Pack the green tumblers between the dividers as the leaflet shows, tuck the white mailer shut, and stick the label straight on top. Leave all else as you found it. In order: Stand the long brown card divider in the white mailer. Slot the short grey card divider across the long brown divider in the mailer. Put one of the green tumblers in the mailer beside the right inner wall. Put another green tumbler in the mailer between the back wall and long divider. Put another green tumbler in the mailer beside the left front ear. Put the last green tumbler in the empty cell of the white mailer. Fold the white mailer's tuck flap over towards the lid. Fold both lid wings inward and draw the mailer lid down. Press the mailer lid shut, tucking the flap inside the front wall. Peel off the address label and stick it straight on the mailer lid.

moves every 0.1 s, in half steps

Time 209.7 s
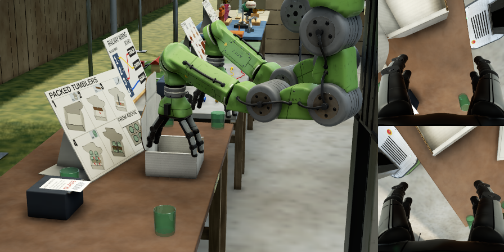C516 R521629762497600499421498561126t518426647i518574647m482574647r482426647e578595716 L492635678499600503587502451126t518574647i518426647m482426647r482574647e553590632

R502498498 L502498498
R502504498 L502504498
R502518498e500520500 L502518498e500518500
R502534498e500536500 L502536498e500536500
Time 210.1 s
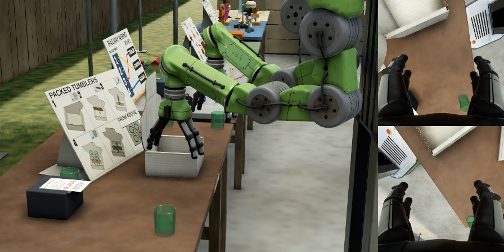C516 R521632762497600499421498561126t518426647i518574647m482574647r482426647e577597716 L492638678499600503587502451126t518574647i518426647m482426647r482574647e553591632

R502548498e500548500 L502548498e500548500
R502550498e500552500 L500550498e500550500
R502548498e500552500 L502550498e500550500
R502542498e500546500 L502544498e500546500
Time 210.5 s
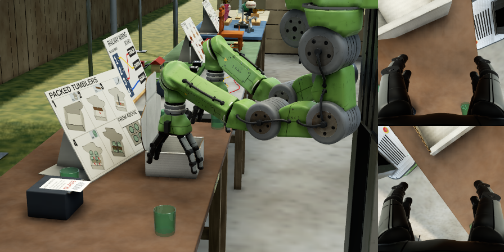C516 R521643762497600499421498561126t518426647i518574647m482574647r482426647e578608716 L492648678499600503587502451126t518574647i518426647m482426647r482574647e553601632

R502534498e500536500 L502532498e500538500
R502518498e498520502 L502516498e498524502
hold
Re498502502 Le498502502
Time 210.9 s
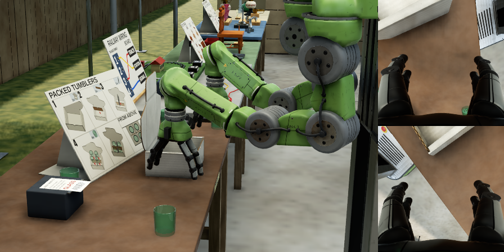C516 R521646762497600499421498561126t518426647i518574647m482574647r482426647e577612716 L492652678499600503587502451126t518574647i518426647m482426647r482574647e553607632

hold
hold
R502498518510500498500t500502500i500499500m500499500r500501500 L480490486500498510500t500498500i500502500m500502500r500498500
R502498540520500494500t500507500i500493500m500493500r500507500 L456478470498494520500t500493500i500507500m500507500r500493500
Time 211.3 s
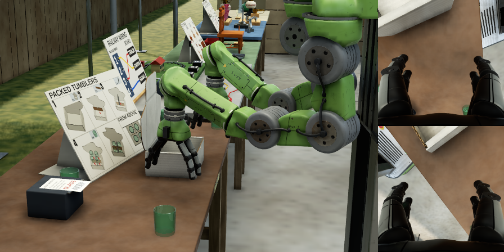C516 R521646765499600504421496561126t518428647i518573647m482573647r482427647e577613717 L489650676495600503588506452126t518573647i518427647m482427647r482573647e553607632

R500496566530498492500t500512500i500488500m500488500r500512500 L430466452498490530500t500488500i500512500m500512500r500488500
R496490582540496492500t500511500i500489500m500489500r500511500e480514514 L412456440496490536500t500489500i500511500m500511500r500489500
R484480594546488494500t500509499i500490499m500490499r500510499e478512514 L404448430494490542500t500491500i500511500m500511500r500489500e494500484
R472468594550478496500t500506500i500489500m500489500r500511500 L404442424492490544500t500494500i500511500m500511500r500489500
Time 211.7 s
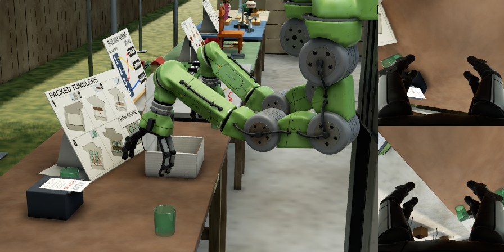C516 R519644783503595531417485554100t518441647i518558647m482558647r482442647e573616720 L470641664470595499587527458101t518559647i518442647m482442647r482558647e552608629

R462458590550470496500t500504500i500489500m500489500r500511500 L410436420490492544500t500496500i500511500m500511500r500489500
R454450582550466498500t500505500i500488500m500488500r500512500 L414430418488494544500t500495500i500511500m500511500r500489500
R446444576548462498500t500507500i500489500m500489500r500511500 L420426416486494544500t500493500i500511500m500511500r500489500
R440436568548458496500t500508500i500489500m500489500r500511500 L426422412484496544500t500492500i500511500m500511500r500489500
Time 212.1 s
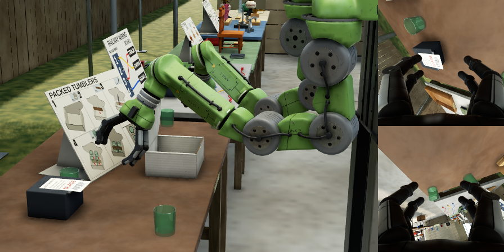C516 R509633801494580560407474525080t518449647i518544647m482544647r482456647e568620723 L451626646443581489577548459080t518552647i518455647m482455647r482545647e551609626

R438430558548458494500t500509500i500488500m500488500r500512500 L436418412482498542500t500491500i500512500m500512500r500488500
R440424552548460494500t500509500i500488500m500488500r500512500 L442414410478498540500t500491500i500512500m500512500r500488500
R448416548550466494500t500509500i500488500m500488500r500512500 L450410408476496540500t500491500i500512500m500512500r500488500
R456408546552474494500t500509500i500488500m500488500r500512500 L456406408474496540500t500492500i500512500m500512500r500488500
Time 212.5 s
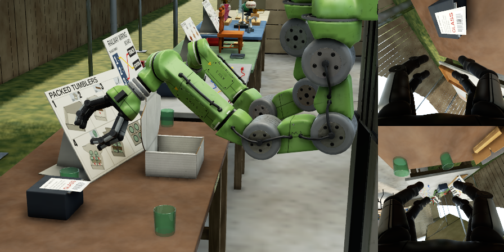C516 R496617813480557580403477492055t518460647i518531647m482531647r482469647e563621725 L439608627423560477563561451055t518540647i518469647m482469647r482531647e549610622

R464404538554480496500t500511500i500489500m500489500r500511500 L468404408472496538500t500489500i500512500m500512500r500488500e500500482
R468400532554484496500t500512500i500494500m500494500r500506500 L476400408470492536500t500488500i500506500m500506500r500494500
R472396526554488496500t500512500i500496500m500496500r500504500 L486400406470488534500t500488500i500505500m500505500r500495500
R474394518554490496500t500503500i500494499m500494499r500505499e490498502 L496400406468486534500t500497499i500503499m500503499r500497499
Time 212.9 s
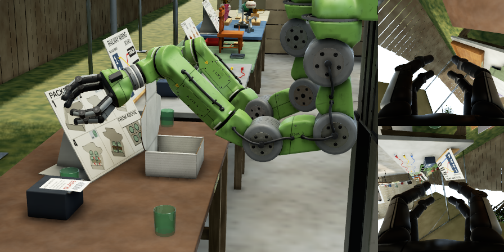C516 R489595821473526593404487475032t518474647i518522647m482522647r482478647e560622727 L433587608414534462551563441032t518526647i518478647m482478647r482522647e549610619

R472392508554488494500t500512496i500480493m500480493r500520493 L504398410466486534500t500492497i500515495m500515495r500485495
R468394498554486492500t500504500i500499500m500499500r500501500 L512396412466484532500t500497500i500501500m500501500r500499500
R466394488554486490500t500508498i500493497m500493497r500508497 L520394414464482532500t500497501
R462396478554486488500t500499502i500510503m500510503r500490503 L526392420460482530500t500498501
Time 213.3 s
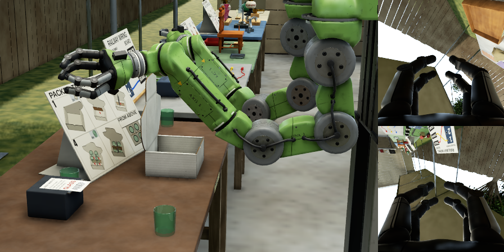C516 R482573820465493593406504465016t518481645i518513644m482513644r482487644e558621727 L436564590415503448544558431026t518523647i518482646m482482646r482518646e548611615

R460400468552484486500 L534392426458482528500
R456404460552482486500 L540390430454482526500t500498500
R454410452552482484500 L550388438450480524500
R452416444554482482500 L556386444446480522500e500502480
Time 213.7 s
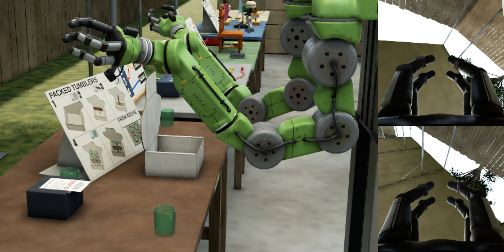C516 R472553812452466581413528460025t518479647i518520646m482520646r482479646e555620728 L445540576424470442545540420025t518521647i518480647m482480647r482520647e548612612

R450422434554482480500e498496500 L562386454442478520500e504498478
R450430428554482478500e496498500 L566388464436474516500e504498478
R446438422554482476500 L570392476430472512500
R446448422552484474500 L568404486428470508500
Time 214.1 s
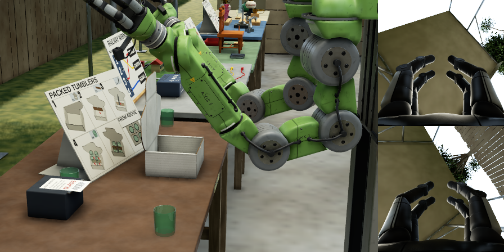C516 R460539797437449558424556467025t518479647i518521646m482521646r482479646e553617729 L458517570438438451558506419025t518520647i518480647m482480647r482520647e549612607

R460464434542486480500 L552432496442476502500
R474476446532488486500 L536456502456482500500
R480484454528492488500 L526468504466484498500
R480484456526492488500 L524470504466484498500
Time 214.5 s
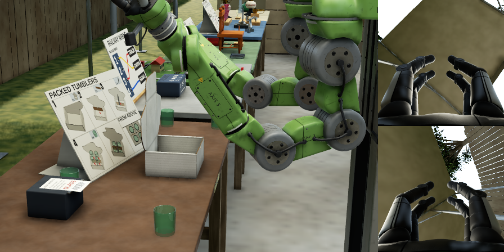C516 R453534786428445541433570477025t518479647i518521646m482521646r482479646e558605726 L466507571443426465568481429025t518520647i518480647m482480647r482520647e551611604

R476486452528492486500e508460492 L522472506464484496500
R472488442534490484500e498486500 L522476508458480494500e508496494
R466490432542488480500 L522478510454476492500
R464496424546488476500e490494504 L522480512448474490500e514488494
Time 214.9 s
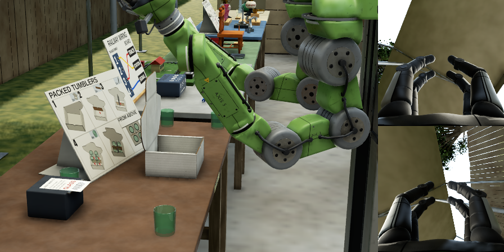C516 R447532773419445523443581491025t518479647i518521646m482521646r482479646e559599725 L469502573444420480576459450025t518520647i518480647m482480647r482520647e554609602

R466502418552486474500e486502506 L522486514440468484500e524486486
R466512414556486470500e484504508 L516496516428462478500
R468518414558486468500e480504508 L510508512428460474500e524488484
R472530418558486468500 L502526502434462474500
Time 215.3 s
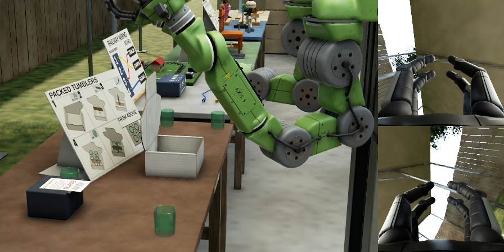C516 R439536755408460496460589521025t518479647i518521646m482521646r482479646e556600726 L472503577434425501575434496025t518520647i518480647m482480647r482520647e559607599

R478532424558486470500 L498536494436462470500
R486540428560486472500 L494552482438462464500
R494540430562484474500 L492562470440462460500
R502542436560482474500 L494572458444464458500
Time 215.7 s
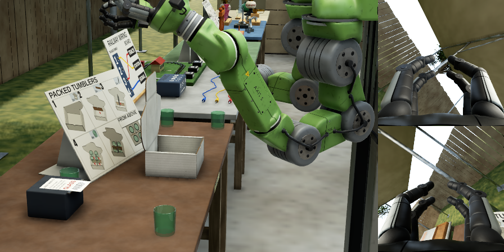C516 R436544741404482477473582550025t518479647i518521646m482521646r482479646e554597726 L469513573418444509554426540025t518520647i518480647m482480647r482520647e564606597

R508544442560482474500 L498582448444464456500
R514548452560482474500 L506590436446464452500
R520548460560482474500 L516596428450466448500
R526552472560482474500e494482500 L528598422456468446500e482534456
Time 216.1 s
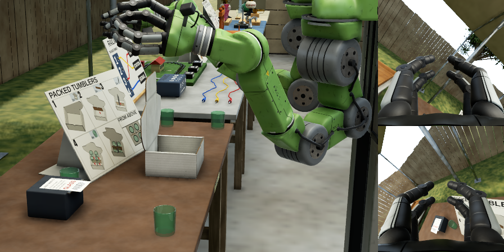C516 R439557730408516464478555581025t518479647i518521646m482521646r482479646e552593726 L470536559402482499510440579025t518520647i518480647m482480647r482520647e568605595

R530552484558484472500 L536596418462470448500e480536454
R536552494558486468500 L544594412468470448500
R544548508556490464500 L552592418476472448500
R550542524554494464500 L566586424482474450500e510500488
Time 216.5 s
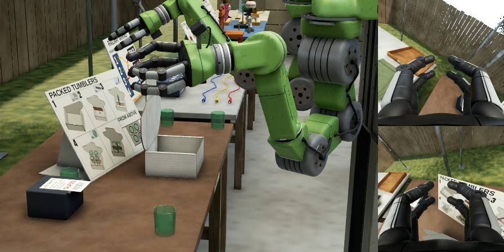C516 R447569730418550470479523595025t518479647i518521646m482521646r482479646e550590725 L480557540404516479474461588025t518520647i518480647m482480647r482520647e567609590

R552530534548500466500 L574580426486474452500e508502486
R548520536538504470500 L580578426490474452500
R538510530528506478500 L586576430494474452500e512494494
R524506520518504486500 L592572436498474454500e510500490
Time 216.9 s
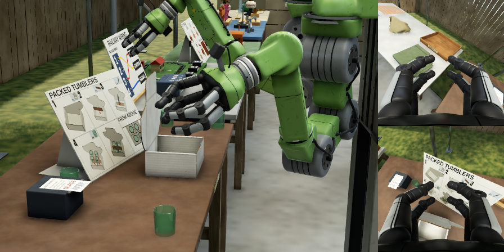C516 R456574737429569487484501599025t518479647i518521646m482521646r482479646e548587725 L498574525419544461449480583025t518520647i518480647m482480647r482520647e570610588

R510500510 L598568442500472456500
L602564448504472458500e512496498
L602560456508472462500e508500494
L590550464508474468500e506500494
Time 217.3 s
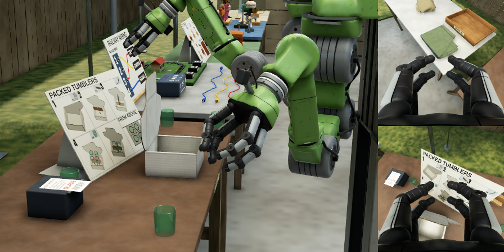C516 R456574738430570489484500599025t518479647i518521646m482521646r482479646e548587725 L519588514443565449430494571025t518520647i518480647m482480647r482520647e573610587

L566536474506480476500
L540520484504488484500
L518508494
hold
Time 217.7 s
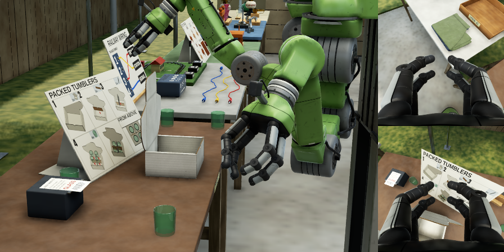C516 R456574738430570489484500599025t518479647i518521646m482521646r482479646e548587725 L527592511453571447425500566025t518520647i518480647m482480647r482520647e574609587

hold
hold
hold
R504498500
hold
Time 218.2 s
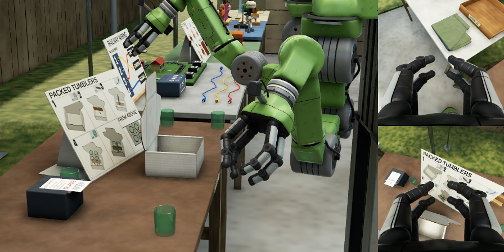C516 R456574738430570489484500599025t518479647i518521646m482521646r482479646e548587725 L527592511453571447425500566025t518520647i518480647m482480647r482520647e574609587

R504498502
R504500502
hold
hold
R502498500 B501498499
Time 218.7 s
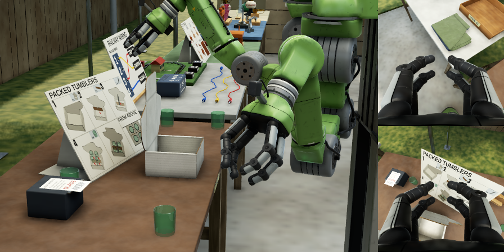C516 R456574738430570489484500599025t518479647i518521646m482521646r482479646e548587725 L527592511453571447425500566025t518520647i518480647m482480647r482520647e574609587

B503493496
B506484491
L502496506 B510475486
B513467482
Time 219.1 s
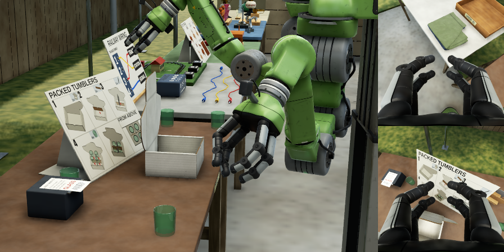C516 R456573746429570491486499599025t518479647i518521646m482521646r482479646e547587732 L521593518452571448426499568025t518520647i518480647m482480647r482520647e570609593

B516460478
B518453474
B520446470
B522441467
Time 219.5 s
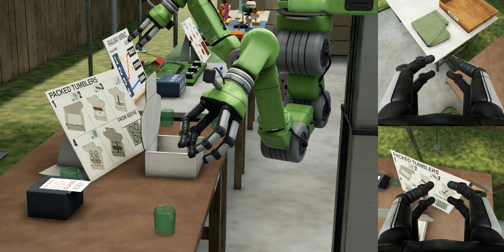C516 R456574776429570496494500600025t518479647i518521646m482521646r482479646e546587756 L504592544448571452431500573025t518520647i518480647m482480647r482520647e559609615

B523438465
B524435464
B525432463
B526431462
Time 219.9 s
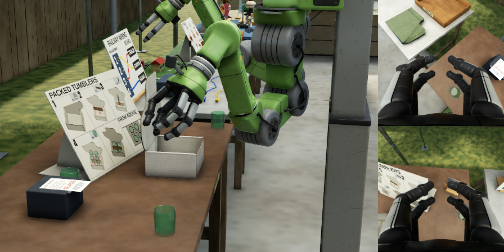C516 R460574819429570503504500600025t518479647i518521646m482521646r482479646e547587788 L484592583444571457439500579025t518520647i518480647m482480647r482520647e545609647

B526432462
B525434463
B524435464
B522439466
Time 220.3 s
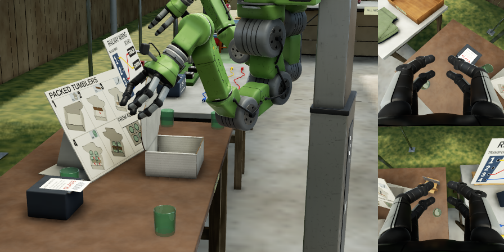C516 R469574862430570510515500599025t518479647i518521646m482521646r482479646e552587822 L467592625439571463448500586025t518520647i518480647m482480647r482520647e535609682

B521444469
B519450472
B517456476
B514463479
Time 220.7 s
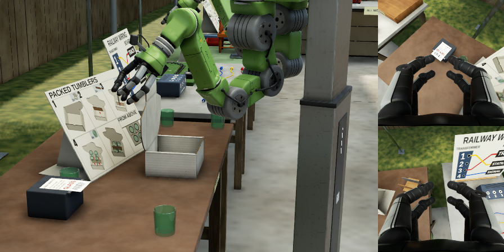C516 R479574895431570516523500597025t518479647i518521646m482521646r482479646e559587848 L458591659437571468455500590025t518520647i518480647m482480647r482520647e530609710

B512471484
B508480488
B505488494
hold
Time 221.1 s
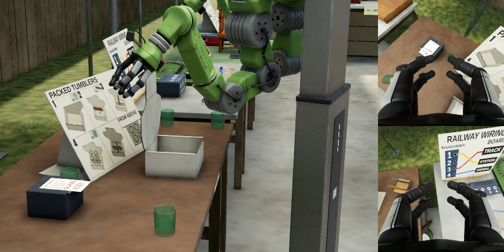C516 R484574909431570519526500596025t518479647i518521646m482521646r482479646e562587859 L454591674435571471459500591025t518520647i518480647m482480647r482520647e528609722

hold
hold
hold
hold
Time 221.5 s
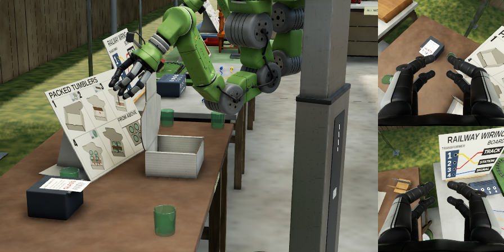C516 R484573908431570519526500596025t518479647i518521646m482521646r482479646e562587859 L454592672435571471459500591025t518520647i518480647m482480647r482520647e528609722

hold
hold
hold
hold
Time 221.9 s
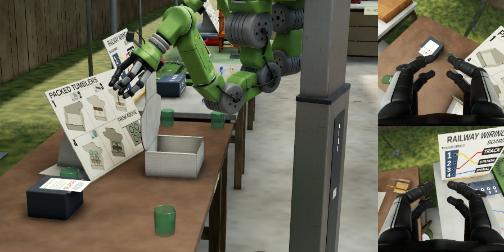C516 R484574908431570519526500596025t518479647i518521646m482521646r482479646e562587859 L454592673435571471459500591025t518520647i518480647m482480647r482520647e528609722

R494510486500494500500
R482524474500486500500
R468538460500476498500
R460548448502468498500
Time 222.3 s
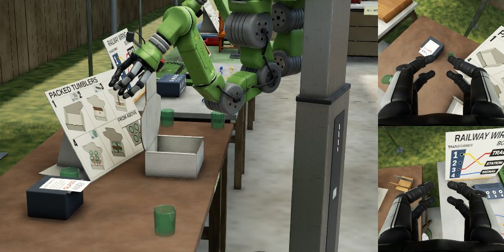C516 R480578903430571513517500598025t518479647i518521646m482521646r482479646e562589858 L454592673435571471459500591025t518520647i518480647m482480647r482520647e528609722

R454558438502464498500
R450562434500462498500
R448562432500460498500
R448560432500460498500
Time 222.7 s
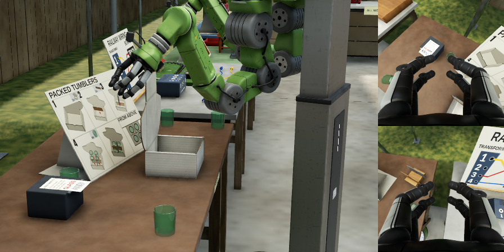C516 R469591889431572495491498600025t518479647i518521646m482521646r482479646e559594855 L454592673435571471459500591025t518520647i518480647m482480647r482520647e528609722

R450562432500460498500
R450562432500460498500
R448562432502460498500
R448562432502460498500
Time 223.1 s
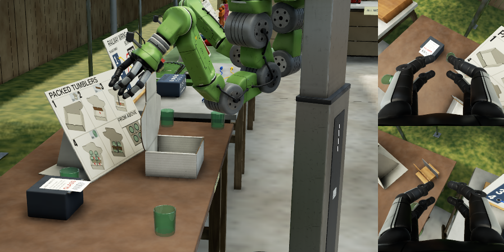C516 R458604875437574476463498593025t518479647i518521646m482521646r482479646e553597853 L454592673435571471459500591025t518520647i518480647m482480647r482520647e528609722

R448562432500460498500
R448562434500462498500
R448562434500462498500
R446562432502462498500
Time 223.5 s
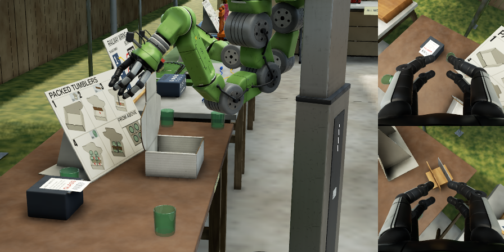C516 R447618860448575460438499578025t518479647i518521646m482521646r482479646e544598852 L454592673435571471459500591025t518520647i518480647m482480647r482520647e528609722

R446560432502462500500
R448560434500462500500
R452556438500464498500
R458548446502468498500
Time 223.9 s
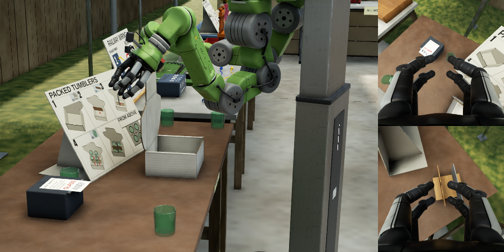C516 R436631845462576447419500558025t518479647i518521646m482521646r482479646e531595851 L454592673435571471459500591025t518520647i518480647m482480647r482520647e528609722

R468536460502476500500
R480524474502486502500
R492510488500494502500
R500502496
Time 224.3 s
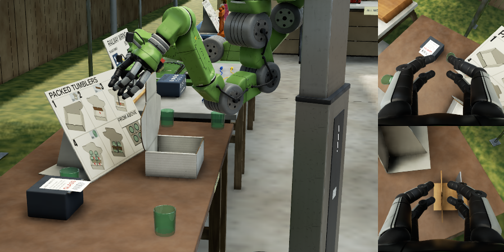C516 R431637839470577443412500547025t518479647i518521646m482521646r482479646e524592850 L454592673435571471459500591025t518520647i518480647m482480647r482520647e528609722

hold
hold
hold
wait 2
R502498502
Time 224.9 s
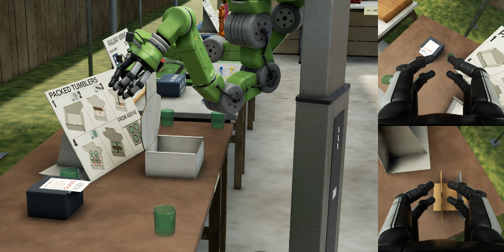C516 R431637839469576443412500547025t518479647i518521646m482521646r482479646e524592850 L454592673435571471459500591025t518520647i518480647m482480647r482520647e528609722

hold
hold
R504498502
hold
R502508500
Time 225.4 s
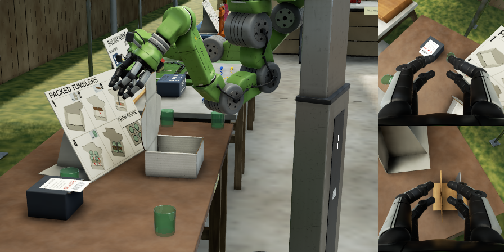C516 R431637839469576443412500547025t518479647i518521646m482521646r482479646e524592851 L454592673435571471459500591025t518520647i518480647m482480647r482520647e528609722

R502526498
R500542496
R500552496502500500500
R500550498
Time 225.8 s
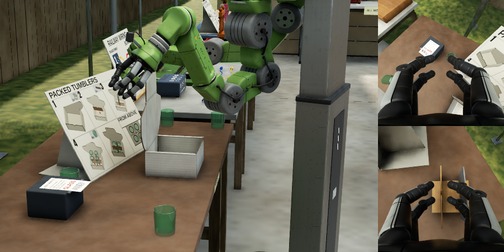C516 R431646838470577444412500547025t518479647i518521646m482521646r482479646e523594850 L454592673435571471459500591025t518520647i518480647m482480647r482520647e528609722

R500542500
R502534500
R504528500
R504520500
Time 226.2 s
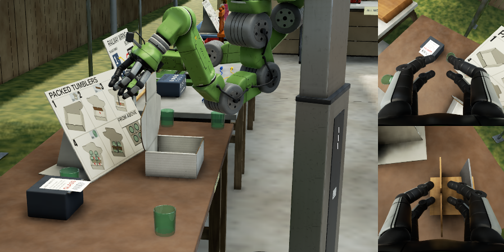C516 R431653838470577444412500547025t518479647i518521646m482521646r482479646e523597850 L454592673435571471459500591025t518520647i518480647m482480647r482520647e528609722

hold
hold
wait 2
Rt500506500i500495500m500495500r500505500
hold
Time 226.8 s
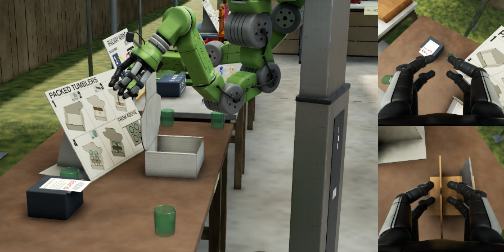C516 R430654838470577444412500547023t518480647i518520647m482520647r482480647e523597850 L454592673435571471459500591025t518520647i518480647m482480647r482520647e528609722

Rt500506500i500495500m500495500r500505500
Rt500506500i500495500m500495500r500505500
Rt500505500i500495500m500495500r500505500
Rt500506500i500495500m500495500r500505500
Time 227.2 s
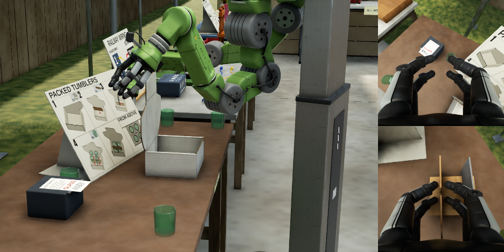C516 R430654838470577444412500547009t518489647i518514647m482514647r482486647e523597850 L454592673435571471459500591025t518520647i518480647m482480647r482520647e528609722

Rt500506500i500495500m500495500r500505500
Rt500506500i500495500m500495500r500505500
Ri500495500m500495500r500505500
Rt500500499i500500499m500495500r500505500
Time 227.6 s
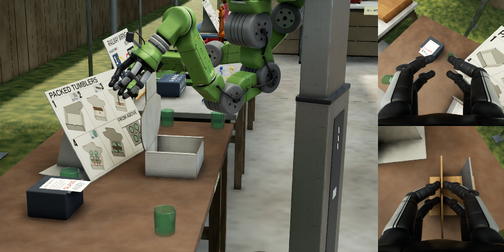C516 R430654838470577444412500547000t518494648i518510647m482509647r482492647e523597850 L454592673435571471459500591025t518520647i518480647m482480647r482520647e528609722

Rt500505498i500494498m500495498r500504498
Rt500510495i500487494m500488494r500511494
Rt500515492i500480490m500482489r500517490
Rt500515492i500479489m500481489r500518490
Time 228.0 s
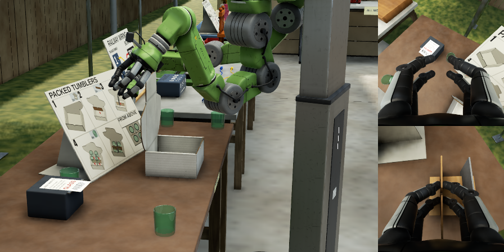C516 R430654838470577444412500547000t518495647i518509647m482507646r482493646e523597850 L454592673435571471459500591025t518520647i518480647m482480647r482520647e528609722

Ri500480490m500481490r500517491
Rt500514493
hold
hold
R502480502
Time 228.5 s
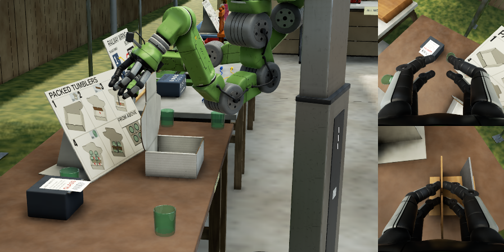C516 R430654838470577444412500547000t518495646i518509646m482507646r482494646e523597850 L454592673435571471459500591025t518520647i518480647m482480647r482520647e528609722

R502460502
R504444500
R508436498
R524428494500498500500
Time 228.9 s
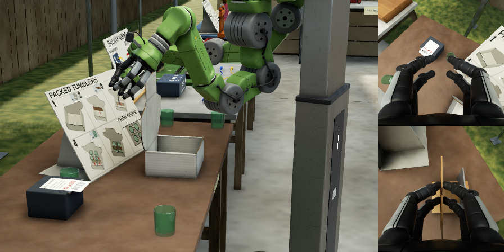C516 R431642838469577444412499547000t518495646i518509646m482507646r482494646e524594850 L454592673435571471459500591025t518520647i518480647m482480647r482520647e528609722

R548428486498496500500
R576448476498494500500
R596470466498492498500
R604484458498492498500e576540472
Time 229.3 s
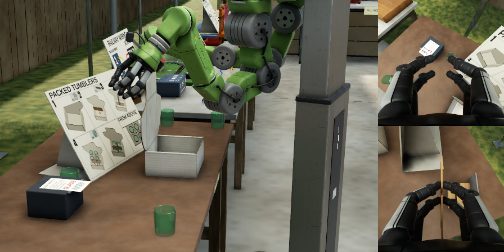C516 R447632832471577443411499545000t518495646i518509646m482507646r482494646e536598846 L454592673436571471459500591025t518520647i518480647m482480647r482520647e528609722

R600486450498490498500
R598490444500490498500
R592490438500490498500
R590490432498488498500
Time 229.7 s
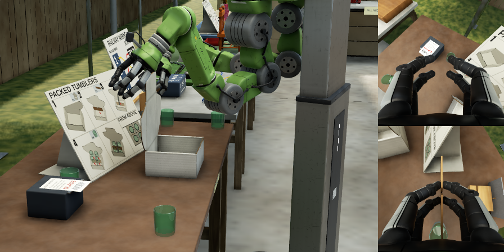C516 R466630821473577442408498540000t518495646i518509646m482507646r482494646e552604839 L454592673436571471459500591025t518520647i518480647m482480647r482520647e528609722

R586490428498488498500
R582492422498488496500
R576494418498490496500
R566494412498490498500
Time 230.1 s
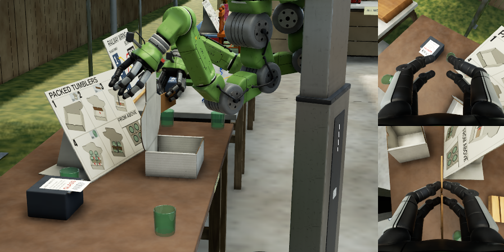C516 R482628804478577440406499534000t518495646i518509646m482507646r482494646e566606833 L454592673435571471459500591025t518520647i518480647m482480647r482520647e528609722

R560496406498490498500
R552496400498488498500
R544498396498488500500
R536500394498490500500
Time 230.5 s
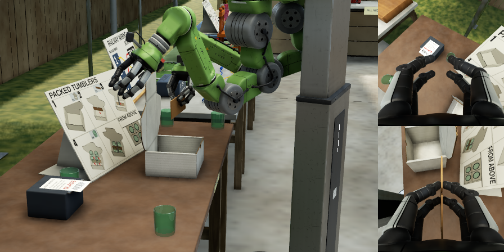C516 R492627784482577439404499527000t518495646i518509646m482507646r482494646e574607828 L454592673435571471459500591025t518520647i518480647m482480647r482520647e528609722

R528502394498492500500
R518502392498492500500
R510502390498490500500
R504502390498492500500
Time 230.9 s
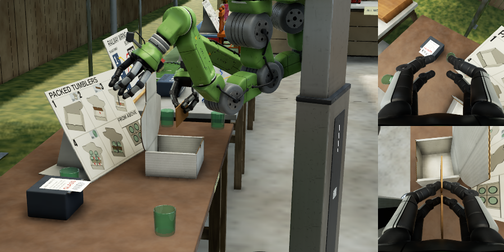C516 R495628761487577438402500521000t518495646i518509646m482507646r482494646e573608824 L454592673435571471459500591025t518520647i518480647m482480647r482520647e528609722

R500504390500492500500
R494506390500492500500
R490506392498494500500
R488506400498494502500
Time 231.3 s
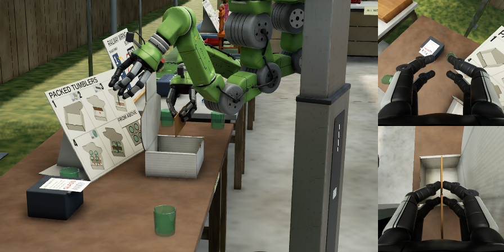C516 R494629738490577437401501516000t518495646i518509646m482507646r482494646e564607815 L454592673435571471459500591025t518520647i518480647m482480647r482520647e528609722

R486504414498496502500
R488504434498496502500
R492502454
R496500478
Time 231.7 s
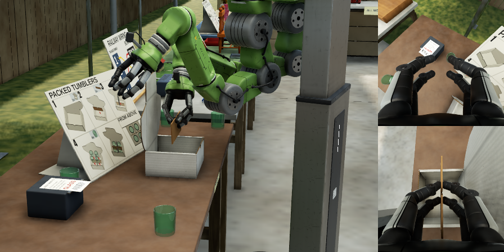C516 R491630726492577437401500513000t518495646i518509646m482507646r482494646e558605807 L454592673435571471459500591025t518520647i518480647m482480647r482520647e528609722

hold
Ri500479489r500516492
R502500502
R502502500
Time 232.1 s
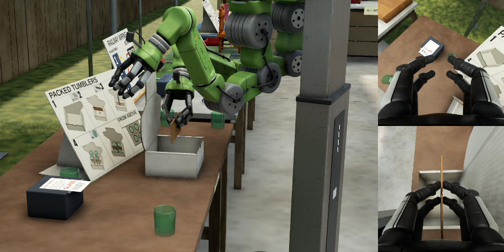C516 R491630725491577437401500514000t518495646i518509646m482507646r482494646e558605807 L454592673435571471459500591025t518520647i518480647m482480647r482520647e528609722

R502516500
R502532500
R502550502
R502558502
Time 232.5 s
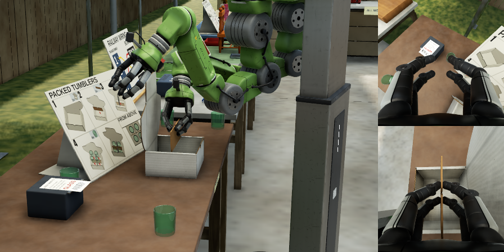C516 R491638725491577437401500514000t518495646i518509646m482507646r482494646e558607807 L454592673435571471459500591025t518520647i518480647m482480647r482520647e528609722

R502562502
R502558502
R502546500
R502534500
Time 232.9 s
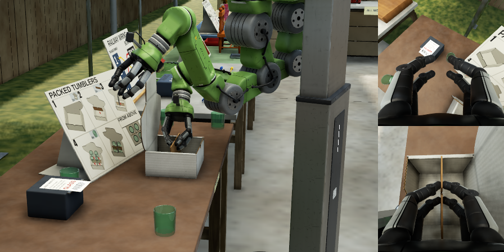C516 R491649725491577437401500514000t518495646i518509646m482507646r482494646e559612808 L454592673435571471459500591025t518520647i518480647m482480647r482520647e528609722

R502526500
R502524502
R504522502
R502520502
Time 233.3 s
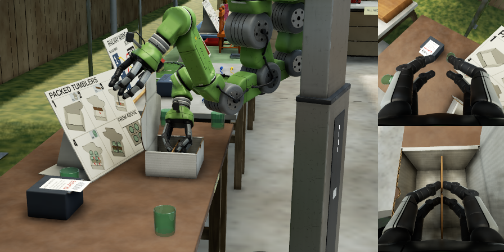C516 R491655725491577437401500514000t518495646i518509646m482507646r482494646e560614808 L454592673435571471459500591025t518520647i518480647m482480647r482520647e528609722

R502512500
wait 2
Rt500507497i500489496m500490496r500508497
Rt500501500i500499500m500499500r500501500
R504500502500500500500t500499500i500501500m500501500r500499500
R504502500t500498500i500501500m500501500r500499500
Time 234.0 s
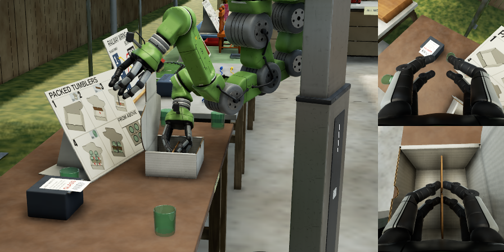C516 R491655725491577436401500514000t519494647i518510647m482509647r482492646e560614809 L454592673435571471459500591025t518520647i518480647m482480647r482520647e528609722

R502502500t500498499i500502499m500502499r500498499
Rt500498499i500502499m500502499r500497499
Rt500491500i500507500m500508500r500492500
Rm500506501r500493501
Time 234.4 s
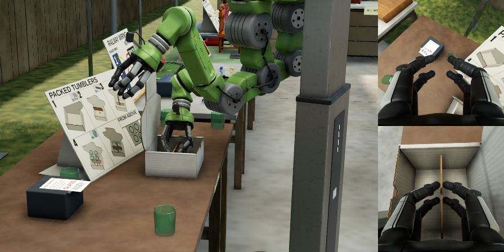C516 R491656725491577436401500514007t519490646i518513646m482512646r482489645e560614808 L454592673435571471459500591025t518520647i518480647m482480647r482520647e528609722

Rt500494500i500503500
hold
hold
hold
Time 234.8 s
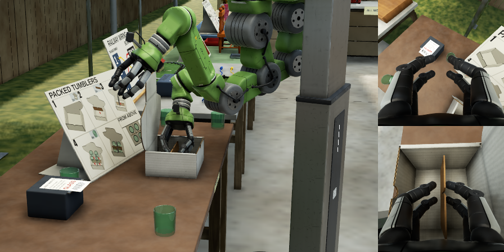C516 R491656725491577436401500514016t519484646i518516646m482516647r482484646e560614808 L454592673435571471459500591025t518520647i518480647m482480647r482520647e528609722

R502496500
hold
hold
R504496502
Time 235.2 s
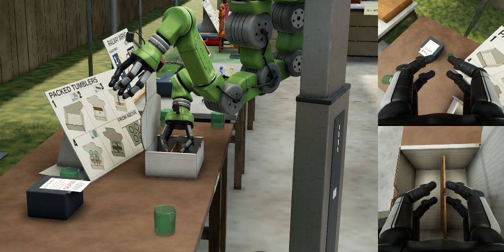C516 R491655725491577436401500514016t519484646i518516646m482516647r482484646e560614808 L454592673435571471459500591025t518520647i518480647m482480647r482520647e528609722

R502486502
R502468502
R502448502t500495500i500505500m500505500r500495500
R504432506
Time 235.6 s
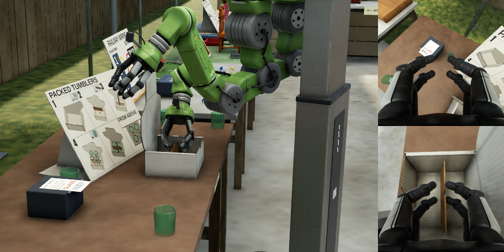C516 R491649725491577436401500514018t519483646i518517646m482517647r482483646e560612808 L454592673435571471459500591025t518520647i518480647m482480647r482520647e528609722

R512434524502502500500
R522446552502504498500
R528460578504506498500
R528472598506506498500
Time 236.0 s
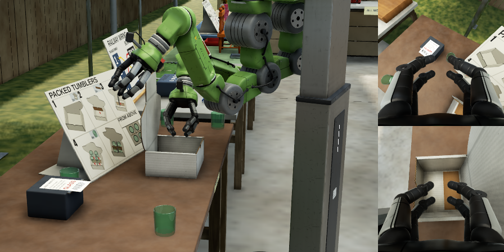C516 R494638735489577438401500517026t519479646i518521646m482521647r482479646e564609813 L454592673435571471459500591025t518520647i518480647m482480647r482520647e528609722

R524480608506506498500e542508542
R516486612506506496500
R508488612506508496500
R504488614506508496500
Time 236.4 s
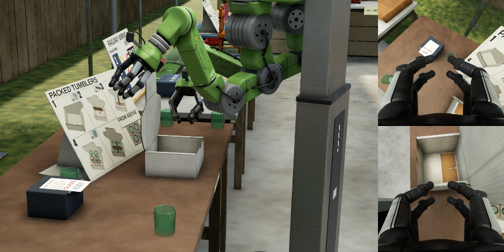C516 R497634758487580441402500522026t519479646i518521646m482521647r482479646e573610822 L454592673435571471459500591025t518520647i518480647m482480647r482520647e528609722

R502490616508506498500
R496490616508506498500
R490490614508506496500
R484492614506508496500
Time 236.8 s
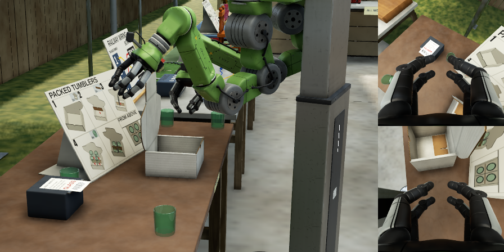C516 R496632781485582445404501527026t519479646i518521646m482521647r482479646e576608827 L454592673435571471459500591025t518520647i518480647m482480647r482520647e528610722

R476494614506508498500
R472496612508506498500
R468496612508506498500
R464496610506508498500
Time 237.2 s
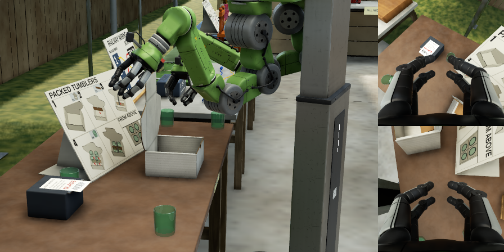C516 R490631805484585449405501532026t519479646i518521646m482521647r482479646e572606830 L454592673435571471459500591025t518520647i518480647m482480647r482520647e528610722

R460498608506508498500
R456498608506506498500
R454498604506506500500
R450500602508508500500
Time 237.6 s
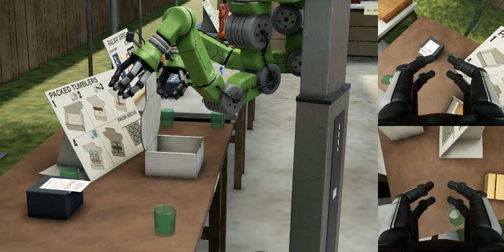C516 R481631827483586452407502536026t519479646i518521646m482521647r482479646e561602837 L454592673435571471459500591025t518520647i518480647m482480647r482520647e528610722

R446500600508508500500
R444500600506506500500
R442502600506506500500
R440502598506508500500
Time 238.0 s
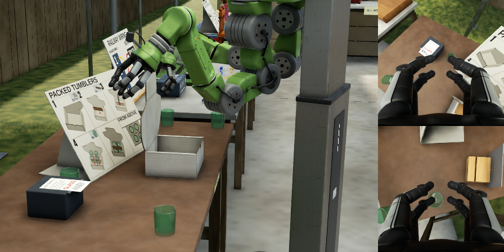C516 R469631847483588456408502540026t519479646i518521646m482521647r482479646e548597846 L454592673435571471459500591025t518520647i518480647m482480647r482520647e528610722

R436502596506508500500
R436502594506506500500
R438502590506506502500
R440502580506506502500
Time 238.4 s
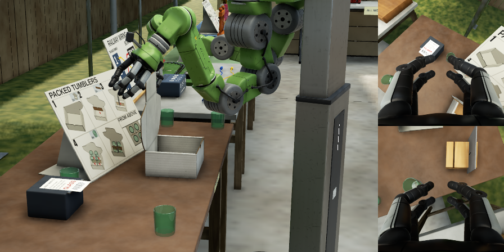C516 R455632866482590459410502543026t518479646i518521646m482521647r482479646e534589857 L454592673435571471459500591025t518520647i518480647m482480647r482520647e528610722

R450502566506506502500
R462502548
R480502528504504504500
R492500514
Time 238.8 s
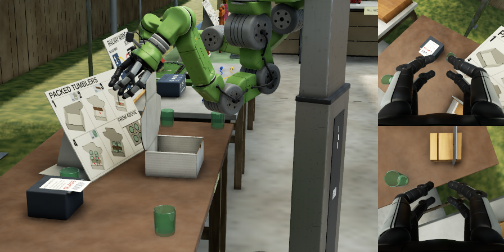C516 R447633877481590462411501545026t519479646i518521646m482521647r482479646e526583864 L454592673435571471459500591025t518520647i518480647m482480647r482520647e528610722

R500498504502502502500
hold
hold
hold
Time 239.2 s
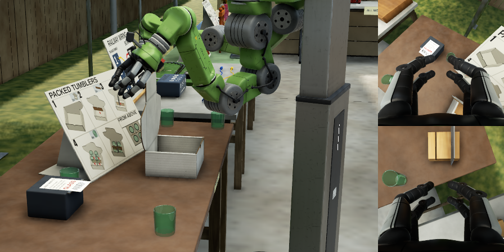C516 R446633877480591462411500546026t518479646i518521646m482521647r482479646e526584864 L454592673435571471459500591025t518520647i518480647m482480647r482520647e528610722

hold
R502500498
hold
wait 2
B501503500
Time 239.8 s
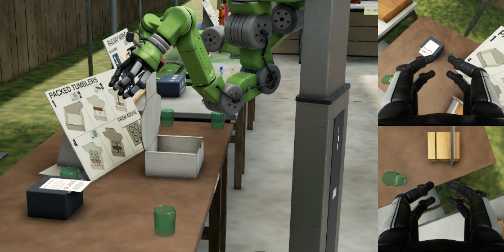C516 R446633877480591463411500546026t519479646i518521646m482521647r482479646e526584864 L454592673435571471459500591025t518520647i518480647m482480647r482520647e528610722

R502498500 B503512500
B507526500
B510539499
B513549499
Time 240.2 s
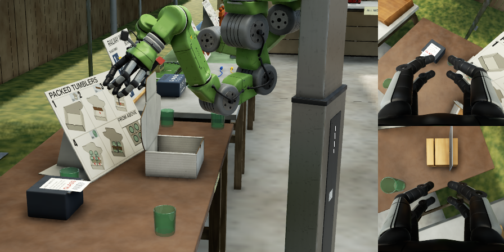C516 R443633873480590462411500546026t519479646i518521646m482521647r482479646e520584857 L451591669435570471459500591025t518520647i518480647m482480647r482520647e522610715

B515555500
B515557500
B514554499
B513548499
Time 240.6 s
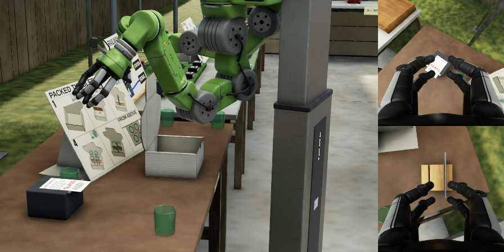C516 R424633852480591463411500546026t518479646i518521646m482521647r482479646e505584839 L431593647436571471459500591025t518520647i518480647m482480647r482520647e506610697

B510538500
B507527500
B503513500
hold
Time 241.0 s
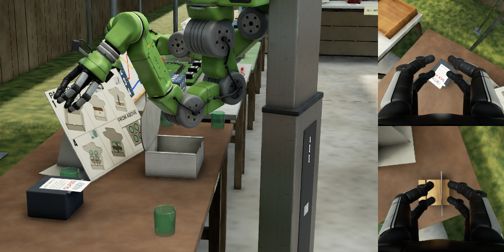C516 R416633842480591463411500546026t518479646i518521646m482521647r482479646e497584829 L423593638436571472459499591025t518520647i518480647m482480647r482520647e498609687

hold
hold
hold
hold
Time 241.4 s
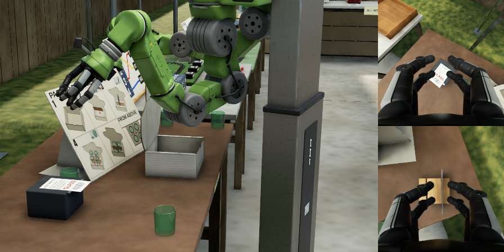C516 R417633844480590462411500547026t519479646i518521646m482521647r482479646e497584829 L425591639435571471459500591025t518520647i518480647m482480647r482520647e498609687

hold
hold
hold
hold
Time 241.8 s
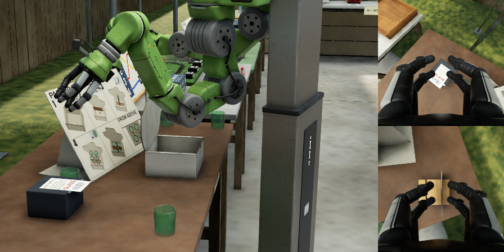C516 R417633843480591463411500546026t519479646i518521646m482521647r482479646e497584829 L424592638435571471459500591025t518520647i518480647m482480647r482520647e498610687

hold
R502514502
R502530502
R504544504500502500500
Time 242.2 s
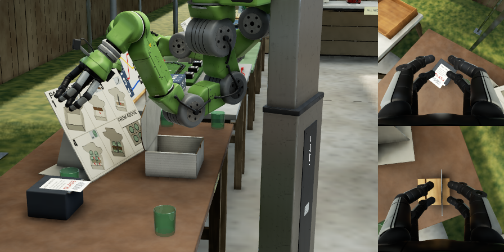C516 R417636843480591463411500546026t519479646i518521646m482521647r482479646e497585830 L424592639435571471459500591025t518520647i518480647m482480647r482520647e498610687

R504548506
R506550506
R504544504
R504536502
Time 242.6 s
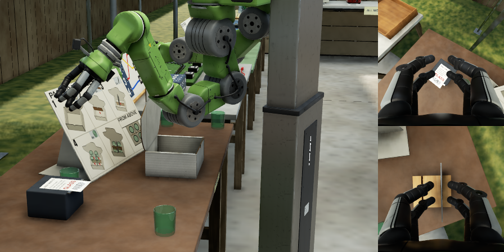C516 R417645844480591463412500547026t519479646i518521646m482521647r482479646e497590830 L424592639435571471459500591025t518520647i518480647m482480647r482520647e498610687

R502530500
R502524500
R502520500
R502510500
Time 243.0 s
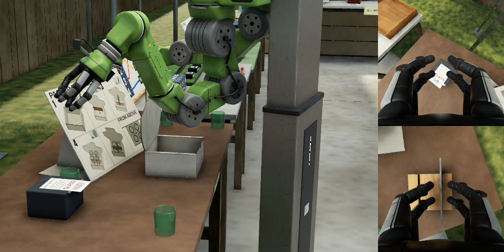C516 R417652844480591463412500547026t519479646i518521646m482521647r482479646e497592830 L424592639435571471459500591025t518520647i518480647m482480647r482520647e498610687

hold
hold
hold
Rt500502500i500498500m500497500r500502500
Rt500504500i500496500m500495500r500504500
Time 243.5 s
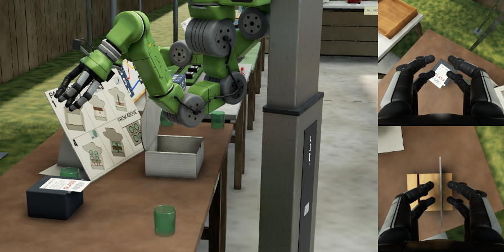C516 R417652844480591463412500547024t519480646i518520646m482519647r482480646e497592830 L424592639435571471459500591025t518520647i518480647m482480647r482520647e498610687

Rm500495500r500504500
Rt500504500i500496500m500494499r500504500
Rt500504500i500496500m500494499r500505500
Rt500504500i500496500m500495500
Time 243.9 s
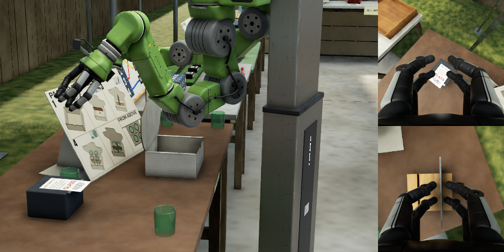C516 R417652844480591463412500547014t519485646i518515646m482513646r482485646e497592830 L424592639435571471459500591025t518520647i518480647m482480647r482520647e498610687

Rt500504500i500496500m500496500r500505500
Rt500504500i500496500m500496500r500505500
Rt500504500i500496500m500495500r500505500
Rt500504500i500496500r500505500
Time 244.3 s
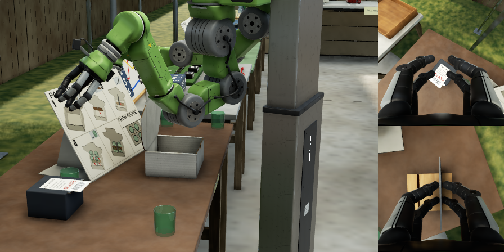C516 R417652844480591463412500547004t519490646i518511646m482508647r482490647e497592830 L424592639435571471459500591025t518520647i518480647m482480647r482520647e498610687

Rt500504500i500496500m500496500r500505500
Rt500504500i500496500m500500499r500500499
Rt500499500i500495500m500500499r500499499
Rt500504498i500493497m500491496r500508496
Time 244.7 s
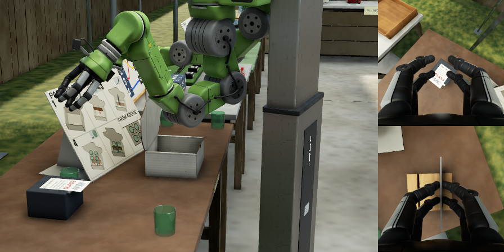C516 R417652844480591463412500547001t519491647i518508647m482508646r482491646e497592830 L424592639435571471459500591025t518520647i518480647m482480647r482520647e498610687

Rt500509495i500487493m500484493r500516493
Rt500514493i500483490m500479490r500522490
Rm500481491
Rr500520491
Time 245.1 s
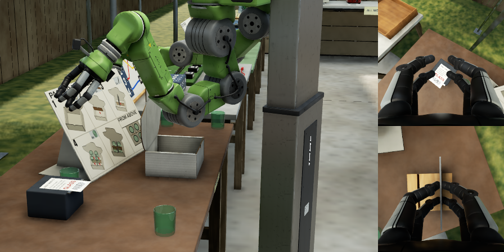C516 R417652844480591463412500547000t519493646i518507646m482507646r482493646e497592830 L424592639435571471459500591025t518520647i518480647m482480647r482520647e498610687

Rm500481490
Rm500480490
hold
R504496498
R504482498
R502464500
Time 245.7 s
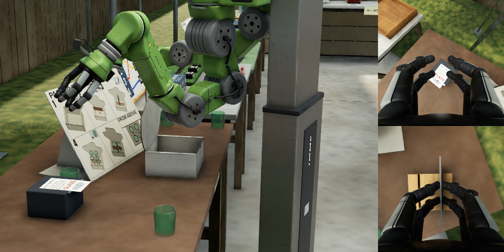C516 R417651844480591463412500547000t519493646i518507646m482507646r482493646e497592830 L424592639435571471459500591025t518520647i518480647m482480647r482520647e498610687

R502448500
R504438500498502500500
R512424502498508502500
R520418504496514504500e524488500
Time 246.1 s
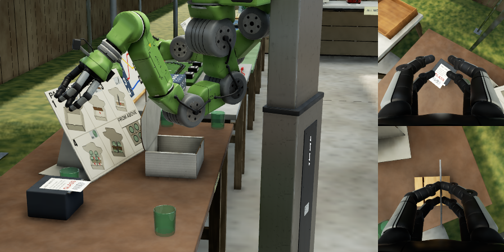C516 R418639845478590463413499550000t519496645i518504644m482506646r482493647e498587830 L424592639435571471459500591025t518520647i518480647m482480647r482520647e498610687

R532434506492522508500r500520489
R540454510490530510500
R544466512490534512500
R542464510490534512500t500510495
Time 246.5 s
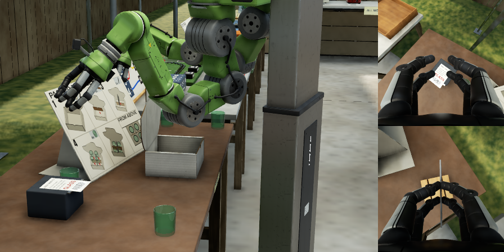C516 R424627846464586464425496566000t519495645i518505644m482506646r482493647e509591828 L424592639435571471459500591025t518520647i518480647m482480647r482520647e498609687

R542466510488534512500
R542466510488534510500
R542466508490534510500
R544466508490534512500
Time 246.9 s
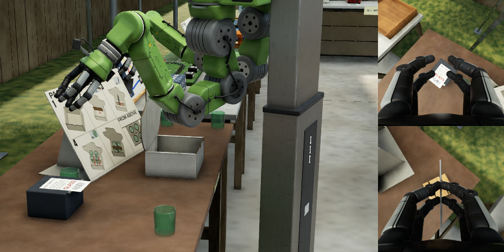C516 R432620849449580469444496583000t519495645i518505644m482506646r482493647e522597824 L424592639435571471459500591025t518520647i518480647m482480647r482520647e498609687

R544466508490532512500
R542466510490532512500
R536468510490530510500e540522482
R532474506492526508500
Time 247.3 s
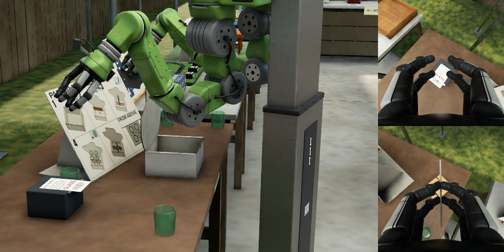C516 R440613851436574478465498594000t519495645i518505644m482506646r482493647e532601819 L424592639435571471459500591025t518520647i518480647m482480647r482520647e498610687

R524480504494520506500
R518486502496514504500
R510494502
hold
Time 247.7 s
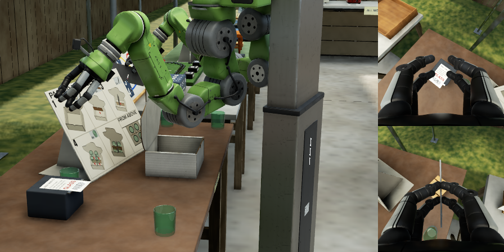C516 R444610851432571483476500597000t519495645i518505644m482506646r482493647e536603817 L424592639435571471459500591025t518520647i518480647m482480647r482520647e498610687

Re494516506
R502500500
R502498500500500502500
hold
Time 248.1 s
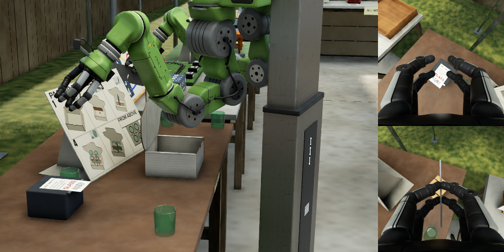C516 R443610852431571483475500597000t519495645i518505644m482506646r482493647e536604817 L424592639435571471459500591025t518520647i518480647m482480647r482520647e498610687

hold
hold
B494502500
B483504500
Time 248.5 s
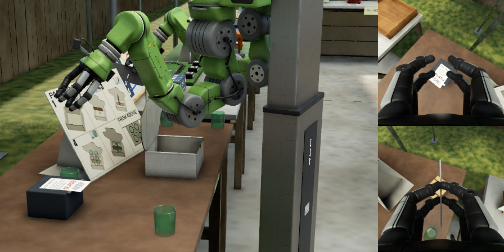C516 R444610851431571483475500597000t519495645i518505644m482506646r482493647e536604817 L424592638435571471459500591025t518520647i518480647m482480647r482520647e499610687

B470507500
B459509500
B449512500
B442513500
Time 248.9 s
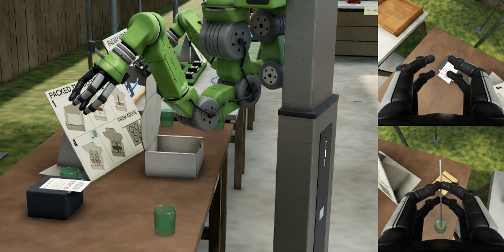C516 R457610841431570483475500597000t519495645i518505644m482506646r482493647e549604806 L437592628435571471459500591025t518520647i518480647m482480647r482520647e512610676

B437514500
B435515500
B435515500
B437515500
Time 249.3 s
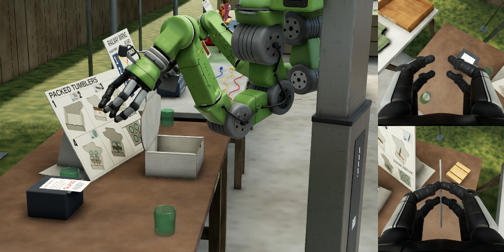C516 R478610824431570483475500597000t519495645i518505644m482506646r482493647e570604789 L459592611435571471459500591025t518520647i518480647m482480647r482520647e533610659

B441513500
B447512500
B457510500
B468508500
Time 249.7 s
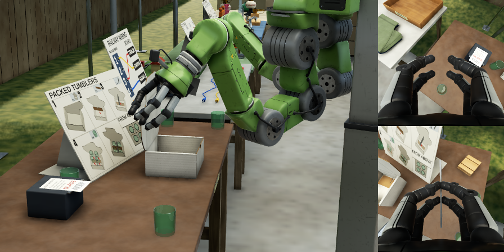C516 R497609809431570483475499597000t519495645i518505644m482506646r482493647e588604775 L477592596435571471459499591025t518520647i518480647m482480647r482520647e550610645

B480504500
hold
hold
hold
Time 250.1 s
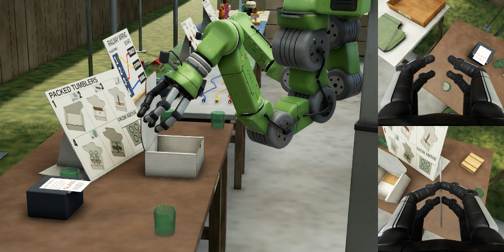C516 R500609806431570483475499597000t519495645i518505644m482506646r482493647e592604772 L481592593435571471459499591025t518520647i518480647m482480647r482520647e554610642

hold
hold
R508494496500500500500
hold
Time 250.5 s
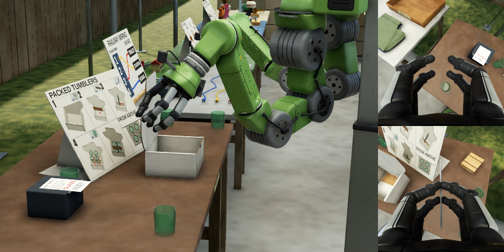C516 R500610806431571483475500597000t519495645i518505644m482506646r482493647e592604772 L481592593435571471459500591025t518520647i518480647m482480647r482520647e554610642

hold
hold
R500500500
hold
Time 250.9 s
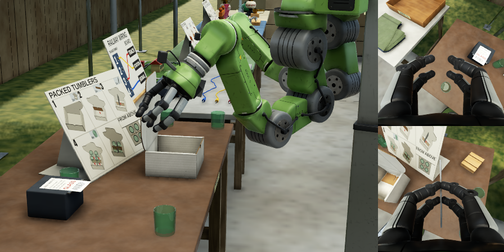C516 R500610807432571483475500597000t519495645i518505644m482506646r482493647e592604772 L480592594435571471459500591025t518520647i518480647m482480647r482520647e554610642

R508500488500502500500
R512504472500504496500e506518484 Le500498500
R514510446500506494500
R516514424500508490500
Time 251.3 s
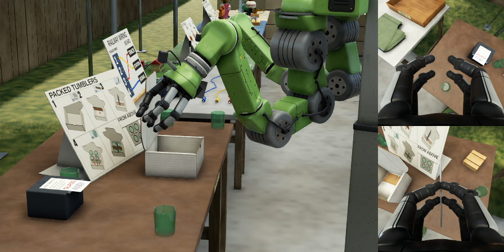C516 R501611801433572485478500598000t519495645i518505644m482506646r482493647e594607769 L481592594435571471459500591025t518520647i518480647m482480647r482520647e554610642

R518516408500512490500
R518520398500514488500
R514522392500512486500
R508522392500512486500
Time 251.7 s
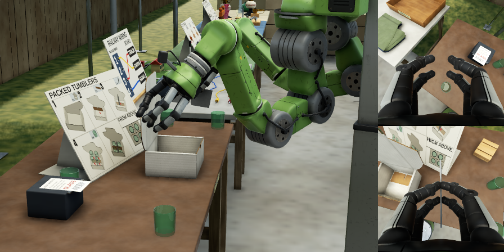C516 R505615780438578491488501599000t519495645i518505644m482506646r482493647e601609757 L481592593435571471459500591025t518520647i518480647m482480647r482520647e554610642

R504522392500514486500
R500522394500514486500
R494522394500514486500
R488522394500514488500
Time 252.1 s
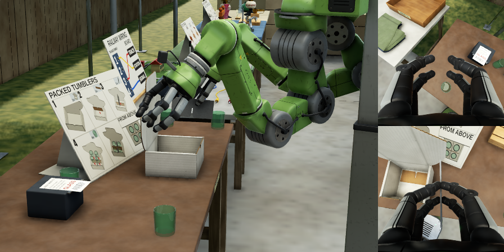C516 R505620758445584498498501600000t519495645i518505644m482506646r482493647e603609751 L480592593435571471459500591025t518520647i518480647m482480647r482520647e554610642

R482522394498514488500
R478522394498512486500
R476520402500512488500
R476518410500512490500
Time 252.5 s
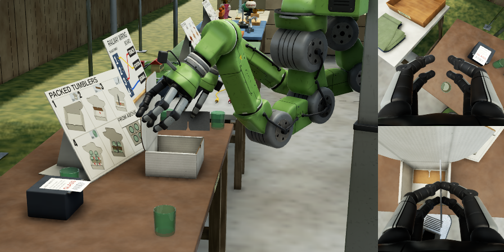C516 R500625737453588504508500600000t519495645i518505644m482506646r482493647e596607746 L480592593435571471459500591025t518520647i518480647m482480647r482520647e554610642

R480514430500510492500
R484508450498506494500
R492506472
R498502490
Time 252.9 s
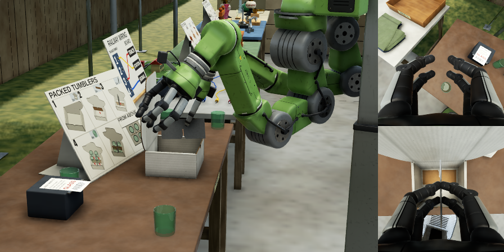C516 R496628725458591506514500599000t519495645i518505644m482506646r482493647e590604741 L480592593435571471459500591025t518520647i518480647m482480647r482520647e554610642

hold
hold
hold
hold
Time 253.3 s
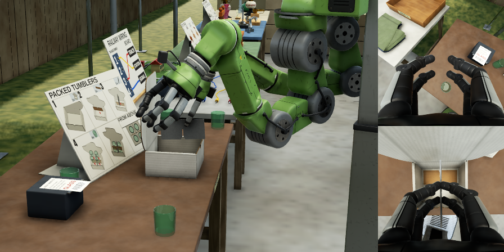C516 R496628725458591505513500599000t519495645i518505644m482506646r482493647e590604741 L480592593435571471459500591025t518520647i518480647m482480647r482520647e554610642

R496514504
R490526508500502500500
R480528510
R472522508
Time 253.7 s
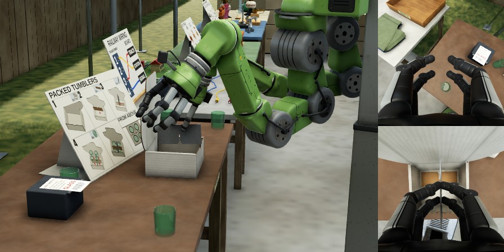C516 R493633726458591506514500599000t519495645i518505644m482506646r482493647e588605741 L480592593435571471459500591025t518520647i518480647m482480647r482520647e554610642

R480526504
R494530500
R502530500
R504528500
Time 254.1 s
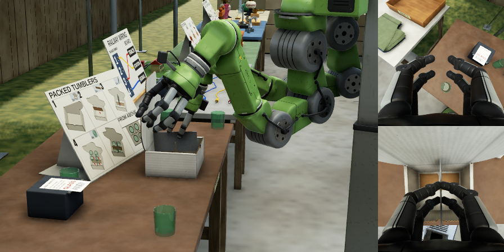C516 R491639726458591506514500599000t519495645i518505644m482506646r482493647e587607741 L480592593435571471459500591025t518520647i518480647m482480647r482520647e554610642

R504526500
R502526498
R500526494
R500526492
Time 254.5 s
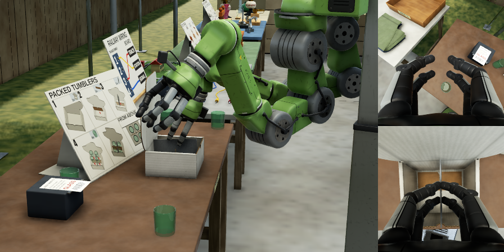C516 R490645726458591506514500599000t519495645i518505644m482506646r482493647e588610741 L480592593435571471459500591025t518520647i518480647m482480647r482520647e554610642

R502528496
R502530498
R502530500
R504528500
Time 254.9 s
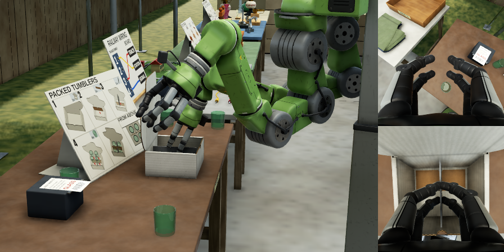C516 R490651725458590506514500599000t519496645i518504644m482506646r482493647e589612741 L481592593435571471459500591025t518520647i518480647m482480647r482520647e554610642

R504526502
R504532502
hold
hold
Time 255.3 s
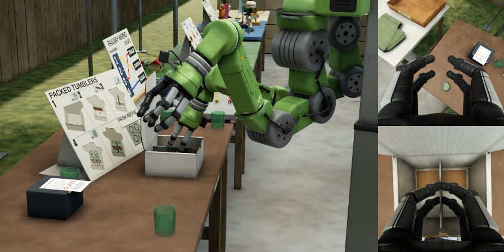C516 R490651725456590506514501599000t519495644i518504643m482506646r482493646e590613741 L481592593435571471459499591025t518520647i518480647m482480647r482520647e554610642

Rr500520490
hold
R504528506
R504514506
R504498504
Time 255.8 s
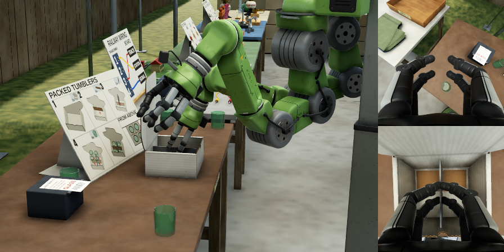C516 R490651725456590506514501599000t519495645i518504643m482506646r482493646e590613741 L481592593435571471459499591025t518520647i518480647m482480647r482520647e554610642

R502480504
R504460502
R506438502
R508426500e484480494
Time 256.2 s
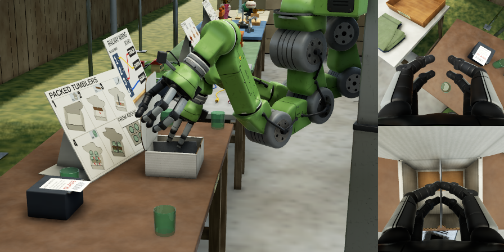C516 R491644725458590506514500599000t519494645i518505644m482506646r482493647e588610741 L480592593435571471459500591025t518520647i518480647m482480647r482520647e554610642

R506418500e478482494
R506418504
R514424524500498500500
R526432546500496502500
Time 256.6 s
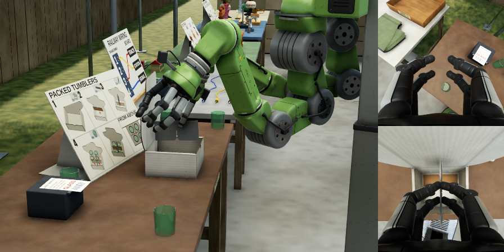C516 R492627727457590506514500599000t519494645i518505644m482506646r482493647e586605741 L480592593435571471459500591025t518520647i518480647m482480647r482520647e554610642

R538440570500494506500
R544448584500492508500
R546458592500490508500
R546464596500490506500
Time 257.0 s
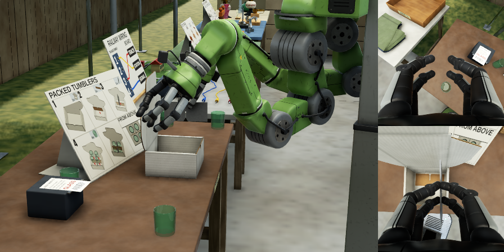C516 R500616742452588503508501600000t519494645i518505644m482506646r482493647e593605747 L481592593435571471459500591025t518520647i518480647m482480647r482520647e554610642

R546470598500492506500
R548472598500492508500
R550476598500492508500
R550480600500492508500
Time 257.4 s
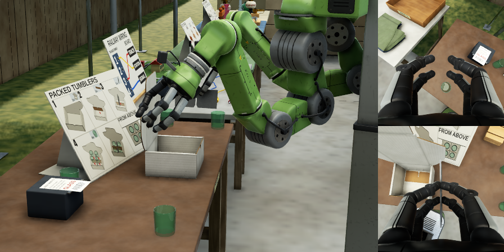C516 R509610762447585499501502600000t519494645i518505644m482506646r482493647e599608752 L480592593435571471459500591025t518520647i518480647m482480647r482520647e554610642

R550488602502490508500
R550494602502490508500
R550500602500492508500
R550504600500492508500
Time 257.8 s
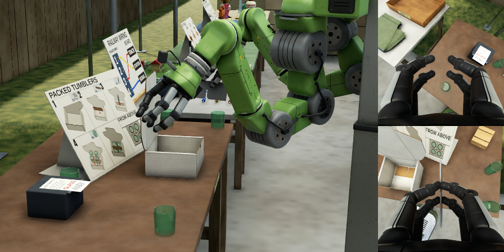C516 R519609783442581495494502600000t519494645i518505644m482506646r482493647e604609757 L480592593435571471459500591025t518520647i518480647m482480647r482520647e554610642

R548510598500492508500
R548516598500492508500
R548522598500492508500
R548528596502492508500
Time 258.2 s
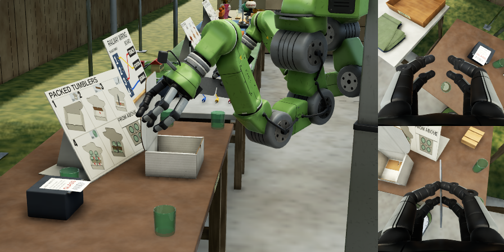C516 R528612803438578490488502599000t519494645i518505644m482506646r482493647e606610762 L481592593435571471459500591025t518520647i518480647m482480647r482520647e554610642

R548532596502492508500
R546536594500492508500
R544542592500492506500
R544544588502492506500
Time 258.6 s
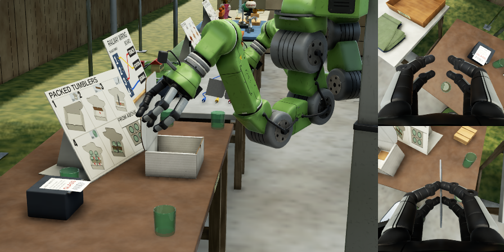C516 R537619823434574486481502598000t519494645i518505644m482506646r482493647e607610771 L481592594435571471459500591025t518520647i518480647m482480647r482520647e554610642

R540544580502494506500
R536540568500496506500
R526532552500496504500
R518522534502498504500
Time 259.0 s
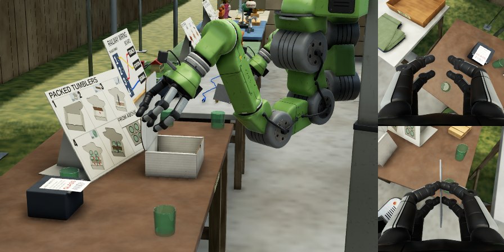C516 R544627838432571482476501597000t519494645i518505644m482506646r482493647e608611780 L481592594435571471459500591025t518520647i518480647m482480647r482520647e554610642

R510510516
hold
hold
R500500498
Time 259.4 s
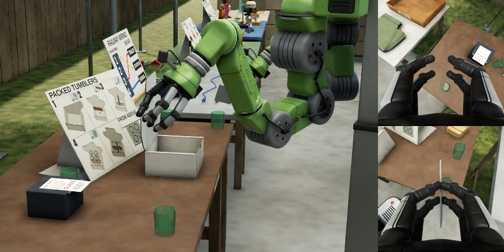C516 R545629840431570483476500597000t519494645i518505644m482506646r482493647e608612781 L481592594435571471459500591025t518520647i518480647m482480647r482520647e554610642

B499500500
B491500500
B477501500
R506496496500500500500 B462501500
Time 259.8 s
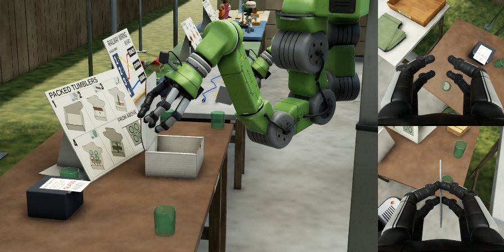C516 R548630839432571483476500597000t519494645i518505644m482506646r482493647e612612779 L483592593436571471459500591025t518520647i518480647m482480647r482520647e558610640

B450501500
B442501500
R506496498 B441501500
B446501500
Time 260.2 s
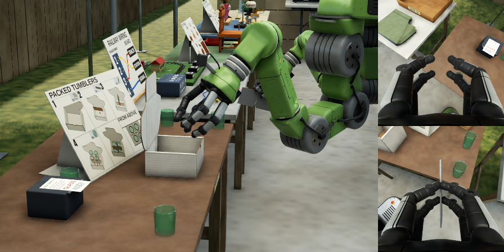C516 R570628828431570483476500597000t519494645i518505644m482506646r482493647e632611769 L505591581435570471459499591025t518520647i518480647m482480647r482520647e578610630

B457501500
B471501500
hold
hold
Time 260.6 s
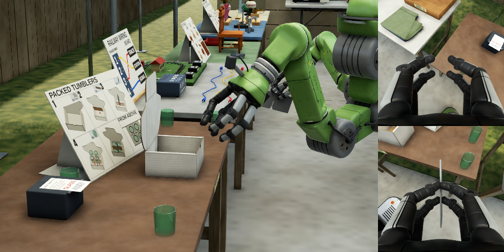C516 R582628821431570483476500597000t519494645i518505644m482506646r482493647e643611763 L517591575435570471459499591025t518520647i518480647m482480647r482520647e589610624

hold
hold
hold
hold
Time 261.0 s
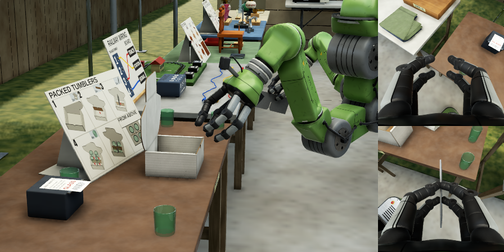C516 R579629823431571483476500597000t519494645i518505644m482506646r482493647e643611764 L515592576435571471459500591025t518520647i518480647m482480647r482520647e589610624

hold
hold
hold
hold
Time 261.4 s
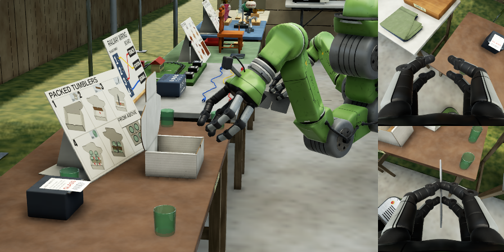C516 R580629822431571483476500597000t519494645i518505644m482506646r482493647e643611763 L515592576435571471459500591025t518520647i518480647m482480647r482520647e589610624

hold
Re500490496 L502504514498506498500t500495500i500505500m500505500r500495500
L498510532496512496500
L492516554492520494500t500495500i500505500m500505500r500495500
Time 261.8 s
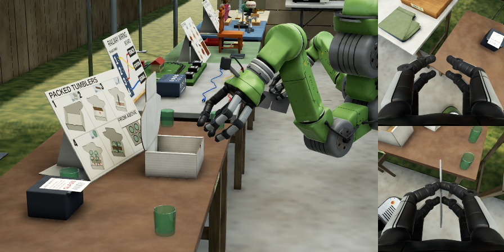C516 R580629822431571483476500597000t519494645i518505644m482506646r482493647e643610763 L515593579435571473463502593018t518517647i518483647m482483647r482517647e590610626

L488522570490528492500
L486526582490532490500t500492497i500512495m500512495r500488495
L486528588490534488500t500498500i500503500m500503500r500498500
L488528590488536488500t500494497i500510496m500510496r500490496
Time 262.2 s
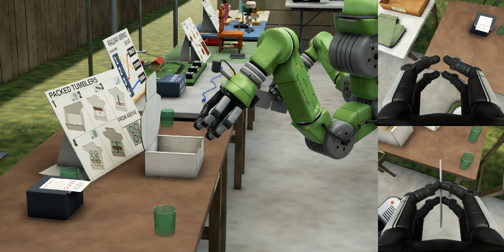C516 R580629822431571483476500597000t519494645i518505644m482506646r482493647e643610763 L512598596435574481483511598003t518510645i518491644m482491644r482509644e592613632

L486528590488536488500t500487494i500518491m500518491r500482491
L486528590488536488500t500499500i500502500m500502500r500498500
L484528590488536488500t500505503i500493504m500494503r500506503
L484528590490536488500
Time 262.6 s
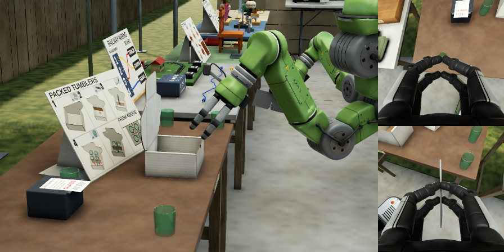C516 R580629822431571483476500597000t519494645i518505644m482506646r482493647e643610763 L509604615438578489510521597000t518509645i518493645m482492645r482508645e593615637

L484530590490534488500
L486530590490536488500
L486528590488536488500
L486526590488536490500i500499500
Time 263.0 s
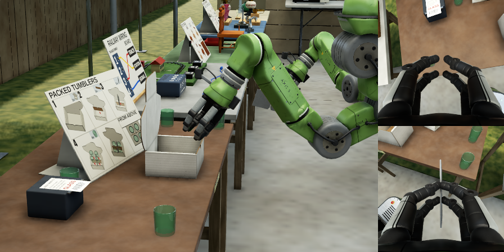C516 R580629822431571483476500597000t519494645i518505644m482506646r482493647e643610763 L505610634444583497536528589008t518512647i518489647m482489646r482512646e592616641

L484528592490536490500
L484528590490536488500
L484528590490534488500
L484528590488534490500
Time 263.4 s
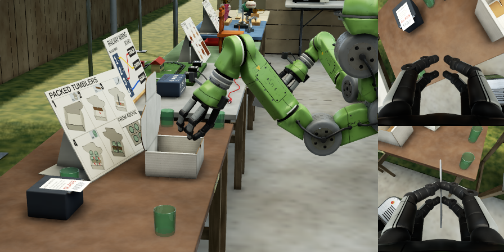C516 R580629822431571483476500597000t519494645i518505644m482506646r482493647e643610763 L502617654451587503559531575008t518512647i518488647m482489646r482512646e588615645

L484528590488536490500
L486526592490536488500
L486526590490534488500
L484528590490534490500
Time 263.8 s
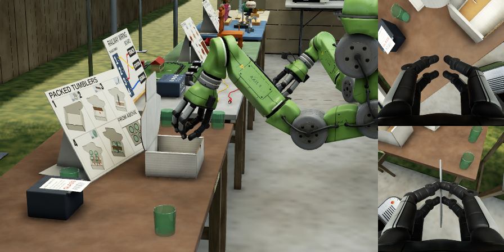C516 R580629822431571483476500597000t519494645i518505644m482506646r482493647e643610763 L499623673460591506578531555009t518512647i518488647m482489646r482512646e582613651

L484528590490536490500
L484526592490536490500
L484526592488536490500
L484526590488534490500
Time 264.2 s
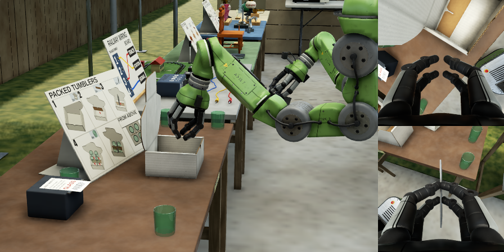C516 R580629822431571483476500597000t519494645i518505644m482506646r482493647e643610763 L495629693469595506591528530009t518512647i518488647m482489646r482512646e574610660

L484526590490534490500
L484526590490534490500
L484526590490534490500
L484524582490532490500
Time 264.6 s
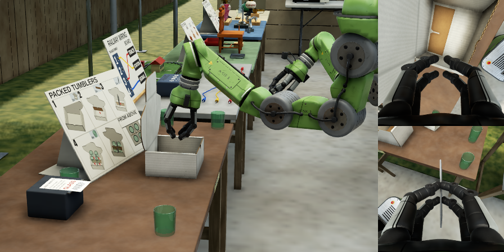C516 R580629822431571483476500597000t519494645i518505644m482506646r482493647e643610763 L492635712479598504598521505009t518512647i518488647m482489646r482512646e565605671

L486522572492528492500
L490516554496522494500
L494510536498516496500
L496502514
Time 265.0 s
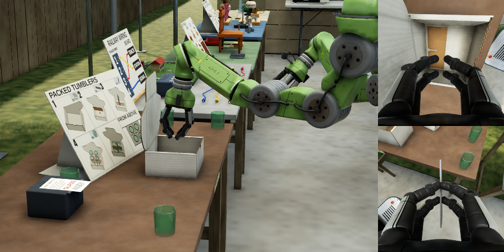C516 R580629823431571483476500597000t519494645i518505644m482506646r482493647e643610763 L490639725485599502598515487009t518512647i518488647m482489646r482512646e559599679

L498500502
hold
hold
hold
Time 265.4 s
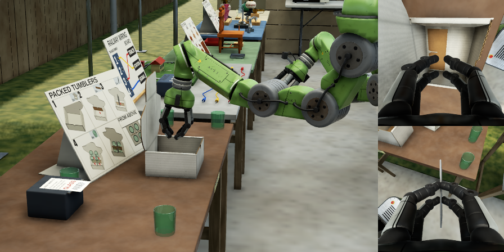C516 R580629822431571483476500597000t519494645i518505644m482506646r482493647e643610763 L489639725485599502598515487009t518512647i518488647m482489646r482512646e558599680

hold
L502498496
L502498494
hold
hold
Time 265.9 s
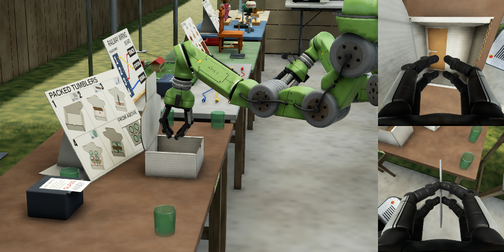C516 R580629822431571483476500597000t519494645i518505644m482506646r482493647e643610763 L490639725485599502598515487009t518512647i518488647m482489646r482512646e559600679

hold
L496516498
L490534498
L484552500
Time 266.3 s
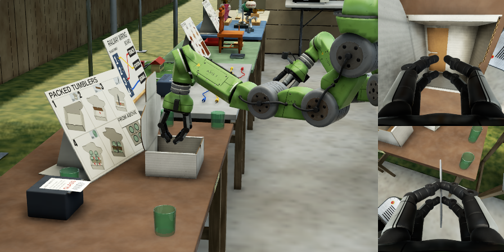C516 R580629822431571483476500597000t519494645i518505644m482506646r482493647e643610763 L488644725485599502598515487009t518512647i518488647m482489646r482512646e558601679

L482558500500502502500
L486560498
L490552498500500502500
L494544498
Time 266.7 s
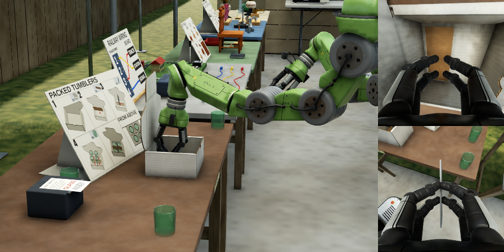C516 R580629822431571483476500597000t519494645i518505644m482506646r482493647e643610763 L485656725485599501598515486009t518512647i518488647m482489646r482512646e557604680

L496538498
L498528498
L500520498
L502516498
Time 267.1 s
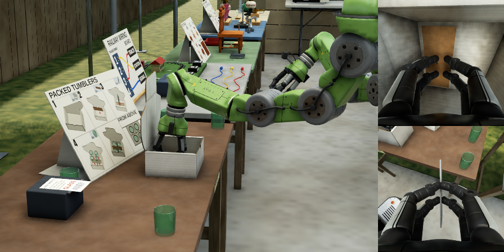C516 R580629822431571483476500597000t519494645i518505644m482506646r482493647e643610763 L484662726485599502598515486009t518512647i518488647m482489646r482512646e557606679

L502514496
L502508498
hold
L508506496
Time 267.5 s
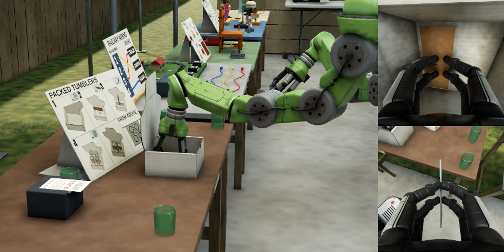C516 R580629822431571483476500597000t519494645i518505644m482506646r482493647e643610763 L485663726484599502598516486007t518511646i518488647m482489646r482511646e557607679

L514506494
L518506494
L520504494t500504502r500503501
L522504494
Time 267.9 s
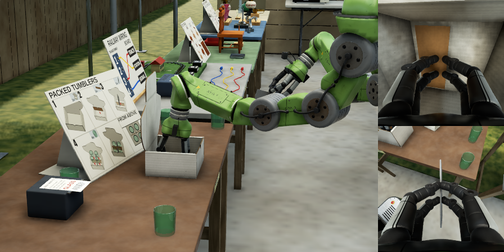C516 R580629822431571483476500597000t519494645i518505644m482506646r482493647e643610763 L488663725484599502598516486005t518509645i518488647m482489646r482510646e559609678

L522504494t500505503r500504502
L520504496t500503501
L520502496r500501501
L520502494
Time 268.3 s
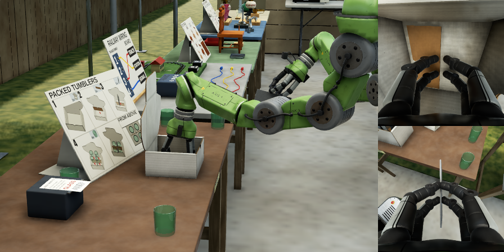C516 R580629822431571483476500597000t519494645i518505644m482506646r482493647e643610763 L492663725484599502598516486007t518511646i518488647m482489646r482512647e562611677

L518502494
L512502496t500503501r500501500
L506500496
L502494498
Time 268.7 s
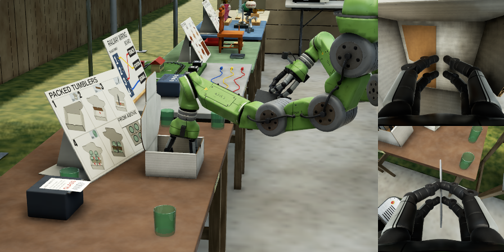C516 R580629822431571483476500597000t519494645i518505644m482506646r482493647e643610763 L493663724484599502598516486008t518512646i518488647m482489646r482512647e564612676

L500488498500500498500t500506501i500497500m500497500r500503500
L498484498500500494500t500510500i500492500m500491500r500508500
L494486498498500490500t500512500i500487500m500486500r500513500
L488486500498500486500t500514499i500483500m500483500r500517500
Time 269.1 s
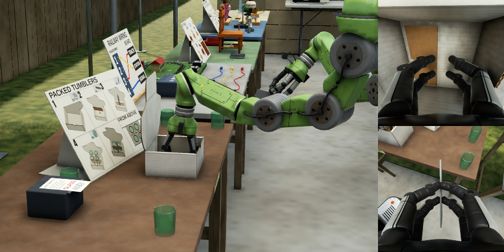C516 R580629822431571483476500597000t519494645i518505644m482506646r482493647e643610763 L493661724489599501598511486029t518524647i518479647m482479646r482521647e562609677

L486488500498500482500t500515500i500482500m500482500r500518500
L488488500498500484500t500517500i500481500m500481500r500519500
L492492498498500488500t500516500i500482500m500482500r500518500
L498494498m500488500r500512500
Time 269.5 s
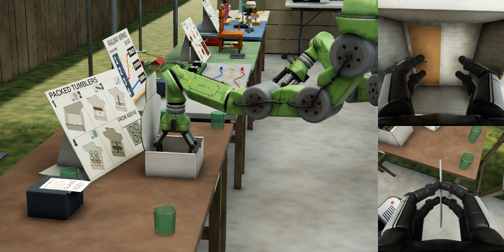C516 R580629822431571483476500597000t519494645i518505644m482506646r482493647e643610763 L490659725500600499599500486071t518544647i518457647m482457647r482543647e554601680

hold
hold
hold
hold
L502500496502500500500t500503500i500497500m500497500r500503500
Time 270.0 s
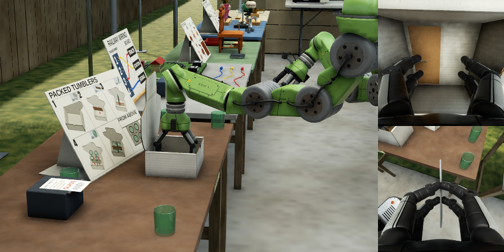C516 R580629822431571483476500597000t519494645i518505644m482506646r482493647e643610763 L491659725500600499599500486078t518547647i518453647m482453647r482547647e554601681

L502502496t500508500i500492500m500491500r500509500
L502504496502500498500t500513500i500487500m500486500r500514500
L502504496t500514500i500486500m500486500r500514500
Lt500509500
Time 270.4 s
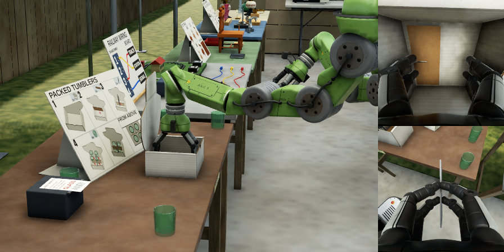C516 R580629822431571483476500597000t519494645i518505644m482506646r482493647e643610763 L491660724501600501599500486103t518560647i518441647m482441647r482559647e554601680

L502504498
L502504498
L502504498
L502502498
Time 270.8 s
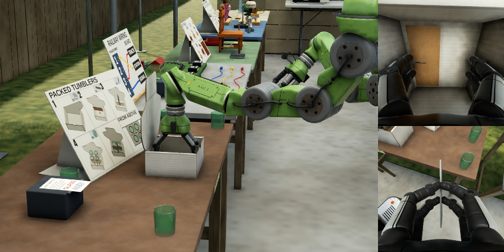C516 R580629822431571483476500597000t519494645i518505644m482506646r482493647e643610763 L491661724501600501599500486111t518563647i518437647m482437647r482563647e554602680

L502502498
L502504498
L502506496
L500506496
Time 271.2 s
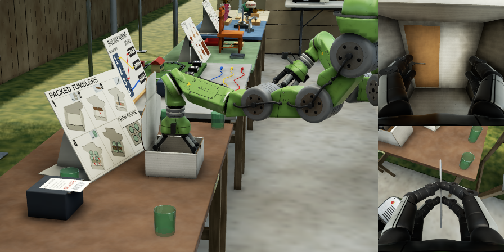C516 R580629822431571483476500597000t519494645i518505644m482506646r482493647e643610763 L491662725501600500599500486111t518564647i518436647m482437647r482563647e554602680

L500506498
L502506498
L502508498
hold
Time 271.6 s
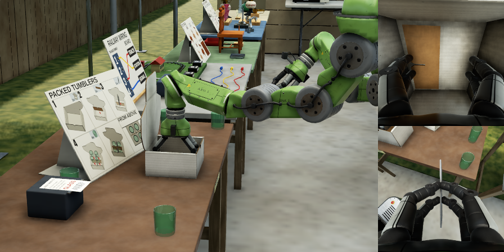C516 R580629822431571483476500597000t519494645i518505644m482506646r482493647e643610763 L491663725500600501599500486112t518564647i518436647m482436647r482563647e554603680

hold
hold
L502504496i500500499
L502506496t500496500i500502500m500503500r500499500
Lt500494500i500504500m500505500r500496500
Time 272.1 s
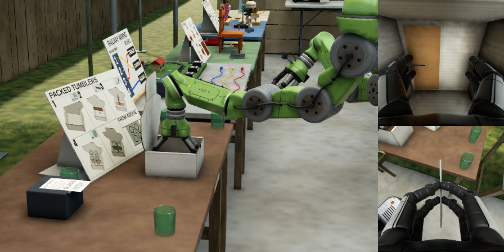C516 R580629822431571483476500597000t519494645i518505644m482506646r482493647e643610763 L491664725500600501599500486110t518563647i518437647m482437647r482563647e554603680

Lt500495500i500505500m500505500
Li500505500m500501500r500496500
Lt500499500i500505500m500499500r500496500
Lt500499500i500506501r500496500
Lt500498500i500502501r500495500
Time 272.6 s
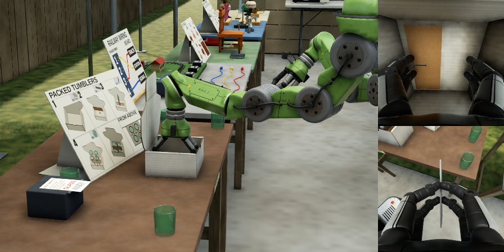C516 R580629822431571483476500597000t519494645i518505644m482506646r482493647e643610763 L491664725500600501599500486102t518557647i518439646m482439646r482558647e554603680

Lt500498500r500495500
Lt500498500r500495500
Lt500498500i500501500r500495500
Lr500495500
Lr500494500
Lt500499500r500494500
Lt500501500r500494500
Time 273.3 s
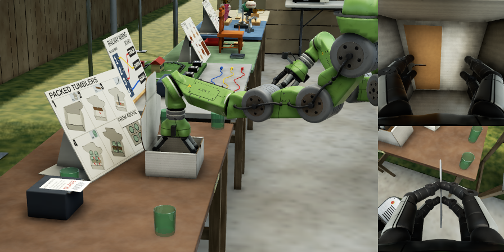C516 R580629822431571483476500597000t519494645i518505644m482506646r482493647e643610763 L491664725500600501599500486099t518554647i518439646m482438646r482549646e554603680

Lt500503500r500494501
Lr500494501
hold
Lt500501500r500495500
Lr500495500
Lr500495500
Lr500495500
hold
Lr500495501
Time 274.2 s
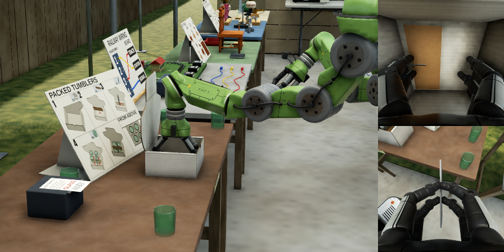C516 R580629822431571483476500597000t519494645i518505644m482506646r482493647e643610763 L491664725500600501599500486103t518557647i518439646m482438646r482544647e554603680

Lr500495501
Lr500495500
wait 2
Lr500495500
hold
Lr500495501
Lr500495501
Lr500495500
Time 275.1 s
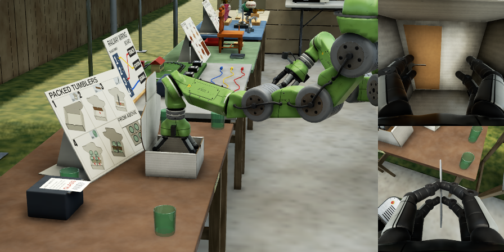C516 R580629822431571483476500597000t519494645i518505644m482506646r482493647e643610763 L491664725500600500599500486103t518557647i518439646m482438646r482541647e554603680

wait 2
L502504498500500500500r500495500
Lr500495500
Lr500495500
Lr500495500
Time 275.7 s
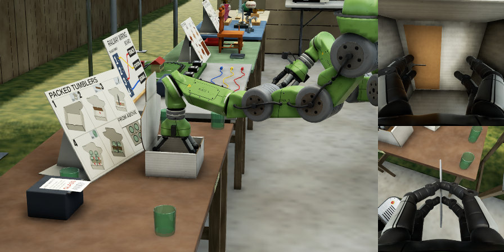C516 R580629822431571483476500597000t519494645i518505644m482506646r482493647e643610763 L491664725500600500599500486103t518557647i518439646m482438646r482537647e554603680

Lr500495500
Lr500495500
Lr500495500
Lr500495500
Lr500495500
Lr500495500
Lr500495500
Lr500495500
Lr500495500
Lr500495500
Lr500495500
Lr500495500
Lr500495500
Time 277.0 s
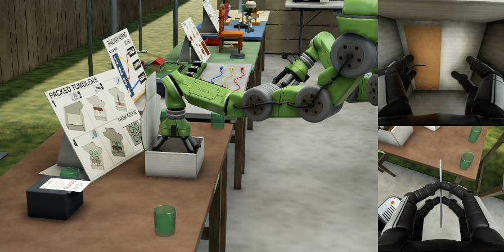C516 R580629822431571483476500597000t519494645i518505644m482506646r482493647e643610763 L491664725500600500599500486103t518557647i518438646m482438646r482530647e554603680

Lr500495500
Lr500495500
Lr500495500
Lr500495500
Lr500494500
hold
Lr500494500
L500506496r500494500
Lr500494500
Lr500494500
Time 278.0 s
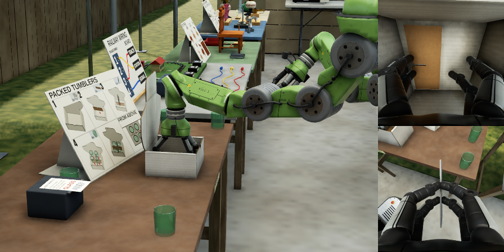C516 R580629822431571483476500597000t519494645i518505644m482506646r482493647e643610763 L491664725500600500599500486103t518557647i518439646m482438646r482524647e554602680

Lr500494500
Lr500494500
Lr500493500
hold
Lr500493499
Lr500492499
hold
Lr500494500
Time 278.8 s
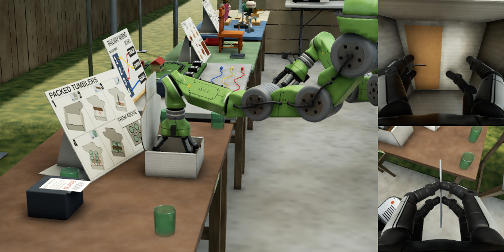C516 R580629822431571483476500597000t519494645i518505644m482506646r482493647e643610763 L491664725500600500599500486103t518558647i518439646m482438646r482518647e554602680

Lr500494500
Lr500494500
Lr500494500
Lr500494500
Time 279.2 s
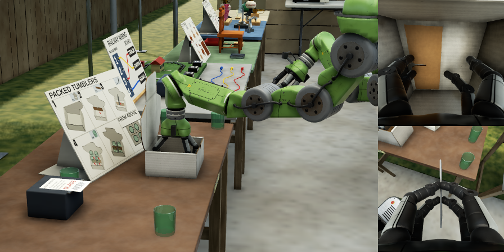C516 R580629822431571483476500597000t519494645i518505644m482506646r482493647e643610763 L491664725500600500599500486103t518558647i518439646m482438646r482514647e554603680

Lr500494500
Lr500493500
Lr500493499
Lr500493500
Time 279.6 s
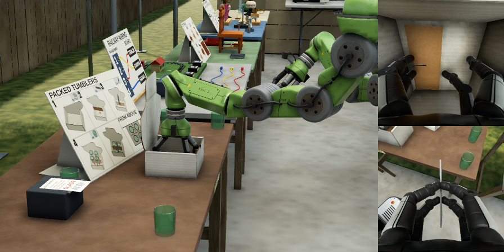C516 R580629822431571483476500597000t519494645i518505644m482506646r482493647e643610763 L491664725500600500599500486103t518558647i518439646m482438646r482509647e554602680

Lt500490500i500506501m500506501r500496498
Lt500486500i500512502m500511502r500492496
Lm500511502
hold
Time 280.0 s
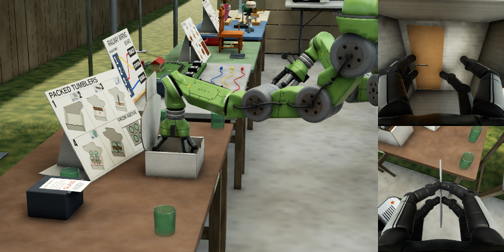C516 R580629822431571483476500597000t519494645i518505644m482506646r482493647e643610763 L490664725499600500599501486086t518545647i518443647m482442647r482504645e554603680

Li500509501m500509501
hold
Lm500508501
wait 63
L510506496
L512506496
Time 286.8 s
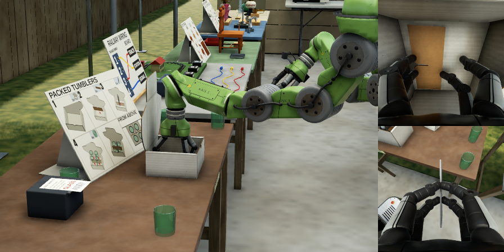C516 R580629822431571483476500597000t519494645i518505644m482506646r482493647e643610763 L491664725499600501599501486085t518544647i518443647m482442647r482505645e555603680

L514506496
L514506494
L514506494
L514506494r500495498
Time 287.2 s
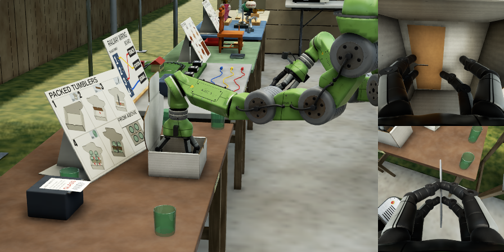C516 R580629822431571483476500597000t519494645i518505644m482506646r482493647e643610763 L493664724499600501599501486085t518544647i518443647m482442647r482505645e556604679

Lt500502500i500507501r500507502
Lt500505500i500506500m500506500r500530503
Lt500508500i500504500r500544502
Lr500541500
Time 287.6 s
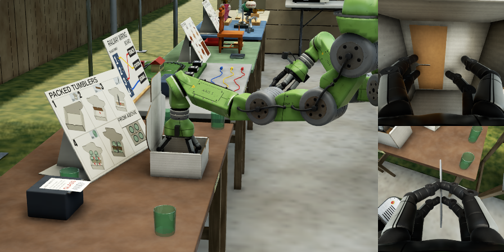C516 R580629822431571483476500597000t519494645i518505644m482506646r482493647e643610763 L493663724499600501599501486086t518549647i518447647m482447647r482523647e557605679

Li500501500r500536498
Lr500529497
Lm500502500r500520496
L504506496i500502500r500501500
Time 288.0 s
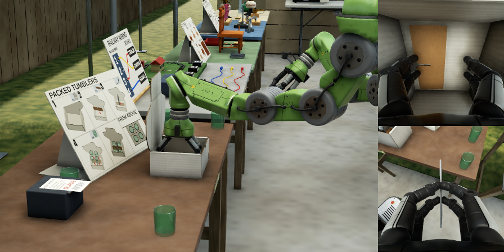C516 R580629822431571483476500597000t519494645i518505644m482506646r482493647e643610763 L493664724499600501599501486089t518552647i518447647m482447647r482561645e557605679

L504500496r500492502
L502494496m500503500r500490502
L498490496
L492486498i500502500r500497500
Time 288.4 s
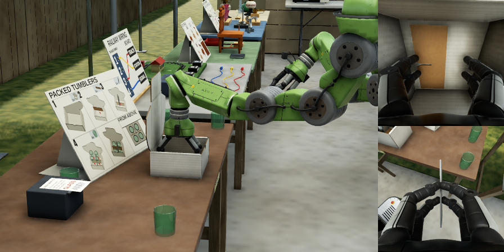C516 R580629822431571483476500597000t519494645i518505644m482506646r482493647e643610763 L493663724500600500599500486088t518552647i518448647m482449647r482554646e557604679

L488488500i500500499m500499500
L486492500i500499500
L488496500
L490498500
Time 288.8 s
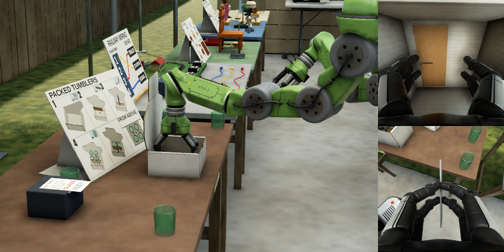C516 R580629822431571483476500597000t519494645i518505644m482506646r482493647e643610763 L491661725500600500599500486088t518552647i518448646m482449647r482553646e554601680

L496500498
hold
hold
L500504498e500490500
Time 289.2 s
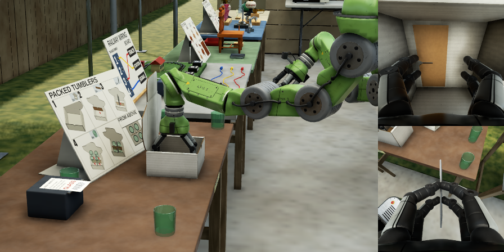C516 R580629822431571483476500597000t519494645i518505644m482506646r482493647e643610763 L490662725500600500599500486088t518552647i518448647m482448647r482553646e553601680

L500510498e500492502
Re498496500 L502514498e498502500
L502516496
L502508496
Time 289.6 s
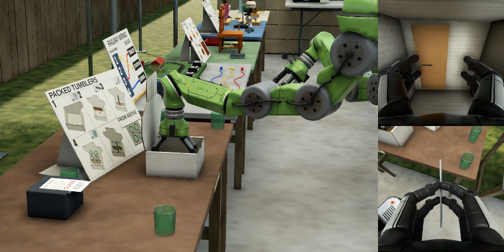C516 R580629822431571483476500597000t519494645i518505644m482506646r482493647e643609763 L490664725500600500599500486088t518552647i518448646m482449646r482553646e553601680

L506506496
L508506496
L512506496
L516506494
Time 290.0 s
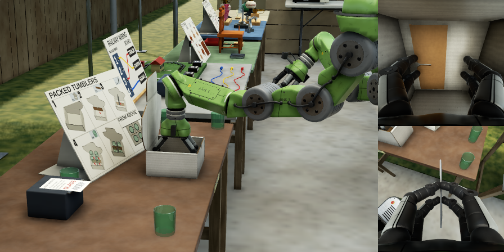C516 R580629822431571483476500597000t519494645i518505644m482506646r482493647e643609763 L491664725499600501599501486090t518552647i518446646m482446646r482552646e554602680

L518506494
L516506494i500503501
L512506496i500504501m500503501
L508504496m500504501
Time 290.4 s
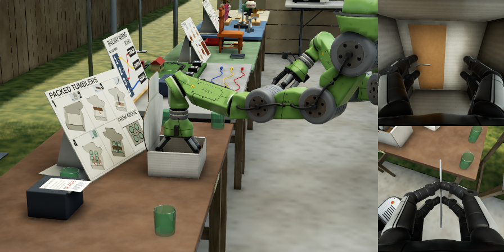C516 R580629822431571483476500597000t519494645i518505644m482506646r482493647e643609763 L493664724499600501599501486090t518552647i518446647m482446646r482552646e556603679

L506502496i500504500
L504496496i500504500
L502490496t500498500m500504500r500497500
L494490498t500499500m500502500
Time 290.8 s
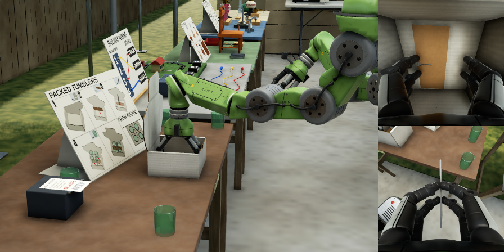C516 R580629822431571483476500597000t519494645i518505644m482506646r482493647e643609763 L493663724500600500599500486085t518551647i518450647m482450647r482551646e556603679

L488492500t500495500i500507500m500507500r500491500
L484496500t500494500i500509500m500509500r500490500
L486500498t500501500i500501500m500500499r500499500
L492504498t500501500i500497500m500497500r500503500
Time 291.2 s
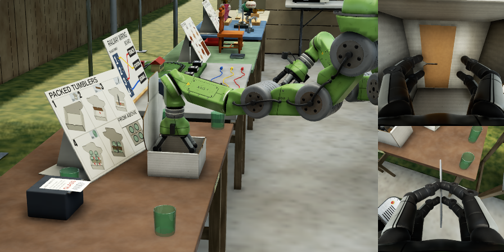C516 R580629822431571483476500597000t519494645i518505644m482506646r482493647e643609763 L490663724501600500599499486077t518548647i518455647m482455647r482544646e554600680

L498508498t500501500
L500510498
L502512498
L502510498
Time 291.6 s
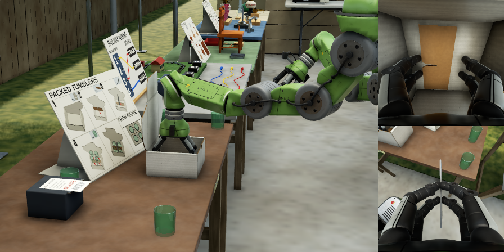C516 R580629822431571483476500597000t519494645i518505644m482506646r482493647e643609763 L490664725500600500599500486079t518548647i518453647m482452647r482547646e553601680

hold
Li500498500r500501501
hold
Lr500501501
L502508498
L502506498t500497500i500502500m500502500r500497501
Lt500495500i500505500m500505500r500495500
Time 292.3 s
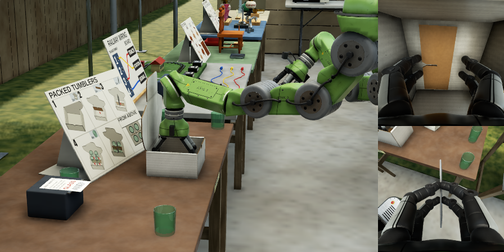C516 R580629822431571483476500597000t519494645i518505644m482506646r482493647e643609763 L490664725500600500599500486078t518547647i518453647m482453647r482547647e553600681

hold
Lt500496500i500505500m500505500
Lt500496500i500505500m500505500r500495500
Lt500496500i500505500m500505500r500495500
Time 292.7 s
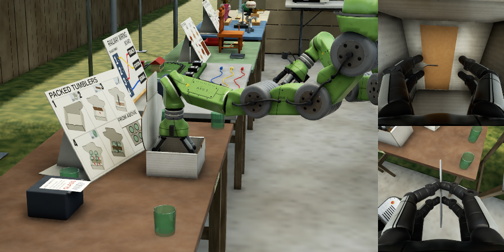C516 R580629822431571483476500597000t519494645i518505644m482506646r482493647e643609763 L489664725500600500599500486069t518542647i518457647m482456646r482546646e553601681

Lt500496500i500505500m500505500r500494500
Lt500495500i500505500m500505500
Lt500495500i500505500m500505500r500495500
Lt500495500i500505500m500505500r500495500
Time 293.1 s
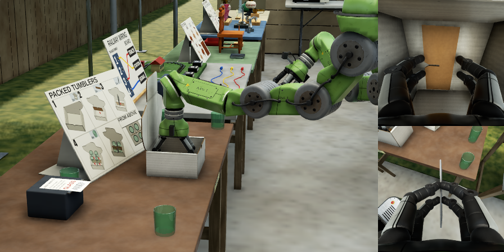C516 R580629822431571483476500597000t519494645i518505644m482506646r482493647e643609763 L489664725500600500599500486060t518536647i518460646m482459646r482543646e553601681

Lt500495500i500505500m500505500r500495501
Lt500495500i500505500m500505500r500495501
Lt500500499i500501500m500501500r500495500
L504506496t500501500i500499500m500499500r500495500
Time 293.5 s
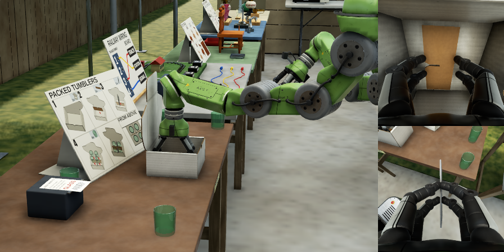C516 R580629822431571483476500597000t519494645i518505644m482506646r482493647e643609763 L489664725500600500599500486055t518533646i518462646m482461646r482540646e553600681

hold
Lr500495500
hold
hold
Lr500495500
hold
hold
Lr500495500
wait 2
Lt500498499i500502500m500502500r500499500
Lt500495499i500507500m500507500r500493500
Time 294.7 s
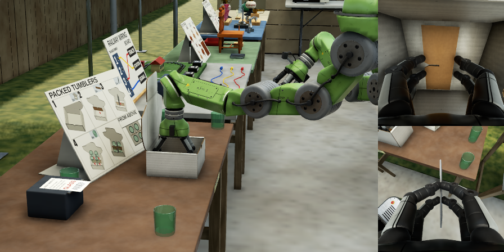C516 R580629822431571483476500597000t519494645i518505644m482506646r482493647e643609763 L490664725500600500599500486056t518533647i518461646m482460646r482536646e553601681

Lt500493499i500510499m500510499r500491499
Lr500490499
Lt500494499i500509499m500509499r500492499
Lt500495499i500508499r500492499
Lr500493499
L504504496
L504496496
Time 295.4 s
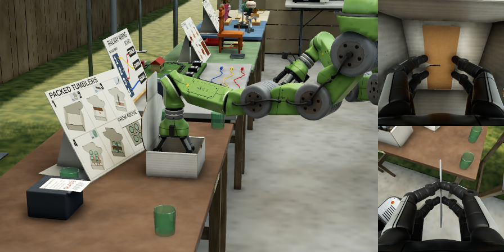C516 R580629822431571483476500597000t519494645i518505644m482506646r482493647e643609763 L490664725500600500599500486046t518528646i518466646m482466646r482531646e553601680

L506484496
L506474496
L506466498
L508460496
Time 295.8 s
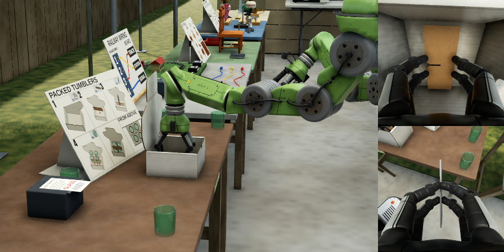C516 R580629822431571483476500597000t519494645i518505644m482506646r482493647e643609763 L490659724500600500599500486046t518528646i518467646m482466646r482531646e554599680

L508454496
L506452496
L506448498
L506448498
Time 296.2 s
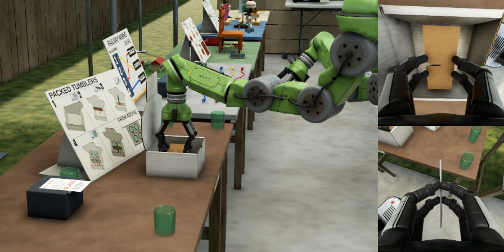C516 R580629822431571483476500597000t519494645i518505644m482506646r482493647e643609763 L492649724500600500599500486046t518528646i518467646m482466646r482531646e555595680

L508450496e498480502
L510456494500506500500e502484502
L512464496500512500500e502488500
L516474496500522500500e506494500
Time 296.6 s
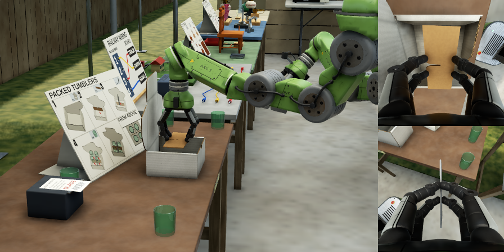C516 R580629822431571483476500597000t519494645i518505644m482506646r482493647e643609763 L493640724500600501598501482046t518528646i518467646m482466646r482531646e556592680

L520486494500530498500e508504498
L524492494500536498500
L524492494500538500500
L526492494500538500500
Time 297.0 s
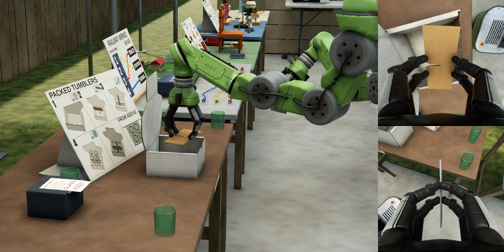C516 R580629822431571483476500597000t519494645i518505644m482506646r482493647e643609762 L498638723500600501591500459046t518528646i518467646m482466646r482531646e559594679

L526492494500538500500
L524492494500538500500
L524492494500538500500
L524492496498538498500
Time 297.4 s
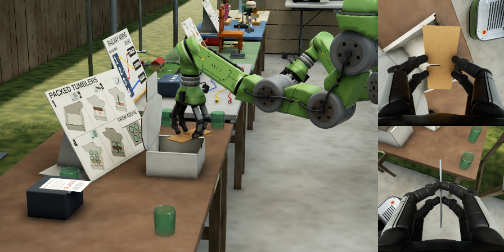C516 R580629822431571483476500597000t519494645i518505644m482506646r482493647e643609762 L503637723499600501576501435046t518528646i518467646m482466646r482531646e562596677

Re498502502 L526494498498538498500e514490498
Re498504502 L528496506500538500500e516488498
L528498512500538500500
L528500514500538500500
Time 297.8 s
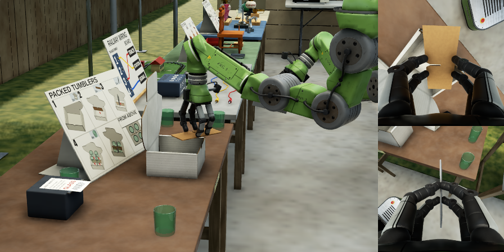C516 R580629822431571483476500597000t519494645i518505644m482506646r482493647e643609763 L508636724500600500556500417046t518528646i518467646m482466646r482531646e566595677

L528498514500538498500
L528500514500538498500
L528500514500538500500
L528500514500538500500
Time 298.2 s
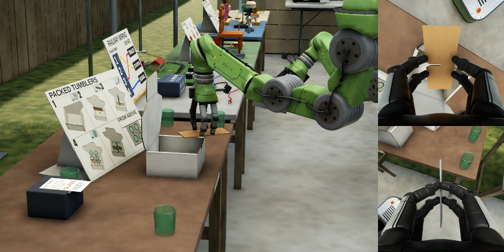C516 R580629822431571483476500597000t519494645i518505644m482506646r482493647e643609763 L514636728500600500531500405046t518528646i518467646m482466646r482531646e569596678

L528498514500538500500
L528498514500538500500
L528500514500540500500
L526500514500538500500
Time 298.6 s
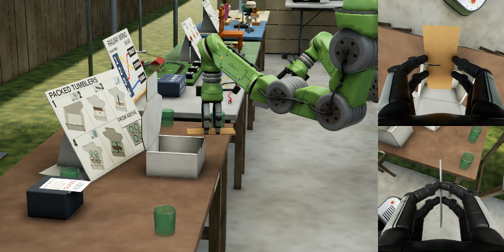C516 R580629822431571483476500597000t519494645i518505644m482506646r482493647e643609763 L519636731500600500503500400046t518528646i518467646m482466646r482531646e571597679

L526500514500538498500
L526500516502538498500
L526502516502538500500
L526502514500538500500
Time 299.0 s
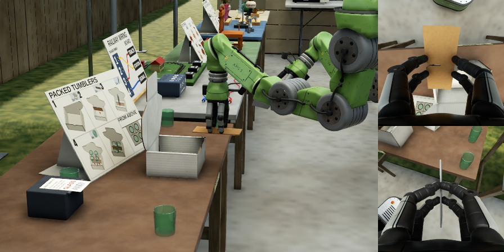C516 R580629822431571483476500597000t519494645i518505644m482506646r482493647e643609763 L525636735500600501475501403046t518528646i518467646m482466646r482531646e574599681

L526500514500538500500
L524500514500538500500
L524502516500538500500
L522502516500538500500
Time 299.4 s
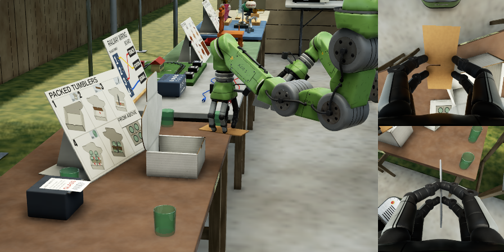C516 R580629822431571483476500597000t519494645i518505644m482506646r482493647e643609763 L530637739500600500450500414046t518528646i518467646m482466646r482531646e576600682

L522504516502538500500
L520506514502538500500
L518508514500538500500
L514508516500538500500
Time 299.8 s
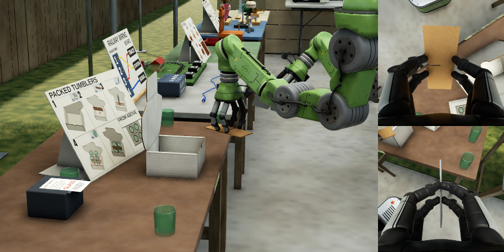C516 R580629822431571483476500597000t519494645i518505644m482506646r482493647e643609763 L533638742500600500428500431046t518528646i518467646m482466646r482531646e577602684

L512510518500538500500
L510512518502538500500
L510514518502540500500
L506514518502540502500
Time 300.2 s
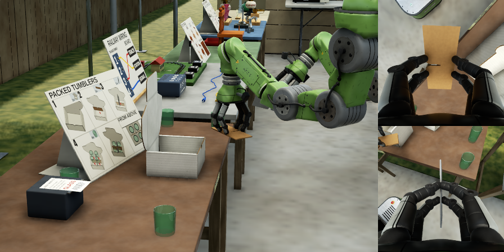C516 R580629822431571483476500597000t519494645i518505644m482506646r482493647e643609763 L536641747501600500411501454046t518528646i518467646m482466646r482531646e577605687

L504518516500538502500
L498522518500536500500
L492526520502538500500
L484530520502538500500
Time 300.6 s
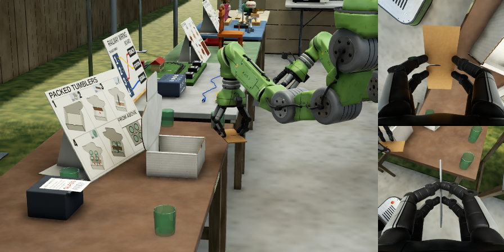C516 R580629822431571483476500597000t519494645i518505644m482506646r482493647e643609763 L535646751501600500402501480046t518528646i518467646m482466646r482531646e576608690

L480534520502538502500
L476534520502534502500
L476532518502530502500
L478526512500524502500
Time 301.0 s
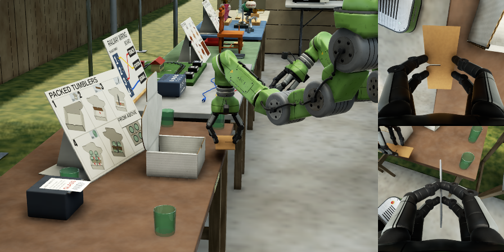C516 R580629822431571483476500597000t519494645i518505644m482506646r482493647e643609763 L530653756501600500400501505046t518528646i518467646m482466646r482531646e573610694

L484520508502516502500
L492510502502508500500
hold
hold
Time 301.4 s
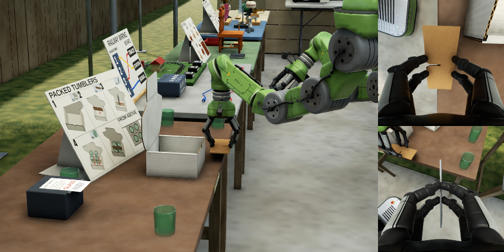C516 R580629822431571483476500597000t519494645i518505644m482506646r482493647e643609763 L528656757501600500401501513046t518528646i518467646m482466646r482531646e571609695

hold
hold
L500510498
L500520498
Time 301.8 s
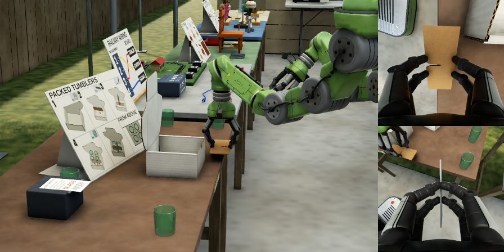C516 R580629822431571483476500597000t519494645i518505644m482506646r482493647e643609763 L528658757501600500401501513046t518528646i518467646m482466646r482531646e571610695

L500524498
L500520498
L500516498
L500512498
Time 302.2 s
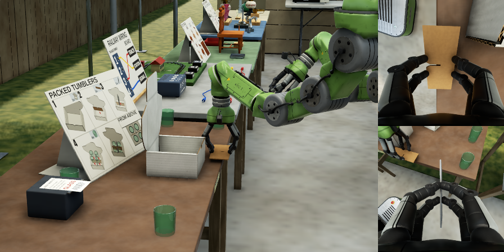C516 R580629822431571483476500597000t519494645i518505644m482506646r482493647e643609763 L528662757501600500401501513046t518528646i518467646m482466646r482531646e571611695

L500512496
L502512496
hold
L502500498
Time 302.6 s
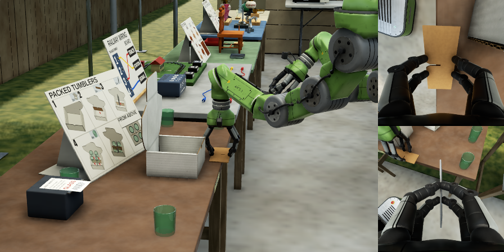C516 R580629822431571483476500597000t519494645i518505644m482506646r482493647e643609763 L528664757501600500401500513046t518528646i518467646m482466646r482531646e572612694

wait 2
Lt500497499i500506499m500506499r500495499
Lt500504500i500499500m500499500r500502500
Lt500512501i500493501m500493501r500509501
Lt500515501i500490501m500491501r500512501
Lm500492500
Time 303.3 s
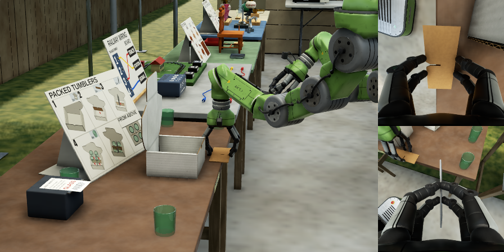C516 R580629822431571483476500597000t519494645i518505644m482506646r482493647e643609763 L528664757501600501401501513061t518538647i518461647m482461647r482538647e572612694

hold
Lt500501500
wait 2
Li500500499
L500488498
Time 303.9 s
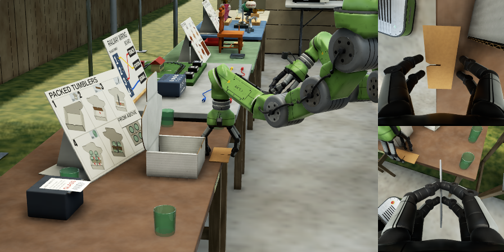C516 R580629822431571483476500597000t519494645i518505644m482506646r482493647e643609763 L528664757501600500401501513070t518543647i518457647m482457646r482543647e572612694

L500470498
L502454496500500502500t500495500i500505500m500506500r500495500
L506448496500500504500t500489499i500511500m500511500r500489499
L516458496500500508500t500488499i500512500m500512500r500488499
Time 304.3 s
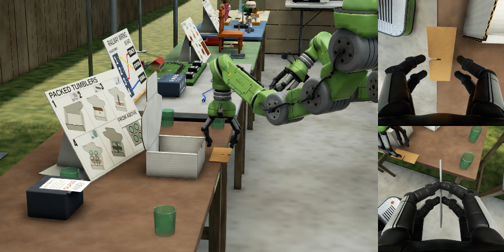C516 R580629822431571483476500597000t519494645i518505644m482506646r482493647e643609763 L528655757498600501401498513056t518535646i518464646m482464647r482536647e572610695

L532480494502500516500t500488500i500512500m500512500r500488500
L542500492504500526500t500489500i500512500m500512500r500488500
L546508490504500534500t500499500i500502500m500502500r500498500
L542512492504500536500t500496499i500508498m500508498r500492498
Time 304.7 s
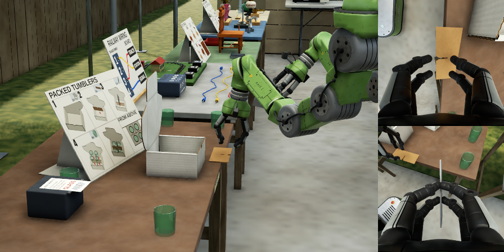C516 R580629822431571483476500597000t519494645i518505644m482506646r482493647e643609763 L536655756479598504403478513037t518526646i518474646m482474647r482526646e582618690

L532514492504500538500t500496500i500503500m500504500r500496500
L524514494504500538500t500496500i500504500
L522512494506500538500t500501501i500499501m500499501r500501501
L522514496506500538500t500497499i500506499m500505499r500495499
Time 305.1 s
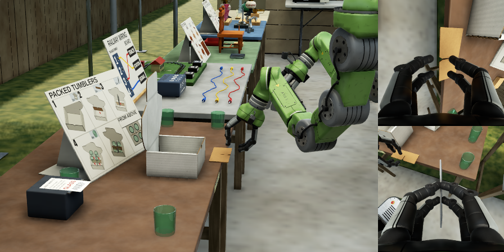C516 R580629822431571483476500597000t519494645i518505644m482506646r482493647e643609763 L540658755453588507413453511030t518523646i518477646m482478646r482522646e593627684

L520514496506500538500t500499500i500501500m500501500r500499500
L516514496506500538500t500497499i500503499m500504499r500496499
L512514496506500538500t500500501i500499501m500499501r500501501
L510516494504500538500t500499500i500503500m500503500r500497500
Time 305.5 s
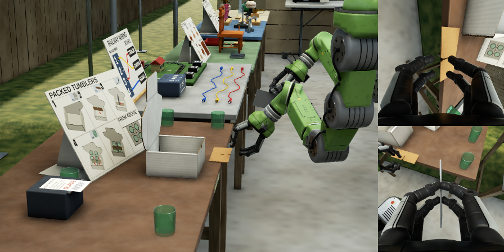C516 R580629822431571483476500597000t519494645i518505644m482506646r482493647e643609763 L543660755432572510428431509025t518521646i518480646m482480646r482520646e601633677

L510514496506500538500t500500501i500499501m500498501r500502501
L508514496506500538500
L508514496506500538500
L508516496506500538500m500499500r500501500
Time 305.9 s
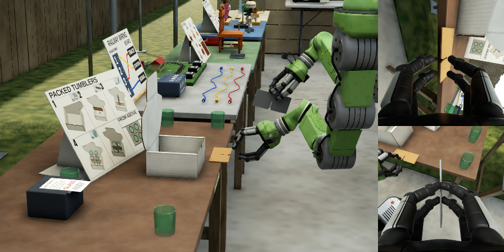C516 R580629822431571483476500597000t519494645i518505644m482506646r482493647e643609763 L544663755415551512449414506025t518521647i518480647m482479647r482521647e605636672

L508516498506500540500
L506516496506500540500
L506516496506500538500
L506514498506502536500
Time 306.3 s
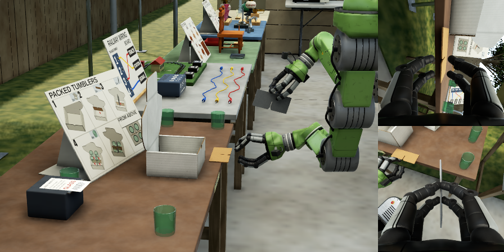C516 R580629822431571483476500597000t519494645i518505644m482506646r482493647e643609763 L545666755404526513475403503025t518521647i518479647m482479647r482521647e607638670

L504512498504502532500
L504510498504500526500
L504508498502500520500
L502502498502500512500
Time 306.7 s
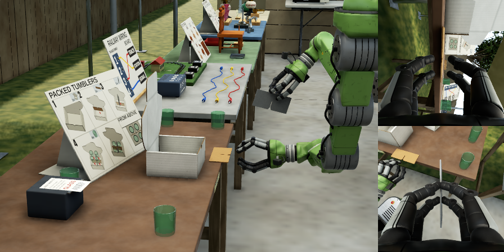C516 R580629822431571483476500597000t519494645i518505644m482506646r482493647e643609763 L545667755401508514492400501025t518521647i518479647m482479647r482521647e608637673

hold
hold
hold
L488500498
L474500500
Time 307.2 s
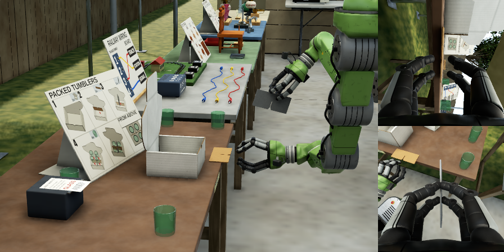C516 R580629822431571483476500597000t519494645i518505644m482506646r482493647e643609763 L544667755401507514493400500025t518521647i518479647m482479647r482521647e608637674

L470498500
L474498500
L478498500
L480498502
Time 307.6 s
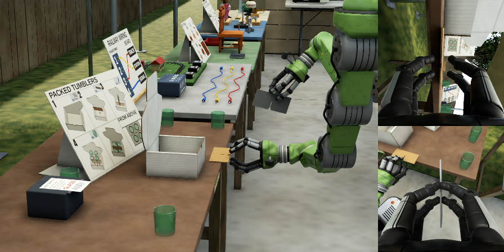C516 R580629822431571483476500597000t519494645i518505644m482506646r482493647e643609763 L538667755401507513493400501025t518521647i518479647m482479647r482521647e606637674

L482498502
L484498500
L490498498
hold
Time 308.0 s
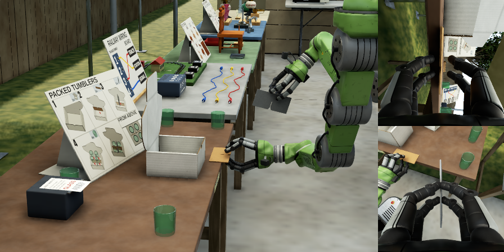C516 R580629822431571483476500597000t519494645i518505644m482506646r482493647e643609763 L535667756401507513493400501025t518521647i518479647m482479647r482521647e605636675

hold
Lt500497500i500503500m500503500r500497500
Lt500494500i500505500m500505500r500495500
Li500505500m500505500r500495500
Lt500494500i500505500m500505500r500495500
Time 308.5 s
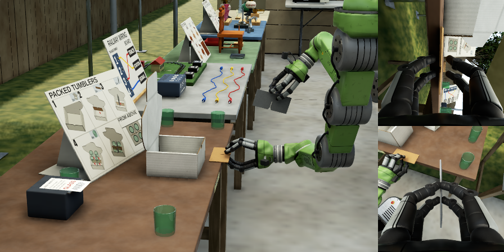C516 R580629822431571483476500597000t519494645i518505644m482506646r482493647e643609763 L535667756401507514493400501017t518516647i518483647m482483647r482517647e605636675

Lt500494500i500505500m500505500r500495500
Lt500494500i500505500m500505500r500495500
Lt500494500i500505500m500505500r500495500
Lt500494500i500505500m500506500r500495500
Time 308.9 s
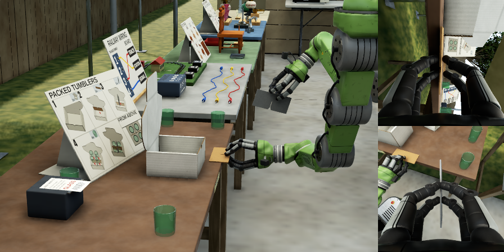C516 R580629822431571483476500597000t519494645i518505644m482506646r482493647e643609763 L535667756401507514493400501004t518508647i518489647m482488647r482512647e605636675

Li500505500m500506500r500495500
Lt500500499i500503500m500503500r500494500
Lt500496498i500505498m500505498r500496498
Lt500490495i500512494m500512494r500490495
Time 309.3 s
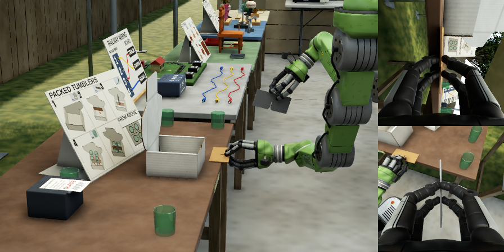C516 R580629822431571483476500597000t519494645i518505644m482506646r482493647e643609763 L535667756401507514493400501000t518507647i518491647m482491648r482507647e605636675

Lt500485493i500518491m500519490r500484491
Lt500484492i500520489m500520489r500482490
Li500519490m500519490r500483491
hold
hold
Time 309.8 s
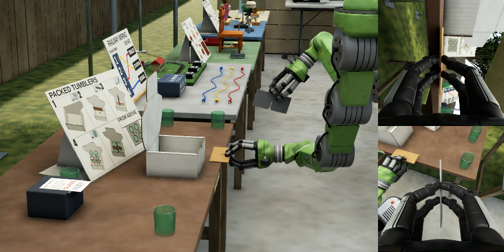C516 R580629822431571483476500597000t519494645i518505644m482506646r482493647e643609763 L535667756401507513493400501000t518506647i518492646m482493646r482506646e605636675

L510486498
L520472496
L524458494
L522448492
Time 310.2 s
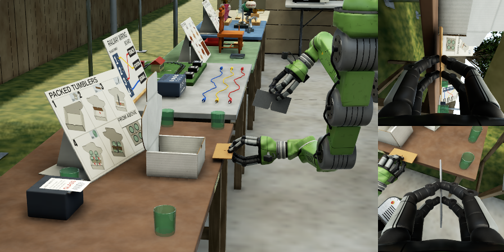C516 R580629822431571483476500597000t519494645i518505644m482506646r482493647e643609763 L538663755401508514492400501000t518505646i518492646m482493646r482506646e606637673

L520428494502498502500
L516414494506494500500
L504418492514486498500
L492432488522478498500
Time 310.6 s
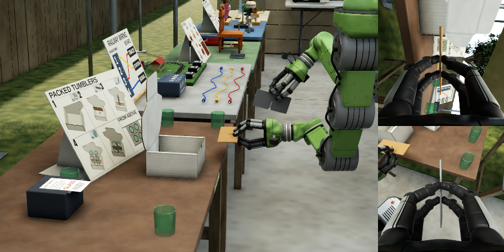C516 R580629822431571483476500597000t519494645i518505644m482506646r482493647e643609763 L541647754401508510492400496000t518505646i518492646m482493646r482506646e607637671

L482446488526472498500
L480456488526472496500
L478460488528472496500
L478464486528472496500
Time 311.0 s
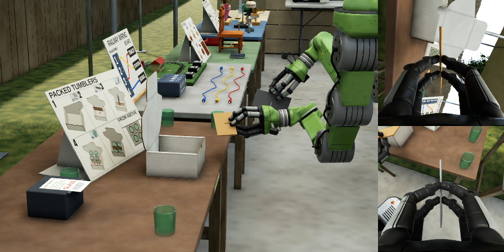C516 R580629823431571483476500597000t519494645i518505644m482506646r482493647e643609763 L537638752401510492492403476000t518505646i518492646m482493646r482506646e606634679

L478466486528472496500
L478468486528472496500
L478470488526472496500
L478472488526472496500
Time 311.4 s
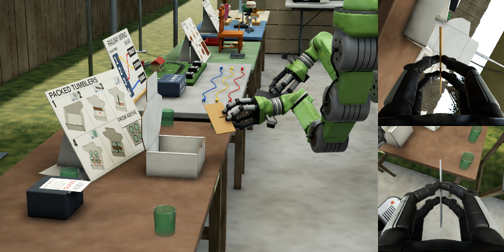C516 R580629822431571483476500597000t519494645i518505644m482506646r482493647e643609763 L532631749404516475497410456000t518505646i518492646m482493646r482506646e602628688

L478472486528472496500
L478472486528472496500
L478472486528472494500
L478474486528472494500
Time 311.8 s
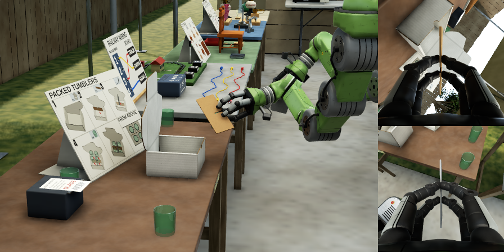C516 R580629822431571483476500597000t519494645i518505644m482506646r482493647e643609763 L528626746411525461505421439000t518505646i518492646m482493646r482506646e598622696

L478476486528472496500
L478476486526472496500
L478478486526472496500
L478480486528472494500
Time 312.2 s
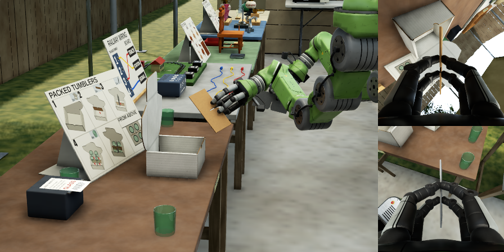C516 R580629822431571483476500597000t519494645i518505644m482506646r482493647e643609763 L523622743421536450516434427000t518505646i518492646m482493646r482506646e593615702

L476482484528472494500
L476482486528474496500
L478486486524476496500
L482488488522478496500
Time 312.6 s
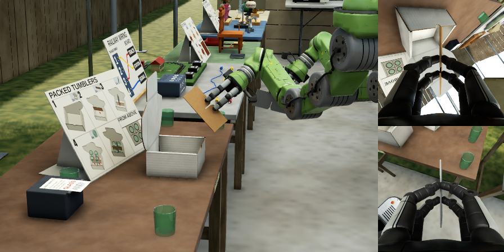C516 R580629822431571483476500597000t519494645i518505644m482506646r482493647e643609763 L519619741433548444529448420000t518505646i518492646m482493646r482506646e586608705

L484490488522478496500
L482488486524474496500
L480490482526472496500
L478490482528472496500
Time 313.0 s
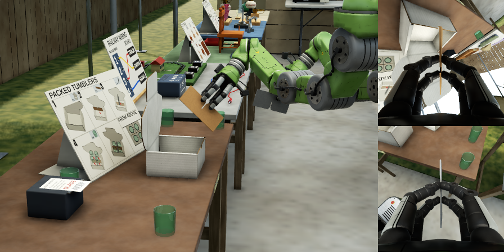C516 R580629822431571483476500597000t519494645i518505644m482506646r482493647e643609763 L515618738444559442542460419000t518505646i518492646m482493646r482506646e581596705

L476492484528474496500i500520490r500484492
L476492484528474496500
L478494484528472496500
L478498482528472496500
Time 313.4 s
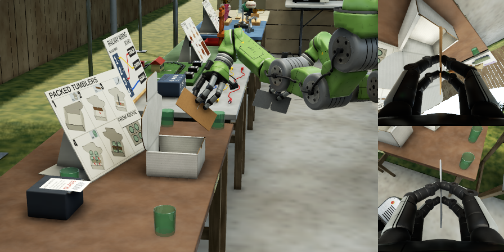C516 R580629822431571483476500597000t519494645i518505644m482506646r482493647e643609763 L510617736457572445557475422000t518505646i518492646m482493646r482506646e574586703

L478498482528474496500
L478500482528474496500
L478502482528472496500
Re498502502 L478504482528472494500e472468478
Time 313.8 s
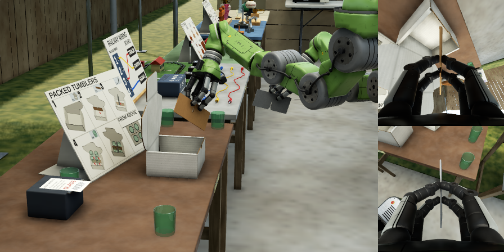C516 R580629822431571483476500597000t519494645i518505644m482506646r482493647e643609763 L506618733469583453571488431000t518505646i518492646m482493646r482506646e569581700

L478504484528472494500
L478504482528472496500
L478508482528474496500
L478510482528474496500
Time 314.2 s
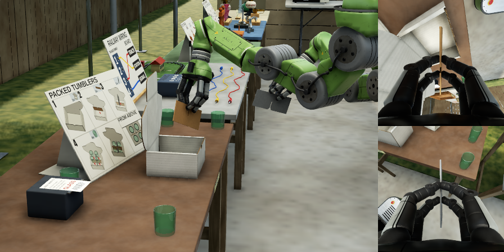C516 R580629822431571483476500597000t519494645i518505644m482506646r482493647e643610763 L501620730481592466584497445000t518505646i518492646m482493646r482506646e563577694

L478510482528472496500
L478512480528472496500
L480514480528474496500
L480516480528474496500
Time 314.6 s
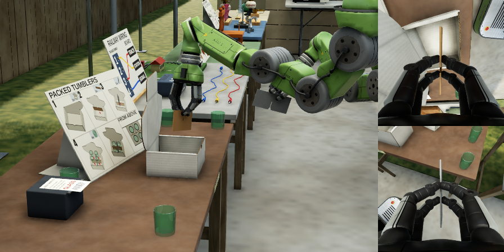C516 R580629822431571483476500597000t519494645i518505644m482506646r482493647e643610763 L497623727488598482593504463000t518505646i518492646m482493646r482506646e560578687

L480516482526474496500
L480516484524476496500
L484516486520478498500
L490510488516484498500
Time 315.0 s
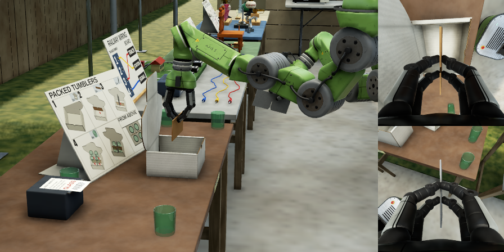C516 R580629822431571483476500597000t519494645i518505644m482506646r482493647e643610763 L493626725493600497598507481000t518505646i518492646m482493646r482506646e557581681

L494506492510490500500
hold
hold
hold
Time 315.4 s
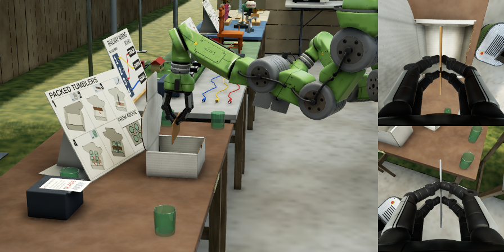C516 R580629822431571483476500597000t519494645i518505644m482506646r482493647e643610763 L492627724493600501599507486000t518505646i518492646m482493646r482506646e557582679

L502514500500504496500
L502532502500504494500
L502550500500504496500
L502560498e498542502
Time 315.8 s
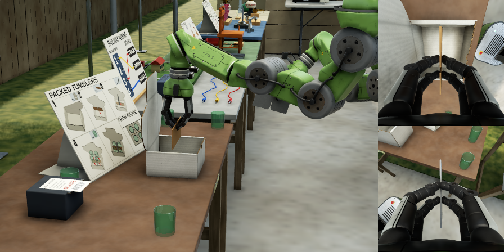C516 R580629822431571483476500597000t519494645i518505644m482506646r482493647e643610763 L492633725496600501599504483000t518505646i518492646m482493646r482506646e556584680

L502562496500500500500i500520489r500485493
L502556498
L502542498
L502534496
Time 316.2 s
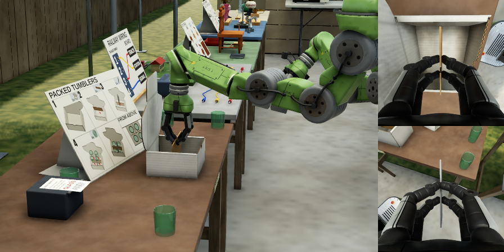C516 R580629822431571483476500597000t519494645i518505644m482506646r482493647e643611763 L492645725496600501599504483000t518505647i518492646m482493646r482507646e557592680

L502526496
L502522498
L502522498
L500520498
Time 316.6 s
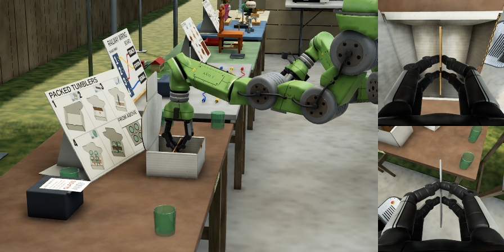C516 R580629822431571483476500597000t519494645i518505644m482506646r482493647e643611763 L492650725496600501599504483000t518505647i518492646m482493646r482507646e557595679

L500512498
hold
hold
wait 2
L502500496
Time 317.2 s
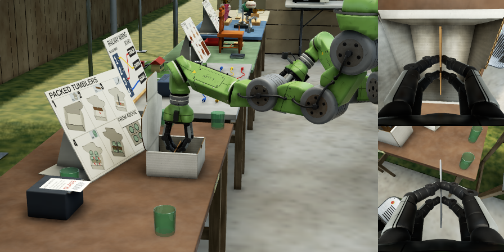C516 R580629822431571483476500597000t519494645i518505644m482506646r482493647e643611763 L492652725496600501599504483000t518505647i518492646m482493646r482507646e557595679

L502502496
hold
L502502498
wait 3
L500500498t500489495i500516493m500514494r500488495
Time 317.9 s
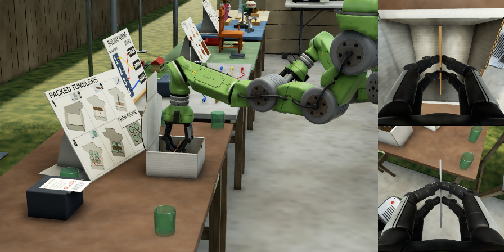C516 R580629822431571483476500597000t519494645i518505644m482506646r482493647e643611763 L492652725496600501599504483000t518505647i518492646m482493646r482507646e557596679

Lt500496498i500506498m500505498r500496498
Lt500501500i500499500m500499500r500501500
Lt500501500i500499500m500499500r500501500
Lt500502500i500498500m500498500r500501500
Lt500502500i500498500m500498500r500502500
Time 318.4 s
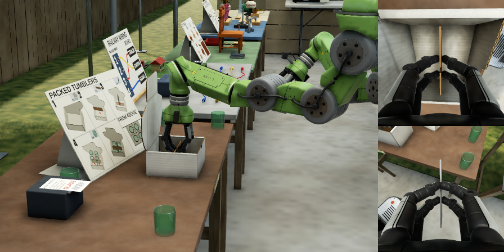C516 R580629822431571483476500597000t519494645i518505644m482506646r482493647e643611763 L492653725496600501599504483003t518508647i518490647m482490647r482509646e557595679

Lt500507500i500495500m500494500r500506500
Lt500508500i500493500m500493500r500508500
Li500496500m500495500r500506500
hold
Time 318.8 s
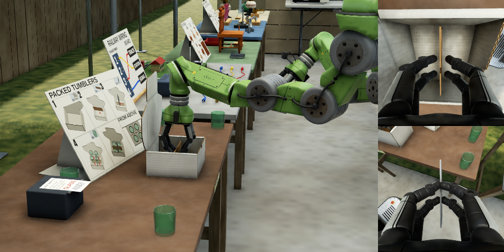C516 R580629822431571483476500597000t519494645i518505644m482506646r482493647e643611763 L492653725496600501599504483016t518516647i518484647m482484647r482516646e557596679

hold
hold
R488498484500502498500 L502486498
R474496466500504496500 L502472498
R460494446500506496500 L502460496
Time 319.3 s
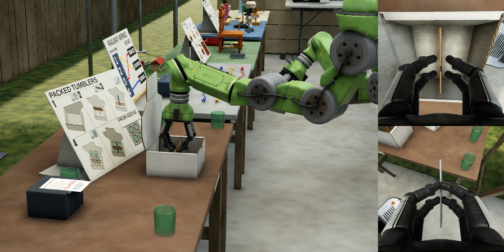C516 R578629820432572484477501597000t519494645i518505644m482506646r482493647e642611761 L492650725496600501599504483016t518516647i518484647m482484647r482516646e557594679

R448494434502506494500 L500456494t500502500i500497500m500497500r500502500
R438494422500508492500 L500444492t500504500i500495500m500495500r500504500
R432494418500508492500 L500436484504498500500m500496500
R432494416500508494500 L500444456512492500500
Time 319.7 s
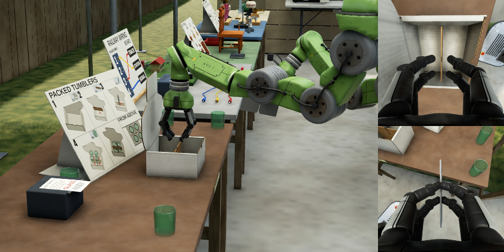C516 R565628805435575488483501599000t519494645i518505644m482506646r482493647e640613751 L492639724495600502599505484023t518520647i518480647m482480647r482519646e557589679

R432494416500508494500e486512468 L502462424520486500500e520518438
R432494414500510492500e484510474 L502478400526482500500e512518458
R430494414500510492500 L500486386530480502500
R430494416500508492500 L500488380532478502500
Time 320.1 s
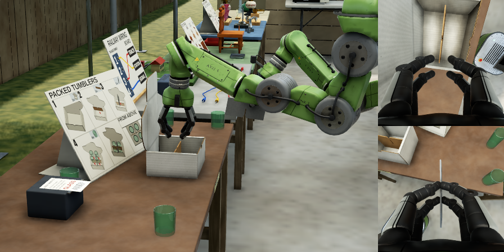C516 R551628788439579493490502599000t519494645i518505644m482506646r482493647e637615745 L492633706493598519600508497025t518520647i518479647m482480647r482520646e563594663

R432496418500508492500 L502492380532478502500
R432494418500510492500 L500490382530478500500
R432494416500510494500 L500492384530480500500
R430494416500508494500 L502492384532480500500
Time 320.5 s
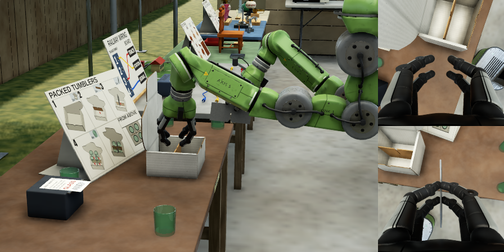C516 R536627771444583497497502600000t519494645i518505644m482506646r482493647e631613742 L491631682487591539599508514025t518520647i518479647m482480647r482520646e572598648

R432496418500508492500 L502492384532478502500
R432494418500510492500 L502492384530478502500
R432494418502510494500 L502490386530480500500
R432494418502508494500 L502492396528482500500
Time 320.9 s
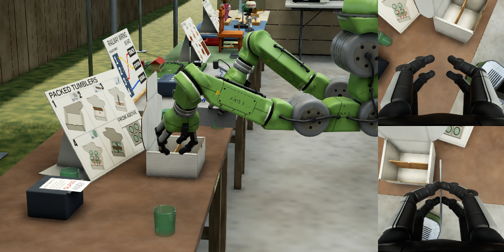C516 R521626753449586501504501600000t519494645i518505644m482506646r482493647e620608738 L491629659479580556595504530025t518520647i518479647m482480647r482520646e578600637

R432496418500508492500 L502494408524482502500
R430494418500510492500 L502496430518486502500
R434496422500510494500 L502494454512492500500
R438494428500508494500 L502496478506496500500
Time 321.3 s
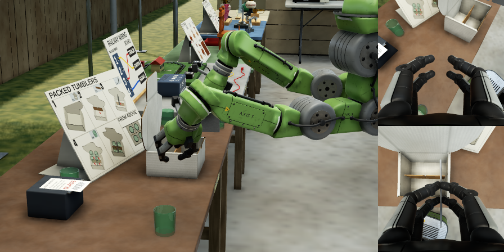C516 R507626736455589505511500599000t519494645i518505644m482506646r482493647e606601732 L491628643472571564592500540025t518520647i518479647m482480647r482520646e579600631

R448496438500506494500
R460496454498504496500
R474498470498504498500 L504496502500500500500
R488498486
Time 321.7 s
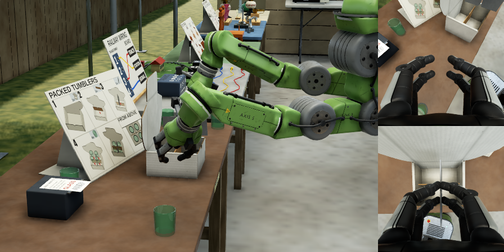C516 R498625725459591506514500599000t519494645i518505644m482506646r482493647e596594727 L491627643471571565591500541025t518520647i518479647m482480647r482520646e579600630

L504498500
R504498502
hold
hold
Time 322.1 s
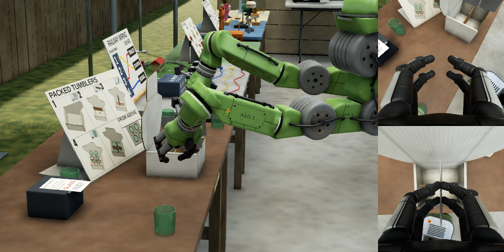C516 R497625725458591506515500599000t519494645i518505644m482506646r482493647e596594727 L491627642471571565591500541025t518520647i518479647m482480647r482520646e579600630

hold
L502498504
R504498502 L504498504
hold
hold
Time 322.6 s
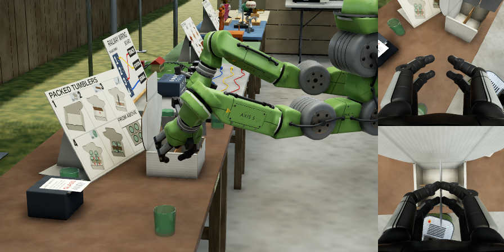C516 R497625725458591506515500599000t519494645i518505644m482506646r482493647e596594727 L491627643471571565591500541025t518520647i518479647m482480647r482520646e579600630

hold
R490506506500498506500 L502498502
R480514510498498510500
R480522510498498510500
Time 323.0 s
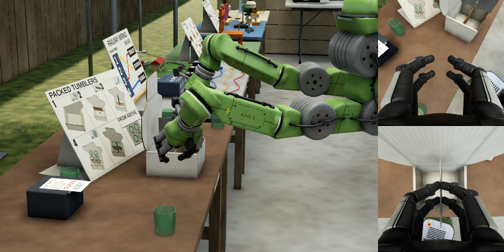C516 R494627726455589505514502599000t519494645i518505644m482506646r482493647e596595727 L491627643471571565591500541025t518520647i518479647m482480647r482520646e579600630

R488526506498498508500
R496530504
R500528502
hold
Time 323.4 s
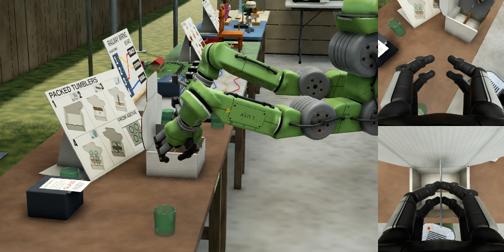C516 R493633727453588504513502599000t519494645i518505644m482506646r482493647e597599728 L491627643471571565591500541025t518520647i518479647m482480647r482520646e579600630

R502504500
hold
hold
R502508502
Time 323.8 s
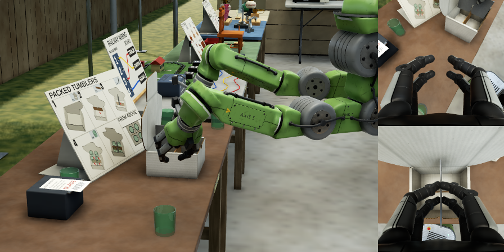C516 R493634726452588504513502599000t519494645i518505644m482506646r482493647e597599728 L491627643471571565591500541025t518520647i518479647m482480647r482520646e579600630

R502518502
R502524500
R502522498
R502524496
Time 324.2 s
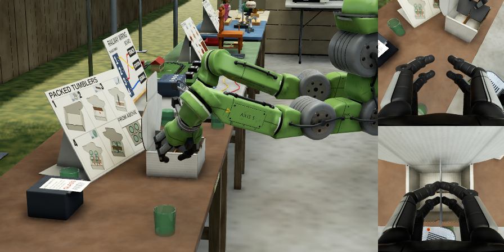C516 R492639726453588504513502599000t519494645i518505644m482506646r482493647e597601728 L491627643471571565591500541025t518520647i518479647m482480647r482520646e579600630

R502524494
R502524496
R502524496
R502526498
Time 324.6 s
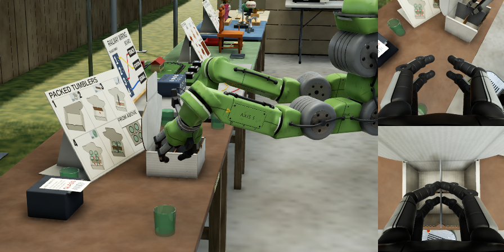C516 R492644725453588504513502599000t519494645i518505644m482506646r482493647e598603728 L491627643471571565591500541025t518520647i518479647m482480647r482520646e579600630

R502528500
R502526500
R502524500
R504520500
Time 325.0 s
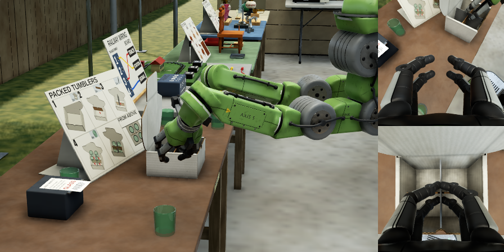C516 R492650725453588504513502599000t519494645i518505644m482506646r482493647e598606728 L491627643471571565591500541025t518520647i518479647m482480647r482520646e579600630

R504518502
hold
hold
Rt500508496i500489495m500485493r500515493 L498504482498498498500i500501500
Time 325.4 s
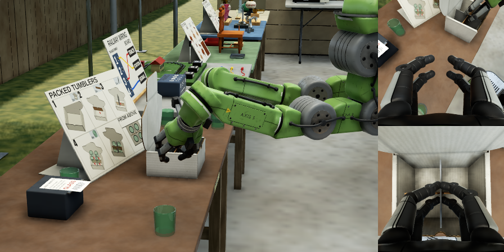C516 R492651725452588504513502599000t519494645i518505644m482506646r482493647e599606728 L491627643471571565591500541025t518520647i518479647m482480647r482520646e579600630

Rt500503499i500496499m500495498r500505498 L492510462494494496500
R502502500t500499500i500501500m500501500r500499500 L484516438490488496500
Rt500498500m500501500r500499500 L480520420486486494500
R502500500t500497500i500503500m500502500r500499500 L476524406484484492500
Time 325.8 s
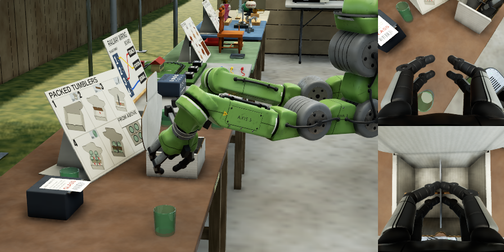C516 R492651725452588504513502599000t519493645i518505644m482508647r482491647e599606728 L487632628470576557588499548024t518520647i518480647m482480647r482520646e575599627

Rt500497500i500504500m500502499r500498499 L474524402484482492500
R502496502t500493501i500508501m500507500r500493500 L476524406484482492500
R504492502i500508502m500507500 L480522416484484494500
R504478502t500495501r500495500 L486516438488488496500
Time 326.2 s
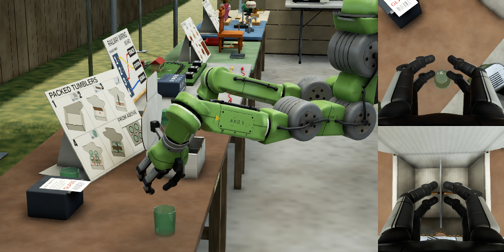C516 R492651725453588504513502599010t519486646i518513645m482514646r482485647e599606728 L482637610469583546582499557024t518520647i518480647m482480647r482520646e569597619

R504460502t500497501i500504502 L492508456490492498500
R502442504t500494500i500507501m500506500r500495500 L496502478
R504434510500498500500 L500500494
R510442534500494500500
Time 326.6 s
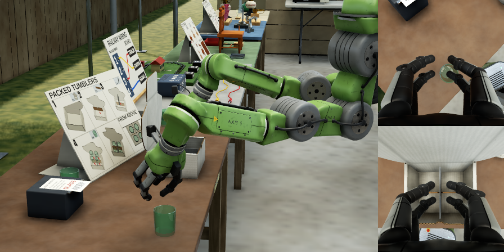C516 R492639726452588504512502599022t519481646i518519647m482520646r482481647e598602728 L481638605469585543581500559024t518520647i518480647m482480647r482520646e567597617

R516456558500490500500
R522474584500486502500 Le492522496
R524484600500484502500e508500526 Le494524496
R526494606502482502500
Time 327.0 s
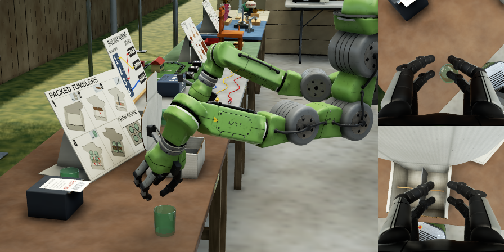C516 R496634744451587499502502600024t519480646i518520647m482521646r482480647e601602736 L481638605468585543581500559024t518520647i518480647m482480647r482520646e566599617

R526494606502482502500
R528492606500482502500
R528492606500484502500
R526492608500484502500
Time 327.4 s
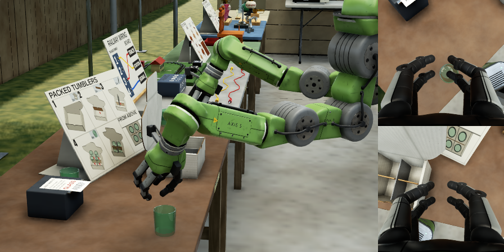C516 R501633766450586493489501599024t519480646i518520647m482521646r482480647e603602746 L481638605468585543581500559024t518520647i518480647m482480647r482520646e566600617

R526494606502482502500
R526492606502482502500
R528494606500482502500
R526494606500484502500
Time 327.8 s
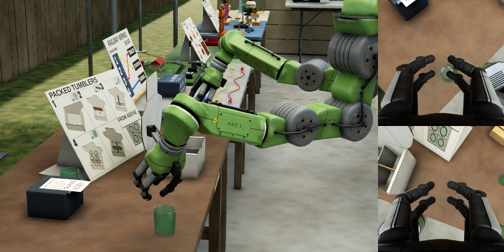C516 R506632788450586487476501597024t519480646i518520647m482521646r482480647e603598758 L481638605468585543581500559024t518520647i518480647m482480647r482520646e566600617

R526492606500484504500
R524492598502484504500
R522494584502486502500
R518494562502490502500
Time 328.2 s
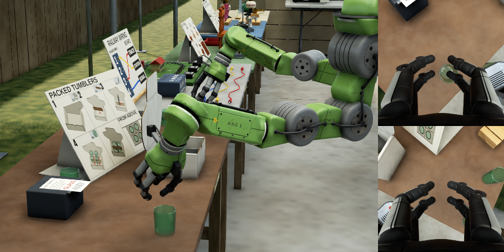C516 R510631807450585482465500594024t519480646i518520647m482521646r482480647e601593770 L481638605468585543581500559024t518520647i518480647m482480647r482520646e566600617

R514494542500494502500
R508498522
hold
hold
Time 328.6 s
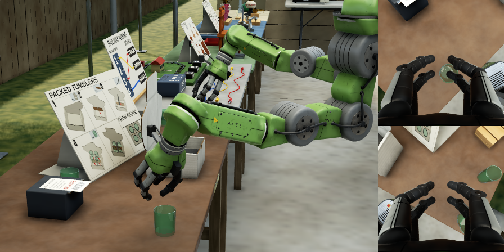C516 R511631811450585480464500593024t519480646i518520647m482521646r482480647e601590774 L481638605468585543581500559024t518520647i518480647m482480647r482520646e566600617

hold
hold
hold
R502498498
hold
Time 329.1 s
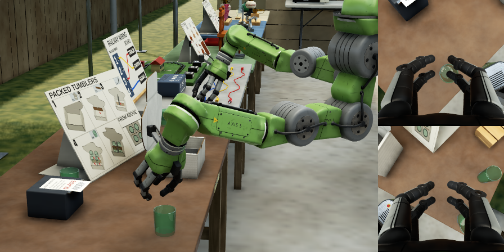C516 R511631811450585481464500593024t519480646i518520647m482521646r482480647e601590774 L481638605468585543581500559024t518520647i518480647m482480647r482520646e566600617

hold
hold
L502512498
L502526498
L502536498500498500500
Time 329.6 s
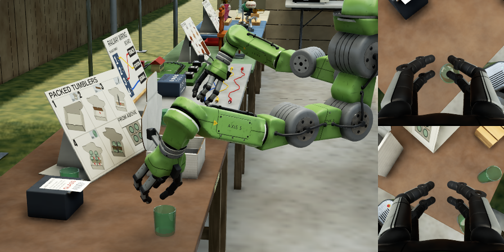C516 R511631811450585481464500593024t519480646i518520647m482521646r482480647e601590774 L481641605468585543581500559024t518520647i518480647m482480647r482520646e566601617

L502538498
L502532498
L502524500500500500500
L502522500
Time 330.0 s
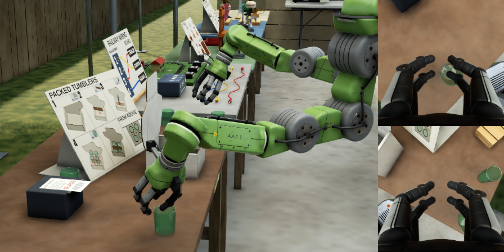C516 R511631811450585481464500593024t519480646i518520647m482521646r482480647e601590774 L481648605468585543580500560024t518520647i518480647m482480647r482520646e567604617

L502518500
L502510500
hold
hold
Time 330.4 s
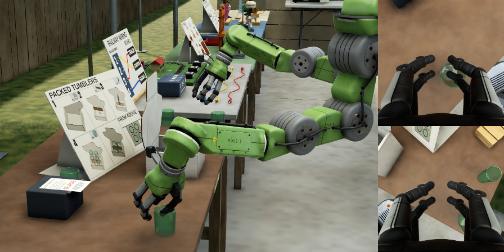C516 R511631811450585481464500593024t519480646i518520647m482521646r482480647e601590774 L481651605469585542580500560024t518520647i518480647m482480647r482520646e567606617

Lt500496500i500503500m500503500r500498500
Lt500494500i500506500m500505500r500496500
Lt500494500m500505500r500496500
Lt500494500i500506500m500505500r500496500
Lt500494500i500506500m500505500r500496500
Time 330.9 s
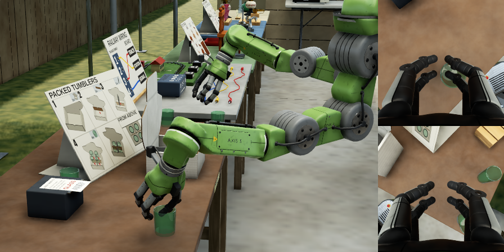C516 R511631811450585481464500593024t519480646i518520647m482521646r482480647e601590774 L481651605468585542580500560012t518513647i518486647m482485647r482516646e567606617

Lt500494500i500506500m500505500r500496500
Lt500494500i500506500m500505500r500496501
Lt500495500i500506500m500505500r500496501
Lm500505500r500495500
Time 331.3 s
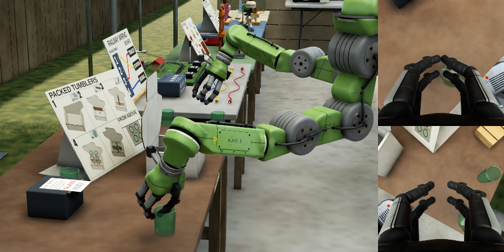C516 R511631811450585481464500593024t519480646i518520647m482521646r482480647e601590774 L481651605468585542580500560000t518506647i518492647m482490647r482512647e567606617

Li500504499m500506499r500494499
Lt500498499m500502499r500496499
Lt500494497i500508496m500505497r500494497
hold
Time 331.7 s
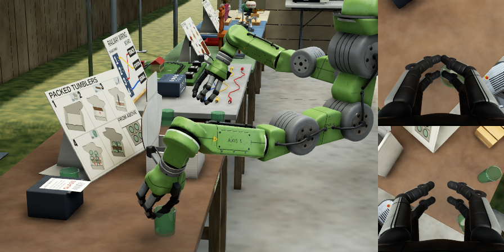C516 R511631811450585481464500593024t519480646i518520647m482521646r482480647e601590774 L481651605469585542580500560000t518506647i518493647m482493646r482509647e567606617

L502494502t500495498m500505498
L502478502i500507497r500495498
L502456502
L504432502
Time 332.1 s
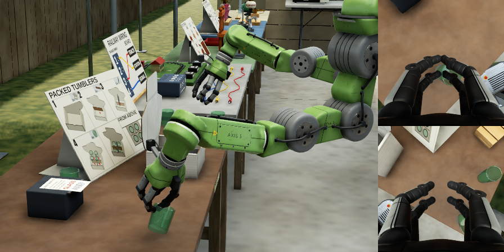C516 R511631811450585481464500593024t519480646i518520647m482521646r482480647e601590774 L481645605468585542580500560000t518506647i518494647m482493646r482509647e567604617

L504416512t500496498
L508420544i500506497
L514440580500502500500
L518460602
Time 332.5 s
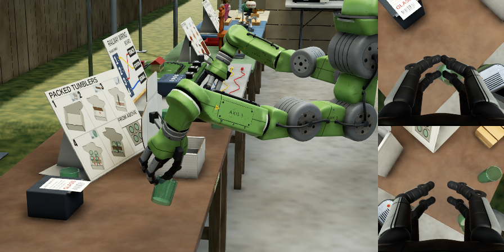C516 R511631810450585481464500593024t519480646i518520647m482521646r482480647e601590774 L482631616468585542580501560000t518506647i518493647m482493646r482509647e569598621

L518472610502504498500t500497498
L518478614
L518482614502504500500
L518482614
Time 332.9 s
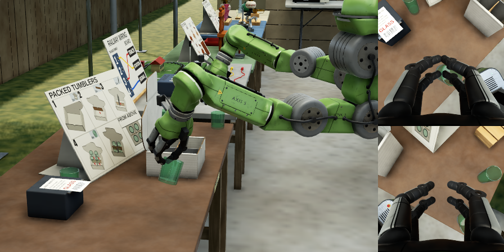C516 R511631811450585481464500593024t519480646i518520647m482521646r482480647e601590774 L485627639469585543581501558000t518506647i518494647m482493646r482509647e575598631

L518482612i500505497
L518484614502504498500i500505498
L518486614t500497498
L518488612
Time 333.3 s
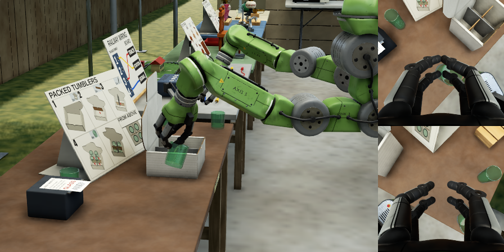C516 R511631811450585481464500593024t519480646i518520647m482521646r482480647e601590774 L488624660470585543582500557000t518506646i518493647m482493646r482509647e578600639

L518490612502502500500i500505498
L520490614500504500500
L518490614
L518492612
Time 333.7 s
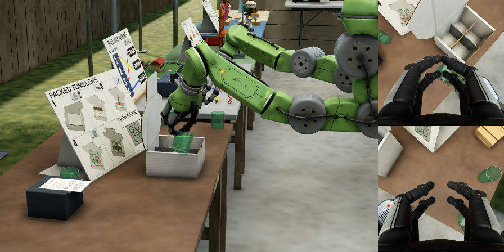C516 R511631811450585481464500593024t519480646i518520647m482521646r482480647e601590774 L492622687471585543583500556000t518506646i518494647m482493646r482509647e579601646

L518494610502502500500t500497499i500504498
L518496612
L518498612502504502500
L518500610
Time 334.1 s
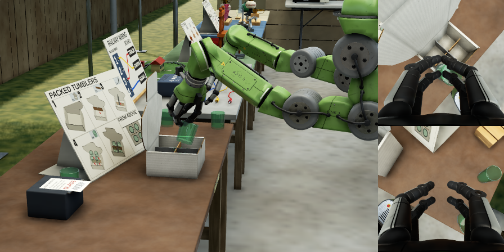C516 R511631811450585481464500593024t519480646i518520647m482521646r482480647e601591774 L495622710471585544584500554000t518506646i518494646m482493646r482509647e578601654

L518498610502502500500
L518500602502502500500
L516500590t500498498
L512502568
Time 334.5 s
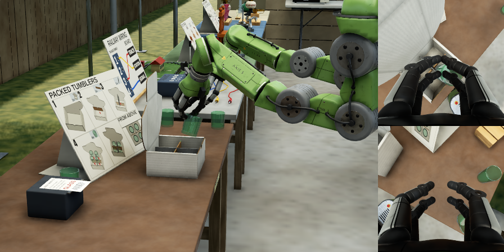C516 R511631811450585481464500593024t519480646i518520647m482521646r482480647e601591774 L498623731472585544585500553000t518507646i518494646m482493646r482509647e576599663

L508500546502502500500
L504500520
L502498504t500497499
hold
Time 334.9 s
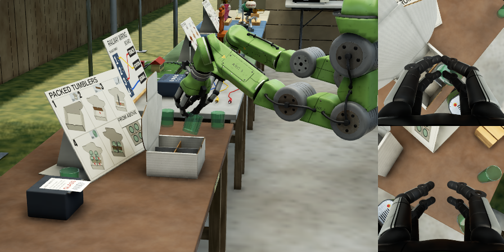C516 R511631811450585481464500593024t519480646i518520647m482521646r482480647e601591774 L499623736473585545585500552000t518507646i518494646m482493646r482509647e575598666

hold
hold
hold
L500498496
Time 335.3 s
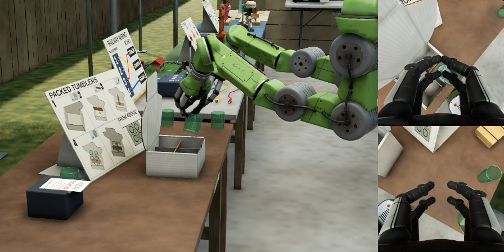C516 R511631811450585481464500593024t519480646i518520647m482521646r482480647e601591774 L499623736473585545585500552000t518507646i518494646m482493646r482509647e575599666

hold
hold
L502498496
Lt500498499
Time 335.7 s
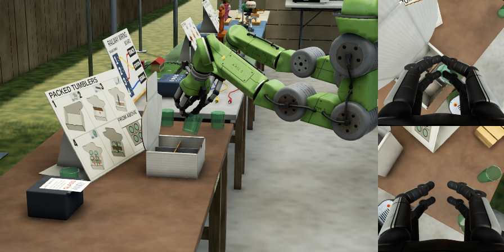C516 R511631811450585481464500593024t519480646i518520647m482521646r482480647e601591774 L499623735473585545585499552000t518507646i518494646m482493646r482509647e575599666

hold
hold
hold
Li500503499
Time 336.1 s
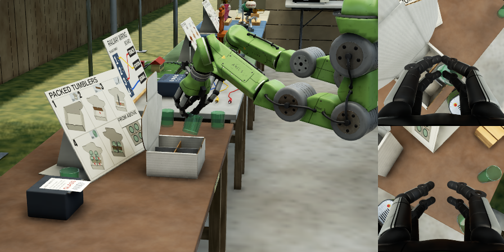C516 R511631811450585481464500593024t519480646i518520647m482521646r482480647e601591774 L499623735473585545585499552000t518507646i518494646m482493646r482509647e575599666

hold
hold
L504516498
L504538498498500502500
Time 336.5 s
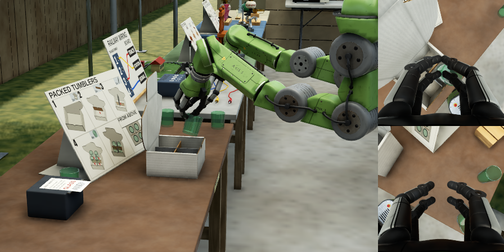C516 R511631811450585481464500593024t519480646i518520647m482521646r482480647e601591774 L499626735473585545585500553000t518507646i518494646m482493646r482509647e575599666

L502554496
L498556494
L494554492
L494550492t500497499
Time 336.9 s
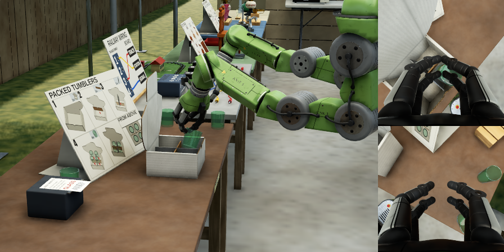C516 R511631811450585481464500593024t519480646i518520647m482521646r482480647e601591774 L498637735472585544585501552000t518507646i518494646m482493646r482509647e577604664

L496546494
L500540496
L500532496
L500528496
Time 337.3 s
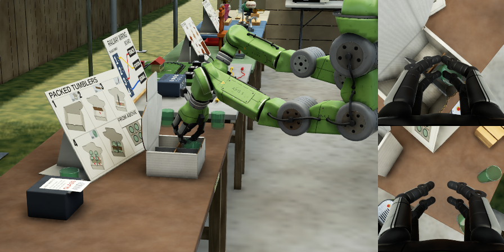C516 R511631811450585481464500593024t519480646i518520647m482521646r482480647e601591774 L497646734472585544585501552000t518507646i518494646m482493646r482509647e577608664

L496524494
L496520494
L498512496
hold
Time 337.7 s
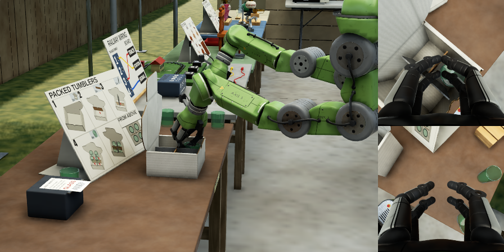C516 R511631811450585481464500593024t519480646i518520647m482521646r482480647e601591774 L496649734472585545585501552000t518507646i518494646m482493646r482509647e577609663

hold
hold
Lt500499499i500502498m500503498r500496498
L504498498t500504500i500497500m500499499r500500499
L504498500t500509501i500491501m500494500r500504500
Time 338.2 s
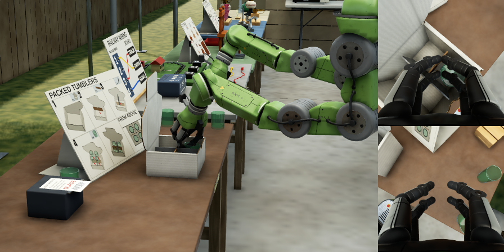C516 R511631811450585481464500593024t519480646i518520647m482521646r482480647e601591774 L496649734472585545585501552000t518508646i518493646m482493646r482509646e578609663

Lt500510500i500489501m500493500r500506500
L504496500t500507501i500492501m500494501
L504496500t500502500i500497500
L506494500
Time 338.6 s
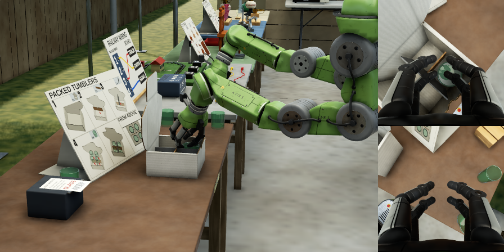C516 R511631811450585481464500593024t519480646i518520647m482521646r482480647e601591774 L497649734472585545585501553018t518517646i518484647m482485647r482514646e578609663

L504492500t500499500
L504482500t500499500i500501500
L504470500t500503500i500496500m500496500r500504500
L504456500t500505500i500495500m500495500r500506500
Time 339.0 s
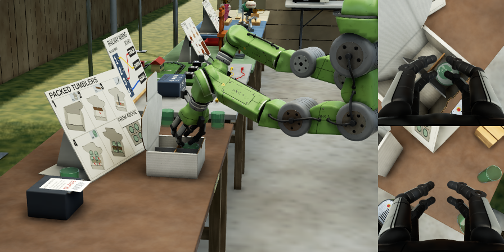C516 R511631811450585481464500593024t519480646i518520647m482521646r482480647e601591774 L497645734472585545585501553017t518517646i518483647m482484647r482515646e578608663

L502448496
L504444476t500502500i500498500
L506444452500502500500e502490484
L498462422500504500500
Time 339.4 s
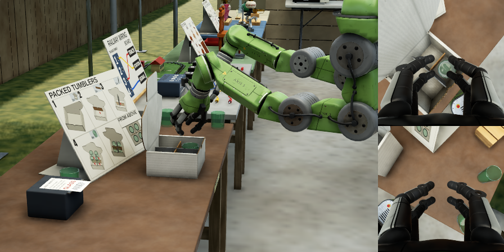C516 R511631811450584481464500593024t519480646i518520647m482521646r482480647e601591774 L498634730472585545585501552026t518521646i518479647m482480647r482521646e578605662

L486484402500506498500
L470496394500506498500
L458500396500506500500
L454500400500506500500
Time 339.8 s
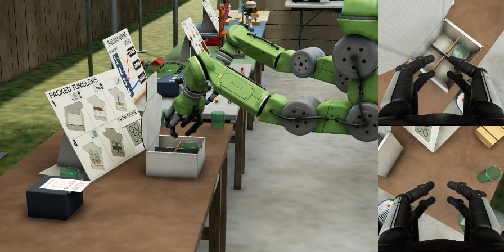C516 R511631811450584481464500593024t519480646i518520647m482521646r482480647e601591774 L493632710474585546587501549026t518521646i518479647m482480647r482521646e577605654

L452498400500506500500
L452496400498506500500
L454496402498506500500
L452496402500506500500
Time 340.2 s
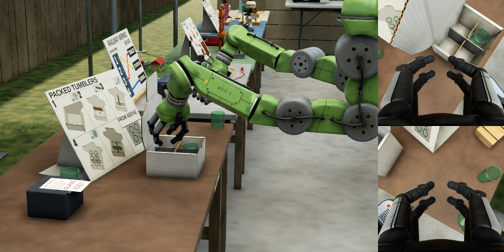C516 R511631811450585481464500593024t519480646i518520647m482521646r482480647e601591774 L483632689476585547590500544026t518521646i518479647m482480647r482521646e571602648

L452498402500506500500
L450496402
L448496404498504500500
L444496408498504500500
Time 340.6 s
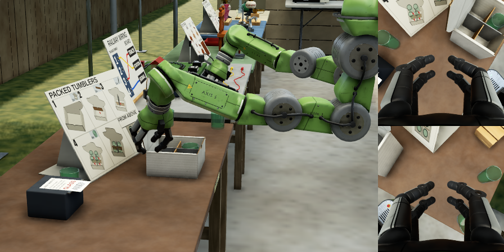C516 R511631811450585481464500593024t519480646i518520647m482521646r482480647e601591774 L472632669479585548591500541026t518521646i518479647m482480647r482521646e561597641

L440496414500506502500
L440496426500504502500
L442496438
L454496456498502502500
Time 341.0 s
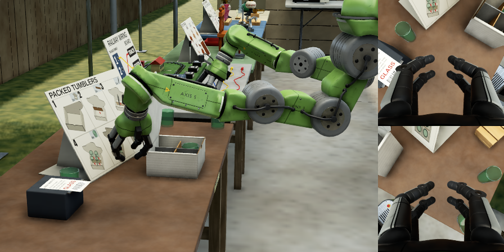C516 R511631811450585481464500593024t519480646i518520647m482521646r482480647e601591774 L459631653481585550593499537026t518521646i518479647m482480647r482521646e547590633

L468498472
L484498488
hold
hold
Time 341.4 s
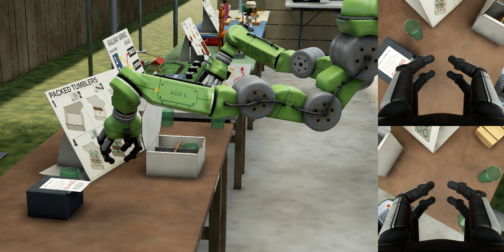C516 R511631811450585481464500593024t519480646i518520647m482521646r482480647e601591774 L455631649481585549593500536026t518521646i518479647m482480647r482521646e543587631

Le494514500
hold
Re496496502 Le496510502
hold
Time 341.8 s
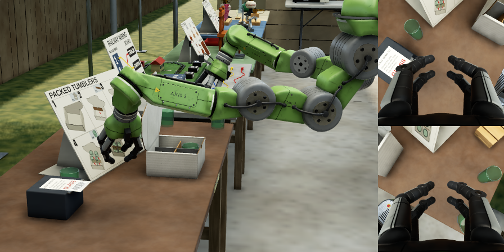C516 R511631811450585481464500593024t519480646i518520647m482521646r482480647e601591774 L455631649480585549593500537026t518521646i518479647m482480647r482521646e543588631

hold
hold
B505498500
B514496500
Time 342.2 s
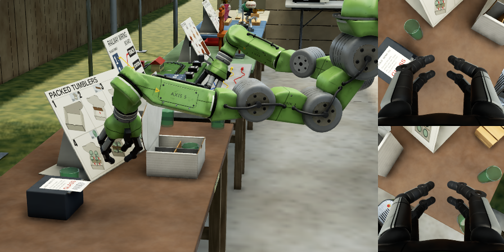C516 R511630811450585481464500593024t519480646i518520647m482521646r482480647e601591774 L455631650480585549593500537026t518521646i518479647m482480647r482521646e542589632

B525493500
B535490500
B542488500
B546487500
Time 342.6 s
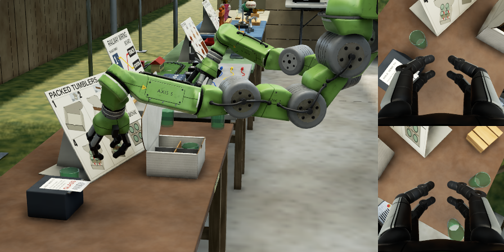C516 R501631820450585481464500593024t519480646i518520647m482521646r482480647e590590783 L444631659480585549593500537026t518521646i518479647m482480647r482521646e532589641

B548486500
B547486500
B544487500
B539488500
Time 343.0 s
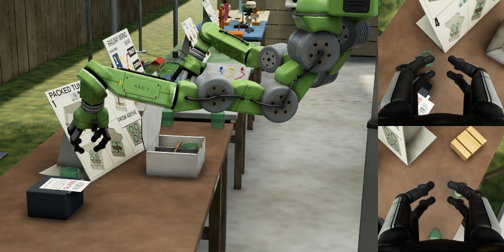C516 R486631834450585481464500593024t519480646i518520647m482521646r482480647e576591797 L429631673480585549593500537026t518521646i518479647m482480647r482521646e517589654

B531491500
B522494500
B511497500
hold
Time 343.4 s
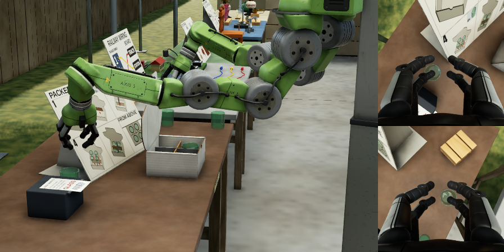C516 R478631841450585480464500593024t519480646i518520647m482521646r482480647e568591804 L421632680480585549593500537026t518521646i518479647m482480647r482521646e510589661

hold
hold
hold
hold
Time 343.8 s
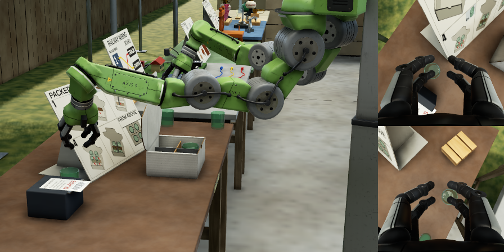C516 R479630840450585481464500593024t519480646i518520647m482521646r482480647e568590804 L422631679480585549593501537026t518521646i518479647m482480647r482521646e510589661

hold
hold
R506496498
hold
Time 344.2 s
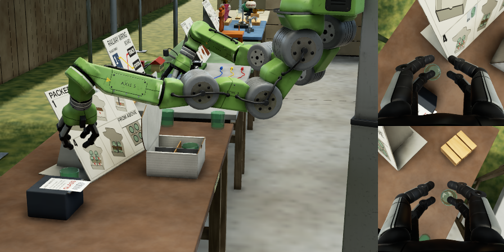C516 R478631841450585481464500593024t519480646i518520647m482521646r482480647e568591804 L422631680480585549593500537026t518521646i518479647m482480647r482521646e510589661

hold
R502514500
R500532500i500499500r500501499
R502546498m500499500r500500499
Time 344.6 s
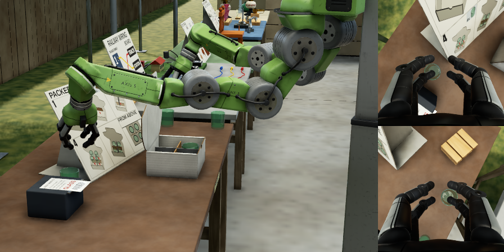C516 R478634840450585481464500593024t519480646i518520647m482521646r482480647e568592803 L422631679480585549593500537026t518521646i518479647m482480647r482521646e510589661

R502550498
R502550498500500500500r500499500
R502548498
R502540500i500501500
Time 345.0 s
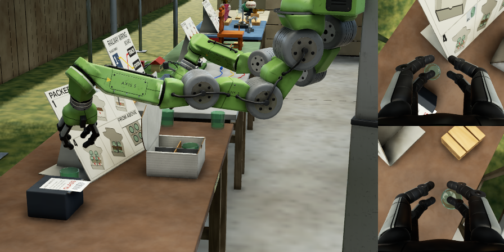C516 R478644840451585480463500593023t519480646i518520647m482520646r482480646e568596803 L422631679480585549593500537026t518521646i518479647m482480647r482521646e510589661

R502534500
R504524500
R504518498
R504512500
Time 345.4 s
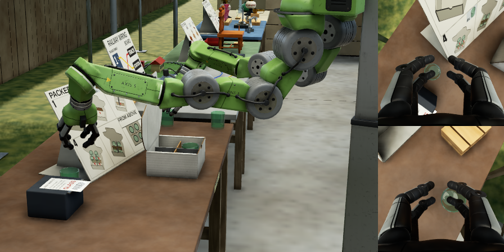C516 R478650840451585480464500593024t519480646i518520647m482520646r482480646e569599803 L422631679480585549593500537026t518521646i518479647m482480647r482521646e510589661

R502504500
hold
hold
Rt500504500i500495500m500496500r500504500
hold
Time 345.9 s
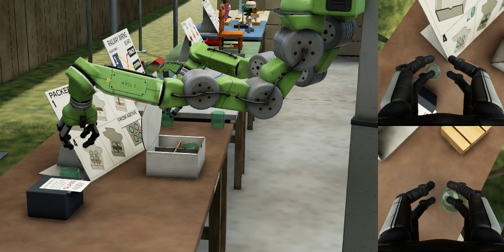C516 R478651840450585480464500593020t519482646i518518647m482518646r482481646e569599803 L422631679480585549593500537026t518521646i518479647m482480647r482521646e510589661

Rt500504500i500495500m500496500
Rt500504500i500495500m500496500r500504500
Rt500504500i500495500m500496500
Rt500504500i500495500m500496500r500504500
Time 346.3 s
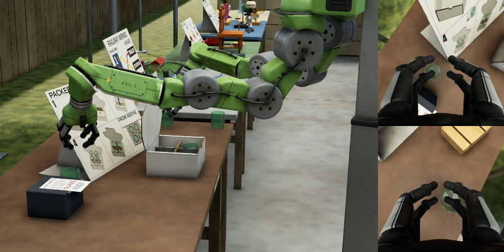C516 R478651840450585481464500593009t519487646i518513647m482513646r482485646e569599803 L422631679480585549593500537026t518521646i518479647m482480647r482521646e510589661

Rt500504500i500495500m500496500r500504500
Rt500504500i500495500m500496500r500504500
Rt500504500i500495500m500495500r500504500
Rt500504500i500495500m500495500r500504500
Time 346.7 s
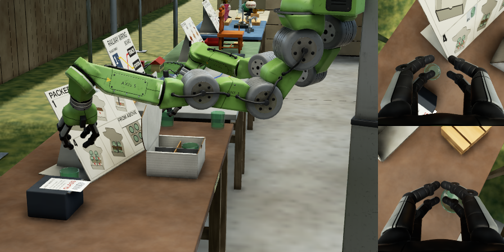C516 R478651840450585481464500593000t519492646i518507647m482509647r482490646e569599803 L422631679480585549593500537026t518521646i518479647m482480647r482521646e510589661

Rt500504501m500501500r500504501
Rm500502500r500504501
Rt500503498i500493497m500493497r500505498
hold
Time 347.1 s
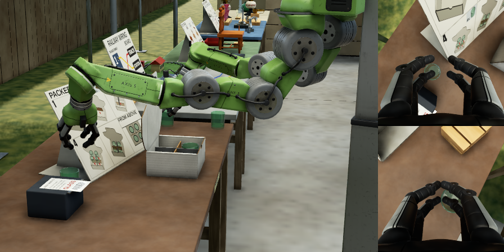C516 R478651840451585481464500593000t519493647i518506647m482509646r482493647e569599803 L422631679480585549593500537026t518521646i518479647m482480647r482521646e510589661

Rt500504498i500491497m500490498r500505498
Ri500492497m500492498r500505498
hold
hold
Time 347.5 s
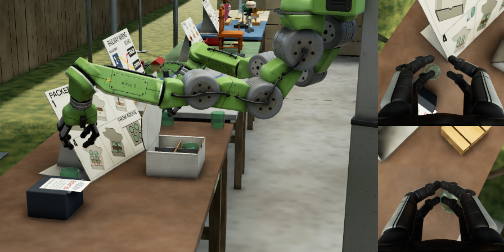C516 R478651840450585481464500593000t519493647i518505647m482507647r482491647e569599803 L422631679480585549593500537026t518521646i518479647m482480647r482521646e510589661

R502480498e496480502
R502460498i500493497e494474502
R502436498
R506426492t500504498
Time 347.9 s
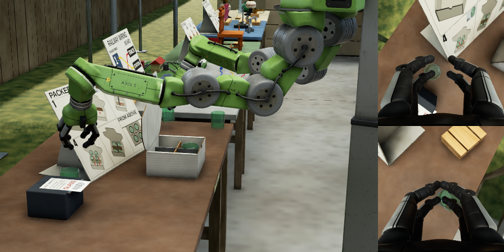C516 R478642840450585481464500593000t519493647i518505647m482508647r482492647e569596803 L422631679480585549593500537026t518521646i518479647m482480647r482521646e510588661

R514422468i500494497
R524434440
R528452414t500503498
R528468402
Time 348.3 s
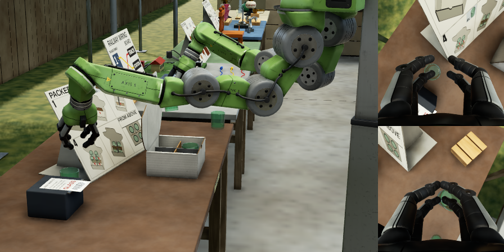C516 R482630827450585481464499593000t519493647i518505647m482507647r482492647e573595795 L422631679480585549593500537026t518521646i518479647m482480647r482521646e510588661

R528478396
R526480396498498498500
R524482396
R522484394i500495497
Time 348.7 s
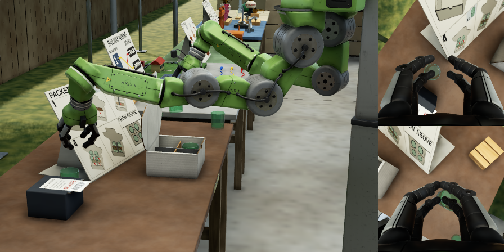C516 R487626805450585481464499593000t519493646i518505647m482507647r482492647e581598783 L422631679480585549593500537026t518521646i518479647m482480647r482521646e510588661

R520484394
R518486392i500495498
R514488394t500503498i500495498
R510490394
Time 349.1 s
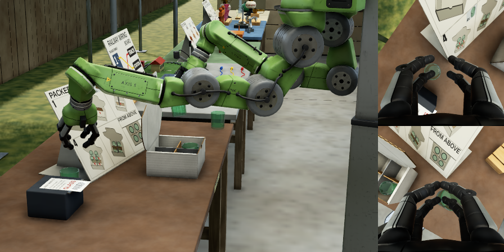C516 R490623783450585481464499593000t519493646i518505647m482507647r482492647e588600773 L422631679480585549593500537026t518521646i518479647m482480647r482521646e510588661

R508492392i500495498
R506494392t500502499
R504494392
R502496394
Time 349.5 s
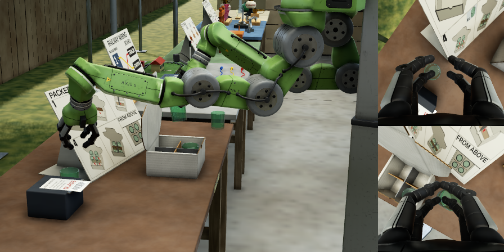C516 R491622761451585481464500593000t519492646i518505647m482508647r482492647e591601765 L422631679480585549593500537026t518521646i518479647m482480647r482521646e510588661

R498498394
R494500396i500496498
R492502404
R492502418
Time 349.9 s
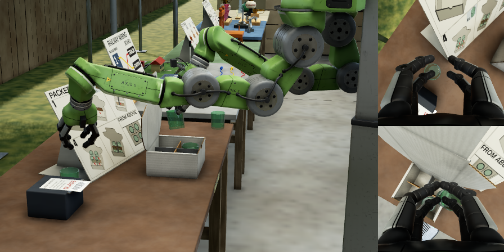C516 R489623740451585481464500593000t519492646i518505646m482507647r482492647e590601759 L422631679480585549593500537026t518521646i518479647m482480647r482521646e510588661

R496500440
R498500458
R500500480
hold
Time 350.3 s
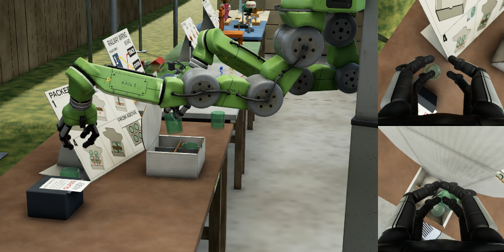C516 R488623732451585481463500593000t519492646i518505646m482508647r482492647e589601756 L422631679480585549593500537026t518521646i518479647m482480647r482521646e510588661

hold
hold
hold
hold
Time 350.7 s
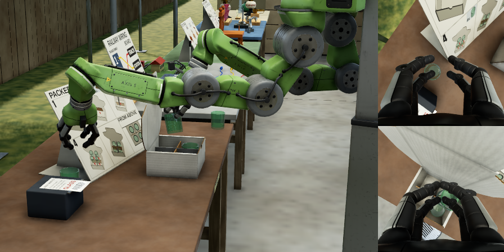C516 R488623732451585480463500593000t519492646i518505646m482508647r482492647e589601756 L422631679480585549593500537026t518521646i518479647m482480647r482521646e510588661

R504496502
hold
hold
hold
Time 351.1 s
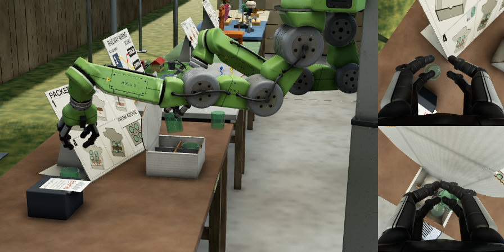C516 R488623732451585480463500593000t519492646i518505646m482508647r482492647e589601756 L422631679480585549593500537026t518521646i518479647m482480647r482521646e510588661

hold
Rt500502499
Ri500497498
hold
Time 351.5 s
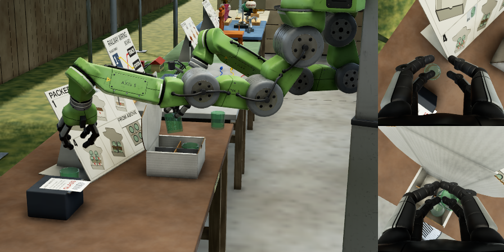C516 R488623732451585480463500593000t519492646i518505646m482507647r482492647e589601756 L422631679480585549593500537026t518521646i518479647m482480647r482521646e510588661

hold
hold
R498514502e494514500 Le498498500
R492530502500498500500
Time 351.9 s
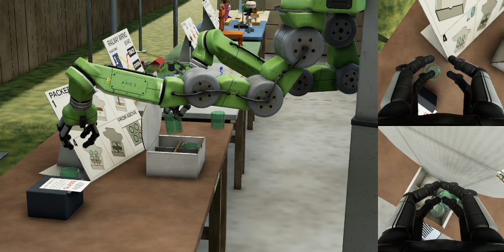C516 R487625732451585480463500593000t519492646i518505646m482507647r482492647e588602756 L422631679480585549593500537026t518521646i518479647m482480647r482521646e510588661

R480540504
R472540502
R482546498
R494546494
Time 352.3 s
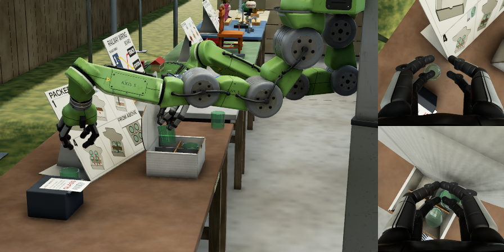C516 R483634732452585480462501593000t519492646i518505646m482507647r482492647e585605756 L421631679480585549593500537026t518521646i518479647m482480647r482521646e510588661

R502546492
R504540494
R504536498
R504534500
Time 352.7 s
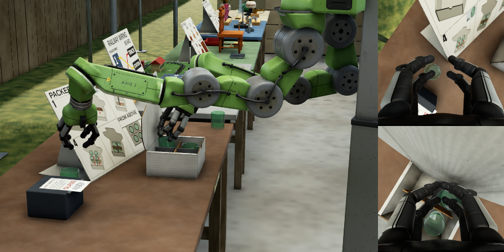C516 R483643731451585480462500593000t519492646i518505646m482507647r482492647e587609756 L422631679480585549593500537026t518521646i518479647m482480647r482521646e510588661

R502528500
R504524498i500496499
R504520498
R506518498
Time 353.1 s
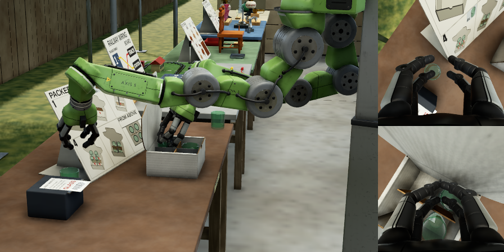C516 R483648731451585480462500593000t519492646i518505646m482507647r482492647e588611756 L422631679480585549593500537026t518521646i518479647m482480647r482521646e510588661

R504510498
hold
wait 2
R502498502t500501499i500498499m500495498r500505498
Rt500497500i500504500m500500499r500501499
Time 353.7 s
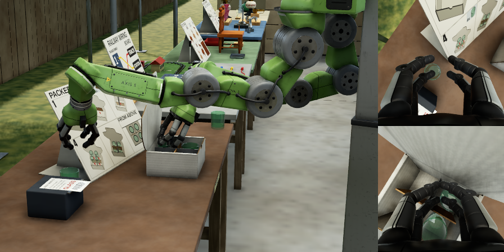C516 R483649730451585480462500593000t519492646i518505646m482507647r482491647e588612756 L422631679480585549593500537026t518521646i518479647m482480647r482521646e510588661

R502498504t500492500i500511500m500506499r500496499
Rt500491501i500512501m500507500r500494500
R502496504t500494501m500507500r500494500
R500496504t500498500i500504500m500504500
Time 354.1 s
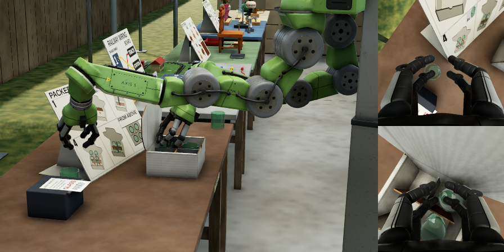C516 R483649731451585480462500593016t519483646i518516647m482513647r482486647e588611756 L422631679480585549593500537026t518521646i518479647m482480647r482521646e510588661

R500494504i500501500
R502492504t500501500i500499500
R504482504r500501500
R508470504
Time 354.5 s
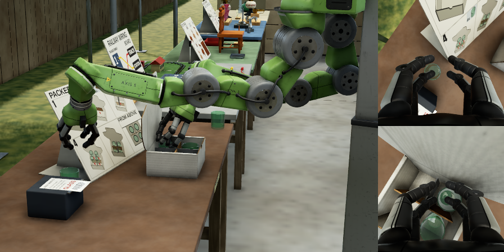C516 R482647731451585480462500593016t519484646i518516647m482515646r482484647e588611756 L422631679480585549593500537026t518521646i518479647m482480647r482521646e510588661

R514458502t500501500i500499500
R520450502t500497500i500503500m500504500r500497500
R528446514t500496500i500504499m500505500r500495499
R534446534500498500500r500496499
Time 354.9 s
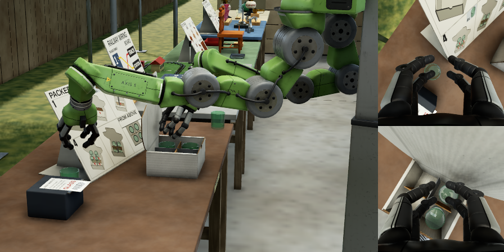C516 R486638733451585480463500593020t519482646i518518647m482517646r482483647e590608757 L422631679480585549593500537026t518521646i518479647m482480647r482521646e510588661

R536466566500496500500i500502500r500497500
R534490590500494500500
R534502604500492500500
R534504606502492500500
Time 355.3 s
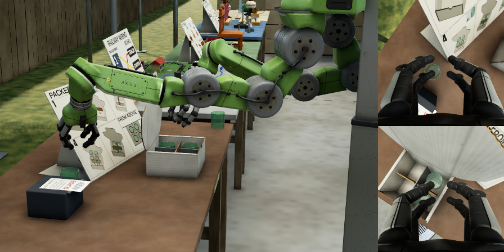C516 R493634749451584478459500591023t519480646i518520647m482520646r482480646e596607762 L422631679480585549593500537026t518521646i518479647m482480647r482521646e510588661

R534506606502492498500
R534504604500494498500
R532504604500494500500
R534506604500494500500
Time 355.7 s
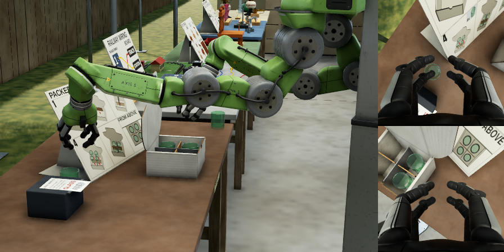C516 R499635771452584475454500589023t519480646i518520647m482520646r482480647e599607766 L422631679480585549593500537026t518521646i518479647m482480647r482521646e510588661

R534504604502494498500
R534504604502494498500
R532504604502494500500
R532504604500494500500
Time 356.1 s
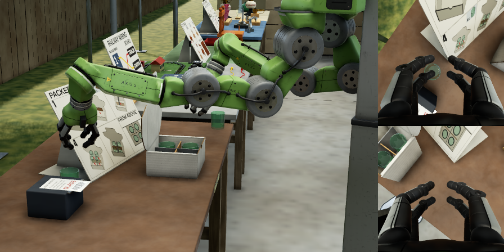C516 R506636792454585474450500587023t519480646i518520647m482520646r482480647e599606772 L422631679480585549593500537026t518521646i518479647m482480647r482521646e510588661

R534504606500494500500
R534504604502494500500
R534504604502494500500
R534502602502494500500
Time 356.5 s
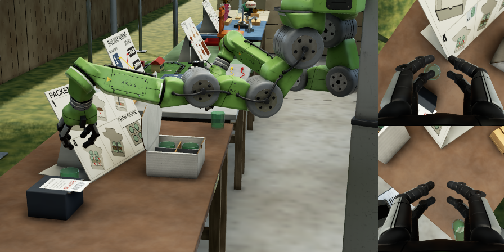C516 R512637814455585471446500584023t519480646i518520647m482520646r482480647e596603782 L422631679480585549593500537026t518521646i518479647m482480647r482521646e510588661

R534502604500494500500
R534504602500494500500
R530504594502494500500
R526502582502496500500
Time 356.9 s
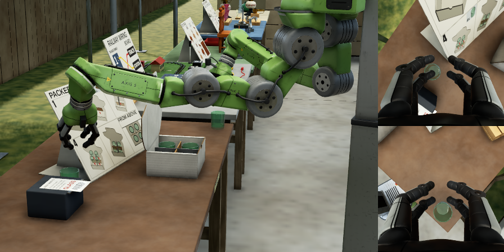C516 R518638835457584469442500581023t519480646i518520647m482520646r482480647e593599795 L422631679480585549593500537026t518521646i518479647m482480647r482521646e510588661

R520500562502496500500
R516500540
R508500518
R504500506
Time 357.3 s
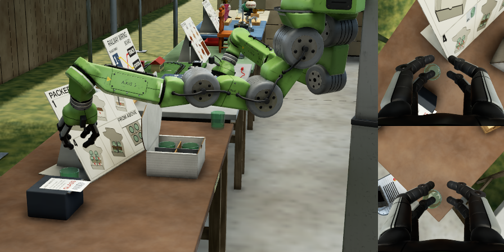C516 R521638844457584468440500580023t519480646i518520647m482520646r482480647e591597801 L422631680480585549593500537026t518521646i518479647m482480647r482521646e510588661

R502498500
hold
hold
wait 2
R500500498
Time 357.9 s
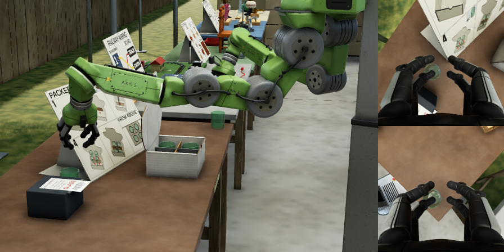C516 R521638844457585468440500580023t519480646i518520647m482520646r482480647e591597801 L422631680480585549593500537026t518521646i518479647m482480647r482521646e510588661

hold
R502500498
hold
hold
R502512498
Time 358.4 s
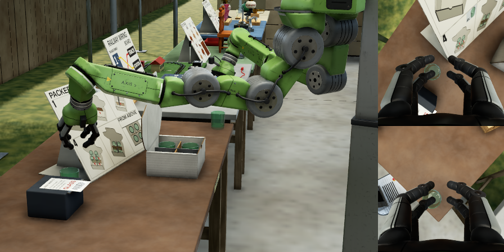C516 R521638844457585469440499580023t519480646i518520647m482520646r482480647e591597801 L422631679480585549593500537026t518521646i518479647m482480647r482521646e510588661

R502526498500500498500
R504538496
R504538498
R504534498
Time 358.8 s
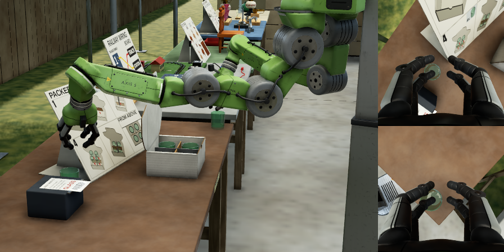C516 R521646844458585468440500580023t519480646i518520647m482520646r482480647e592601800 L422631679480585549593500537026t518521646i518479647m482480647r482521646e510588661

R502526500
R502520500
R502518500
R502510500
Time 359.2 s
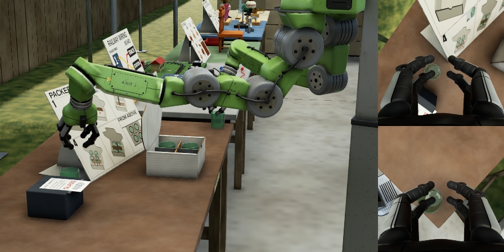C516 R521651844458585468440500580023t519480646i518520647m482520646r482480647e592603800 L422631679480585549593500537026t518521646i518479647m482480647r482521646e510588661

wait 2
Rt500502500i500497500m500498500r500503500
Rt500505500i500495500m500496500r500505500
Ri500495500m500496500
Rt500505500i500495500m500496500r500505500
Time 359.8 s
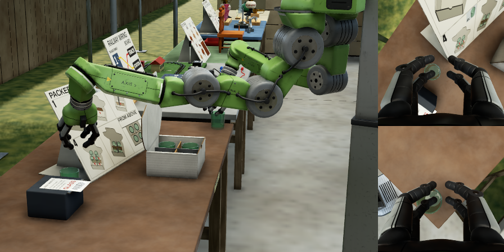C516 R522651844458585468440500580014t519485646i518515647m482516646r482484647e592603800 L422631679480585549593500537026t518521646i518479647m482480647r482521646e510588661

Rt500505500i500495500m500496500r500505500
Rt500505500i500495500m500496500r500505500
Rt500505500i500494500m500495500r500505500
Rt500505500i500494500m500495500r500505500
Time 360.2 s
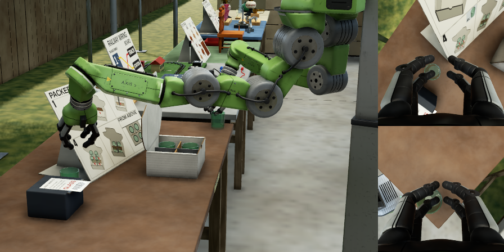C516 R522651844458585468440500580002t519491646i518509647m482511646r482490647e592603800 L422631679480585549593500537026t518521646i518479647m482480647r482521646e510588661

Rt500505500i500494500m500495500r500505500
Rt500504500m500495500r500505500
Rm500495500r500501500
Rt500502499i500495498m500497499r500504498
Rt500503498i500493496m500495497r500506497
hold
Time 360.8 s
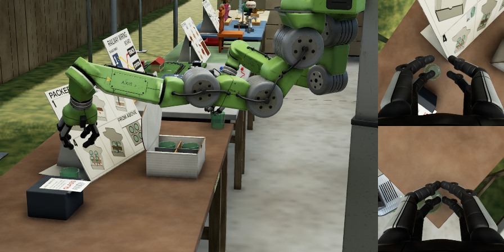C516 R522651844458585468440500580000t519493647i518506647m482508647r482492647e592603800 L422631679480585549593500537026t518521646i518479647m482480647r482521646e510588661

Ri500494497
R502496498
R502480498
R502462500
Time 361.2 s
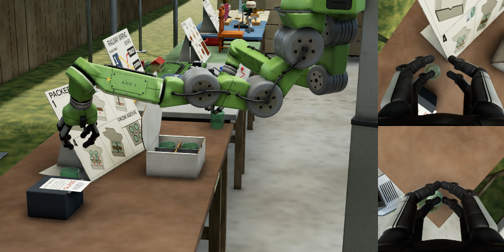C516 R522649844458585469440500580000t519493647i518506647m482508646r482492647e592603800 L422631680480585549593500537026t518521646i518479647m482480647r482521646e510588661

R500438498
R500424492
R494424464
R490436432i500495498
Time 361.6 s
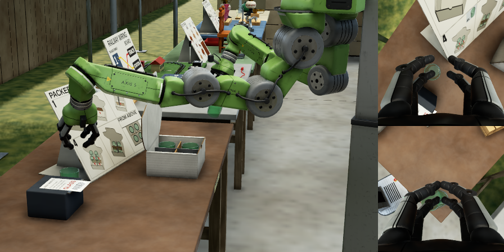C516 R520634839458585469440500580000t519493647i518506647m482508646r482492647e592596798 L422631680480585549593500537026t518521646i518479647m482480647r482521646e510588661

R484456408498498500500
R482470398498496500500
R480480394t500503498
R480482392
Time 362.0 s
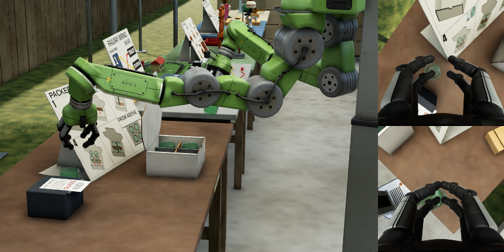C516 R516628818458585469440499580000t519493646i518506647m482508646r482492647e595596787 L422631679480585549593500537026t518521646i518479647m482480647r482521646e510588661

R480484392498496500500t500502499
R480486392
R482486394
R482488394498498500500i500496498
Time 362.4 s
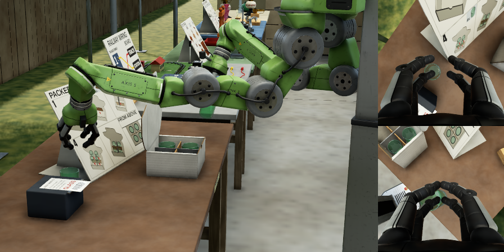C516 R512625796458585468438499579000t519493646i518506647m482508646r482492647e596602777 L422631679480585549593500537026t518521646i518479647m482480647r482521646e510588661

R482488394498496500500
R482490392
R482490394498496500500
R480492394
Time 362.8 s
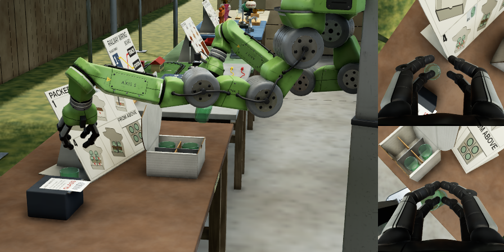C516 R508623774459585467437500577000t519493646i518506646m482508646r482492647e597605770 L422631679480585549593500537026t518521646i518479647m482480647r482521646e510588661

R480492394
R482494394498498500500
R482494394498496500500
R482496394
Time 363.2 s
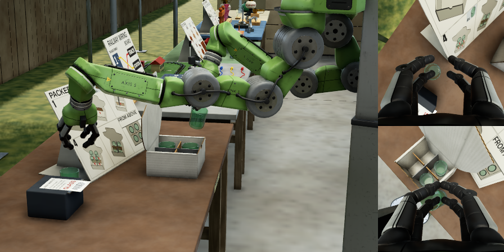C516 R503622751460585466435500576000t519493646i518506646m482508646r482492647e596605765 L422631679480585549593500537026t518521646i518479647m482480647r482521646e510588661

R482496396498498502500
R482498396498498502500
R482498396
R484500396500498500500
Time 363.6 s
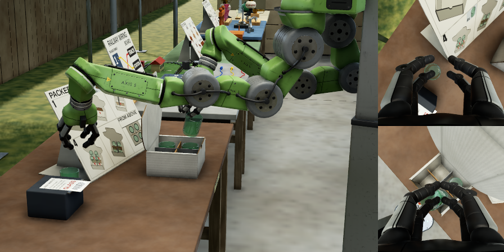C516 R499623729461585466435500576000t519493646i518506646m482508646r482492647e592605759 L422631679480585549593500537026t518521646i518479647m482480647r482521646e510588661

R484500406500496502500
R486502418
R490502438
R494500458
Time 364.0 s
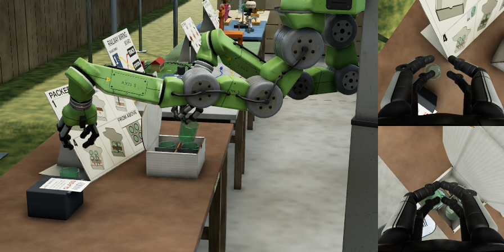C516 R496623713461585465433500575000t519493646i518506646m482508646r482492647e588604753 L421631679480585549593500537026t518521646i518479647m482480647r482521646e510588661

R498498480
R502498494
hold
hold
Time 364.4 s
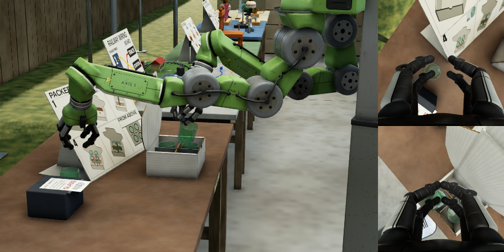C516 R496623712461585465433500575000t519493646i518506646m482508646r482492647e587604752 L422631679480585549593500537026t518521646i518479647m482480647r482521646e510588661

hold
hold
R504498502
hold
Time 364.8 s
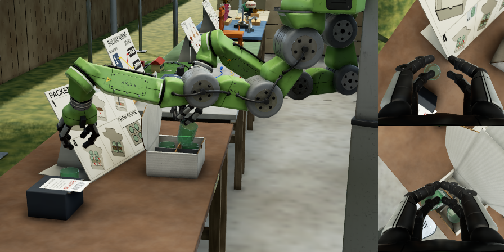C516 R496623712460585465433500575000t519493646i518506646m482508646r482492647e587604752 L422631679480585549593500537026t518521646i518479647m482480647r482521646e510588661

hold
Rt500502498
hold
hold
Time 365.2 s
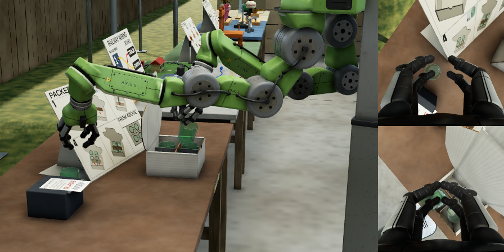C516 R496623712460585465433500575000t519493646i518506646m482508646r482492647e587604752 L422631679480585549593500537026t518521646i518479647m482480647r482521646e510588661

Ri500497498
hold
hold
hold
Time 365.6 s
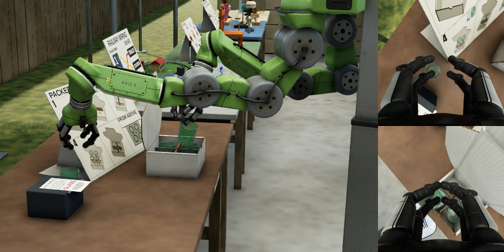C516 R496623712460585465433500575000t519493645i518506646m482508646r482492647e587604752 L422631679480585549593500537026t518521646i518479647m482480647r482521646e510588661

R502500502
R502518504
R502536504498500500500
R502550506
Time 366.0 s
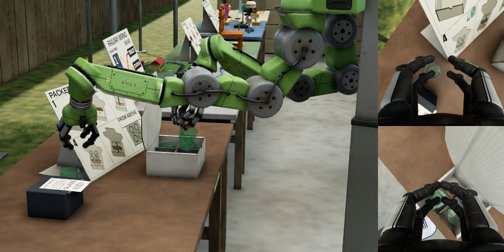C516 R495628712461585464433500575000t519493645i518506646m482508646r482492647e588606753 L422631679480585549593500537026t518521646i518479647m482480647r482521646e510588661

R500554506
R498556506
R498552508
R500544506
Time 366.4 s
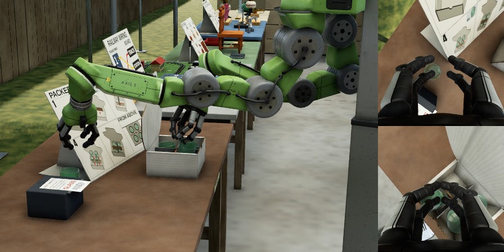C516 R495640713461585464433501574000t519493645i518506646m482508646r482492647e590611754 L422631679480585549593500537026t518521646i518479647m482480647r482521646e510588661

R500538504
R500532502
R502530504
R500524506
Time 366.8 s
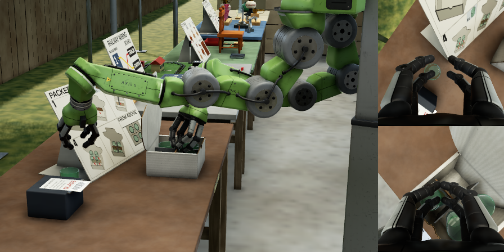C516 R494647714461585464433501574000t519493645i518506646m482508646r482492647e591614754 L422631679480585549593500537026t518521646i518479647m482480647r482521646e510588661

R500520506
R500512504
hold
hold
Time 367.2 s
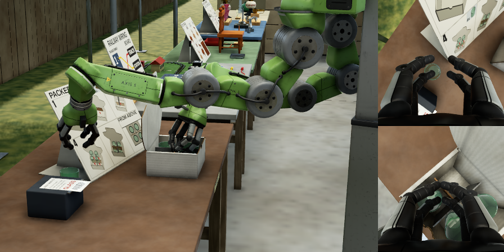C516 R494649715461585464433500575000t519493645i518506646m482508646r482493647e591615755 L422631679480585549593500537026t518521646i518479647m482480647r482521646e510588661

hold
R504498500t500501500i500498499m500497499r500504498e500490500 L504512502t500499500i500501500r500499500
R504498498t500497500i500503500m500501499r500500499e502488500 L502528502
R504498498t500492501i500509501m500505500r500494500e498496498 L502534502e498506500
R504498498t500491501i500510501m500506500r500493500e498502500 L504530500e498512500
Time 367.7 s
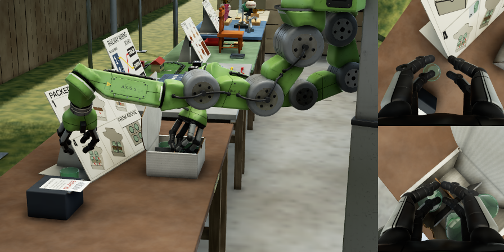C516 R494649714461585464433500574003t519490646i518509646m482510646r482491646e592613755 L421636680480585549593500537024t518520646i518480647m482480647r482520646e510589661

R504494498m500506501r500493501e498498498 L504516500500500500500e498508500
Rt500498500r500496500e498498498 Le498504500
R504494498i500501500
R506492498
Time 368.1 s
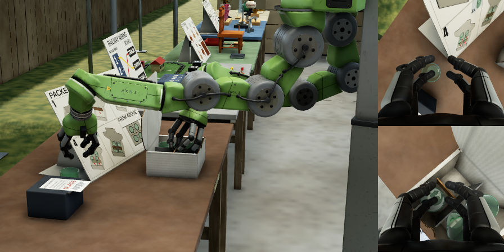C516 R494649714461585464433501575016t519484646i518516647m482516647r482485647e592613754 L422638679481585549593500537024t518520646i518480647m482480647r482520646e510590661

R506480500m500499500
R504468500t500497500i500503500m500503500r500496500
R502452500t500496500i500504500m500504500r500495500
R502442506i500504500
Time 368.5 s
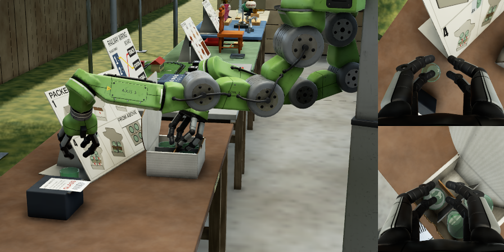C516 R495643713460585464433500575020t519481646i518518647m482518647r482482646e591611754 L422638679481585549593500537024t518520646i518480647m482480647r482520646e510590661

R504442530500504500500m500503500
R508450560498508502500
R510466590498512504500
R510484608496514506500
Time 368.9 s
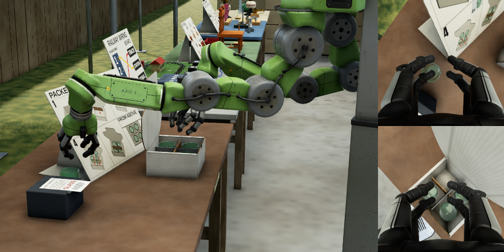C516 R495633724457584465437500578024t519480646i518520647m482520647r482480646e593608757 L421638679481585549593500537024t518520646i518480647m482480647r482520646e510590661

R510494614496514506500
R510496614498514506500
R512496614498516506500
R512496614498516506500
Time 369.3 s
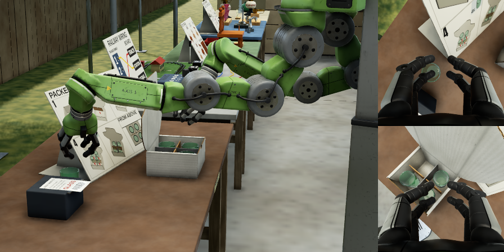C516 R497631748450580468446500584024t519480646i518520647m482521647r482480646e600610763 L422638679481585549593500537024t518520646i518480647m482480647r482520646e510590661

R510496614498516506500
R510496614498516506500
R510496614498516506500
R510496614498516506500
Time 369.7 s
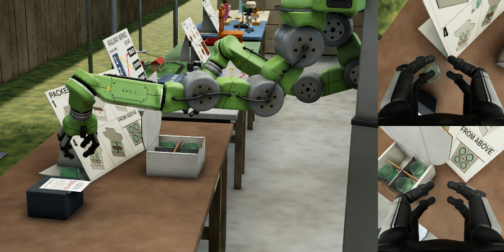C516 R498631772443577472455500589024t519480646i518520647m482521647r482480646e602610767 L422638679481585549593500537024t518520646i518480647m482480647r482520646e510590661

R510496616498516506500
R512496614498516506500
R512496614498516506500
R510496612498516506500
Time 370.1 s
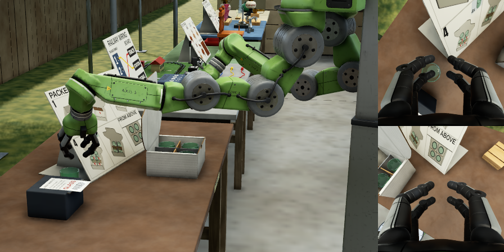C516 R500630796437574477465500594024t519480646i518520647m482521647r482480646e601610772 L422638679481585549593500537024t518520646i518480647m482480647r482520646e510590661

R510496604498514506500
R510494592498512506500
R508496572500510504500
R506498550500508504500
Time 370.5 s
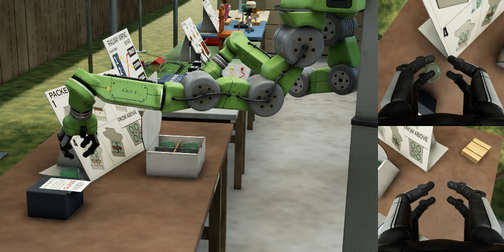C516 R501629815433571481473501596024t519480646i518520647m482521647r482480646e598608779 L422638680481585549593500537024t518520646i518480647m482480647r482520646e510590661

R504498524
R502498508
hold
hold
hold
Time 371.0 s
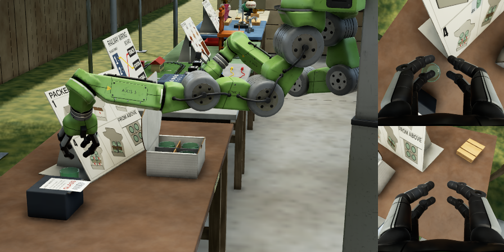C516 R501629819432571482475501597024t519480646i518520647m482521647r482480646e598608780 L422638679481585549593500537024t518520646i518480647m482480647r482520646e510590661

hold
L502498502
L504496504
hold
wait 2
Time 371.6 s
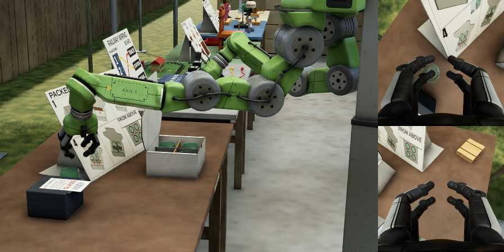C516 R501629819432571482475501597024t519480646i518520647m482521647r482480646e598608780 L422638680481585549593500537024t518520646i518480647m482480647r482520646e510590661

L500512500
L500526500
L500536498
L502538498
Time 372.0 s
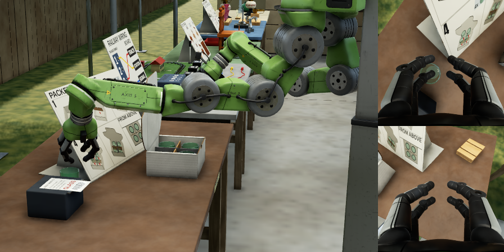C516 R501629819432571482475501597024t519480646i518520647m482521647r482480646e598608780 L421643680481585549593500537024t518520646i518480647m482480647r482520646e510592661

L502534500
L504526500
L502520500
L504518500
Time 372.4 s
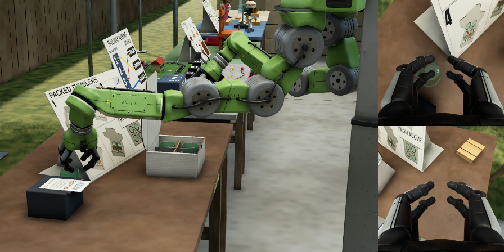C516 R501629818432571482475501597024t519480646i518520647m482521647r482480646e598608780 L421649680481585549593500537024t518520646i518480647m482480647r482520646e510595661

L502510502
hold
L502498500
hold
Lt500496500i500505499m500506499r500496500
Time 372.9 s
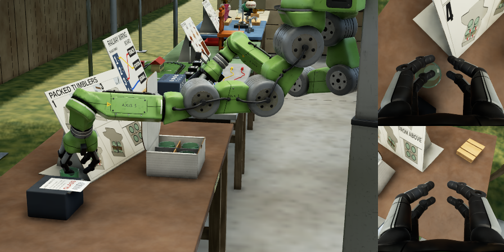C516 R501629819432571482475501597024t519480646i518520647m482521647r482480646e598608780 L421651680481585549593500537024t518520646i518480647m482480647r482520646e510595661

Li500505499
Lt500496500i500505500m500506500r500496500
Lt500496500i500504500m500505500r500496500
Lt500496500i500504500m500504500r500496500
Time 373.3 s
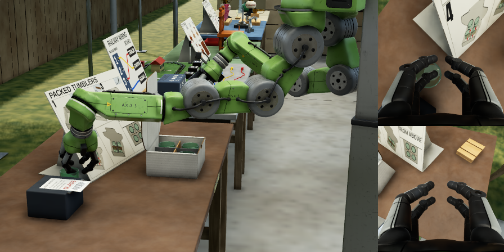C516 R501629818432571482475501597024t519480646i518520647m482521647r482480646e598608780 L421651680481585549593500537012t518514646i518486646m482487647r482515646e510595661

Lt500496500i500505500m500505500r500496500
Lt500496500i500504500m500505500r500495500
Lt500496500i500504500m500505500r500495500
Lt500496500i500505500m500501500r500495500
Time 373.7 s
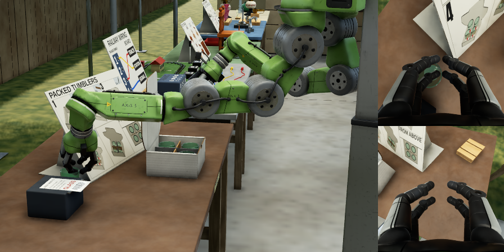C516 R501629818432571482475501597024t519480646i518520647m482521647r482480646e598608780 L421651680481585549593500537002t518509646i518491646m482492647r482510647e510595661

Lt500496500m500499500r500495500
Lt500496500i500504500r500498500
Lt500497498i500505497m500508497r500494497
Lt500488493i500519489m500522489r500481489
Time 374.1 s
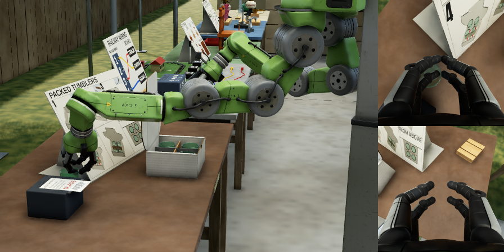C516 R501629818432571482475501597024t519480646i518520647m482521647r482480646e598608780 L421651680481585549593500537000t518507646i518494646m482491647r482507646e510595661

Lt500494496i500511494m500514494r500489494
Lt500499500i500502499m500506498r500497499
hold
L504488502t500499499
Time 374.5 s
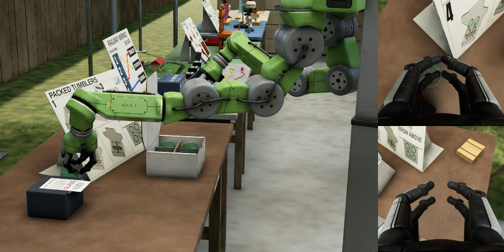C516 R501629818432571482475501597024t519480646i518520647m482521647r482480646e598608780 L421651680481585549593500537000t518507646i518494646m482492647r482508647e510595661

L504472502t500499499
L502452500r500495498
L502434500
L516424502506498502500t500498499i500503499
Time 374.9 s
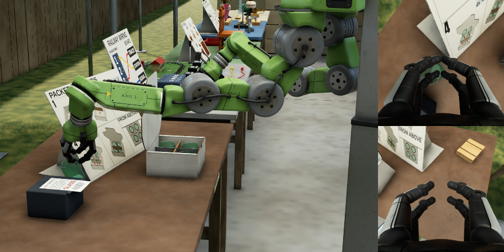C516 R501629818432571482475501597024t519480646i518520647m482521647r482480646e598608780 L421641680480585549593500537000t518507646i518494646m482492647r482508646e510592661

L538422508516496506500
L556436512522496508500
L560456512524496510500
L554476512522498508500
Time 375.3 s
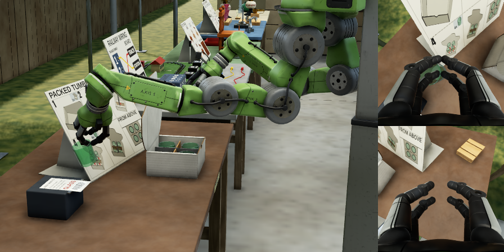C516 R501629818432571482475501597024t519480646i518520647m482521647r482480646e598608780 L432629682473575560591501541000t518507646i518494646m482492647r482508646e522594661

L540486510518498506500
L524492506
L512496502
L506498500502502500500
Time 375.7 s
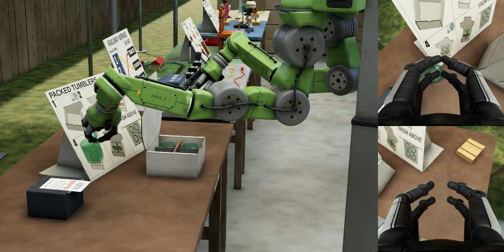C516 R501629819432571482475501597024t519480646i518520647m482521647r482480646e598608780 L436628683471571564591500541000t518507646i518494646m482492647r482508646e528597661

hold
L502498500
hold
B499500501
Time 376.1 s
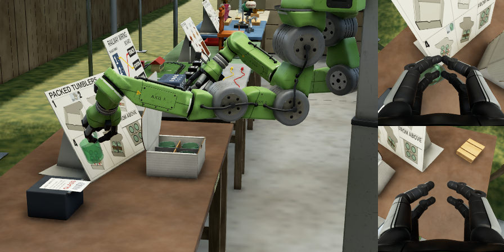C516 R501629818432571482475501597024t519480646i518520647m482521647r482480646e598608780 L436628683471571565591500541000t518507646i518494646m482492647r482508646e528597661

B492499509
B478497523
B463494538
B451492551
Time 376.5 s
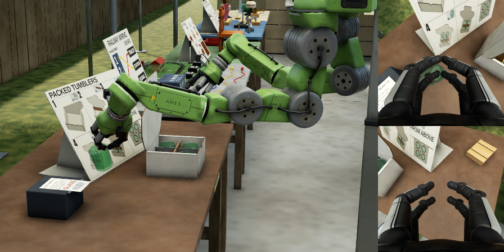C516 R502630807434571477468501595024t519480646i518520647m482521647r482480646e602608776 L447629667467571562588500548000t518507646i518494646m482492647r482508646e539597653

B444490559
B441490562
B444490558
B453492550
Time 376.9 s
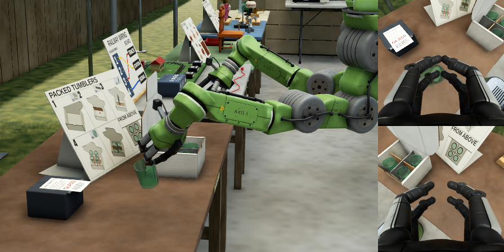C516 R512628779438571466452500588024t519480646i518520647m482521647r482480646e613608767 L482627632456570556578500562000t518507646i518494646m482492647r482508646e572597635

B466494537
B481497521
hold
hold
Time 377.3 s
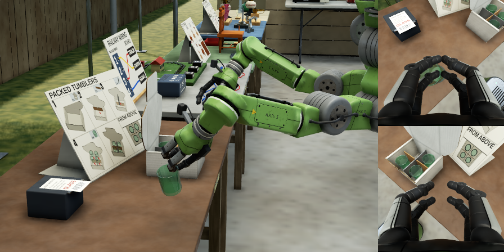C516 R515629772440571463447500585024t519480646i518520647m482521647r482480646e618608765 L493627624453570553575500566000t518507646i518494646m482492647r482508646e587597629

hold
hold
hold
hold
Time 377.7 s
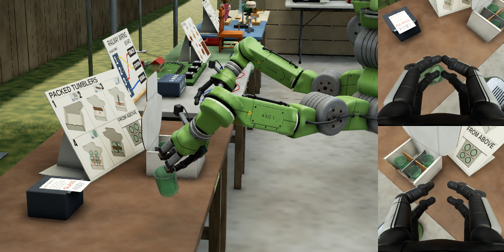C516 R514629772440571463447501585024t519480646i518520647m482521647r482480646e618608764 L492628624453571553575500566000t518507646i518494646m482492647r482508646e586597629

hold
hold
hold
hold
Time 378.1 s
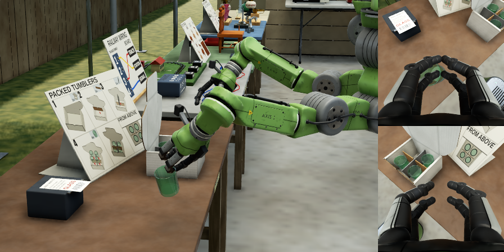C516 R514629772440571462447501585024t519480646i518520647m482521647r482480646e618608765 L491628624453571553575500566000t518507646i518494646m482492647r482508646e586597629

hold
hold
L502492518
L500488540498498498500
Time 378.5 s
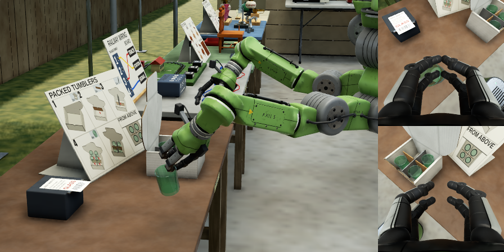C516 R514629772440571463447501585024t519480646i518520647m482521647r482480646e618608764 L492627626453571553575500566000t518507646i518494646m482492647r482508646e587597630

L498484566496496496500
L498480586496496496500
L496478600496494496500
Re498498500 L496478606494494496500e506510548
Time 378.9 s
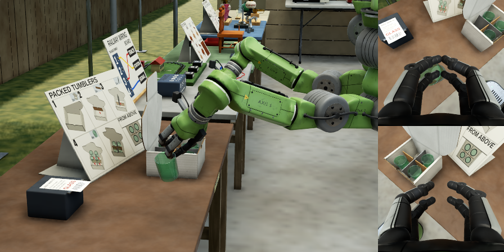C516 R514629772440571463447501585024t519480646i518520647m482521647r482480646e618608764 L490624644454574549572500569000t518507646i518494646m482492647r482508646e589597638

Re498496500 L496480608494494494500e500514546
Re498496500 L496482608496496494500e496510544
Re498496500 L496484610496496496500e496502544
L496488610496494496500
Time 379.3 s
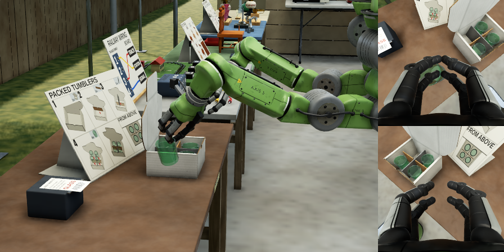C516 R514629772440571463447501585024t519480646i518520647m482521647r482480646e618608764 L489621666455578544570500572000t518507646i518494646m482492647r482508646e589599648

L496492610496494494500
L496494608496494494500
L496496608496494496500
L496500608496494496500
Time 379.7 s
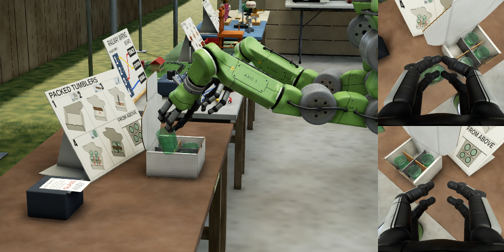C516 R514629772440571463447501585024t519480646i518520647m482521647r482480646e618608764 L487621689456581539566499575000t518507646i518494646m482492647r482508646e587598657

L496502608494494496500
L496504608494494496500
L496504598496496496500
L498506584498496496500
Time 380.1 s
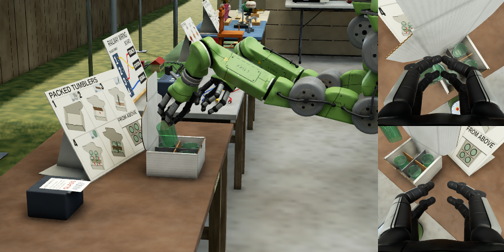C516 R514629773440571463448501585024t519480646i518520647m482521647r482480646e618608764 L486622710458584534563500577000t518507646i518494646m482492647r482508646e583595667

L498506564498496498500
L500502544
L502500520500498500500
hold
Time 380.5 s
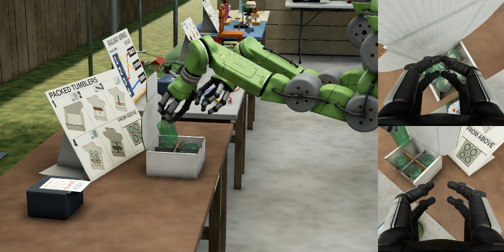C516 R514629773440571462447501585024t519480646i518520647m482521647r482480646e618608764 L486623719458585533562500579000t518507646i518494646m482492647r482508646e581593672

L502498498500500500500
hold
hold
hold
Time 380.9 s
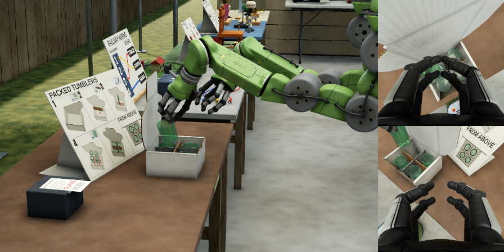C516 R514629773440571462447501585024t519480646i518520647m482521647r482480646e618608764 L486623719458585533562500579000t518507646i518494646m482492647r482508646e581593672

hold
L502496496
L502496494
hold
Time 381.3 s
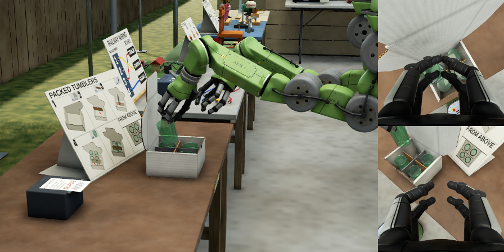C516 R514629773440571462447501585024t519480646i518520647m482521647r482480646e618608764 L486623718458585533562500579000t518507646i518494646m482492647r482508646e581593672

hold
hold
hold
hold
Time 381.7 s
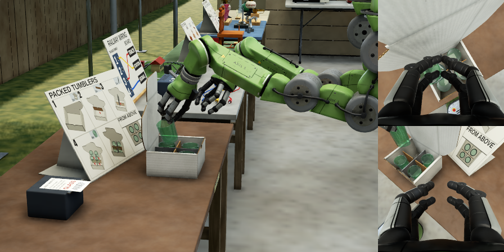C516 R514629773440571462447501585024t519480646i518520647m482521647r482480646e618608764 L486623718458585533562500579000t518507646i518494646m482492647r482508646e581593672

hold
hold
hold
L500514500
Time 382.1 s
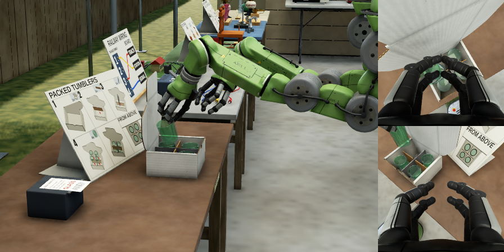C516 R514629773440571462447501585024t519480646i518520647m482521647r482480646e618608764 L485623718458585533562500579000t518507646i518494646m482492647r482508646e581593672

L494530500
L484542504
L474544506
L482546508
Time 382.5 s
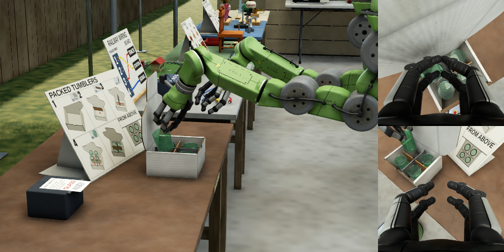C516 R514629773440571462447501585024t519480646i518520647m482521647r482480646e618608764 L481632719459585533562500579000t518507646i518494646m482492647r482508646e579595673

L494546508
L504544506
L506538504
L506536502
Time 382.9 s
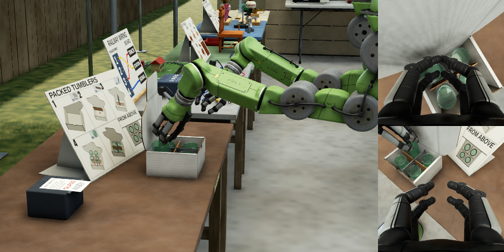C516 R514629773440571462447501585024t519480646i518520647m482521647r482480646e618608764 L481641721458585533562500579000t518507646i518494646m482492647r482508646e579599673

L504532502
L502528500
L502524500
L504522500
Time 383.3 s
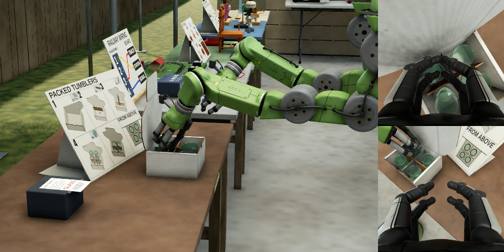C516 R514629773440571462447501585024t519480646i518520647m482521647r482480646e618608764 L481647721458585533562500579000t518507646i518494646m482492647r482508646e580602673

L506518502
L504512500
hold
hold
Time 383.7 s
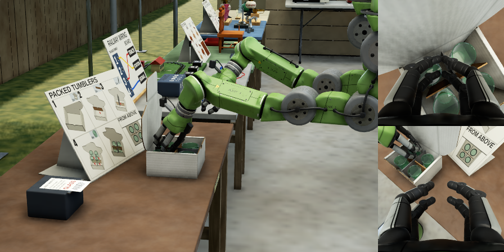C516 R514629773440571462447501585024t519480646i518520647m482521647r482480646e618608764 L482650721458585533562500579000t518507646i518494646m482492647r482508647e580603673

hold
Lt500499500i500502499m500504498r500497498
L502496498t500502500i500498500m500500499r500501499
Lt500506501i500493501m500495500r500505500
L500496496t500507501i500492501m500493500r500506500
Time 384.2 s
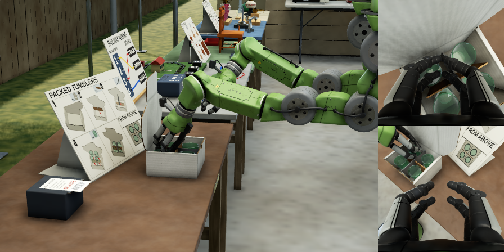C516 R514629773440571462447501585024t519480646i518520647m482521647r482480646e618608764 L482649721458585533562500579002t518510646i518492646m482491646r482510646e580603673

Lr500506501
L500496496t500502500r500504500
L500496496r500501500
L500492496
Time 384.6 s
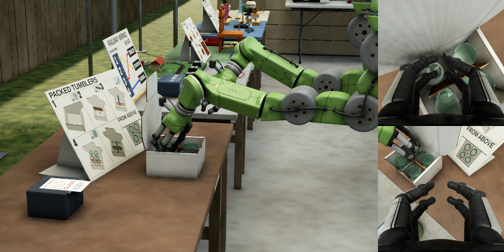C516 R514629773440571462447501585024t519480646i518520647m482521647r482480646e618608764 L481649721458585533562500579013t518515647i518486647m482486647r482516647e580603673

L502482496r500499500
L506468496t500503500i500497500m500497500r500502500
L512458496t500506500i500494500m500494500r500505500
L518448496
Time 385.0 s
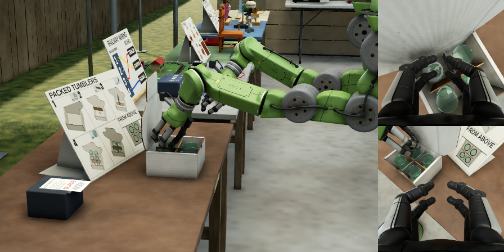C516 R514629773440571462447501585024t519480646i518520647m482521647r482480646e618608764 L482644720458585533562500579018t518517647i518483647m482483647r482517647e580601673

L522430496496504502500
L522418498490510504500
L516414502484516508500
L508418506478522510500
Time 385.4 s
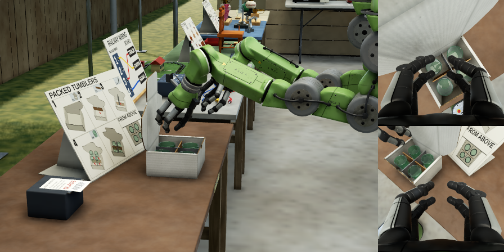C516 R514629773440571462447501585024t519480646i518520647m482521647r482480646e618608764 L486628720457585530566507574025t518520647i518480647m482480647r482521647e582595673

L504422506476526512500
L504422506476526512500
L504424506476526514500
L502424506474526514500
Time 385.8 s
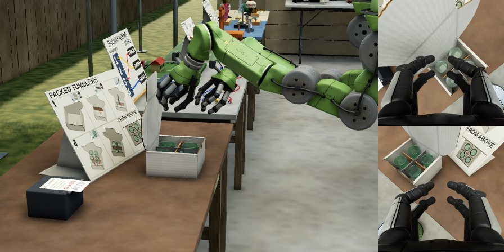C516 R514629773440571462447501585024t519480646i518520647m482521647r482480646e618608764 L486612721454586524577525558025t518520647i518480647m482480647r482521647e580588677

L502426506474526514500
L502428506476526512500
L500432508476526512500
L496434508476526514500
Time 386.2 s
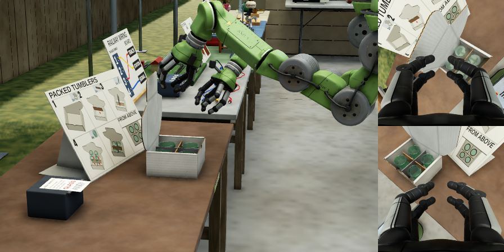C516 R514629773440571462447501585024t519480646i518520647m482521647r482480646e618608764 L486598723450585517583541537025t518520647i518480647m482480647r482521647e578580681

L492440506476526514500
L488448508476524514500
L482458508474524514500
L476468510476526514500
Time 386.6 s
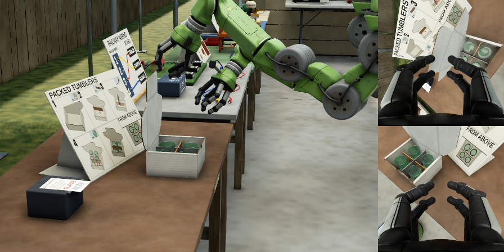C516 R514629773440571462447501585024t519480646i518520647m482521647r482480646e618608764 L483587725445582512583554512025t518520647i518480647m482479647r482521647e575575685

L470484510478524512500
L466496508482520512500
L470504506486516510500
L478506504490510508500
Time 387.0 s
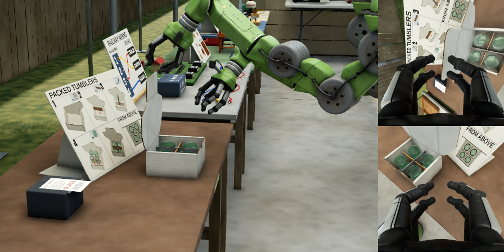C516 R514629773440571462447501585024t519480646i518520647m482521647r482480646e618608764 L476585727440580509579560492025t518520647i518480647m482479647r482521647e572573688

L490502500496506504500
L498500498
hold
hold
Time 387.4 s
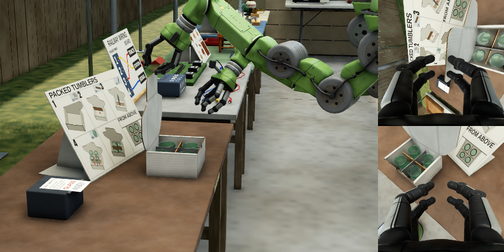C516 R514629773440571462447501585024t519480646i518520647m482521647r482480646e618608764 L474586727439579509578561488025t518520647i518480647m482479647r482521647e571573688

hold
L500514500
L498528500
L498534500
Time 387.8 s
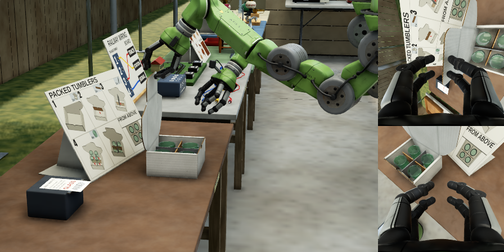C516 R514629773440571462447501585024t519480646i518520647m482521647r482480646e618608764 L473590728439579509578561488025t518520647i518480647m482479647r482521647e571575688

L500530498
L502530498
L502524498
L502514498
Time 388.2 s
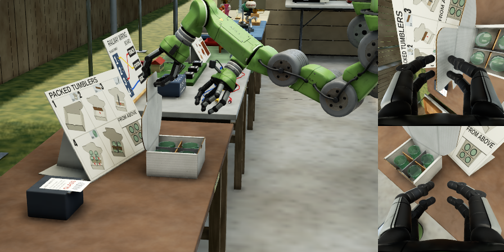C516 R514629773440571462447501585024t519480646i518520647m482521647r482480646e618608764 L473596728439579509578561489025t518520647i518480647m482479647r482521647e572579687

hold
hold
Lt500497500i500503500m500503500r500497500
Lt500495500i500506500m500505500r500495500
Lt500495500m500505500r500495500
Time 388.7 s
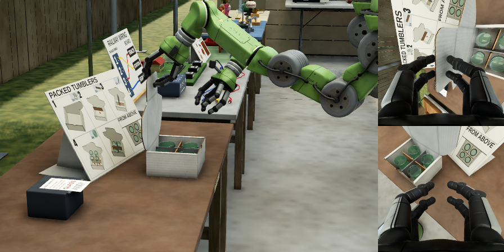C516 R514629773440571462447501585024t519480646i518520647m482521647r482480646e618608764 L473596728439579509578561489018t518517647i518483647m482483647r482518647e572580687

Lt500495500i500506500m500505500r500494500
Lt500495500i500506500m500505500r500494500
Lt500495500i500506500m500505500r500494500
Lt500495500i500506500m500505500r500494500
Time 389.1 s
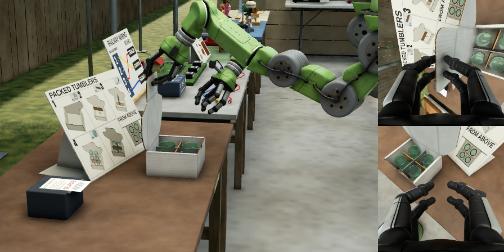C516 R514629773440571462447501585024t519480646i518520647m482521647r482480646e618608764 L473596728439579509578561489006t518511647i518489647m482488647r482511647e572580687

Lt500495500i500506500m500505500r500494500
Lt500500499i500501499m500503500r500499499
Lt500496498i500509496m500507497r500493497
Lt500491495i500515492m500513493r500487493
Lt500488495i500519491m500516492r500482492
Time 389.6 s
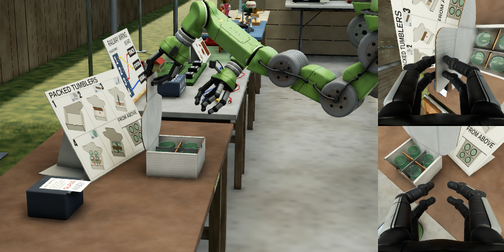C516 R514629773440571462447501585024t519480646i518520647m482521647r482480646e618608764 L473596728439579509578561489002t518509646i518491647m482491646r482510647e572580687

Lr500482491
Li500517492
hold
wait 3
L502494496
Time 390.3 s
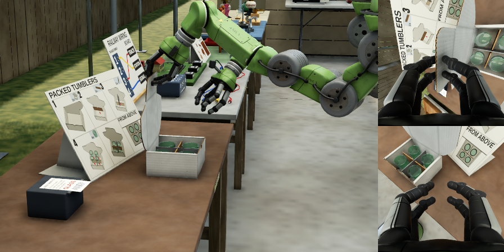C516 R514629773440571462447501585024t519480646i518520647m482521647r482480646e618608764 L473596728440579509578561489000t518508646i518492647m482492646r482509647e572579687

hold
hold
hold
hold
L512498498
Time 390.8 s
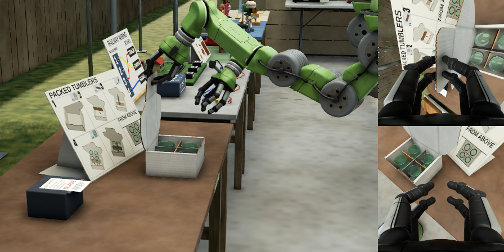C516 R514629773440571462447501585024t519480646i518520647m482521647r482480646e618608764 L473596727440579509578561489000t518508646i518492647m482492646r482509646e572579687

L520500496
L522502494500500502500
L522502494
L522504494500498504500
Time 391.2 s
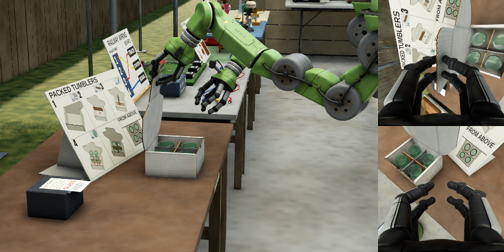C516 R514629773440571462447501585024t519480646i518520647m482521647r482480646e618608764 L477596727439579509578562489000t518508646i518493646m482492646r482508646e575582686

L522506496500500506500
L520506496500500506500
L518506496500500506500
L514508496500500506500
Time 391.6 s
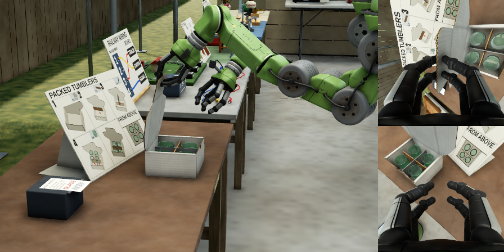C516 R514629773440571462447501585024t519480646i518520647m482521647r482480646e618608764 L481597726435576509575566489000t518508646i518492646m482492646r482508646e579587685

L514510496500500506500
L516514496502500508500
L518518496502500510500r500485493
L516520496500500510500
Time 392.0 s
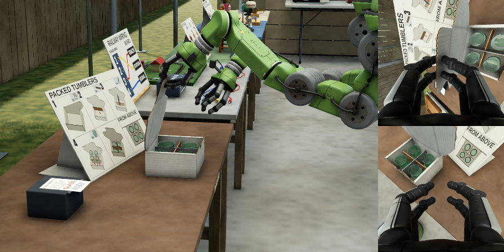C516 R514629773440571462447501585024t519480646i518520647m482521647r482480646e618608764 L484598726430571510570571490000t518507646i518492646m482492646r482507645e583592684

L516524496500500512500
L514528496502500514500t500492496m500515493r500487494
L512532496502500514500
L510536496500500516500
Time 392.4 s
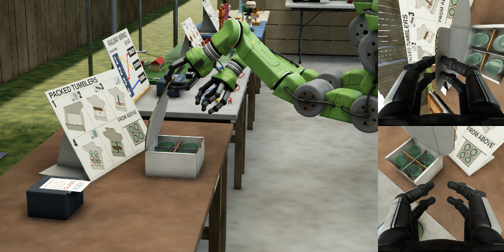C516 R514629773440571462447501585024t519480646i518520647m482521647r482480646e618608764 L488600725423562512562578492000t518505644i518491647m482491646r482505644e590600681

L508542498500500516500r500490496
L506548498500500516500
L506544498502500514500t500496498i500513494m500513494r500492497
L506536498t500498499i500504499m500504499r500496499
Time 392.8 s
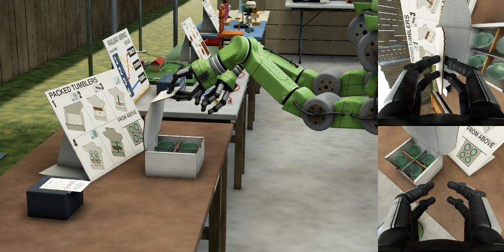C516 R514629773440571462447501585024t519480646i518520647m482521647r482480646e618608764 L489607725416553512553585493000t518507645i518492646m482492645r482507646e596608678

L506530498500500504500t500499499i500499501m500498501r500499499
L506530498t500499499i500498501m500497501r500499499
L506534498t500498499i500500501m500499500r500498498
L502532498t500499499i500501500r500498499
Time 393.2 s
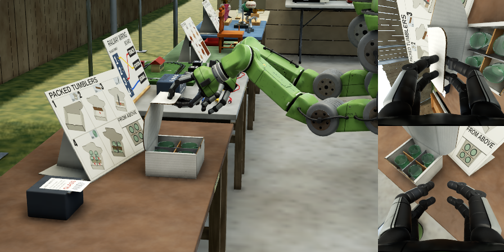C516 R514629773440571462447501585024t519480646i518520647m482521647r482480646e618608764 L490612725415552512551585493005t518509646i518487648m482488647r482508646e599612676

L500534498t500500499i500500499m500499499r500500498
L498536498t500507499i500494498m500494499r500508499
L498538498t500503499i500500498m500500499r500504499
L496536498t500509500i500497498m500496499r500510500
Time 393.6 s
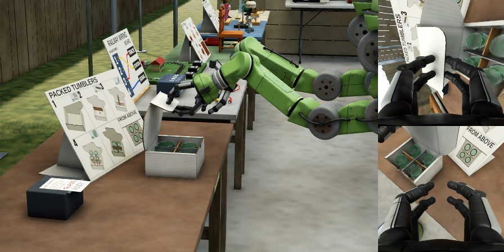C516 R514629773440571462447501585024t519480646i518520647m482521647r482480646e618608764 L490617725415552512551586493019t518515645i518480647m482481647r482514645e600614675

L494532498t500507501i500498499m500497500r500509501
L494528498t500510501i500496498m500494499r500512500
L494522498t500505501i500497499m500495500r500506501
L494516498t500502501i500498499r500501501
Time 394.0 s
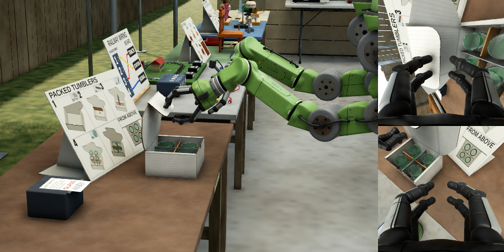C516 R514629773440571462447501585024t519480646i518520647m482521647r482480646e618608764 L488622725416552512552585492034t518524646i518475646m482473646r482525646e600615675

L496510498t500499500
L498506498i500501500
L498504498500500498500i500502500m500503500
L500504498m500504500
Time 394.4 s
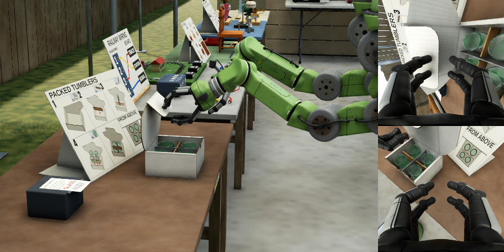C516 R514629773440571462447501585024t519480646i518520647m482521647r482480646e618608764 L488622725416552512552585492033t518523646i518475646m482472647r482523647e600615675

Li500503501m500505500
Lm500506499
Li500503501m500506499
hold
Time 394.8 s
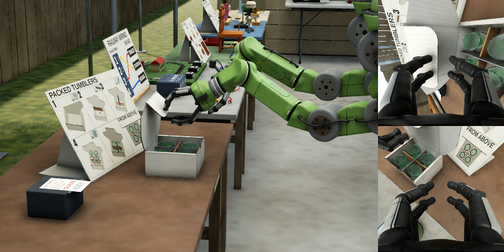C516 R514629773440571462447501585024t519480646i518520647m482521647r482480646e618608764 L488623725416553512552585492032t518523646i518475647m482477646r482523647e600615675

R494498500500498500500 L508502496m500501500
R480496500498494502500e472504514 L526502490i500504499e504500498
R460494502498488504500 L546500484i500503499r500499499e532512482
R440490504496482506500 L560500480t500496499i500507498m500505499r500493498
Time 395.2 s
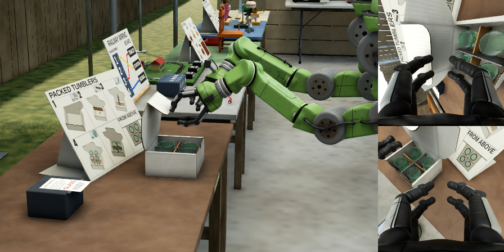C516 R508629773442569458442501582024t519480646i518520647m482521647r482480646e613608767 L494623723416553512552585492030t518523646i518477646m482478646r482522646e604617673

R424486504496476508500 L560498474504500498500t500492498i500512496m500511497r500488496
R412486506494472508500 L546498466510500492500t500489497i500516495m500516495r500484495
R412486506494474508500 L526498458516500484500t500490497i500513496m500514496r500487496
R420486506496478508500 L506498452524500476500t500505502i500492503m500492503r500508503
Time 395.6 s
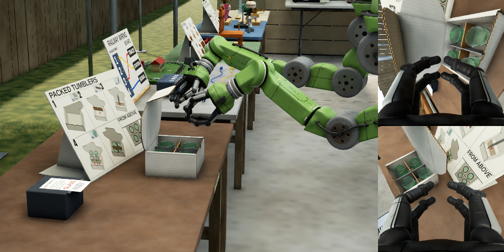C516 R490626774448564444428502569024t519480646i518520647m482521647r482480646e594599776 L503623717420558517559581499003t518511643i518493642m482493642r482507642e611618667

R434486504498482508500 L494498448528498474500
R454488500498486508500 L488498446530500474500r500512504
R474492500498492506500 L488496446530500472500
R490496498 L488496446530500472500
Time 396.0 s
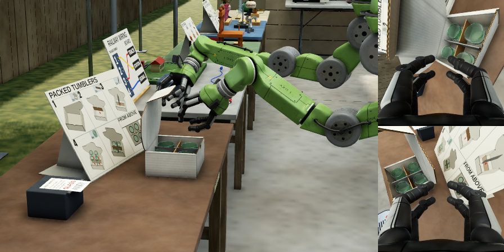C516 R481624774451561438421500562024t519480646i518520647m482521647r482480646e583591781 L500623706433567530573566516025t518520646i518480646m482480646r482520646e609615663

L486498448528500474500
R502498498502500500500 L482500448530500474500
L480500448530500472500
L474500448530500472500
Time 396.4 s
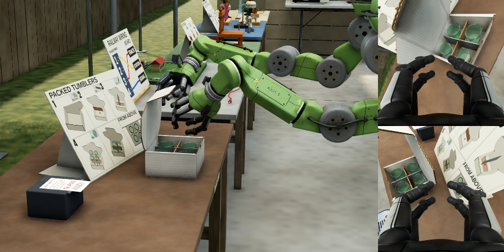C516 R481624774451562438421500562024t519480646i518520647m482521647r482480646e582591781 L497624696446571545584546528025t518520647i518480646m482480646r482520646e602610659

L468500450530500474500
L460500452530500474500
L450500454528500474500
L436500454528500474500
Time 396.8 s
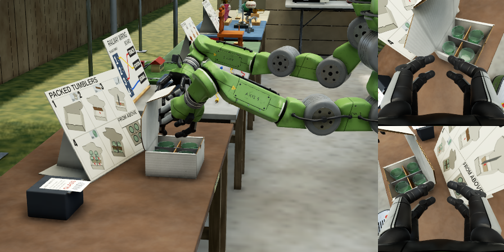C516 R481624774451562438421500562024t519480646i518520647m482521647r482480646e582591781 L487624687460569560591523535025t518520647i518480646m482480646r482520646e589604653

L424500458528500476500
L416500466526500478500
L422498474520498484500
L442498484514498490500
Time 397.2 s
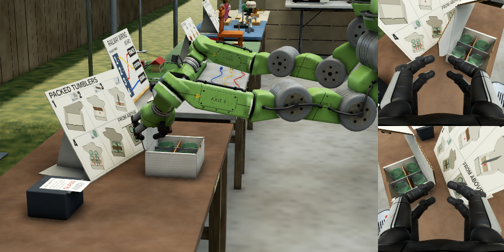C516 R481624774451562438421500562024t519480646i518520647m482521647r482480646e582591781 L471624680470563572593502537025t518520647i518480646m482480646r482520646e568593646

L466498492508498494500
L488498498
R504498500
L502500502
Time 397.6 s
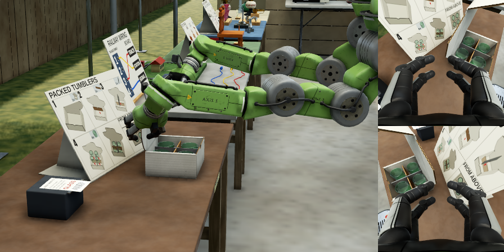C516 R481624774451562438421500562024t519480646i518520647m482521647r482480646e582591781 L468624680471561573593500537025t518520647i518480646m482480646r482520646e563589645

hold
hold
hold
hold
R504498498 L504500502
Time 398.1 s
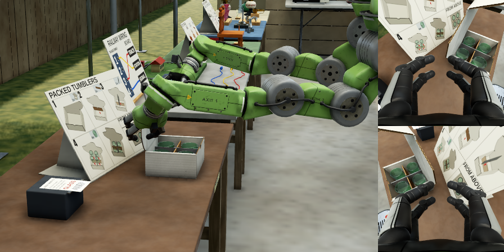C516 R481624774451562438421500562024t519480646i518520647m482521647r482480646e582591781 L468624680471561573593500537025t518520647i518480646m482480646r482520646e563589645

hold
L504500502
R502498498
hold
R502498496e500488500
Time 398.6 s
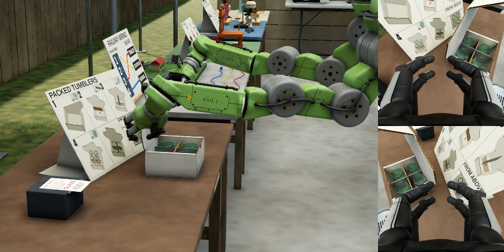C516 R481624774451562438421500562024t519480646i518520647m482521647r482480646e582591780 L468625680471561573593500537025t518520647i518480646m482480646r482520646e563589645

R500498486e498490494 L504498512
R496498474e494498488 L504496526
R494500466 L506500534
R494496466 L504496532
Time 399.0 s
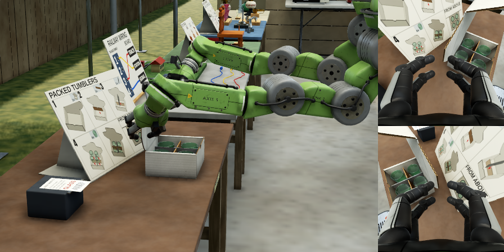C516 R480625769451562438421500562024t519480646i518520647m482521647r482480646e582591778 L468625685471562573593500537025t518520647i518480646m482480646r482520646e564589647

R498498466 L506496530
R500498470498500500500 L508498528
R500498480 L506498518
L504498508
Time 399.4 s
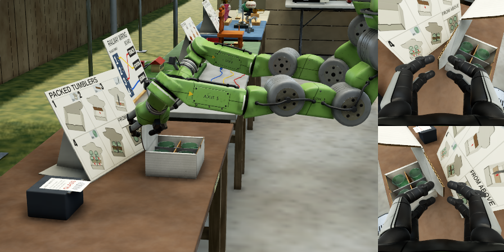C516 R479624764451561438421500562024t519480646i518520647m482521647r482480646e582592775 L469624690471562573593500537025t518520647i518480646m482480646r482520646e564590650

hold
Rt500502500i500497500m500497500r500502500 Lt500498500i500502500m500502500r500498500
Rt500504500i500494500m500494500r500505500 Lt500495500i500504500m500505500r500495500
Rt500504500 Li500504500
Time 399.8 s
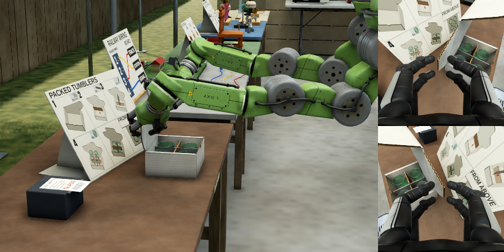C516 R479625764451561438421500562020t519482646i518518647m482518647r482481646e582592775 L469624690471562573593500537021t518518647i518481646m482481647r482519646e565590650

Rt500504500i500494500m500494500r500505500 Lt500495500i500504500m500505500r500495500
Rt500504500i500494500m500494500r500505500 Lt500495500i500504500m500505500r500495500
Rt500504500i500494500m500494500r500505500 Lt500495500i500504500m500505500r500495500
Rt500504500i500494499m500494499r500505500 Lt500495500i500504500m500505500r500495500
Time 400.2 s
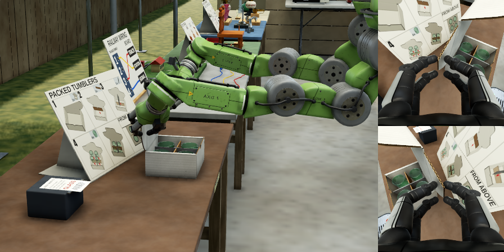C516 R479624764451561438421500562008t519487646i518511647m482511647r482487647e582592775 L469624690471561573593500537010t518512647i518486646m482487647r482513647e565590650

Rt500504500i500494499m500494499r500505500 Lt500495500i500504500m500505500r500495500
Rt500504500i500495500m500494500r500505500 Lt500495500i500504500m500505500r500495500
Rt499500500i500499500m500496500r500505500 Lt500495500i500505500m500505500r500495500
Rt500502499i500497499m500497499r500502499 Lt500498499i500502499m500502499r500498499
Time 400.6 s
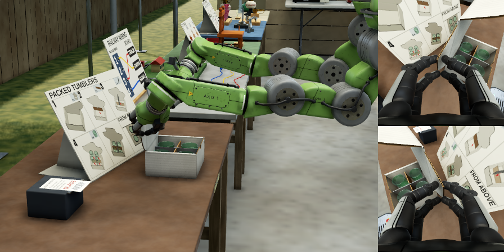C516 R479624764451561438421500562003t519489647i518508647m482507647r482492647e582592775 L469624690471561573593500537003t518507647i518488647m482493647r482507647e565590650

Rt500507497i500490495m500491495r500508496 Lt500495497i500509496m500507496r500493496
Rt500511495i500484492m500486492r500514493 Lt500491495i500515493m500513493r500487493
Rt500512494i500484491m500484491r500515492 Lt500489494i500517492m500515492r500485492
Rt500512495i500484492 Lm500514493r500486493
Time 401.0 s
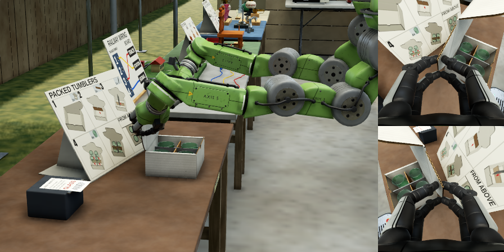C516 R479625764451561438421500562000t519490646i518506646m482506646r482495646e582592775 L469624690471562573593500537000t518506646i518490646m482494645r482506645e564590650

R504496498
hold
hold
hold
hold
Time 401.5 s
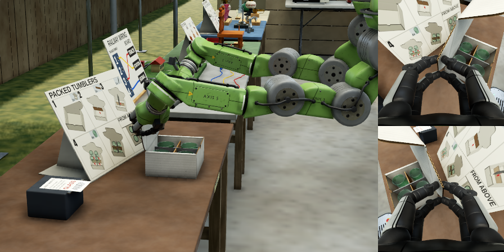C516 R479624763452562438421500562000t519491646i518506646m482506646r482495645e582592775 L469624690471562573593500537000t518506646i518491646m482494645r482505645e565590650

hold
L502496498
R502496500
hold
R504496500
hold
R508496498500502502500 L508496500
R514498496500506500500 L516498500500496500500
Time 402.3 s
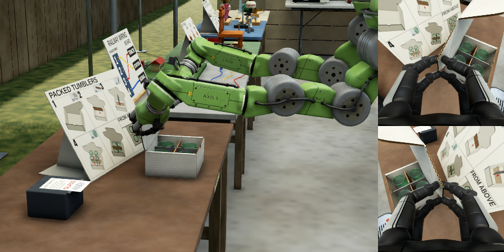C516 R479624763451561438422500562000t519491646i518506646m482506646r482495645e583592775 L469624690471562573593500537000t518506646i518491646m482494645r482505645e565590650

R520498492500508500500 L522498502500492500500
R524498490500508500500 L526498502500492502500
R524498488500508500500 L526498504500492500500
R522500488498506500500 L524500504500492500500
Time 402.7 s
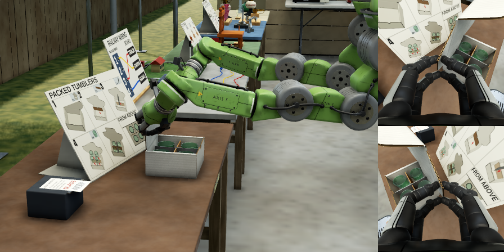C516 R483624762447562442426500567000t518492646i518506646m482506646r482495645e588596773 L473624690466562571591500542000t518506645i518491646m482494645r482505645e571594651

R520500488498506500500 L522502504500492500500
R518502488500508500500 L522502504500492500500
R520502486500510500500 L522502506500492500500
R520500486500510500500 L522500508500492500500t501492497i500516492
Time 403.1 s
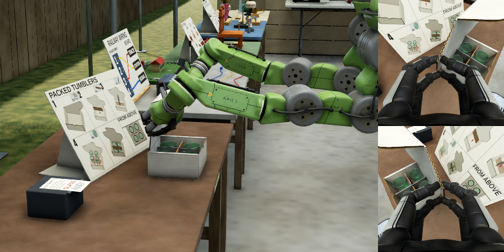C516 R487625761444562445430500571000t518493646i518507646m482506646r482495645e594600770 L477625691462562569588500548000t518504645i518490646m482494645r482505645e577598652

R520500484500508500500 L524500508500490500500
R520502482500510500500t501508496i499483491 L524502510500490500500
R520502480500510500500i499483491 L524502514502490500500
R518500478500510500500i499482491m500485493 L522502516500488500500
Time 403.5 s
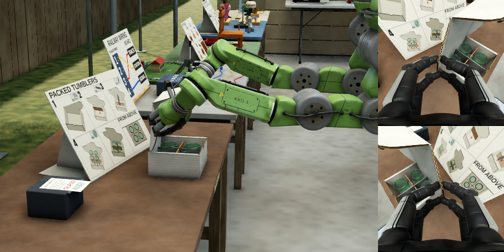C516 R491625759440562449436500577000t519493645i518507646m482505645r482494645e600603767 L481625692457562566584500555000t518504645i518490646m482494645r482505645e584601653

R516500476500512500500i499483492 L522502516500488500500
R516502474500514502500t500507497i499482492 L522502518500486500500
R514502474500516502500i499483492 L522502520500484500500
R514504472500516500500i499483492 L522504522500482500500
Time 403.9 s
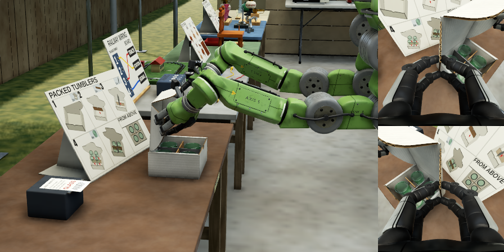C516 R493625755434561456444500583000t519493646i518506646m482504645r482494646e607606762 L485625694450562561577500564000t519505646i518491645m482494645r482505645e592603655

R512504472500516500500i499483492 L520504522500482500500
R510504472500518500500t500509496i499484492 L516504522500482500500
R508504474500518500500 L514504524500482500500
R508504472500518500500 L514506526500482500500
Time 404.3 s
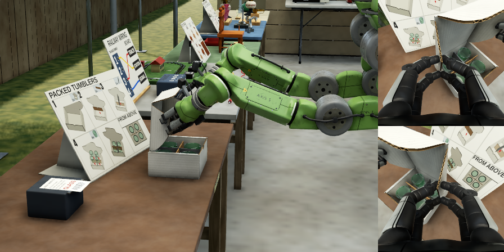C516 R495626750429561465455500590000t519492646i518506646m482505646r482494645e612609758 L488626698442561553568500573000t519505646i518491645m482494645r482505645e599606658

R508506472500518500500 L516506524500484500500
R510508474500516500500 L516508522500486500500
R512510478500510500500 L516510518500488500500
R514514482 L516514512
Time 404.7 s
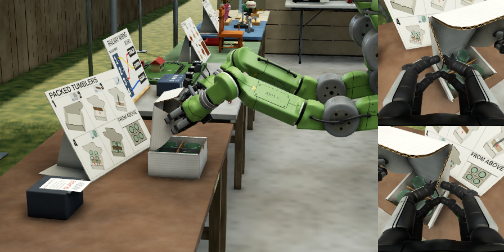C516 R497626746425561473466500594000t520491647i518506646m482505646r482494645e617610755 L491626702436561547559500581000t519506646i518491645m482494645r482505645e605607659

R516518488 L518518506t499490495i500514494
R520522490 L520522502
R522526490500498498500 L522526500
R522530490 L522530500
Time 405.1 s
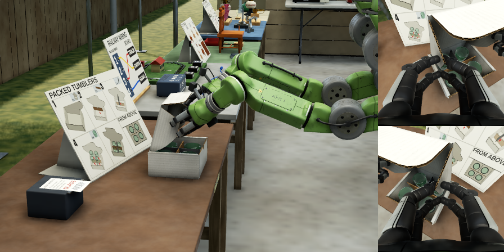C516 R501629745425561474467500594000t520491647i518507646m482505646r482494645e622612754 L495630702435561546558501581000t519507647i518491645m482494645r482505645e609609659

R518530492t499511494i499484493 L518530500
R516532492 L516530500
R514532494 L514530500
R512530494 L512530502
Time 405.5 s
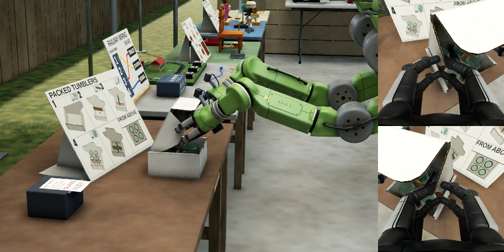C516 R504634744425560474467500594000t519490647i518506646m482505646r482494645e626614754 L498634702435561546558501581000t519507647i518491645m482494645r482505645e613611658

R510526494 L510526502
R508522494 L508522502t499489494i501513495
R506518496 L506518502
R504516496 L506516502
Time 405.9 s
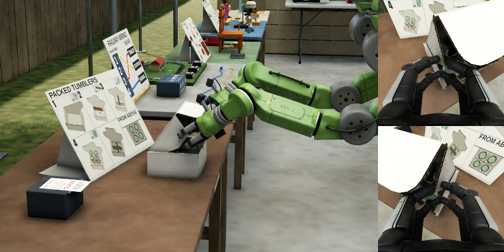C516 R506638744425561474467500594000t519490647i518506646m482505646r482494645e628615754 L500638701435561546558500581000t518507647i518491645m482494645r482505645e615612657

R502512496
L502508502
R500506496t499513494i500485494
hold
hold
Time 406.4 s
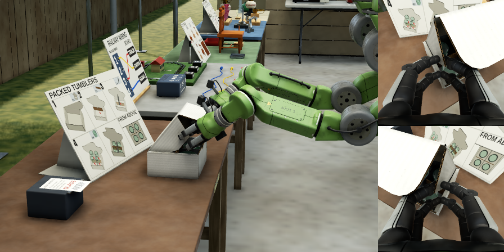C516 R506639744425561474467500594001t519490647i518507646m482505646r482493646e628616754 L500639701435561546558500581000t518507647i518491645m482494645r482505645e615612657

Rt500507497i500492497m500492496r500508496
Rt500501500i500499500m500499500r500501500
Rt500499500i500501500m500501500r500499500
Rt500498500i500502500m500501500r500499500
Rt500498500i500502500m500502500r500498500
Rt500497500i500502500m500502500r500498500
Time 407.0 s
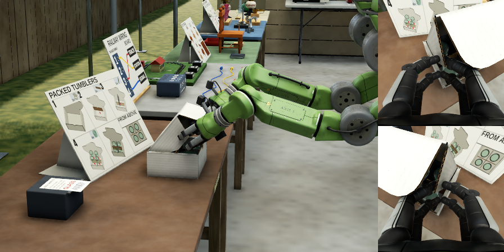C516 R506639743426561473466500594006t519488647i518509646m482507646r482491646e628616754 L500639701435561546558500581000t518507646i518491645m482494645r482505645e615612657

Rt500494500i500507500m500509500r500493500
Rt500496499i500509500r500493500
Ri500509500m500507500
Rr500497501
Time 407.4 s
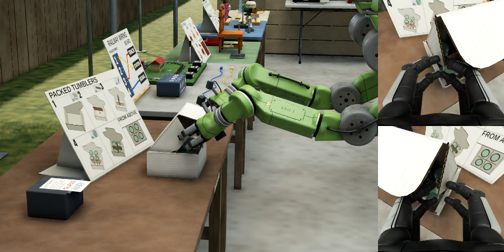C516 R506639743426561473466500594019t519483646i518518646m482515646r482485646e628616754 L500639701435561546558500581000t518506646i518491645m482494645r482505645e615612657

Ri500501500m500502500
Ri500498500 Lt500488494i501513495
Rr500499500
R502498502i500498501
R508498502502500498500
R520498502504500492500
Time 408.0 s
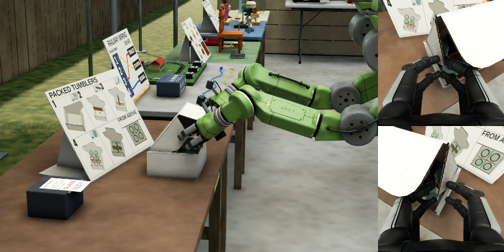C516 R507639743426562473466500594018t519483646i518517647m482517646r482483647e628616754 L500639701435561546558500581000t518506646i518491645m482494645r482505645e615612657

R530494504504498486500e504496500
R532486508506494484500e494500502 Le496502500
R520470522506488486500
R496446542504480490500
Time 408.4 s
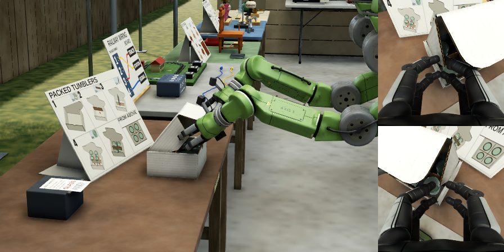C516 R512636745433570473462499593018t519483646i518517647m482517646r482483647e627615754 L500639701435561546559500581000t518506646i518491645m482494645r482505645e615612657

R472430550502470494500
R454424542502464498500
R440428518500462500500
R428436486500462502500
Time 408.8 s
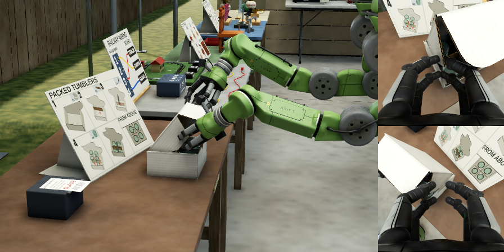C516 R504622753443571459441500581018t519483646i518517647m482517646r482483647e609604761 L500639702435561546558500581000t518506646i518491645m482494645r482505645e615612657

R424446462500462502500
R428456448502462502500
R444468438502464500500
R468484426502464498500
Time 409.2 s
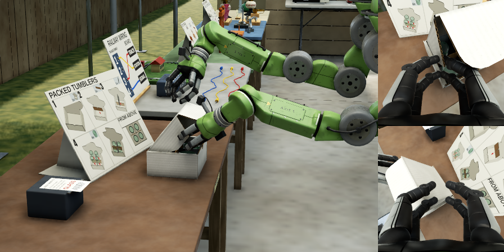C516 R489613743457572445421499562018t519483646i518517647m482517646r482484646e589591763 L500639702435561546558500581000t519506646i518491645m482494645r482505645e616612657

R490500430504470496500
R502506444504478498500
R508510460502486498500 Lt500494497i500507498m500508497r500492497
R516514478500492500500 Lt500499500i500501500m500501500r500499500
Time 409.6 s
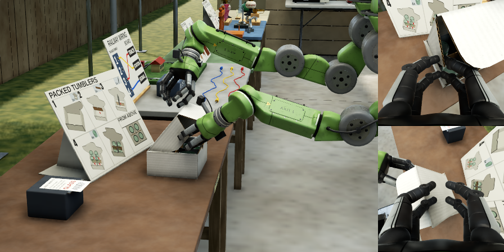C516 R489614731468574441412500547018t519483646i518517647m482517646r482483647e583587759 L500639702436561546559500581000t519506646i518491645m482494645r482506645e616612657

R518514490500496500500 Lt500501500i500499500m500499500r500501500
Lt500501500i500498500m500499500r500501500
Lt500502499i500498500m500498499r500502499
Lt500502500i500497500m500498500r500502500
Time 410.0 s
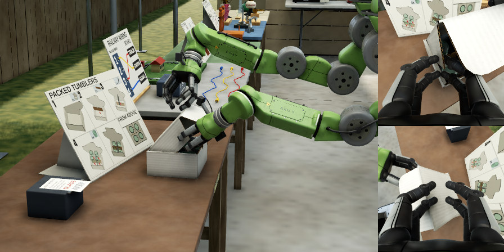C516 R491616729470574440411500545018t519483646i518517647m482517646r482485646e584588759 L500640702436561546559500581004t519508646i518488646m482492646r482508646e615612657

Rr500498501 L508498498t500509500i500492500m500493500r500507500
Rr500497501 L522498496i500492501m500492501r500508501
L536498492i500495501
L542498490i500500501r500504501
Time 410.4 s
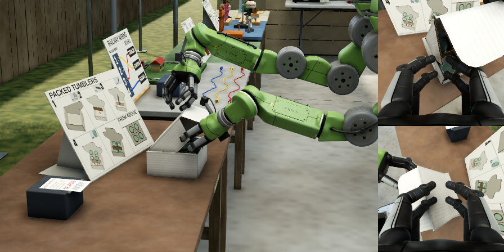C516 R491616729470574440411500545018t519483646i518517647m482517646r482483647e584588759 L504639701436561546559500581019t519516646i518481646m482485646r482515646e619612657

L542494490498500498500i500502500
L542484492496496492500i500502500m500499500
Re496516500 L544470494492494486500
L548456496488490480500
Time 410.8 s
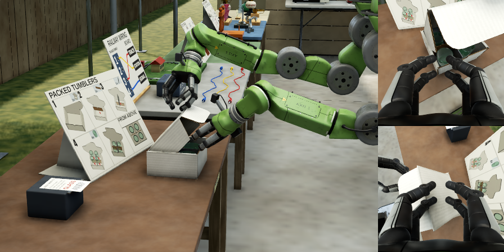C516 R491616729470574440411500545018t519483646i518517647m482517646r482483647e584589759 L513637699438566543557500582018t519517646i518483646m482484646r482516647e626611655

L538442506486486480500
L518430530488480484500
L494428552494478490500
L478434562498478496500
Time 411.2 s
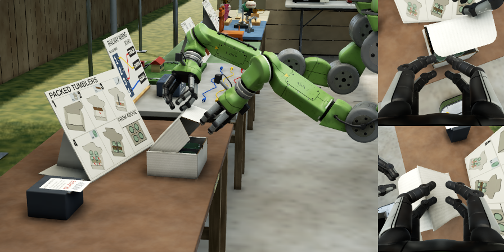C516 R491616729470574440411500545018t519483646i518517647m482517646r482483647e584590759 L517624704441575530546500589018t519517646i518483646m482483646r482516647e619610659

L472448560500482500500
L476466550500486502500
L480486534502492502500
L486506516502496502500
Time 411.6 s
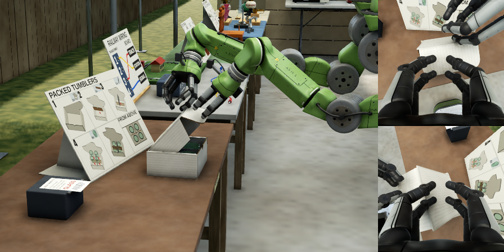C516 R490616729470574440411500545018t519483646i518517647m482517646r482483647e584590759 L511617714438575524536500593018t519517646i518483646m482483646r482516647e610606666

L492514506
L498510500
L500502500
hold
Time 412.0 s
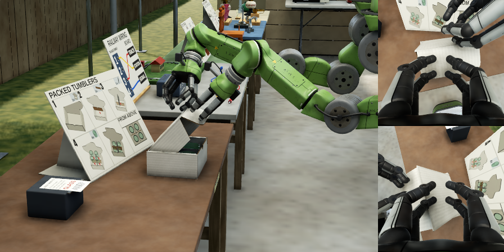C516 R491616729470574440411500545018t519483646i518517647m482517646r482483647e584590759 L510619715438574524536500593018t519517646i518483646m482483646r482516647e609607666

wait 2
Rr500499500
R502502498 Lm500499501
L502500500
Rr500500501
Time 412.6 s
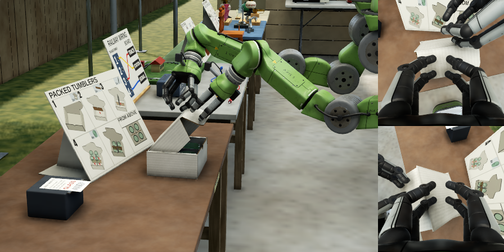C516 R491616729470574440411500545018t519483646i518517647m482517646r482483646e584590759 L510619715438574524536500593018t519517646i518483646m482483647r482516647e609607666

hold
hold
R510508502500502500500e498498500 L506522500500502500500e504518498
R520514502500504500500r500499500 L510544500500504500500
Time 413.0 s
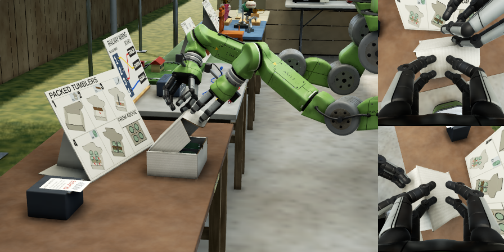C516 R492618730470574440411501546018t519483646i518517647m482517646r482483647e584590759 L510622715438575524537500593018t519517646i518483646m482483647r482516647e609608666

R526516500 L514552500m500500499
R526512498 L514544498
R524516496r500499500 L516540498
R522518496 L514538496
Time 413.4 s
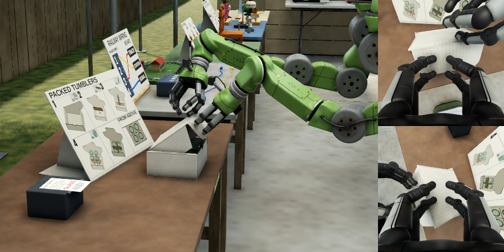C516 R497621729468574441412500547018t519483646i518517647m482517646r482483647e590594758 L513631715438574525537500593017t519517646i518484646m482483646r482516647e613612664

R516516496 L510534498
R512512496 L504526498
R510510498 L502522500i500498501
R508508498 L502518500
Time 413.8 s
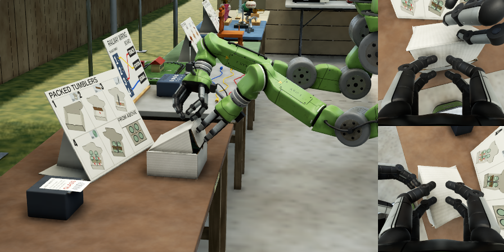C516 R499624729469574441412500547018t519483646i518517647m482517646r482483647e593597758 L514636715438574525538500593016t519517646i518485646m482483646r482516647e616615662

R508508498 L502516500i500497502
R508508498 L502514498i500496502
R508510498 L502514498500500500500
R508508498 L502514498
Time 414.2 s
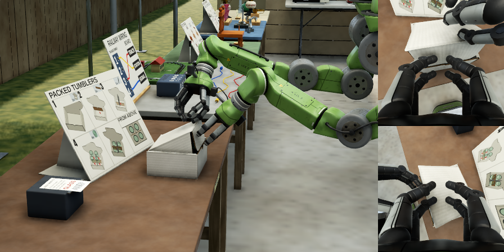C516 R500626728469574441412500547018t519483646i518517647m482517646r482483647e594598758 L515639715438574525538500593016t519517646i518485646m482483646r482516647e617616662

R508508498 L502514498i500495502
R508508500r500499500 L504512498
Li500494502
Li500494502
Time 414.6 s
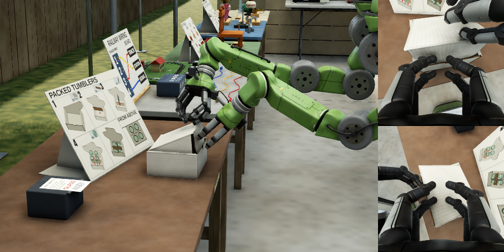C516 R501627728469574441412500547018t519483646i518517647m482517646r482484646e595599758 L515641715438574525538500593017t519517646i518484646m482483646r482516647e618616661

R502500498r500499500 L508498498
L514498496
L520498494
L524496494i500502499
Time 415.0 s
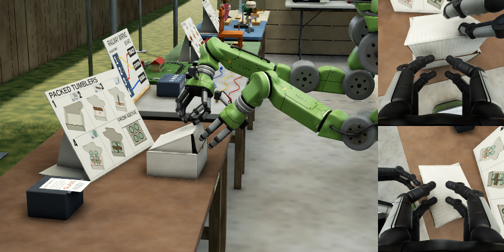C516 R501627728469574441412500547018t519483646i518517647m482517646r482484646e595599757 L518641714438574525538500593022t519517646i518479648m482483646r482516647e620617660

Rr500498500 L530492490i500503499
L534488484i500503499
Rr500498501 L532488482
R502500500 L528490486
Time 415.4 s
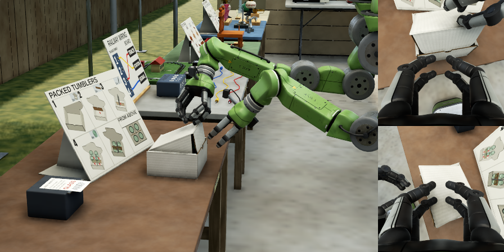C516 R501627728469574441412500547018t519483646i518517647m482517646r482484646e595599757 L524639711438574525538500593019t519517646i518482647m482483646r482516647e625616657

R504504500 L516494492
R508510498e504518500 Le496526502
R510514498r500497501 Le492528506
R510516498
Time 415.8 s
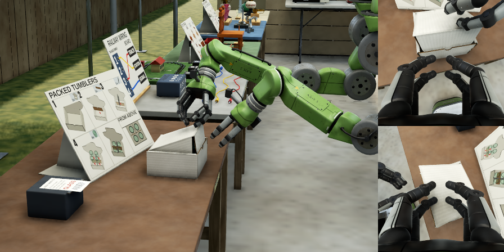C516 R502629728469574441412500547018t519483646i518517647m482517646r482484646e596602757 L525638710438574525538500593019t519517646i518482647m482483646r482516647e626618656

R510514498
R510514498
Rr500496501
hold
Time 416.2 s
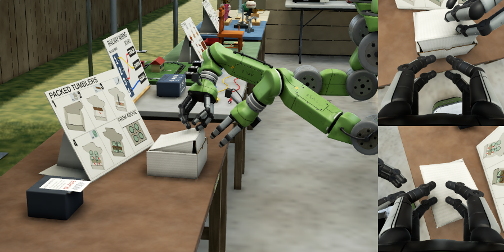C516 R503632728469574441412500547018t519483646i518517647m482517646r482484646e598604757 L525638710438574525538500593019t519517646i518482647m482483646r482516647e626619656

hold
R504506500r500496502e504494500 Le504488498
R506514498
R508520498
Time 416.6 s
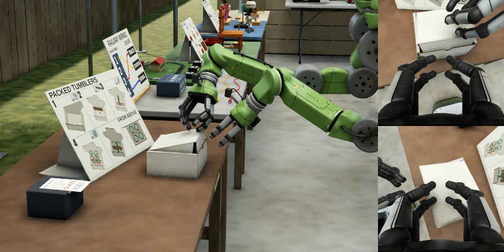C516 R504634728469574441412500547018t519483646i518517647m482517646r482483647e598603757 L525638710438574525538500593019t519517646i518482647m482483646r482516647e626617656

R508524498r500497501 L504502498
R508520498
R508522498
R506522498
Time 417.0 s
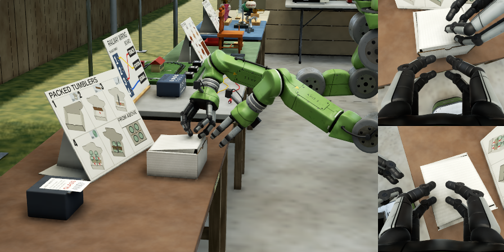C516 R505638728469574441412500547018t519483646i518517647m482517646r482482647e600605757 L526638710438574525538500593019t519517646i518482647m482483646r482516647e626617656

R504520498r500498500
R504518498
R504516500
R502512500
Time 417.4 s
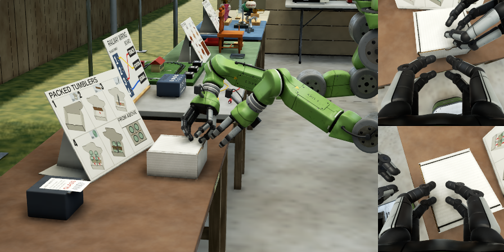C516 R505642727469574441412500547018t519483646i518517647m482517646r482482647e601607757 L526638710438574525538500593019t519517646i518482647m482483646r482516647e626617656

R502508500r500499500
Rr500501500
Rm500501501
hold
R502502500r500501500
Rm500501501
R502502498500500500500
R504500498t500497501i500503500m500505502r500497500 L498498498t500502500i500499500m500498501r500503500
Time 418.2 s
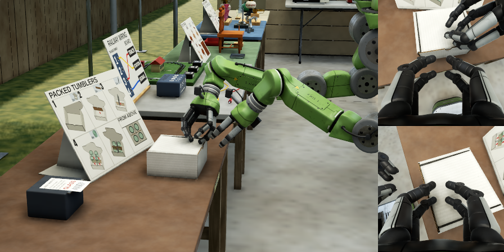C516 R505643728468574441412500547018t519483646i518517647m482516646r482483647e601607757 L526638710438574525538500593019t519517646i518482647m482483646r482516647e626617656

R504486498m500506502 L488496488494504504500
R502468502t500497500i500503500m500507501 L474492474488508508500r500502500
R502452512500504500500m500503500 L458488458482512510500m500499500
R508448528500510502500m500500499 L444488444478516514500
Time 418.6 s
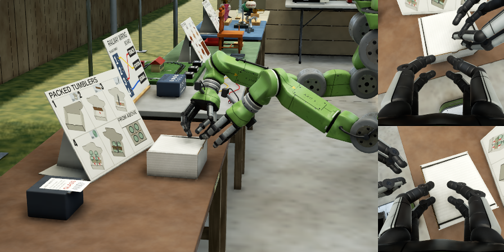C516 R506637728468574441412500548024t519480647i518520647m482522648r482480647e601605757 L520637705436573523542509590022t519519646i518481647m482481647r482519647e624617657

R516460554498520502500 L434492436474518516500
R522474578498526502500m500499499 L432496432472520518500
R522484592498532502500 L428498430470520518500
R522486596498534502500 L428504430470520518500
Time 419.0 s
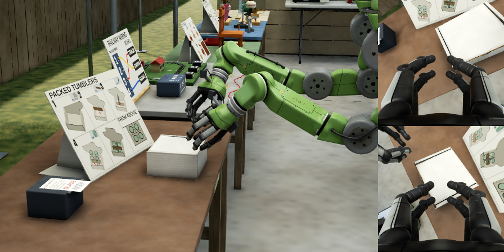C516 R509631743457573447422499563024t519480646i518520647m482521646r482480647e609606760 L506636691431570519552531580022t519519646i518481647m482481647r482519647e618618658

R524488598496534502500 L426506428470520520500
R522488594496532502500 L428508428470520520500
R520488586498530502500 L428510430470520520500
R518490574500526500500e520510510 L428514430470520520500e478504496
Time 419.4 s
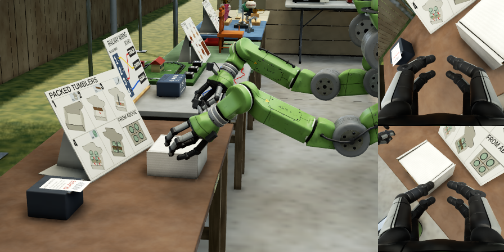C516 R513629763444571457439500579024t519480646i518520647m482521646r482480647e616607763 L490638677425564515558553562022t519519646i518481647m482481647r482519647e610620657

R514492556500520500500 L428514428470520518500
R510494538500514500500 L426514428470520518500
R506496520500508500500 L426514428470520520500
L428516428470520520500
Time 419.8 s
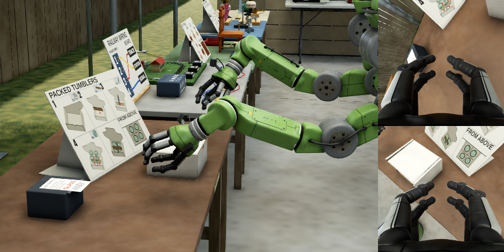C516 R514628772440571463448500585024t519480646i518520647m482521646r482480647e618608764 L474641662419557514557571540022t519519646i518481647m482481647r482519647e600620654

L428516428470520518500
Re496516500 L428516430472520518500e440510474
L428516430472520520500
L428516430472520520500
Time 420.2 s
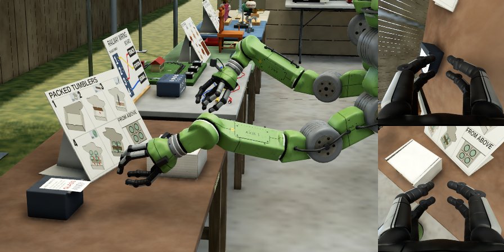C516 R514628772440571463448500586024t519480646i518520647m482521646r482480647e618609764 L458644647415550515552584516022t519519646i518481647m482481647r482519647e588621649

L434514434472518518500
L442512442476516514500
L456508456482512512500
L472506470486508508500
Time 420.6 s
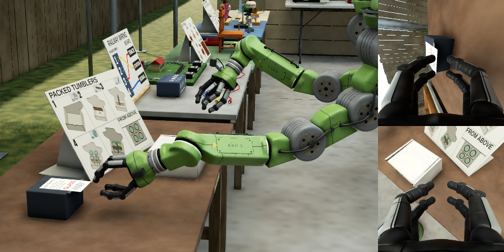C516 R514628772440571463448500585024t519480646i518520647m482521646r482480647e618609764 L445647635412543518543590495022t519519646i518481647m482481647r482519647e576617642

L488504486
L498498496498500502500
hold
hold
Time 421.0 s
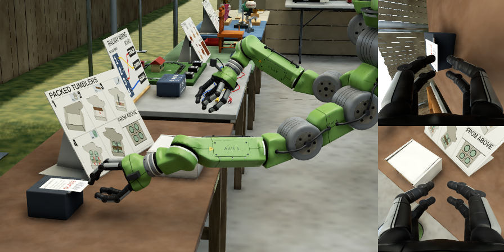C516 R514627772440571463448500585024t519480646i518520647m482521646r482480647e618609764 L444648633411542518541591492022t519519646i518481647m482481647r482519647e574617641

hold
hold
L502498502
L502498504
hold
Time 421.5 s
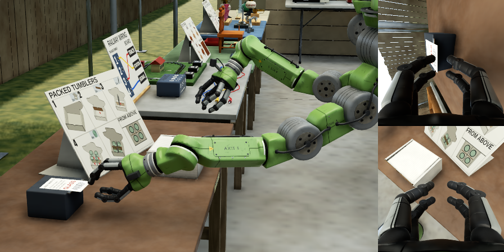C516 R514628772440571463448500585024t519480646i518520647m482521646r482480647e618609764 L444648633411542518541591492022t519519646i518481647m482481647r482519647e574617641

hold
hold
L486502504500502500500
L472504508
L466502510
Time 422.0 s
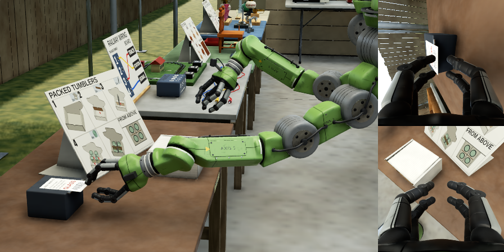C516 R515627772440571463448500585024t519480646i518520647m482521646r482480647e618609764 L441648634411542518541591491022t519519646i518481647m482481647r482519647e571615641

L470502510
L474498508
L480496504
L490496502
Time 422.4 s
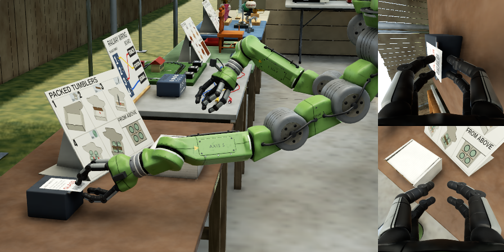C516 R514628772440571463448500585024t519480646i518520647m482521646r482480647e618609764 L434649636411542519541591491022t519519646i518481647m482481647r482519647e565610640

hold
hold
Lt500498500i500504500m500503500r500497500
Lt500495500i500506500m500505500r500495500
Li500506500m500505500r500495500
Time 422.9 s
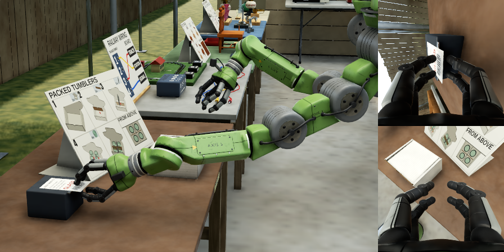C516 R514628772440571463448500585024t519480646i518520647m482521646r482480647e618609764 L434649636411542518541591491017t519517646i518484647m482483647r482517647e564609640

Lt500495500i500506500m500506500r500495500
Lt500495501i500506500m500506500r500495500
Lt500495501i500506500m500506500r500495500
Lt500495500i500506500m500506500r500494500
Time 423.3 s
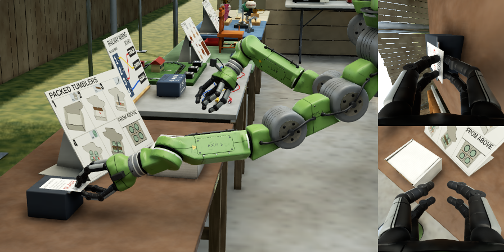C516 R514628772440571463448500585024t519480646i518520647m482521646r482480647e618609764 L434649636411542518541591491004t519510647i518491647m482490647r482511647e564609640

Lt500494500i500505500m500506500r500494500
Lt500497500i500503499m500503500r500497500
Lt500495498i500507496m500506497r500495497
Lt500496497i500508496
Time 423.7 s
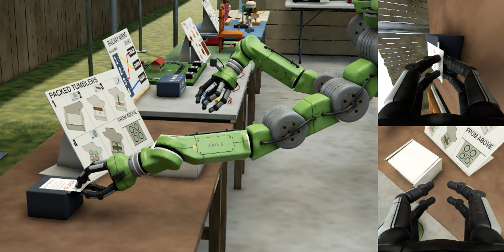C516 R515627772440571463448500585024t519480646i518520647m482521646r482480647e618609764 L434649635411542518541591491000t519507648i518492648m482492648r482508647e564609640

hold
Li500507497
L504496500m500505498
L502482502
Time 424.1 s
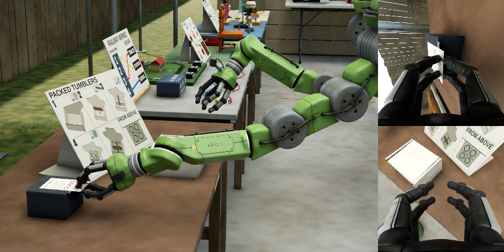C516 R514628772440571463448500585024t519480646i518520647m482521646r482480647e618609764 L434649636411542518541591491000t519507647i518493647m482493647r482508646e564609640

L500468502
L498456502i500506498
L496452502
L496444502
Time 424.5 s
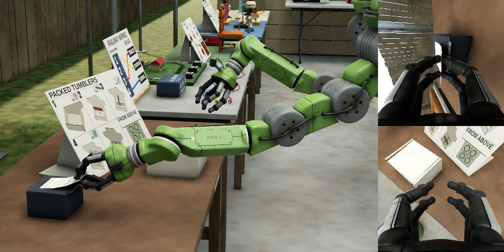C516 R514628772440571463448500585024t519480646i518520647m482521646r482480647e618609764 L433641636411542518541591491000t519507646i518494647m482493646r482507646e564607641

L496436502
L498430504
L502430508
L518442526
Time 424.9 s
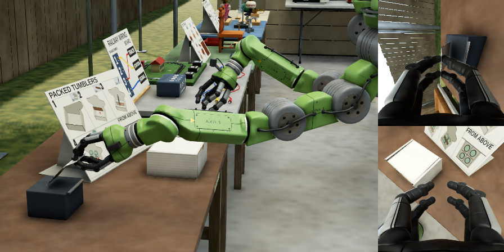C516 R514628772440571463448500585024t519480646i518520647m482521646r482480647e618609764 L432628636411542518541591491000t519507646i518494647m482493646r482507646e564603641

L536458548
L554478570
L564490580
L570500586
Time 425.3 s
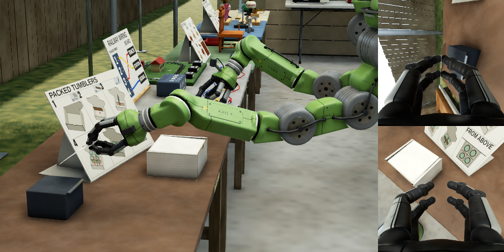C516 R514628772440571463448500585024t519480646i518520647m482521646r482480647e618609764 L442622649411542518541591491000t519507646i518494647m482493646r482507646e573609647

L570500586500500500500
L570500588
L570500588
L570500588
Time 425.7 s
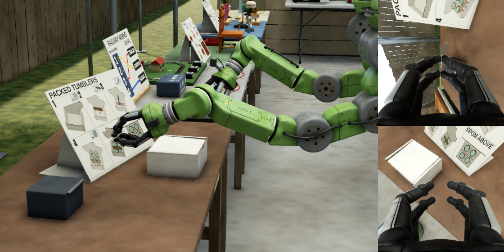C516 R514628772440571463448500585024t519480646i518520647m482521646r482480647e618609764 L456622667411542518542591491000t519507646i518494647m482493646r482507646e586616655

L570502586500498500500
L570502586
L570500586
L570500586m500504498r500497500
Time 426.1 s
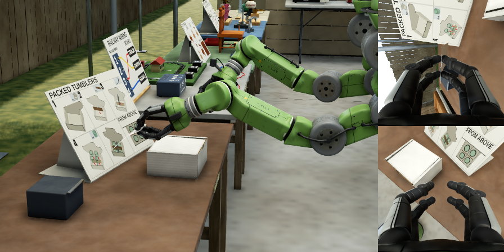C516 R514628772440571463448500585024t519480646i518520647m482521646r482480647e618609764 L470622684411542516542591492000t519507646i518494647m482493646r482507646e598620661

L568502586
L568500586
L570500586
L570500586
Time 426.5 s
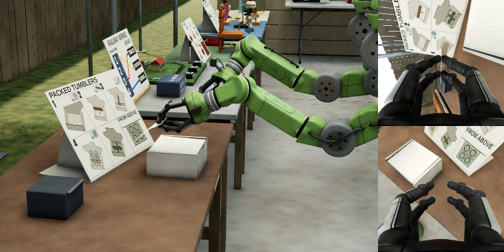C516 R514628772440571463448500585024t519480646i518520647m482521646r482480647e618609764 L484623702411542516542591492000t519507646i518494647m482494646r482507647e607622664

L568500584
L562500576502500500500
L556500566
L542500550500500500500
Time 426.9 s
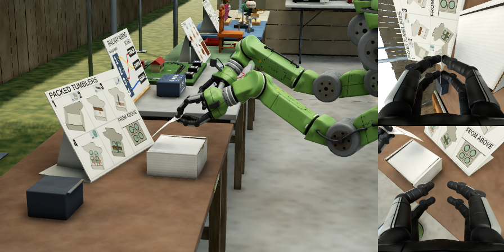C516 R515628772440571463448500585024t519480646i518520647m482521646r482480647e618609764 L497623719411542517541591493000t519507646i518494647m482493646r482507647e612623666

L528500534
L516500516500500500500
hold
L502498498
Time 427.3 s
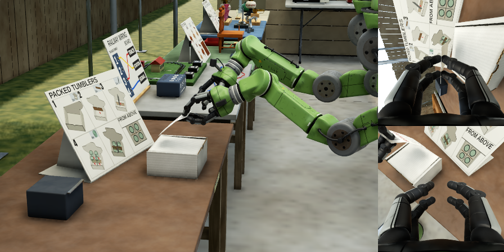C516 R514628772440571463448500585024t519480646i518520647m482521646r482480647e618609764 L501623723411542516541591492000t519507646i518494647m482493646r482507647e613623668

hold
hold
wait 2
L502498496
hold
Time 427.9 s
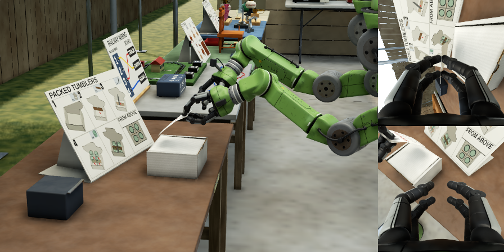C516 R514628772440571463448500585024t519480646i518520647m482521646r482480647e618609764 L501623723411542516542591492000t519507646i518494647m482493646r482507647e613623667

hold
hold
L500514500
L498528502i500505498r500496498
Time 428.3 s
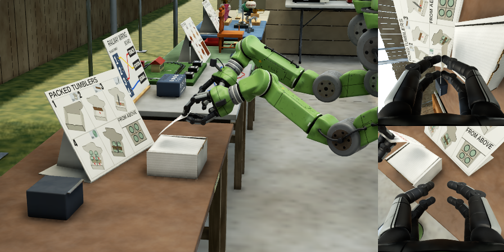C516 R515628772440571463448500585024t519480646i518520647m482521646r482480647e618609764 L501624723411542516542591492000t519507646i518494647m482493646r482507647e613624667

L498538500
R500500496t500502500i500496499m500498500r500504499 L502536500
R490502482502496500500t500504500i500495499m500496500r500505499 L508534498
R476504464502492500500t500504500i500495500m500496500r500505500 L510528498
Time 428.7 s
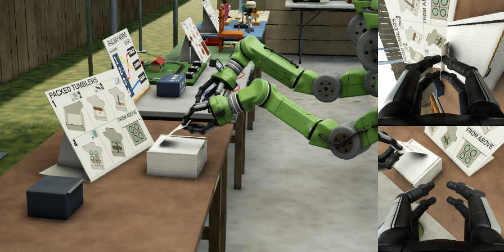C516 R514628771440571463447500585020t519482646i518518646m482519646r482482646e617609764 L501631723411542516542591492000t519507646i518494647m482493646r482507646e614626666

R460508444502488500500t500501500i500499500m500498500r500500501 L512526496
R448512428504484500500t500503499i500495499m500495499r500505499 L512524496
R438514416506480500500t500501500i500499500m500498500r500501500e442498490 L510522496e506502496
R434514410506480500500t500503499i500496498m500496498r500505498e462498494 L510522496e508506494
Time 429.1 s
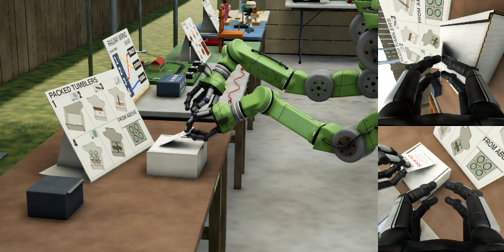C516 R503631757445572458438498578013t519485646i518514646m482515646r482486646e608608763 L503637723411542516542591492000t519507646i518494647m482493646r482507646e617627665

R434514408504480500500t500506498i500490496m500491497r500510496e432486482 L510522496e506504496
R434514408504480498500t500500501i500501501m500500501r500499501 L510516498
R440512416504482498500i500504502r500496502 L506508498
R450514424504484500500
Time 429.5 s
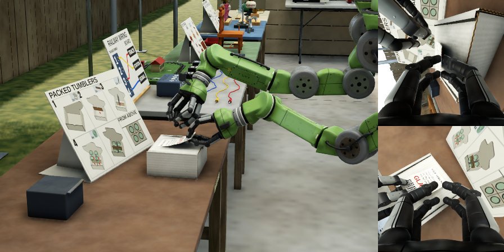C516 R490634739453575453427497569009t519486646i518512646m482513646r482488646e594604759 L504641723411542516542591492000t519507646i518494647m482493646r482507646e618628664

R466516436504490502500
R480518446502496502500m500501500
R490522458
R496520468
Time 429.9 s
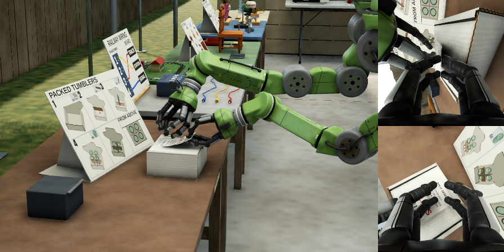C516 R484638727455575452424496565013t519485647i518514646m482515647r482485647e589603754 L504641722411542516541591492000t519507646i518494647m482493646r482507646e618628663

R500524480
R500522490
R500522496
R502524498
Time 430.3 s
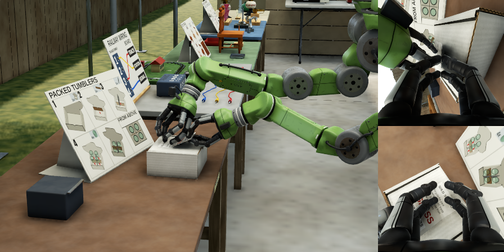C516 R483642724454575452424496565013t519485647i518515646m482515646r482486646e589604753 L504641722411542516541591492000t519507646i518494647m482493646r482507646e618628664

R502524498
Rr500499501
hold
Rr500498502
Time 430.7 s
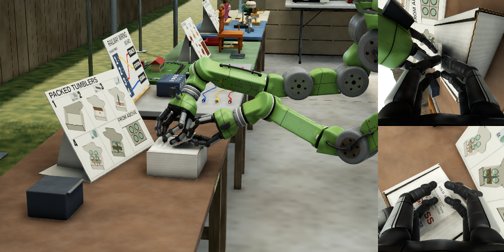C516 R483642724454575452424495565013t519485647i518515646m482515646r482486645e589604753 L504641722411542516541591492000t519507646i518494647m482493646r482507646e618628664

Lt500498499i500504498m500503498r500497498
Rm500501501 Lt500499500i500501500m500501500r500499500
Lt500501500i500499500m500499500r500501500
Lt500502500i500498500m500498500r500501500
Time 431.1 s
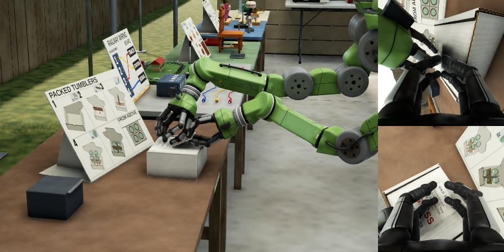C516 R483642724454575452424495565013t519485647i518515646m482515646r482486645e588604753 L504640722411542516541591492000t519508647i518493647m482493646r482508647e618628664

Rr500498503 Lt500502500i500498500m500498500r500502500
Lt500502500i500497500m500497500r500503500
Rm500501502r500497503 Lt500505500i500493500m500494500r500506500
Lt500510499i500489499m500491500r500510499
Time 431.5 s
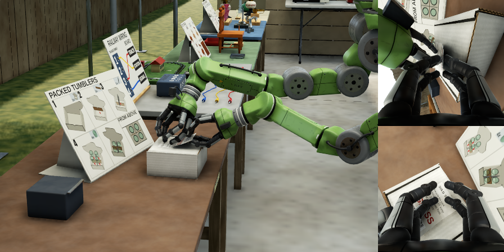C516 R484642724454575452424495565013t519485647i518515646m482515646r482486646e588604753 L504640722411542516541591492005t519512647i518491647m482490646r482512647e618628664

Lt500510499i500488500r500510499
Lt500508499i500488500r500508499
Rm500502501r500496503 Li500487502
Li500492503m500501500r500503500
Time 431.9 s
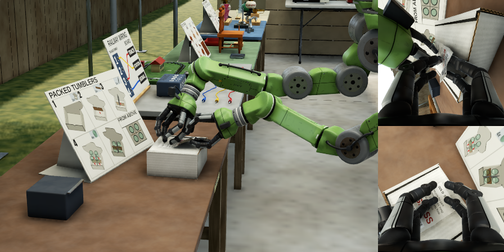C516 R483642724455575452424496565013t519485647i518515646m482514647r482486647e588604753 L504640723411542516541591492019t518522646i518487644m482483646r482517646e618628664

Rm500503501 Lt500496500i500499502m500505499r500497500
Rr500496502 Li500501502
Rr500495502 Li500501501
Lt500497499i500502500m500503499r500497499
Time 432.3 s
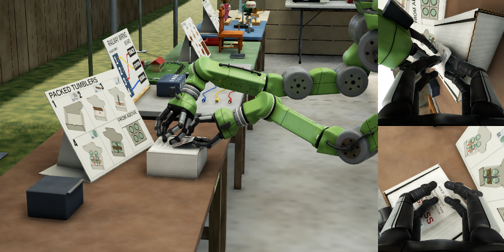C516 R483642724454575452424496565013t519485647i518515646m482514647r482486647e588604753 L504640723411542516541591492015t518519646i518488645m482487645r482514646e618628664

Rm500503500 Lm500501500
Rr500494502 L498500500t500499500r500499500
L498502500i500499500m500499500
Rm500503501r500493503 Li500498501m500499501r500501501
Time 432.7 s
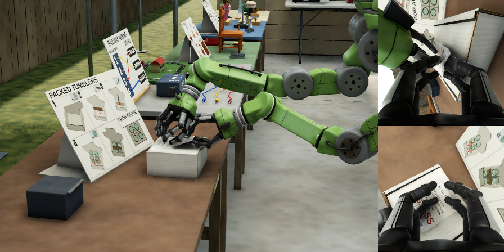C516 R483642724454575452424496565013t519485647i518515646m482515646r482487646e588604753 L504640723411542516541591492012t518517646i518489645m482488645r482512645e618628664

hold
hold
Rr500492504 L498500500
Rm500503502 L500500500
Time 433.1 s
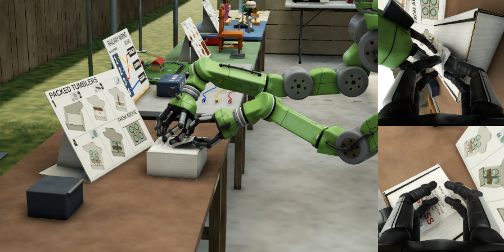C516 R483642724454575452424496565013t519485647i518515646m482515646r482487646e588604753 L504641723411542516541591492013t518517646i518489645m482487646r482513646e618628664

L502500500
Rr500491504 L502500500
L504500500
Rr500491504 L506500498
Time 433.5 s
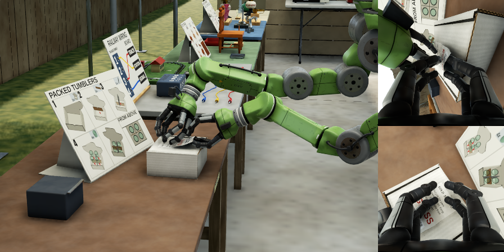C516 R483642724454575452424496565013t519485647i518515646m482515647r482486646e588604753 L505641722411542516541591492014t518518646i518488646m482487646r482514647e618628663

L508500498
Rr500490504 L508500498
L508500498t500501500i500494500m500495500r500504499
L510500498i500494501r500505499
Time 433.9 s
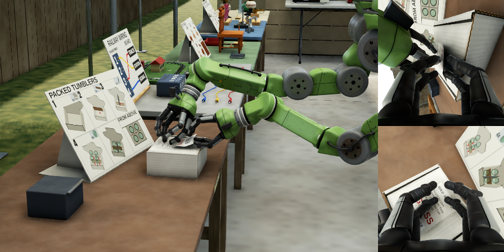C516 R483642724454575452424496565013t519485647i518515646m482514647r482486646e588604753 L505641722411542517541591492015t518518646i518487646m482486646r482515647e619628663

Rr500490504 L512500498r500505499
Rr500490504 L516500496r500504499
L522500494
Rm500504501r500490504 L526500494r500505500
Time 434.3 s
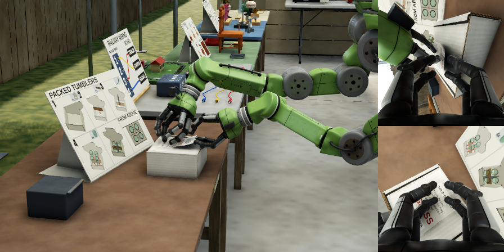C516 R483642724454575452424496565013t519485647i518515646m482515647r482486646e588604753 L508640722411542517541591492021t518518646i518482647m482482646r482517646e621628662

L520500494r500503500
Rm500504501r500489504 L518500496r500499500
L510500498
Rr500488504
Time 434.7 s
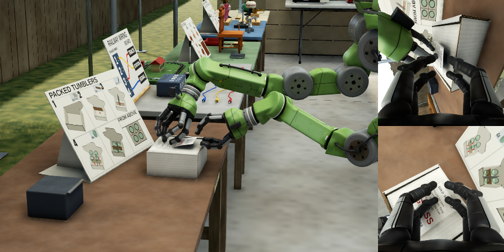C516 R483642724454574452424495565013t519485647i518515646m482515647r482486646e588604753 L512640721411542516541591492021t518518646i518482647m482482646r482519646e623628660

L500500498
hold
Rm500503501 L500500498t500501500i500499500m500499500r500501500
R504514500r500487504 L508494488
R504506498 L518486474t500503500i500496500m500497500r500504500
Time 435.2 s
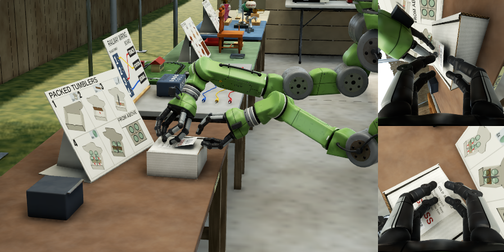C516 R483642724454575452424496565013t519485647i518515646m482516647r482486646e588604753 L513639720411542516541591492022t518519646i518481647m482481646r482519646e624628659

R508504482 L530476456i500497500m500497500
R514504468 L540468442t500503500i500497500m500497500
R534506468m500498500 L548464430t500504500i500496500m500496500r500504500
R552508476m500497499r500492503 L550462426
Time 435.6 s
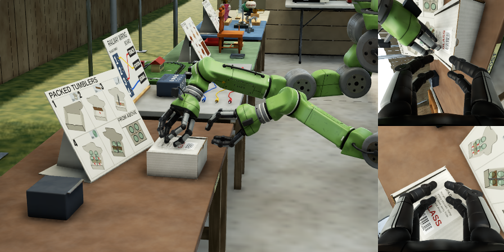C516 R487642719454575452424496565013t519485647i518515646m482517647r482481648e591605751 L521633707411542517542591492031t518524646i518477647m482477646r482523646e633627651

R560508484r500493502 L548464432t500504500i500495500m500495500r500505500
R560508492r500495501 L542468440i500497500r500503500
R552508508r500497501 L530478456t500503500i500497500m500496500r500503500
R540508526r500498500 L520486470m500498500
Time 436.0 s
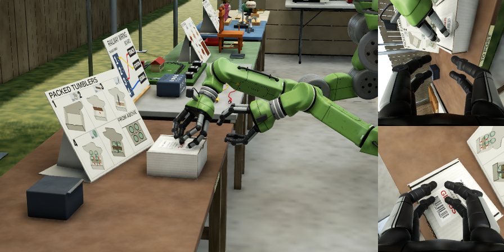C516 R498642719454575452424495565013t519485647i518515646m482515647r482479649e601610751 L529627696411542517541591492038t518527646i518473647m482473646r482527646e644623643

R518508538r500499500 L510492484
R496506544r500501499
R470506536r500504499
R452506524r500506499
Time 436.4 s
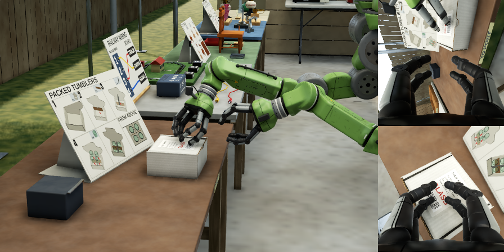C516 R495642726455575451424496565013t519485647i518515646m482515647r482478648e601609754 L530626695411542516541591492040t518528646i518472647m482472646r482528646e646622642

R444504514r500507499
R446500512r500507499
R462486514r500506499
R482468520t500498500i500503500m500502500r500503499
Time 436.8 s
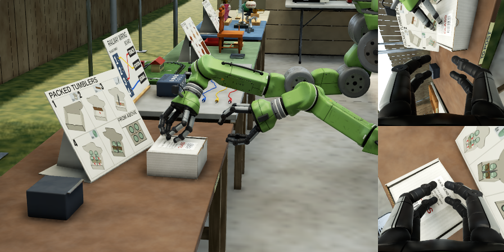C516 R486641728455575452424497565013t519485647i518515646m482515647r482485647e591604755 L530627695411542516542591492040t518528646i518472647m482472646r482528646e646622642

R510454532r500499499
R536452544i500502500
R554456558t500496500i500504500m500504500r500494500
R562458570t500498500i500502500m500502500r500497500
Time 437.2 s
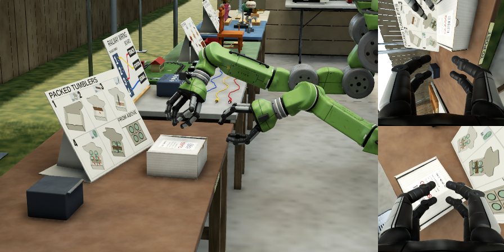C516 R493631738454575452424495565021t519482647i518518647m482518647r482482646e595603758 L530626695411542516541591492040t518528646i518472647m482472646r482528646e646622642

R566458576t500493500i500507500m500507500r500493500
R566458574t500498500i500502500m500502500r500498500
R562462568t500494500i500507500m500507500r500493500
R554468558t500498500i500502500m500502500r500498500
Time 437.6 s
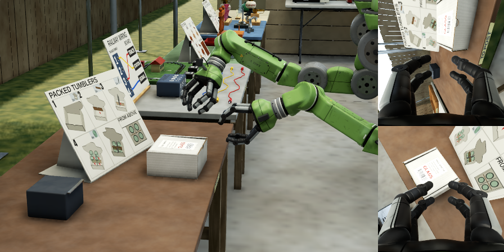C516 R506623753454575452425495565031t519476647i518524647m482524647r482477646e604602763 L530627695411542516541591492040t518528646i518472647m482472646r482528646e646622642

R542474544t500495500i500506500m500506500r500494500
R530482530
R516490516i500503500m500503500
hold
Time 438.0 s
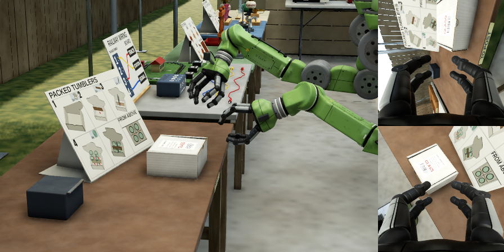C516 R511620759454575452424496565039t519473647i518528647m482528647r482472646e607600765 L530627695411542516541591492040t518528646i518472647m482472646r482528646e646622642

hold
hold
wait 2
L504498500
L506498500
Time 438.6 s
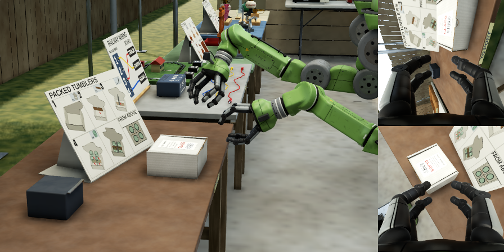C516 R511620759455575452424496565039t519473647i518528647m482528647r482472646e607600765 L530626695411542516542591492040t518528646i518472647m482472646r482528646e646622642

hold
hold
hold
hold
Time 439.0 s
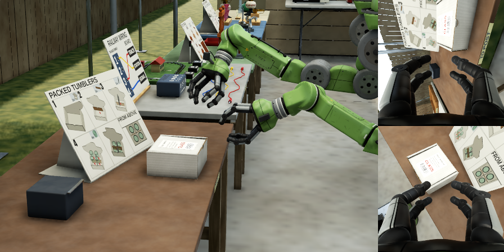C516 R511620759455575452424496565039t519473647i518528647m482528647r482472646e607600765 L530626695411542516542591492040t518528646i518472647m482472646r482528646e646622642

hold
hold
hold
hold
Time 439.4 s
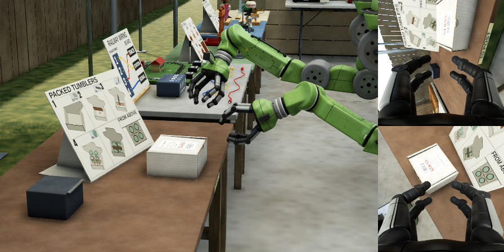C516 R511620759455575452424496565039t519473647i518528647m482528647r482472646e607600765 L530626695411542516542591492040t518528646i518472647m482472646r482528646e646622642

done
